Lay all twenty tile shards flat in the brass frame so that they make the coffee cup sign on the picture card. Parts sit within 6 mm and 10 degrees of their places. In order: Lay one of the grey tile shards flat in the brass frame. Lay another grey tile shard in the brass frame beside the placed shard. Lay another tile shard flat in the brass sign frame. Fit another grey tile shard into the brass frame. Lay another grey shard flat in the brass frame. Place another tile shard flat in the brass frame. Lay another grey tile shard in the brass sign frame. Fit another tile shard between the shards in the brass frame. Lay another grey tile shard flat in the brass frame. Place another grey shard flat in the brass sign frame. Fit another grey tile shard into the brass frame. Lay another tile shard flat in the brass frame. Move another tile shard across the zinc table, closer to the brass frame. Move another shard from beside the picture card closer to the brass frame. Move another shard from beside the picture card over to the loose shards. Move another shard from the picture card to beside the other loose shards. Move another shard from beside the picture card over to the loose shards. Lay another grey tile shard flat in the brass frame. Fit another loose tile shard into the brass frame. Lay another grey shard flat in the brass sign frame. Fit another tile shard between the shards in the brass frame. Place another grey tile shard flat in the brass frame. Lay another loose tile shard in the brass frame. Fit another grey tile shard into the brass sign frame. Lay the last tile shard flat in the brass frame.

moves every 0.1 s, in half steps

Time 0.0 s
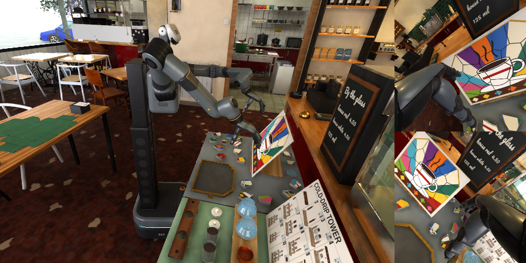C529 R565635462500600501600500502096t517487622i529606624m506607625r482607621e468535448 L599632557500600500400500498096t517513622i529394623m506393625r482393621e535589638

hold
B500500498
B500500494
B500500488
B500500481
B500500474
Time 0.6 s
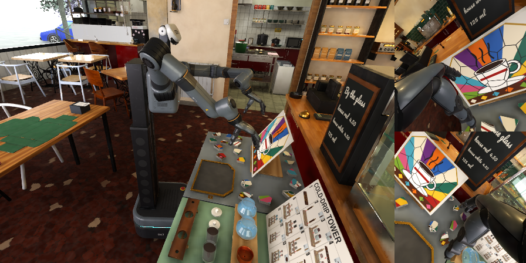C529 R562635459499600501600501499096t517487622i529606624m506607625r482607621e465535448 L599632552500600500400500501096t517513622i529394623m506393625r482393621e538589635

R499500497 L499500497 B500500468
B500500463
B500500458
R498500499 B500500453
L499498497 B500500448
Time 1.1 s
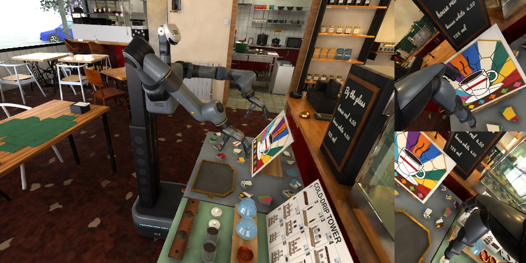C529 R549635445500600501599501487096t517487622i529606624m506607625r482607621e449535446 L597633533500600500401500513096t517513622i529394623m506393625r482393621e548589621

L499498497 B500500443
B500500438
R498500499 B500500434
B500500430
R498498499 L498500499 B500500427
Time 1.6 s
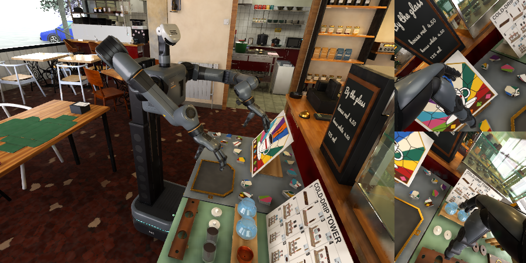C529 R518635423500600501593501462096t517487622i529606623m506607625r482607621e423535449 L586632496500600500407500538096t517513622i529394623m506393625r482393621e560589595

B500500423
B500500420
B500500418
B500500416
B500500415
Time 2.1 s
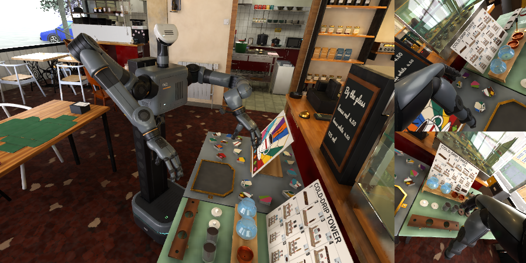C529 R475635407500600501577501437096t517487622i529606624m506607625r482607621e393535461 L563633457500600500423500563096t517513622i529394623m506393625r482393621e567589560

B500500414
B500500413
B500500412
B500500413
B500500414
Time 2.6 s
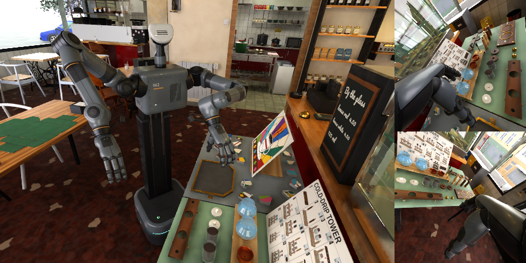C529 R427635406500600501553501415096t517487622i529606623m506607625r482607621e366535483 L525633425500600500447500585096t517513622i529394623m506393625r482393621e562589521

B500500415
B500500417
B500500419
B500500422
B500500424
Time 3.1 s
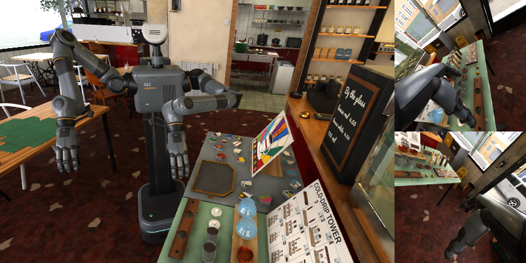C529 R382635419501600501525500403096t517487622i529606623m506607625r482607621e348535510 L482632408500600500475500597096t517513622i529394623m506393625r482393621e546589488

B500500427
B500500431
B500500436
R502500501 B500500441
B500500445
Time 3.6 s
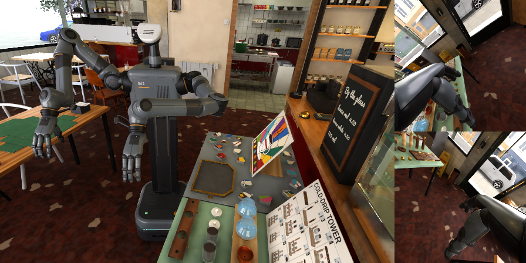C529 R350635440501600500500500400096t517487622i529606623m506607625r482607621e339535537 L444632404500600500500500600096t517513622i529394623m506393625r482393621e526589465

B500500450
L503500499 B500500455
B500500461
R503498499 B500500466
B500500472
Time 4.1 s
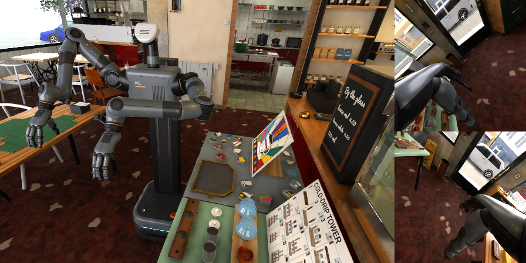C529 R333635457501600500484500401096t517487622i529606623m506607625r482607621e338535554 L419632406500600500516500599096t517513622i529394623m506393625r482393621e511589453

B500500478
L502500501 B500500484
R503500499 L504500499 B500500490
hold
B507500500
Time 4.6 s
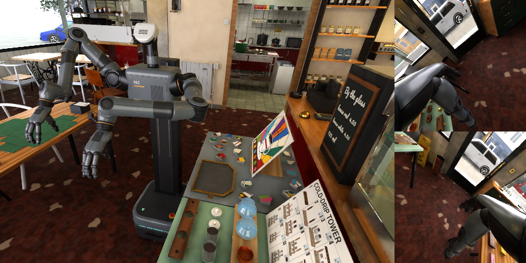C529 R328635463501600500478500402096t517487622i529606624m506607625r482607621e338535560 L412633408500600500522500598096t517513622i529394623m506393625r482393621e505589450

B518500501
B531500501
B542500501
L497506491 B552500501
B558500501
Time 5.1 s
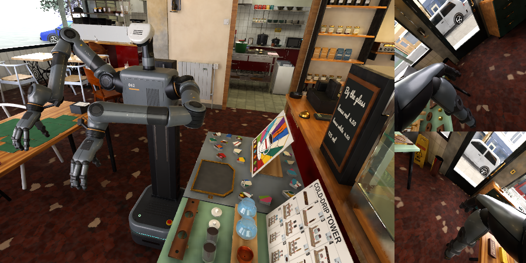C529 R324635445501600500479500402096t517487622i529606624m506607625r482607621e334535543 L408632390500600499521501598096t517513622i529394623m506393625r482393621e502589433

B562500501
R500500500 B562500500
B560500500
B556500500
B548500501
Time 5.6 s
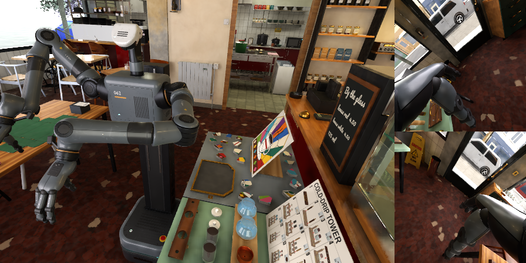C529 R317635413501600501479501402096t517487622i529606623m506607625r482607621e327535511 L401633358500600500521500598096t517513622i529394623m506393625r482393621e495589401

B538500500
B525500500
B512500500
B503500503
B500500510
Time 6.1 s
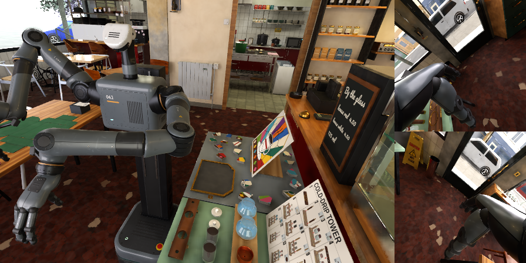C529 R315635401501600501479501402096t517487622i529606623m506607625r482607621e324535499 L399633346500600500521500598096t517513622i529394623m506393625r482393621e493589389

B499500521
R502500494 L504502495 B499500532
B500500541
B501500548
B500500555
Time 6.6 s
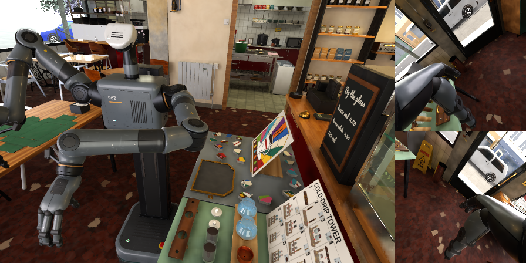C529 R327635387501600500491501400096t517487622i529606623m506607625r482607621e324535485 L418633343500600500509500600096t517513622i529394623m506393625r482393621e505589398

R502498501 L501498503 B500500562
B500500568
B500500574
R503500499 L504500499 B500500578
B500500581
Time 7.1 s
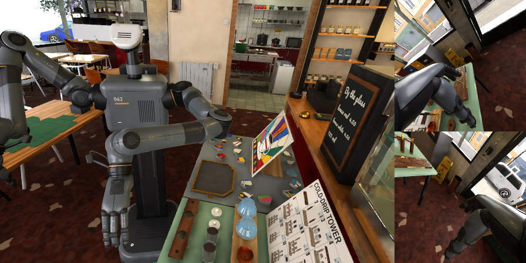C529 R359635364501600501517501401096t517487622i529606623m506607625r482607621e330536458 L457632345500600500483500599096t517513622i529394623m506393625r482393621e528589419

B500500582
B500500583
B500500582
L500500500 B500500580
B500500577
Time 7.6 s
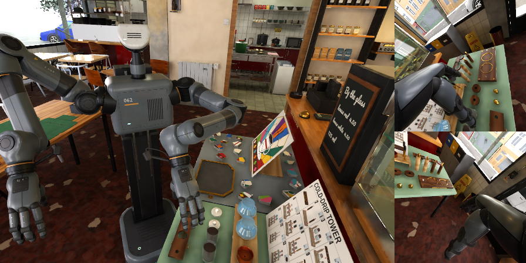C529 R402635347500600501546501411096t517487622i529606623m506607625r482607621e346536428 L501632359500600500454500589096t517513622i529394623m506393625r482393621e546589451

B500500573
B500500567
B500500561
L498500499 B500500554
L496500499 B500500546
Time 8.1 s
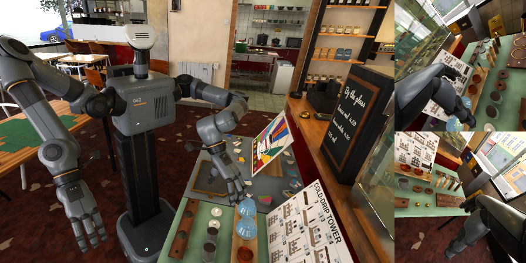C529 R438635344500600501566501425096t517487622i529606623m506607625r482607621e365536409 L532632379500600500434500575096t517513622i529394623m506393625r482393621e553589480

R498500499 B500500537
B500500527
R496500501 L498498499 B500500518
B500500509
R496500499 L497500497
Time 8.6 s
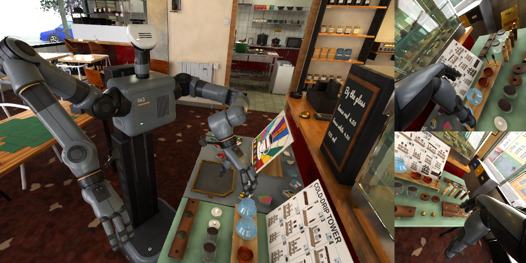C529 R452635345500600501573500431096t517487622i529606623m506607625r482607621e373535403 L543632389500600500427500569096t517513622i529394623m506393625r482393621e554589491

hold
L500500500
hold
hold
hold
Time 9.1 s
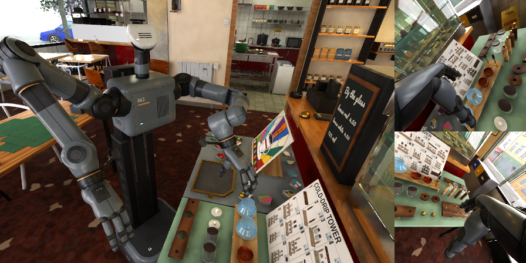C529 R452635345500600501573500431096t517487622i529606623m506607625r482607621e373535403 L542632389500600500427500569096t517513622i529394623m506393625r482393621e554589491

Lm500503500
Lm500519498r501513502
Lm500547484r504545493
Li500501500m500556461r505561469
Lm500540455r503548451
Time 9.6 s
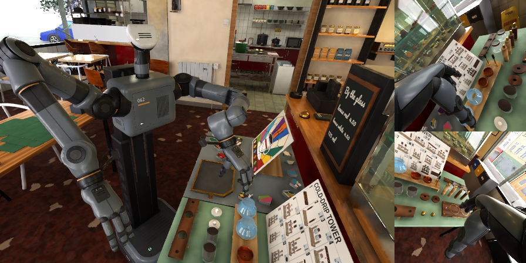C529 R452635345500600501573500431096t517487622i529606623m506607625r482607621e373535403 L542632389500600500427500569075t517513622i529395624m506448598r487449603e554589491

Lm500516468r501522455
hold
Lm500501496
Lt500499500i500503501r500500497
L502502513500496500500t500494502i499510502
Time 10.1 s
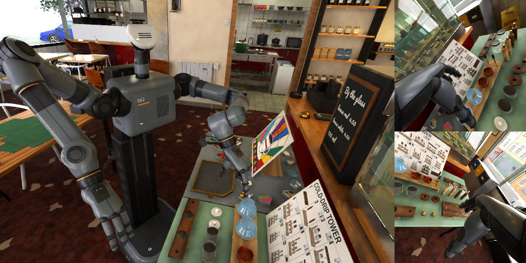C529 R452635345500600501573500431096t517487622i529606623m506607625r482607621e373535403 L542632389500600500427500569070t517513622i529397624m506456575r487460567e554589491

L506506532500490500500t500488502
L513512555500482500500t500493501
L518518578500474500500t500496500i500503500
L520524597500468500500t500501500i500500499
L524528611500464500500t500490502i499509501m500500498r500500498
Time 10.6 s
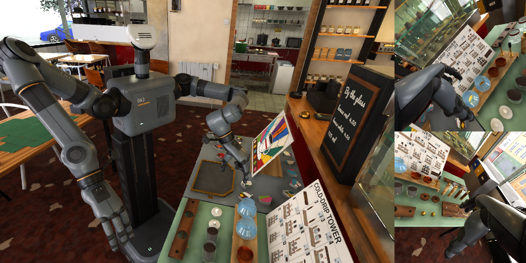C529 R452635345500600501573501431096t517487622i529606623m506607625r482607621e373535403 L546637408501600499414501551056t517504624i528406625m506456575r487460567e558589503

L526532618502462501500t500497500i500501500m500500499r500500499
L525534620501462503500t500492501i499508501m500500499r500500499
L525536620501462503500t500506499i501496499e502504589
L525536620502460501500t500503499m500500501r500500501
L526536618502460501500
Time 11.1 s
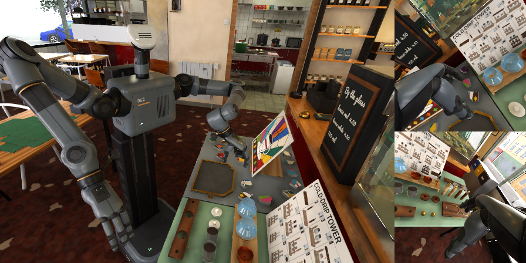C529 R452635345500600501573501431096t517487622i529606623m506607625r482607621e373535403 L553646441500600498401501517053t517501624i528407625m506456575r487460566e559590527

L526536618502462501500
L525536620502462501500
L525536620502460501500
L526538618502460501500
L526540618502462501500
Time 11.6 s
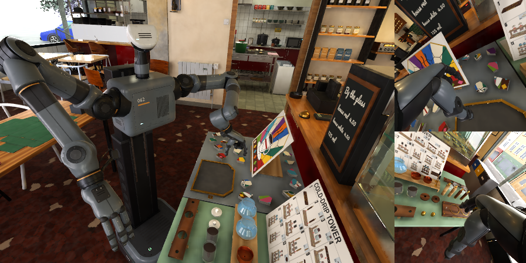C529 R452635345500600501573500431096t517487622i529606623m506607625r482607621e373535403 L559655470500600498401500485053t517501624i528406625m506456575r487460567e553583550

L527540616502462501500
L526538618502460501500
L524538618502460501500
L524540618502462501500
L526542618502462501500
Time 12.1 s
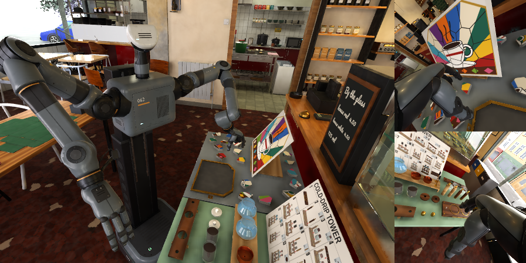C529 R452635345500600501573500431096t517487622i529606623m506607625r482607621e373535404 L566667505500600499415500448053t517501624i528406625m506456575r487460567e542572565

L527542616500462500500
L527542616500462500500
L526542618500462500500
L524542618502462501500
L524544618502462501500
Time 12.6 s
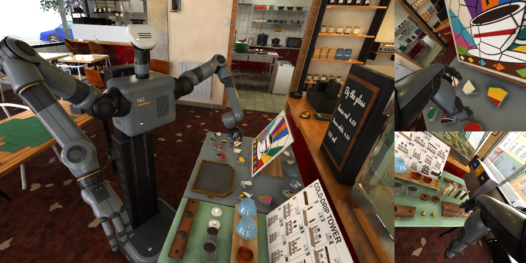C529 R452635345500600501573500431096t517487622i529606623m506607625r482607621e373535404 L572679537500600499439499421053t517501624i528406625m506456575r487460567e536564570

L527546616500462500500
L527546616500462500500
L522540606500466500500
L518536590500470500500
L513528568502478501500
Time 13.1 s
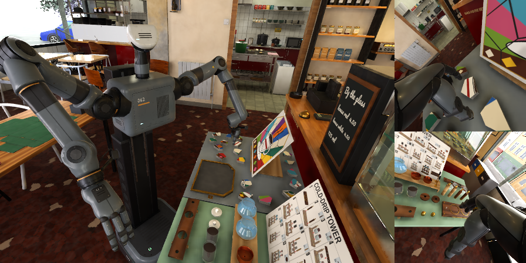C529 R452635345500600501573500431096t517487622i529606623m506607625r482607621e373535404 L578691565500600499467499406053t517501624i528406625m506456575r487460567e536566571

L510520547502484501500
L506512525
L503504509501498498500
hold
L500498500500500500500
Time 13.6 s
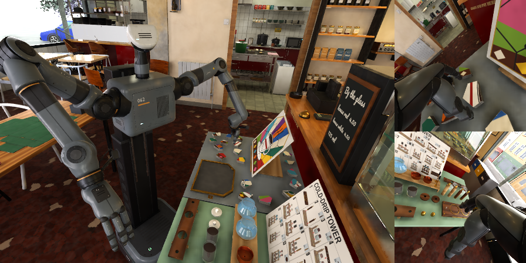C529 R452635345500600501573500431096t517487622i529606623m506607625r482607621e373535404 L579693570500600499472499404053t517501624i528406625m506456575r487460567e536569571

hold
L500500500
hold
L501500496
L504502493
L507502492
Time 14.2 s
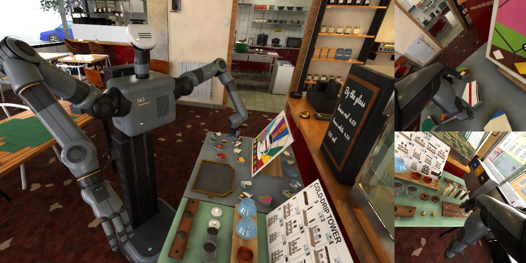C529 R452635345500600501573500431096t517487622i529606623m506607625r482607621e373535404 L580693569500600499472499404053t517501624i528406625m506456575r487460567e537569571

L509502492
L508502490
L508502490501500498500
L507502492
L506502494
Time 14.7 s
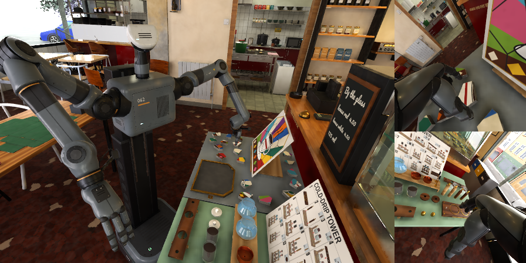C529 R452635345500600501573500431096t517487622i529606623m506607625r482607621e373535404 L582694566501600499472500404053t517501624i528406625m506456575r487460567e537571570

L509502492
L506504494
L503508497
L500512500
L500512500
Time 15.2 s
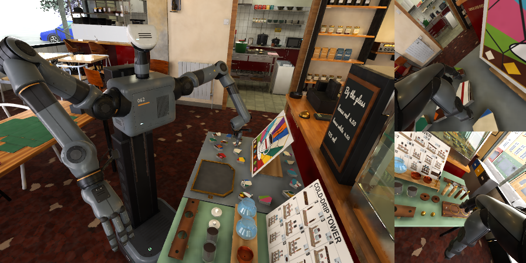C529 R452635345500600501573500431096t517487622i529606623m506607625r482607621e373535404 L583696566501600499472500404053t517501624i528406625m506456575r487460567e538573570

L500510500
L500510500
L500512500
L500512500
L500512500
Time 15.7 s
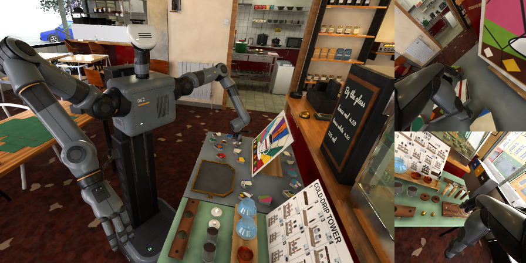C529 R452635345500600501573500431096t517487622i529606623m506607625r482607621e373535404 L583699565501600499472500404053t517501624i528406625m506456575r487460567e539576570

L500510500
L500510500
L498512499
L498512499i500501500
L500512500
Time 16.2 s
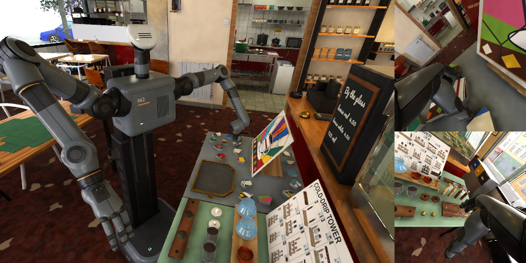C529 R452635345500600501573500431096t517487622i529606623m506607625r482607621e373535404 L583702565501600499472500404053t517501624i528406625m506456575r487460567e540578569

L500508500
hold
L500500500i500501501
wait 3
Li500501500
hold
L498502506
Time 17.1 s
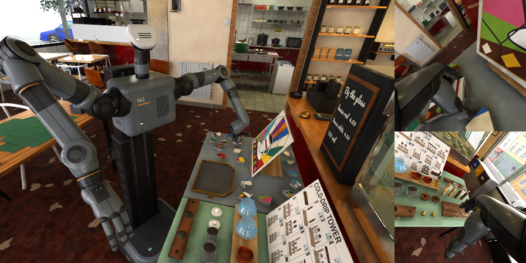C529 R452635345500600501573500431096t517487622i529606623m506607625r482607621e373535403 L583702565501600500472500404053t517501624i528407625m506456575r487460567e540579569

L498502518
L497502522502500501500t500496499i500503500
L497502514t500492494i499508492
Lt500489489i499510489
Lt500494493i500504493
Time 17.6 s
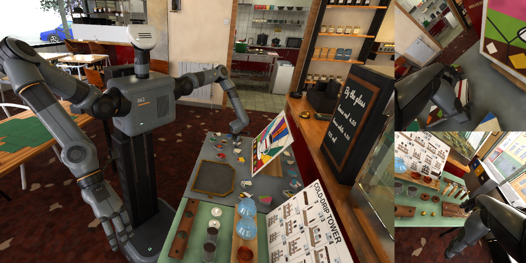C529 R452635345500600501573500431096t517487622i529606623m506607625r482607621e373535404 L583702569501600500472501404039t517492616i527416617m506456575r487460567e540579570

Lt500499500i500500501
Lt500496504i499506503m500500498r500500498
L500498500t501490503i499513501m500500497r500500497
Lt501486501i499514499
L500496500t501486499m500500497r500500497
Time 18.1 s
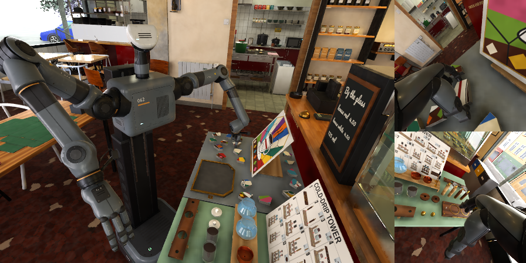C529 R452635345500600501573500431096t517487622i529606623m506607625r482607621e373535404 L583702569501600500472501404037t517491619i527417620m506456572r487460564e540578570

L500484500t501486498i499512498m500500497r500500497
L496470492i499513497m500500497
L489456477500498500500m500500497r500500497
L476458458500492500500
L464472437500488500500m500500497r500500497
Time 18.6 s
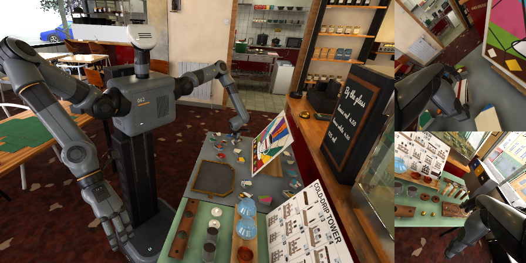C529 R452635345500600501573500431096t517487622i529606623m506607625r482607621e373535404 L579693562501600500475501403037t516490619i527417619m506456568r487459560e538572570

L456486418500486500500
L447492405499484502500m500500497r500499498
L443492399499482502500
L442494396500482500500
L440496394500482500500m500499498r500499499
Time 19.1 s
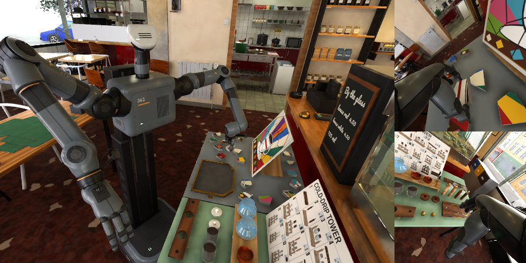C529 R452635345500600501573500431096t517487622i529606623m506607625r482607621e373535404 L565691536501600500491500400037t516490618i527417619m506456564r487459557e542579567

L442498394500482500500
L442500394500482500500
L442500396500482500500
L442502396499482502500e526566441
L442504396499482502500
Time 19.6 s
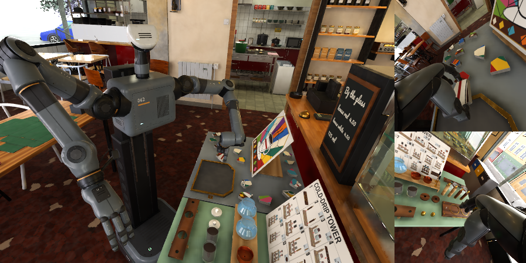C529 R452635345500600501573500431096t517487622i529606623m506607625r482607621e373535403 L550691507501600500508500400038t516490618i527417619m506455563r486458557e549597556

L442506394500482500500
L442508394500482500500
L444508401500482500500
L452508417500486500500e506538424
L463508435498490499500e504522436
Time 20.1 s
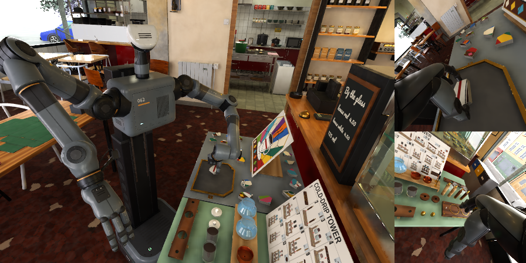C529 R452635345500600501573500431096t517487622i529606623m506607625r482607621e373535404 L536694481501600501523501403038t516490618i527417619m506455563r486458557e552613534

L473506453498492499500e500514456
L482504473499494502500e501504471
L494502487
hold
hold
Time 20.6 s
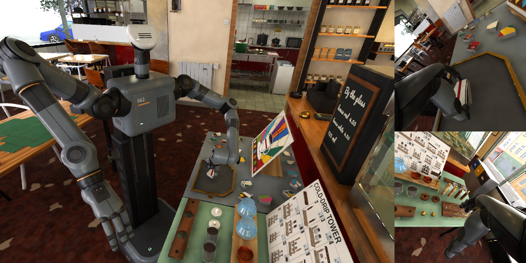C529 R452635345500600501573500431096t517487622i529606623m506607625r482607621e373535404 L533694476501600501526500404038t516490618i527417619m506455563r486458557e552615527

L499498502498500499500t503487498r500499500
hold
L500500500
L500502500
L500508500503498499500
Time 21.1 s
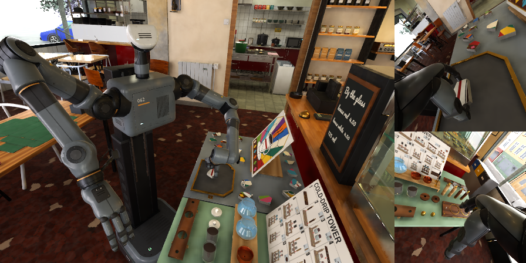C529 R452635345500600501573500431096t517487622i529606623m506607625r482607621e373535404 L533695476501600500527500404038t517490618i527417619m506455563r486457557e552615528

L502514501505496497500
L502520501
L500522500
L498522499
L500516500
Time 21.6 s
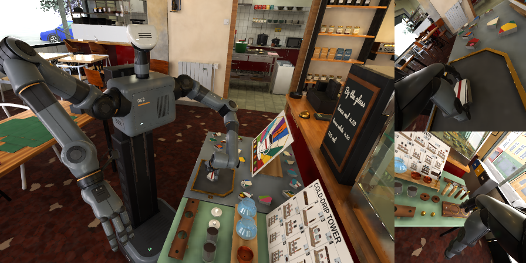C529 R452635345500600501573500431096t517487622i529606623m506607625r482607621e373535404 L533700476502600502528502404038t517490618i527417619m506455563r486457557e551618525

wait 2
Lt501490500i499510499
Lt501496500i500504500
Lt500500501i500500501
Lt500501502i500499502
Lt500500503i500499503
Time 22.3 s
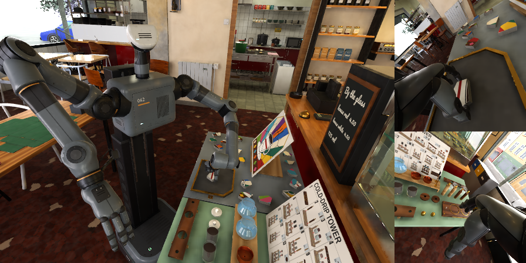C529 R452635345500600501573500431096t517487622i529606623m506607625r482607621e373535404 L533701476502600502528501404040t517492618i527416620m506455563r486457557e551618525

hold
L500498500
L500482500t500500501
L499462502t500503500i500500497m500501511r500503510
L503458518t500501499i500501498m500501512
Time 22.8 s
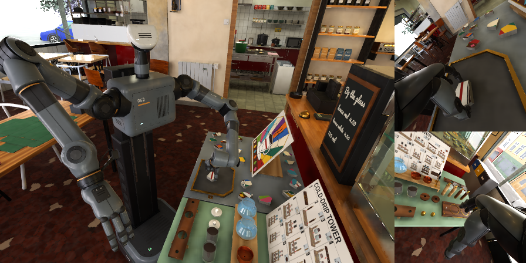C529 R452635345500600501573501431096t517487622i529606623m506607625r482607621e373535404 L533697476502600502528501404040t517492621i527415622m506456565r487458559e552616526

L504468539t501494499i500505500m500500508r500502507
L508482566t500501498i500500498m500499503r500500503
L513492589t500498494i500502494m500500501
L515496608t500500494
L515496619499498502500t500498497i500499500
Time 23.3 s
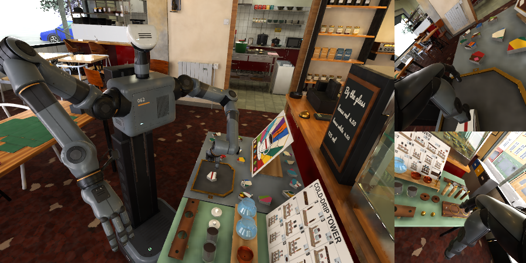C529 R452635345500600501573501431096t517487622i529606623m506607625r482607621e373535404 L535692495502600502528501404036t517490616i527418615m506456574r487460567e552606543

L515496625t500494500i499506499m500500498r500500498
L517498626t500499500i500501499m500500501r500500499
L517500626500500500500t500496499i500505497m500500499r500500499
L515502625t500493498i499506498m500500497r500500497
L515502625t500503498i500497500m500500501r500500501
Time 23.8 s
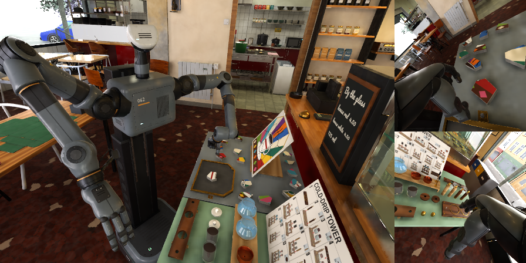C529 R452635345500600501573501431096t517487622i529606623m506607625r482607621e373535404 L539692529502600501529500404029t517485614i527423614m506456573r487460565e544585565

L517504628499498502500m500500502
L517506626t500506499
L515508625
L515508625
L517510626
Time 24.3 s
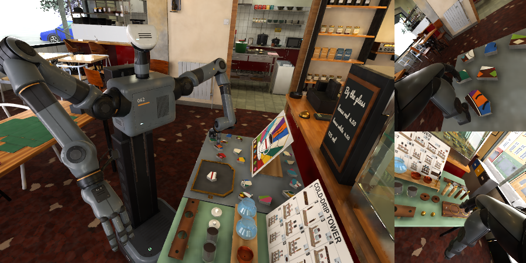C529 R452635345500600501573500431096t517487622i529606623m506607625r482607621e373535404 L543693560501600500529500404036t517489613i527418615m506456575r487460567e535568571

L517512628500498500500
L515512625
L514512610
L511512592
L509510568500500500500
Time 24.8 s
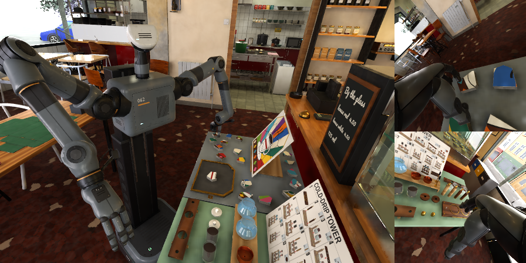C529 R452635345500600501573500431096t517487622i529606623m506607625r482607621e373535404 L547697594501600500530500405036t517489613i527418615m506456575r487460567e533565573

L506508546
L503504524
hold
L500500500
hold
hold
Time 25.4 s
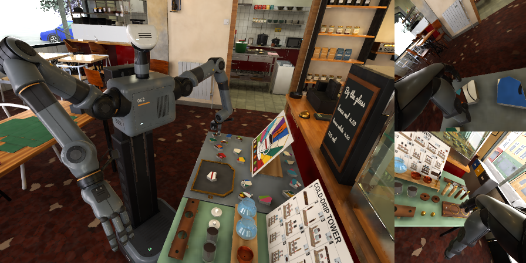C529 R452635345500600501573500431096t517487622i529606623m506607625r482607621e373535404 L547698601501600500530500405036t517489613i527418615m506456575r487460567e533567573

hold
L500508500
L500518500
L502528501
L502532501t500497496i500503496
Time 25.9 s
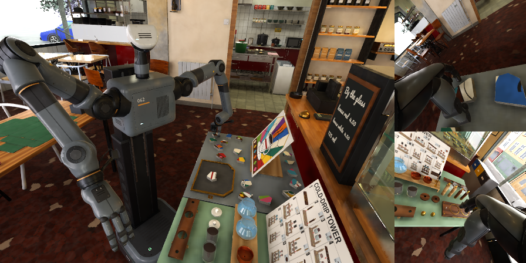C529 R452635345500600501573500431096t517487622i529606623m506607625r482607621e373535404 L548703601501600500530500405036t517489613i527418614m506456575r487460567e534570573

L500522500t500495495i500505494
Lt500495496
Lt500495498i500504498
Lt500496499i500504500
Li500502500
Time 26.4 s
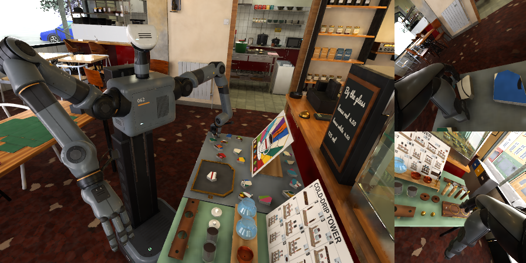C529 R452635345500600501573500431096t517487622i529606623m506607625r482607621e373535404 L548705601501600500530500405027t517483608i527424609m506456575r487460567e535573574

L500500500t501494499i500505498m500500497r500500498
Lt501491498i499509497r500500497
L500498500t501490498m500500497
L500486500t501489498i499510497m500500497r500500497
L499474497m500500497r500500497
L496462482500502500500m500500497
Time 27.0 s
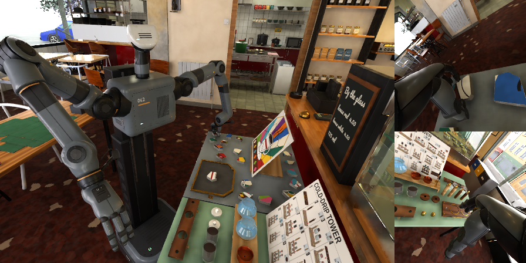C529 R452635345500600501573500431096t517487622i529606623m506607625r482607621e373535404 L548702601501600500530500405025t516482608i527425609m506456570r487460562e534570573

L494456462498504499500m500500497r500500497
L490466435498506499500
L485482413500508500500t502491498m500500497r500499497
L482490395500508500500
L480492384500510500500i499509498m500500497r500499498
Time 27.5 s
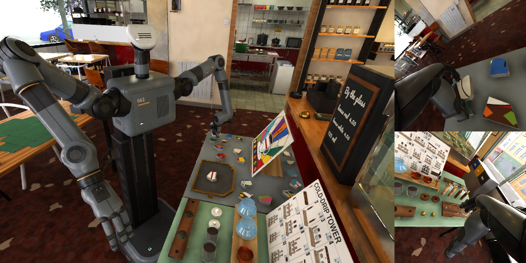C529 R452635345500600501573500431096t517487622i529606623m506607625r482607621e373535404 L545695582501600500525499403025t516482608i527425609m506456566r487459558e533563572

L477492380500512500500m500499498r500499499
L475494380502512501500m500499498r500499499
L472494381500512500500r500499499
L472496381499512502500
L470498382499514502500t502492498i499508497e532566481
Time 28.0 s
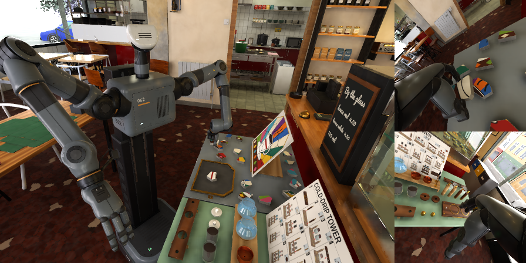C529 R452635345500600501573500431096t517487622i529606623m506607625r482607621e373535404 L538693549501600500513500401026t517482608i527425609m506455563r486457556e538573571

L468500382500514500500e538576468
L468500382500516500500
L465502383500516500500i499508498
L465504383500516500500
L463504382500518500500
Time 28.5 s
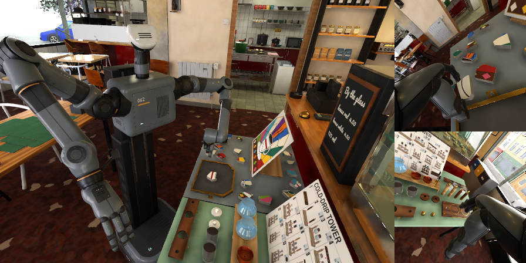C529 R452635345500600501573500431096t517487622i529606623m506607625r482607621e373535403 L530693517501600500499500400026t517482608i527425609m506455563r486457556e547597558

L461506384500520500500
L461510388500520500500
L464510399498518499500e511558398
L469508416498516499500e513528399
L478508440498512499500e511508417
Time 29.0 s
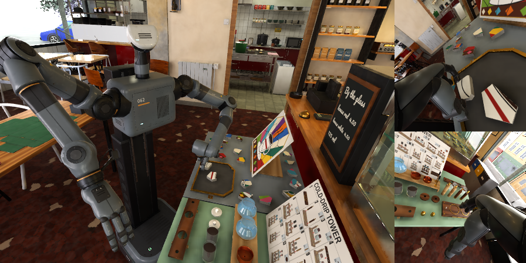C529 R452635345500600501573500431096t517487622i529606623m506607625r482607621e373535404 L520695489501600500482500402026t517482608i527425609m506455563r486457556e552615532

L485508461500508500500e507498441
L494504481e504496470
hold
hold
hold
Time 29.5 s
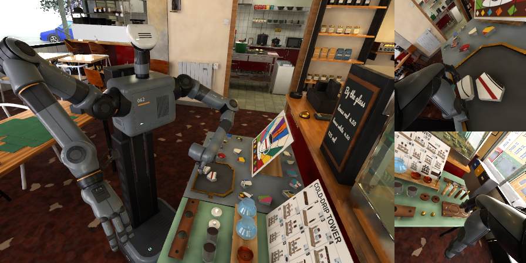C529 R452635345500600501573500431096t517487622i529606623m506607625r482607621e373535403 L518697484501600500478500402026t517482608i527425609m506455563r486457556e553615524

L499506497502500501500
L497512495506500502500e500502481
L499516497e501498477
L503516499e503496486
L506512502e501496496
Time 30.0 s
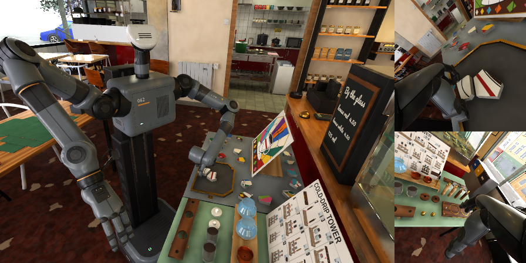C529 R452635345500600501573500431096t517487622i529606623m506607625r482607621e373535404 L518700483500600503478502402026t517482608i527425609m506455563r486457556e553615521

L509506505
L508506503
L502510501
L496510494
L494508492
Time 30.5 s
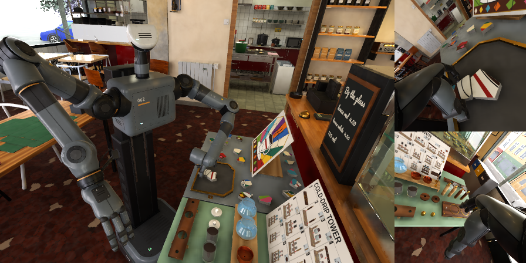C529 R452635345500600501573500431096t517487622i529606623m506607625r482607621e373535403 L519702483500600502478502402026t517482608i527425609m506455563r486457556e553616520

L496504494
hold
hold
hold
L500500500t501496499i500504499
Lt500499500i500501500
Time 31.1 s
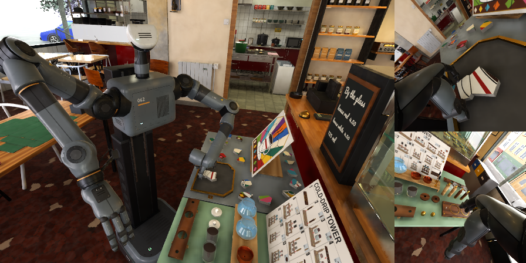C529 R452635345500600501573500431096t517487622i529606623m506607625r482607621e373535403 L519703482500600502478502402026t517482608i527425609m506455563r486457556e552616519

Lt500501500i500499500
Lt500502500i500499500
Lt500503500i500498500
Lt500503502i500498502
Lt500503503i500497503
Li500498502m500501503r500501503
L500490500m500500506r500502506
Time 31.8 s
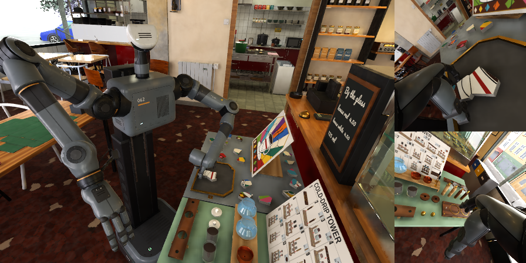C529 R452635345500600501573500431096t517487622i529606623m506607625r482607621e373535403 L519703482500600502478502402033t517487610i527420612m506456565r487458558e552616519

L500470500m500500506r500503507
L506460508t500504504i500496505m500500506r500501506
L518466523m500500505r500500504
L534478545i500497504m500501505
L547486566t500501502r500500502
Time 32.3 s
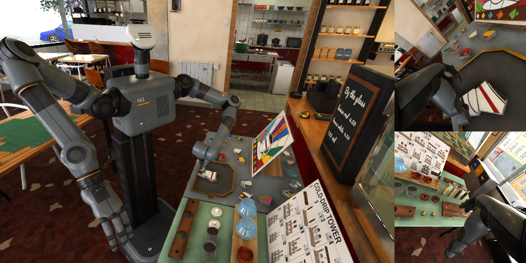C529 R452635345500600501573501431096t517487622i529606623m506607625r482607621e373535403 L524695489500600502478502402039t517491614i527416617m506456574r487460566e555609526

L558490585500502500500
L566492600
L567492609500504500500
L566494611500504500500
L564496612500504500500
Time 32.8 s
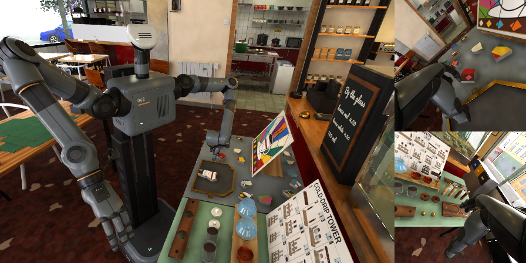C529 R452635345500600501573501431096t517487622i529606623m506607625r482607621e373535403 L539693514500600502476502403039t517491616i527416617m506457575r487460567e552591551

L560496613500506500500
L556498616500508500500
L554500617498508499500
L551500618499508497500
L551502618501510498500
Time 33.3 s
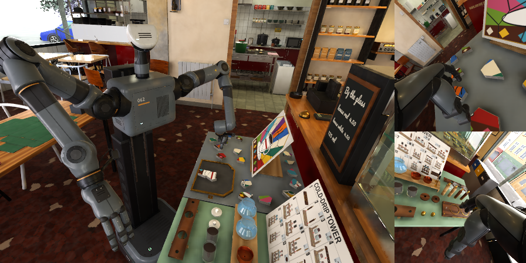C529 R452635345500600501573500431096t517487622i529606623m506607625r482607621e373535403 L556693549501600501468501405039t517491616i527416617m506457575r487460567e540572568

L549504619500512500500
L546506621500512500500
L544508622498512499500
L542510621498514499500
L536510613500514500500
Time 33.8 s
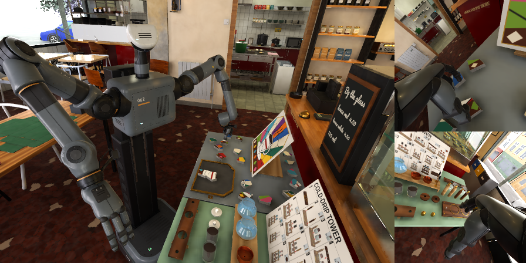C529 R452635345500600501573500431096t517487622i529606623m506607625r482607621e373535403 L567695582500600500456500410039t517491616i527416617m506457575r487460567e533564572

L530510599500512500500
L523510575501508498500
L516508554501506498500
L511506531
L504502512
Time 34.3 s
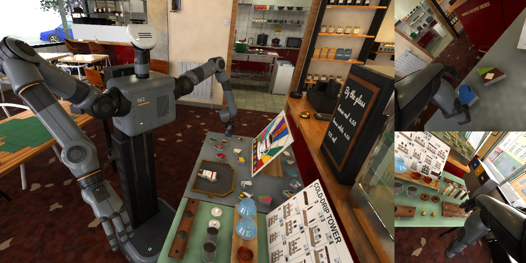C529 R452635345500600501573500431096t517487622i529606623m506607625r482607621e373535403 L572698597500600500451500413039t517491616i527416617m506457575r487460567e534566573

L499500502500500500500
hold
hold
L503508499
L505516497
L503528497
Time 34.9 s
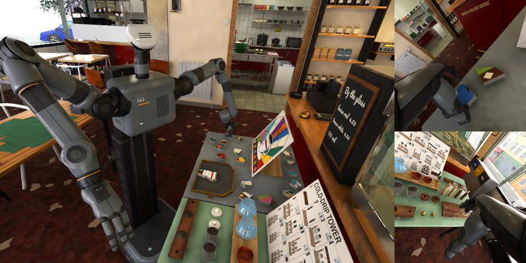C529 R452635345500600501573500431096t517487622i529606623m506607625r482607621e373535403 L572700597500600500451500413039t517491616i527416617m506457575r487460567e534568572

L501534498t501497496i500503496
L500524500t501495493i500505493
Li500505493
Lt500495496i500504496
Lt500497501i500503501m500500499r500500499
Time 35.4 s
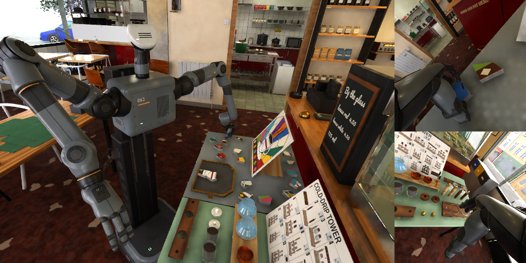C529 R452635345500600501573500431096t517487622i529606623m506607625r482607621e373535403 L572704597500600500451500413030t517486609i527421610m506457575r487460567e537572572

Lt500494501i499506501m500500497r500500497
L500498500t500491501i499510500
L500488500m500500497r500500497
L499476497t501491498i499509497m500500497r500500497
L497462482500494500500m500500497r500500497
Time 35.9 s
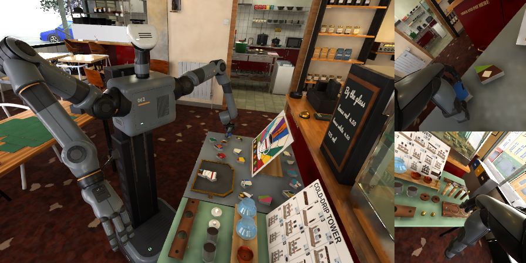C529 R452635345500600501573500431096t517487622i529606623m506607625r482607621e373535403 L572701597500600500451500413028t516484611i527423611m506456570r487460562e535570572

L492456460500486500500t502491498m500500497r500500497
L489466433500478500500m500500497r500500497
L485482413500470500500
L484492396500462500500m500500497r500499498
L482494382500458500500
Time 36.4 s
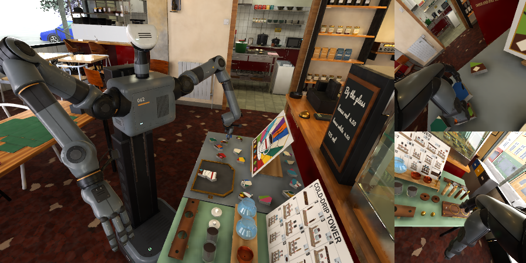C529 R452635345500600501573500431096t517487622i529606623m506607625r482607621e373535403 L569694575501600500477500403028t517485610i527423611m506456566r487459558e534565572

L480494377499456502500
L478494375499456502500m500499498r500499499
L478496375500456500500e541540465
L480498377500456500500
L482498376500456500500
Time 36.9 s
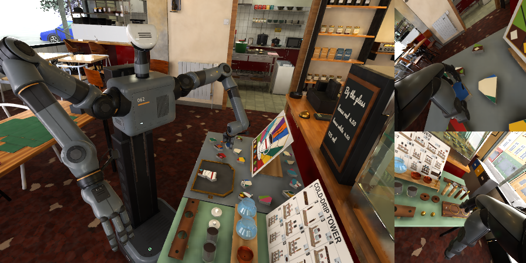C529 R452635345500600501573500431096t517487622i529606623m506607625r482607621e373535403 L564692541501600500518500402029t517485610i527423611m506455564r487458557e543575564

L479500379499456502500
L480500377497456501500
L480500377498456499500
L480502377500458500500
L480502377500458500500
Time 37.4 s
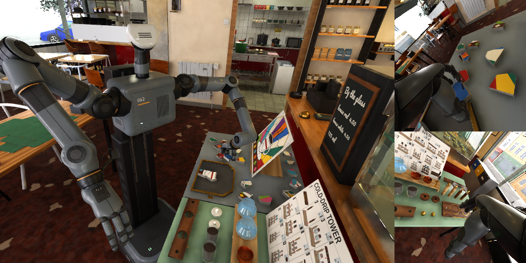C529 R452635345500600501573500431096t517487622i529606623m506607625r482607621e373535403 L558693508501600501556500417029t517485610i527423611m506455564r487458557e553589550

L480504377498456499500
L479504379498456499500
L479506379498458499500e511542428
L478506381498458499500e507538429
L482508395498462499500e501534439
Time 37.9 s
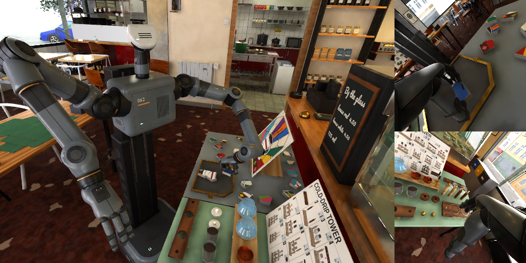C529 R452635345500600501573500431096t517487622i529606623m506607625r482607621e373535403 L553694475501600501584500446029t517485610i527423611m506455564r487458557e557601531

L485508413498468499500
L489506437498478499500
L492506460498484499500
L498504480
hold
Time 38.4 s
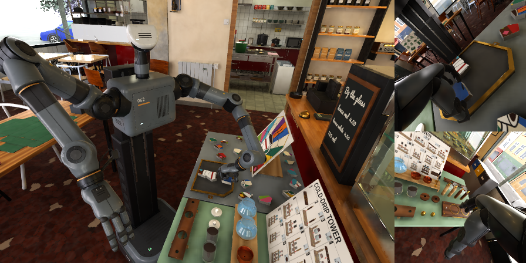C529 R452635345500600501573500431096t517487622i529606623m506607625r482607621e373535403 L551696463501600500592499460029t517485610i527423611m506455564r487458557e556607522

hold
hold
hold
L499506502498498499500
L501512503498496499500
L501516503500496500500
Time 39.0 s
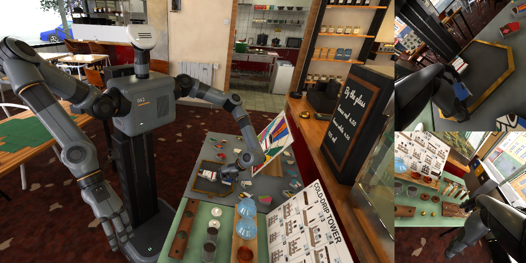C529 R452635345500600501573500431096t517487622i529606623m506607625r482607621e373535403 L551697463501600499592499461029t517485610i527423611m506455564r487458557e556607522

L500518500
L498518499
L500514500
L503508499
L504502499
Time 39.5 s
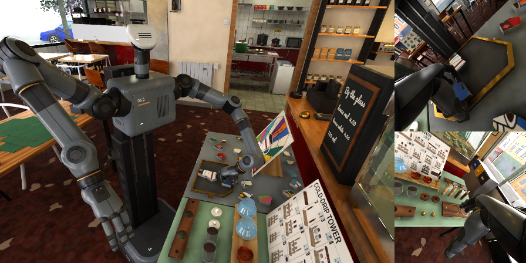C529 R452635345500600501573500431096t517487622i529606623m506607625r482607621e373535403 L552701463501600500592499462029t517485610i527423611m506455564r487458557e555609521

hold
hold
hold
Lt501495499i499504499
Lt500501500i500501500
Lt500501502i500499502
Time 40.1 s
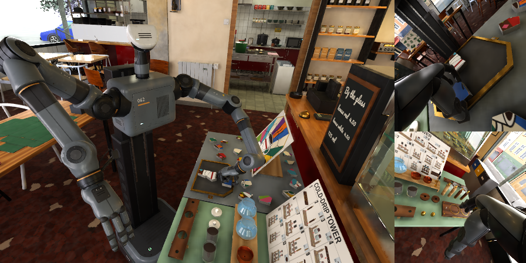C529 R452635345500600501573500431096t517487622i529606623m506607625r482607621e373535403 L552701463501600500592499462031t517486610i527423611m506455564r487458557e555609521

Lt500501503i500499503
Lt500501504i500498504
hold
L500492500t500501502
L500478500
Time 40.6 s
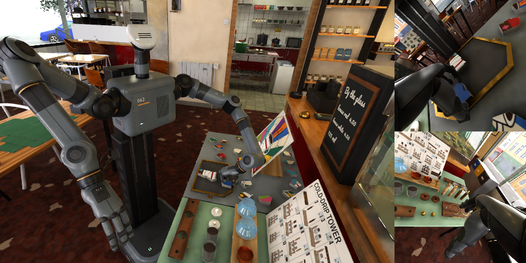C529 R452635345500600501573500431096t517487622i529606623m506607625r482607621e373535403 L552700463501600500592499462033t516487615i527420616m506455564r487458557e555609521

L506466500500506500500t500501500m500500502r500500501
L518466502500514500500t500502500i500498500m500501506r500501505
L533476503500526500500m500500506r500502506
L549488504502538501500i500498500m500500506r500502506
L561498506502548501500i500498500m500500506r500500505
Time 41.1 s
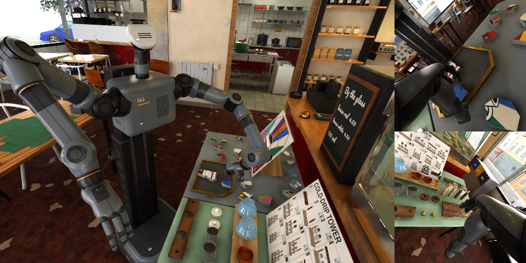C529 R452635345500600501573500431096t517487622i529606623m506607625r482607621e373535403 L561693464501600500581499442036t516489615i527418616m506456571r487460564e557605519

L570504504500556500500t501501499r500500503
L570510504500556500500
L561514506503548499500m500500501r500500501
L547516505501538498500
L533516503501528498500
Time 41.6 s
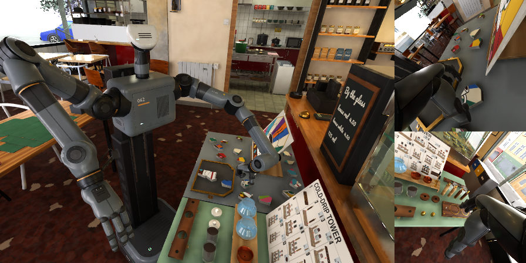C529 R452635345500600501573500431096t517487622i529606623m506607625r482607621e373535403 L576696465500600500549500413037t517490614i527417616m506456575r487460566e556604509

L522512503501518498500
hold
L502500501
hold
hold
L500510500
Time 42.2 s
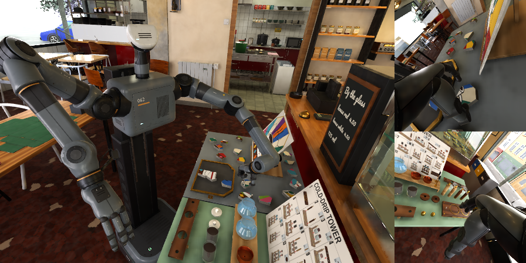C529 R452635345500600501573500431096t517487622i529606623m506607625r482607621e373535403 L578697465501600500544500410037t517490614i527417616m506456575r487460567e556605507

L500520500500498500500
L498530499
L498534499t500497496i500503496
L500522500t500495494i500505493
L500508500t500495495
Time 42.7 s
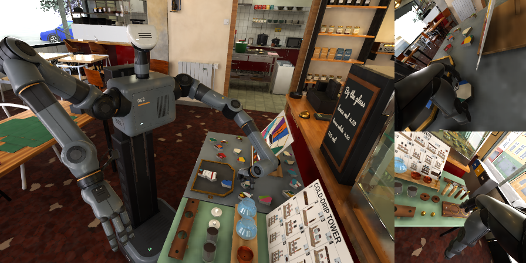C529 R452635345500600501573500431096t517487622i529606623m506607625r482607621e373535403 L578704465501600500545500411033t517487611i527420612m506456575r487460567e553609504

Lt500495497i500504497
Lt500498501i500502501
Lt500495501i499506500m500500498r500500498
Lt500491500i499510499m500500497r500500497
Lt501490499i499510498m500500497
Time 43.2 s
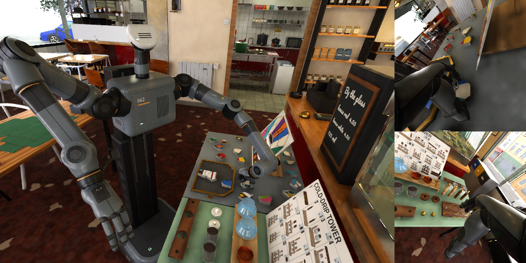C529 R452635345500600501573500431096t517487622i529606623m506607625r482607621e373535403 L578704465501600500545500411029t517484610i527423610m506456573r487460565e553609504

L500498500i499509497m500500497r500500497
L500488500m500500497r500500497
L498474499500502500500m500500497
L482458498500508500500t502491498m500500497r500500497
L459448497500518500500
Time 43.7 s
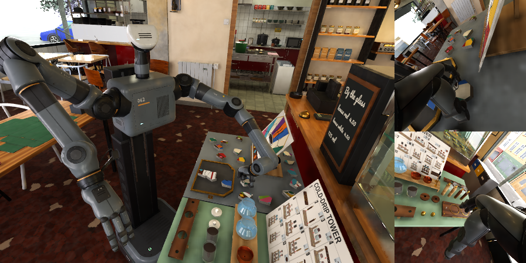C529 R452635345500600501573501431096t517487622i529606623m506607625r482607621e373535403 L577699465501600500543499410028t517484610i527423610m506456568r487460561e555605507

L434458497500532500500m500500497r500499497
L411476496500542500500
L391490491502550501500m500500497r500499498
L383498491502554501500
L391506491502550501500
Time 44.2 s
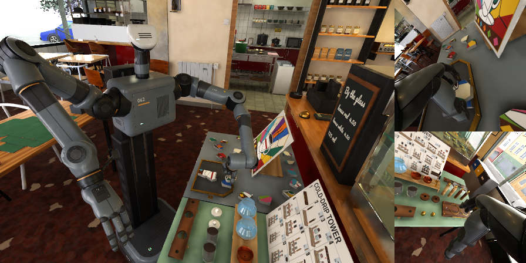C529 R452635345500600501573501431096t517487622i529606623m506607625r482607621e373535403 L552693463501600499504499400028t517484609i527423610m506456564r487458557e557599509

L410512493502542501500m500499499r500499499
L434514495501532503500
L454512498499520502500
L477506499500510500500
L494502500
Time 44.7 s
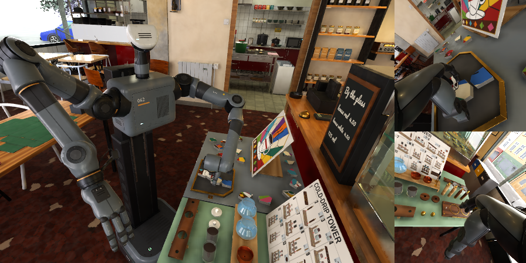C529 R452635345500600501573500431096t517487622i529606623m506607625r482607621e373535403 L536696462501600500478500403029t517484609i527423610m506455563r486458556e555602503

hold
hold
L500504500500498500500
L501510498501498498500
L501516498
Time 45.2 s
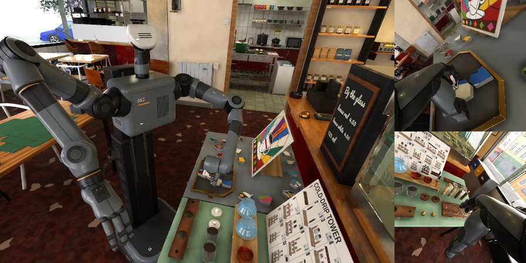C529 R452635345500600501573500431096t517487622i529606623m506607625r482607621e373535403 L536698461502600500478501402029t517484609i527423610m506455563r486457556e555603502

L500516500
L503512505
L506508508
L504508506
L501510503
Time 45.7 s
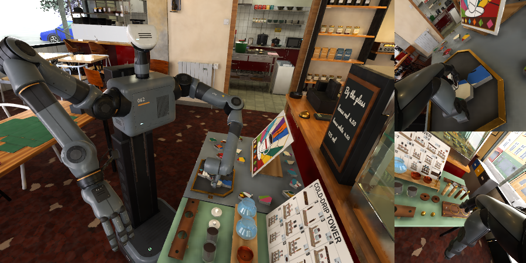C529 R452635345500600501573500431096t517487622i529606623m506607625r482607621e373535403 L537701462502600500479501402029t517484609i527423610m506455563r486457556e555604502

L500510500
L500508500
L500504500
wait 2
Lt501495499i500505499
Lt500499500i500501500
Lt500501502i500499502
Lt500502503i500499503
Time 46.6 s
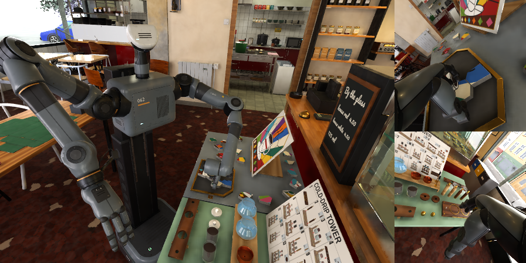C529 R452635345500600501573500431096t517487622i529606623m506607625r482607621e373535403 L537702462502600500479501402032t517486611i527421612m506455563r486457556e554605502

Li500499503
Lt500501502
L500490500
L500470500
L501460511t501499500m500501511r500502510
L500466532500498500500t501495499i500505499m500501509r500502508
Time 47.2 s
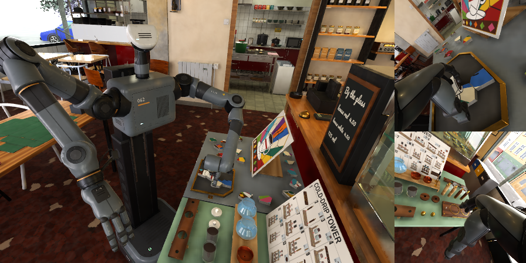C529 R452635345500600501573501431096t517487622i529606623m506607625r482607621e373535403 L537696464502600500478500402032t517487612i527421613m506457569r487459561e556602503

L502476558500494500500t501490498i499509498m500500504r500501504
L504486583500492500500t500501500i500499500m500500504r500500503
L503492606502492501500t500499499i500500499m500500501r500500501
L503494625501490503500t500505500i501495500m500500503r500500503
L503496632499488502500t500498499i500502499m500500499r500500499
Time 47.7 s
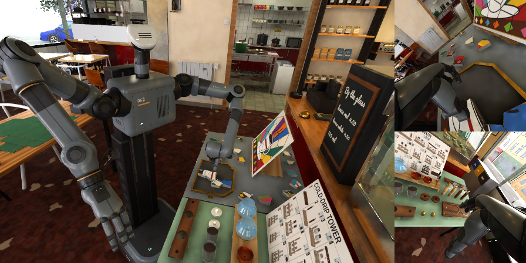C529 R452635345500600501573501431096t517487622i529606623m506607625r482607621e373535403 L537693491501600500486500401028t517484611i527424612m506456574r487460566e559594524

L502498633500490500500t500494499i499506498m500500497r500500497
L502500633502490501500t500493499r500500497
L503502632502488501500t500495499m500500497r500500497
L505504632500488500500t500508499i501492500m500500504r500500504
L504506634500490500500t500509499
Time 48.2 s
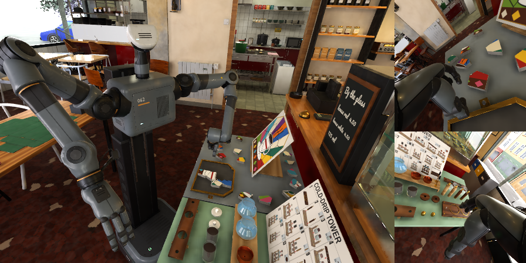C529 R452635345500600501573501431096t517487622i529606623m506607625r482607621e373535403 L538694523502600499495499400020t517479610i526428610m506456571r487460563e552583552

L504506634501490503500
L503508632501490503500
L502512633500488500500
L504514634500488500500
L503512623500490500500
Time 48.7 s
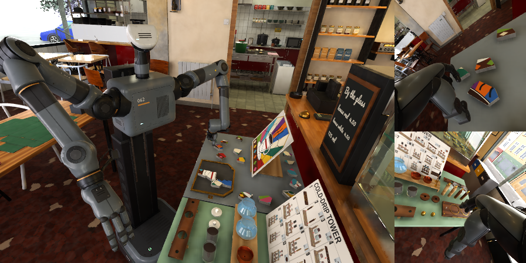C529 R452635345500600501573500431096t517487622i529606623m506607625r482607621e373535403 L538697563501600499507499400031t517486609i527421610m506456575r487460567e538571569

L503512606500492500500
L502512583500494500500
L504510558500496500500
L501506534
L500502513503498499500
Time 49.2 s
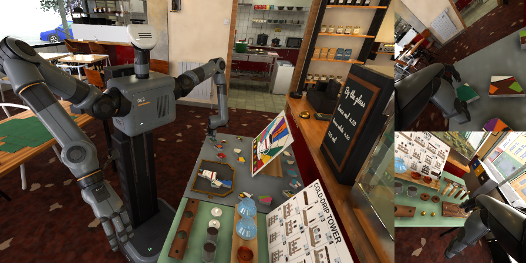C529 R452635345500600501573500431096t517487622i529606623m506607625r482607621e373535403 L538700580500600499510499401031t517486609i527421610m506456575r487460567e534568572

hold
L501500498500500500500
hold
hold
L502506501500498500500
L504512501500496500500
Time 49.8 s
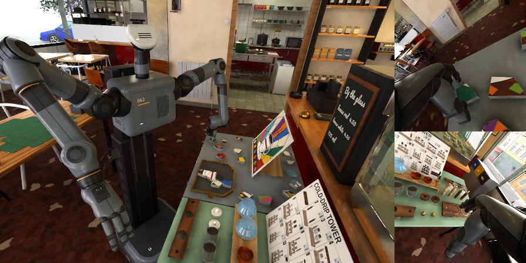C529 R452635345500600501573500431096t517487622i529606623m506607625r482607621e373535403 L538700580501600500511499401031t517486609i527421610m506456575r487460567e535568572

L502516501
L502516501t500497498i500503498
L500510500t500492498i499508498
Lt500497500i500501500
Lt500496499i500503499m500500499r500500498
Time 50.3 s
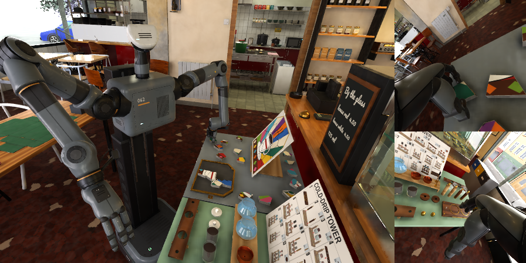C529 R452635345500600501573500431096t517487622i529606623m506607625r482607621e373535403 L539703580501600499512499401024t517482608i526426609m506456575r487460567e537571571

Lt500500499m500499500r500500499
Lt500497499i500505499m500500498r500500498
Lm500500497r500500498
L501498498r500500497
L501494498t501496499i500504499m500500497
L500486500t501495499
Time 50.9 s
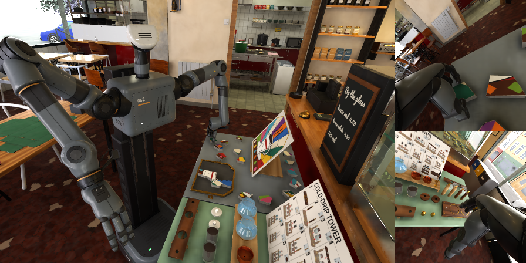C529 R452635345500600501573500431096t517487622i529606623m506607625r482607621e373535403 L539703580501600500513499401023t517481608i526427609m506456571r487459563e537570571

L501478498i500505499m500500498r500499499
L498466480t500494499i499506498m500500498r500499498
L497458459i499507498m500500498
L496468429500504500500t500493498i499508497m500500498r500500498
L497482406t501492498m500500498r500500498
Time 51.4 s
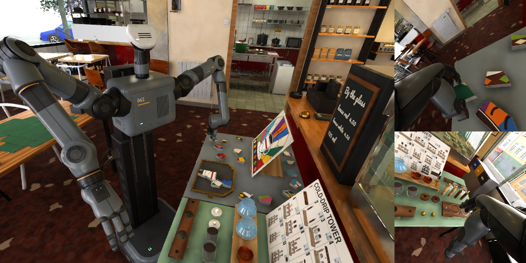C529 R452635345500600501573500431096t517487622i529606623m506607625r482607621e373535403 L538694568501600499511499401023t517481608i526427609m506456568r487459560e533565573

L498490386502504501500
L496492372502506501500t501490498i499510497m500500498r500499498
L495494368500506500500e558544446
L495496370500506500500t502489497i499511496m500499498r500499498
L495496368500506500500
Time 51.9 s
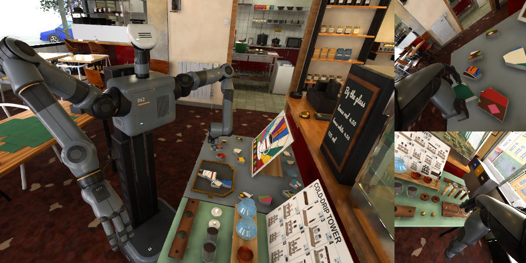C529 R452635345500600501573500431096t517487622i529606623m506607625r482607621e373535403 L538692534501600500506500400023t517481608i526428609m506455565r486457558e546575561

L493498369500506500500
L495498370498506499500
L495500370498506499500
L495500368500506500500e531542394
L495502368500506500500e521540391
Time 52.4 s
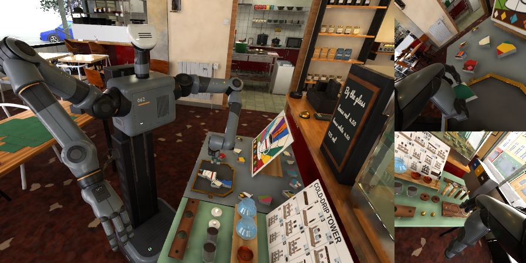C529 R452635345500600501573500431096t517487622i529606623m506607625r482607621e373535403 L537692499501600501500501400023t517481608i526428609m506455565r486457557e558589536

L495502368e510538394
L493504369497506501500
L495506370497506501500
L494508372498506499500
L495508387498506499500
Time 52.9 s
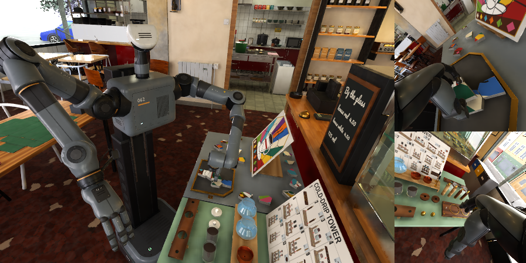C529 R452635345500600501573500431096t517487622i529606623m506607625r482607621e373535403 L536693463500600500496500400023t517481608i526428609m506455565r486457557e557599508

L495506406
L497506434498502499500
L499506458
L501504479498502499500
hold
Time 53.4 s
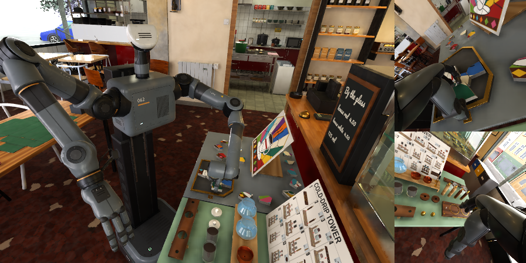C529 R452635345500600501573500431096t517487622i529606623m506607625r482607621e373535403 L535695450500600500494500400023t517481608i526428609m506455565r486457557e552603494

hold
hold
hold
L501504498501498503500
L501510498504496506500
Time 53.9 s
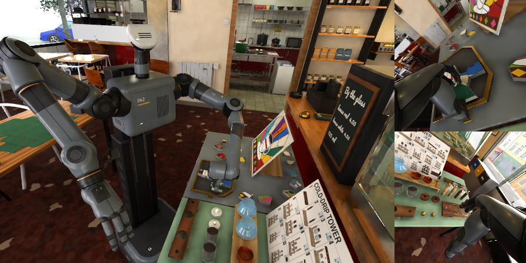C529 R452635345500600501573500431096t517487622i529606623m506607625r482607621e373535403 L536695450499600500495500400023t517481608i526428609m506455565r486457557e552603494

L500514500503498505500
L500514500
L501512504
L502508507
L501508504
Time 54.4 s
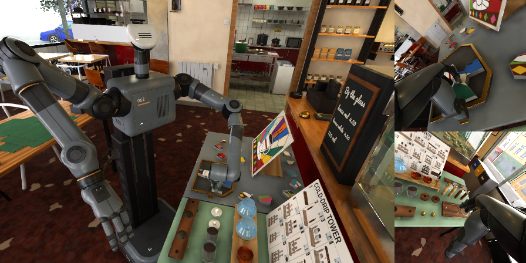C529 R452635345500600501573500431096t517487622i529606623m506607625r482607621e373535403 L536699450497600501495501400023t517481608i526428609m506455565r486457557e552606494

L500508500
L500506500
hold
L500500500
hold
Lt502491498i499508497m500500499
Lt501497499i500503499
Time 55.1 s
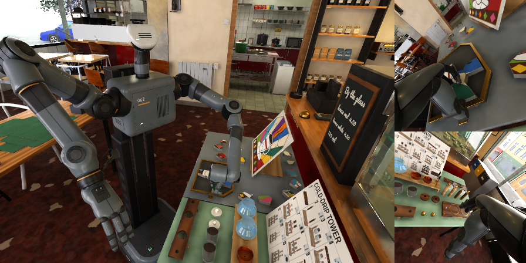C529 R452635345500600501573500431096t517487622i529606623m506607625r482607621e373535403 L536700450497600501495501400023t517481608i526428609m506455564r486457557e551606494

Lt500501500i500499500m500500501
Lt500502500i500498500m500500501
Li500497500
Lt500502500i500497500m500501503r500501503
Lm500501505r500502506
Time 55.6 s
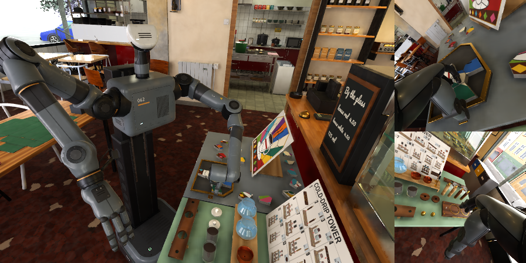C529 R452635345500600501573500431096t517487622i529606623m506607625r482607621e373535403 L536700450497600501495501400027t517483608i527425609m506455565r487458558e551606494

Lm500500506r500502507
Lm500500506r500501505
L500490500m500500505r500500504
L501480503t500502500i500498500
L511474516t500504503i500496503
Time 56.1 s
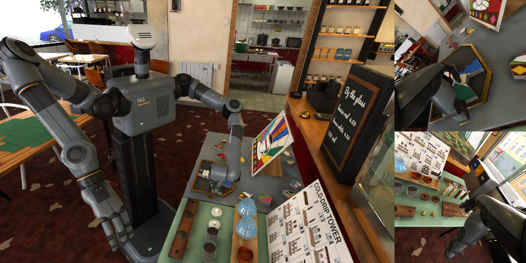C529 R452635345500600501573500431096t517487622i529606623m506607625r482607621e373535403 L536698450498600501495501400028t517484608i527424610m506456574r487459566e552605494

L522474535m500500501
L536480556
L549488575
L560494592
L567496602501500498500
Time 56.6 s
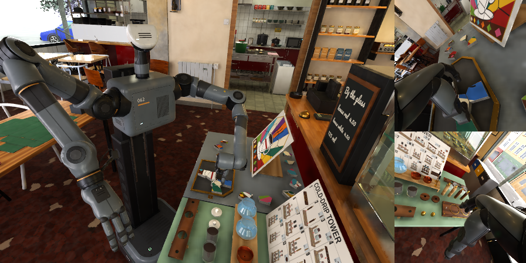C529 R452635345500600501573501431096t517487622i529606623m506607625r482607621e373535403 L547693467498600501495501400033t517488611i527420612m506456575r487459566e558597510

L568498605
L568500605
L568504605501498498500
L568508605
L568512605499500497500
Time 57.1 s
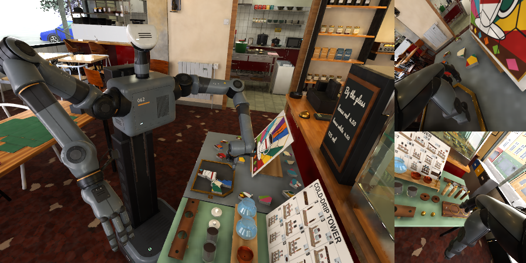C529 R452635345500600501573500431096t517487622i529606623m506607625r482607621e373535403 L565694496499600501496501400033t517488611i527420612m506456575r487459566e558589533

L567514602
L561514590
L549514575
L536512556
L523510537
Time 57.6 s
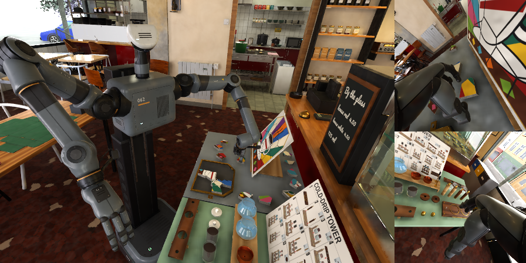C529 R452635345500600501573500431096t517487622i529606623m506607625r482607621e373535403 L579698518500600500495500400033t517488611i527420612m506456575r487459566e555585546

L513506517
L503502505
hold
hold
L500508500499498497500
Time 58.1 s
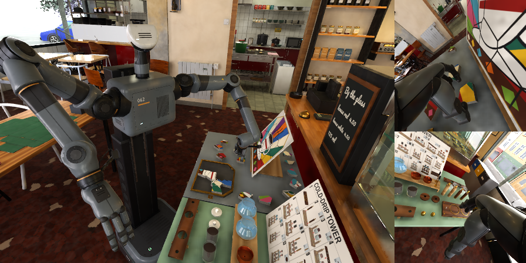C529 R452635345500600501573500431096t517487622i529606623m506607625r482607621e373535403 L581698521500600500495500400033t517488611i527420612m506456575r487459566e554585546

L503516499e504508489
L503526499e506514483
L503530499t501498497i500502497e506514481
L499520502t501496497i500504497e503512492
Lt500496497i499504497
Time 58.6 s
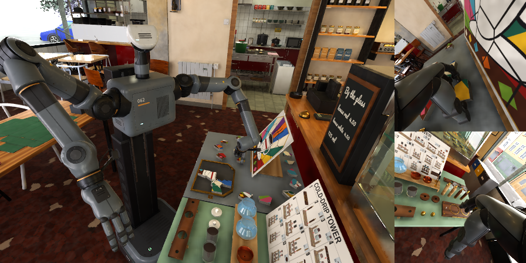C529 R452635345500600501573500431096t517487622i529606623m506607625r482607621e373535404 L581704520501600500496500400030t517486609i527422610m506456575r487459566e556588543

L500500500t500496499i500504499
Lt500496499i500504499
Lm500500499
Lt500493499i499507498m500500497r500500497
Lt500490498i499510497
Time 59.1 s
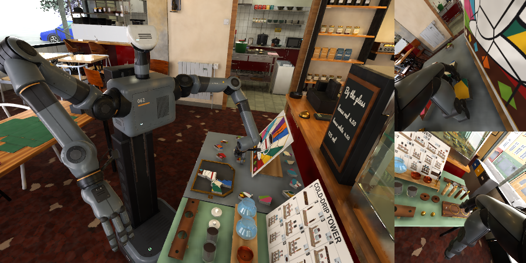C529 R452635345500600501573501431096t517487622i529606623m506607625r482607621e374535404 L581704520501600500496500400025t517482608i527425609m506456574r487459566e556589543

L499496502t501490498m500500497r500500497
L499486502t501489498i499510497m500500497r500500497
L497474497t502489498m500500497r500500497
L488462485m500500497r500500497
L475454473500498500500m500500497r500500497
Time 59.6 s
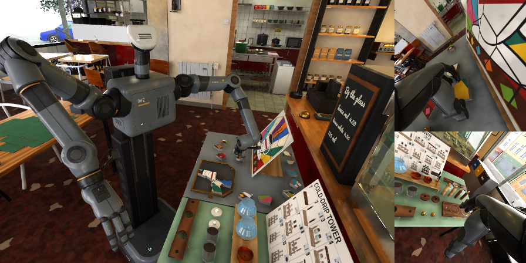C529 R452635345500600501573500431096t517487622i529606623m506607625r482607621e374535404 L580699519501600499496499400024t516481608i526426609m506456569r487459561e555586545

L458464454500496500500
L445480437500496500500t502490498m500500497r500499497
L432490425502494501500
L427492417502494501500
L423494413500494500500i499509497m500499498r500499499
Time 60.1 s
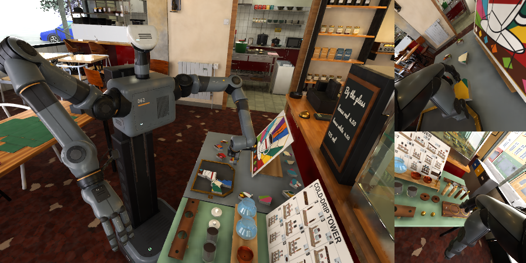C529 R452635345500600501573500431096t517487622i529606623m506607625r482607621e374535404 L565694502501600500501500400024t516481608i526426609m506456565r487458557e557587538

L422496413500494500500t503491497e511524434
L422496413499494502500
L421498415499494502500
L423502415500494500500
L423504413500494500500
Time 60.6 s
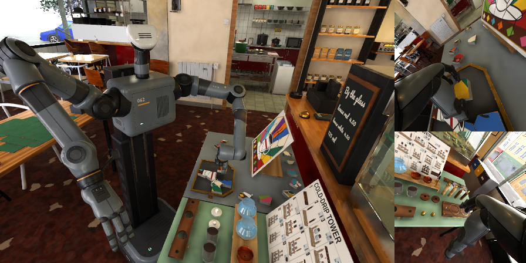C529 R452635345500600501573500431096t517487622i529606623m506607625r482607621e373535404 L544693478501600500506500400025t517482608i526426609m506455564r486457556e559595519

L423506413499494502500
L425508416497494501500
L432508427498496499500
L442508439500496500500
L460508455
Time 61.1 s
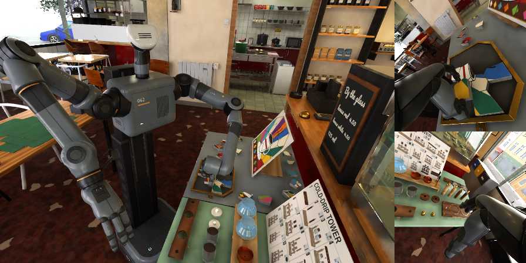C529 R452635345500600501573500431096t517487622i529606623m506607625r482607621e373535404 L526695457501600500511500401025t517482608i526426609m506455564r486457556e553605499

L474508470
L486504485498498499500
hold
hold
hold
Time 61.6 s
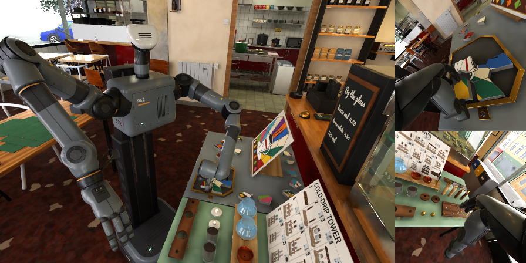C529 R452635345500600501573500431096t517487622i529606623m506607625r482607621e373535404 L522696453501600500513500401025t517482608i526426609m506455564r486457556e551607495

L499506502499504502500
L499512502499506502500
L499516502500506500500
L502516501
L504512501
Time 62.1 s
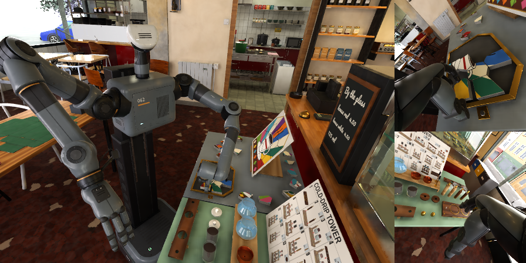C529 R452635345500600501573500431096t517487622i529606623m506607625r482607621e373535404 L522700453501600500509500400025t517482608i526426609m506455564r486457556e551609494

L505508504
L503508503
L502510501
L503508497
L504504495
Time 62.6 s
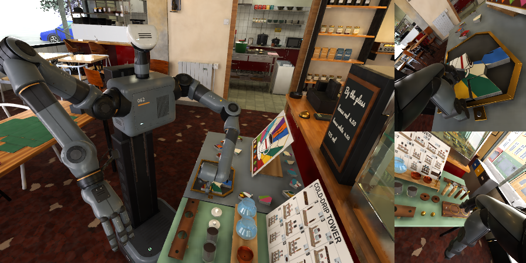C529 R452635345500600501573500431096t517487622i529606623m506607625r482607621e373535404 L523702453501600500509500400025t517482608i526426609m506455564r486457556e550610494

L503500497
hold
hold
hold
Lt501495499i500505499
Lt500501500i500501500
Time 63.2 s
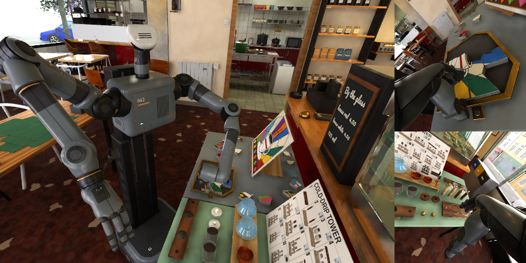C529 R452635345500600501573500431096t517487622i529606623m506607625r482607621e373535404 L523702453501600500509500400025t517482608i526426609m506455564r486457556e550610494

Li500499500
Lt500502500i500498500
Lt500502500i500498500
Lt500503501i500498500
Lt500503502i500498501
Lt500502501i500498501m500501505r500501504
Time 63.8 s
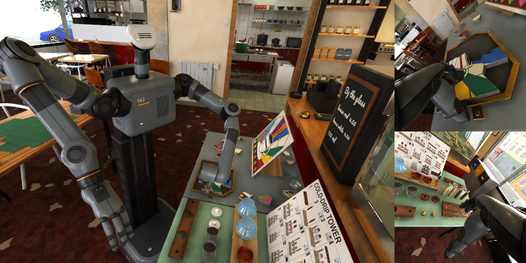C529 R452635345500600501573500431096t517487622i529606623m506607625r482607621e373535404 L523702453501600500509500400031t517486609i527422610m506455564r486457556e550610494

Lm500502507r500501505
Lm500501507r500501505
L500492500m500500505r500501505
L500476500r500501504
L500466500m500500503r500501503
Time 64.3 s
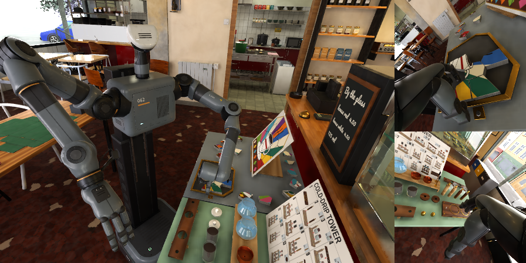C529 R452635345500600501573500431096t517487622i529606623m506607625r482607621e373535404 L523700453501600500509499400032t517487609i527421610m506456572r487459564e551609494

L500462500r500500502
L500452500r500500502
L500436500m500500501
L500418500
L500404500
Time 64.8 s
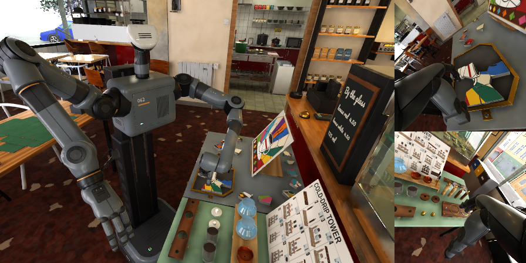C529 R452635345500600501573501431096t517487622i529606623m506607625r482607621e373535404 L523687453501600499509499400032t517487609i527421610m506456575r487460567e554601497

L499406502
L499418502e510454508
L500436500e506450500
L500454500e504452495
L500474500e501472496
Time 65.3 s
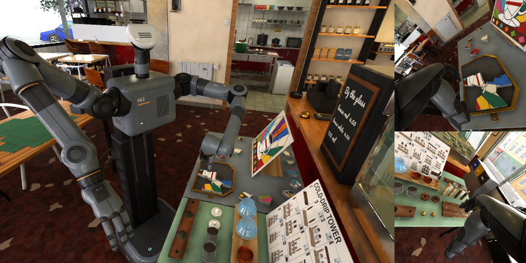C529 R452635345500600501573500431096t517487622i529606623m506607625r482607621e373535404 L523664453501600499509499400032t517487609i527421610m506456575r487460567e557587499

L500488500e500496500
Le500500500
hold
hold
B496500500
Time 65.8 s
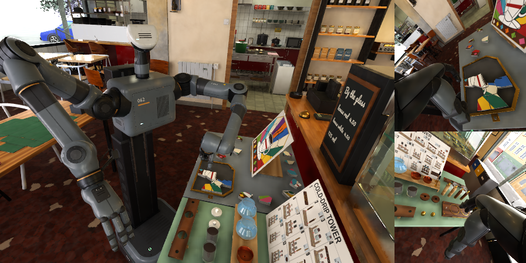C529 R452635345500600501573500431096t517487622i529606623m506607625r482607621e373535403 L523663453501600500509499400032t517487609i527421610m506456575r487460567e557586499

B483500500
B468500500
B458500500
B456500501
B463500501
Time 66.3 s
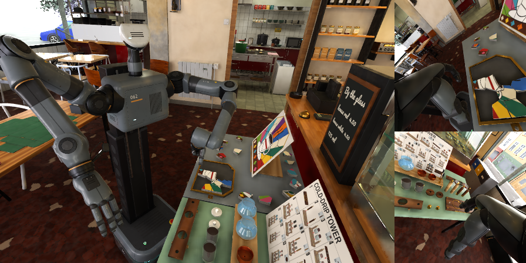C529 R439635357500600501573500431096t517487622i529606623m506607625r482607621e361535415 L511662465501600499509499400032t517487609i527421610m506456575r487460567e545586510

B478500501
B493500499
B500500495
B501500488
B501500480
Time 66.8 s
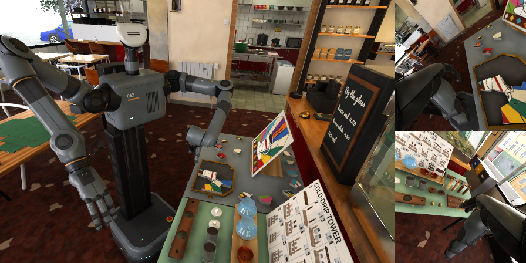C529 R436635360500600501572501431096t517487622i529606623m506607625r482607621e356535419 L508663467500600500508500400032t517487609i527421610m506456575r487460567e541586513

B500500474
R493498502 B500500469
L499502497 B500500464
B500500459
B500500455
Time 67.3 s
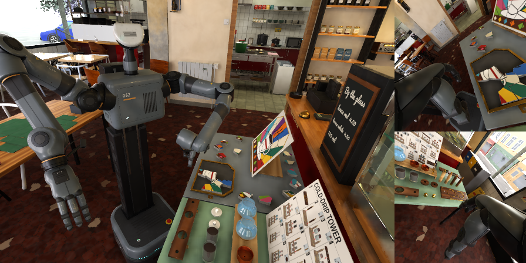C529 R416635359500600501563501422096t517487622i529606623m506607625r482607621e346535428 L501663456500600499496500400032t517487609i527421610m506456575r487460567e540587498

B500500450
L497498501 B500500445
R497500501 B500500440
B500500436
R500500500 B500500431
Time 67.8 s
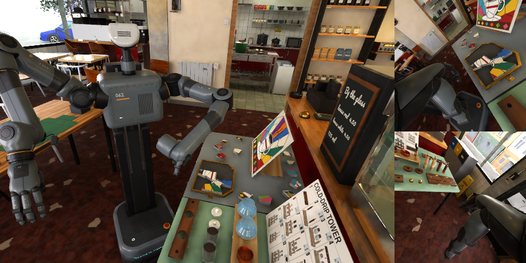C529 R384635363500600501545501411096t517487622i529606623m506607625r482607621e330535445 L488663440500600499475500403032t517487609i527421610m506456575r487460567e535587472

B500500428
B500500425
B500500422
B500500419
B500500417
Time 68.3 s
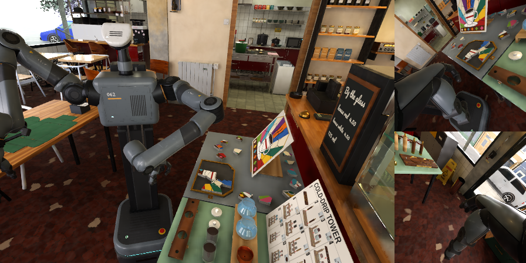C529 R344635378501600501518501402096t517487622i529606623m506607625r482607621e315535472 L465663423500600499449500414032t517487609i527421610m506456575r487460567e520587441

B500500415
R499498502 B500500414
B500500413
R499500502 B500500413
L500500500 B500500413
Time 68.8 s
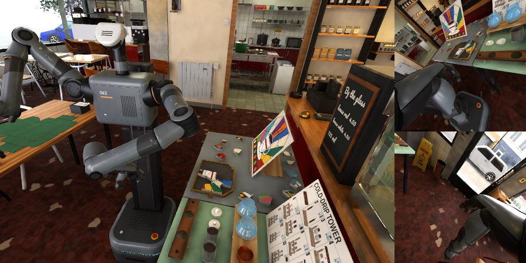C529 R306635408501600500487501401096t517487622i529606623m506607625r482607621e309535506 L435663413500600499424500435032t517487609i527421610m506456575r487460567e493587412

B500500413
B501500414
B501500415
B500500417
B499500419
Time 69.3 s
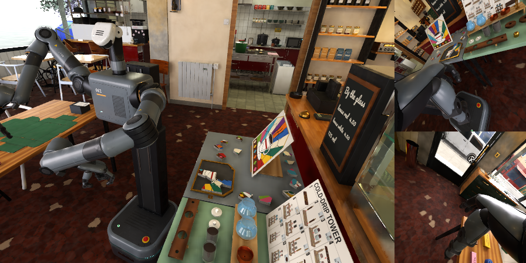C529 R280635448501600500456501410096t517487622i529606623m506607625r482607621e313535540 L404663411500600499408500462032t517487609i527421610m506456575r487460567e458587393

B500500422
R502498501 B500500425
B500500428
B500500431
B500500435
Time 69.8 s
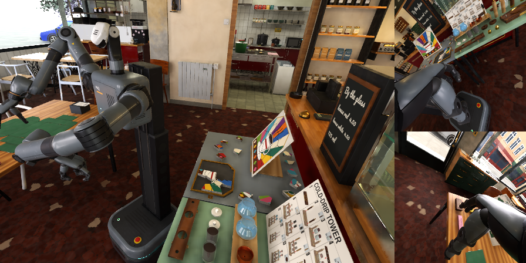C529 R268635488501600500433500426096t517487622i529606623m506607625r482607621e325535568 L377663419500600499401500489032t517487609i527421610m506456575r487460567e424587386

B500500440
B500500445
R501500498 B500500450
L503500499 B500500455
B500500460
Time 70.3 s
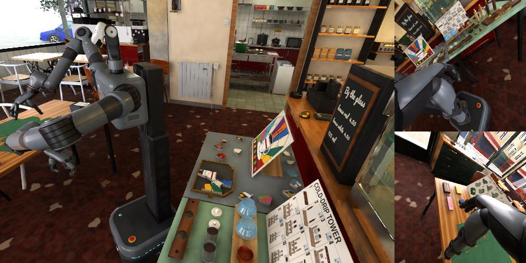C529 R267635519501600500419500441096t517487622i529606623m506607625r482607621e338535585 L360663429500600499400500509032t517487609i527421610m506456575r487460567e399587388

B500500465
R501498498 B500500471
B500500477
B500500483
R501500498 L501500498 B500500489
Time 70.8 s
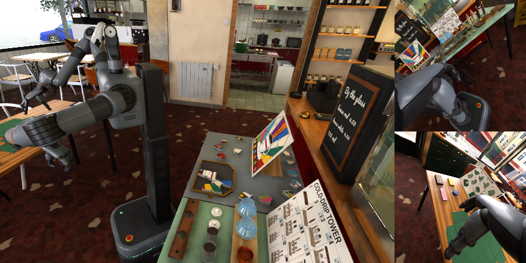C529 R268635534501600500414500449096t517487622i529606623m506607625r482607621e347535593 L352663436499600499402500519032t517487609i527421610m506456575r487460567e387587390

B500500495
R501500498 B499500502
B495500511
B489500523
R503498499 L504498499 B484500534
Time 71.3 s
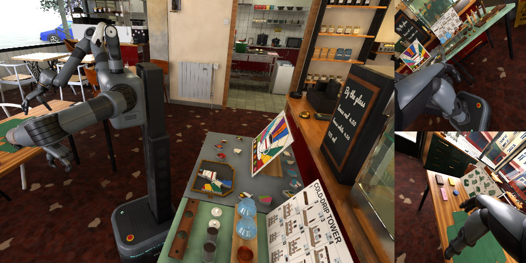C529 R269635532501600500415501448096t517487622i529606623m506607625r482607621e347535593 L355663435500600500402500517032t517487609i527421610m506456575r487460567e391587391

B480500544
R504496499 B476499552
R503498499 L503500499500498500500 B472499560
R501500498 B468498566
B465498572
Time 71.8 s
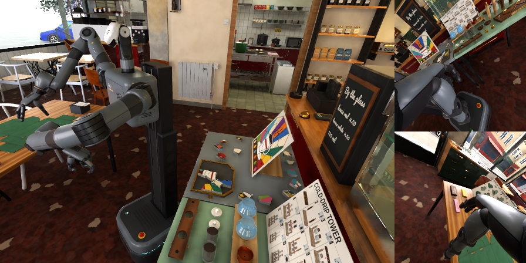C529 R279635510501600500427501432096t517487622i529606623m506607625r482607621e343536585 L382663432500600500400500497032t517487609i527421610m506456575r487460567e426587395

B463497577
B462497580
B461497582
B460497581
R500500500 B461497581
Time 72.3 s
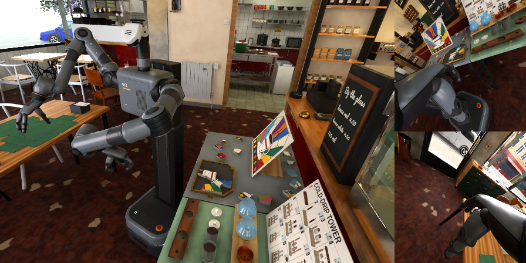C529 R302635482501600500450501414096t517487622i529606623m506607625r482607621e340536573 L423663438500600500405500468032t517487609i527421610m506456575r487460567e476587416

B462497578
B463497575
B466497569
R497500501 B469498563
B472498554
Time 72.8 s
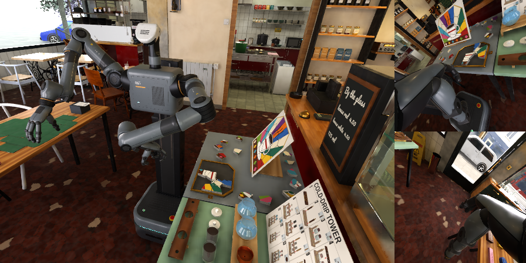C529 R330635464501600500475500403096t517487622i529606623m506607625r482607621e341536561 L458663454500600499418499443032t517487609i527421610m506456575r487460567e515587447

B476498546
R497500501 B481499539
B486499529
L497500497 B490499519
R496502499 B495499510
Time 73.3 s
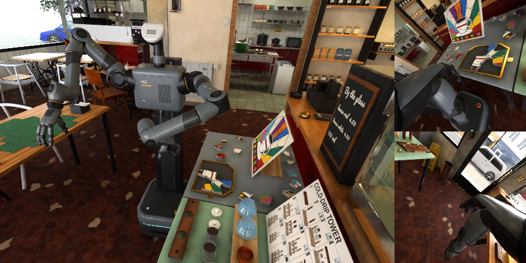C529 R344635458501600500488500401096t517487622i529606623m506607625r482607621e343536556 L473663466500600499426499433032t517487609i527421610m506456575r487460567e530587466

R496502501 L496500499500502500500
hold
hold
hold
hold
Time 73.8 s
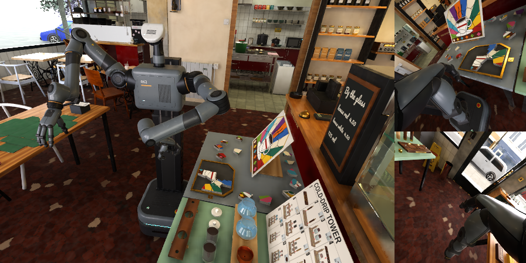C529 R344635458501600500489501401096t517487622i529606623m506607625r482607621e343535556 L473663466500600499426499433032t517487609i527421610m506456575r487460567e530587467

B502500500
B512500500
B525500500
B532500502
B527500505
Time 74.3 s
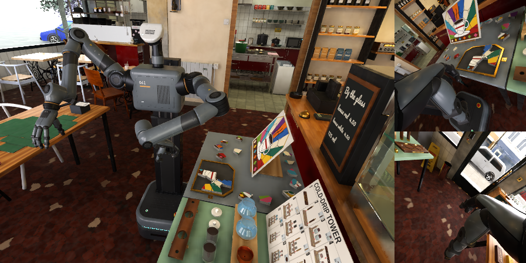C529 R342635451501600500488500401096t517487622i529606623m506607625r482607621e342536548 L471662458500600499425499434032t517487609i527421610m506456575r487460567e528586457

B514500505
hold
hold
hold
hold
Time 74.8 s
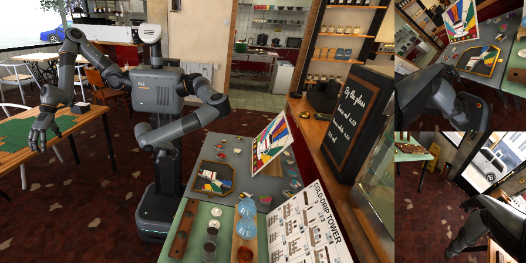C529 R343634447501600500489500401096t517487622i529606623m506607625r482607621e342535543 L472662455500600499426499433032t517487609i527421610m506456575r487460567e529586455

hold
hold
hold
hold
hold
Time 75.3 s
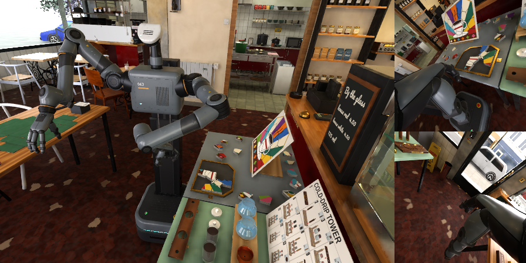C529 R343635446501600500489500401096t517487622i529606623m506607625r482607621e342535544 L472663454500600499426499433032t517487609i527421610m506456575r487460567e529587454

L518502496500504500500t500503504i500497504
L537504489500508500500t500503505i500496506
L564508485500514500500
L587510485500518500500t500502502
L605514482500522500500
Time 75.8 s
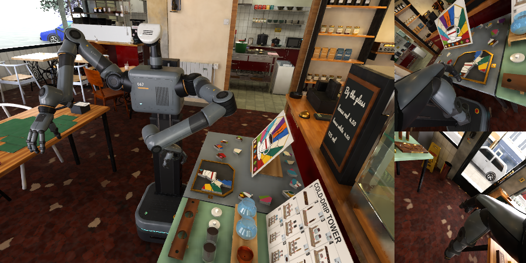C529 R342635446501600500489501401096t517487622i529606623m506607625r482607621e342535544 L484664451500600499420499441037t517490614i527417616m506456575r487460567e538584459

L614516481500524500500
L617518478501526498500
L618520476501526498500
L619522478501526498500
L619520478498524499500
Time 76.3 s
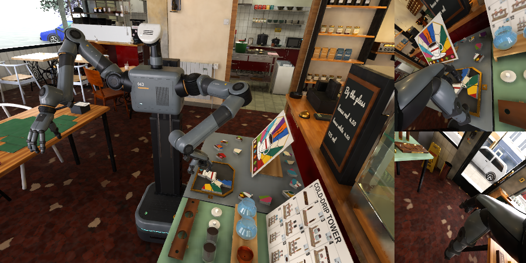C529 R342635446501600500489501401096t517487622i529606623m506607625r482607621e342535544 L516670446500600500408500461038t517491614i527417616m506456575r487460567e556577473

L619522478498524499500
L617522478500526500500
L617524478501526498500e533480553
L618524476498526499500e526482549
L618526474498526499500
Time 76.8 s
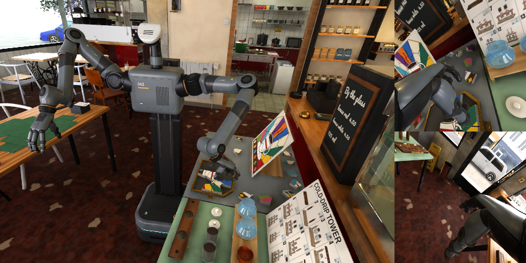C529 R342635446501600500489500401096t517487622i529606623m506607625r482607621e342535544 L548676440499600500401499484038t517491614i527417616m506456575r487460567e566572488

L617526478498524499500
L619528478498524499500
L620528477498526499500
L620530477498526499500
L618530476498524499500
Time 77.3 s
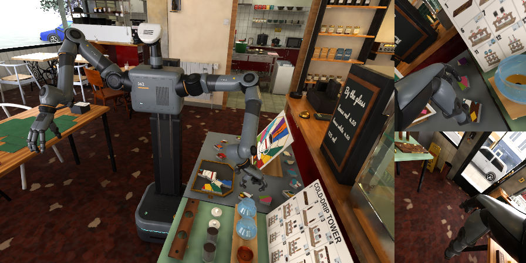C529 R342635446501600500489500401096t517487622i529606623m506607625r482607621e342536544 L580684435500600500400500508038t517491614i527417616m506456575r487460567e570572497

L618532476498524499500
L618532476498526499500
L617534478497526501500e496528482
L613536477497524501500
L601530475498522499500
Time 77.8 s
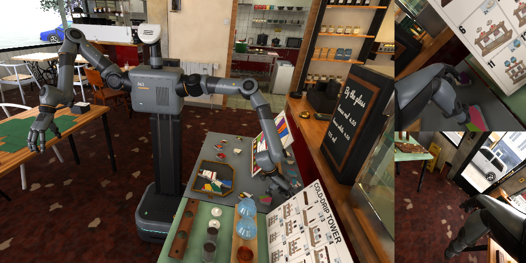C529 R342635446501600500489500401096t517487622i529606623m506607625r482607621e342535544 L609692430500600500404499529038t517491614i527417616m506456575r487460567e569579494

L584526482498518499500
L562520485496514501500
L542516489496508501500
L521510492
L506504496498500499500
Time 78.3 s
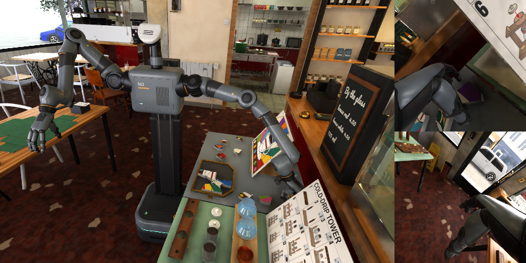C529 R343635446501600500489500401096t517487622i529606623m506607625r482607621e342535544 L628697427500600500409500542038t517491614i527417616m506456575r487460567e569591493

hold
hold
hold
hold
L499508496
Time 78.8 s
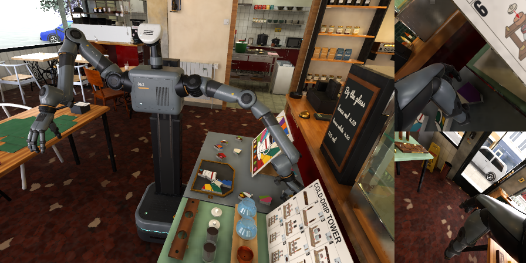C529 R342635446501600500489500401096t517487622i529606623m506607625r482607621e342535544 L628697426500600500409500542038t517491614i527417616m506456575r487460567e569592492

L498518493
L497530495500502500500
L499536497t501497496i500502496
L500524500t501494493i500505493
hold
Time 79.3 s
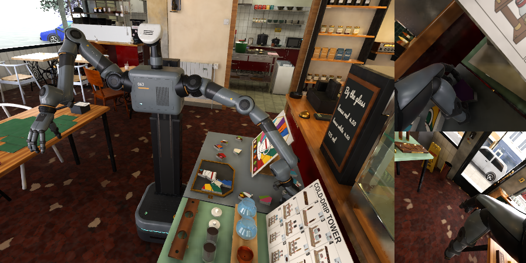C529 R343635446501600500489500401096t517487622i529606623m506607625r482607621e342535544 L627704425500600500410500543032t518487609i527421611m506456575r487460567e567599491

Lt500497498i500505496
Lt500499501i500502501
L500500500t500495501i500506500m500500497r500500498
Lt500490499i499509499r500500497
Li499510498m500500497
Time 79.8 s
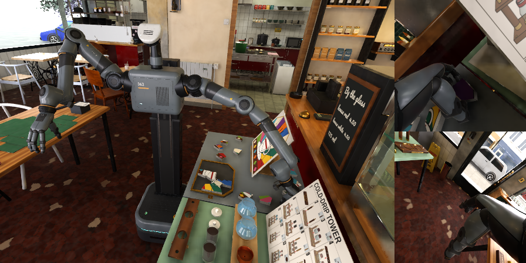C529 R342635446501600500489500401096t517487622i529606623m506607625r482607621e342535544 L627704425500600499410500543028t517484609i527423611m506456572r487460564e567599491

L500498500t501490498i499510497m500500497r500500497
L500486500m500500497r500500497
L497474501m500500497
L486460510m500500497r500500497
L469454523500498500500
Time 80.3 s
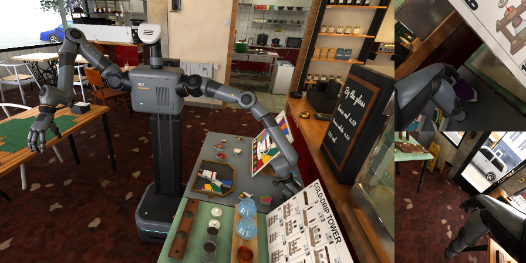C529 R343635446501600500489501401096t517487622i529606623m506607625r482607621e342535544 L626698426500600499409501542028t516484609i527423610m506456568r487460560e568592492

L449462540500496500500m500500497r500499497
L427478554500496500500
L413488564502496501500
L403490569502494501500m500499498r500499498
L400492572502494501500
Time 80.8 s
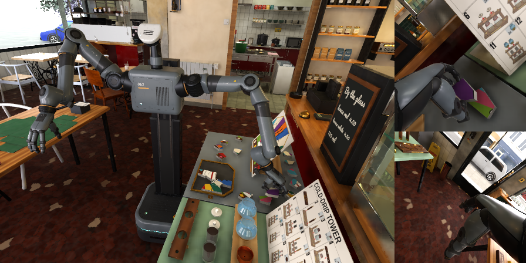C529 R343635446501600500489501401096t517487622i529606623m506607625r482607621e342535544 L604693442501600499408501538028t516484609i527423610m506456564r487458557e572574501

L400494572500494500500
L401496575
L401500575501496503500
L406504578501494503500
L409506584502492501500
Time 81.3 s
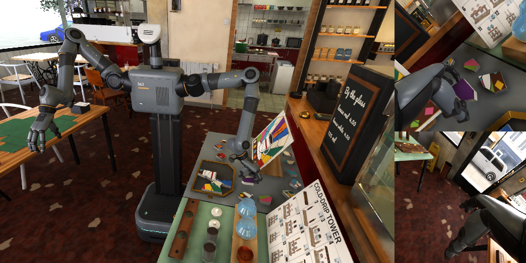C529 R342635446501600500489501401096t517487622i529606623m506607625r482607621e342535544 L578693462500600499406501534028t516484609i527423610m506455564r487458556e573568510

L414506587502494501500
L420510589502494501500
L432510583500494500500
L447510571500494500500
L464510551
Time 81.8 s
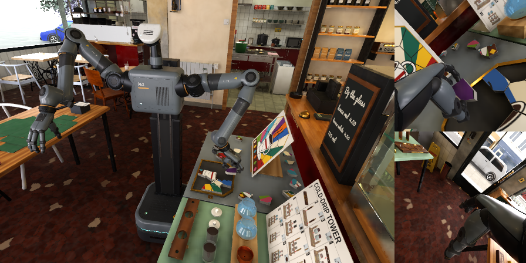C529 R342635446501600500489500401096t517487622i529606623m506607625r482607621e342535544 L560695483500600498404501529028t516484609i527423610m506455564r487458556e573570510

L476508534502498501500
L489504520
hold
hold
L500500500
L500502500
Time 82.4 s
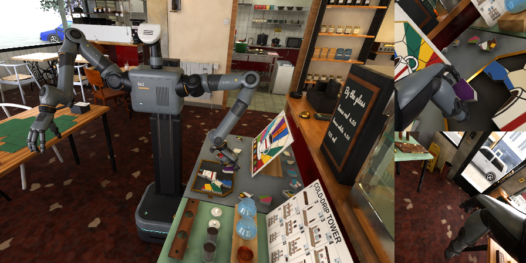C529 R342635446501600500489500401096t517487622i529606623m506607625r482607621e342535544 L558696486500600499404500528028t516484609i527423610m506455564r487458556e573572509

L498506499499498502500t503491498r500499500e497502489
L498512499500496506500
L499516497
L499518502
L499516502
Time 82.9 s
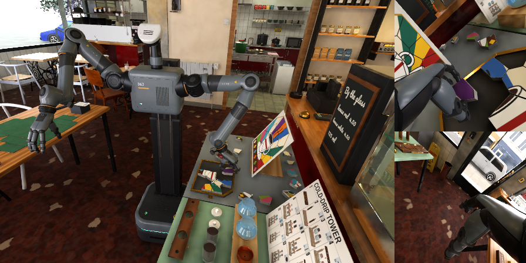C529 R342635446501600500489500401096t517487622i529606623m506607625r482607621e342535544 L557700486497600499404498526029t518484609i527423610m506455564r486457556e573574506

L500512500
L503506499
L504502499
hold
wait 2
Lt501495500i500505499
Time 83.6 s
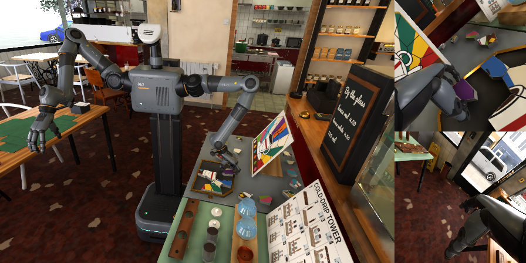C529 R342635446501600500489500401096t517487622i529606623m506607625r482607621e342535544 L558702486497600499404498526029t518484609i527423610m506455564r486457556e573576504

Lt500499500i500501500
Lt500501501i500499501
Lt500501502i500499503
Lt500502503i500499503
Li500499503
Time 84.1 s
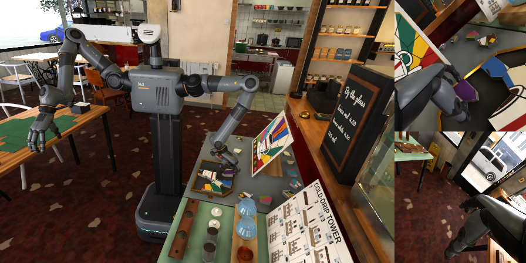C529 R342635446501600500489500401096t517487622i529606623m506607625r482607621e342535544 L558701486498600499404498526032t517487611i527422613m506455564r486457556e573575504

L500494500t500501502i500498502
L502478501t500500501i500498502
L505468491500498500500t500499499i500500499m500501511r500503510
L510468476500496500500t500496499i500504498m500501509r500503509
L523476457500494500500t500500499i500499500m500500509r500502508
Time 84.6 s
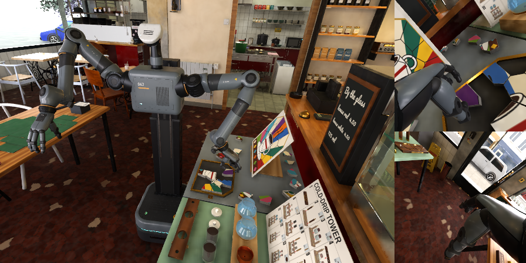C529 R343635446501600500489500401096t517487622i529606623m506607625r482607621e342535544 L559696484498600499403498525031t518486612i527421614m506457572r487460564e573571509

L536486436500490500500t500497499i500502500m500500502r500500502
L548490419500486500500t499503499i500498499m500500502r500500502
L561492411500482500500t500502499
L573492413500480500500r500500501
L581494422500478500500
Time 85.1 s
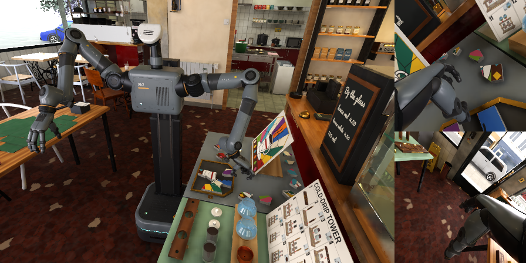C529 R342635446501600500489500401096t517487622i529606623m506607625r482607621e342535544 L573693464498600499401498511032t517487611i527420613m506456575r487460567e573570507

L590496433501474498500
L601500445501470498500
L608504460500466500500
L613508472498462499500e492524466
L615512483499458497500
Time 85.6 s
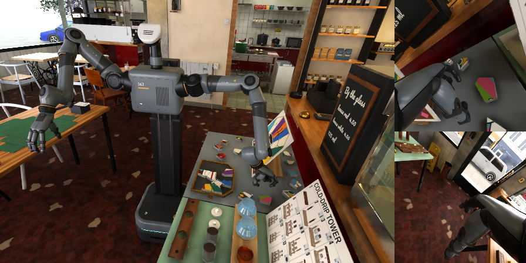C529 R342635446501600500489500401096t517487622i529606623m506607625r482607621e342535544 L601693451498600499402498481033t517487611i527420612m506456575r487460567e571575500

L615512490501454498500
L608514498501454498500
L594514497501458498500
L574514499499464497500
L551512500499474497500
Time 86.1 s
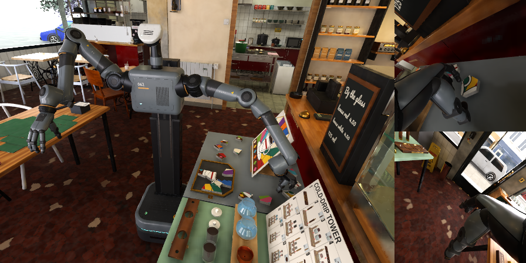C529 R343635446501600500489500401096t517487622i529606623m506607625r482607621e342535544 L627697449499600500417499445033t517487611i527420612m506456575r487460567e568591490

L532506500499484497500
hold
hold
L500500500500500500500
hold
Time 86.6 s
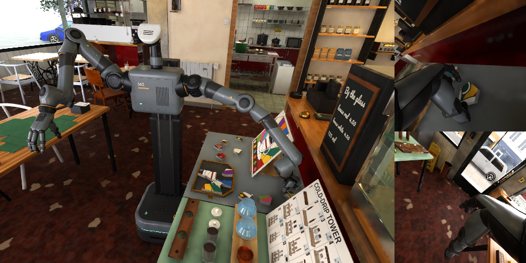C529 R342635446501600500489500401096t517487622i529606623m506607625r482607621e342535544 L631698449500600499421499439033t517487611i527420612m506456575r487460567e566596489

hold
L499510502
L499518502500502500500
L499522502
L500518500t500497497i500502496
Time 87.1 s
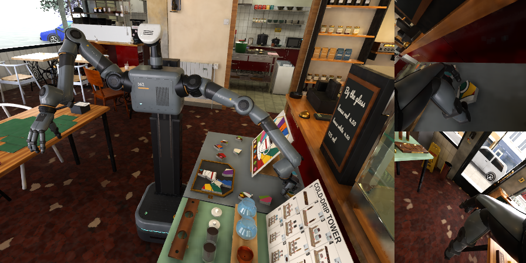C529 R342635446501600500489500401096t517487622i529606623m506607625r482607621e342535544 L631701450500600499421499439033t517487611i527420612m506456575r487460567e566599488

L500512500t500495497i499508496
Li500504498
Lt500496499i500504500
Li500502499
Lt500496499i500504498m500500498r500500498
Li500505498m500500497r500500497
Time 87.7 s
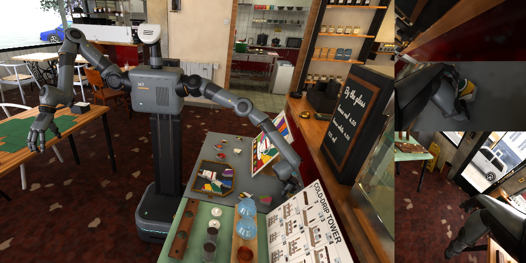C529 R342635446501600500489500401096t517487622i529606623m506607625r482607621e342535544 L631703450500600499420499439026t517483608i527425609m506456575r487460566e565600488

Lt501496499
Lm500500497r500500498
L500498500t501495499r500499498
L500496500t501494499i500505499m500500497r500499498
L500486500
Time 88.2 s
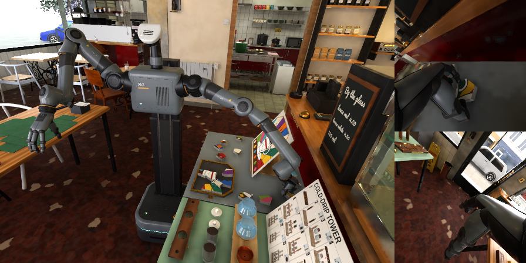C529 R342635446501600500489500401096t517487622i529606623m506607625r482607621e342535544 L631703450500600499420499439026t517483608i527425609m506456570r487459563e565600488

L497476501t501493498i500507498m500500497r500499498
L483462501501508498500
L460456501500518500500t501492499i499509498m500499498r500500497
L434464501500528500500
L412480504500536500500t501490498i499510497m500499498r500499498
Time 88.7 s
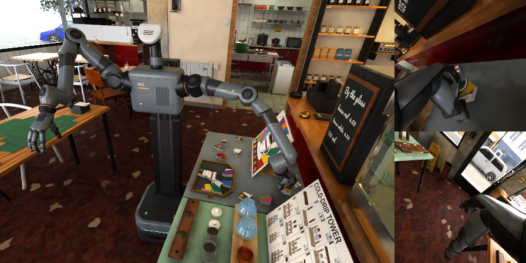C529 R343635446501600500489501401096t517487622i529606623m506607625r482607621e342535544 L623694450501600499414500450026t517483608i526426609m506456567r487459559e569584493

L392488502500542500500
L381492503502542501500t502488497i499511496m500500498r500499498
L375494503502540501500
L375494507502536501500
L376496511501530503500e497482501
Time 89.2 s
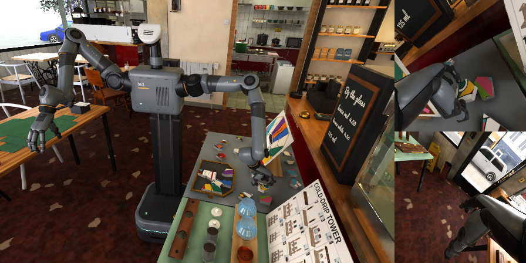C529 R342635446501600500489501401096t517487622i529606623m506607625r482607621e342535544 L592692450501600499401501485026t516483608i526426609m506455564r486457557e571574500

L377498514499526502500
L376502518500524500500
L379504523502520501500
L379506527502516501500
L381506534502516501500
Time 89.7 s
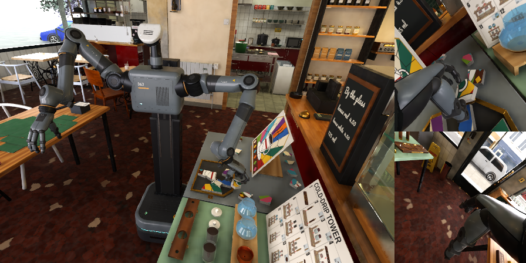C529 R342635446501600500489500401096t517487622i529606623m506607625r482607621e342535544 L559692455501600499400501506026t516483608i526426609m506455564r486457557e570574495

L382508539500514500500
L389508543500512500500
L401508543500510500500e471534446
L420508537500508500500e470532450
L441508527502506501500
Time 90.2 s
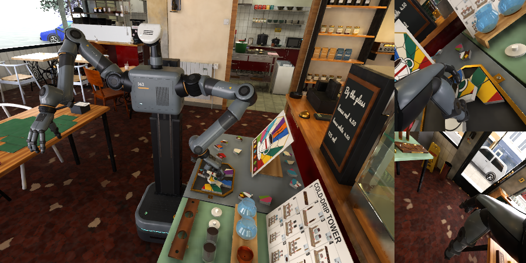C529 R342635446501600500489500401096t517487622i529606623m506607625r482607621e342535544 L531694465501600499401501517026t516483608i526426609m506455564r486457557e563583482

L462508519502504501500
L482504511
L494500504
hold
hold
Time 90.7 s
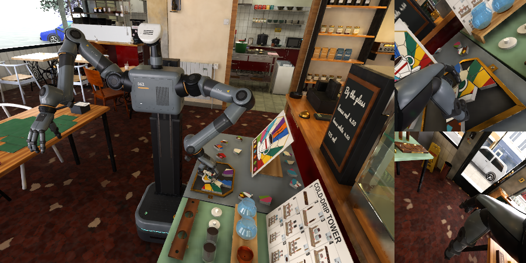C529 R342635446501600500489500401096t517487622i529606623m506607625r482607621e342536544 L525695468501600500402501519026t516483608i526426609m506455564r486457557e561586479

L499504497503502499500
L499508497505504497500
L500512500
L499514502
L500512500
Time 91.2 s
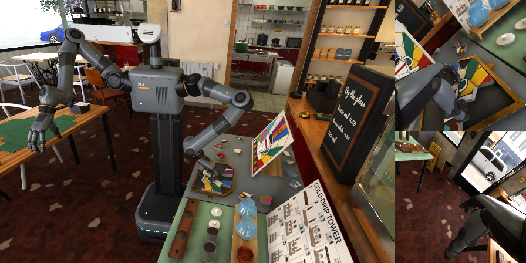C529 R342635446501600500489500401096t517487622i529606623m506607625r482607621e342536544 L525698468502600502402501520026t516483608i526426609m506455564r486457557e559588477

L503508499
L503508499
L502510501
hold
Lt504488497m500500499
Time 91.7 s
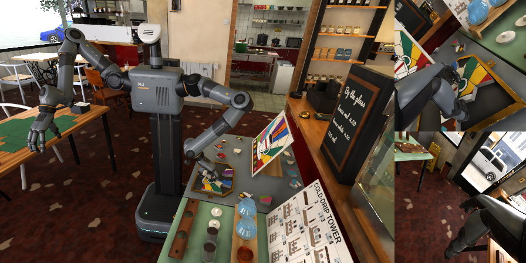C529 R342635446501600500489500401096t517487622i529606623m506607625r482607621e342536544 L525700468502600502402501520026t516483608i526426609m506455564r486457557e559590477

hold
hold
L500500500t501494499i499506498
Lt499500500i500501500m500500501
Lt499501500i500499500
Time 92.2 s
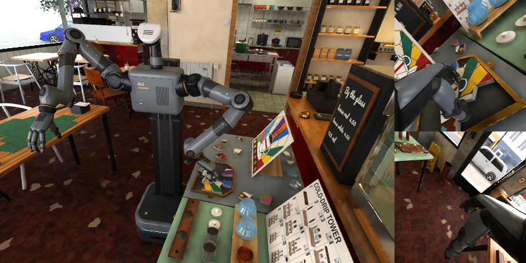C529 R342635446501600500489500401096t517487622i529606623m506607625r482607621e342536544 L525700468502600502402501520026t517483608i526426609m506455564r486457557e559590477

Lt499502500i500498500
Lt500503500i500496500m500500501r500500501
Lm500501505r500501505
Lm500501507r500502506
Lm500501507r500502507
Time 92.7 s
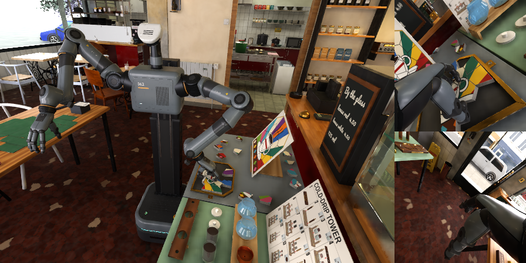C529 R342635446501600500489500401096t517487622i529606623m506607625r482607621e342536544 L525700468502600502402501520030t517486608i527422609m506456570r487459562e559590477

L500494500m500500505r500501505
L500486500m500500503
L500478500m500500502r500500502
L500476500
L500472500
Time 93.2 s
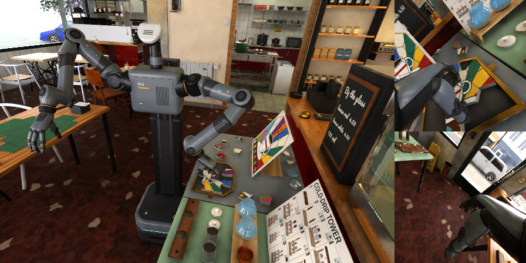C529 R342635446501600500489500401096t517487622i529606623m506607625r482607621e342536544 L525695468502600502402501520030t517486608i527422609m506457574r487460567e560587478

L497464501
L500462500
L500470500
L500484500
L500494500
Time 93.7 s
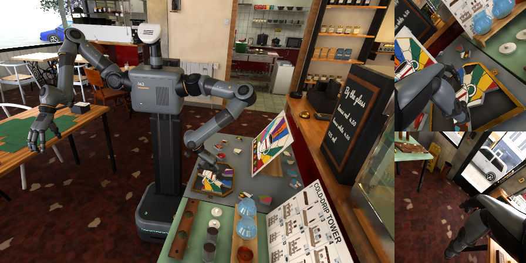C529 R342635446501600500489500401096t517487622i529606623m506607625r482607621e342536544 L525688468502600502402501520030t517486608i527422609m506457574r487460567e563582481

hold
hold
B500500499
B500500491
B500500478
B500500471
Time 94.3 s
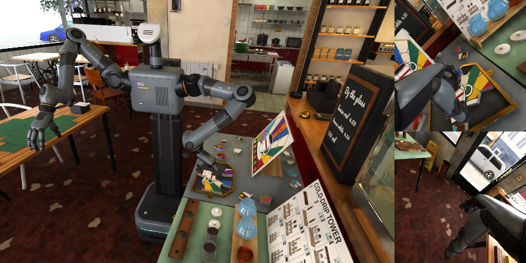C529 R339635450501600500485501401096t517487622i529606623m506607625r482607621e342535547 L522688465502600502403501524030t517486608i527422609m506457574r487460567e561582478

B500500479
B497500493
B488500501
B477500503
L503498505500500500500 B465500502
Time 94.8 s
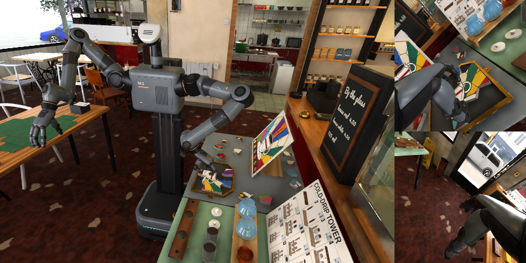C529 R337635459501600501483501402096t517487622i529606623m506607625r482607621e342535556 L521688469502600502404501526030t517486608i527422609m506457574r487460567e559582479

B455500501
L500496506 B447500501
B441500501
B436500501
B434500501
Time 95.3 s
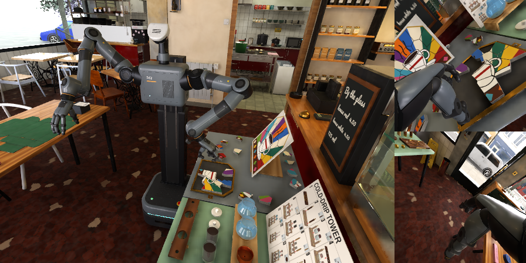C529 R343635489501600501483501401096t517487622i529606623m506607625r482607621e348535584 L527688500502600502403501526030t517486608i527422609m506457574r487460567e564582508

B434500501
B437500501
B442500501
B449500501
B458500500
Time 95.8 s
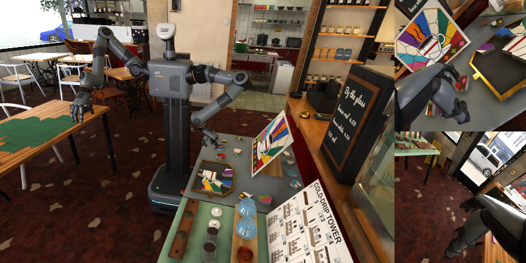C529 R349635521501600500483500401096t517487622i529606623m506607625r482607621e353536616 L533688532502600502403501526030t517486608i527422609m506457574r487460567e570582540

B468500500
B479500500
B491500500
hold
hold
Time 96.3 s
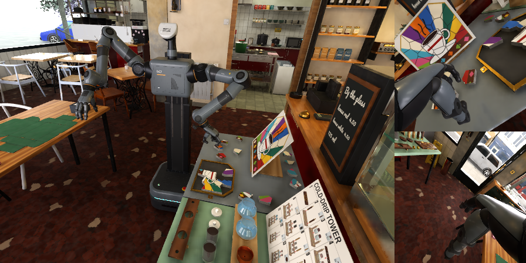C529 R350635527501600500483500401096t517487622i529606623m506607625r482607621e355536625 L534688539502600502403501526030t517486608i527422609m506457574r487460567e572582550

L515498499t500501501i500499501 B500500500
L534494505
L556496510497500501500i500499501
L573502509
L589512506499500502500
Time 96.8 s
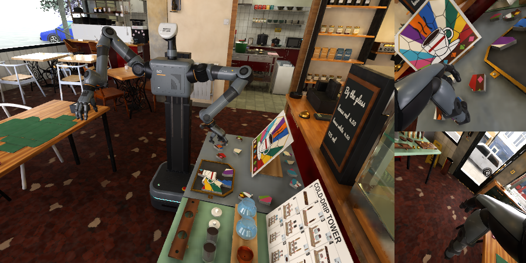C529 R350635528501600500483500401096t517487622i529606623m506607625r482607621e355535625 L547688540501600501403501526032t517487609i527421611m506457574r487460567e578577559

L597518505
L602524511497500501500
L599530512
L589532511
L574530506
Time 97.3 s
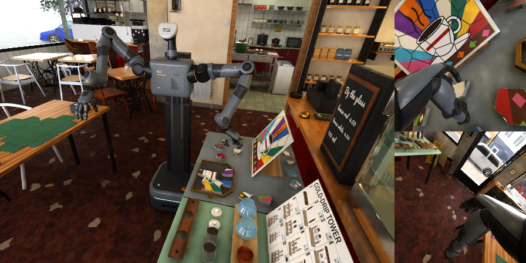C529 R350635528501600500483500401096t517487622i529606623m506607625r482607621e355535625 L571695543500600500403500526032t517487609i527421611m506457574r487460567e583571574

L552526502499502502500
L535520503
L518512504
hold
hold
hold
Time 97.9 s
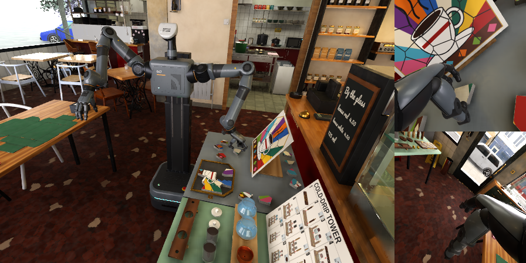C529 R350635528501600500483500401096t517487622i529606623m506607625r482607621e355535625 L579699544500600500404500527032t517487609i527421611m506457574r487460567e583572575

L500506500
L499512502499498497500
L499516502
L499516502t501497498i500503498
L500512500t500491498i499508498
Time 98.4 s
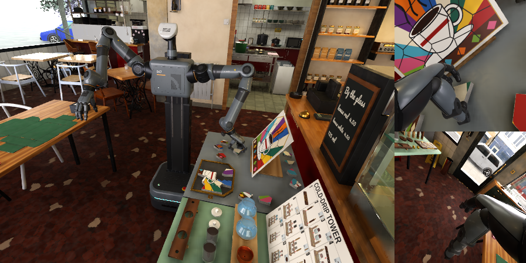C529 R350635527501600500483500401096t517487622i529606623m506607625r482607621e355536625 L579702544501600499403501526031t517486609i527421610m506457574r487460567e583575572

L500504500t500498500i500501500
Lt501496499i500504499m500500499r500500498
Lt501497499i500503499m500500498r500500497
Lt501496498i500505498m500500497r500500497
Lt500497499m500500497r500500497
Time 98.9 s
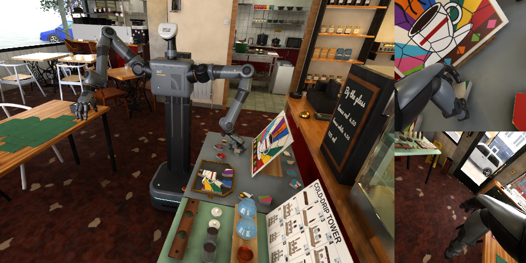C529 R350635527501600500483500401096t517487622i529606623m506607625r482607621e355536625 L579703544501600499403501526024t518481607i526426609m506457573r487460564e583575571

L500498500t500496499i500505499m500500497r500499498
L500494500t500495500r500499498
L500484500t500494499i499506498m500500498r500499498
L499476497t501493499i500507498m500499498
L495464484500502500500
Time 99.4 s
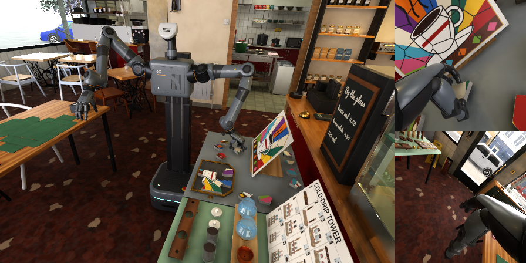C529 R350635527501600500483500401096t517487622i529606623m506607625r482607621e355535625 L579700544501600499403501526023t517481608i526426609m506456569r487459561e583573573

L487456462500504500500t501491498i499508497m500500498r500500498
L477466436500506500500
L470482412500508500500t501490498i499509497m500500497r500499498
L464490393500510500500e484510446
L459490383500510500500t502489497i499511496m500499498r500499498e474514432
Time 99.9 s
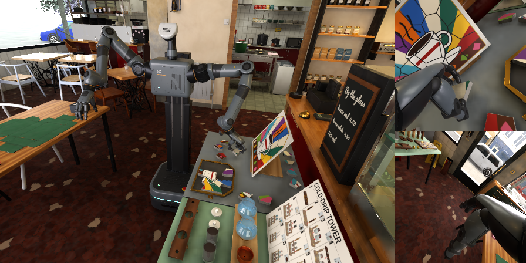C529 R350635528501600500483500401096t517487622i529606623m506607625r482607621e355536625 L573693525501600499405501532023t516481608i526426609m506456565r487458558e582572569

L457490376500510500500e470518431
L458494379500510500500
L458496380500512500500
L458498379499512502500
L458500379499510502500
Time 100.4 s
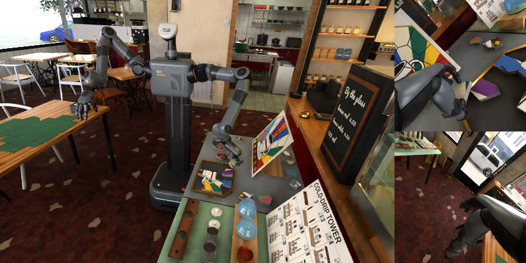C529 R350635528501600500483500401096t517487622i529606623m506607625r482607621e355536625 L562691491500600500409500541024t516481608i526426609m506455565r486457557e572578551

L458502379498510499500
L458504379498512499500
L459506383498512499500
L465508398498510499500
L470508414498508499500
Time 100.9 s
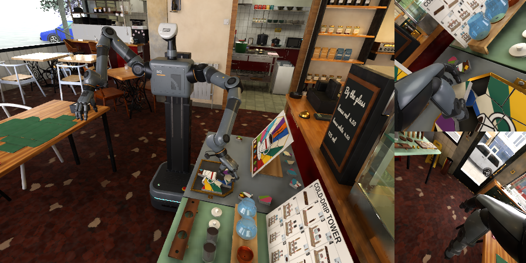C529 R350635527501600500483500401096t517487622i529606623m506607625r482607621e355536625 L551693460500600500413500550024t516481608i526426609m506455565r486457557e557589536

L479508436498506499500
L487506458
L496504480
hold
hold
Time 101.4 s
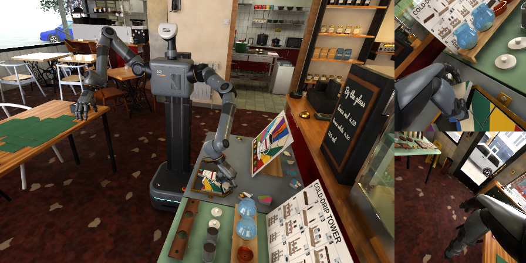C529 R350635527501600500483500401096t517487622i529606623m506607625r482607621e355536625 L548694449500600500415500552024t516481608i526426609m506455565r486457557e549595532

hold
Lt503489497m500500499
hold
L497502501
L493508502503496499500
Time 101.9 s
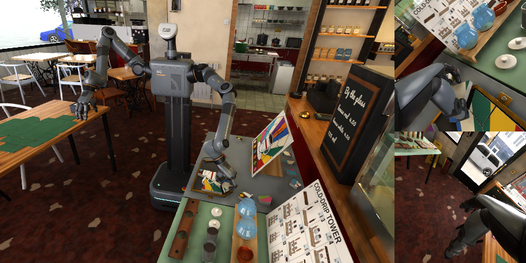C529 R350635527501600500483500401096t517487622i529606623m506607625r482607621e355535625 L548695449500600499415501552024t517481608i526426609m506455564r486457557e549595532

L493514502
L496516499503498499500
L499514502
L496508507
L495506509
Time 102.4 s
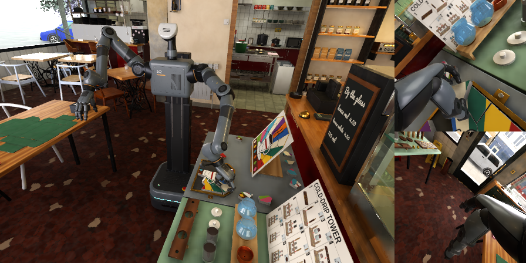C529 R350635527501600500483501401096t517487622i529606623m506607625r482607621e355535625 L547698450501600502414500550024t517481608i526426609m506455564r486457557e546597531

L498508506
L499510504
hold
hold
hold
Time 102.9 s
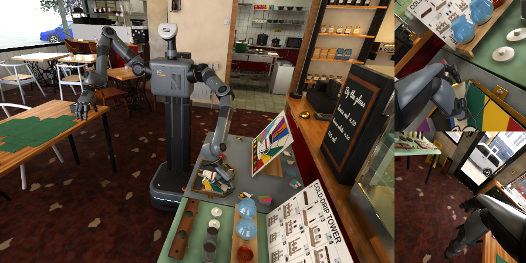C529 R350635527501600500483500401096t517487622i529606623m506607625r482607621e355535625 L546700451501600501414500550024t517481608i526426609m506455564r486457557e546598531

Lt501494499i499506499
Lt500499500i500501500
Lt500501500i500499500
Lt500502500i500498500
Lt500503500i500497500
Lm500501504r500501504
Lm500501505
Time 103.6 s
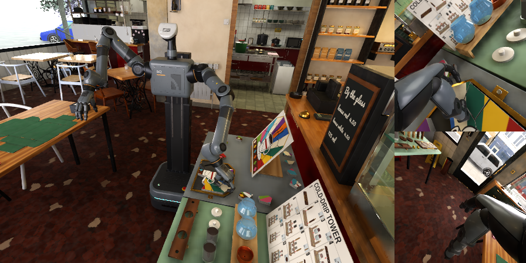C529 R350635527501600500483500401096t517487622i529606623m506607625r482607621e355535625 L546700451501600501414500550027t517483608i527424609m506455564r487458558e546598531

Lr500501504
L500496500
L500486500
L505478510500498500500t500501500i500499500m500500503r500501502
L511474529500492500500m500500504r500501503
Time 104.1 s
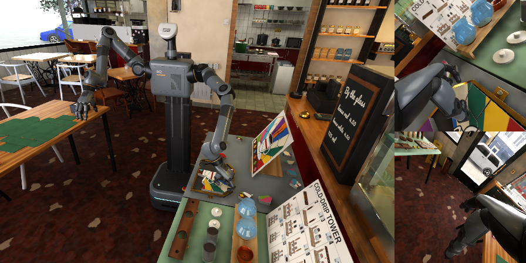C529 R350635527501600500483501401096t517487622i529606623m506607625r482607621e355535625 L546697452501600501413500550028t517484608i527423609m506456569r487459562e548596531

L520478555500484500500m500500505r500501504e537460515
L527486578500478500500
L534494600500472500500m500500502r500500502
L540496614500468500500m500500501
L543496624502466501500r500500501
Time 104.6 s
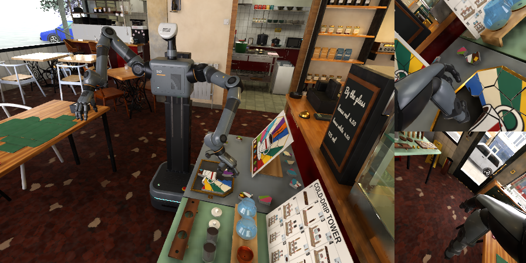C529 R350635527501600500483501401096t517487622i529606623m506607625r482607621e355536625 L553694474501600500405501530029t517485608i527423609m506456574r487460566e561586539

L544498628502466501500
L544498628502464501500
L542500628502464501500
L542502628502464501500
L542504628500464500500
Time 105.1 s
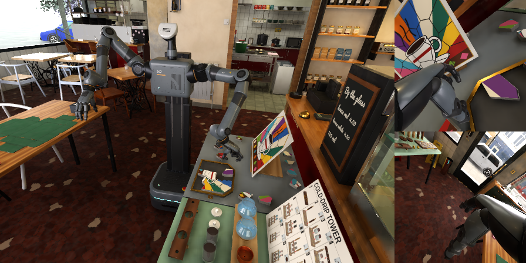C529 R350635527501600500483501401096t517487622i529606623m506607625r482607621e355536625 L564693508500600500400500498029t517485608i527423609m506456574r487460567e574579553

L544504628500464500500
L544504628502466501500
L542506626502466501500
L541508625502464501500
L541508625500464500500
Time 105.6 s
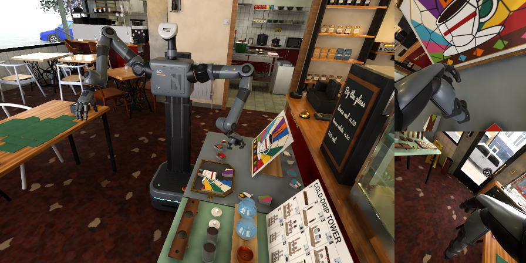C529 R350635528501600500483500401096t517487622i529606623m506607625r482607621e355536625 L575695542499600500406499466029t517485608i527423609m506456574r487460567e582574569

L542510626500466500500
L543510624500466500500
L543512624502466501500
L537512616502468501500
L532512599500472500500
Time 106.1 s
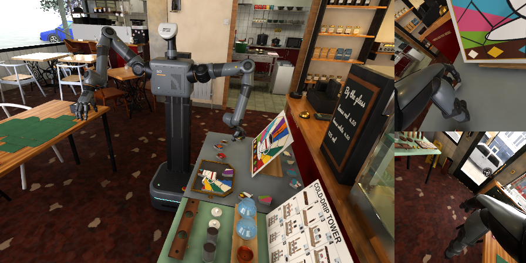C529 R350635528501600500483500401096t517487622i529606623m506607625r482607621e355536625 L586698576500600499421499438029t517485608i527423609m506456574r487460567e585569582

L525510576500478500500
L520508555503484499500
L510506533502492501500
L504502514500496500500
hold
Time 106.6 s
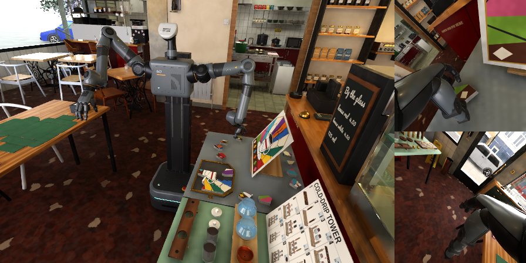C529 R350635527501600500483500401096t517487622i529606623m506607625r482607621e355536625 L590700589500600499430499429029t517485608i527423609m506456574r487460567e585568584

hold
hold
L500508500
L502514501
L502520501
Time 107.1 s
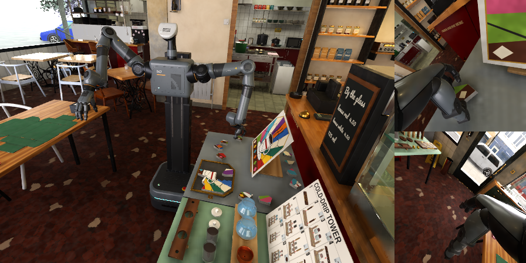C529 R350635527501600500483500401096t517487622i529606623m506607625r482607621e355536625 L590702589500600499430499429029t517485608i527423609m506456574r487460567e585570583

L500524500t501497499i500503499
L500516500t500495499i499505499
hold
L500500500t500496500i500505500
Lt501500500i500501500
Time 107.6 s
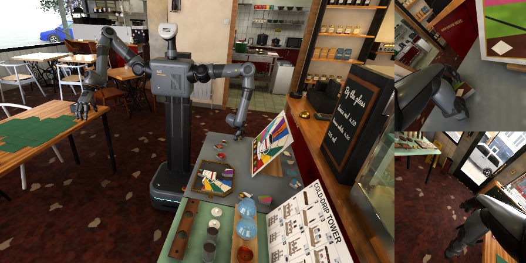C529 R350635527501600500483500401096t517487622i529606623m506607625r482607621e355536625 L590705589500600499430499429022t517480608i526428609m506456574r487460567e585573580

Lt501498499i500503499m500500499r500500499
Lt501495499i500506498m500500497r500500497
Lt500491498i499509497
L500498500m500500497r500500497
L500486500t501490498i499510497m500500497r500500497
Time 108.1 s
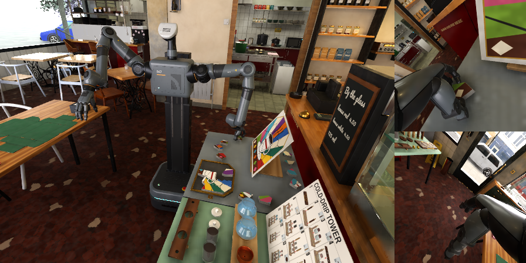C529 R350635527501600500483500401096t517487622i529606623m506607625r482607621e355536625 L590705589500600499430499429021t516480608i526429608m506456571r487460563e585573580

L499474497m500500497r500500497
L488462485500506500500t502489498m500500497r500500497
L476456471500512500500t502489497m500500497r500500497
L459466453500520500500
L446482436500526500500i499510496m500500497r500499498
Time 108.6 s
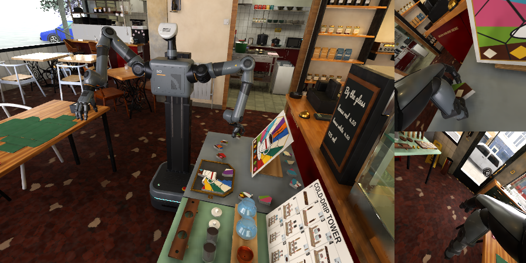C529 R350635528501600500483500401096t517487622i529606623m506607625r482607621e355536625 L584695581500600499422499437021t516479608i526429609m506456567r487460559e584566585

L432490418500530500500
L427492410501534498500
L423494409501536498500m500499498r500499499e490530435
L423496409500536500500e483530429
L423496407500536500500
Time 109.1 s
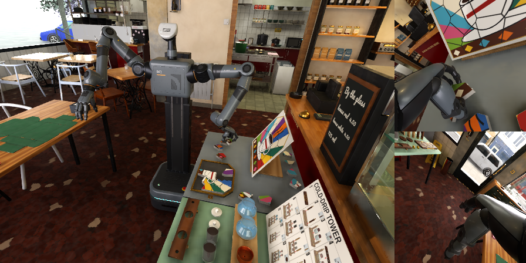C529 R350635527501600500483500401096t517487622i529606623m506607625r482607621e355536625 L564693557500600500406500465021t516479608i526429609m506455563r487458557e583573572

L424498412500536500500
L423498409500536500500
L423500409500536500500
L423504409499536502500
L423504409497536501500
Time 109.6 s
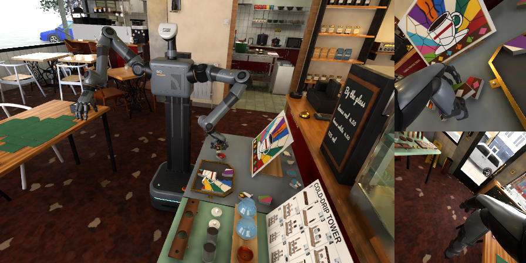C529 R350635527501600500483500401096t517487622i529606623m506607625r482607621e355535625 L544694532500600500400500498021t516479608i526429609m506455563r487458557e574582553

L423506409498536499500
L424506412500536500500
L433508423500532500500
L446508436497526501500
L461506453497518501500e468508475
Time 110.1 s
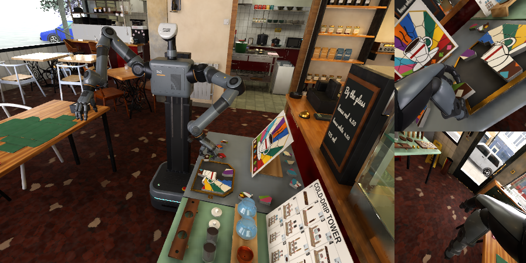C529 R350635527501600500483501401096t517487622i529606623m506607625r482607621e355536625 L526696511500600500404500527021t516479608i526429609m506455563r487458557e562588540

L475504468499512502500e475502481
L487504483e487498489
L495502496500502500500e495502496
Le500500500
hold
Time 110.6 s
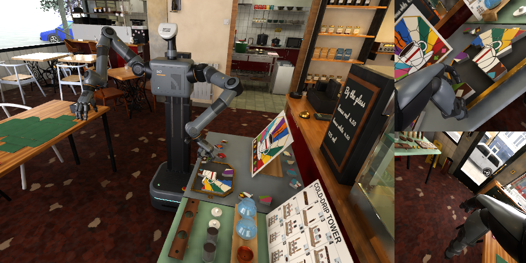C529 R350635527501600500483500401096t517487622i529606623m506607625r482607621e355536625 L523696507500600500405500530021t516479608i526429609m506455563r487458557e558588537

hold
hold
hold
L500506500499494502500t503490497i499511496r500499499
L501512498501488503500
L501516498
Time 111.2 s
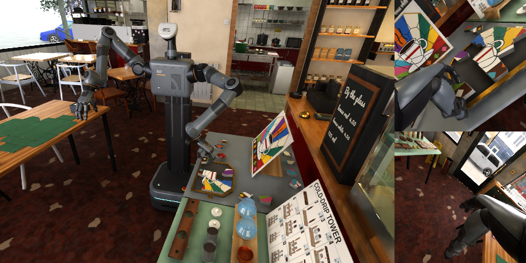C529 R350635527501600500483500401096t517487622i529606623m506607625r482607621e355536625 L524698507499600500403499526021t516480608i526429609m506455563r486457556e558589537

L498518499
L500518500
L500514500
L499510504
L496504505
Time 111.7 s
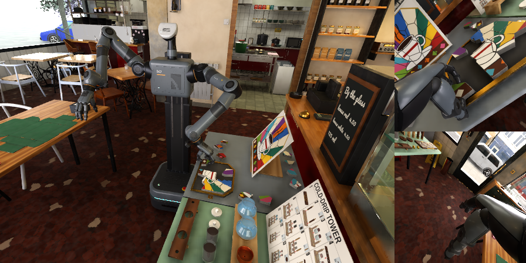C529 R350635527501600500483500401096t517487622i529606623m506607625r482607621e355536625 L523702508499600500403499525021t517480608i526429609m506455563r486457556e557592536

hold
L499500502
L500500500
hold
Lt502492498i499508497
Lt501497499i500503499
Lt500501500i500499500
Lt500502500
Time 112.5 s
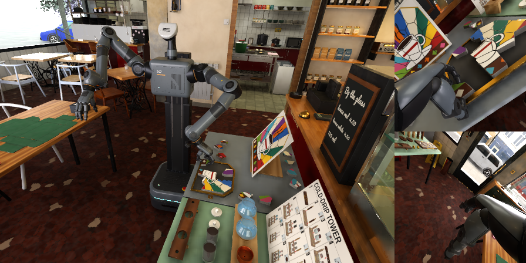C529 R350635527501600500483500401096t517487622i529606623m506607625r482607621e355536625 L523702508499600500403499525022t517480608i526428609m506455563r486457556e556592536

Lt500503500i500498500
Lt500503500i500497500
hold
Li500498500m500501504r500501504
L500498500m500500506r500503506
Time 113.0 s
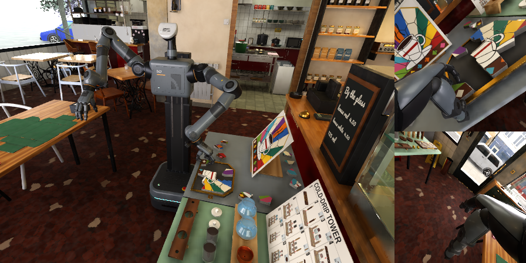C529 R350635527501600500483500401096t517487622i529606623m506607625r482607621e355536625 L523702508499600500403499525027t517483608i527425609m506455563r486457556e556592536

L500486500m500500506r500503507
L501472503500498500500t501500500m500500506r500501505
L509468516500490500500m500500505r500500504
L519470532500478500500m500501504r500500503
L531480552500464500500m500500503r500500502
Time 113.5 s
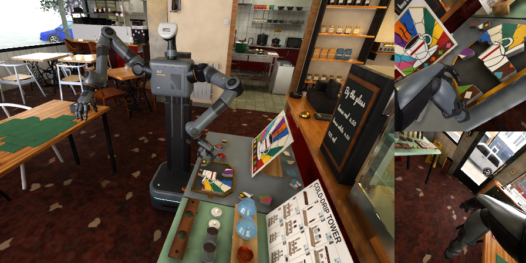C529 R350635527501600500483501401096t517487622i529606623m506607625r482607621e355536625 L525696511499600500402499517027t517484608i527424609m506456573r487460566e560589538

L542488569500452500500
L552494585500442500500
L556494592502434501500
L559498595502432501500
L558502597503432499500
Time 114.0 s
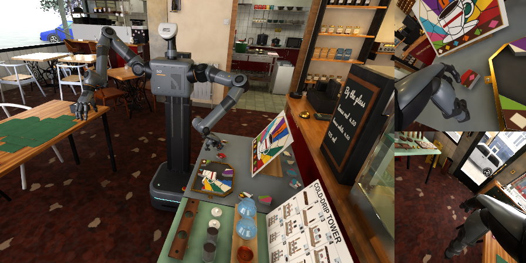C529 R350635527501600500483500401096t517487622i529606623m506607625r482607621e355536625 L538694534499600499407498464027t517484608i527424609m506456575r487460566e571586550

L558506597503432499500
L559508595500432500500
L559512595500432500500
L559514595502434501500
L552516585502442501500
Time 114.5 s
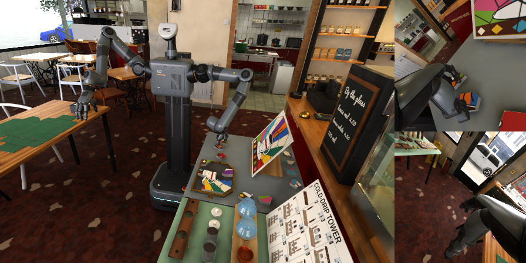C529 R350635527501600500483500401096t517487622i529606623m506607625r482607621e355536625 L554697560500600499447499415027t517484608i527424609m506456575r487460566e582580567

L542514569502452501500
L530514550502464501500
L521512532500476500500
L511506516500488500500
hold
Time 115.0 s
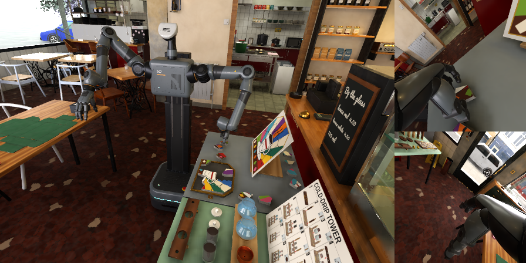C529 R350635527501600500483500401096t517487622i529606623m506607625r482607621e355536625 L561700572500600499474499403027t517484608i527424609m506456575r487460566e584577574

hold
hold
L499508502
L499514502
L499516502
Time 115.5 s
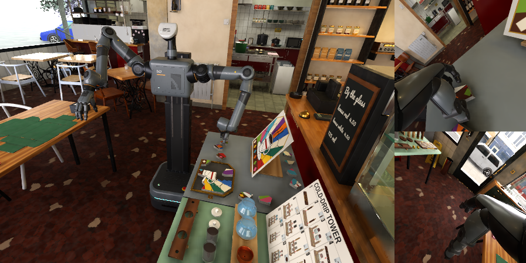C529 R350635527501600500483500401096t517487622i529606623m506607625r482607621e355536625 L561702573500600499474499403027t517484608i527424609m506456575r487460566e584578573

L500512500t500497500i500503500
L500506500t500491500i499509500
Lt500495499i500501499
Lt500496499i500503499m500500498r500500499
Lt500502499i500502499m500501500r500500501
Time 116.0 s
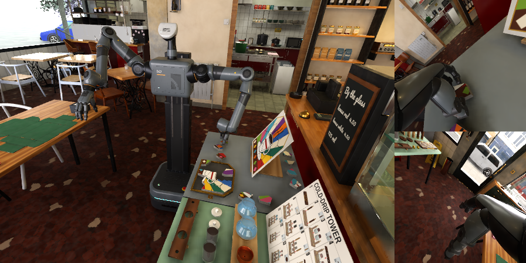C529 R350635527501600500483500401096t517487622i529606623m506607625r482607621e355536625 L561703573500600499474499403019t517478607i526429609m506456574r487460566e584579572

Lt500499499i499507498m500500498r500500499
Lt500494498i499510497m500500497r500500497
Lt501491498i499509497m500500497
Lt501490498i499511497m500500497r500500497
Li499511496m500500497r500500497
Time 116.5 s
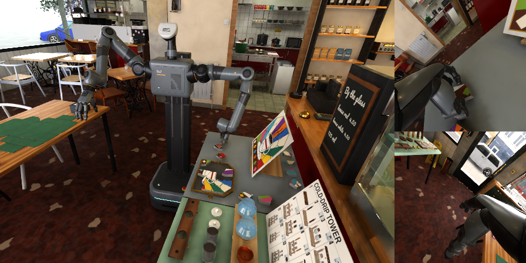C529 R350635527501600500483500401096t517487622i529606623m506607625r482607621e355536625 L561703573500600499474499403019t517479608i526431609m506456570r487460563e584579572

L500496500t502490497m500500497
L500488500m500500497r500500497
L499478497
L491464482501506498500m500500497r500499497
L482456465501514498500
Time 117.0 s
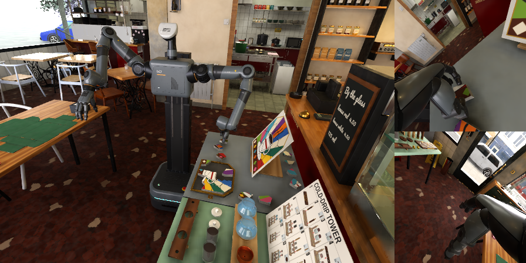C529 R350635528501600500483500401096t517487622i529606623m506607625r482607621e355536625 L560697570500600499471499404019t516479608i526431609m506456566r487459559e584576574

L470466439500524500500
L460482417500534500500m500499498r500499499e483516450
L452492398500540500500e473532430
L447492386500544500500
L445492387500546500500
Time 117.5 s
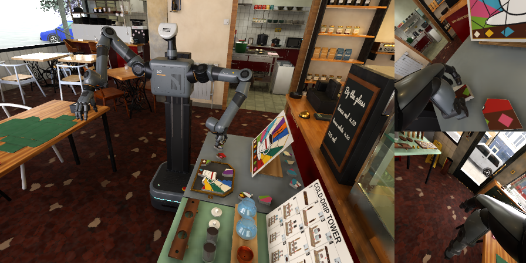C529 R350635527501600500483500401096t517487622i529606623m506607625r482607621e355536625 L548692545500600500440499420019t516479608i526431609m506455564r487458557e579581561

L443494386500546500500
L444496384501546498500
L446498385498546499500
L446500385498546499500e440520438
L444500384498546499500e435514441
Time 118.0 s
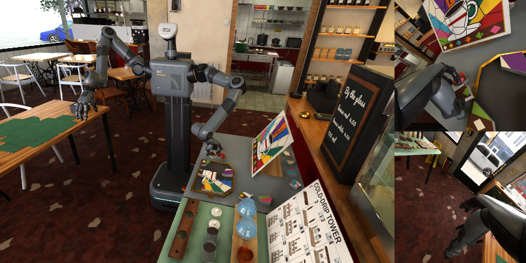C529 R350635527501600500483500401096t517487622i529606623m506607625r482607621e355536625 L534692513500600500412500452019t516479608i526431609m506455564r487458557e565589543

L444502384498546499500e434512446
L446504385497546501500
L446506385497548501500
L447508387498546499500
L453508400498540499500
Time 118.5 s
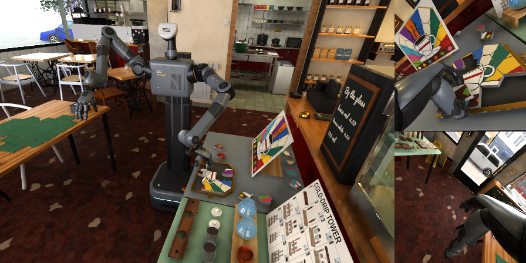C529 R350635527501600500483500401096t517487622i529606623m506607625r482607621e355536625 L519693483501600501400501493019t516479608i526431609m506455564r487458557e547593530

L461508415497534501500
L471508440497526501500
L484508461497516501500
L494504481497508501500
hold
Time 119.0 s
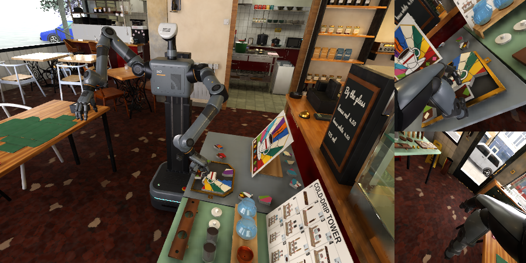C529 R350635527501600500483500401096t517487622i529606623m506607625r482607621e355536625 L513694470500600500400500510019t516479608i526431609m506455564r487458557e537596527

hold
L502500501
hold
hold
hold
L502500501
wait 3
L501504498502496501500
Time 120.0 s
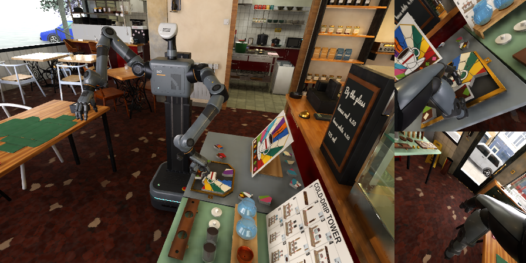C529 R350635527501600500483500401096t517487622i529606623m506607625r482607621e355536625 L514695470500600499400500510019t516479608i526431609m506455564r487458557e537596527

L501510498504494499500
L500514500
L500516500502498501500
L506512500
L508508503
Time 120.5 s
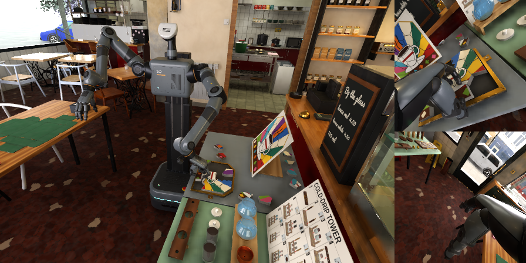C529 R350635527501600500483500401096t517487622i529606623m506607625r482607621e355536625 L514698470500600502400500506019t516479608i526431609m506455564r487458557e535599527

L506508502t504490496r500499499
L502510501
L498506499
hold
L497500501
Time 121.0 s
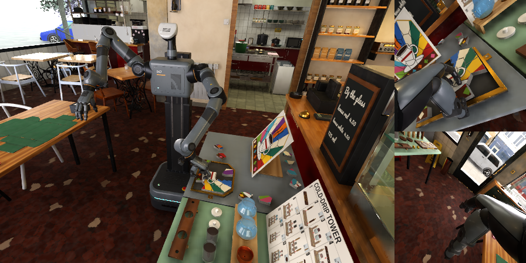C529 R350635527501600500483500401096t517487622i529606623m506607625r482607621e355536625 L515700470500600502400500506019t518479608i526431610m506455564r486457556e535600527

hold
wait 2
Lt501495499i500506498
Lt500500501i500501500
Lt500501500i500499500
Lt500502500i500498500
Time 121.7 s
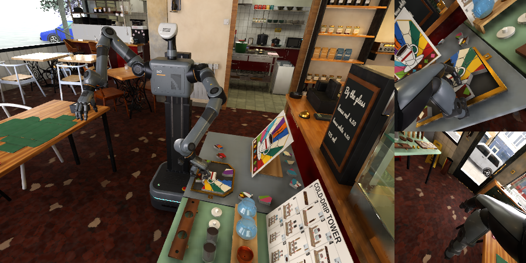C529 R350635527501600500483500401096t517487622i529606623m506607625r482607621e355536625 L515700470500600502400500506020t518479609i526431610m506455564r486457556e535600527

Lt500503499i500496500
Lt500502500
Li500497500
hold
L500494500
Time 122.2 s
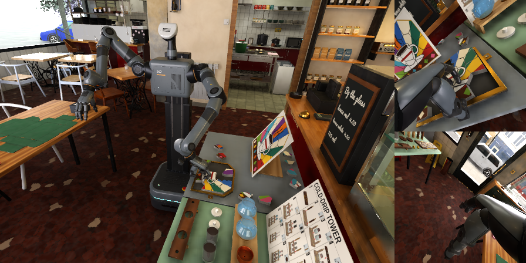C529 R350635527501600500483500401096t517487622i529606623m506607625r482607621e355536625 L515700470500600502400500506024t518481609i526427609m506455564r486457556e535600527

L500486500
L506476508500496500500t500505500i501494500m500501504r500501503
L515472524500490500500t500507503i501492504m500501507r500501505
L530474544498482499500t499506503m500502507r500501505
L542482564498472499500m500500506r500501505
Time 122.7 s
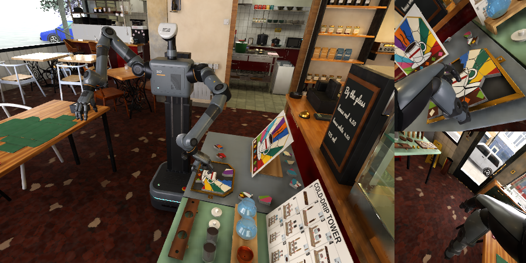C529 R350635527501600500483501401096t517487622i529606623m506607625r482607621e355536625 L519694477500600500400500497034t518488611i527419613m506457571r487458561e541595528

L554490583500464500500m500500504r500501505
L563496595502460501500m500499503r500501504
L567500602502456501500r500501503
L566504604500454500500m500500501
L566508604500456500500
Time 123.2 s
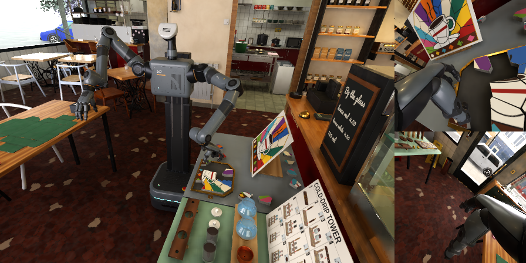C529 R350635527501600500483501401096t517487622i529606623m506607625r482607621e355536625 L535693503499600499409499459035t517488612i527418613m506456574r487460567e559591538

L566512604503456499500
L562516599503458499500
L554518583500464500500
L542516564500472500500
L529514546502480501500
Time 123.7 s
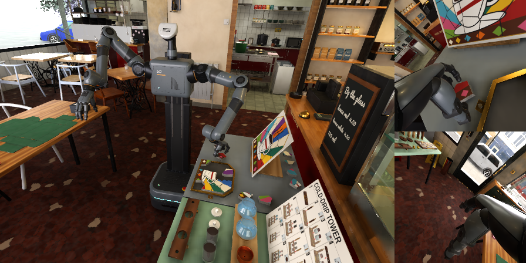C529 R350635527501600500483500401096t517487622i529606623m506607625r482607621e355536625 L548697525500600499425499433035t517488612i527418613m506456575r487460567e572588551

L518510527502488501500
L507506511
hold
hold
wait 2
L502506501501500498500
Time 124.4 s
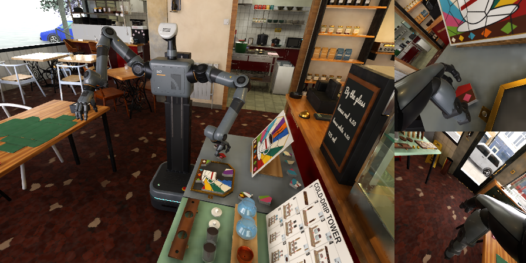C529 R350635527501600500483500401096t517487622i529606623m506607625r482607621e355536625 L551699528499600499429499429035t517488612i527418613m506456575r487460567e574588552

L502514501
L502520501
L500520500t500497496i500503496
L500514500t500495496i500505496
Li500505497
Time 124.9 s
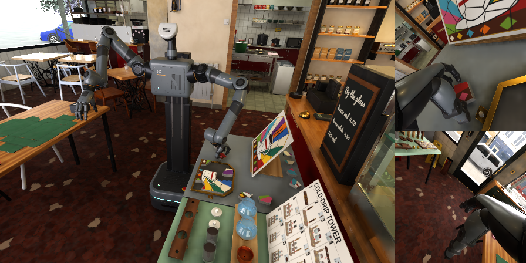C529 R350635527501600500483500401096t517487622i529606623m506607625r482607621e355536625 L551703528500600500429500429030t517486609i527422610m506456575r487460567e572591551

Lt500501501i500504499
Li500504499
Lt500497499i500500499
Lt500493498i500501500m500500498r500500498
Li500501500m500500497r500500497
Li500504499m500500497
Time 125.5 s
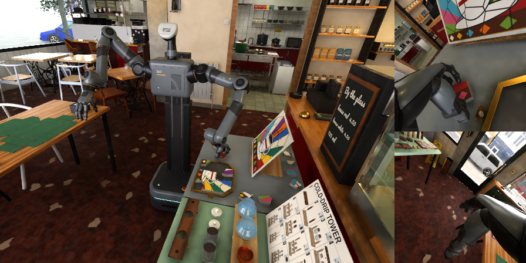C529 R350635527501600500483500401096t517487622i529606623m506607625r482607621e355536625 L551703528500600500429500429027t517483608i527423609m506456573r487460565e572591551

L500498500t501495499i500505498m500500497r500500497
L500494500t501494499i500506498m500500497
L500486500t501493499m500500497r500499498e502488501
L499476497i499507498m500500497r500499498e502482501
L491464484500506500500t501492498i499508497r500499498
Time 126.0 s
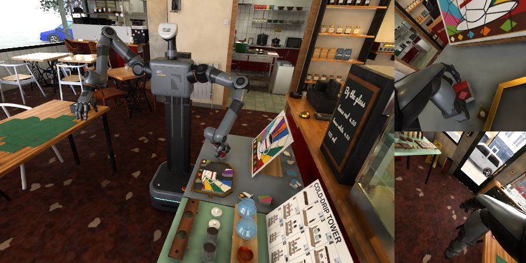C529 R350635527501600500483501401096t517487622i529606623m506607625r482607621e355536625 L551700528500600500429500429027t517483608i527423609m506456568r487459561e573589551

L482456466500512500500
L468464443500520500500t501490498i499509497m500499498r500499498
L456478422500528500500
L446488404500534500500t502489498i499510497m500499498r500499498
L442492394501536498500
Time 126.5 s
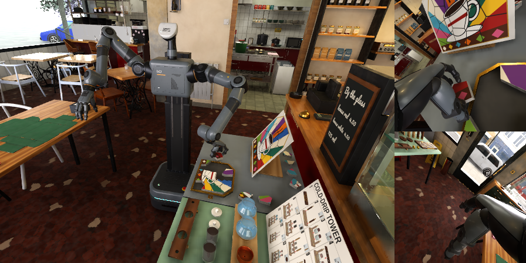C529 R350635528501600500483500401096t517487622i529606623m506607625r482607621e355536625 L543692514500600500418500443027t516483608i527424609m506455566r487458559e566589544

L439492391498538499500
L439494391498540499500t503489497i499511496m500500498r500500498
L439498391498540499500
L439502391498538499500
L439504391498538499500
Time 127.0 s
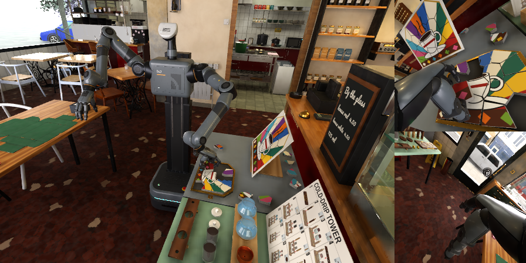C529 R350635527501600500483500401096t517487622i529606623m506607625r482607621e355536625 L526691481500600500402501479027t517483608i527423609m506455563r486458556e547594531

L441506392497540501500
L449508407497536501500
L456508422497528501500
L468508443498520499500
L480508460498514499500
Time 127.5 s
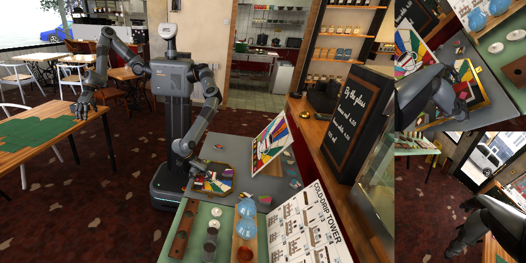C529 R350635527501600500483500401096t517487622i529606623m506607625r482607621e355536625 L513693458500600501400500507027t517483608i527423609m506455563r486458556e527600525

L490506480497508501500
hold
hold
L504500501498500499500
hold
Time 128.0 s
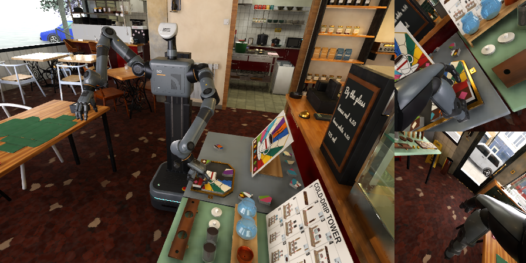C529 R350635527501600500483500401096t517487622i529606623m506607625r482607621e355536625 L512694456500600499401500511027t517483608i527423609m506455563r486458556e525601525

L500500500
L498504499497500503500
L496510501492502504500
L498514499
L502516501
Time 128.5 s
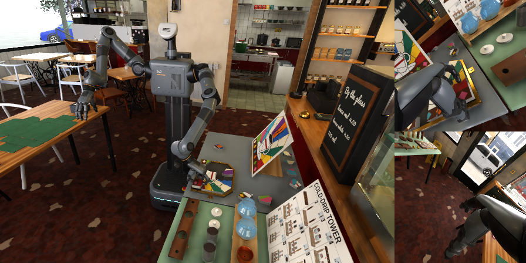C529 R350635527501600500483500401096t517487622i529606623m506607625r482607621e355536625 L512696455499600496401499512027t517483608i527423609m506455563r486458556e526602525

L503512503
L506506506
L507506504
L504508501
hold
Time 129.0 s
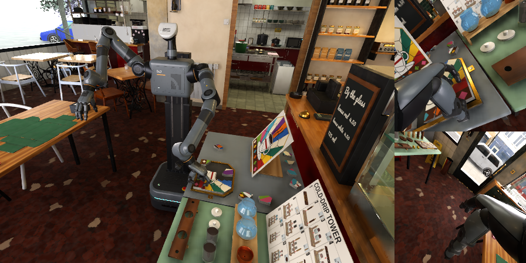C529 R350635527501600500483500401096t517487622i529606623m506607625r482607621e355536625 L513699456499600496401499512027t517483608i527423609m506455563r486458556e526603526

hold
L500500500
hold
Lt501491498i499509497
Lt501497499i500503499
Lt500501500i500499500
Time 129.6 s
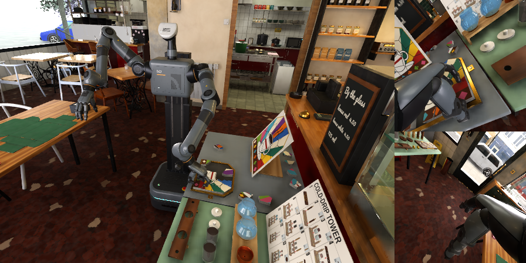C529 R350635527501600500483500401096t517487622i529606623m506607625r482607621e355536625 L513699456499600496401499512027t517483608i527423609m506455563r486458556e525604526

Lt500502500i500498500
Lt500503500i500497501
Lt500504502i500498502m500501504r500501504
Lm500502507r500502506
Lt500501501m500501508r500503507
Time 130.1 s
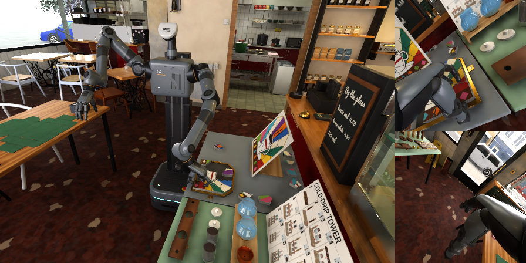C529 R350635527501600500483500401096t517487622i529606623m506607625r482607621e355536625 L513699456499600496401499512032t517487610i527421611m506457568r487459561e525604526

L500498500m500500506r500501506
L500490500
L502480501m500500502
L506468500500508500500m500500502r500500501
L511458497500518500500r500500501
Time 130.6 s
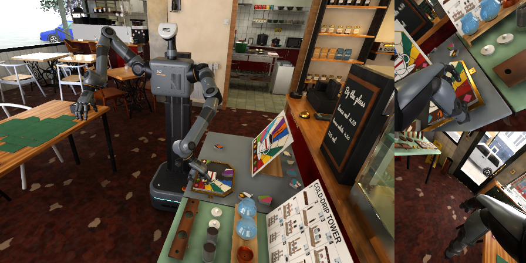C529 R350635527501600500483501401096t517487622i529606623m506607625r482607621e354536625 L513694456499600496401499516032t517487610i527421611m506457574r487460566e529600525

L520436496500530500500
L529414495503540499500
L534394492503548499500
L538384494503554499500
L538382494503556499500
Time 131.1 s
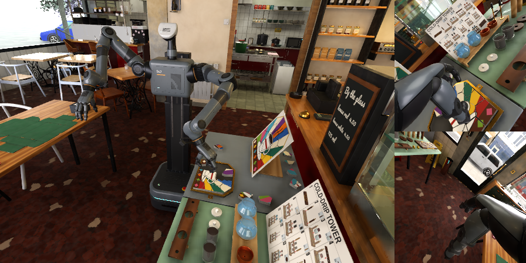C529 R350635527501600500483501401096t517487622i529606623m506607625r482607621e355536625 L521671454499600497414500551032t517487610i527421611m506456574r487460566e548581530

L538382494502556501500
L538380494502556501500
L539380492501556498500
L537380491501558498500
L536382493501556498500
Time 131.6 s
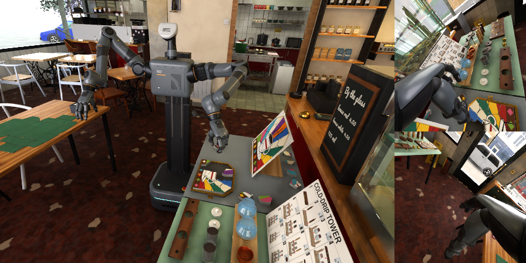C529 R350635527501600500483501401096t517487622i529606623m506607625r482607621e355536625 L532636453499600499457501590032t517487610i527421611m506456574r487460566e567566547

L534396494501550498500
L527414494500540500500e520480536
L521436494500530500500
L514458496500520500500
L507480498502510501500
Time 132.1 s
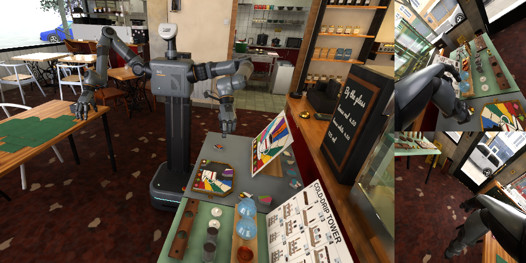C529 R350635527501600500483500401096t517487622i529606623m506607625r482607621e355535625 L538617452500600499485501599032t517487610i527421611m506456574r487460566e572561557

hold
hold
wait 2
L497500501499500502500
L491502501500496506500
L483502501499492515500
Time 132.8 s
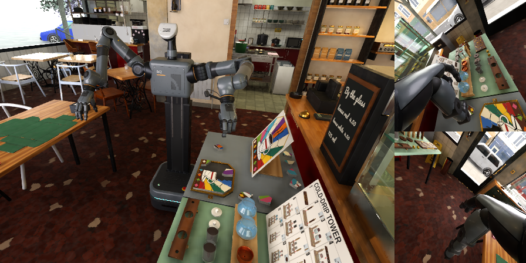C529 R350635527501600500483500401096t517487622i529606623m506607625r482607621e355535625 L537617452498600499485501599032t517487610i527421611m506456574r487460566e572562557

L472502501501488523500
L466500501502482532500
L459498503501476540500
L454496504503472549500
L451492503506468557500
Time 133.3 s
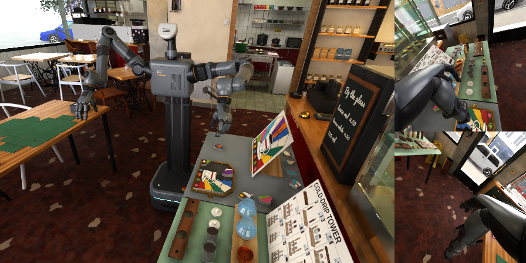C529 R350635527501600500483500401096t517487622i529606623m506607625r482607621e355535625 L526617452466594496467492594032t517487610i527421611m506456574r487460566e573563557

L448488499508462564500
L449482496513456570500e504502506
L454476493517450575500
L459468491522444581500
L468466487526440587500
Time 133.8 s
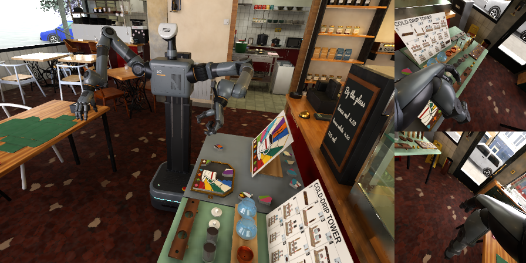C529 R350635527501600500483501401096t517487622i529606623m506607625r482607621e355536625 L511610450419555480449451571032t517487610i527421611m506456574r487460566e575565558

L477462480530438592500
L485460474535436596500
L492456466538432601500
L496456461542432607500
L499458460545432612500
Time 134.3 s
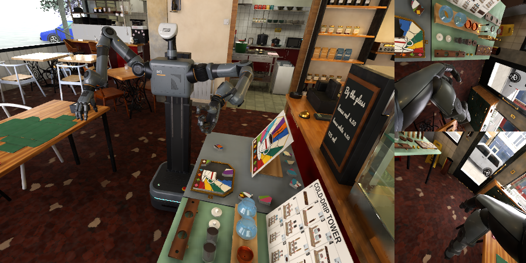C529 R350635527501600500483500401096t517487622i529606623m506607625r482607621e355536625 L508596440426490434493403523032t517487610i527421611m506456574r487460566e576568559

L508468458548430615500
L513484462552430616500
L520508466556430616500
L525530475561430615500
L528546484562430611500
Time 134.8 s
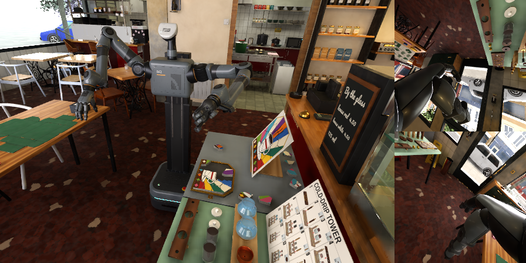C529 R350635527501600500483500401096t517487622i529606623m506607625r482607621e355536625 L515595429503492400581441507032t517487610i527421611m506456574r487460566e574570555

L534552494560428606500e497516491
L541552503556426603500e501518496
L549548512553422595500e502506501
L556530516547420587500e503496505
L553520524541422579500e504492508
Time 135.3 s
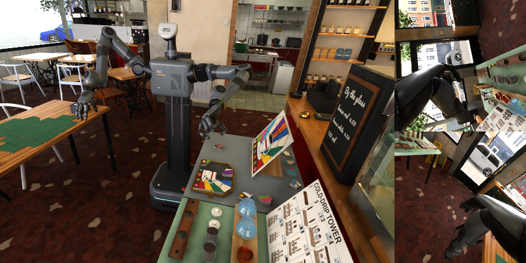C529 R350635527501600500483500401096t517487622i529606623m506607625r482607621e355536625 L528610432540562433580512559032t517487610i527421611m506456574r487460566e574572554

L549514531537426571500
L539510534534432564500
L532512538532438555500
L523512539529444546500
L513508536527452539500
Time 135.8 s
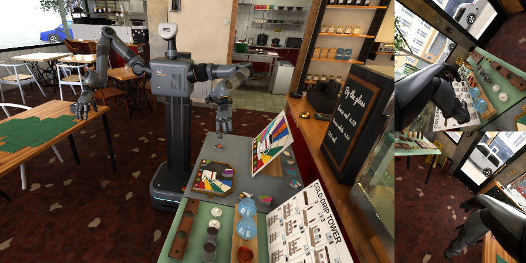C529 R350635527501600500483500401096t517487622i529606623m506607625r482607621e355536625 L538615443520595478519518597032t517487610i527421611m506456574r487460566e575570557

L508506534523460531500
L505504529519466525500
L503506524516474520500
L503504518513482513500
L501502511506488506500
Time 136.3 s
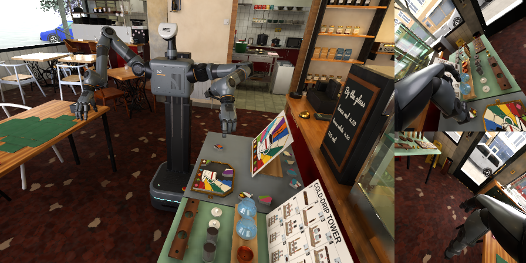C529 R350635527501600500483500401096t517487622i529606623m506607625r482607621e355536625 L538617451502600497489503599032t517487610i527421611m506456574r487460566e576568558

L499500504503496503500
hold
hold
hold
hold
B498500498
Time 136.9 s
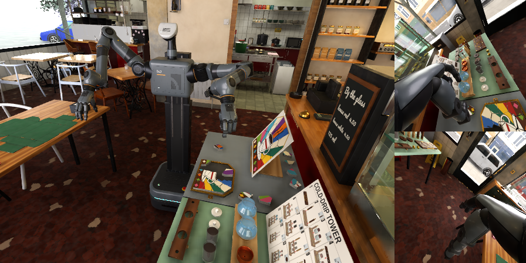C529 R350635527501600500483500401096t517487622i529606623m506607625r482607621e355536625 L538617452500600499486501599032t517487610i527421611m506456574r487460566e575568558

B495500493
B490500487
L501498504 B486500480
B482500475
R498498506 L499496504 B478501469
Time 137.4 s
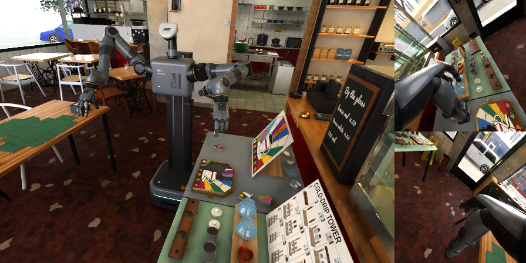C529 R345635542501600500477501403096t517487622i529606623m506607625r482607621e356536637 L528617454500600499492500600032t517487610i527421611m506456574r487460566e573568558

L497498501 B473501463
B470501459
B466501455
L499498502 B462502449
B459502444
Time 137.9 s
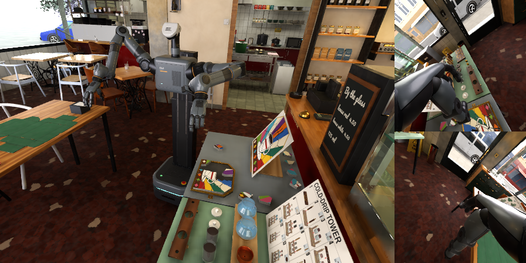C529 R337635581501600500460501408096t517487622i529606623m506607625r482607621e364535671 L501617463499600500510500600032t517487610i527421611m506456574r487460566e565568558

B456503440
B452503437
R501498503 B449503433
B447503431
B445504426
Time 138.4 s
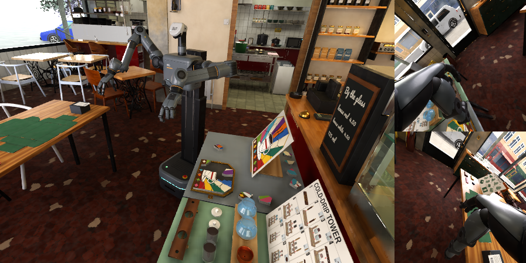C529 R338635640501600500439501421096t517487622i529606623m506607625r482607621e385535719 L468617485499600500534500594032t517487610i527421611m506456574r487460566e553568561

L502500501 B443504422
L499500502 B441505420
B439505419
B438505418
R504498501 B438505418
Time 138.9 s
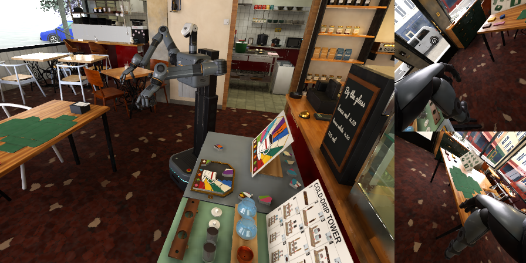C529 R358635709501600500418501443096t517487622i529606623m506607625r482607621e427535769 L435617522500600500561500579032t517487610i527421611m506456574r487460566e539568567

B437505416
B436506414
B436506415
B437506415
B437505418
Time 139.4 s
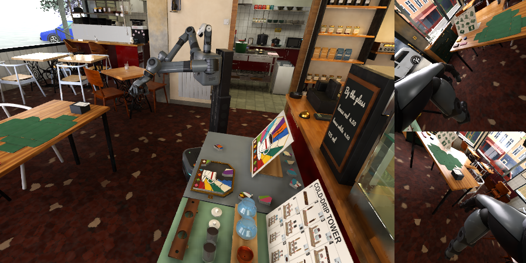C529 R402635772501600499404500473096t517487622i529606623m506607625r482607621e486535806 L414617570499600500583501555032t517487610i527421611m506456574r487460566e527568579

B438505419
B439505420
B441505420
B442505423
B444505426
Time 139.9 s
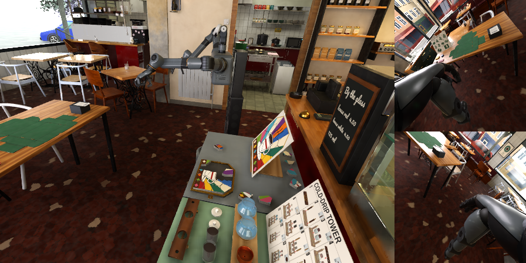C529 R460635815500600499400500503096t517487622i529606623m506607625r482607621e551535822 L410617618499600500596501528032t517487610i527421611m506456574r487460566e521568594

B447505430
B449504434
B452504438
R497500497 B455504442
L499502497 B458503446
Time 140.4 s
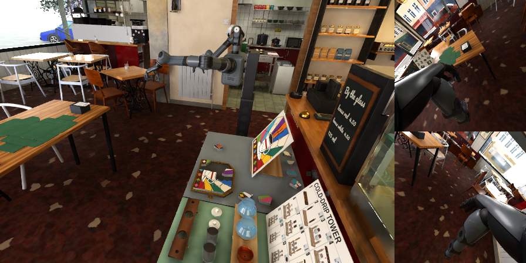C529 R515635836500600499404500529096t517487622i529606623m506607625r482607621e607535820 L417617658499600500600501502032t517487610i527421611m506456574r487460566e518568607

B461503453
B465502458
B469502463
L497502497 B473502469
R496500499 B477501474
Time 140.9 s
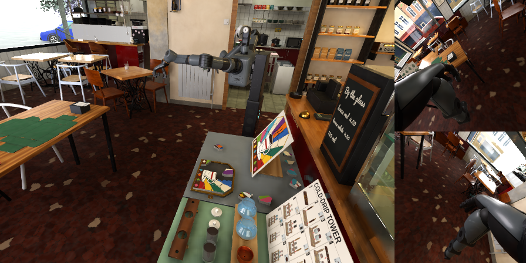C529 R551635841500600499410500543096t517487622i529606623m506607625r482607621e643535810 L426617681499600501599501487032t517487610i527421611m506456574r487460566e518568616

B481501481
B485501485
R496500499 L499500497 B489501488
L499500497 B493501493
hold
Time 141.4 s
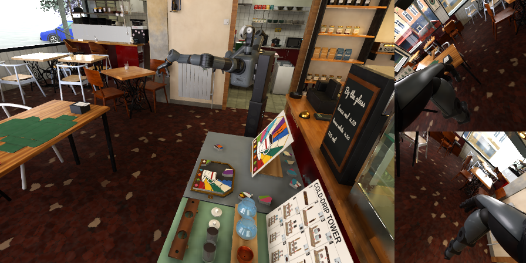C529 R566635841500600499412500548096t517487622i529606623m506607625r482607621e656536804 L432617688499600501598501481032t517487610i527421611m506456574r487460566e520568618

B500501502
B500501507
B500501514
B500501522
R501498498 L501500496 B500501529
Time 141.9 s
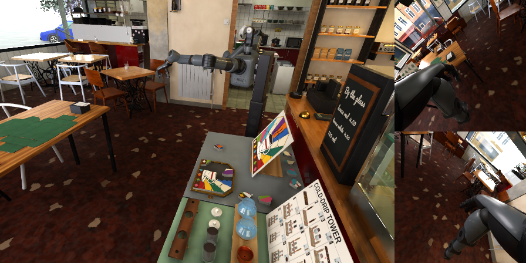C529 R560635839500600499410500545096t517487622i529606623m506607625r482607621e652535806 L433617680500600500599501485032t517487610i527421611m506456574r487460566e524568614

B500501535
R498500499 B500501541
L499500497 B500501547
R498500499 B500501552
L501498498500498500500 B499501557
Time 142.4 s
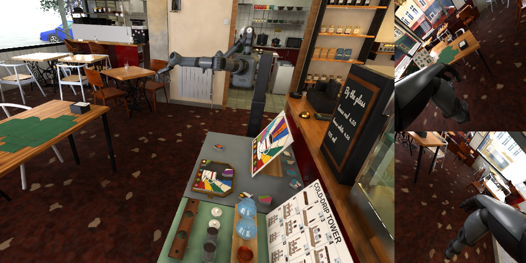C529 R535635825500600499404500528096t517487622i529606623m506607625r482607621e634536810 L439617646499600500600500504032t517487610i527421611m506456574r487460566e539568599

B499501562
L503500499 B499501567
B499501572
R499500497 B499501574
B499501578
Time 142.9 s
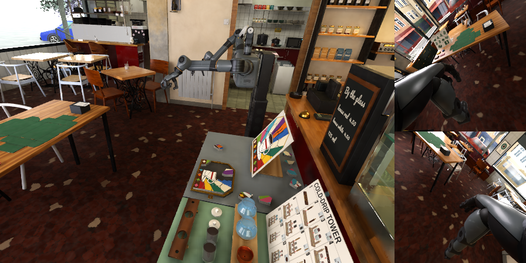C529 R506635799501600499400501502096t517487622i529606623m506607625r482607621e607536810 L460617601499600500595500530032t517487610i527421611m506456574r487460566e567568582

B499501581
B499501583
B499501585
B499501586
L503498499 B499501586
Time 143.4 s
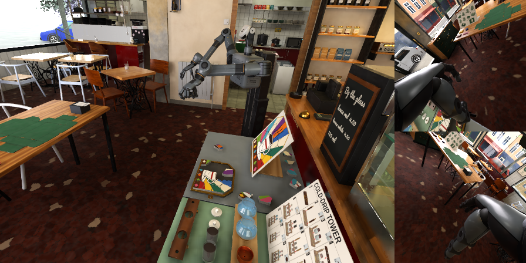C529 R481635758501600500404501471096t517487622i529606623m506607625r482607621e574536800 L498617556499600500582500558032t517487610i527421611m506456574r487460566e606568571

B499501586
B499501586
B499501585
L500500500 B499501583
B499501582
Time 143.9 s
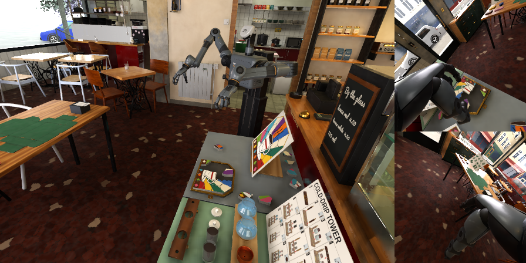C529 R470635712501600500418501442096t517487622i529606623m506607625r482607621e545536781 L549617525499600500559500580032t517487610i527421611m506456574r487460566e647568573

B499501579
B499502576
B499502572
B499502568
B498502563
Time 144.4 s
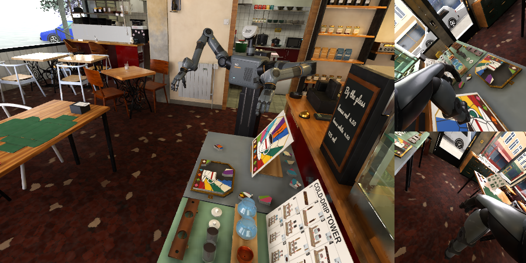C529 R472635674501600500435501424096t517487622i529606623m506607625r482607621e525536756 L595617513499600500538500593032t517487610i527421611m506456574r487460566e681568586

L497500501 B498502559
B498502554
R499500502 B499502549
R499500502 B499502542
B498502537
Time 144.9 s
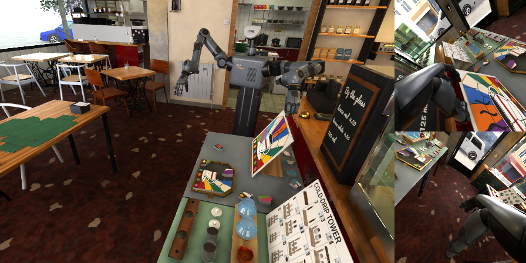C529 R480635643501600500452501412096t517487622i529606623m506607625r482607621e516536736 L635617512499600500517500598032t517487610i527421611m506456574r487460566e703568600

R499500502 L497498501 B498502530
B498502525
L497498501 B499502518
R497500503 L496500499 B499502511
R497500501 B499502505
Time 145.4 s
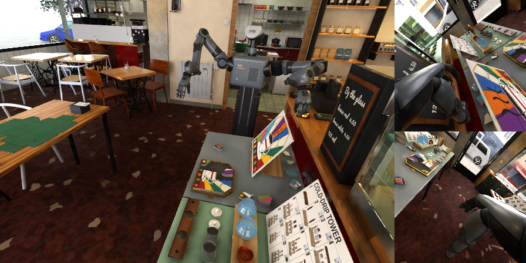C529 R485635634501600500459500409096t517487622i529606623m506607625r482607621e514536728 L648617513499600500510501599032t517487610i527421611m506456574r487460566e711568607

L497500501500502500500
hold
hold
hold
hold
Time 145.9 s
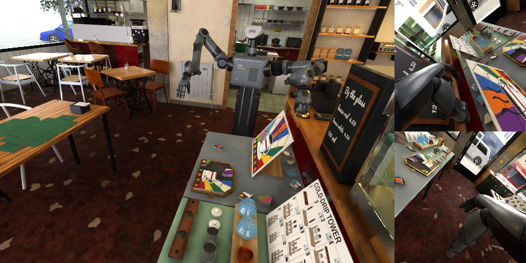C529 R485635634501600500459500409096t517487622i529606623m506607625r482607621e514536728 L648617514499600499511501599032t517487610i527421611m506456574r487460566e711568607

L515506505500508500500t500501501i500499501 B500500500
L532514517500516500500
L547528537500518500500
L553542556500518500500
L552558572500514500500
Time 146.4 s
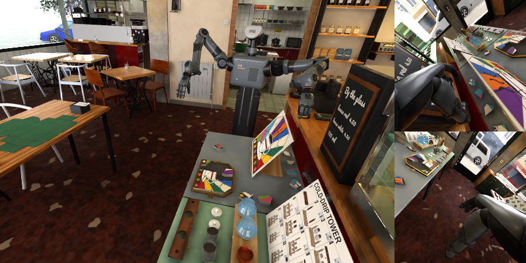C529 R485635634501600500459501409096t517487622i529606623m506607625r482607621e514536728 L658625523500600499525501597033t517488611i527420612m506456574r487460566e718566617

L547572581500510500500
L540582583
L534584581502500501500
L530588580502496501500
L529592579502492501500
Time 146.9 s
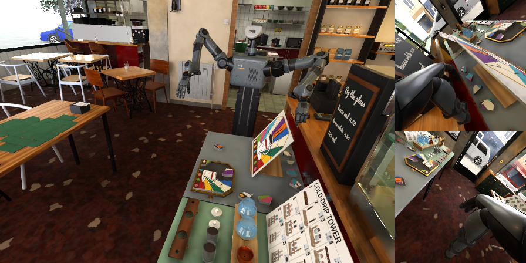C529 R485635634501600500459501409096t517487622i529606623m506607625r482607621e514536728 L667647545500600499526501597033t517488611i527420612m506456574r487460566e724560632

L523596575502488501500
L520598572500484500500
L515602568500480500500
L513604563500474500500
L511608556499468502500
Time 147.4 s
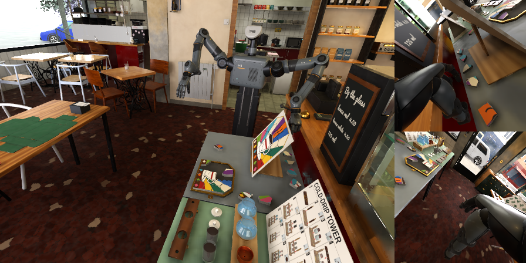C529 R485635634501600500459500409096t517487622i529606623m506607625r482607621e514536728 L672675564500600499507500600033t517488611i527420612m506456574r487460566e725564630

L506608551499462502500
L499598540500460500500e486570447
L497582527500462500500
L494560513500470500500
L495542509501478498500
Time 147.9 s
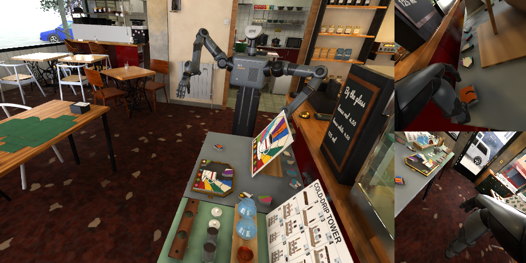C529 R485635634501600500459500409096t517487622i529606623m506607625r482607621e514536728 L672697571500600499475500597033t517488611i527420612m506456574r487460566e722581618

L497520503
L500506500500496500500
hold
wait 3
L498498499
hold
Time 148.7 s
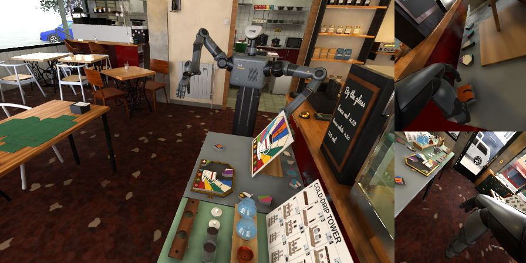C529 R485635634501600500459500409096t517487622i529606623m506607625r482607621e514536728 L671698572500600499471500596033t517488611i527420612m506456574r487460566e721584617

hold
hold
L503508499
L503518499500498500500
L502528501
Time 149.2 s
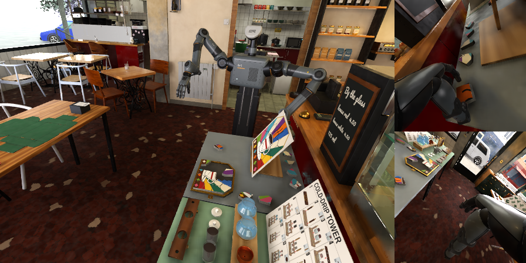C529 R485635634501600500459500409096t517487622i529606623m506607625r482607621e514536728 L672700571500600499471501596033t517488611i527420612m506456574r487460566e721586616

L502530501500498500500t500497497i500503497
L502520501t501495497i500505497
Lt500496497
Lt500496499i500504499
Lt500498499i500502499
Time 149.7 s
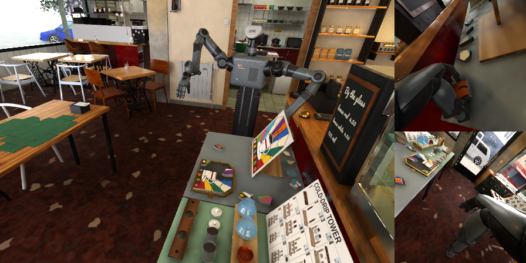C529 R485635634501600500459500409096t517487622i529606623m506607625r482607621e514536728 L672704571500600499470501595026t517483608i527425609m506456574r487460566e720589615

Lt501495499i500505498m500500499r500500499
Lt501491498i500508497m500500497r500500497
Lt501490498i499509497
L500498500t501490498i499510497m500500497r500500497
L500486500m500500497r500500497
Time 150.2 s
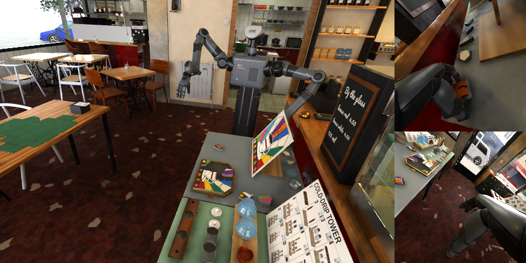C529 R485635634501600500459500409096t517487622i529606623m506607625r482607621e514536728 L672704571500600499470500595024t517481607i527426608m506456571r487460563e720589615

L498474499500502500500m500500497
L501464498500508500500m500500497r500500497
L501454496500518500500
L502432488500528500500m500500497r500499497
L502412482500536500500
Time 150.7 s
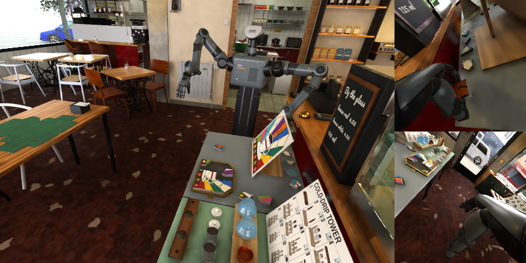C529 R485635634501600500459501409096t517487622i529606623m506607625r482607621e514536728 L672693570500600499482501598024t517481607i527426608m506456567r487460559e723579620

L499396470500536500500
L496386461500534500500m500499498r500499499
L493384451500530500500
L489386444500526500500
L484390440500520500500
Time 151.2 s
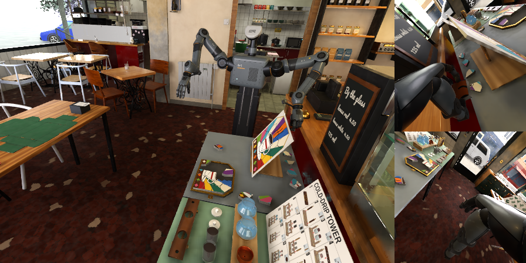C529 R485635634501600500459500409096t517487622i529606623m506607625r482607621e514536728 L671660557500600499514501599024t517481607i527426608m506455564r487458557e725560633

L483392437500514500500
L480394434500510500500
L477398431500506500500
L469402429
L461406428500496500500
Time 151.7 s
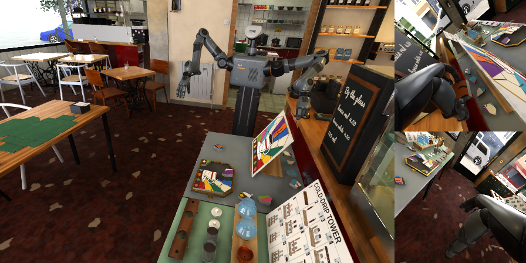C529 R485635634501600500459500409096t517487622i529606623m506607625r482607621e514536728 L664632539500600499520501598024t517481607i527426608m506455564r487458557e724558633

L448414428500486500500
L434424434500476500500
L410446455501466498500e451534408
L391472479501458498500
L379498498498464499500
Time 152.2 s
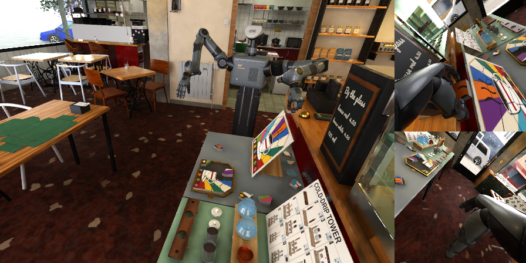C529 R485635634501600500459500409096t517487622i529606623m506607625r482607621e514536728 L641618526500600500492500600024t517481607i527426608m506455564r487458557e714567611

L379524510498474499500
L385546510498480499500
L393562505498484499500e410542436
Re503500499 L401576501498486499500e410542449
L407584501498486499500e411546458
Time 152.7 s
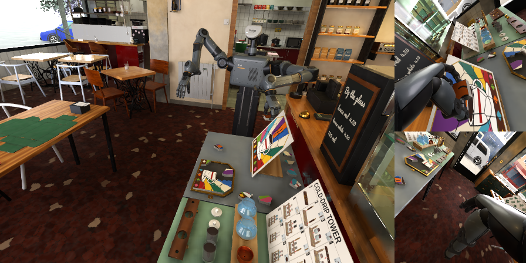C529 R485635634501600500459500409096t517487622i529606623m506607625r482607621e513536728 L612633527500600500475500597024t517481607i527426608m506455564r487458557e691578592

L413594503500488500500e413552469
L421596503499488502500e416554479
Re501500498 L427604503499490502500e418556486
L434608503497492501500
L439610501498492499500
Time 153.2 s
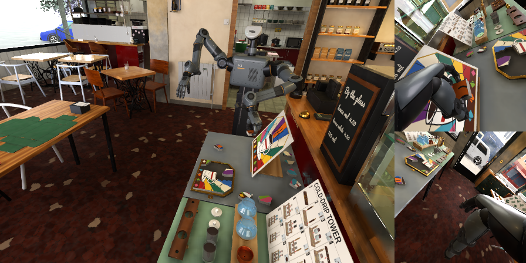C529 R485635634501600500459500409096t517487622i529606623m506607625r482607621e514536728 L591660528500600500466500594024t517481607i527426608m506455564r487458557e668593586

L444612503500494500500
L450616504499496502500e427558518
L458616505497496501500e429556525
L472604503497496501500e440552529
L482588503
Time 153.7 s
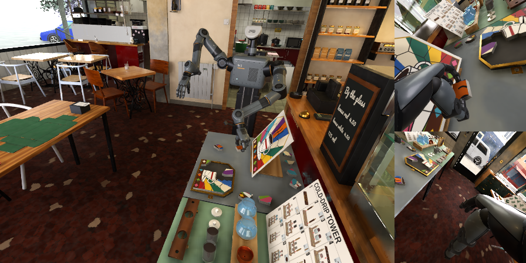C529 R485635634501600500459500409096t517487622i529606623m506607625r482607621e514536728 L580690528501600500461501592024t517481607i527426608m506455564r487458557e647609591

L492564499
L498546499
L503524499
hold
hold
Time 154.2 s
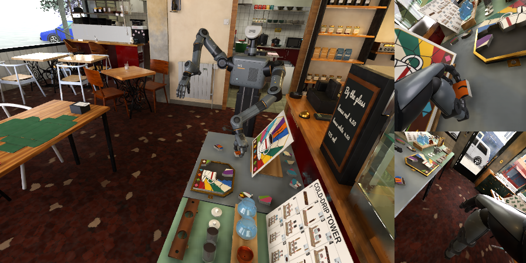C529 R485635634501600500459500409096t517487622i529606623m506607625r482607621e514536728 L579698528500600499461501592024t517481607i527426608m506455564r487458557e642615595

hold
hold
L499508504499498504500
L498516506498496506500
L501520504
L500522500
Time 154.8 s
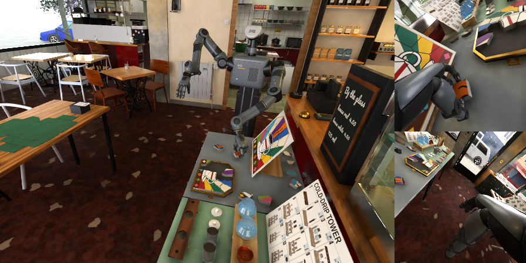C529 R485635634501600500459500409096t517487622i529606623m506607625r482607621e514536728 L579701529498600498460501592024t517481607i527426608m506455564r487458557e642617596

L499522502
L499518502
L500510500
hold
hold
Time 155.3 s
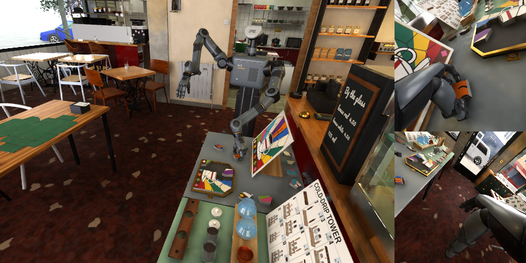C529 R485635634501600500459500409096t517487622i529606623m506607625r482607621e514536728 L578705529498600498460501592024t517481607i527426608m506455564r487458557e639619598

Lt502493499i499508498r500499499
Lt501498500i500503500r500499500
Lt500501500i500499500r500501500
Lt500501500r500501501
Lt500502500i500498500
Lt500503500i500498500
Lt500503501i500497501
Li500498501
L500498500m500501505r500501504
L500482500t500501501m500500506r500501505
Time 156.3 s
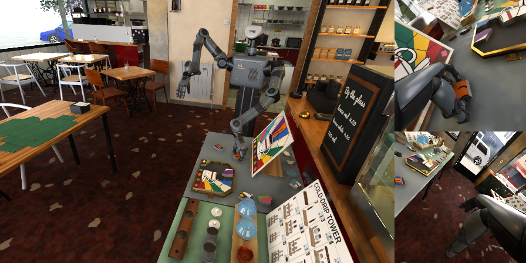C529 R485635634501600500459500409096t517487622i529606623m506607625r482607621e514536728 L579704529498600498460501592031t517486608i527421610m506456567r487459560e640619598

L502462501m500500506r500501506
L506454500501500498500m500500506r500501505e523470476
L511452499501500496500r500500504
L520434498502504494500m500500503
L528412499503506492500m500500502
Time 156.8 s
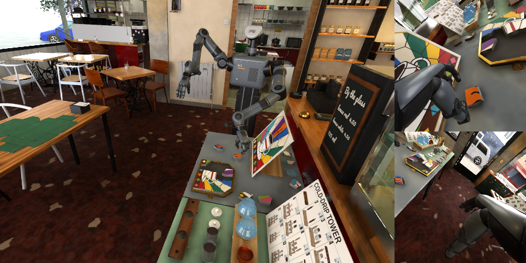C529 R485635634501600500459501409096t517487622i529606623m506607625r482607621e514536728 L582689529501600499462501592031t517486609i527421610m506456574r487459566e647611592

L539392498503510492500e568438468
L549384499503514492500e575432472
L555380499503518492500e580432480
L557382500503520492500e582430489
L563384502503524492500e582430496
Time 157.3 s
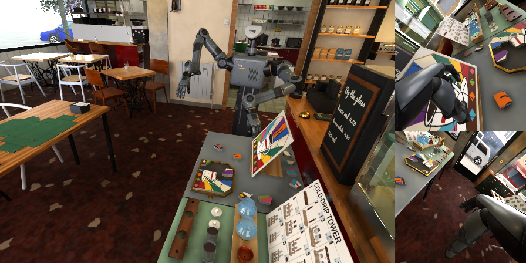C529 R485635634501600500459501409096t517487622i529606623m506607625r482607621e514536728 L596658529507600499476503597031t517486609i527421610m506456575r487459566e668594586

L568386499501526490500
L574392499501530490500
L580396499501534492500
L589402500501540492500
L595410498501544492500e601438557
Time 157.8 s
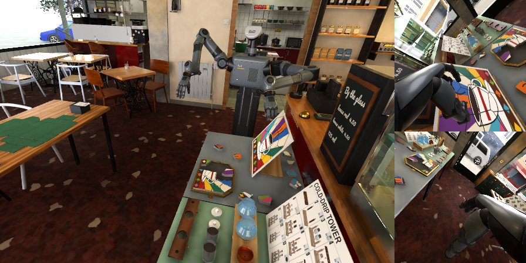C529 R485635634501600500459501409096t517487622i529606623m506607625r482607621e514535728 L615633529513599495504504600031t517486609i527421610m506456575r487459566e693578593

L604422497499550491500e599442571
L611434495497554491500e594446584
L620456494497554491500
L626474494495552490500
L628500509493542489500
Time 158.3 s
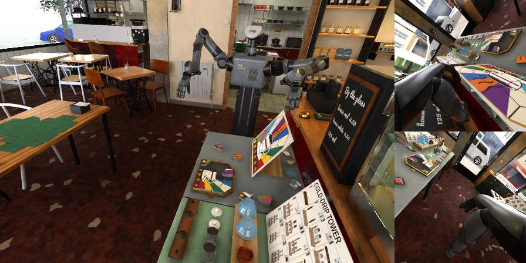C529 R485635634501600500459501409096t517487622i529606623m506607625r482607621e514536728 L649618528518597482554505584031t517486609i527421610m506456575r487459566e717564616

L621522528491530491500
L604552543491522491500
L583578549491516491500
L558596542492510493500
L540606532493506496500
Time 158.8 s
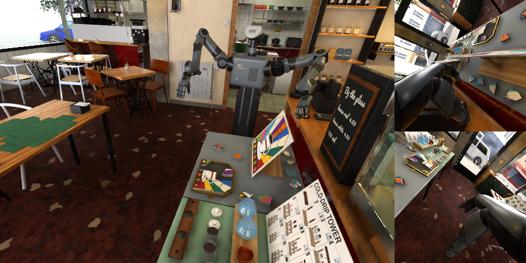C529 R485635635501600500459500409096t517487622i529606623m506607625r482607621e514536728 L672636539523593471567507574031t517486609i527421610m506456575r487459566e726557637

L523614525495500496500
L513616519496498494500
L504618514496496494500
L495624509495492496500
L487628500495488496500
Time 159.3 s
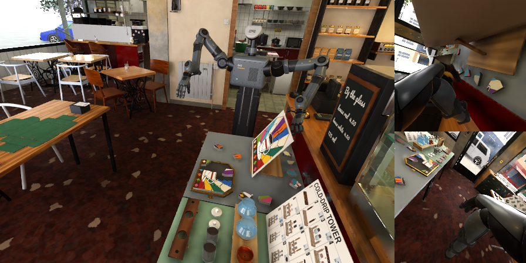C529 R485635634501600500459500409096t517487622i529606623m506607625r482607621e514536728 L674668543528590468564507576031t517486609i527421610m506456575r487459566e724566627

L480628491495484496500e465572417
L475618487495482496500e453576419
L472598484495482496500
L475574485497484497500
L483550488496488499500
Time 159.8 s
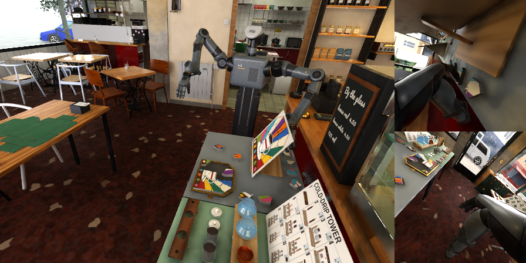C529 R485635634501600500459500409096t517487622i529606623m506607625r482607621e514536728 L668696539536588470552508585031t517486609i527421610m506456575r487459566e714586608

L490528492
L496512499500498500500
L498500499500498500500
L498498499
hold
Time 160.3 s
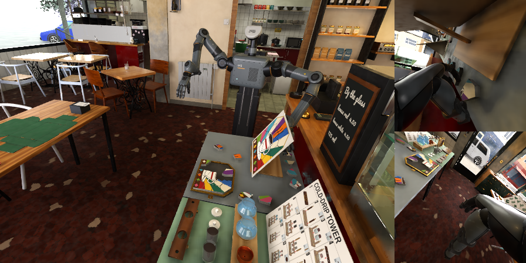C529 R485635634501600500459500409096t517487622i529606623m506607625r482607621e514536728 L667698539536588470550508586031t517486609i527421610m506456575r487459566e711589606

L499502497
L499510496
L499520497
L501526498
L500522500t501495498i500505499
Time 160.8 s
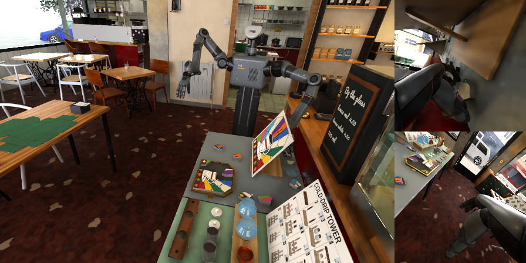C529 R485635634501600500459500409096t517487622i529606623m506607625r482607621e514536728 L667703538537588470550508586031t517486609i527421610m506456575r487459566e710592605

L502510501
hold
L500500500t500495500i500505500
hold
Lt500501500i500501500
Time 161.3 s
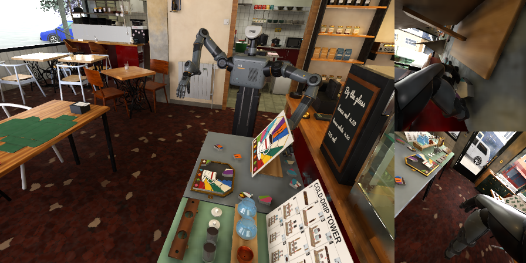C529 R485635634501600500459500409096t517487622i529606623m506607625r482607621e514536728 L667703538537588470550508586023t517481608i526427609m506456575r487459566e710593605

Lt501497499i500504498m500500498r500500499
L500500500t501492498i500508497m500500497r500500497
L500492500t501490498i500509497
L500480500t500490498i499510497m500500497r500500497
L504468501500504500500t501490498m500500497r500500497
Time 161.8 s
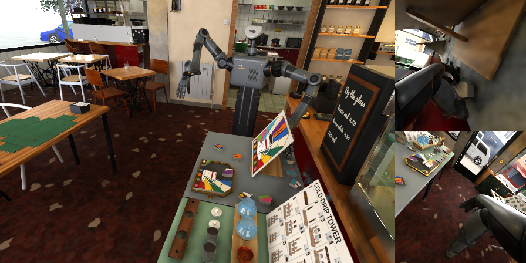C529 R485635634501600500459500409096t517487622i529606623m506607625r482607621e514536728 L667701538536588470550508586021t516480607i526429608m506456571r487459563e710592605

L509460503500508500500m500500497
L517442506500512500500m500500497r500500497
L525420506500516500500
L528398505500518500500t502492498i499509497m500500497r500499497
L523380501500518500500i499508497m500500497
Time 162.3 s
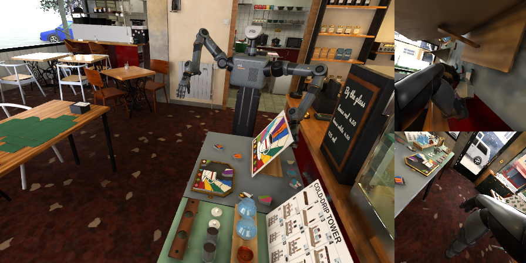C529 R485635634501600500459501409096t517487622i529606623m506607625r482607621e514536728 L672680539532588465562508578021t517479607i526428609m506456567r487459559e719578614

L515368499500514500500t502493498m500500497r500499498
L506366494500508500500m500500497r500499498
L496366486i499507498m500499498
L489368482r500499499
L478372478500496500500
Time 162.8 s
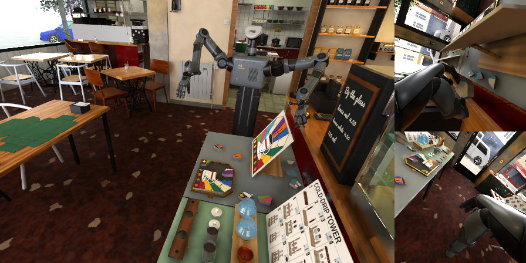C529 R485635634501600500459500409096t517487622i529606623m506607625r482607621e514536728 L672644536530588463565509575021t517479607i526428609m506455563r486457556e725562631

L463378473500490500500t501494499
L443390468502484501500
L422406461503480499500
L399430467501476498500
L380460479500474500500e437516397
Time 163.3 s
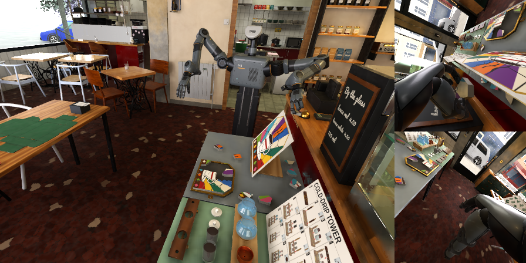C529 R485635634501600500459500409096t517487622i529606623m506607625r482607621e514536728 L653620528535589470552508585022t517480608i526428609m506455563r486457556e720563621

L370484497498484499500e427512402
L367500513496506499500e433512423
L370518522498520499500e439518437
L377530522500526500500e437520443
L380544517500528500500e435528447
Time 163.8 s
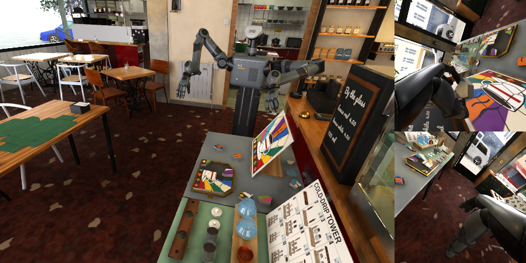C529 R485635634501600500459500409096t517487622i529606623m506607625r482607621e514536728 L621622531534588467558508581022t517480608i526428609m506455563r486457556e703567600

L382556513500528500500i499506498e430530451
L385566510499526502500
L390570508499526502500
L396578508499524502500
L401584505499522502500
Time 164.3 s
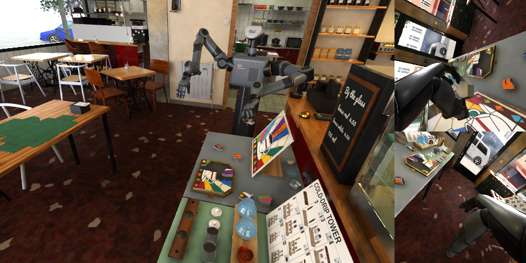C529 R485635634501600500459500409096t517487622i529606623m506607625r482607621e514536728 L587642533525588460577508564022t517480608i526428609m506455563r486457556e683578589

L406590505499522502500e422554480
L408596503499520502500e422556489
L415600501499518502500e423564498
Re498500499 L420604501499518502500e422570506
L427610499499516502500e423576515
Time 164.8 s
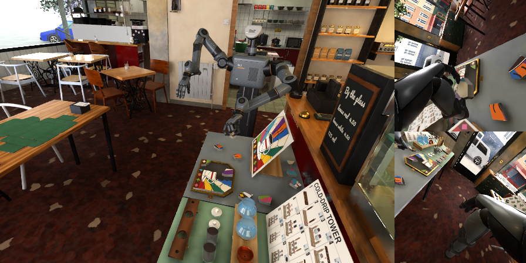C529 R485635634501600500459500409096t517487622i529606623m506607625r482607621e513536728 L563668533518588456586507550022t517480608i526428609m506455563r486457556e661594586

L433616499499514502500e424582525
L446610497499514502500e430574532
L461598498499512502500e442566534
L478576497499508502500e458554532
L491556497e472542527
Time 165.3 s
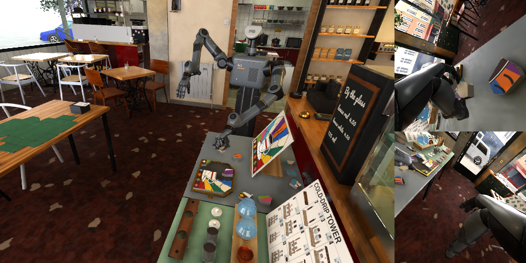C529 R485635634501600500459500409096t517487622i529606623m506607625r482607621e514536728 L551694532513588455591507541022t517480608i526428609m506455563r486457556e642612594

L499534497499504502500e486526516
Le498512506
L503502499
hold
hold
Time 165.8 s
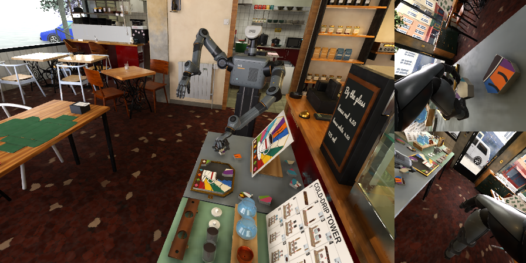C529 R485635634501600500459500409096t517487622i529606623m506607625r482607621e514536728 L551697532512588455591508540022t517480608i526428609m506455563r486457556e641615596

L501506498499498502500
L503514499
L502520501
L500522500
L499520502
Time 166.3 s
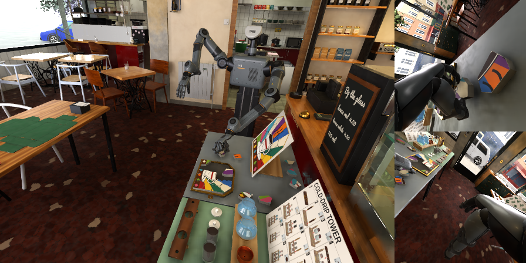C529 R485635634501600500459500409096t517487622i529606623m506607625r482607621e514536728 L551701531512588454591509541022t517480608i526428609m506455563r486457556e639619598

L500518500
hold
hold
L502500501
hold
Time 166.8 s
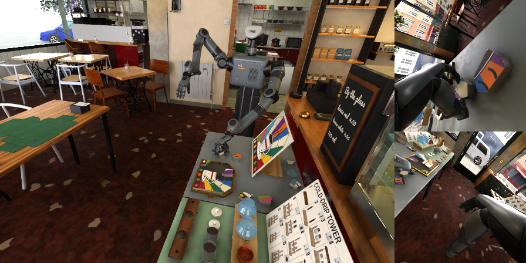C529 R485635634501600500459500409096t517487622i529606623m506607625r482607621e514536728 L552703531512588454591509541022t517480608i526428609m506455563r486457556e638620600

Lt502495499i500505499
Lt501498500i500502500
Lt500501500i500499500
Lt500502500
Lt500502500i500498500
Lt500503500i500498500
Lt500504500i500496500
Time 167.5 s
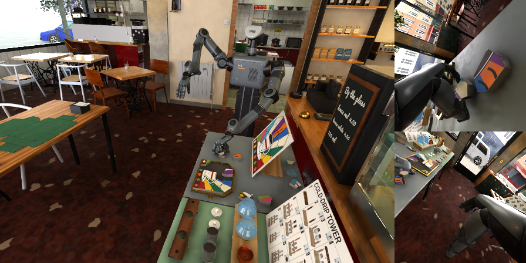C529 R485635634501600500459500409096t517487622i529606623m506607625r482607621e514536728 L552703531512588454591509541027t517483608i527425609m506455563r486457556e638620600

Lt500503500m500500502r500501502
Lt500501500m500501506r500501505
Lm500502507r500501505
L500496500m500501507r500501505
L500482500m500500506r500501505
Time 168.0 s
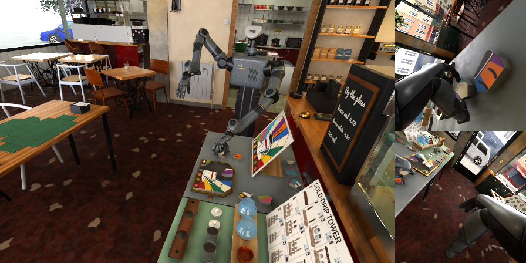C529 R485635634501600500459500409096t517487622i529606623m506607625r482607621e514536728 L552703532512588454591509541029t517485608i527422609m506457571r487459562e638620599

L500468500t501499500i500502500r500501505
L501460504502502501500t501497500
L502454507506504502500t500499500m500500501e525460470
L511434504508502503500e536442461
L527414503508498501500e552426458
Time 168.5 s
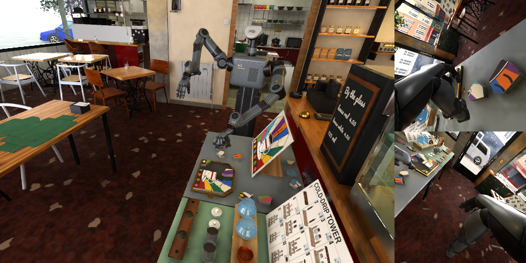C529 R485635634501600500459501409096t517487622i529606623m506607625r482607621e514536728 L553689533510590457591509540027t517483608i527424609m506457575r487459566e645611592

L542398499510494501500e565420463
L556390497510490501500e573414470
L567390495510486501500e577416479
L573396495510484501500e576422487
L578398494509484503500e579424497
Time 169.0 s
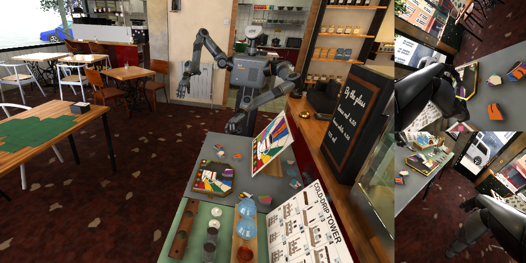C529 R485635634501600500459501409096t517487622i529606623m506607625r482607621e514536728 L570660533511593466586508550027t517483608i527424609m506457575r487459566e665590585

L585404497508484501500e580428508
L590406496508482501500e577432515
L594412497509480503500e578438524
L598416497509478503500
L602424498508476503500
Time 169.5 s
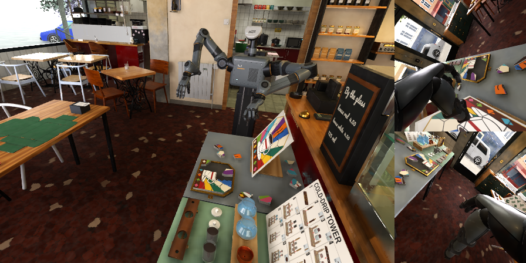C529 R485635634501600500459501409096t517487622i529606623m506607625r482607621e515535728 L595637533513596475576507565027t517483608i527424609m506457575r487459566e687573591

L606430497508476503500
L611436495509476503500
L614442494509474505500
L619452491507474504500
L622460488507474504500e561474563
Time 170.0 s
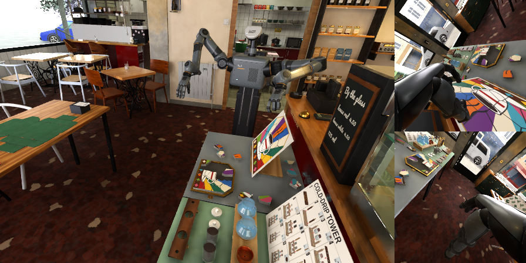C529 R485635634501600500459501409096t517487622i529606623m506607625r482607621e515535728 L625622532513598484559505581027t517483608i527424609m506457575r487459566e708564606

L625472485509474505500
L625482478510480508500
L625498474511488510500
L618522470511494512500
L603552469513498513500
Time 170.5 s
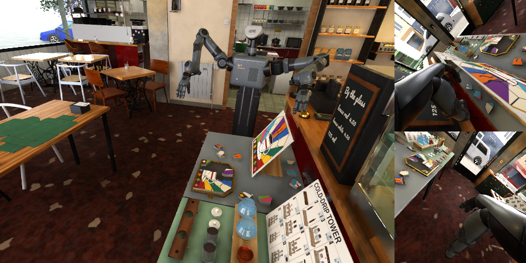C529 R485635634501600500459500409096t517487622i529606623m506607625r482607621e514536728 L657622527505600495548502588027t517483608i527424609m506457575r487459566e720561621

L577586471511500512500
L551608475509500511500
L528620480508496509500
L513624485506492508500
L504626489506486508500e475532456
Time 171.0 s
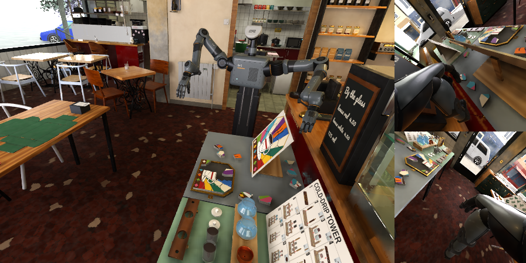C529 R485635634501600500459500409096t517487622i529606623m506607625r482607621e514536728 L667652521495600503545500589027t517483608i527424609m506457575r487459566e718567616

L497626489506480508500
L489626488504474508500
L486628491504466508500
L480620491502458507500
L480610491501450509500
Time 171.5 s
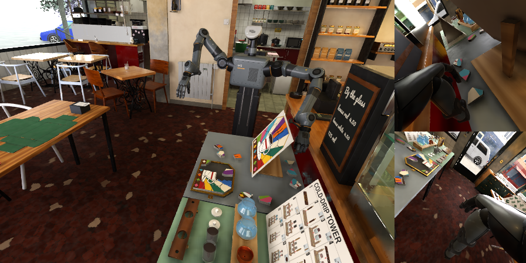C529 R485635634501600500459500409096t517487622i529606623m506607625r482607621e514536728 L665682519489599505520497598027t517483608i527424609m506457575r487459566e711584605

L482590492499448508500
L484568492498450506500
L486544491499460504500
L489528494499472504500
L495512496497484501500
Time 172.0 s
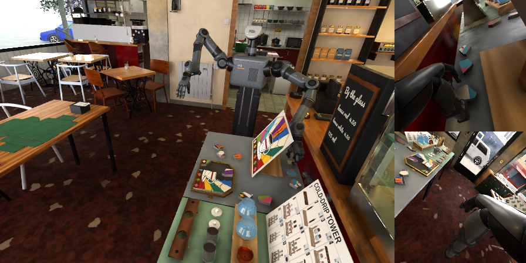C529 R485635634501600500459500409096t517487622i529606623m506607625r482607621e514536728 L661700516482598500480496598027t517483608i527424609m506457575r487459566e707602604

L496504499
hold
hold
L500506500
L498512499
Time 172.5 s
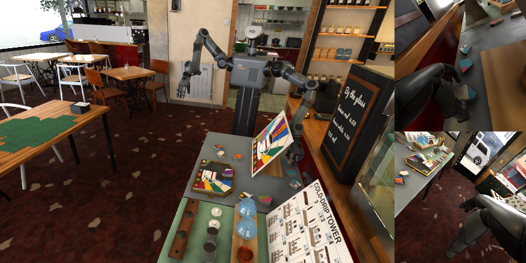C529 R485635634501600500459500409096t517487622i529606623m506607625r482607621e514536728 L661701516482598499479497598027t517483608i527424609m506457575r487459566e706603604

L498520499
L500522500t500497500i500503500
L502514501t500495500i499505500
L500504500i499505500
Lt500497500i499505500
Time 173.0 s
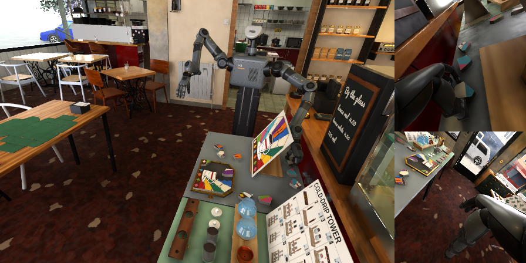C529 R485635634501600500459500409096t517487622i529606623m506607625r482607621e514536728 L661704516482598499479497598020t517479608i526429610m506457575r487459566e705606604

L500500500t500501500i500501500
Lt501499499i500503498m500500499r500500499
Lt501495498i500506497m500500497r500500497
Lt501492498i500508497
L500498500m500500497r500500497
L500486500t500491498i499509497m500500497r500500497
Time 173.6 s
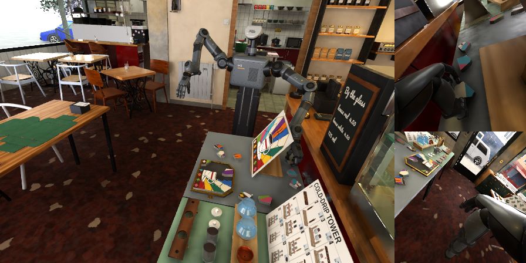C529 R485635634501600500459500409096t517487622i529606623m506607625r482607621e514536728 L661704516482598499479497598019t517479607i526431608m506456572r487459563e705607604

L500474500500502500500i499510497m500500497
L503468503500510500500t501490498m500500497r500500497
L506462508500522500500t502490497m500500497
L509442511500538500500m500500497r500499497e524436504
L513422513500548500500t502491497m500500497e524412504
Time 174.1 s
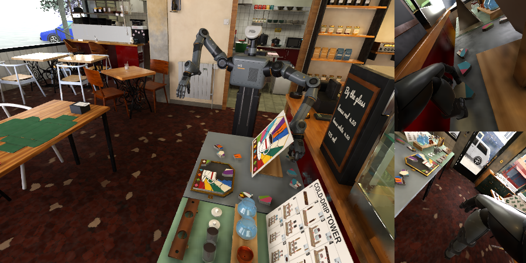C529 R485635634501600500459501409096t517487622i529606623m506607625r482607621e514536728 L662695518483598502495498600018t516478608i526431609m506456567r487459559e709597605

L515408507500544500500
L511406504500536500500t502492498i499509497m500499498r500499498
L509400497503530499500i499508497
L509388492503526499500t503493498r500499499
L502374488500522500500
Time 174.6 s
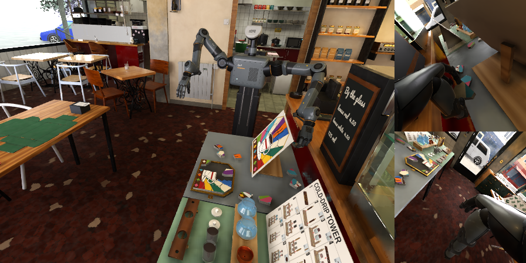C529 R485635634501600500459501409096t517487622i529606623m506607625r482607621e514536728 L665668518484599506527498596019t516478608i526431609m506455564r486458556e712573607

L496370486502514501500m500500499
L489366482503508499500i499507497
L480370479
L466374476502500501500
L449384477
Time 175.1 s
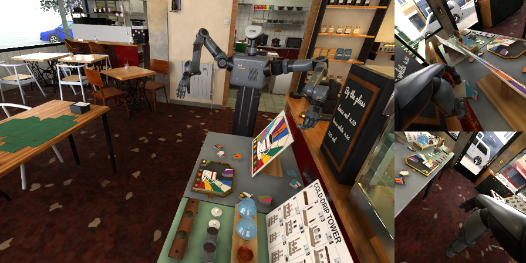C529 R485635634501600500459500409096t517487622i529606623m506607625r482607621e514536728 L661634513485598508534498594019t517478608i526431609m506455563r486457557e714565611

L425400484
L400430496501508498500e463484471
L382462511501516498500e458486467
L375486528500524500500e460494468
L377504541500528500500e463500471
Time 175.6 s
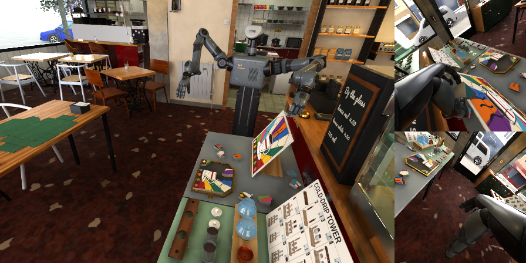C529 R485635634501600500459500409096t517487622i529606623m506607625r482607621e514536728 L634618513486599510543497590019t517478608i526431609m506455563r486457557e704561603

L382516551500530500500e465504473
L388522558499532502500e466504476
L392530565499532502500e466506476
L395538568500530500500e464510475
L398546572500528500500e460514474
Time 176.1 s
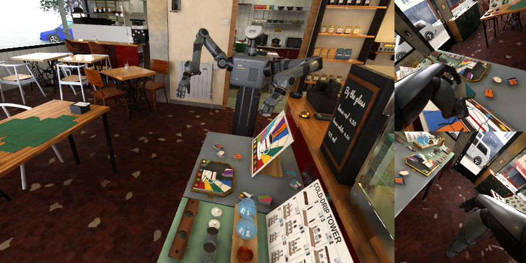C529 R485635634501600500459500409096t517487622i529606623m506607625r482607621e514536728 L604625529490599513567497574019t517478608i526431609m506455563r486457557e695563596

L403552571500528500500e458516475
L406556572499526502500e454522474
L409560571499524502500e449524475
L413564570500524500500e443528475
L414570568500524500500e438532477
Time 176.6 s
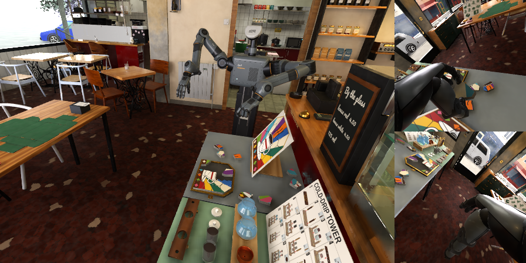C529 R485635634501600500459500409096t517487622i529606623m506607625r482607621e514536728 L580639546493599515582497557019t517478608i526431609m506455563r486457557e681569589

L417574567501520503500e433536480
L418578563499518502500
L421582560500516500500
L424586559500516500500
L427590556499514502500
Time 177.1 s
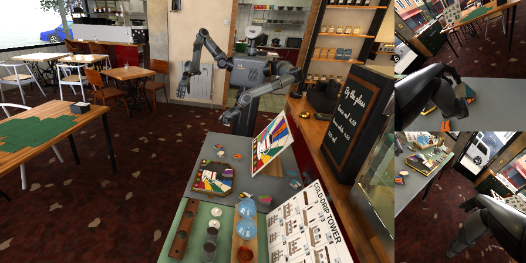C529 R485635634501600500459500409096t517487622i529606623m506607625r482607621e514536728 L556662565497599517592496540019t517478608i526431609m506455563r486457557e661581585

L430596551499510502500e428568508
L435602544499506502500e427570516
L442602535e433576524
L454596523497496501500e442574529
L469580511497490501500
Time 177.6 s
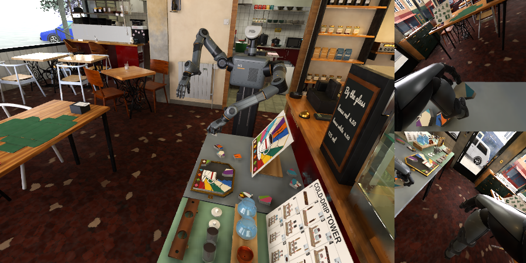C529 R485635634501600500459500409096t517487622i529606623m506607625r482607621e514536728 L539689576497599517594496535019t517478608i526431609m506455563r486457557e642600590

L487560500499486502500
L501540492499488502500
L503518491497492501500
hold
hold
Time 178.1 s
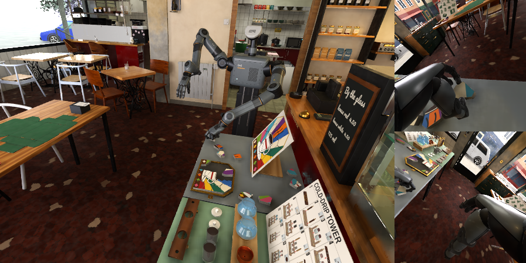C529 R485635634501600500459500409096t517487622i529606623m506607625r482607621e514536728 L537698575495599516591497542019t517478608i526431609m506455563r486457557e640609593

hold
L502506501501498498500
L503514503499496496500
L501520503
L500522500t501493497
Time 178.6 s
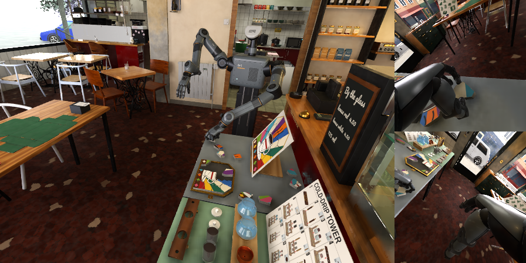C529 R485635634501600500459500409096t517487622i529606623m506607625r482607621e514536728 L537701576497599516590496544019t517478608i526431609m506455563r486457557e639611594

L500522500
L500520500
hold
hold
Lt501491497i499510497
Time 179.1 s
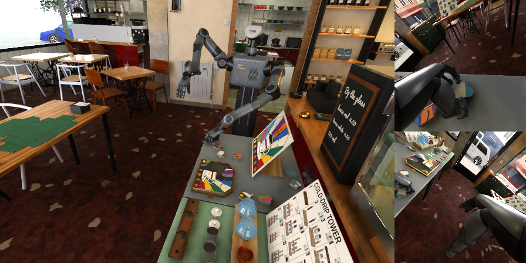C529 R485635634501600500459500409096t517487622i529606623m506607625r482607621e514536728 L537705576497599515590496544019t517478607i526430609m506455563r486457557e638613596

hold
Lt501493498i499508498
Lt501498499i500503499
Lt500501500i500499500
Lt500502500
L500502500t500503500i500498500
Lt500503500i500498500
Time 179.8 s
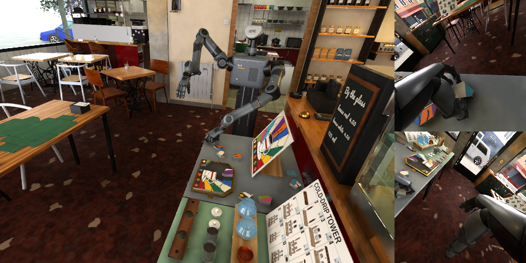C529 R485635634501600500459500409096t517487622i529606623m506607625r482607621e514536728 L537705576497599515590496544022t516480607i526428609m506455563r486457557e638613596

Lt500503500i500497500
Li500497500m500500502r500501502
L500496500m500500506r500501505
L500482500t501500500m500501508r500502506
L503468497m500501507r500502506
L515466492500498500500m500500505r500501505
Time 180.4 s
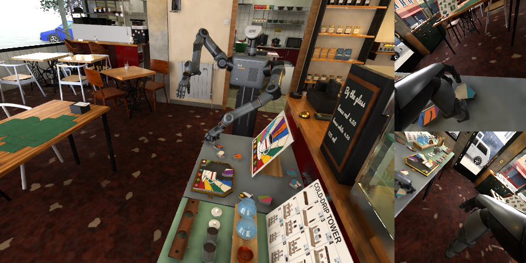C529 R485635634501600500459500409096t517487622i529606623m506607625r482607621e514536728 L537701575497599515590496544026t517483607i527425609m506456571r487460563e639611594

L530468485500494500500m500500504
L547458478498488499500r500500502e557474475
L565446469498484499500
L578432463498482499500
L585424461498480499500
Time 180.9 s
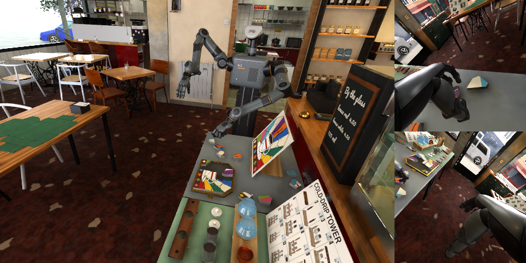C529 R485635634501600500459501409096t517487622i529606623m506607625r482607621e514536728 L552688569495599513584497554025t517483607i527425609m506456575r487460566e657604588

L587418459499480497500
L587418459499480497500e580438493
L585416461499480497500e580434501
Re503500499 L585416461499480497500e577436509
L585416459499478497500e573438514
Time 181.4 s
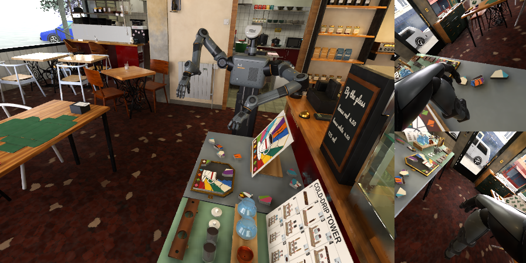C529 R485635634501600500459500409096t517487622i529606623m506607625r482607621e513536728 L575666558494599509572498569025t517482607i527425609m506456575r487460566e680589588

L587418459499478497500e573438522
L587416459497478497500
L587416461497478495500
L585416459499478496500
L587420459499478497500
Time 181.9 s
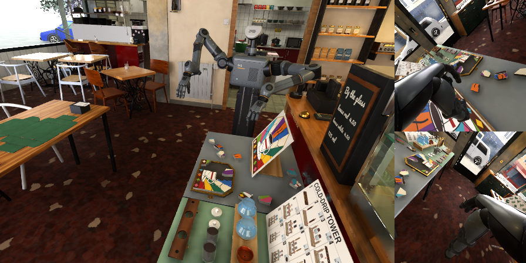C529 R485635634501600500459500409096t517487622i529606623m506607625r482607621e514536728 L598643548494600505556499583025t517482607i527425609m506456575r487460566e698574596

L590422458499476497500
L590422456499476496500
L593428455499476496500
L595432456497476495500
L600440453497472495500
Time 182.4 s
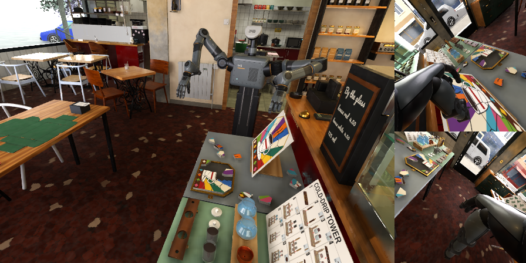C529 R485635634501600500459500409096t517487622i529606623m506607625r482607621e514536728 L624624536496600503536499593025t517483607i527425609m506456575r487460566e711565608

L601450451497472495500
L593470455497474495500
L578490461497478495500
L556504470499484496500
L536510480499488497500e503494505
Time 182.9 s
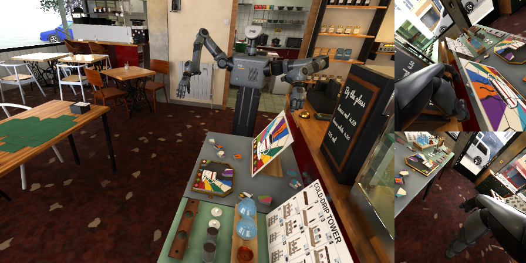C529 R485635634501600500459500409096t517487622i529606623m506607625r482607621e514536728 L646617526499600500515500599025t517483607i527425609m506456575r487460566e715563614

L518508491
L505502497
hold
L500500500
B501500500
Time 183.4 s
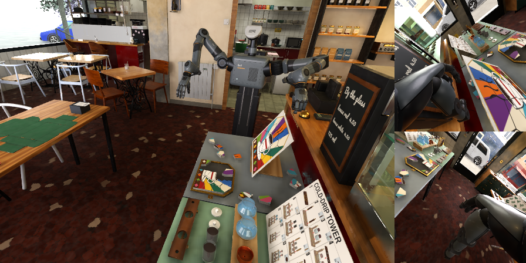C529 R485635634501600500459500409096t517487622i529606623m506607625r482607621e514536728 L649618525500600500512500599025t517483607i527425609m506456575r487460566e716562615

B509500500
B524500500
B539500500
B549500500
B551500500
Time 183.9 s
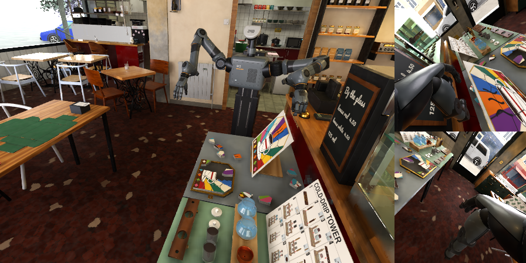C529 R479634621501600500459500409096t517487622i529606623m506607625r482607621e508536715 L643617512500600499512501599025t517483607i527425609m506456575r487460566e709562601

B547500500
B535500500
B519500500
hold
hold
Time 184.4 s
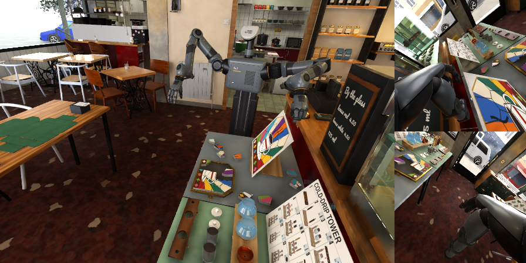C529 R472635606501600501459501409096t517487622i529606623m506607625r482607621e501536700 L636618496500600500512500599025t517483607i527425609m506456575r487460566e703562587

hold
hold
hold
hold
hold
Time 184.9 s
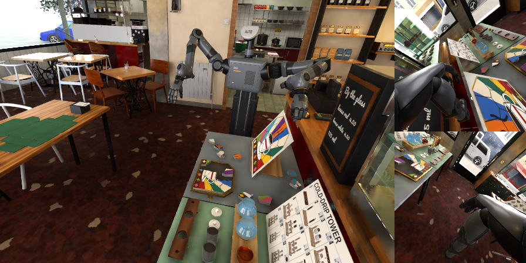C529 R472635606501600500459501409096t517487622i529606623m506607625r482607621e501536701 L636618497500600500512500599025t517483607i527425609m506456575r487460566e703562587

hold
hold
L503500499500502500500
L513502492499510496500t500506504i501494504
L530506487497518491500
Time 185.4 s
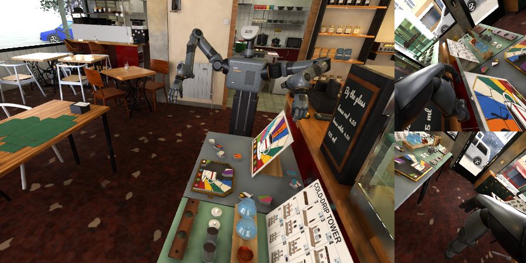C529 R472635607501600500459501409096t517487622i529606623m506607625r482607621e501536701 L637618497501600499515500599027t517484608i527424610m506456575r487460566e703562588

L554514484494532485500t500505504
L573526482491544482500i500498501
L577556473487550481500t500501501
L565586463485550482500
L542608455486542485500
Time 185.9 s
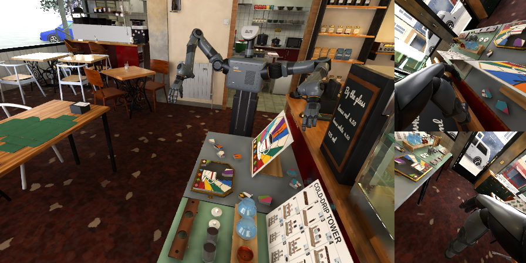C529 R473635607501600500459500409096t517487622i529606623m506607625r482607621e501536701 L655630490515598487552504585035t517489612i527418613m506456575r487460566e706564591

L522620453487534487500
L506624458487530489500
L498626461486528491500e466550449
L490626465488526492500
L486626466487524494500
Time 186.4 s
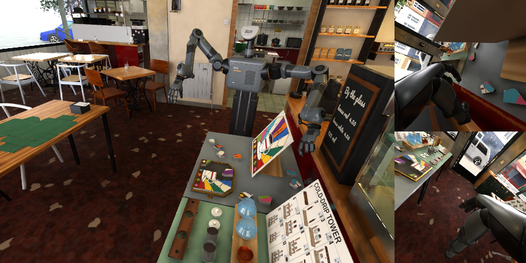C529 R472635607501600500459500409096t517487622i529606623m506607625r482607621e501536701 L658659479519594473572505569035t517489612i527418613m506456575r487460566e699576579

L480626466487520494500
L474624464487514494500
L472606463489506496500
L473586468491500497500
L475560473491498497500
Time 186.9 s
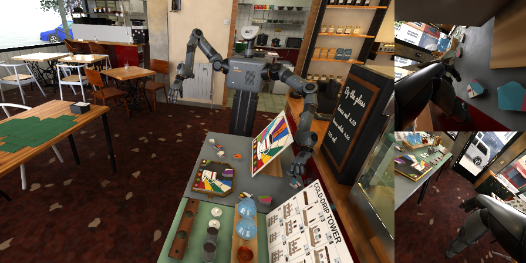C529 R472635607501600500459500409096t517487622i529606623m506607625r482607621e501536701 L652692468520590461581507558035t517489612i527418613m506456575r487460566e686603571

L481538481
L489518488496498499500
hold
hold
hold
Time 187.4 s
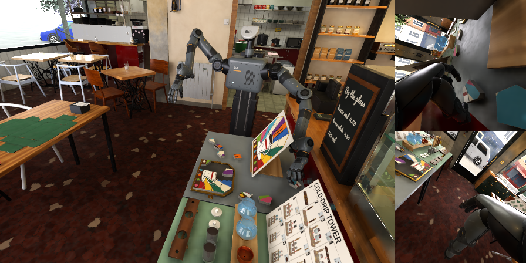C529 R472635607501600500459500409096t517487622i529606623m506607625r482607621e501536701 L650697465522588458581507559035t517489612i527418613m506456575r487460566e681610571

hold
hold
L497500501
hold
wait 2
L500508500
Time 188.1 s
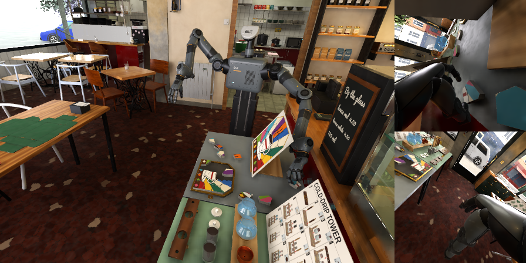C529 R472635607501600500459500409096t517487622i529606623m506607625r482607621e501536701 L649697465522588458581508559035t517489612i527418613m506456575r487460566e681611571

L500516500
L500528500
L503532499t500497496i500503496
L500522500t500495495i500505495
Lt500495496i500505496
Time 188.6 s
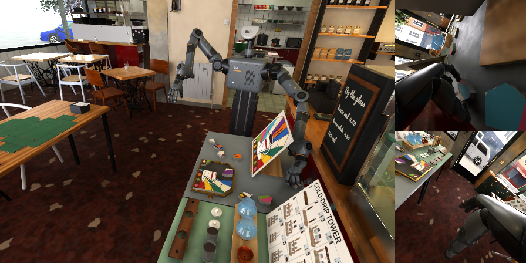C529 R472635607501600500459500409096t517487622i529606623m506607625r482607621e501536701 L649703465522588458581508559031t517486609i527422610m506456575r487460566e677614571

Lt500495498i500505499
Lt500498500i500502500
Lt500495499i499505498m500500498r500500498
Lt501491498i500508497m500500497r500500497
Lt501490498i499509497m500500497
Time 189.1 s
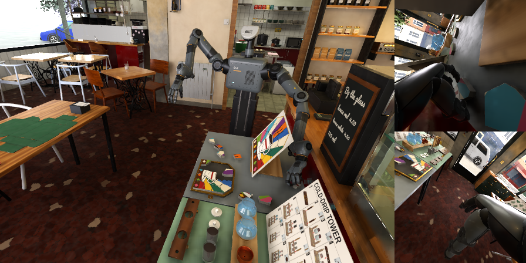C529 R472635607501600500459500409096t517487622i529606623m506607625r482607621e501536701 L649703465522588458581508559026t517483608i527425608m506456573r487460565e677615571

L500496500t501489498i499510498m500500497r500500497
L500486500m500500497r500500497
L500474500m500500497
L504462499500502500500m500500497r500500497
L509452499t502491498i499509497m500500497
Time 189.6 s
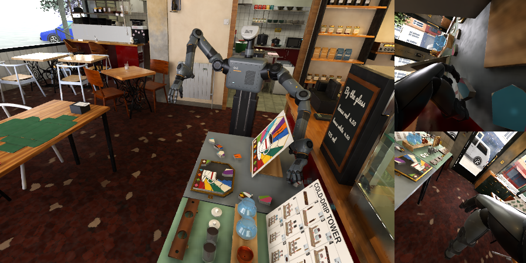C529 R472635607501600500459500409096t517487622i529606623m506607625r482607621e501536701 L649700465522588458581508559025t516482607i527425609m506456569r487460561e680611571

L512430502500504500500t502492499m500500497r500499497
L516410508500506500500t502493499i500508498m500500497
L522388516
L521378526502502501500i499507498m500499498r500499499
L518374535t501493499
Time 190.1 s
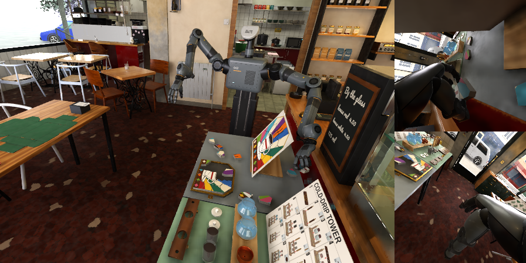C529 R472635607501600500459501409096t517487622i529606623m506607625r482607621e501536701 L654673467521588457583508555025t517482608i527425609m506456564r487459557e693589573

L517376544r500499499
L515380549502496501500t501494499r500499499
L511380554502492501500
L506382559502490501500
L500386563502486501500
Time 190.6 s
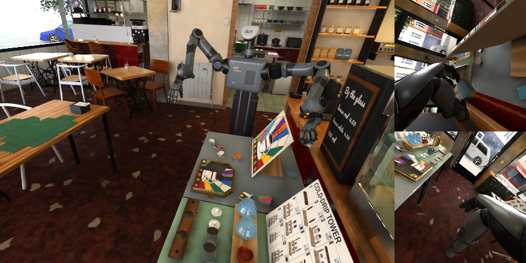C529 R472635607501600500459501409096t517487622i529606623m506607625r482607621e501536701 L657640481522588458580508559026t517483608i527425609m506455564r486457556e705567588

L491392571502478501500i499506498
L479398577503472499500
L451420578503462499500
L423448573503454499500
L395480556500454500500
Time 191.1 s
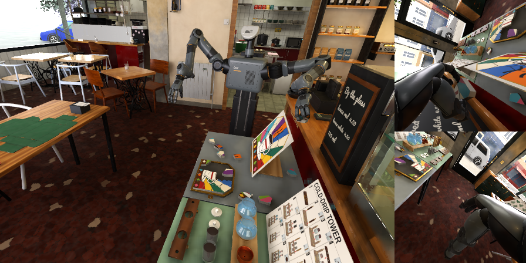C529 R473635607501600500459500409096t517487622i529606623m506607625r482607621e501536701 L648617501533588467559508580026t517483608i527425609m506455564r486457556e710561598

L379508540500458500500e440510406
L376530537501462498500e420518391
L380540542501466498500e408524396
L391556550500468500500e400530408
L400562553498470499500e392532420
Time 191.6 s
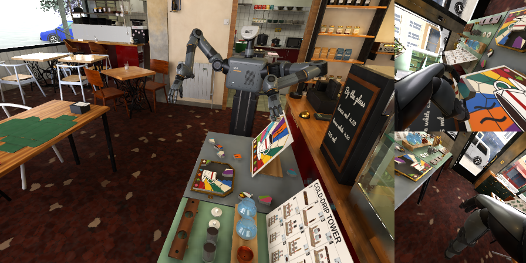C529 R472635607501600500459500409096t517487622i529606623m506607625r482607621e501536701 L617626513542589481528508596026t517483608i527425609m506455564r486457556e690567573

L410572556501472498500
L416582556500472500500
L422588556500474500500
L427592556500476500500
L432596558500476500500e400564484
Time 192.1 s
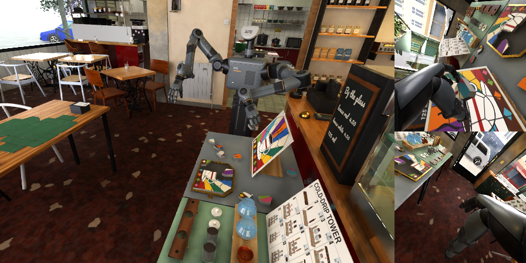C529 R472635607501600500459500409096t517487622i529606623m506607625r482607621e501536701 L595648528546588492503508600026t517483608i527425609m506455564r486457556e661581559

L439598558500476500500e403564495
L446602556500478500500e404554504
L450606555500478500500e405546513
L453608554499478502500e405544521
L460606552499480502500e417554529
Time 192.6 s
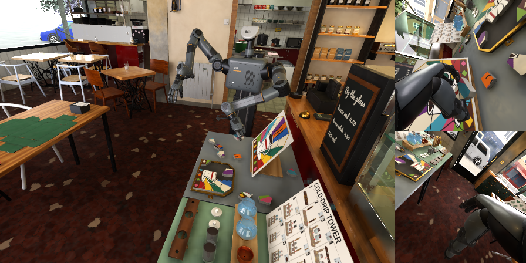C529 R472635607501600500459500409096t517487622i529606623m506607625r482607621e501536701 L579677543547588502481508598026t517483608i527425609m506455564r486457556e634596560

L470594545499484502500e439560532
L481580538502488501500e458556530
L489560526501492503500
L494540517499494502500
L497520509
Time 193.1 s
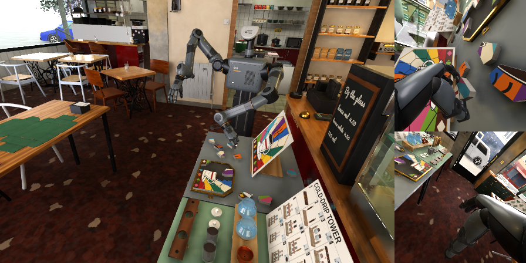C529 R472635607501600500459500409096t517487622i529606623m506607625r482607621e501536701 L574696552547588508470508595026t517483608i527425609m506455564r486457556e623609568

hold
hold
hold
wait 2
L503498499
hold
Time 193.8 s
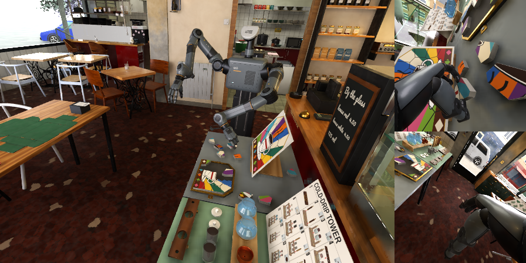C529 R472635607501600500459500409096t517487622i529606623m506607625r482607621e501536701 L574697552546588508470508595026t517483608i527425609m506455564r486457556e623609568

hold
hold
L501506503499502504500
L503514505498506506500
L503520505498504506500
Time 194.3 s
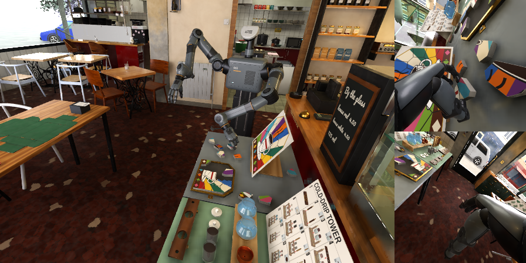C529 R472635607501600500459500409096t517487622i529606623m506607625r482607621e501536701 L574699553544589506472508596026t517483608i527425609m506455564r486457556e624610568

L502522501
L500522500
L498520499
hold
hold
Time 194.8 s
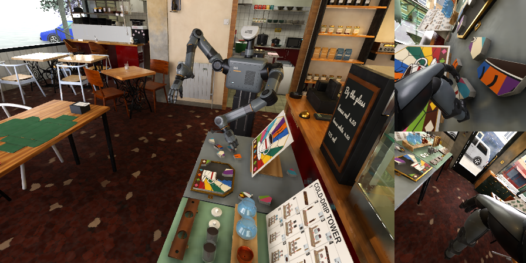C529 R472635607501600500459500409096t517487622i529606623m506607625r482607621e501536701 L574704552544590506472508596026t517483608i527425609m506455564r486457556e623613569

L502500501
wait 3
Lt501496499i500504499
Lt501500500i500501500
Lt500501500i500499500
Lt500502500i500499500
L500500500t500503500i500498500
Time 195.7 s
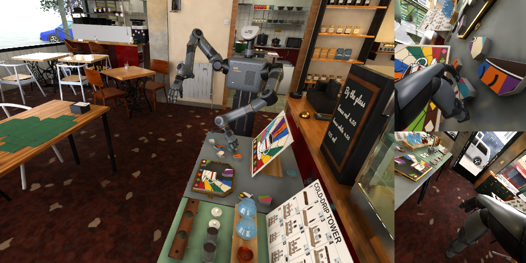C529 R472635607501600500459500409096t517487622i529606623m506607625r482607621e501536701 L574704553543590505472508596029t517484608i527423609m506455564r486457556e623613569

Lt500503502i500497502
Lt500504503i500496504
Li500498503m500501504r500501503
L500490500t500501501m500500506r500502506
L500470500m500500506r500503507
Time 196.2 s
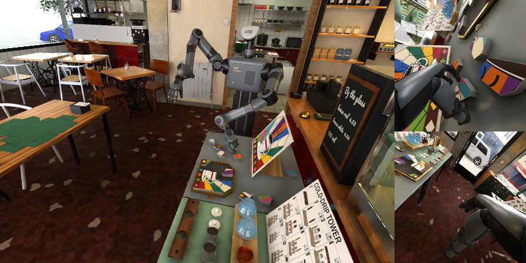C529 R472635607501600500459500409096t517487622i529606623m506607625r482607621e501536701 L574703553543590505472508596034t517488611i527420612m506456567r487459559e623613569

L501456498500498500500t500502503i500497503m500500506r500501506e507470485
L500452494499496502500m500500505r500500505
L502440488499494504500t500502503i500498503
L508420482500496506500m500500502e530450472
L518400472500500506500e539414465
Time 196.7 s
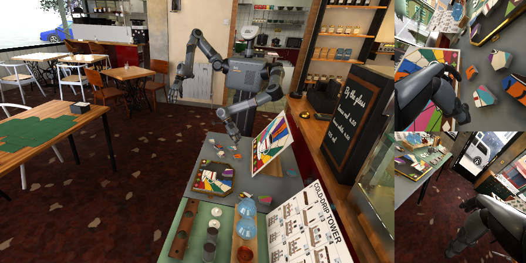C529 R472635607501600500459500409096t517487622i529606623m506607625r482607621e501536701 L575685549539592506469507595038t517490614i527417616m506456574r487460566e628603563

L531386464500506506500e554398465
L541380459499514508500
L548382457499518508500
L553386454500520506500
L558390452502522507500e605422508
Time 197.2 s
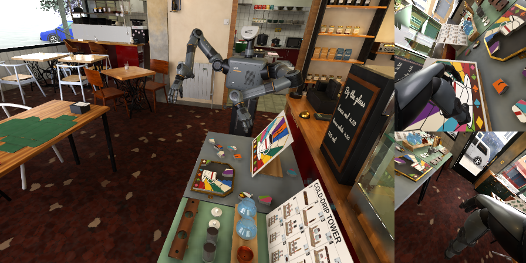C529 R472635607501600500459501409096t517487622i529606623m506607625r482607621e501536701 L587653538532595500483506598037t517490614i527417616m506456574r487460566e650579558

L563394449502522507500
L568398447502522507500
L575404445501522509500
L583410441501522509500
L591422442501520509500
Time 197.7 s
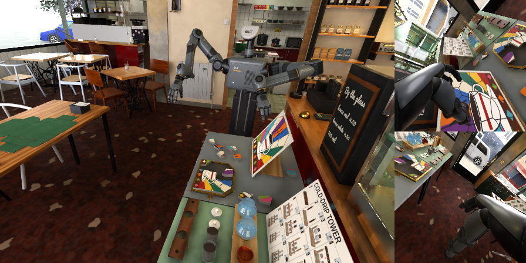C529 R472635607501600500459500409096t517487622i529606623m506607625r482607621e501536701 L607627523524597495503505600037t517490614i527417616m506456574r487460566e682564568

L600434440503520511500
L608450441503518511500
L617468446504518512500
L622492450504516514500
L623516452505512516500
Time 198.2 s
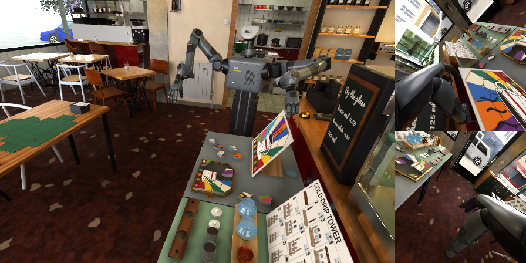C529 R472635607501600500459500409096t517487622i529606623m506607625r482607621e501536701 L638619509511599495520503598037t517490614i527417616m506456574r487460566e706561592

L611546451507512517500
L593574449507514517500
L571596450506512515500
L553612454504506512500
L536624461505500510500
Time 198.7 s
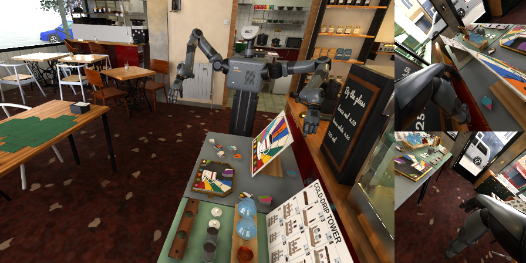C529 R472635607501600500459500409096t517487622i529606623m506607625r482607621e501536701 L659642497498600501528500596037t517490614i527417616m506456574r487460566e709563595

L523630468505494510500e473530447
L511632474503484509500
L501632479501476509500
L491634491503466509500
L482624498503456509500
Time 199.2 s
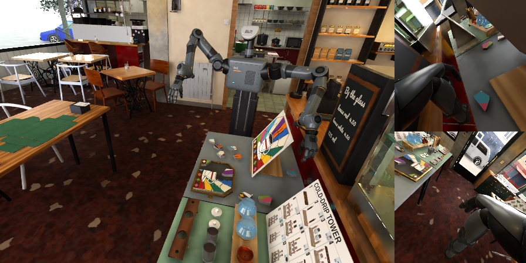C529 R472635607501600500459500409096t517487622i529606623m506607625r482607621e501536701 L660677491489599503507498600037t517490614i527417616m506456574r487460566e702576582

L477612501501450509500
L473592506497448508500
L472570508498452506500
L477548507499462504500
L482530504497476501500
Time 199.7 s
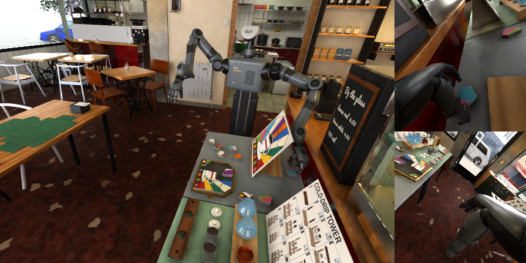C529 R472635607501600500459500409096t517487622i529606623m506607625r482607621e501536701 L655696492483599497468497595037t517490614i527417616m506456574r487460566e697595578

hold
L497504501500496500500
hold
hold
L498508499e495500496
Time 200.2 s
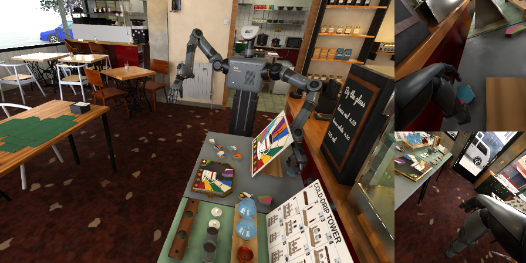C529 R472635607501600500459500409096t517487622i529606623m506607625r482607621e501536701 L654697492483598496465498594037t517490614i527417616m506456574r487460566e696597577

L498518499e491508495
L498530499e487520494
L498534499t501497496i500503496
L500524500t501495494i500505494
Li500504494
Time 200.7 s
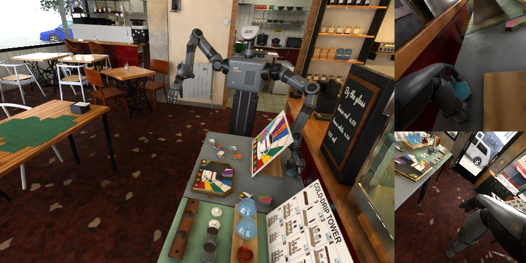C529 R472635607501600500459500409096t517487622i529606623m506607625r482607621e501536701 L654704492483599496465498594032t518487610i527421611m506456574r487460566e693601576

Lt500496497i500504497
Lt500498500i500501500
Lt500495500i500505500m500500498r500500498
L500500500t500491500i499509499m500500497r500500497
Lt500491499i499510498m500500497
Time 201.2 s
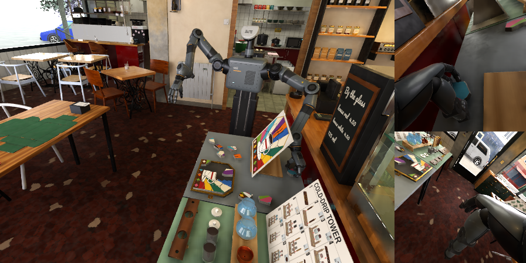C529 R472635607501600500459500409096t517487622i529606623m506607625r482607621e501536701 L654704492483599496465498594027t517484609i527424610m506456572r487460564e693601576

L500498500t501491498m500500497r500500497
L500488500i499508497m500500497r500500497
L501476503500502500500m500500497
L505472510500512500500m500500497r500500497
L510470520500522500500m500500497
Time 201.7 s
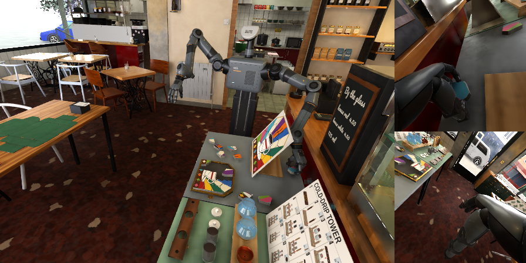C529 R472635607501600500459501409096t517487622i529606623m506607625r482607621e501536701 L654699493483599497471498596027t517483609i527424610m506456568r487459560e696598577

L518460534500536500500
L525444544499548502500m500500497r500499498
L528418549499554502500
L527398551502554501500
L520396542502544501500t502493499i500507498m500499499r500499498
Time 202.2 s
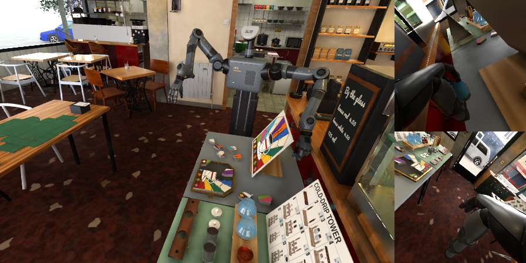C529 R473635607501600500459500409096t517487622i529606623m506607625r482607621e501536701 L661679505484599504514498599027t517483609i527424610m506456564r487458558e707579587

L511404531500530500500t502496500i500504499m500499499
L507408523500522500500t502497500i500503499r500499499
L504398520502518501500t501494499i499506498
L497386520502514501500t500492499i499508498
L487376519502510501500t500490497i499510496
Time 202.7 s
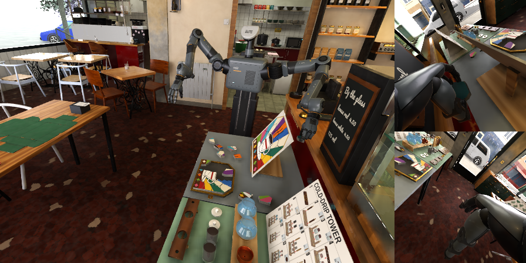C529 R472635607501600500459501409096t517487622i529606623m506607625r482607621e501536701 L662651511484599506531499595028t517483609i527424610m506455563r486457556e712563601

L480372510t501490497
L468372502503498499500t502492498i500508498
L456378494504490499500t502494498i499506498
L441388487502482501500t502495499i500505499
L421404484502478501500m500500501r500500501
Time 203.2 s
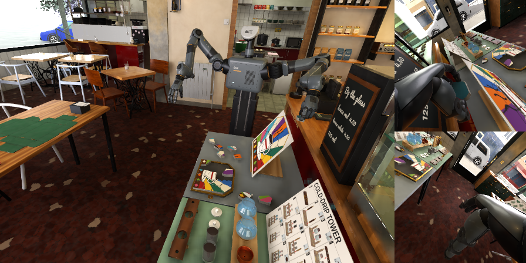C529 R473635607501600500459500409096t517487622i529606623m506607625r482607621e501536701 L651620510484599506522498597028t517484608i527424609m506455563r486457556e713560608

L400432484500476500500t501496499i500504499m500501502r500500502
L384458487500478500500m500501503r500501502
L374486498500486500500r500501502
L372502510500494500500m500500502r500501502
L376516524500500500500e447504430
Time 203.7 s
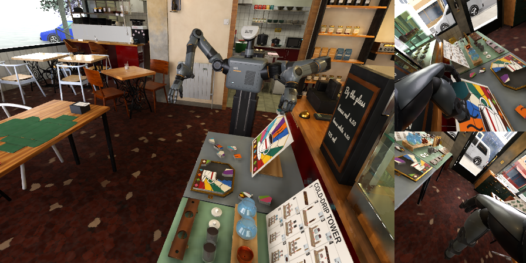C529 R472635607501600500459500409096t517487622i529606623m506607625r482607621e501536701 L619613509483599504509497600028t518484608i527423609m506456567r487459559e704561589

L379524534500504500500e444504435
L382532539498506499500e442508439
L387540542499508502500m500500499r500500499e439516442
L393548544499508502500t501495499e435518447
L396554546500506500500
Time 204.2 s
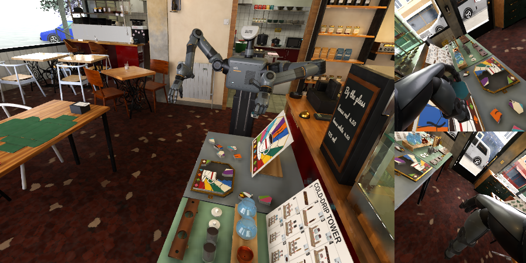C529 R472635607501600500459500409096t517487622i529606623m506607625r482607621e501536701 L588624520484599505515498599028t518484608i527423609m506456566r487459559e688564572

L399560549500508500500
L405566553499508502500
L409574552499506502500
L413578553500506500500e420544467
L419582553500506500500e418544475
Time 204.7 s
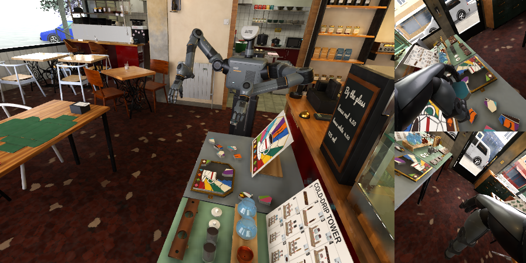C529 R472635607501600500459500409096t517487622i529606623m506607625r482607621e501536701 L562643533484599506521497598028t518484608i527423609m506456566r487459559e667574560

L422586552499504502500e420554482
L427592549499502502500e419562490
L432596545e423562498
L437600542e422566506
L441606537r500499499e423574515
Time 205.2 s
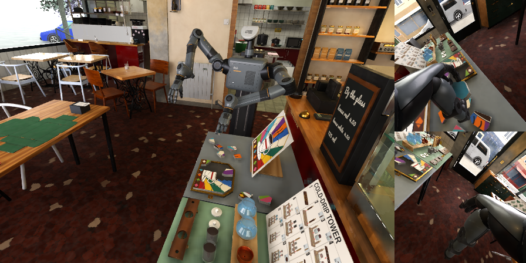C529 R472635607501600500459500409096t517487622i529606623m506607625r482607621e501536701 L543669545484599506522498597028t518484608i527423609m506456566r487459559e644590558

L444610528499496502500e429574523
L450610517499492502500e433574530
L462598500500492500500e441564533
L473580485500492500500e456552532
L485556476499494502500e472534522
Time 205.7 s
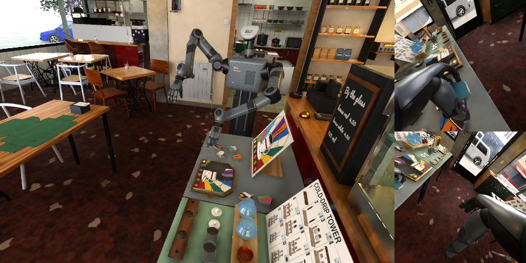C529 R472635607501600500459500409096t517487622i529606623m506607625r482607621e501536701 L531695547484599506516497599028t518484608i527423609m506456566r487458558e627608566

L493536477497494501500
L499516485
hold
hold
L501500498
L499506502497500501500
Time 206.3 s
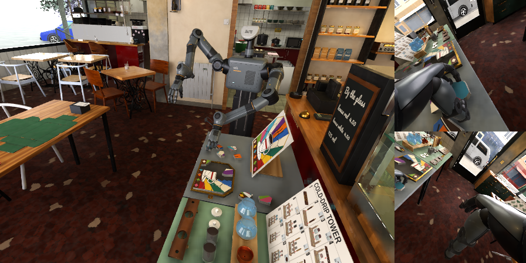C529 R472635607501600500459500409096t517487622i529606623m506607625r482607621e501536701 L531698544483599504514499599028t518484608i527423609m506456566r487458558e624611568

L499512504496500501500
L501518503
L502522501498498499500
L499522502
L500518500
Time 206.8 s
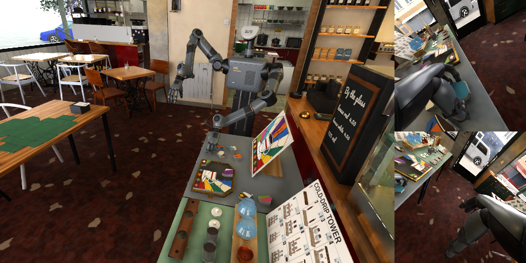C529 R472635607501600500459500409096t517487622i529606623m506607625r482607621e501536701 L530703545484599502514500599028t518484608i527423609m506456566r487458558e623615570

L500510500
hold
hold
Li499506498m500500499
hold
hold
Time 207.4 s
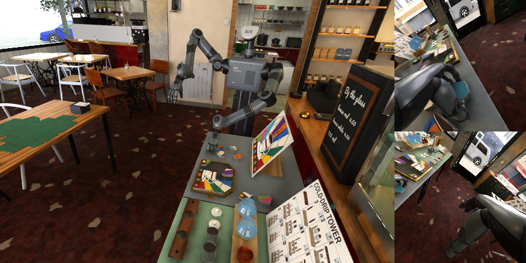C529 R472635607501600500459500409096t517487622i529606623m506607625r482607621e501536701 L530704545484599502514501599028t518483608i527423609m506456565r487458558e623615571

hold
L500502500
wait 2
Lt500496500i499504499
Lt500499500i500502500
Lt500501500i500499500
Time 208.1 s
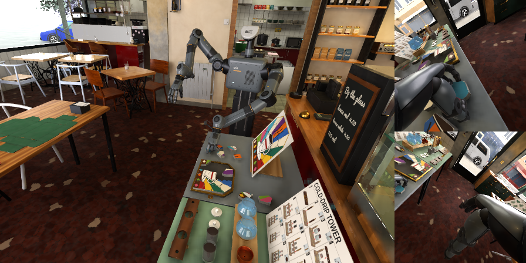C529 R472635607501600500459500409096t517487622i529606623m506607625r482607621e501536701 L530705545484599502514500599028t518483608i527423609m506456565r487458558e622616571

Lt500502500i500499500
Lt500502501i500498501
Lt500503502i500498503
Lt500504504i500496506
Li500497504m500500502r500501502
Lt500502503m500500505r500501505
Lm500500506r500501505
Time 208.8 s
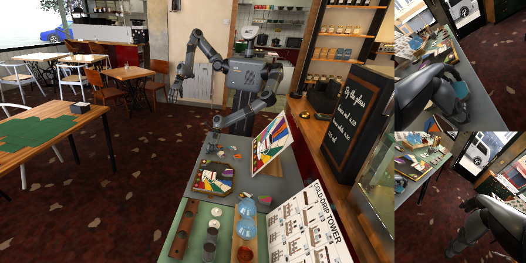C529 R472635607501600500459500409096t517487622i529606623m506607625r482607621e501536701 L530705545484599502514501599036t518489612i527418615m506456567r487459560e622616571

L500496500r500501504
L500478500m500500502
L500460500m500500502e508474484
L500456500m500500502r500500502
L502460501m500500502
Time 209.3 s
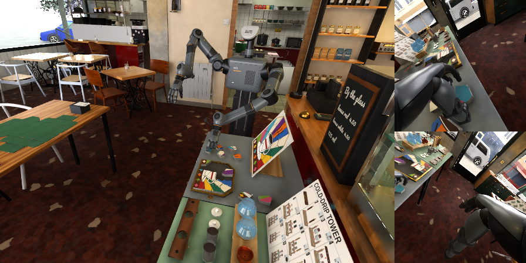C529 R472635607501600500459500409096t517487622i529606623m506607625r482607621e501536701 L530698545483599502514501599036t517489613i527418615m506456573r487460564e624612568

L500452500m500500502r500500502
L500444500
L500450500e507468485
L500466500
L500484500
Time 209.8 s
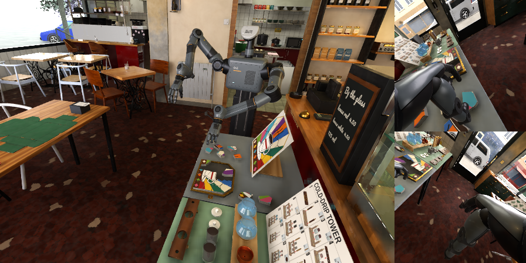C529 R472635607501600500459500409096t517487622i529606623m506607625r482607621e501536701 L530686545483599502514501599036t518489613i527418615m506456575r487460566e626605565

L500494500
hold
hold
hold
R500490500e500490500 L500492500e500492500
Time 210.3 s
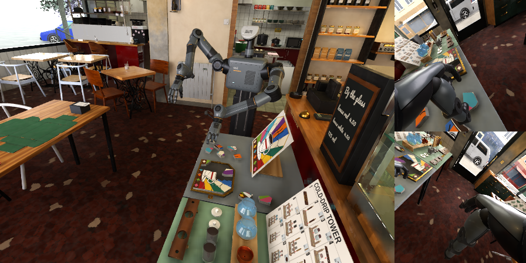C529 R472635607501600500459500409096t517487622i529606623m506607625r482607621e501536701 L530685545484599502514501599036t518489613i527418615m506456575r487460566e627604564

R500476500e500476500 L500476500e500476500
R500460500e503460499 L502460501e501462498
R502450501e510448495 L502450501e503454499
R502448501e511446493 L500448500e503454499
R502454501e505452497 L500454500e503456499
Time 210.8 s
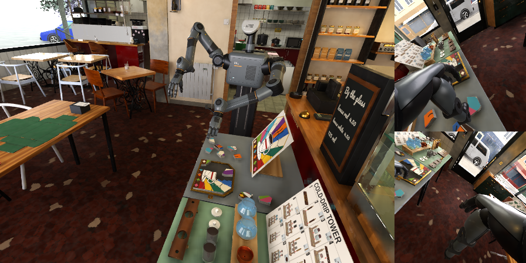C529 R473623607501600500459500409096t517487622i529606623m506607625r482607621e503525700 L530673545483599502514501599036t518489613i527418615m506456575r487460566e627595564

R500458500e500458500 L500460500e500458500
R498460499e499460502 L500460500e500458500
R500460500e500460500 L500460500e500460500
R500464500e492466504 L500466500e499464502
R502478501e485482508 L501478498e499472504
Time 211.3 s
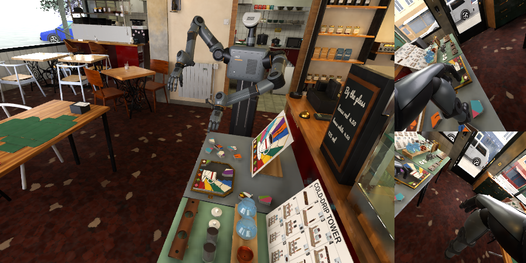C529 R472613607501600500459500409096t517487622i529606623m506607625r482607621e503514700 L530663545483599502514501599036t518489613i527418615m506456575r487460566e627584564

R500492500e487496506
Re497500501
hold
hold
L502498501
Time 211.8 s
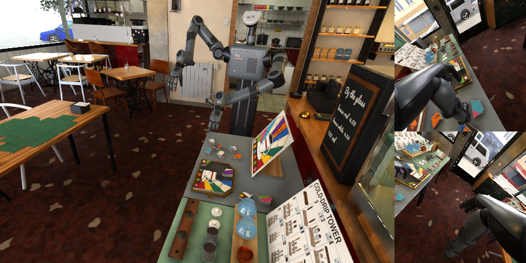C529 R472613607501600500459500409096t517487622i529606623m506607625r482607621e501513701 L530663545484599502514501599036t518489613i527418615m506456575r487460566e627582565

B500500499
B500500495
B500500488
B500500480
B500500474
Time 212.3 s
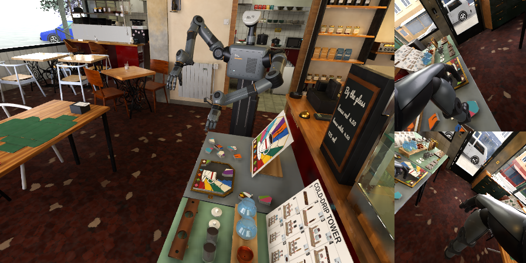C529 R470612612501600500455501411096t517487622i529606623m506607625r482607621e502513704 L526663548484599502517500598036t518489613i527418615m506456575r487460566e623582564

R499500504 B500500468
L499500502 B500500463
L499500502 B500500457
B500500452
L499498502 B500500446
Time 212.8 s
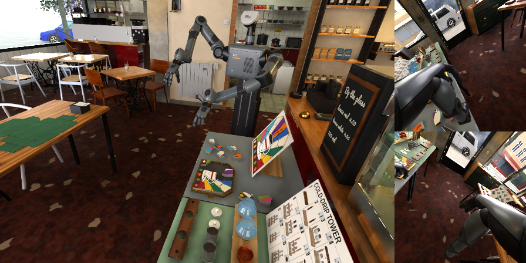C529 R462612635501600500442501419096t517487622i529606623m506607625r482607621e508513719 L507663562484599505533501595036t518489613i527418615m506456575r487460566e607582563

B500500441
L499498502500502500500 B500500437
R501500503 L499500502 B500500433
R501500503 B500500428
B500500425
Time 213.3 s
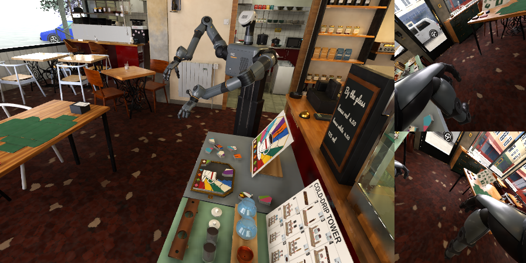C529 R457613668501600500425501433096t517487622i529606623m506607625r482607621e522513742 L485663587486599508553500585036t518489613i527418615m506456575r487460566e581582566

B500500422
B500500419
B500500417
R501498503 L499498502 B500500415
B500500414
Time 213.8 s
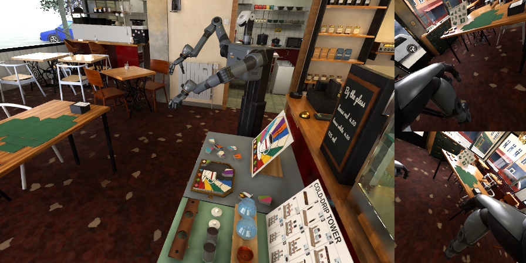C529 R464612718501600500408501462096t517487622i529606623m506607625r482607621e546513764 L463663633489599513578500562036t518489613i527418615m506456575r487460566e550582579

B500500413
B500500413
B500500414
B500500415
B500500416
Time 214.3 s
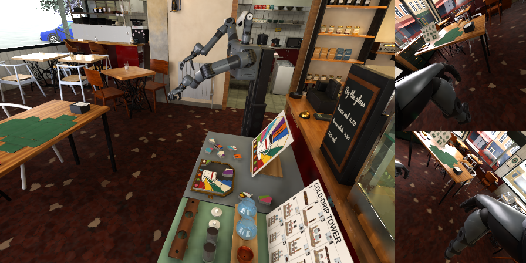C529 R485613761501600499400501493096t517487622i529606623m506607625r482607621e578513779 L458663681494599515594500534036t518489613i527418615m506456575r487460566e523582602

B500500418
B500500420
L501500498 B500500423
B500500426
R499500497 B500500431
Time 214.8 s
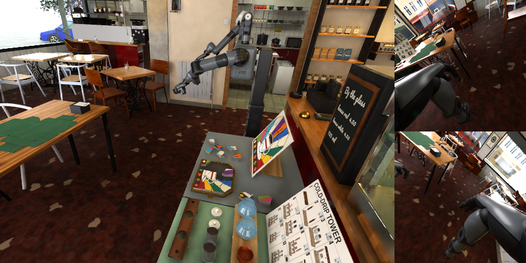C529 R515612793500600499402500522096t517487622i529606623m506607625r482607621e610513783 L466663723499599516600500506036t518489613i527418615m506456575r487460566e506582630

B500500435
B500500440
B500500444
B500500450
L499500497 B500500455
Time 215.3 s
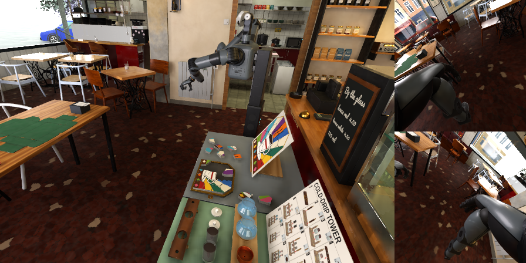C529 R542613809500600499409500542096t517487622i529606623m506607625r482607621e634513780 L480663752502599516599500485036t518489613i527418615m506456575r487460566e499582654

B500500461
R499498497 B500500467
B500500473
L499498497 B500500479
R498500499 B500500486
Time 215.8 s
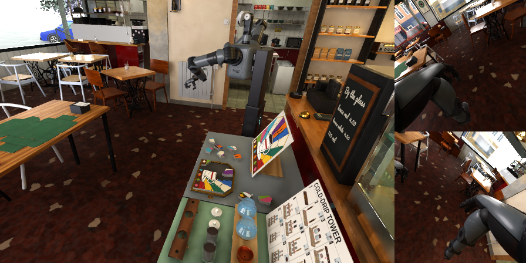C529 R557612815500600499414500551096t517487622i529606623m506607625r482607621e646513776 L489663765504599516597501475036t518489613i527418615m506456575r487460566e497582666

R496500499 L499500497500498500500 B500500492
B500500499
B503500504
B507500510
B511500516
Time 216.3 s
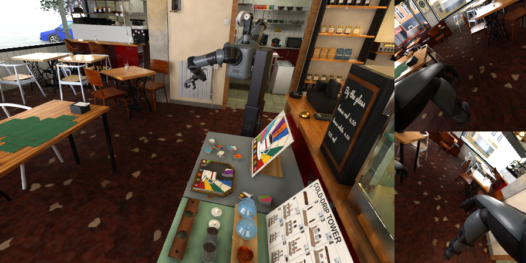C529 R555612816500600499414500551096t517487622i529606623m506607625r482607621e645513777 L487663764503599516597501476036t518489613i527418615m506456575r487460566e496582667

B514500522
L496502501 B518500526
R496500499 L496500499 B521500531
B525501536
B528501541
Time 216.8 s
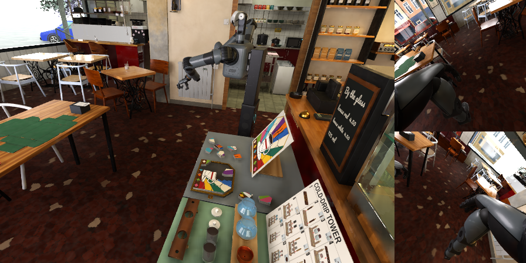C529 R529612814500600499409500540096t517487622i529606623m506607625r482607621e626513785 L467663756501599516599501487036t518489613i527418615m506456575r487460566e488582661

B532501544
B535501547
L498502499 B538502553
R496500499 B541502558
B544503561
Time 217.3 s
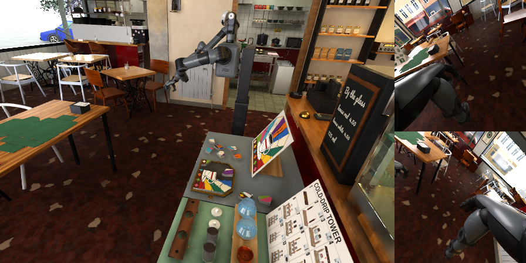C529 R485612805500600499403500522096t517487622i529606623m506607625r482607621e587513795 L436663736498599516600501506036t518489613i527418615m506456575r487460566e475582647

B547503564
L497500497 B549503568
B551503570
B553504574
B555504576
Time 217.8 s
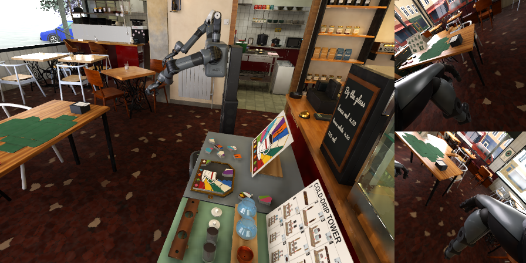C529 R429613779500600499400500496096t517487622i529606623m506607625r482607621e532513797 L400663699494599515595501533036t518489613i527418615m506456575r487460566e462582625

L501500496 B557504578
B558505579
R499500496 B560505583
B561505583
B562505583
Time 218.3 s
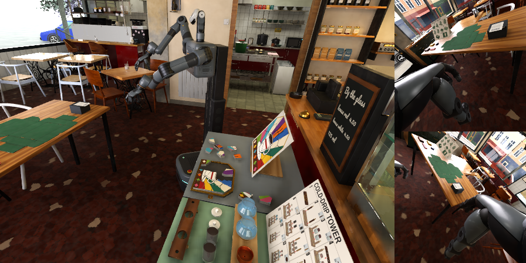C529 R375613732501600499406501465096t517487622i529606623m506607625r482607621e468514781 L372663647490599513580500560036t518489613i527418615m506456575r487460566e454582595

B562506585
B563506586
B563506584
B563505584
B562506584
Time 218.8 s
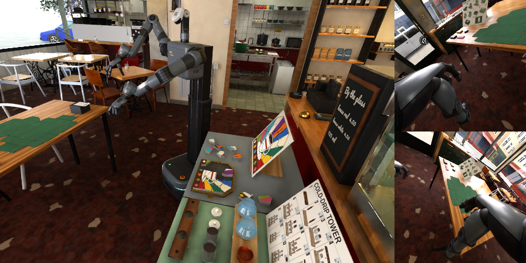C529 R340613673501600500420501439096t517487622i529606623m506607625r482607621e410514743 L362663591487599509559500581036t518489613i527418615m506456575r487460566e456582563

B562506585
B561506583
B560505580
B560505580
B558505579
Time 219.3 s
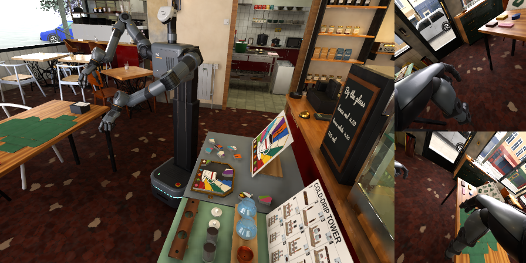C529 R322613594501600500446501416096t517487622i529606623m506607625r482607621e367514689 L371663525484599504528500596036t518489613i527418615m506456575r487460566e468582533

B556505577
B554505573
R504496501 B553504570
B551504566
B548504563
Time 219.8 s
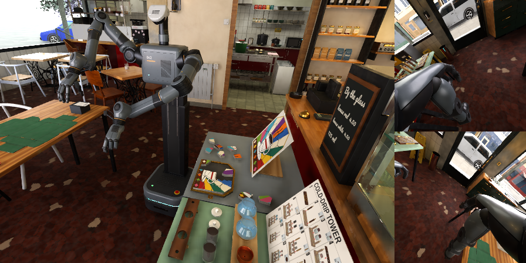C529 R329613529501600500472501404096t517487622i529606623m506607625r482607621e345513632 L395663476484599500500500600036t518489613i527418615m506456575r487460566e486582511

B545504560
B543503555
L501498503 B540503550
R501498504 B537502546
B534502542
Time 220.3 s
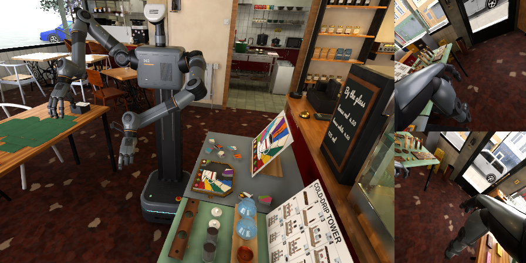C529 R347613483501600501493501400096t517487622i529606623m506607625r482607621e340513584 L423663445484599496478500598036t518489613i527418615m506456575r487460566e505582498

B531502536
L499498502 B527501532
B524501526
B521501523
L499498504 B517501520
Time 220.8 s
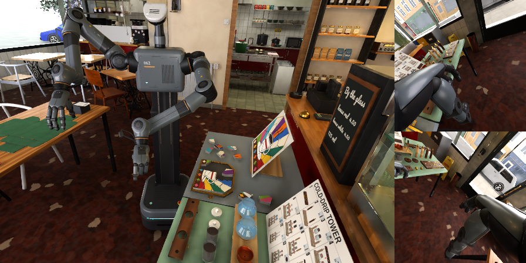C529 R362612456501600501506501400096t517487622i529606623m506607625r482607621e343513555 L442663429485599494466500594036t518489613i527418615m506456575r487460566e517582492

B513501514
R497500503 L497498503 B510500510
R496498505 L497498503 B506500507
B502500504
B500500506
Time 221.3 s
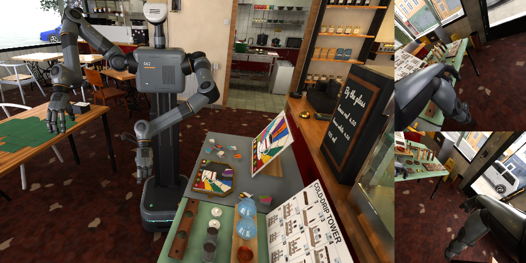C529 R365613451501600501509501400096t517487622i529606623m506607625r482607621e344513547 L446663425485599494463500593036t518489613i527418615m506456575r487460566e520582490

B500500512
R502500501 B500500520
R505500497 L505500497 B500500527
B500500533
R503500499 B500500539
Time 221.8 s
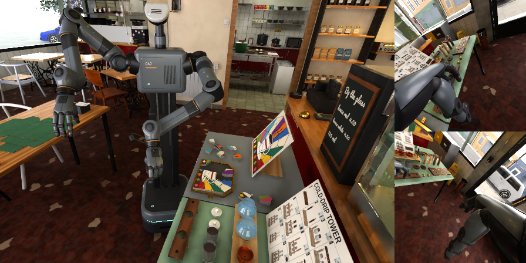C529 R376612444501600501518500402096t517487622i529606623m506607625r482607621e346513539 L459663425486599492455500589036t518489613i527418615m506456575r487460566e526582495

B500500544
L501500503 B499500550
R502500501 B499500556
B500500561
B500500566
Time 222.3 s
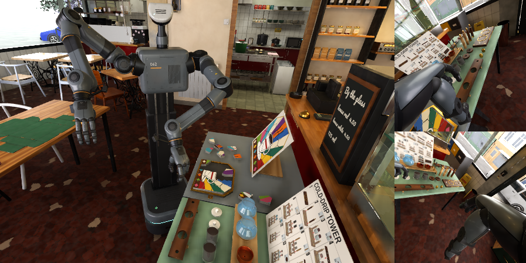C529 R404613431501600501537500407096t517487622i529606623m506607625r482607621e355514519 L489663431487599489438501578036t518489613i527418615m506456575r487460566e540582511

L503500499 B499500570
R502498501 B499501575
B500501578
B500501581
R502500501 L502500501 B499501582
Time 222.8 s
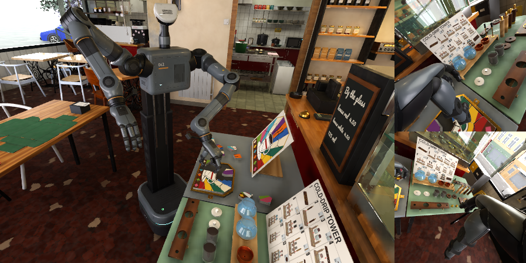C529 R447612424500600501562501421096t517487622i529606623m506607625r482607621e374513495 L529663447491599486418500558036t518489613i527418615m506456575r487460566e555582539

B499501584
B499501586
B499501587
B499501586
B500501585
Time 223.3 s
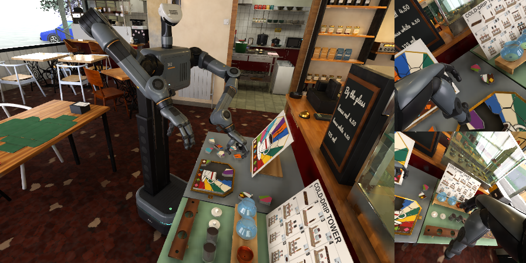C529 R495612431500600501583501445096t517487622i529606623m506607625r482607621e403514475 L565663479496599484404500529036t518489613i527418615m506456575r487460566e561582573

B499501583
B499501581
B499501578
B499501575
B499501570
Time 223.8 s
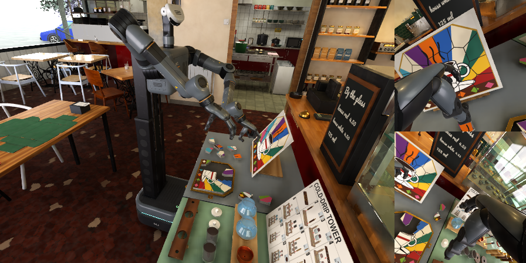C529 R535612450500600501596501471096t517487622i529606623m506607625r482607621e435514466 L588663516500599483400500500036t518489613i527418615m506456575r487460566e556582606

B499501566
B499501561
L498500499 B499501556
B499501551
R498500499 B499501545
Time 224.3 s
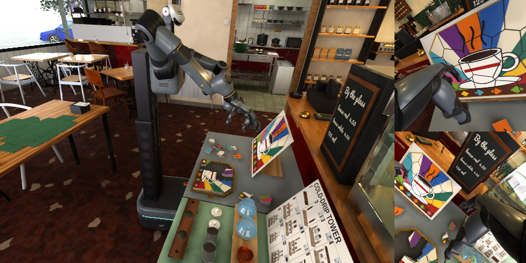C529 R559612471499600501600501493096t517487622i529606623m506607625r482607621e459514465 L598663547504599484402500479036t518489613i527418615m506456575r487460566e547582629

B499501538
R499500497 L499498497 B499501531
B499501524
B500501517
R497500497 L499500497 B500501510
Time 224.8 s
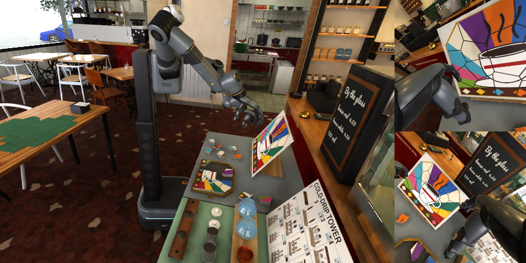C529 R569612482500600501600500502096t517487622i529606623m506607625r482607621e471514467 L599663561506599484405500469036t518489613i527418615m506456575r487460566e540582639

hold
hold
hold
B500500500
Rm500491501r500497501
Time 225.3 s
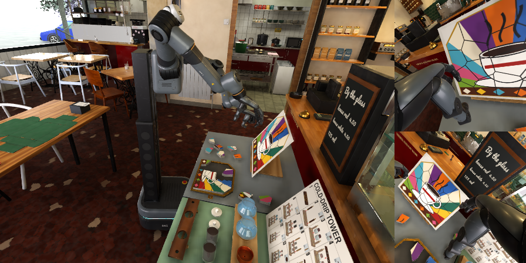C529 R569613482500600501600500503096t517487622i529606623m506607625r482607621e472513467 L599663561506599485405501469036t518489613i527418615m506456575r487460566e540583639

Rm500466493r502477499
Ri500499500m500445472r505443481
Rm500450457r504440456
Rm500473462r502461451
hold
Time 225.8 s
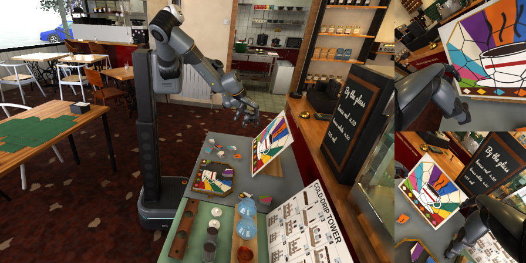C529 R569613482500600501600500503071t517487622i529605624m506546585r487541582e472513467 L599663561506599484405500469036t518489613i527418615m506456575r487460566e540583639

Rm500497492
Rm500499495r500500495
R501504498t500504501i499491501r500501496 L498496506
R506514489500504500500t500509502i499490502 L494482523
R513530479500506500500t500511501i499492501 L489472547502500501500
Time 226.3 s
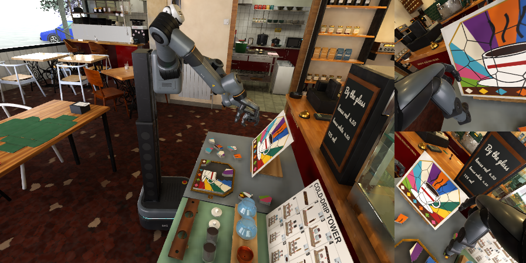C529 R570615480500600501600500501060t517493623i528596625m506544575r487540567e472515465 L598660565506599485405501469036t518489613i527418615m506456575r487460566e540582642

R520550466500508500500i500495500 L480474573e493470571
R525570458500512500500t500505500 L472480596504498501500
R530586449500516500500t500505501i500494501r500500499 L467484613505498504500
R532594443498516499500t500501500i500499500r500500499 L463486625505498504500e460466602
R532600441498516499500r500499500 L462488628e449460601
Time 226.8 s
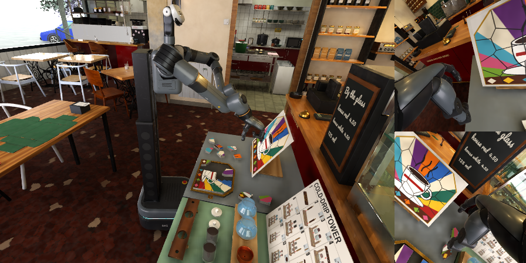C529 R578636467499600501599501489049t517501624i528591625m506544575r487540566e477540451 L590655593505599488405501468036t518489613i527418615m506456575r487460566e533574666

R534604442498516499500r500500501 L462488628503498503500i500501500e441460594
R533606444498516499500i500501500 L460492628505498504500e433464587
R533608444498516499500i500501500 L462494628505498504500e427462579
R533610444498518499500 L462496628505498504500e419460572
R534612442498518499500 L462496628506498502500e413462566
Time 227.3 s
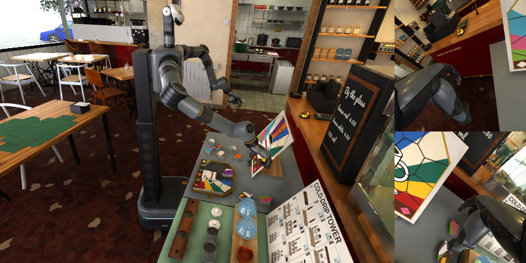C529 R586662453499600501597502475051t517500623i528592625m506544575r487540567e482574449 L580653624503600492406500466036t518489613i527418615m506456575r487460566e514563689

R536614442499516497500 L462500628506498502500e410464556
R533612446499514497500 L464500627505498504500e411462544
R528600453498514499500 L462502628505498504500e413458534
R526582460496512499500 L462504627
R520558471497508497500 L462506627504498501500
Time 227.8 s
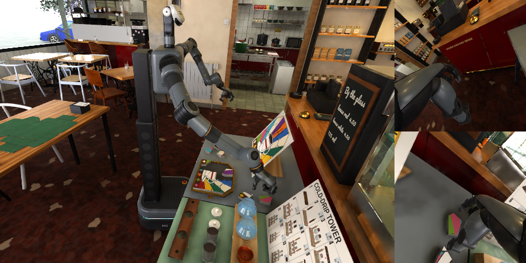C529 R595692439498600501592502461051t517500623i528592625m506544575r487540567e495598460 L568653662501600496406500465036t518489613i527418615m506456575r487460566e489553700

R513538481 L463508625506498502500
R506516489 L467508607
R504502495498502499500 L474508586501498503500
L481508563501498503500
L489506540
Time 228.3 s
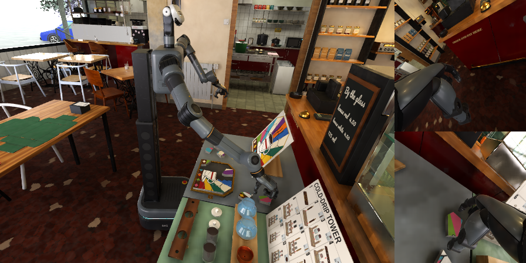C529 R596695437499600500591501459051t517500623i528592625m506544575r487540567e499602464 L560656686500600499407499464036t518489613i527418615m506456575r487460566e476547701

L494504517502500501500
L498502506
L500500500
hold
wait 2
R501502498
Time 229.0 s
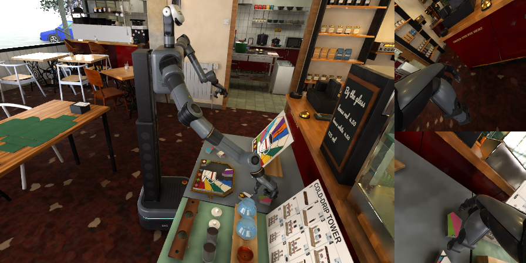C529 R596695437499600500591501459051t517500623i528592625m506544575r487540567e498602464 L560656687499600500407499464036t518489613i527418615m506456575r487460566e475547701

R504506495501500498500
R504508493
R504506493
R504506495498502499500
R503510499
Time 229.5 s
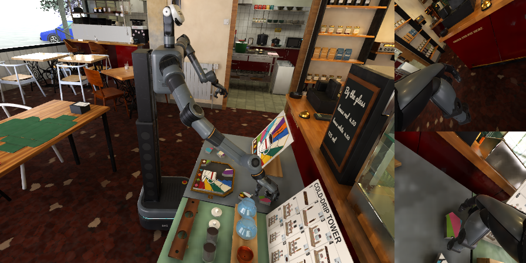C529 R597697435500600500591500459051t517500623i528592625m506544575r487540567e500603466 L560656687499600500407499464036t518489613i527418615m506456575r487460566e475547701

R500512500
R500510500
R500512500
R500512500
R500510500
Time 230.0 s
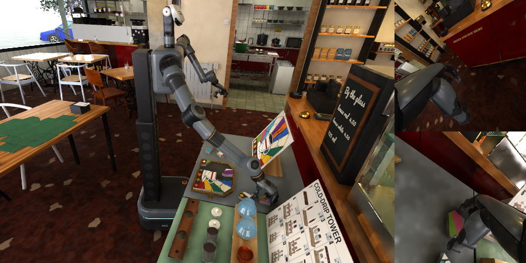C529 R597700435500600500591500459051t517500623i528592625m506544575r487540567e502605469 L560656687499600500407499464036t518489613i527418615m506456575r487460566e475547701

R500510500
R500510500
R500510500
R500510500
R500500500
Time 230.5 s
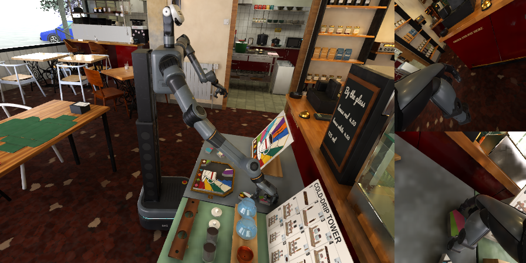C529 R597702435501600500591499458051t517500623i528592625m506544575r487540567e504606471 L560656687500600499407499464036t518489613i527418615m506456575r487460566e475547701

hold
R500500500
hold
hold
hold
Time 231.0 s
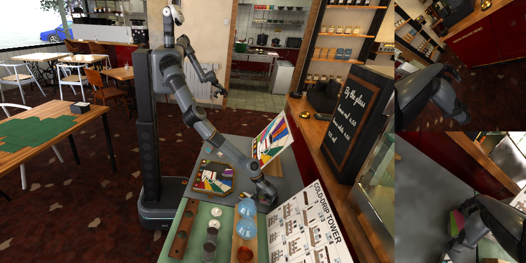C529 R597702435500600500591499458051t517500623i528593625m506544575r487540567e503606471 L560656687499600499407499464036t518489613i527418615m506456575r487460566e475547701

R498504499
R499508497t500503499i500497499
R498508499502500501500t500507495i499491492
R498506499502500501500t500508492i499488487
Ri500495493
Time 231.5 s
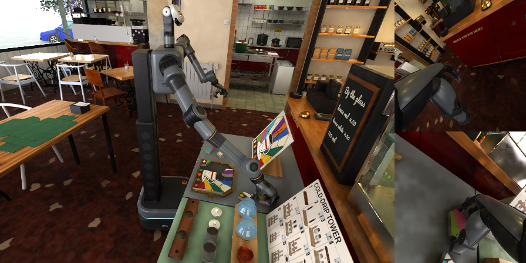C529 R597703435501600501591500459039t517507618i527582615m506544575r487540567e504606471 L560656687499600499407499464036t518489613i527418615m506456575r487460566e475547701

Rt500505493i500501499
Rt500503502i500498502r500500499
Rt500507503i499491499m500500497r500500497
Rt501511503i499486498
R500498500t501513500m500500497r500500497
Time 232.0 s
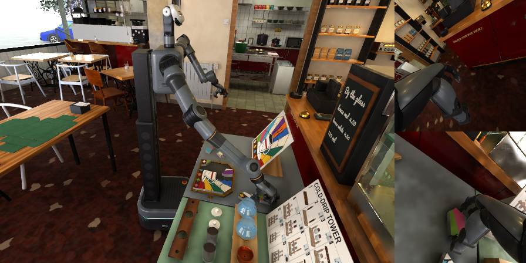C529 R597703435501600501591500459035t516510618i527580616m506544572r487540565e504606471 L560656687500600499407499464036t518489613i527418615m506456575r487460566e475547701

R498490499t501513498i499489497m500500497r500500497
R496478501m500500497r500500497
R486462510500496500500t502513498m500500497r500500497
R475454525500492500500m500500497r500500497
R456464544500486500500
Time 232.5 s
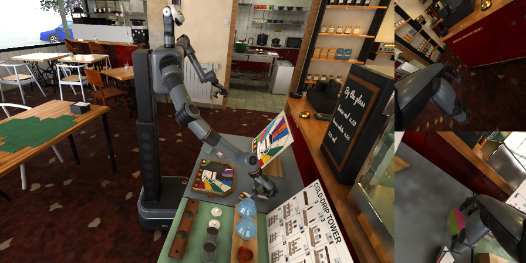C529 R593694439501600500593499462034t516511617i527580615m506544568r487540560e496602463 L560656687499600499407499464036t518489613i527418615m506456575r487460566e475547701

R442480561500480500500m500500497r500501497
R429490575503476499500
R422492582503476499500m500500497
R417494586502474501500m500501498r500501499
R418496587502472501500
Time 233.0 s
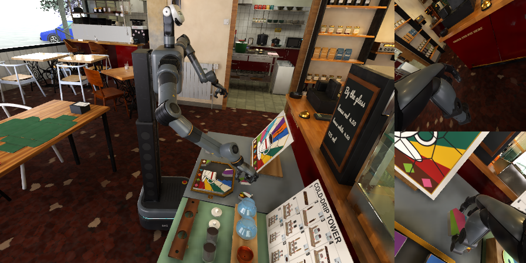C529 R573691459501600500599499484035t516511617i527580615m506544564r487542557e475597455 L560656687499600499407499464036t518489613i527418615m506456575r487460566e475547701

R418498587502472501500
R418500587502474501500
R418502587502474501500
R418506587500474500500
R418508587500472500500e452496505
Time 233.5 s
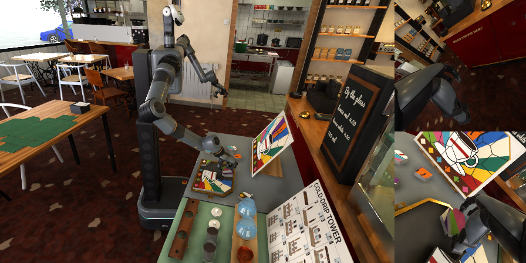C529 R550692483501600500600499509035t516511617i527580615m506545564r487542557e458595455 L560656687499600500407499464036t518489613i527418615m506456575r487460566e475547701

R422508584502474501500e458496507
R429510573502478501500e463500509
R441510563502480501500e469504511
R457508547502484501500e478504510
R473506531500490500500e487504506
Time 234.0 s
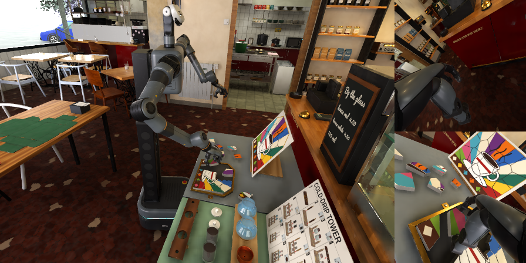C529 R535694499501600500596499527035t516511617i527580615m506545564r487542557e448595457 L560656687500600500407499464036t518489613i527418615m506456575r487460566e475547701

R487504515e495502503
R494502504t503513498i499490499r500501499
R500500500502500501500
hold
hold
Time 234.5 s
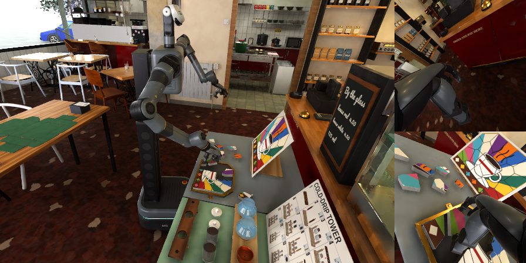C529 R533695500501600501596499528035t517512617i527581616m506545564r486543556e447595457 L560656687499600500407499464036t518489613i527418615m506456575r487460566e475547701

R501504498501502503500
R501510498
R500514500499502502500
R499516502
R498512499
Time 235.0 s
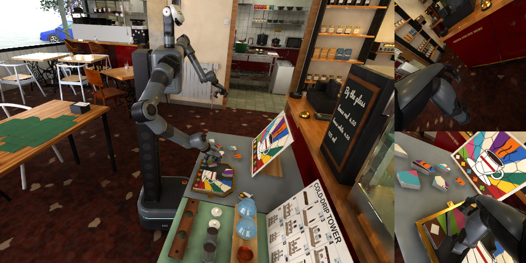C529 R533698500499600501596501527035t517512617i527581616m506545564r486543556e448597458 L560656687499600500407499464036t518489613i527418615m506456575r487460566e475547701

R497508501
R497508501
R499510502
R499510502
R501508504
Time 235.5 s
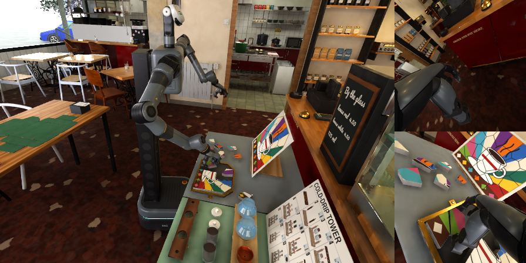C529 R533701501499600501596501526035t517512617i527581616m506545564r486543556e448600460 L560656687499600500407499464036t518489613i527418615m506456575r487460566e475547701

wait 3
Rt501506499i500494499
Rt499500500i500499500
Rt500499502i500501502
Rt500499503i500502503
Rt501500503i500502504
Rt501500502
Rt501500502
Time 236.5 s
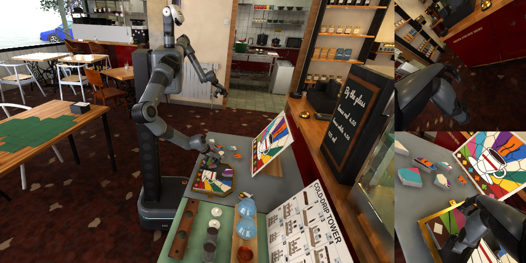C529 R533700501499600501596501527038t516510620i527585620m506545564r486543556e448600460 L560656687499600500407499464036t518489613i527418615m506456575r487460566e475547701

hold
R498492499t500498502
R498470499
R501458503500496500500t500500499i500499499
R505462510500486500500t500500498i500501500m500500502r500499502
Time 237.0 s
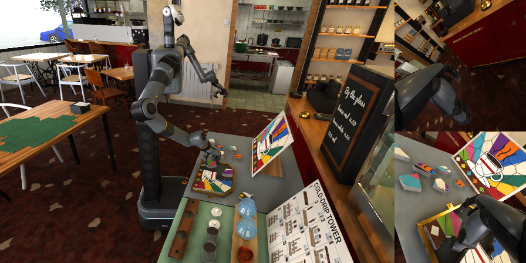C529 R533694501499600500596501529039t517509621i527584620m506545564r486543556e448595457 L560656687499600500407499464036t518489613i527418615m506456575r487460566e475547701

R513474519500472500500t500499498m500500506r500498506
R518484529500458500500t500498499m500498507r500497507
R522490535502448501500t500498499i500501500m500499507r500498507
R525494540502440501500t500498499m500500505r500499505
R523494537500440500500r500500503
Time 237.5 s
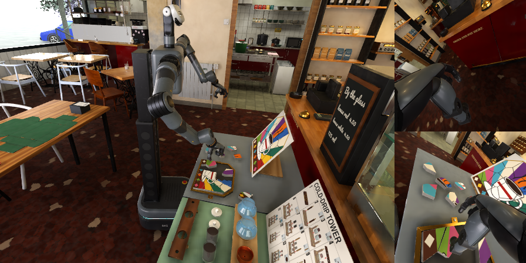C529 R538691511499600500574500568041t517507619i527586620m506544573r487540565e468586450 L560656687499600500407499464036t518489613i527418615m506456575r487460566e475547701

R521496532500446500500m500500502
R517498531500452500500m500500501
R518498529500454500500m500500501r500500501
R518500529500456500500
R520502528500454500500
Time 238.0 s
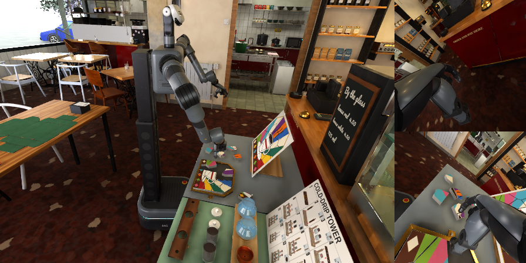C529 R543691519500600500538500592042t517506619i527586620m506544575r487540567e496576453 L560656687500600500407499464036t518489613i527418615m506456575r487460566e475547701

R520504534500448500500e608478544
R525506538499440502500e609484557
R524512542499436502500e608492569
R526512542497434501500e599496577
R525512540497440501500e580502575
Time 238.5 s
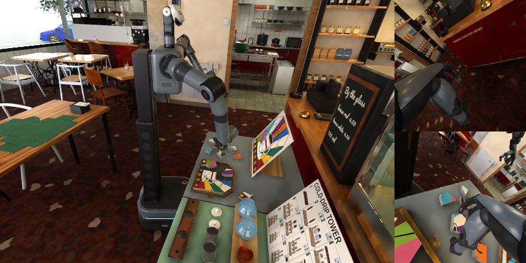C529 R548693528501600500488500599042t517506619i527586620m506544575r487540567e523572468 L560656687499600500407499464036t518489613i527418615m506456575r487460566e475547701

R520512534499450502500e560508566
R514512528500462500500e539514549
R510510520500472500500e521518532
R505506510500484500500e508514515
hold
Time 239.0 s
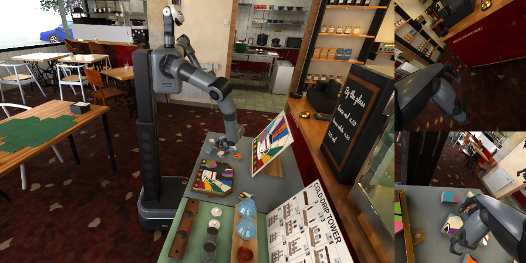C529 R552696535500600500457500590042t517506619i527586620m506544575r487540567e532576480 L560656687499600500407499464036t518489613i527418615m506456575r487460566e475547701

R499502502
hold
R500500500
R497506501502502501500
R494518504501502503500
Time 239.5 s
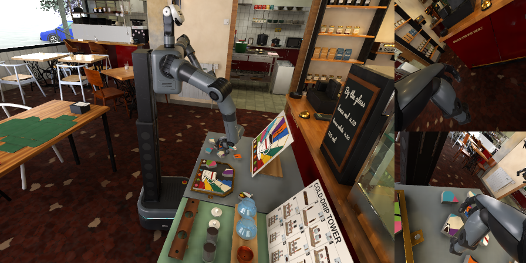C529 R551697535500600501458499591042t517506619i527586620m506544575r487540567e532576480 L560656687499600499407499464036t518489613i527418615m506456575r487460566e475547701

R492530504501502503500
R497538503t500501499i500499498
R499530502t501505493i500495493
R499512502
R500502500t500504493i500496493
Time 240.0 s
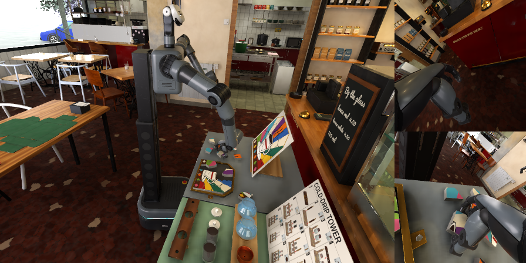C529 R551704536499600501458498591035t517510613i527581615m506544575r487540567e531583482 L560656687499600500407499464036t518489613i527418615m506456575r487460566e475547701

Rt500503498i500498498
Rt500504502i500495501m500500499r500500499
Rt500508502i499491501m500500497r500500497
Rt501511500i499488499
Rt501512499m500500497r500500497
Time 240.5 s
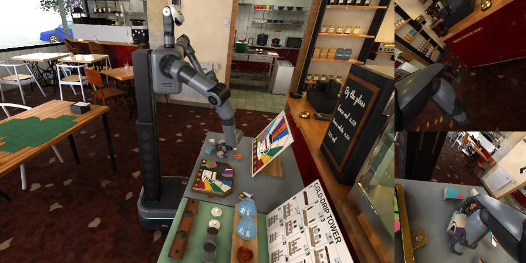C529 R551704536499600501458499591033t517512613i527579614m506544572r487540564e531583482 L560656687499600500407499464036t518489613i527418615m506456575r487460566e475547701

R500492500t501512498i499489497m500500497r500500497
R501478498m500500497r500500497
R499462485500506500500t502511498m500500497r500500497
R494452466500516500500m500500497r500500497
R489456437500528500500
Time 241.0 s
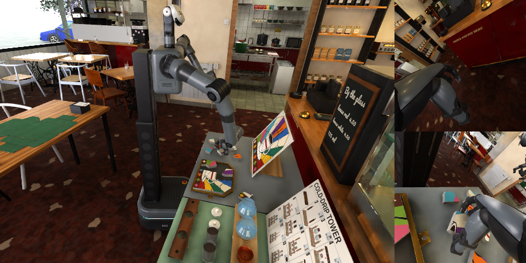C529 R550695531500600501466499594032t516513613i527579614m506544567r487540559e529576476 L560656687499600499407499464036t518489613i527418615m506456575r487460566e475547701

R485472413501538503500m500500497r500501498
R482490391501548503500
R482498378500556500500
R482506382500554500500m500501498r500501499
R483512399500546500500
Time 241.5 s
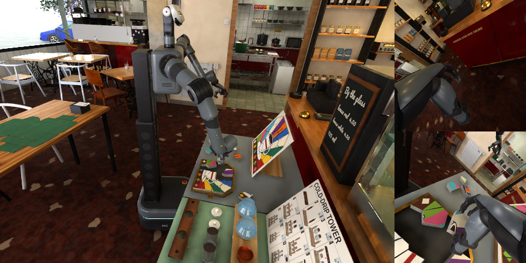C529 R546693501499600502511499599032t516513613i527579614m506545564r487542558e509571458 L560656687500600499407499464036t518489613i527418615m506456575r487460566e475547701

R487514424500534500500
R492514447500524500500r500501499
R497510472498514499500
hold
R500500500500500500500
hold
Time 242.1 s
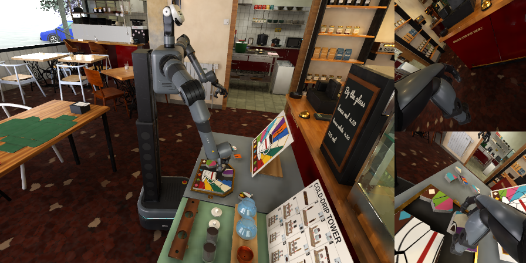C529 R545696491499600501527499596033t516513613i527579614m506545564r486543557e501573454 L560656687499600500407499464036t518489613i527418615m506456575r487460566e475547701

hold
R499498502
hold
R500500500
R504504499503500497500
R506510500504502495500
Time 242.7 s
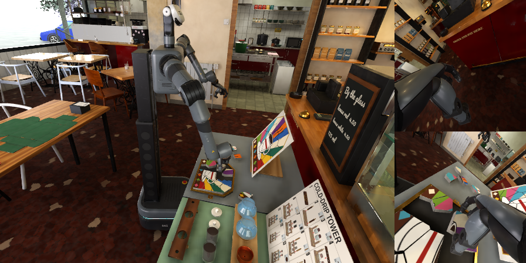C529 R545696491500600502527498596033t516513613i527579614m506545564r486543557e501573454 L560656687499600500407499464036t518489613i527418615m506456575r487460566e475547701

R504514499e503512503
R503514499501500498500e507510504
R503510497
R503508497
R503508499
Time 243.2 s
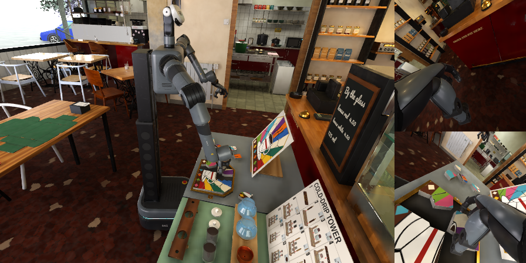C529 R546700491501600503527496596033t516513613i527579614m506545564r486543557e502576455 L560656687499600500407499464036t518489613i527418615m506456575r487460566e475547701

R500510500
R500510500
R500508500
Rt503511499
hold
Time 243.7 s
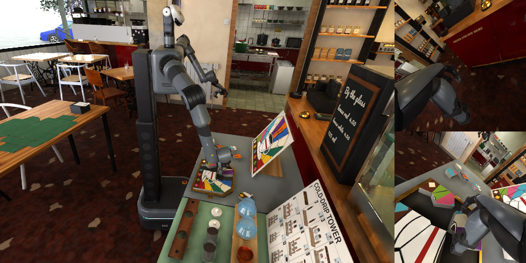C529 R547701491502600503527497596033t517513613i527579614m506545564r486543557e502578455 L560656687500600499407499464036t518489613i527418615m506456575r487460566e475547701

hold
Rt501507499i499493498
Rt500502500i500498500
Rt500499501i500500501
Rt500499502i500501503
R500502500t500498504i500502504
Rt500499503i500501503
R500494500
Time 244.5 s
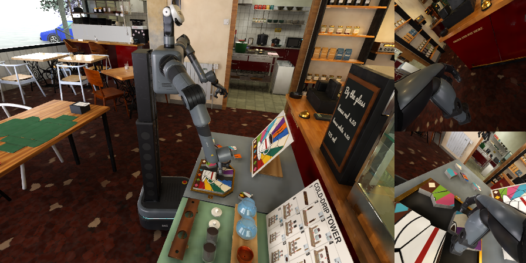C529 R546701491501600503527497596036t517510616i527582618m506545564r486543557e502578455 L560656687500600499407499464036t518489613i527418615m506456575r487460566e475547701

R501476498t500499502
R503460503t500502495i500499495m500499511r500498510
R511458518500498500500t500501499i500500499
R518468540500496500500t500499499i500502500
R531480565500494500500t500500499i500500499r500500503
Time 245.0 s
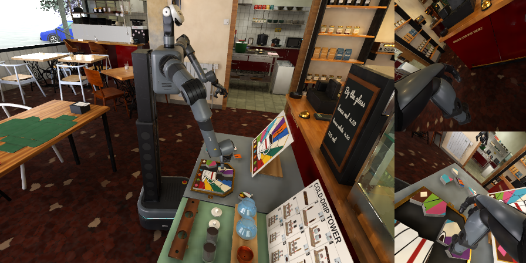C529 R549693497502600503525497597036t517511615i527583617m506544574r487541566e502572454 L560656687500600500407499464036t518489613i527418615m506456575r487460566e475547701

R541490585500494500500t501505498i500494497m500500499r500500499
R549496599499492502500t500499499i500500499m500500499r500499500
R551498607499490502500t501500500i500500499m500500501
R553500613498490499500t500504499i500496499m500500499r500500499
R553506613498490499500t500501497i500499497m500500501r500500501
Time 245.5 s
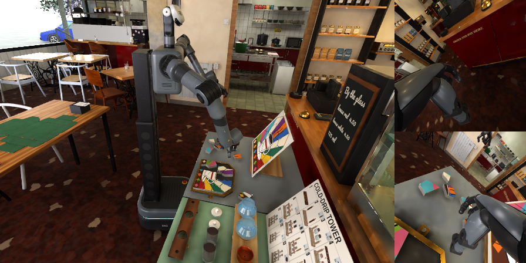C529 R562692525500600502517498598030t517514613i527578614m506544574r487540566e518575464 L560656687499600500407499464036t518489613i527418615m506456575r487460566e475547701

R553512613500490500500t500503499i500498499r500501500
R551514607500492500500t500497499i500503499r500500501
R545516593498492499500t500498499i500502499
R536516575498494499500
R526514555500496500500
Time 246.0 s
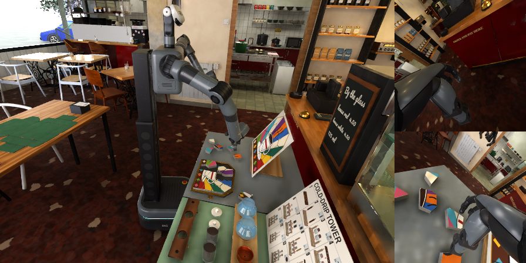C529 R574697550499600501510499599033t517513611i527580611m506544575r487540567e533582485 L560656687499600500407499464036t518489613i527418615m506456575r487460566e475547701

R515510537
R507504517
R501502503501500498500
R501500498
hold
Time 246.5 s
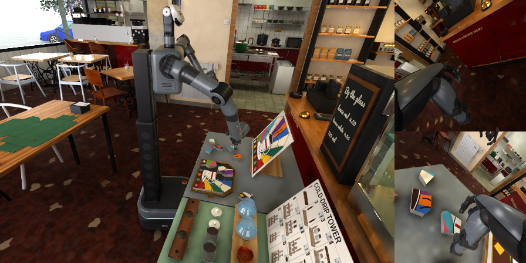C529 R575698553500600501509499600033t517512611i527580611m506544575r487540567e535584489 L560656687499600500407499464036t518489613i527418615m506456575r487460566e475547701

R498502499
R494514500
R494522500499502502500
R496524501
R497518501t500504497i500496497
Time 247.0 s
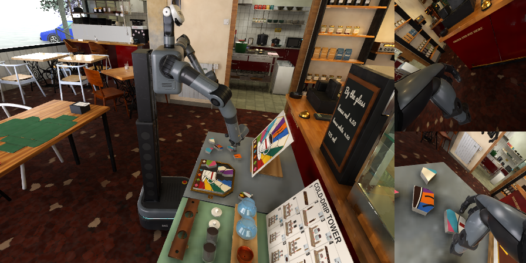C529 R574703553499600501510499599033t517512610i527580611m506544575r487540567e534587490 L560656687499600500407499464036t518489613i527418615m506456575r487460566e475547701

Rt500509497i499490497
R500502500t500502500i500498500
Rt500503499i500497499m500500498r500500498
Rt501504499i500497499m500500497r500500497
hold
Rt500504499i500496499m500500497r500501498
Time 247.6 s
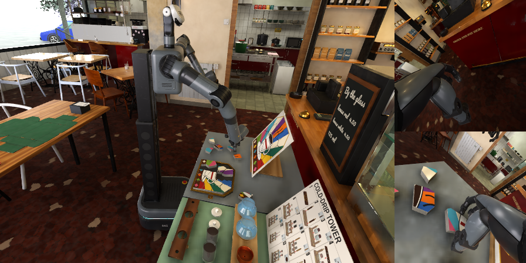C529 R574703553499600501510499599024t517518608i526574609m506544572r487540564e534588490 L560656687499600500407499464036t518489613i527418615m506456575r487460566e475547701

R500498500r500501498
R500494500
R500486500t501505499i500496499
R497474495500504500500
R491460482500512500500t501506499i500494499m500500498r500500499
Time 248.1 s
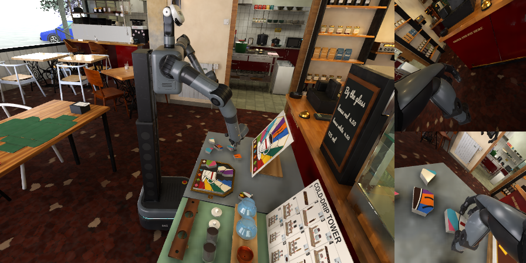C529 R574700553499600501511499599024t517518608i526574609m506544570r487541562e534585489 L560656687499600499407499464036t518489613i527418615m506456575r487460566e475547701

R481456468500522500500
R467470453500536500500t501507498i499493498m500500498r500500498
R457486439501548503500t501508498i499492497m500500498r500501498
R450492429501558503500t501509498i499491497r500501498
R446492421500564500500
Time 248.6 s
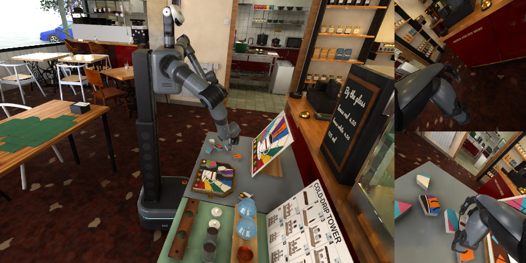C529 R565693540498600502547500589023t516519608i526574609m506544567r487542560e519583468 L560656687499600499407499464036t518489613i527418615m506456575r487460566e475547701

R443494418500564500500t502510497i499490496m500501498r500500498
R444496416500564500500
R446498417498566499500t502511497i499489496m500501498r500501498
R447502417498566499500
R446504417500566500500
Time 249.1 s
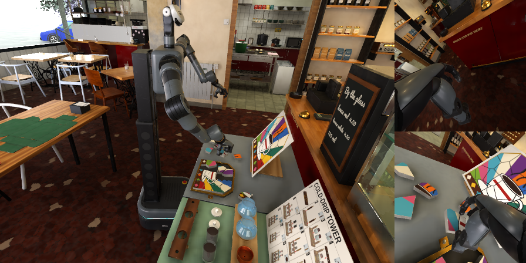C529 R551692517498600501589501546024t516519608i526573609m506545565r486543557e482590453 L560656687500600499407499464036t518489613i527418615m506456575r487460566e475547701

R445506418500566500500
R445510418498566499500
R446512423498562499500
R453512432500554500500
R463512446500546500500e463498504
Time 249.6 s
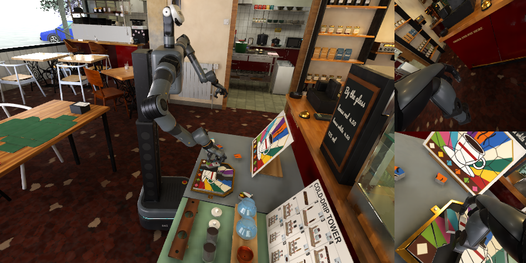C529 R537693495499600501600501491024t516519608i526573609m506545564r486543557e460589452 L560656687500600499407499464036t518489613i527418615m506456575r487460566e475547701

R473512461500534500500
R483510475498522499500
R491506489
hold
Rt504511497m500500499r500500499
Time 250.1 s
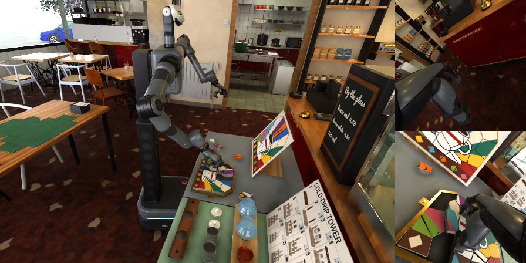C529 R533695489499600501596501473024t516519608i526573609m506545564r486543557e456590453 L560656687499600500407499464036t518489613i527418615m506456575r487460566e475547701

R500500500
hold
R505504497501500496500
R508510496503502492500
R503516497
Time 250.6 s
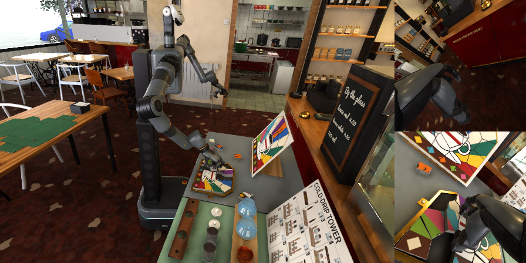C529 R534696489502600502596499473024t517519608i526573609m506545563r486543556e455591453 L560656687499600500407499464036t518489613i527418615m506456575r487460566e475547701

R500520500
R499518502
R502510501
hold
R500500500
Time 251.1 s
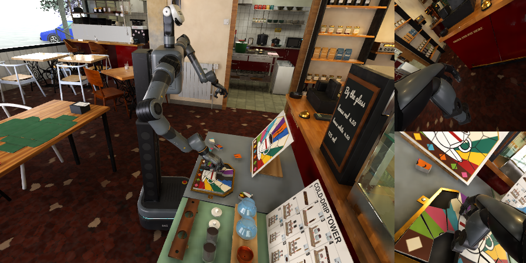C529 R535700489502600502596498473024t517519608i526573609m506545563r486543556e455594455 L560656687499600500407499464036t518489613i527418615m506456575r487460566e475547701

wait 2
R500500500t501508498i499493497
Rt500502500i500498500
Rt500499500i500501500
Rt500498500i500502500
Rt500497500i500503500
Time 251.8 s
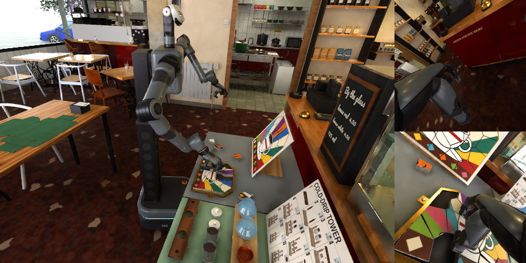C529 R535700489502600502596498472025t517518608i526574609m506545563r486543556e455595455 L560656687499600500407499464036t518489613i527418615m506456575r487460566e475547701

Rt500497500i500503500
Ri500503500
hold
R500498500i500502500
R500488500
R501480504500498500500t500499500m500499503r500499503
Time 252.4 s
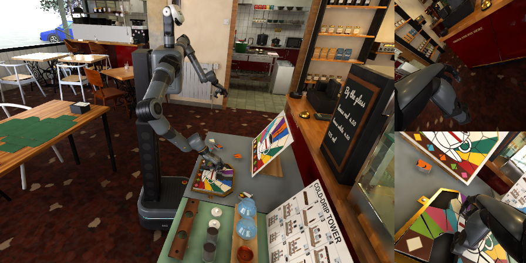C529 R535699489502600502596498473030t517515608i527578609m506545563r486543556e455594455 L560656687499600500407499464036t518489613i527418615m506456575r487460566e475547701

R504474518500492500500m500499507r500498506
R511474542500486500500m500498507r500498507
R518480567499478502500m500500507r500498506e528506497
R523488588499472502500m500500505r500499505e537522504
R526492606499466502500e542536512
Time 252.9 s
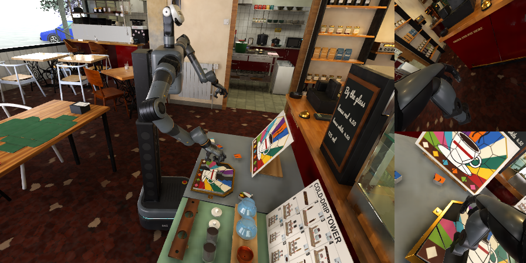C529 R538693502502600502599499488030t517514608i527578609m506544573r487540565e460594454 L560656687499600500407499464036t518489613i527418615m506456575r487460566e475547701

R529496615499464502500e549544518
R530500618500462500500m500500501e555548525
R530504620500462500500e559550530
R528510619499462502500e564550536
R528512613499464502500e566546541
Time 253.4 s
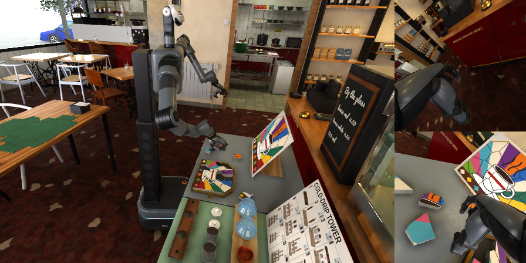C529 R545694534500600501597500523030t517514608i527578609m506544575r487540566e475608462 L560656687499600500407499464036t518489613i527418615m506456575r487460566e475547701

R524514599500468500500e560538541
R520514580500474500500e551530538
R515514558502480501500e537520529
R509510537502488501500e523512520
R503506516e509506509
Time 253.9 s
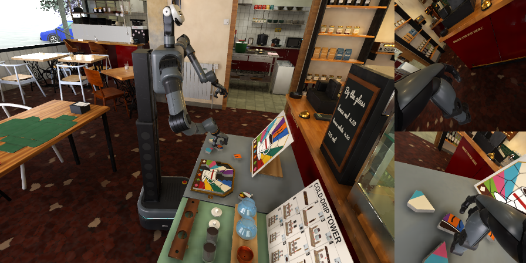C529 R550698553500600501590500543030t517514608i527578609m506544575r487540566e487615471 L560656687499600500407499464036t518489613i527418615m506456575r487460566e475547701

hold
R500500500500500500500
hold
R500502500
R499514497
R499522497
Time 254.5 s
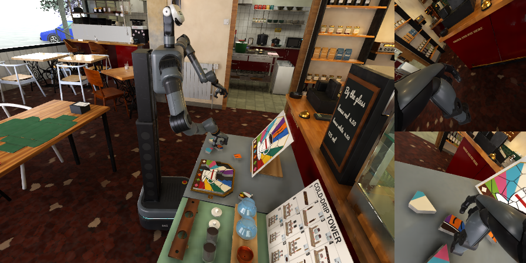C529 R550700554499600501590500544030t517514608i527578609m506544575r487540566e487616472 L560656687499600499407499464036t518489613i527418615m506456575r487460566e475547701

R501520498
R501514498t500504499i499496500
R500508500t500509499i499490500
Rt500503500i500499500
Rt500499500i500499500
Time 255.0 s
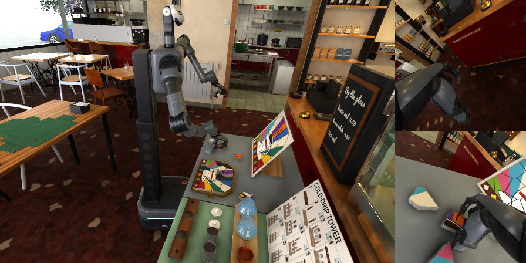C529 R550703554500600501590500544023t517519608i526574609m506544575r487540566e487617473 L560656687499600500407499464036t518489613i527418615m506456575r487460566e475547701

Rt501500500i500497499
R500500500t501503499i500493498m500500498r500500498
Rt501504499m500500497r500500497
Rt500504499
Rm500500497r500501498
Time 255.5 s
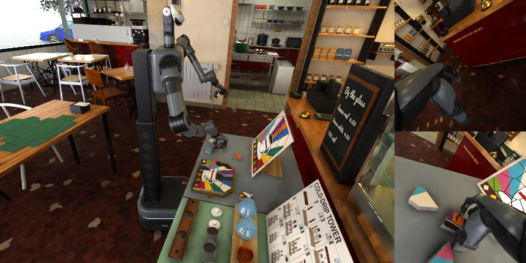C529 R550703554500600501590500544021t517519608i526571608m506544572r487540564e487617473 L560656687499600500407499464036t518489613i527418615m506456575r487460566e475547701

R500498500r500501498
R500494500i500496499m500500498
R500484500
R500474494500502500500t501505499i500494499m500500498r500500499
R499460478500506500500i500493498r500500498
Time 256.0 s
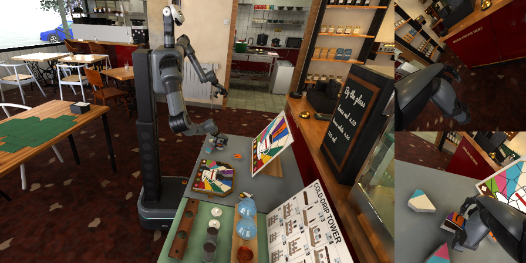C529 R550700553500600501590500543021t517520608i526571609m506544569r487541562e487616472 L560656687499600499407499464036t518489613i527418615m506456575r487460566e475547701

R496458456500510500500t501506498i499492497m500500498
R494468430500516500500t501508498i499491497m500500498r500501498e475460456
R491484406500522500500e465456454
R490490389500526500500
R489492380500528500500t501510497i499490496m500501498r500500499
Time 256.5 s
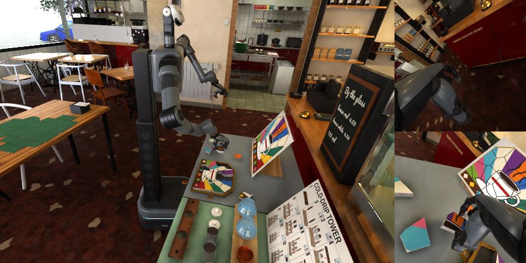C529 R548692530500600501597500525021t517520608i526571609m506544567r487542559e478605460 L560656687499600499407499464036t518489613i527418615m506456575r487460566e475547701

R488496378500528500500
R488498378500530500500t502511496i499489495m500501498r500501498e458448469
R488502378500530500500e464450475
R490504379498530499500
R488508378497528501500
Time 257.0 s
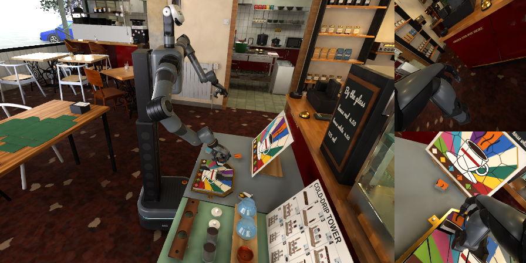C529 R546692497500600501600500498021t517520608i526571609m506545565r486543557e467592452 L560656687499600499407499464036t518489613i527418615m506456575r487460566e475547701

R489510382499528502500
R490510396500524500500
R492510417498520499500e484486497
R492510441498514499500
R496508461500510500500
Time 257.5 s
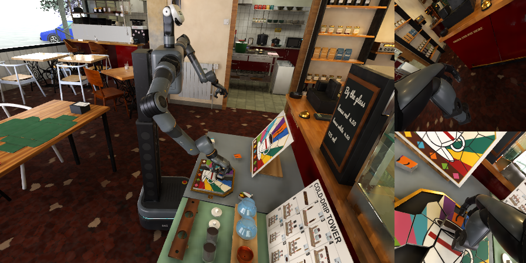C529 R544695474500600501598501480021t517520608i526571609m506545565r486543557e461586451 L560656687499600500407499464036t518489613i527418615m506456575r487460566e475547701

R497504482
hold
R500498500498500499500
hold
hold
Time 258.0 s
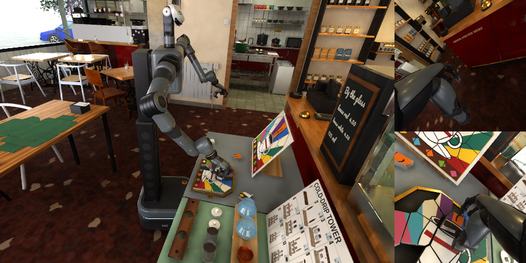C529 R543695473500600501598501478021t517520608i526571609m506545565r486543557e460587451 L560656687499600500407499464036t518489613i527418615m506456575r487460566e475547701

R501502503498502499500
R503506503495502496500
R503514503
R499520502
R499518502
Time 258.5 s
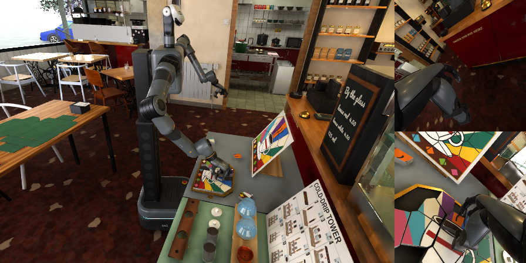C529 R544699473501600498597498477021t517520608i526571609m506545565r486543557e459591453 L560656687499600500407499464036t518489613i527418615m506456575r487460566e475547701

R501512503
hold
R500502500
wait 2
Rt501508498i499491497m500500499
Rt501503499i500497499
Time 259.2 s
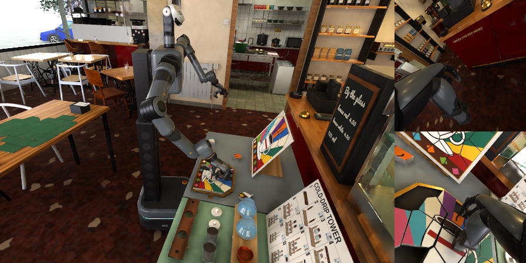C529 R544700473501600498597498478021t517520608i526571610m506545564r486543557e459592453 L560656687499600500407499464036t518489613i527418615m506456575r487460566e475547701

Rt500499500i500501500m500500501
Rt500498500m500500501
Rt500497500i500502500
Rt500497500i500503500
Rt500497500
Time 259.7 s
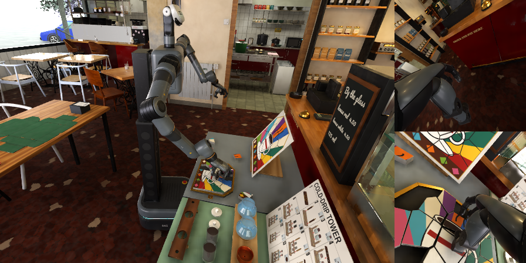C529 R544700473501600498597498478025t517518608i526573610m506545565r486543557e459592453 L560656687499600500407499464036t518489613i527418615m506456575r487460566e475547701

hold
R500498500
R500490500t500499501
R501480498500502500500t500497502i500504500m500499502r500499502
R511472485500508500500t500494505i500507504m500499505r500499505
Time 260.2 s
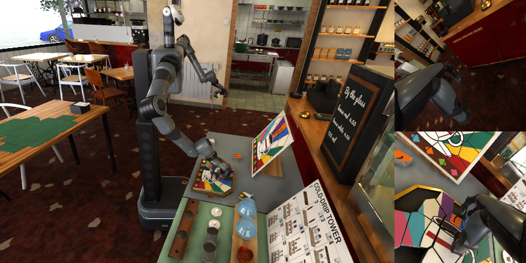C529 R544697473501600498597499476029t517514609i527576610m506544566r487542558e459590453 L560656687499600500407499464036t518489613i527418615m506456575r487460566e475547701

R526470466500516500500t500496504m500499507r500498507
R542476444502528501500m500500506r500498506e530484491
R554488427502540501500m500500505r500499504e539498496
R567498413502548501500t501500500
R571508408501550503500r500500502
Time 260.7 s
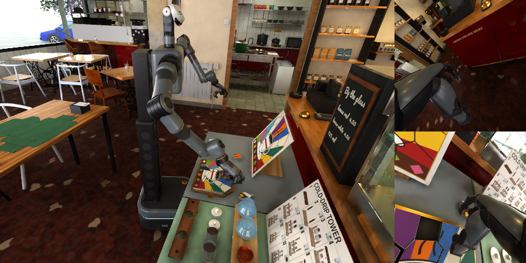C529 R558693455500600500584500446035t517511612i527581614m506544574r487540566e467589451 L560656687499600500407499464036t518489613i527418615m506456575r487460566e475547701

R566514415499546502500m500500501
R555518430500540500500
R538520449500528500500
R526518466498518499500
R512510483498510499500
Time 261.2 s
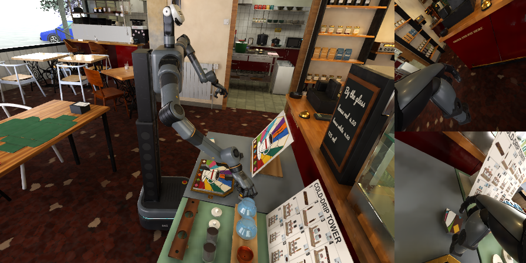C529 R570698440500600501565501424035t517511612i527581614m506544575r487540567e479599457 L560656687499600500407499464036t518489613i527418615m506456575r487460566e475547701

R504504495
hold
R500500500
hold
R499506497
R499514496
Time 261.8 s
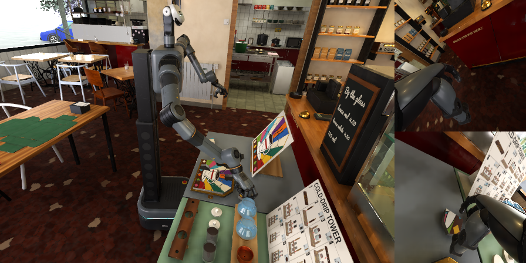C529 R570699439500600501565501424035t517511612i527581614m506544575r487540567e479600457 L560656687499600500407499464036t518489613i527418615m506456575r487460566e475547701

R499520497
R500520500t500503496i500497496
R499514502t500505495i500495495
Rt500505496i500495496
R500500500t500505499i500496499
Rt500501500i500499500
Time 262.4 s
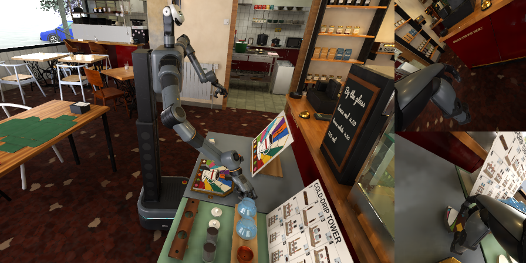C529 R570702439500600501565500424028t517516608i527577609m506544575r487540567e480603459 L560656687499600499407499464036t518489613i527418615m506456575r487460566e475547701

Rt500503500i500497499m500500498r500500498
Rm500500497r500500497
Rt500505499i499496499
Rm500500497r500500497
R500498500r500501498
R500494500t501506498i500495499m500500498r500501498
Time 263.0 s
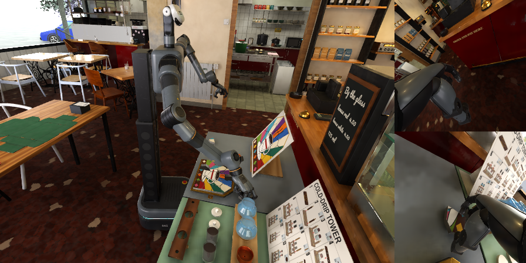C529 R570702439500600501565500424027t517516608i527576609m506544571r487541563e480603459 L560656687499600500407499464036t518489613i527418615m506456575r487460566e475547701

R500486500i499494499m500500498e499486491
R497478501500502500500e496480486
R488464511498508499500t501507499i499492498m500500498r500500498e485474482
R475454525500514500500
R460462544500522500500t501508499i499491497m500500498r500501498
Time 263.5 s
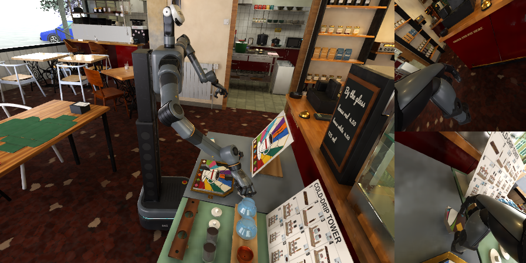C529 R568695442501600500561500420027t517517608i527577610m506544568r487541560e477597455 L560656687499600500407499464036t518489613i527418615m506456575r487460566e475547701

R444480561500530500500t501509498i499490497m500501498r500501498
R433488575500536500500
R426490583500542500500t502511497i499489496m500501498r500500498e470514507
R423494586500544500500e473522512
R423498586502544501500e472532520
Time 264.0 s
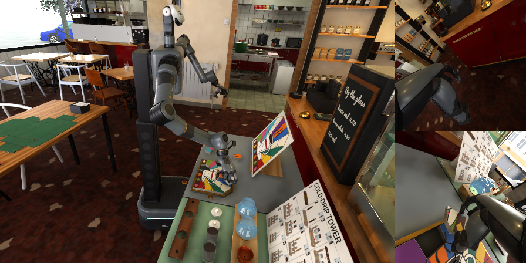C529 R549691461501600500530500405027t516517608i527577610m506545565r487542558e468599456 L560656687499600500407499464036t518489613i527418615m506456575r487460566e475547701

R423500586501542503500e472542527
R424502589499542502500e474548534
R422506588499544502500i499488496m500500499r500501499e474552540
R425508587500544500500e472552546
R432510577500538500500e475546544
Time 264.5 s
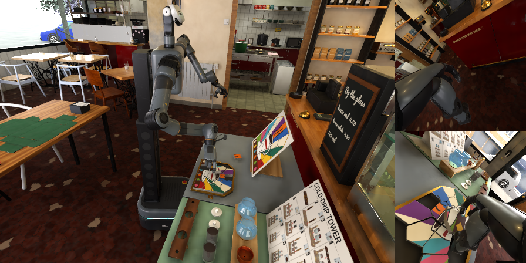C529 R529692483501600500491500400027t516517608i527577610m506545564r486543557e460611465 L560656687499600500407499464036t518489613i527418615m506456575r487460566e475547701

R444510566501530503500e478538541
R459510547501522503500e485528533
R473510531500516500500
R487506515500508500500
R494502504
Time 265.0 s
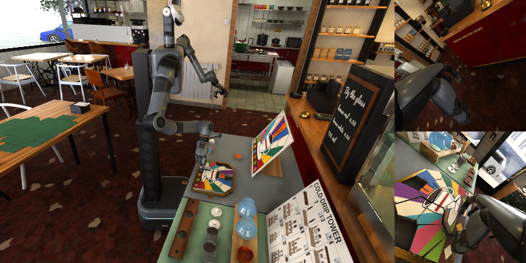C529 R519694494501600500472501404027t516517608i527577610m506545564r486543557e456617472 L560656687499600500407499464036t518489613i527418615m506456575r487460566e475547701

hold
hold
R501508503497502501500
R501514504496504501500
R499520504t503511498m500500499
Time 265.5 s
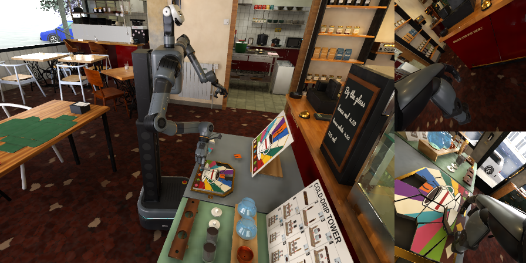C529 R518696495500600499470499404027t516517608i527577610m506545564r486543557e456619474 L560656687499600500407499464036t518489613i527418615m506456575r487460566e475547701

R500522500
R500518500
R500510500
hold
hold
hold
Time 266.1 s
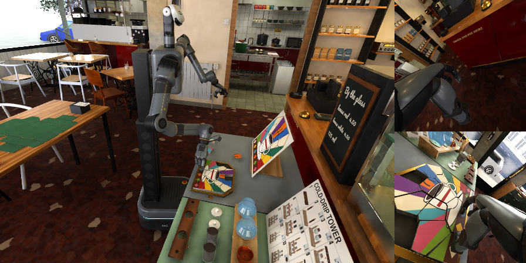C529 R518700495501600499470499404028t517516608i527576610m506545563r486543557e457620475 L560656687499600500407499464036t518489613i527418615m506456575r487460566e475547701

R498500499t501506499i499494498
Rt500500499i500499500
Rt500499500i500501500
Rt500498500i500502500
Rt500496502i500504502m500500501r500500501
Rm500499505r500499505
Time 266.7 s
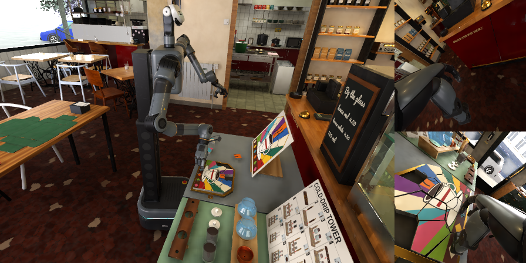C529 R518700495501600499470499404031t517514609i527579611m506545564r486543557e457620475 L560656687499600500407499464036t518489613i527418615m506456575r487460566e475547701

Rt500497502m500499506
Rm500499505r500498504
R500498500t500498502
R500488500
R502480507500496500500t501502500i500498500m500500505r500499505
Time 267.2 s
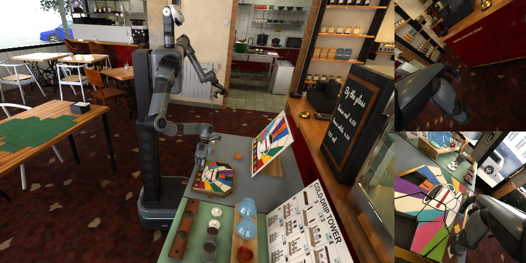C529 R518698495501600499471499404033t517512611i527580612m506544570r487541562e456619474 L560656687499600500407499464036t518489613i527418615m506456575r487460566e475547701

R505474516500488500500t501506498i500495499m500500504r500500503
R507476530500476500500t501510497i500491498m500501500r500500499e513492487
R511482544500462500500t499500500i500500499m500500502r500500501
R515490556500452500500t500502500i500498499m500500501r500500501
R518494565500444500500t500496499i501504499m500500503r500500503
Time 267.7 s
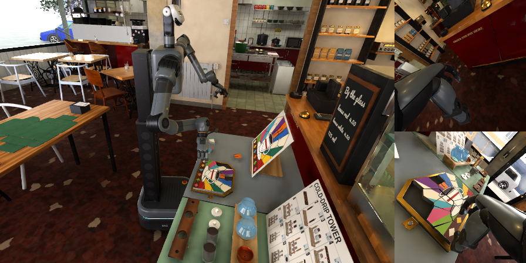C529 R521693506501600499502499400025t517518610i527575610m506544574r487540565e460618472 L560656687499600500407499464036t518489613i527418615m506456575r487460566e475547701

R517498569502440501500
R517500571502440501500t500497499e536498493
R518504571502440501500e540498494
R519508570502438501500e539500498
R519510570502438501500e538500500
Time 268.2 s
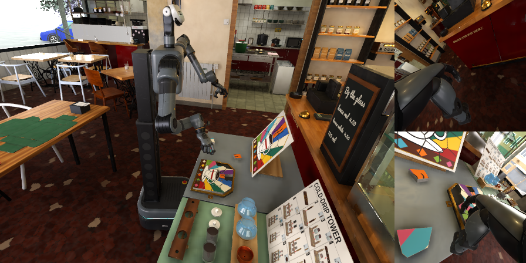C529 R526694525500600500557499418029t517515608i527578609m506544575r487540567e470619472 L560656687499600500407499464036t518489613i527418615m506456575r487460566e475547701

R517514569502440501500e539502502
R516516566502444501500e536502506
R515516558502452501500e532500506
R513514544502462501500e526500504
R509514530502472501500e520500504
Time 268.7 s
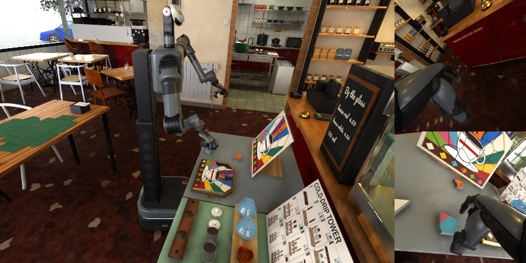C529 R529698541500600500587500450029t517515608i527578609m506544575r487540567e479619474 L560656687499600499407499464036t518489613i527418615m506456575r487460566e475547701

R504510518503484499500e512500502
hold
hold
R500500500500500500500
R500500500
R500504500
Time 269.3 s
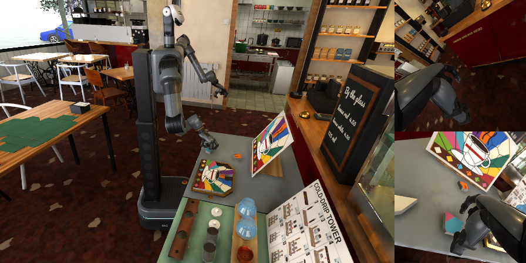C529 R530699542501600500589500454029t517515608i527578609m506544575r487540567e481619474 L560656687499600500407499464036t518489613i527418615m506456575r487460566e475547701

R499514502499502502500
R499520502
R499518502
R498514499t500505500i500495500
R498506499502500501500t500511500i499489500
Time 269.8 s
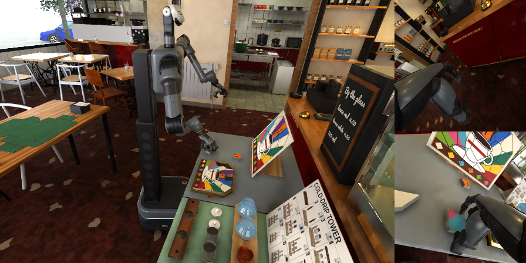C529 R529703542500600500589500454026t517517608i527575609m506544575r487540567e480621476 L560656687499600500407499464036t518489613i527418615m506456575r487460566e475547701

Rt500503499i500498499m500500499
Rt500498499i500499500m500499500
Rt501501498i500496498m500500499r500500499
Rt500502499m500500498r500500498
R500498500t500503500i500496499m500500497r500500497
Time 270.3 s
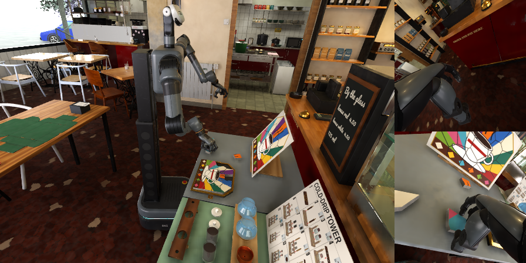C529 R529703542499600501589501454022t517519607i526571608m506544573r487540565e480621475 L560656687499600500407499464036t518489613i527418615m506456575r487460566e475547701

R500496500t500505499i500495499m500500497r500500497
R500492500m500500497r500500497
R500482500t501506498i500494498m500500497r500500497
R502470494500494500500t501507499i499492498m500500497
R506458487500486500500t501507498m500500497r500501498
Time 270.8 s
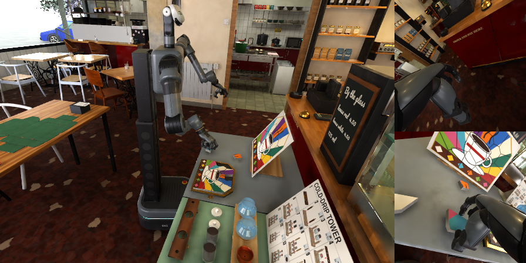C529 R530698542499600501590501457021t517520608i526571609m506544569r487540561e480619474 L560656687499600499407499464036t518489613i527418615m506456575r487460566e475547701

R511460478500472500500t501508498i499491497m500500497r500501498e515454454
R517476468500460500500e520438446
R521488456500448500500t501509497i499490496m500501498r500501498e519426443
R523492451500440500500t502511497i499489495m500501498r500501498e516414440
R525492449500436500500
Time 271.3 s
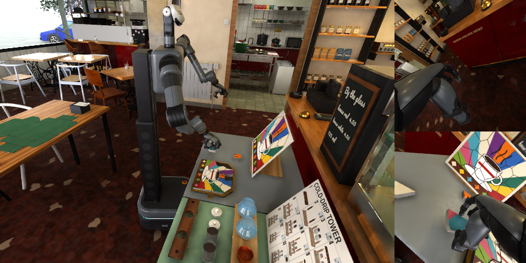C529 R535693532500600500600500500021t517520608i526571609m506545565r487542558e485602460 L560656687499600500407499464036t518489613i527418615m506456575r487460566e475547701

R526494447502434501500
R526496447502434501500
R526498447502434501500
R526500447502434501500
R526504447502434501500
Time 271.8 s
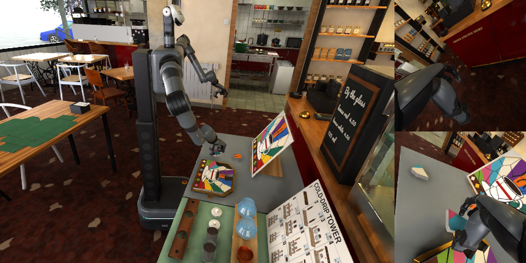C529 R542692518500600500582500557021t517520608i526571609m506545565r487542558e486584452 L560656687499600499407499464036t518489613i527418615m506456575r487460566e475547701

R526508447502434501500
R525510445499434502500
R521510450499440502500
R520508458502448501500
R515508467502460501500
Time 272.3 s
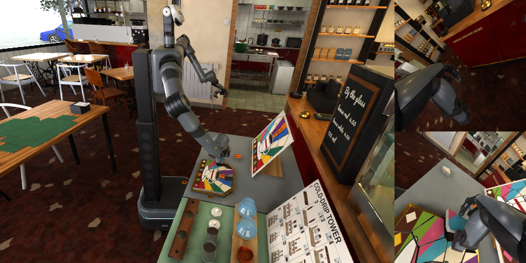C529 R548694506500600501540499592021t517520608i526571609m506545565r487542558e486586452 L560656687499600500407499464036t518489613i527418615m506456575r487460566e475547701

R512508477500472500500
R506506487500482500500
hold
hold
R500500500
hold
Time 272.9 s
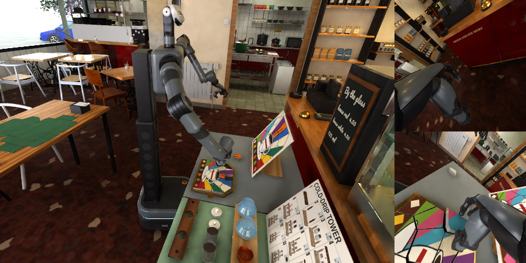C529 R549695503500600501529499596021t517520608i526571609m506545565r487542558e488588454 L560656687499600500407499464036t518489613i527418615m506456575r487460566e475547701

R499502502499502502500
R501504504502506501500
R501508504504506501500
R499512502
R496512499
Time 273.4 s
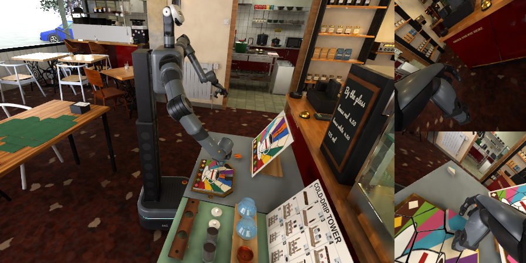C529 R549697504499600503532498595021t517520608i526571609m506545565r487542558e488590454 L560656687499600500407499464036t518489613i527418615m506456575r487460566e475547701

R496510494
R496508494
R497510497
R498508499
R502504501
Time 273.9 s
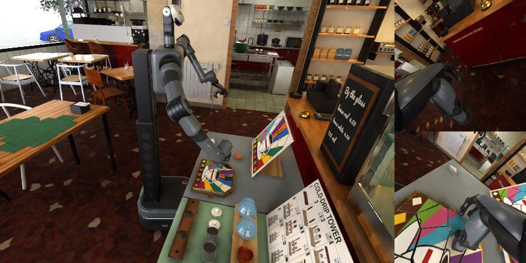C529 R548700503499600503532498595021t517520608i526571609m506545565r487542558e487592455 L560656687500600500407499464036t518489613i527418615m506456575r487460566e475547701

hold
hold
Rt502509497i499491497m500500499r500500499
Rt501503499i500497499
Rt500499500i500501500m500500501r500500501
Rt500498500m500500501r500500501
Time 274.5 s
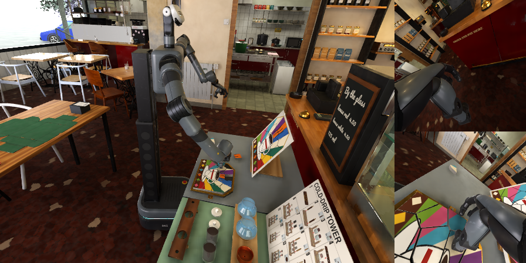C529 R548700503499600502532498595022t517520608i526571610m506545564r486542557e487592455 L560656687499600500407499464036t518489613i527418615m506456575r487460566e475547701

Rt500497500i500502500
Rt500497500i500503500
hold
Rt500498501
hold
R500492500
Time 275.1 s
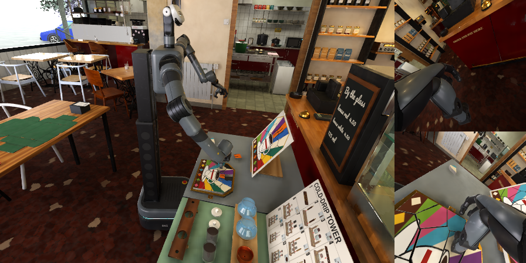C529 R549700503499600503532498595026t517516608i526574609m506545565r487542558e487592455 L560656687499600500407499464036t518489613i527418615m506456575r487460566e475547701

R499482502500502500500
R498474518501510498500t500501500i500501500m500499503r500499502
R495472540501520498500t500501499m500500505r500499505
R490478568500532500500t500502499m500499507r500499505
R487486589498542499500m500500506r500499505
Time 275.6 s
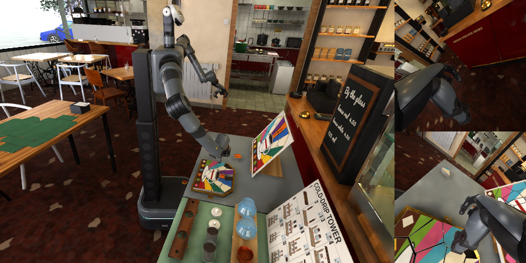C529 R547694512499600502546498589026t517517608i527575609m506544570r487541562e487587453 L560656687499600500407499464036t518489613i527418615m506456575r487460566e475547701

R489492591498542499500m500500505r500499504
R491494583501538498500r500499503
R494496576503536499500r500500502
R489500585500542500500
R483504608498552499500
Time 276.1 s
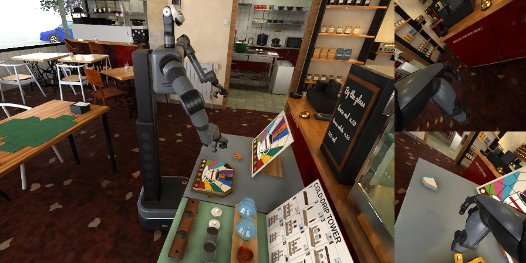C529 R544693535500600503576498565025t517518608i527575609m506544575r487540566e503585458 L560656687499600500407499464036t518489613i527418615m506456575r487460566e475547701

R480508622497560501500e553580568
R480512630497562501500e541604587
R480516624498558499500e524610599
R483516608498550499500
R487514582498540499500
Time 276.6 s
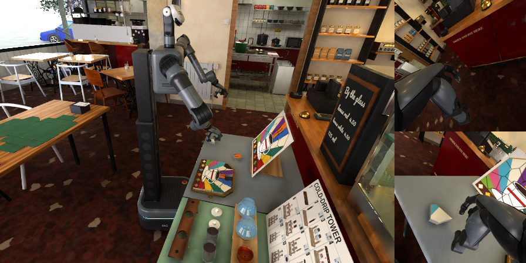C529 R539697566499600501598500517025t517518608i527575609m506544575r487540567e512609480 L560656687499600500407499464036t518489613i527418615m506456575r487460566e475547701

R491514558498528499500
R494510536500516500500
R499504516500506500500
hold
hold
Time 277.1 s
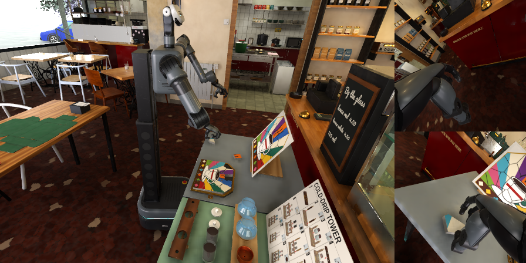C529 R538699575499600500600501503025t517518608i527575609m506544575r487540567e510617490 L560656687499600500407499464036t518489613i527418615m506456575r487460566e475547701

hold
R499512497500502500500e501500503
R497524495e500504506
R499524496
R501516498t501503500i500497500
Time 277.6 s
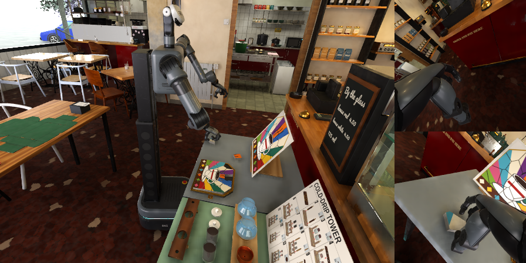C529 R538702574499600500600501502025t517518608i527575609m506544575r487540567e510618491 L560656687499600499407499464036t518489613i527418615m506456575r487460566e475547701

Rt500508500i499491500
Rt500505500i500499499
Rt500503499i500497498m500500499r500500499
R500500500t501502499i500497498m500500497r500500497
Rt501503499
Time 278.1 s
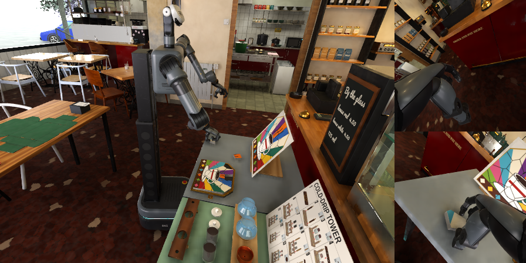C529 R538703574499600500600501502017t517523607i526570608m506544573r487540565e509618491 L560656687499600499407499464036t518489613i527418615m506456575r487460566e475547701

Ri500496499m500500497r500500497
Rt501505499i500496499m500500497r500500497
Rt501506499i500495499m500500497r500500497
R500498500t501507498i500494499m500500497r500500497
R500496500i500493498m500500497
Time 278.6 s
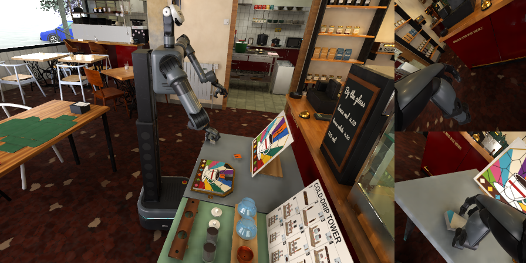C529 R538703574499600501600501502016t517524608i526569608m506544569r487541561e509618491 L560656687499600500407499464036t518489613i527418615m506456575r487460566e475547701

R500488500t501508498i500492498m500500497r500501498
R501476496t501509497i499491497m500500497r500501498
R504464480t501510497
R509458461500496500500i499490496m500501498r500501498
R516466438500492500500e506450439
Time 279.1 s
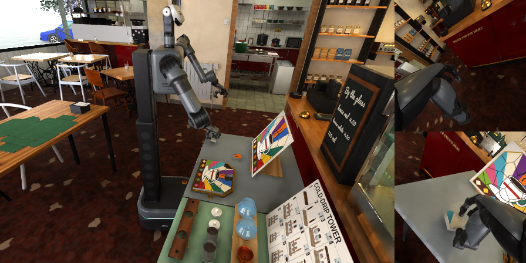C529 R539696570499600501600501504016t516524608i526569609m506545565r487542558e510614485 L560656687499600499407499464036t518489613i527418615m506456575r487460566e475547701

R522480415500488500500t502511496r500501499e501438429
R526490395500486500500e489428418
R528494385499486502500e478422419
R531494382502486501500e470420425
R529498381502484501500e468424437
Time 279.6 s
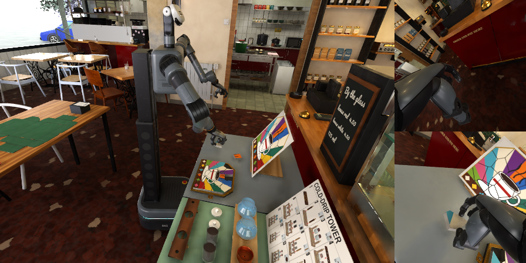C529 R546692543499600501599501516016t516525608i526569609m506545564r486543557e506595465 L560656687499600499407499464036t518489613i527418615m506456575r487460566e475547701

R530502379500484500500e466430449
R529502381500486500500e465438459
R529506381500486500500
R530510384500486500500
R526510397502486501500
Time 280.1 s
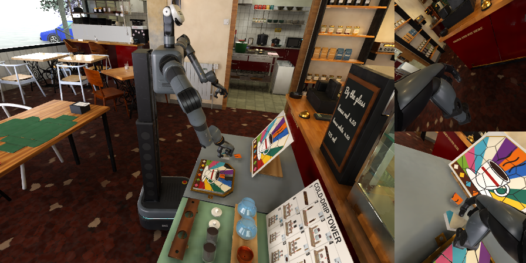C529 R555694511500600500595500530016t516525608i526569609m506545564r486543557e497581454 L560656687499600499407499464036t518489613i527418615m506456575r487460566e475547701

R520510416502488501500
R513510437499492502500
R508510456
R506504481
R502502494
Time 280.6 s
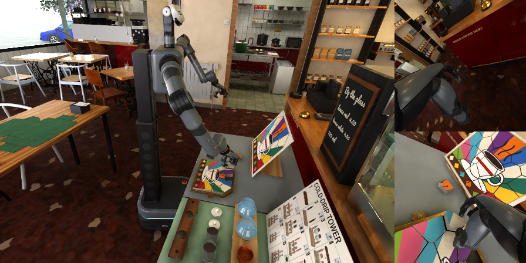C529 R558696496499600501593501536015t516525608i526569609m506545564r486543557e489583452 L560656687499600500407499464036t518489613i527418615m506456575r487460566e475547701

hold
Rt503510497i499489495
R499498502
R501498503502502501500
R502500501502506501500
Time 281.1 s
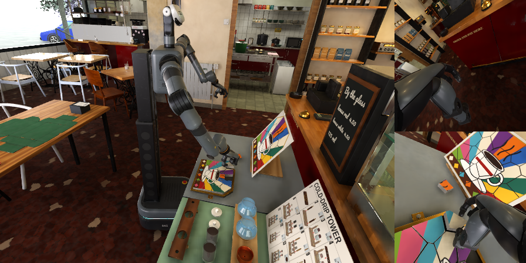C529 R558696496499600501593501536016t516525608i526569609m506545564r486543557e489583452 L560656687499600500407499464036t518489613i527418615m506456575r487460566e475547701

R502508501
R499514502
R496512499
R496508494
R497508495
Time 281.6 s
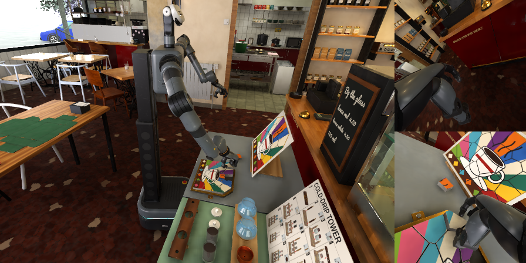C529 R558698495499600501594501534016t516525608i526569609m506545564r486543557e488585453 L560656687499600500407499464036t518489613i527418615m506456575r487460566e475547701

R496510499
R499506502
R500502500
hold
hold
Rt502505498i499495498
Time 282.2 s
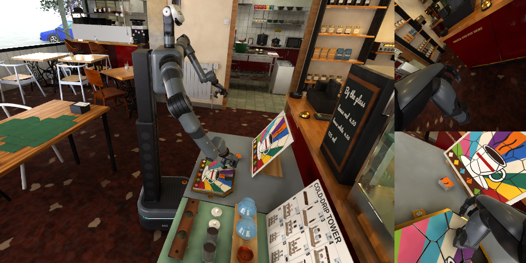C529 R558700495499600501594501534016t516524608i526568609m506545564r486543557e488587453 L560656687499600500407499464036t518489613i527418615m506456575r487460566e475547701

Rt500499500i500499500
Ri500501500
Rt500498500i500502500
Rt500497500i500503500
Ri500503500
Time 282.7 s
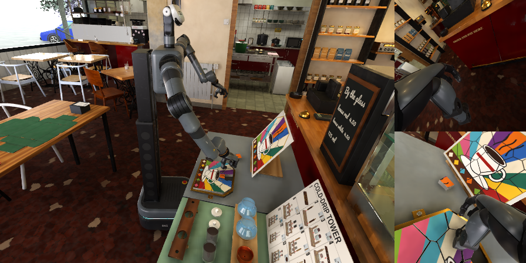C529 R558700495499600501594501534019t516522608i526571609m506545564r486543557e488587453 L560656687499600500407499464036t518489613i527418615m506456575r487460566e475547701

Rm500499505r500499504
Rt501499500m500500506r500498506
R500496500m500500506r500498507
R500486500m500500505r500499505
R506476508501502498500t500495500i500505500m500499505r500500504
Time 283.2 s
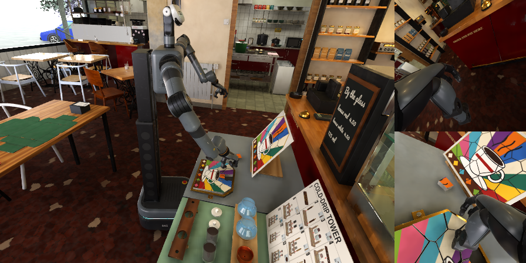C529 R558699495499600501594501534021t517521608i526572609m506545571r487540564e488585453 L560656687499600500407499464036t518489613i527418615m506456575r487460566e475547701

R515470524501506498500t500493501i500507501e540464501
R527472540500512500500
R540480558500518500500m500500501
R547494575497520501500
R555502588497524501500
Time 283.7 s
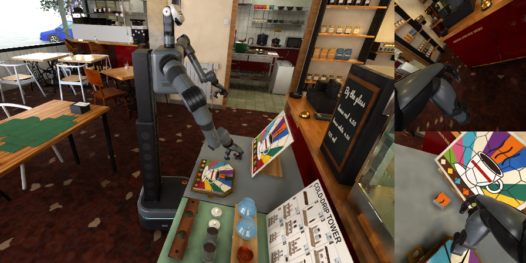C529 R568693510499600502598500519031t517514609i527579610m506544575r487541566e503580456 L560656687499600500407499464036t518489613i527418615m506456575r487460566e475547701

R553512587498524499500e573534552
R546518578498520499500e561538552
R537520561498516499500e544536546
R526518542498512499500e528530537
R516512527499508497500e517520525
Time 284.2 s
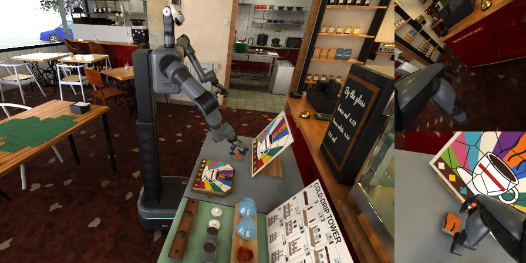C529 R577698527499600501600501503031t517514609i527579610m506544575r487541566e517589469 L560656687499600500407499464036t518489613i527418615m506456575r487460566e475547701

hold
hold
R500500500
hold
R500506500
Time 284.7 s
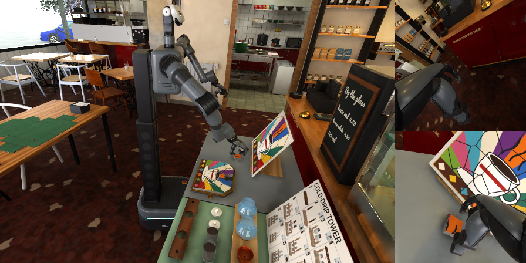C529 R578699528500600501600500503031t517514609i527579610m506544575r487541566e518591470 L560656687499600500407499464036t518489613i527418615m506456575r487460566e475547701

R498516499502500501500
R496522501
R497520501
R498514499
R501506498
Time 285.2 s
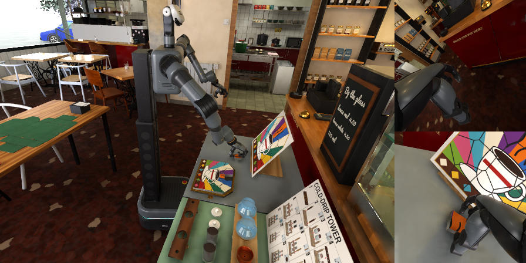C529 R577703527499600501600501503031t517514609i527579610m506544575r487541566e517594472 L560656687499600500407499464036t518489613i527418615m506456575r487460566e475547701

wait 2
Rt501505499i500495499
Rt500510499i499489499
Rt501502500i500498500
Rt500499499i500499499
Rt501502499i500496498m500500499r500500499
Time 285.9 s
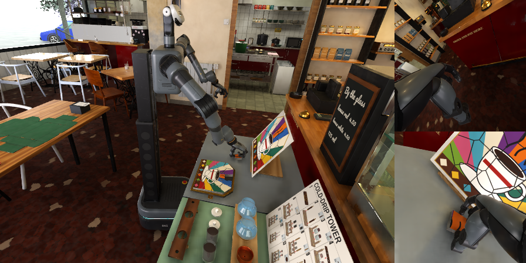C529 R577703527499600501600500503025t517518608i526574609m506544575r487541566e517594472 L560656687499600500407499464036t518489613i527418615m506456575r487460566e475547701

Rm500500497r500500498
Rt500503499r500500497
R500496500t500504499i500496499m500500497
R500490500m500500498r500500498
R500482500i500495499m500500498
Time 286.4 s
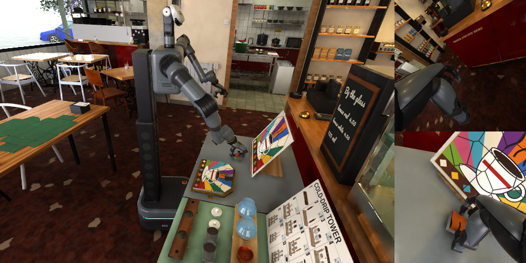C529 R577702528499600501600501503023t517519608i526572609m506544571r487541563e517593471 L560656687499600500407499464036t518489613i527418615m506456575r487460566e475547701

R497470491500502500500t501505499m500500498r500500498
R491458476500504500500t501506499i500494499m500500498
R483458456500508500500i500493498m500500498r500501498e482458465
R473472436500512500500t501507498i499492497m500500498e473458461
R466486419499514502500t501508498i499491497m500500498r500501498
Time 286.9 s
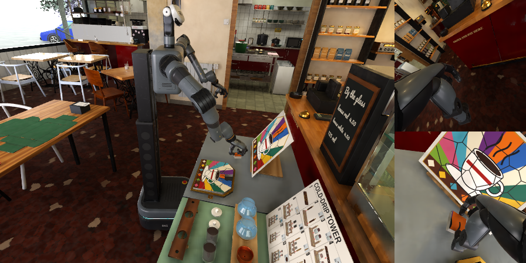C529 R573693516500600501600500495022t517519608i526572609m506544568r487542560e513585464 L560656687499600499407499464036t518489613i527418615m506456575r487460566e475547701

R459492406501516503500
R457494401500516500500t501510497i499490496m500500498r500500498
R458498399500516500500
R458502399500518500500e454474474
R458508399500518500500t502511497i499489495m500501498r500501499e457472477
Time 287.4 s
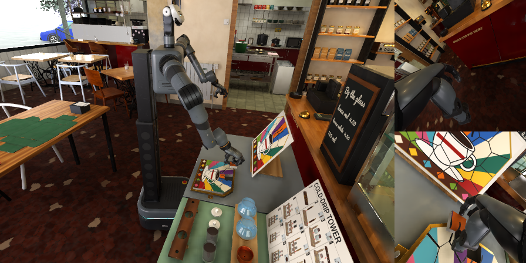C529 R562692490499600501598501480022t516519608i526572610m506544565r487542558e499577454 L560656687499600499407499464036t518489613i527418615m506456575r487460566e475547701

R459510406500516500500e461480483
R465512421500514500500
R474512439500510500500
R481510456499508502500
R490506473
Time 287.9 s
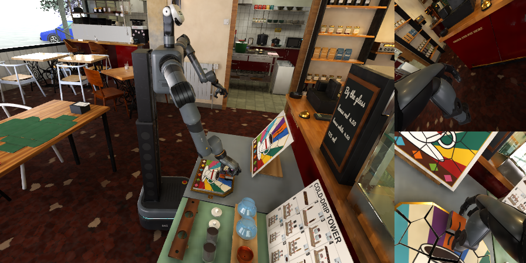C529 R555695472499600501595501470023t517519608i526572609m506545564r486543558e491574451 L560656687499600500407499464036t518489613i527418615m506456575r487460566e475547702

hold
R499500497
hold
hold
R502502501496504499500
R504506501492506499500
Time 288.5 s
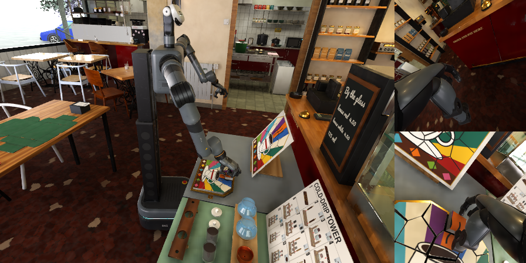C529 R555696471499600500595501469023t517519608i526572609m506545564r486543558e491574451 L560656687499600500407499464036t518489613i527418615m506456575r487460566e475547701

R501510503
R501512503
R500510500498500499500
R497508501
R497510503
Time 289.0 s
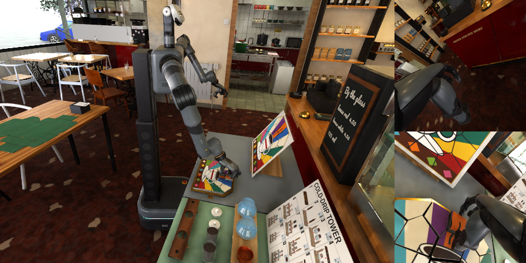C529 R555699472499600497594500467023t517519608i526572609m506545564r486543558e492577452 L560656687499600500407499464036t518489613i527418615m506456575r487460566e475547701

R499510502
R500506500
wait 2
Rt501506499i499494498
Rt500499500i500499500
Ri500501500
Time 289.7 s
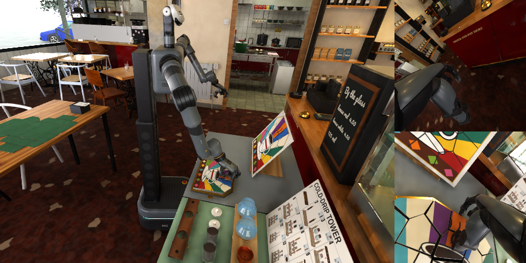C529 R555700472499600497594500467023t517519608i526572610m506545564r486543558e492578452 L560656687499600500407499464036t518489613i527418615m506456575r487460566e475547701

Rt500498500i500502500
Rt500497500i500503500
Rt500497500i500503500
Rt500497500
hold
R500496500
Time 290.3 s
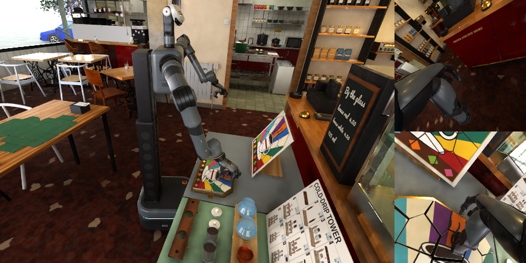C529 R555700472499600497594500467029t516515608i527575610m506545564r486543558e492578452 L560656687499600500407499464036t518489613i527418615m506456575r487460566e475547701

R500486500
R502468494500498500500t500501500i500501500m500499503r500499503
R504446489500490500500t501502500m500500506r500499505
R508428477500482500500t501496505i501507505m500500506r500499505e479434487
R511416466500478500500t500490512i501512513m500500506r500499505e473422487
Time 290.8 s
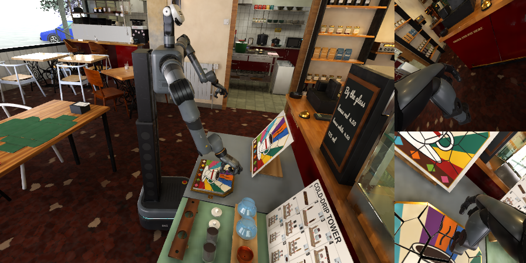C529 R556689469500600497597499474030t517515609i527578611m506545569r487542562e489569450 L560656687499600500407499464036t518489613i527418615m506456575r487460566e475547702

R513414449502480501500t500485514i501515514m500499505r500499504e467422491
R513414437502484501500t500485510i501513509m500499504r500499503e463430496
R513418424e462438500
R508428418r500500501
R502446431502502501500
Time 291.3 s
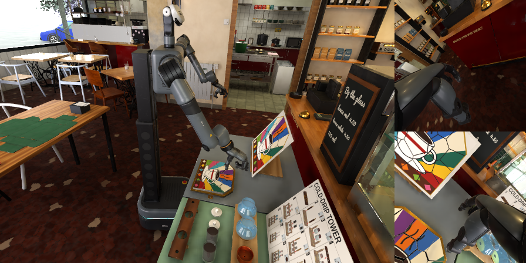C529 R559667452500600497599499485057t517496624i528596625m506544574r487540566e480551449 L560656687499600499407499464036t518489613i527418615m506456575r487460566e475547701

R497472459500504500500
R498488480
R502494488500502500500
R500494487
R497494489500502500500
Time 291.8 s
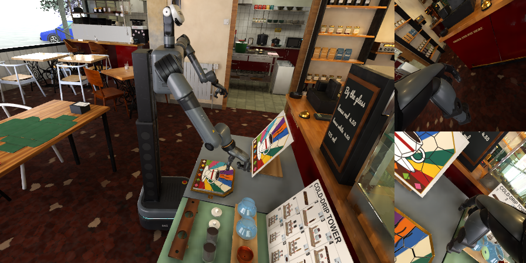C529 R559662445500600497599500483057t517496624i528596625m506544574r487541567e478548449 L560656687499600500407499464036t518489613i527418615m506456575r487460566e475547701

R496492486500504500500
R496492486
R498494487500502500500
R498494487500502500500
R498494487500504500500
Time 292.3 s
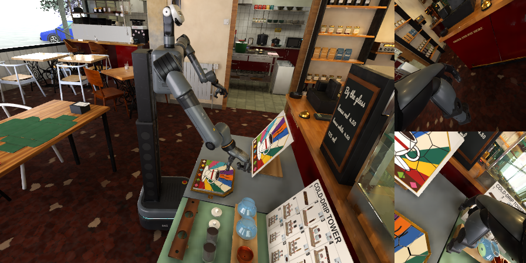C529 R558660442500600496598500480057t517496624i528596625m506544574r487541567e477547449 L560656687499600500407499464036t518489613i527418615m506456575r487460566e475547701

R498494487e488506498 Le502500501
R499494485e494500498
R494492481502502501500e494496500
R494486473503508499500e494490500
R489484463501510498500e493488502
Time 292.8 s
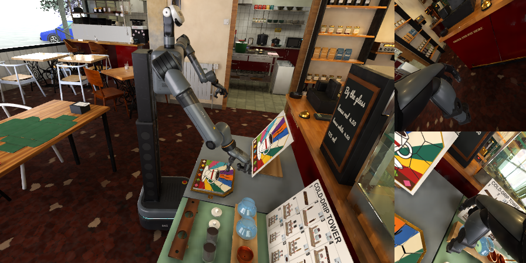C529 R557658437499600496597500476057t517496624i528596625m506544574r487541567e476546449 L560656687499600500407499464036t518489613i527418615m506456575r487460566e475547701

R489484458501512498500e492488504
R490488461503512499500e495494503
R492492468503510499500e495496503
R494496479e497498503
Re475516498
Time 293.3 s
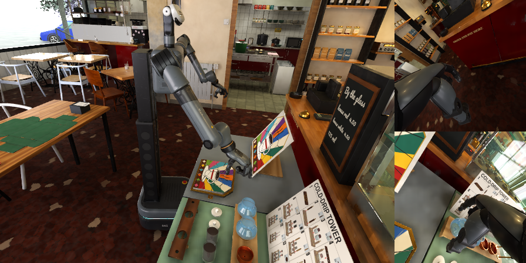C529 R555656428498600496594500466057t517496624i528596625m506544574r487541567e475544450 L560656687499600500407499464036t518489613i527418615m506456575r487460566e476546701

Re475516498
R498500499503500497500e475518498
Re475516498
Re477516499
R500500500500500500500
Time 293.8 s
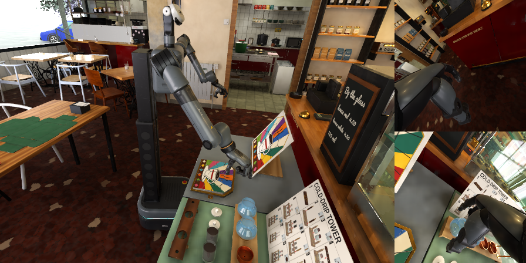C529 R556656428499600496594500465057t517496624i528596625m506544574r487541567e475544450 L560656687499600499407499464036t518489613i527418615m506456575r487460566e476546701

R500500500
hold
hold
hold
hold
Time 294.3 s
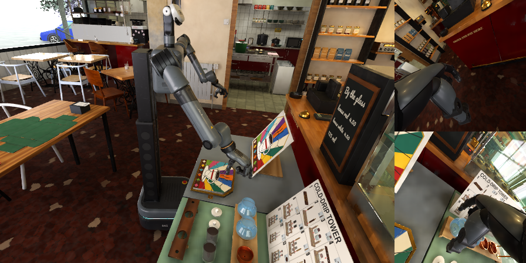C529 R556656428498600496594500465057t517496624i528596625m506544574r487541567e475544450 L560656687499600500407499464036t518489613i527418615m506456575r487460566e476546701

hold
hold
hold
hold
hold
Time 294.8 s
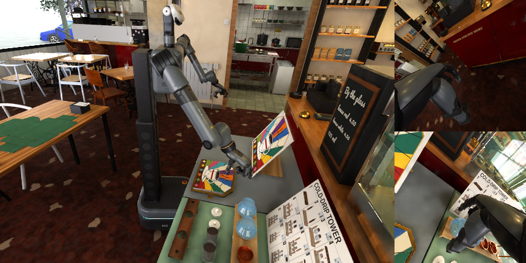C529 R556656428498600496594500465057t517496624i528596625m506544574r487541567e475544450 L560656687499600500407499464036t518489613i527418615m506456575r487460566e476546701

done
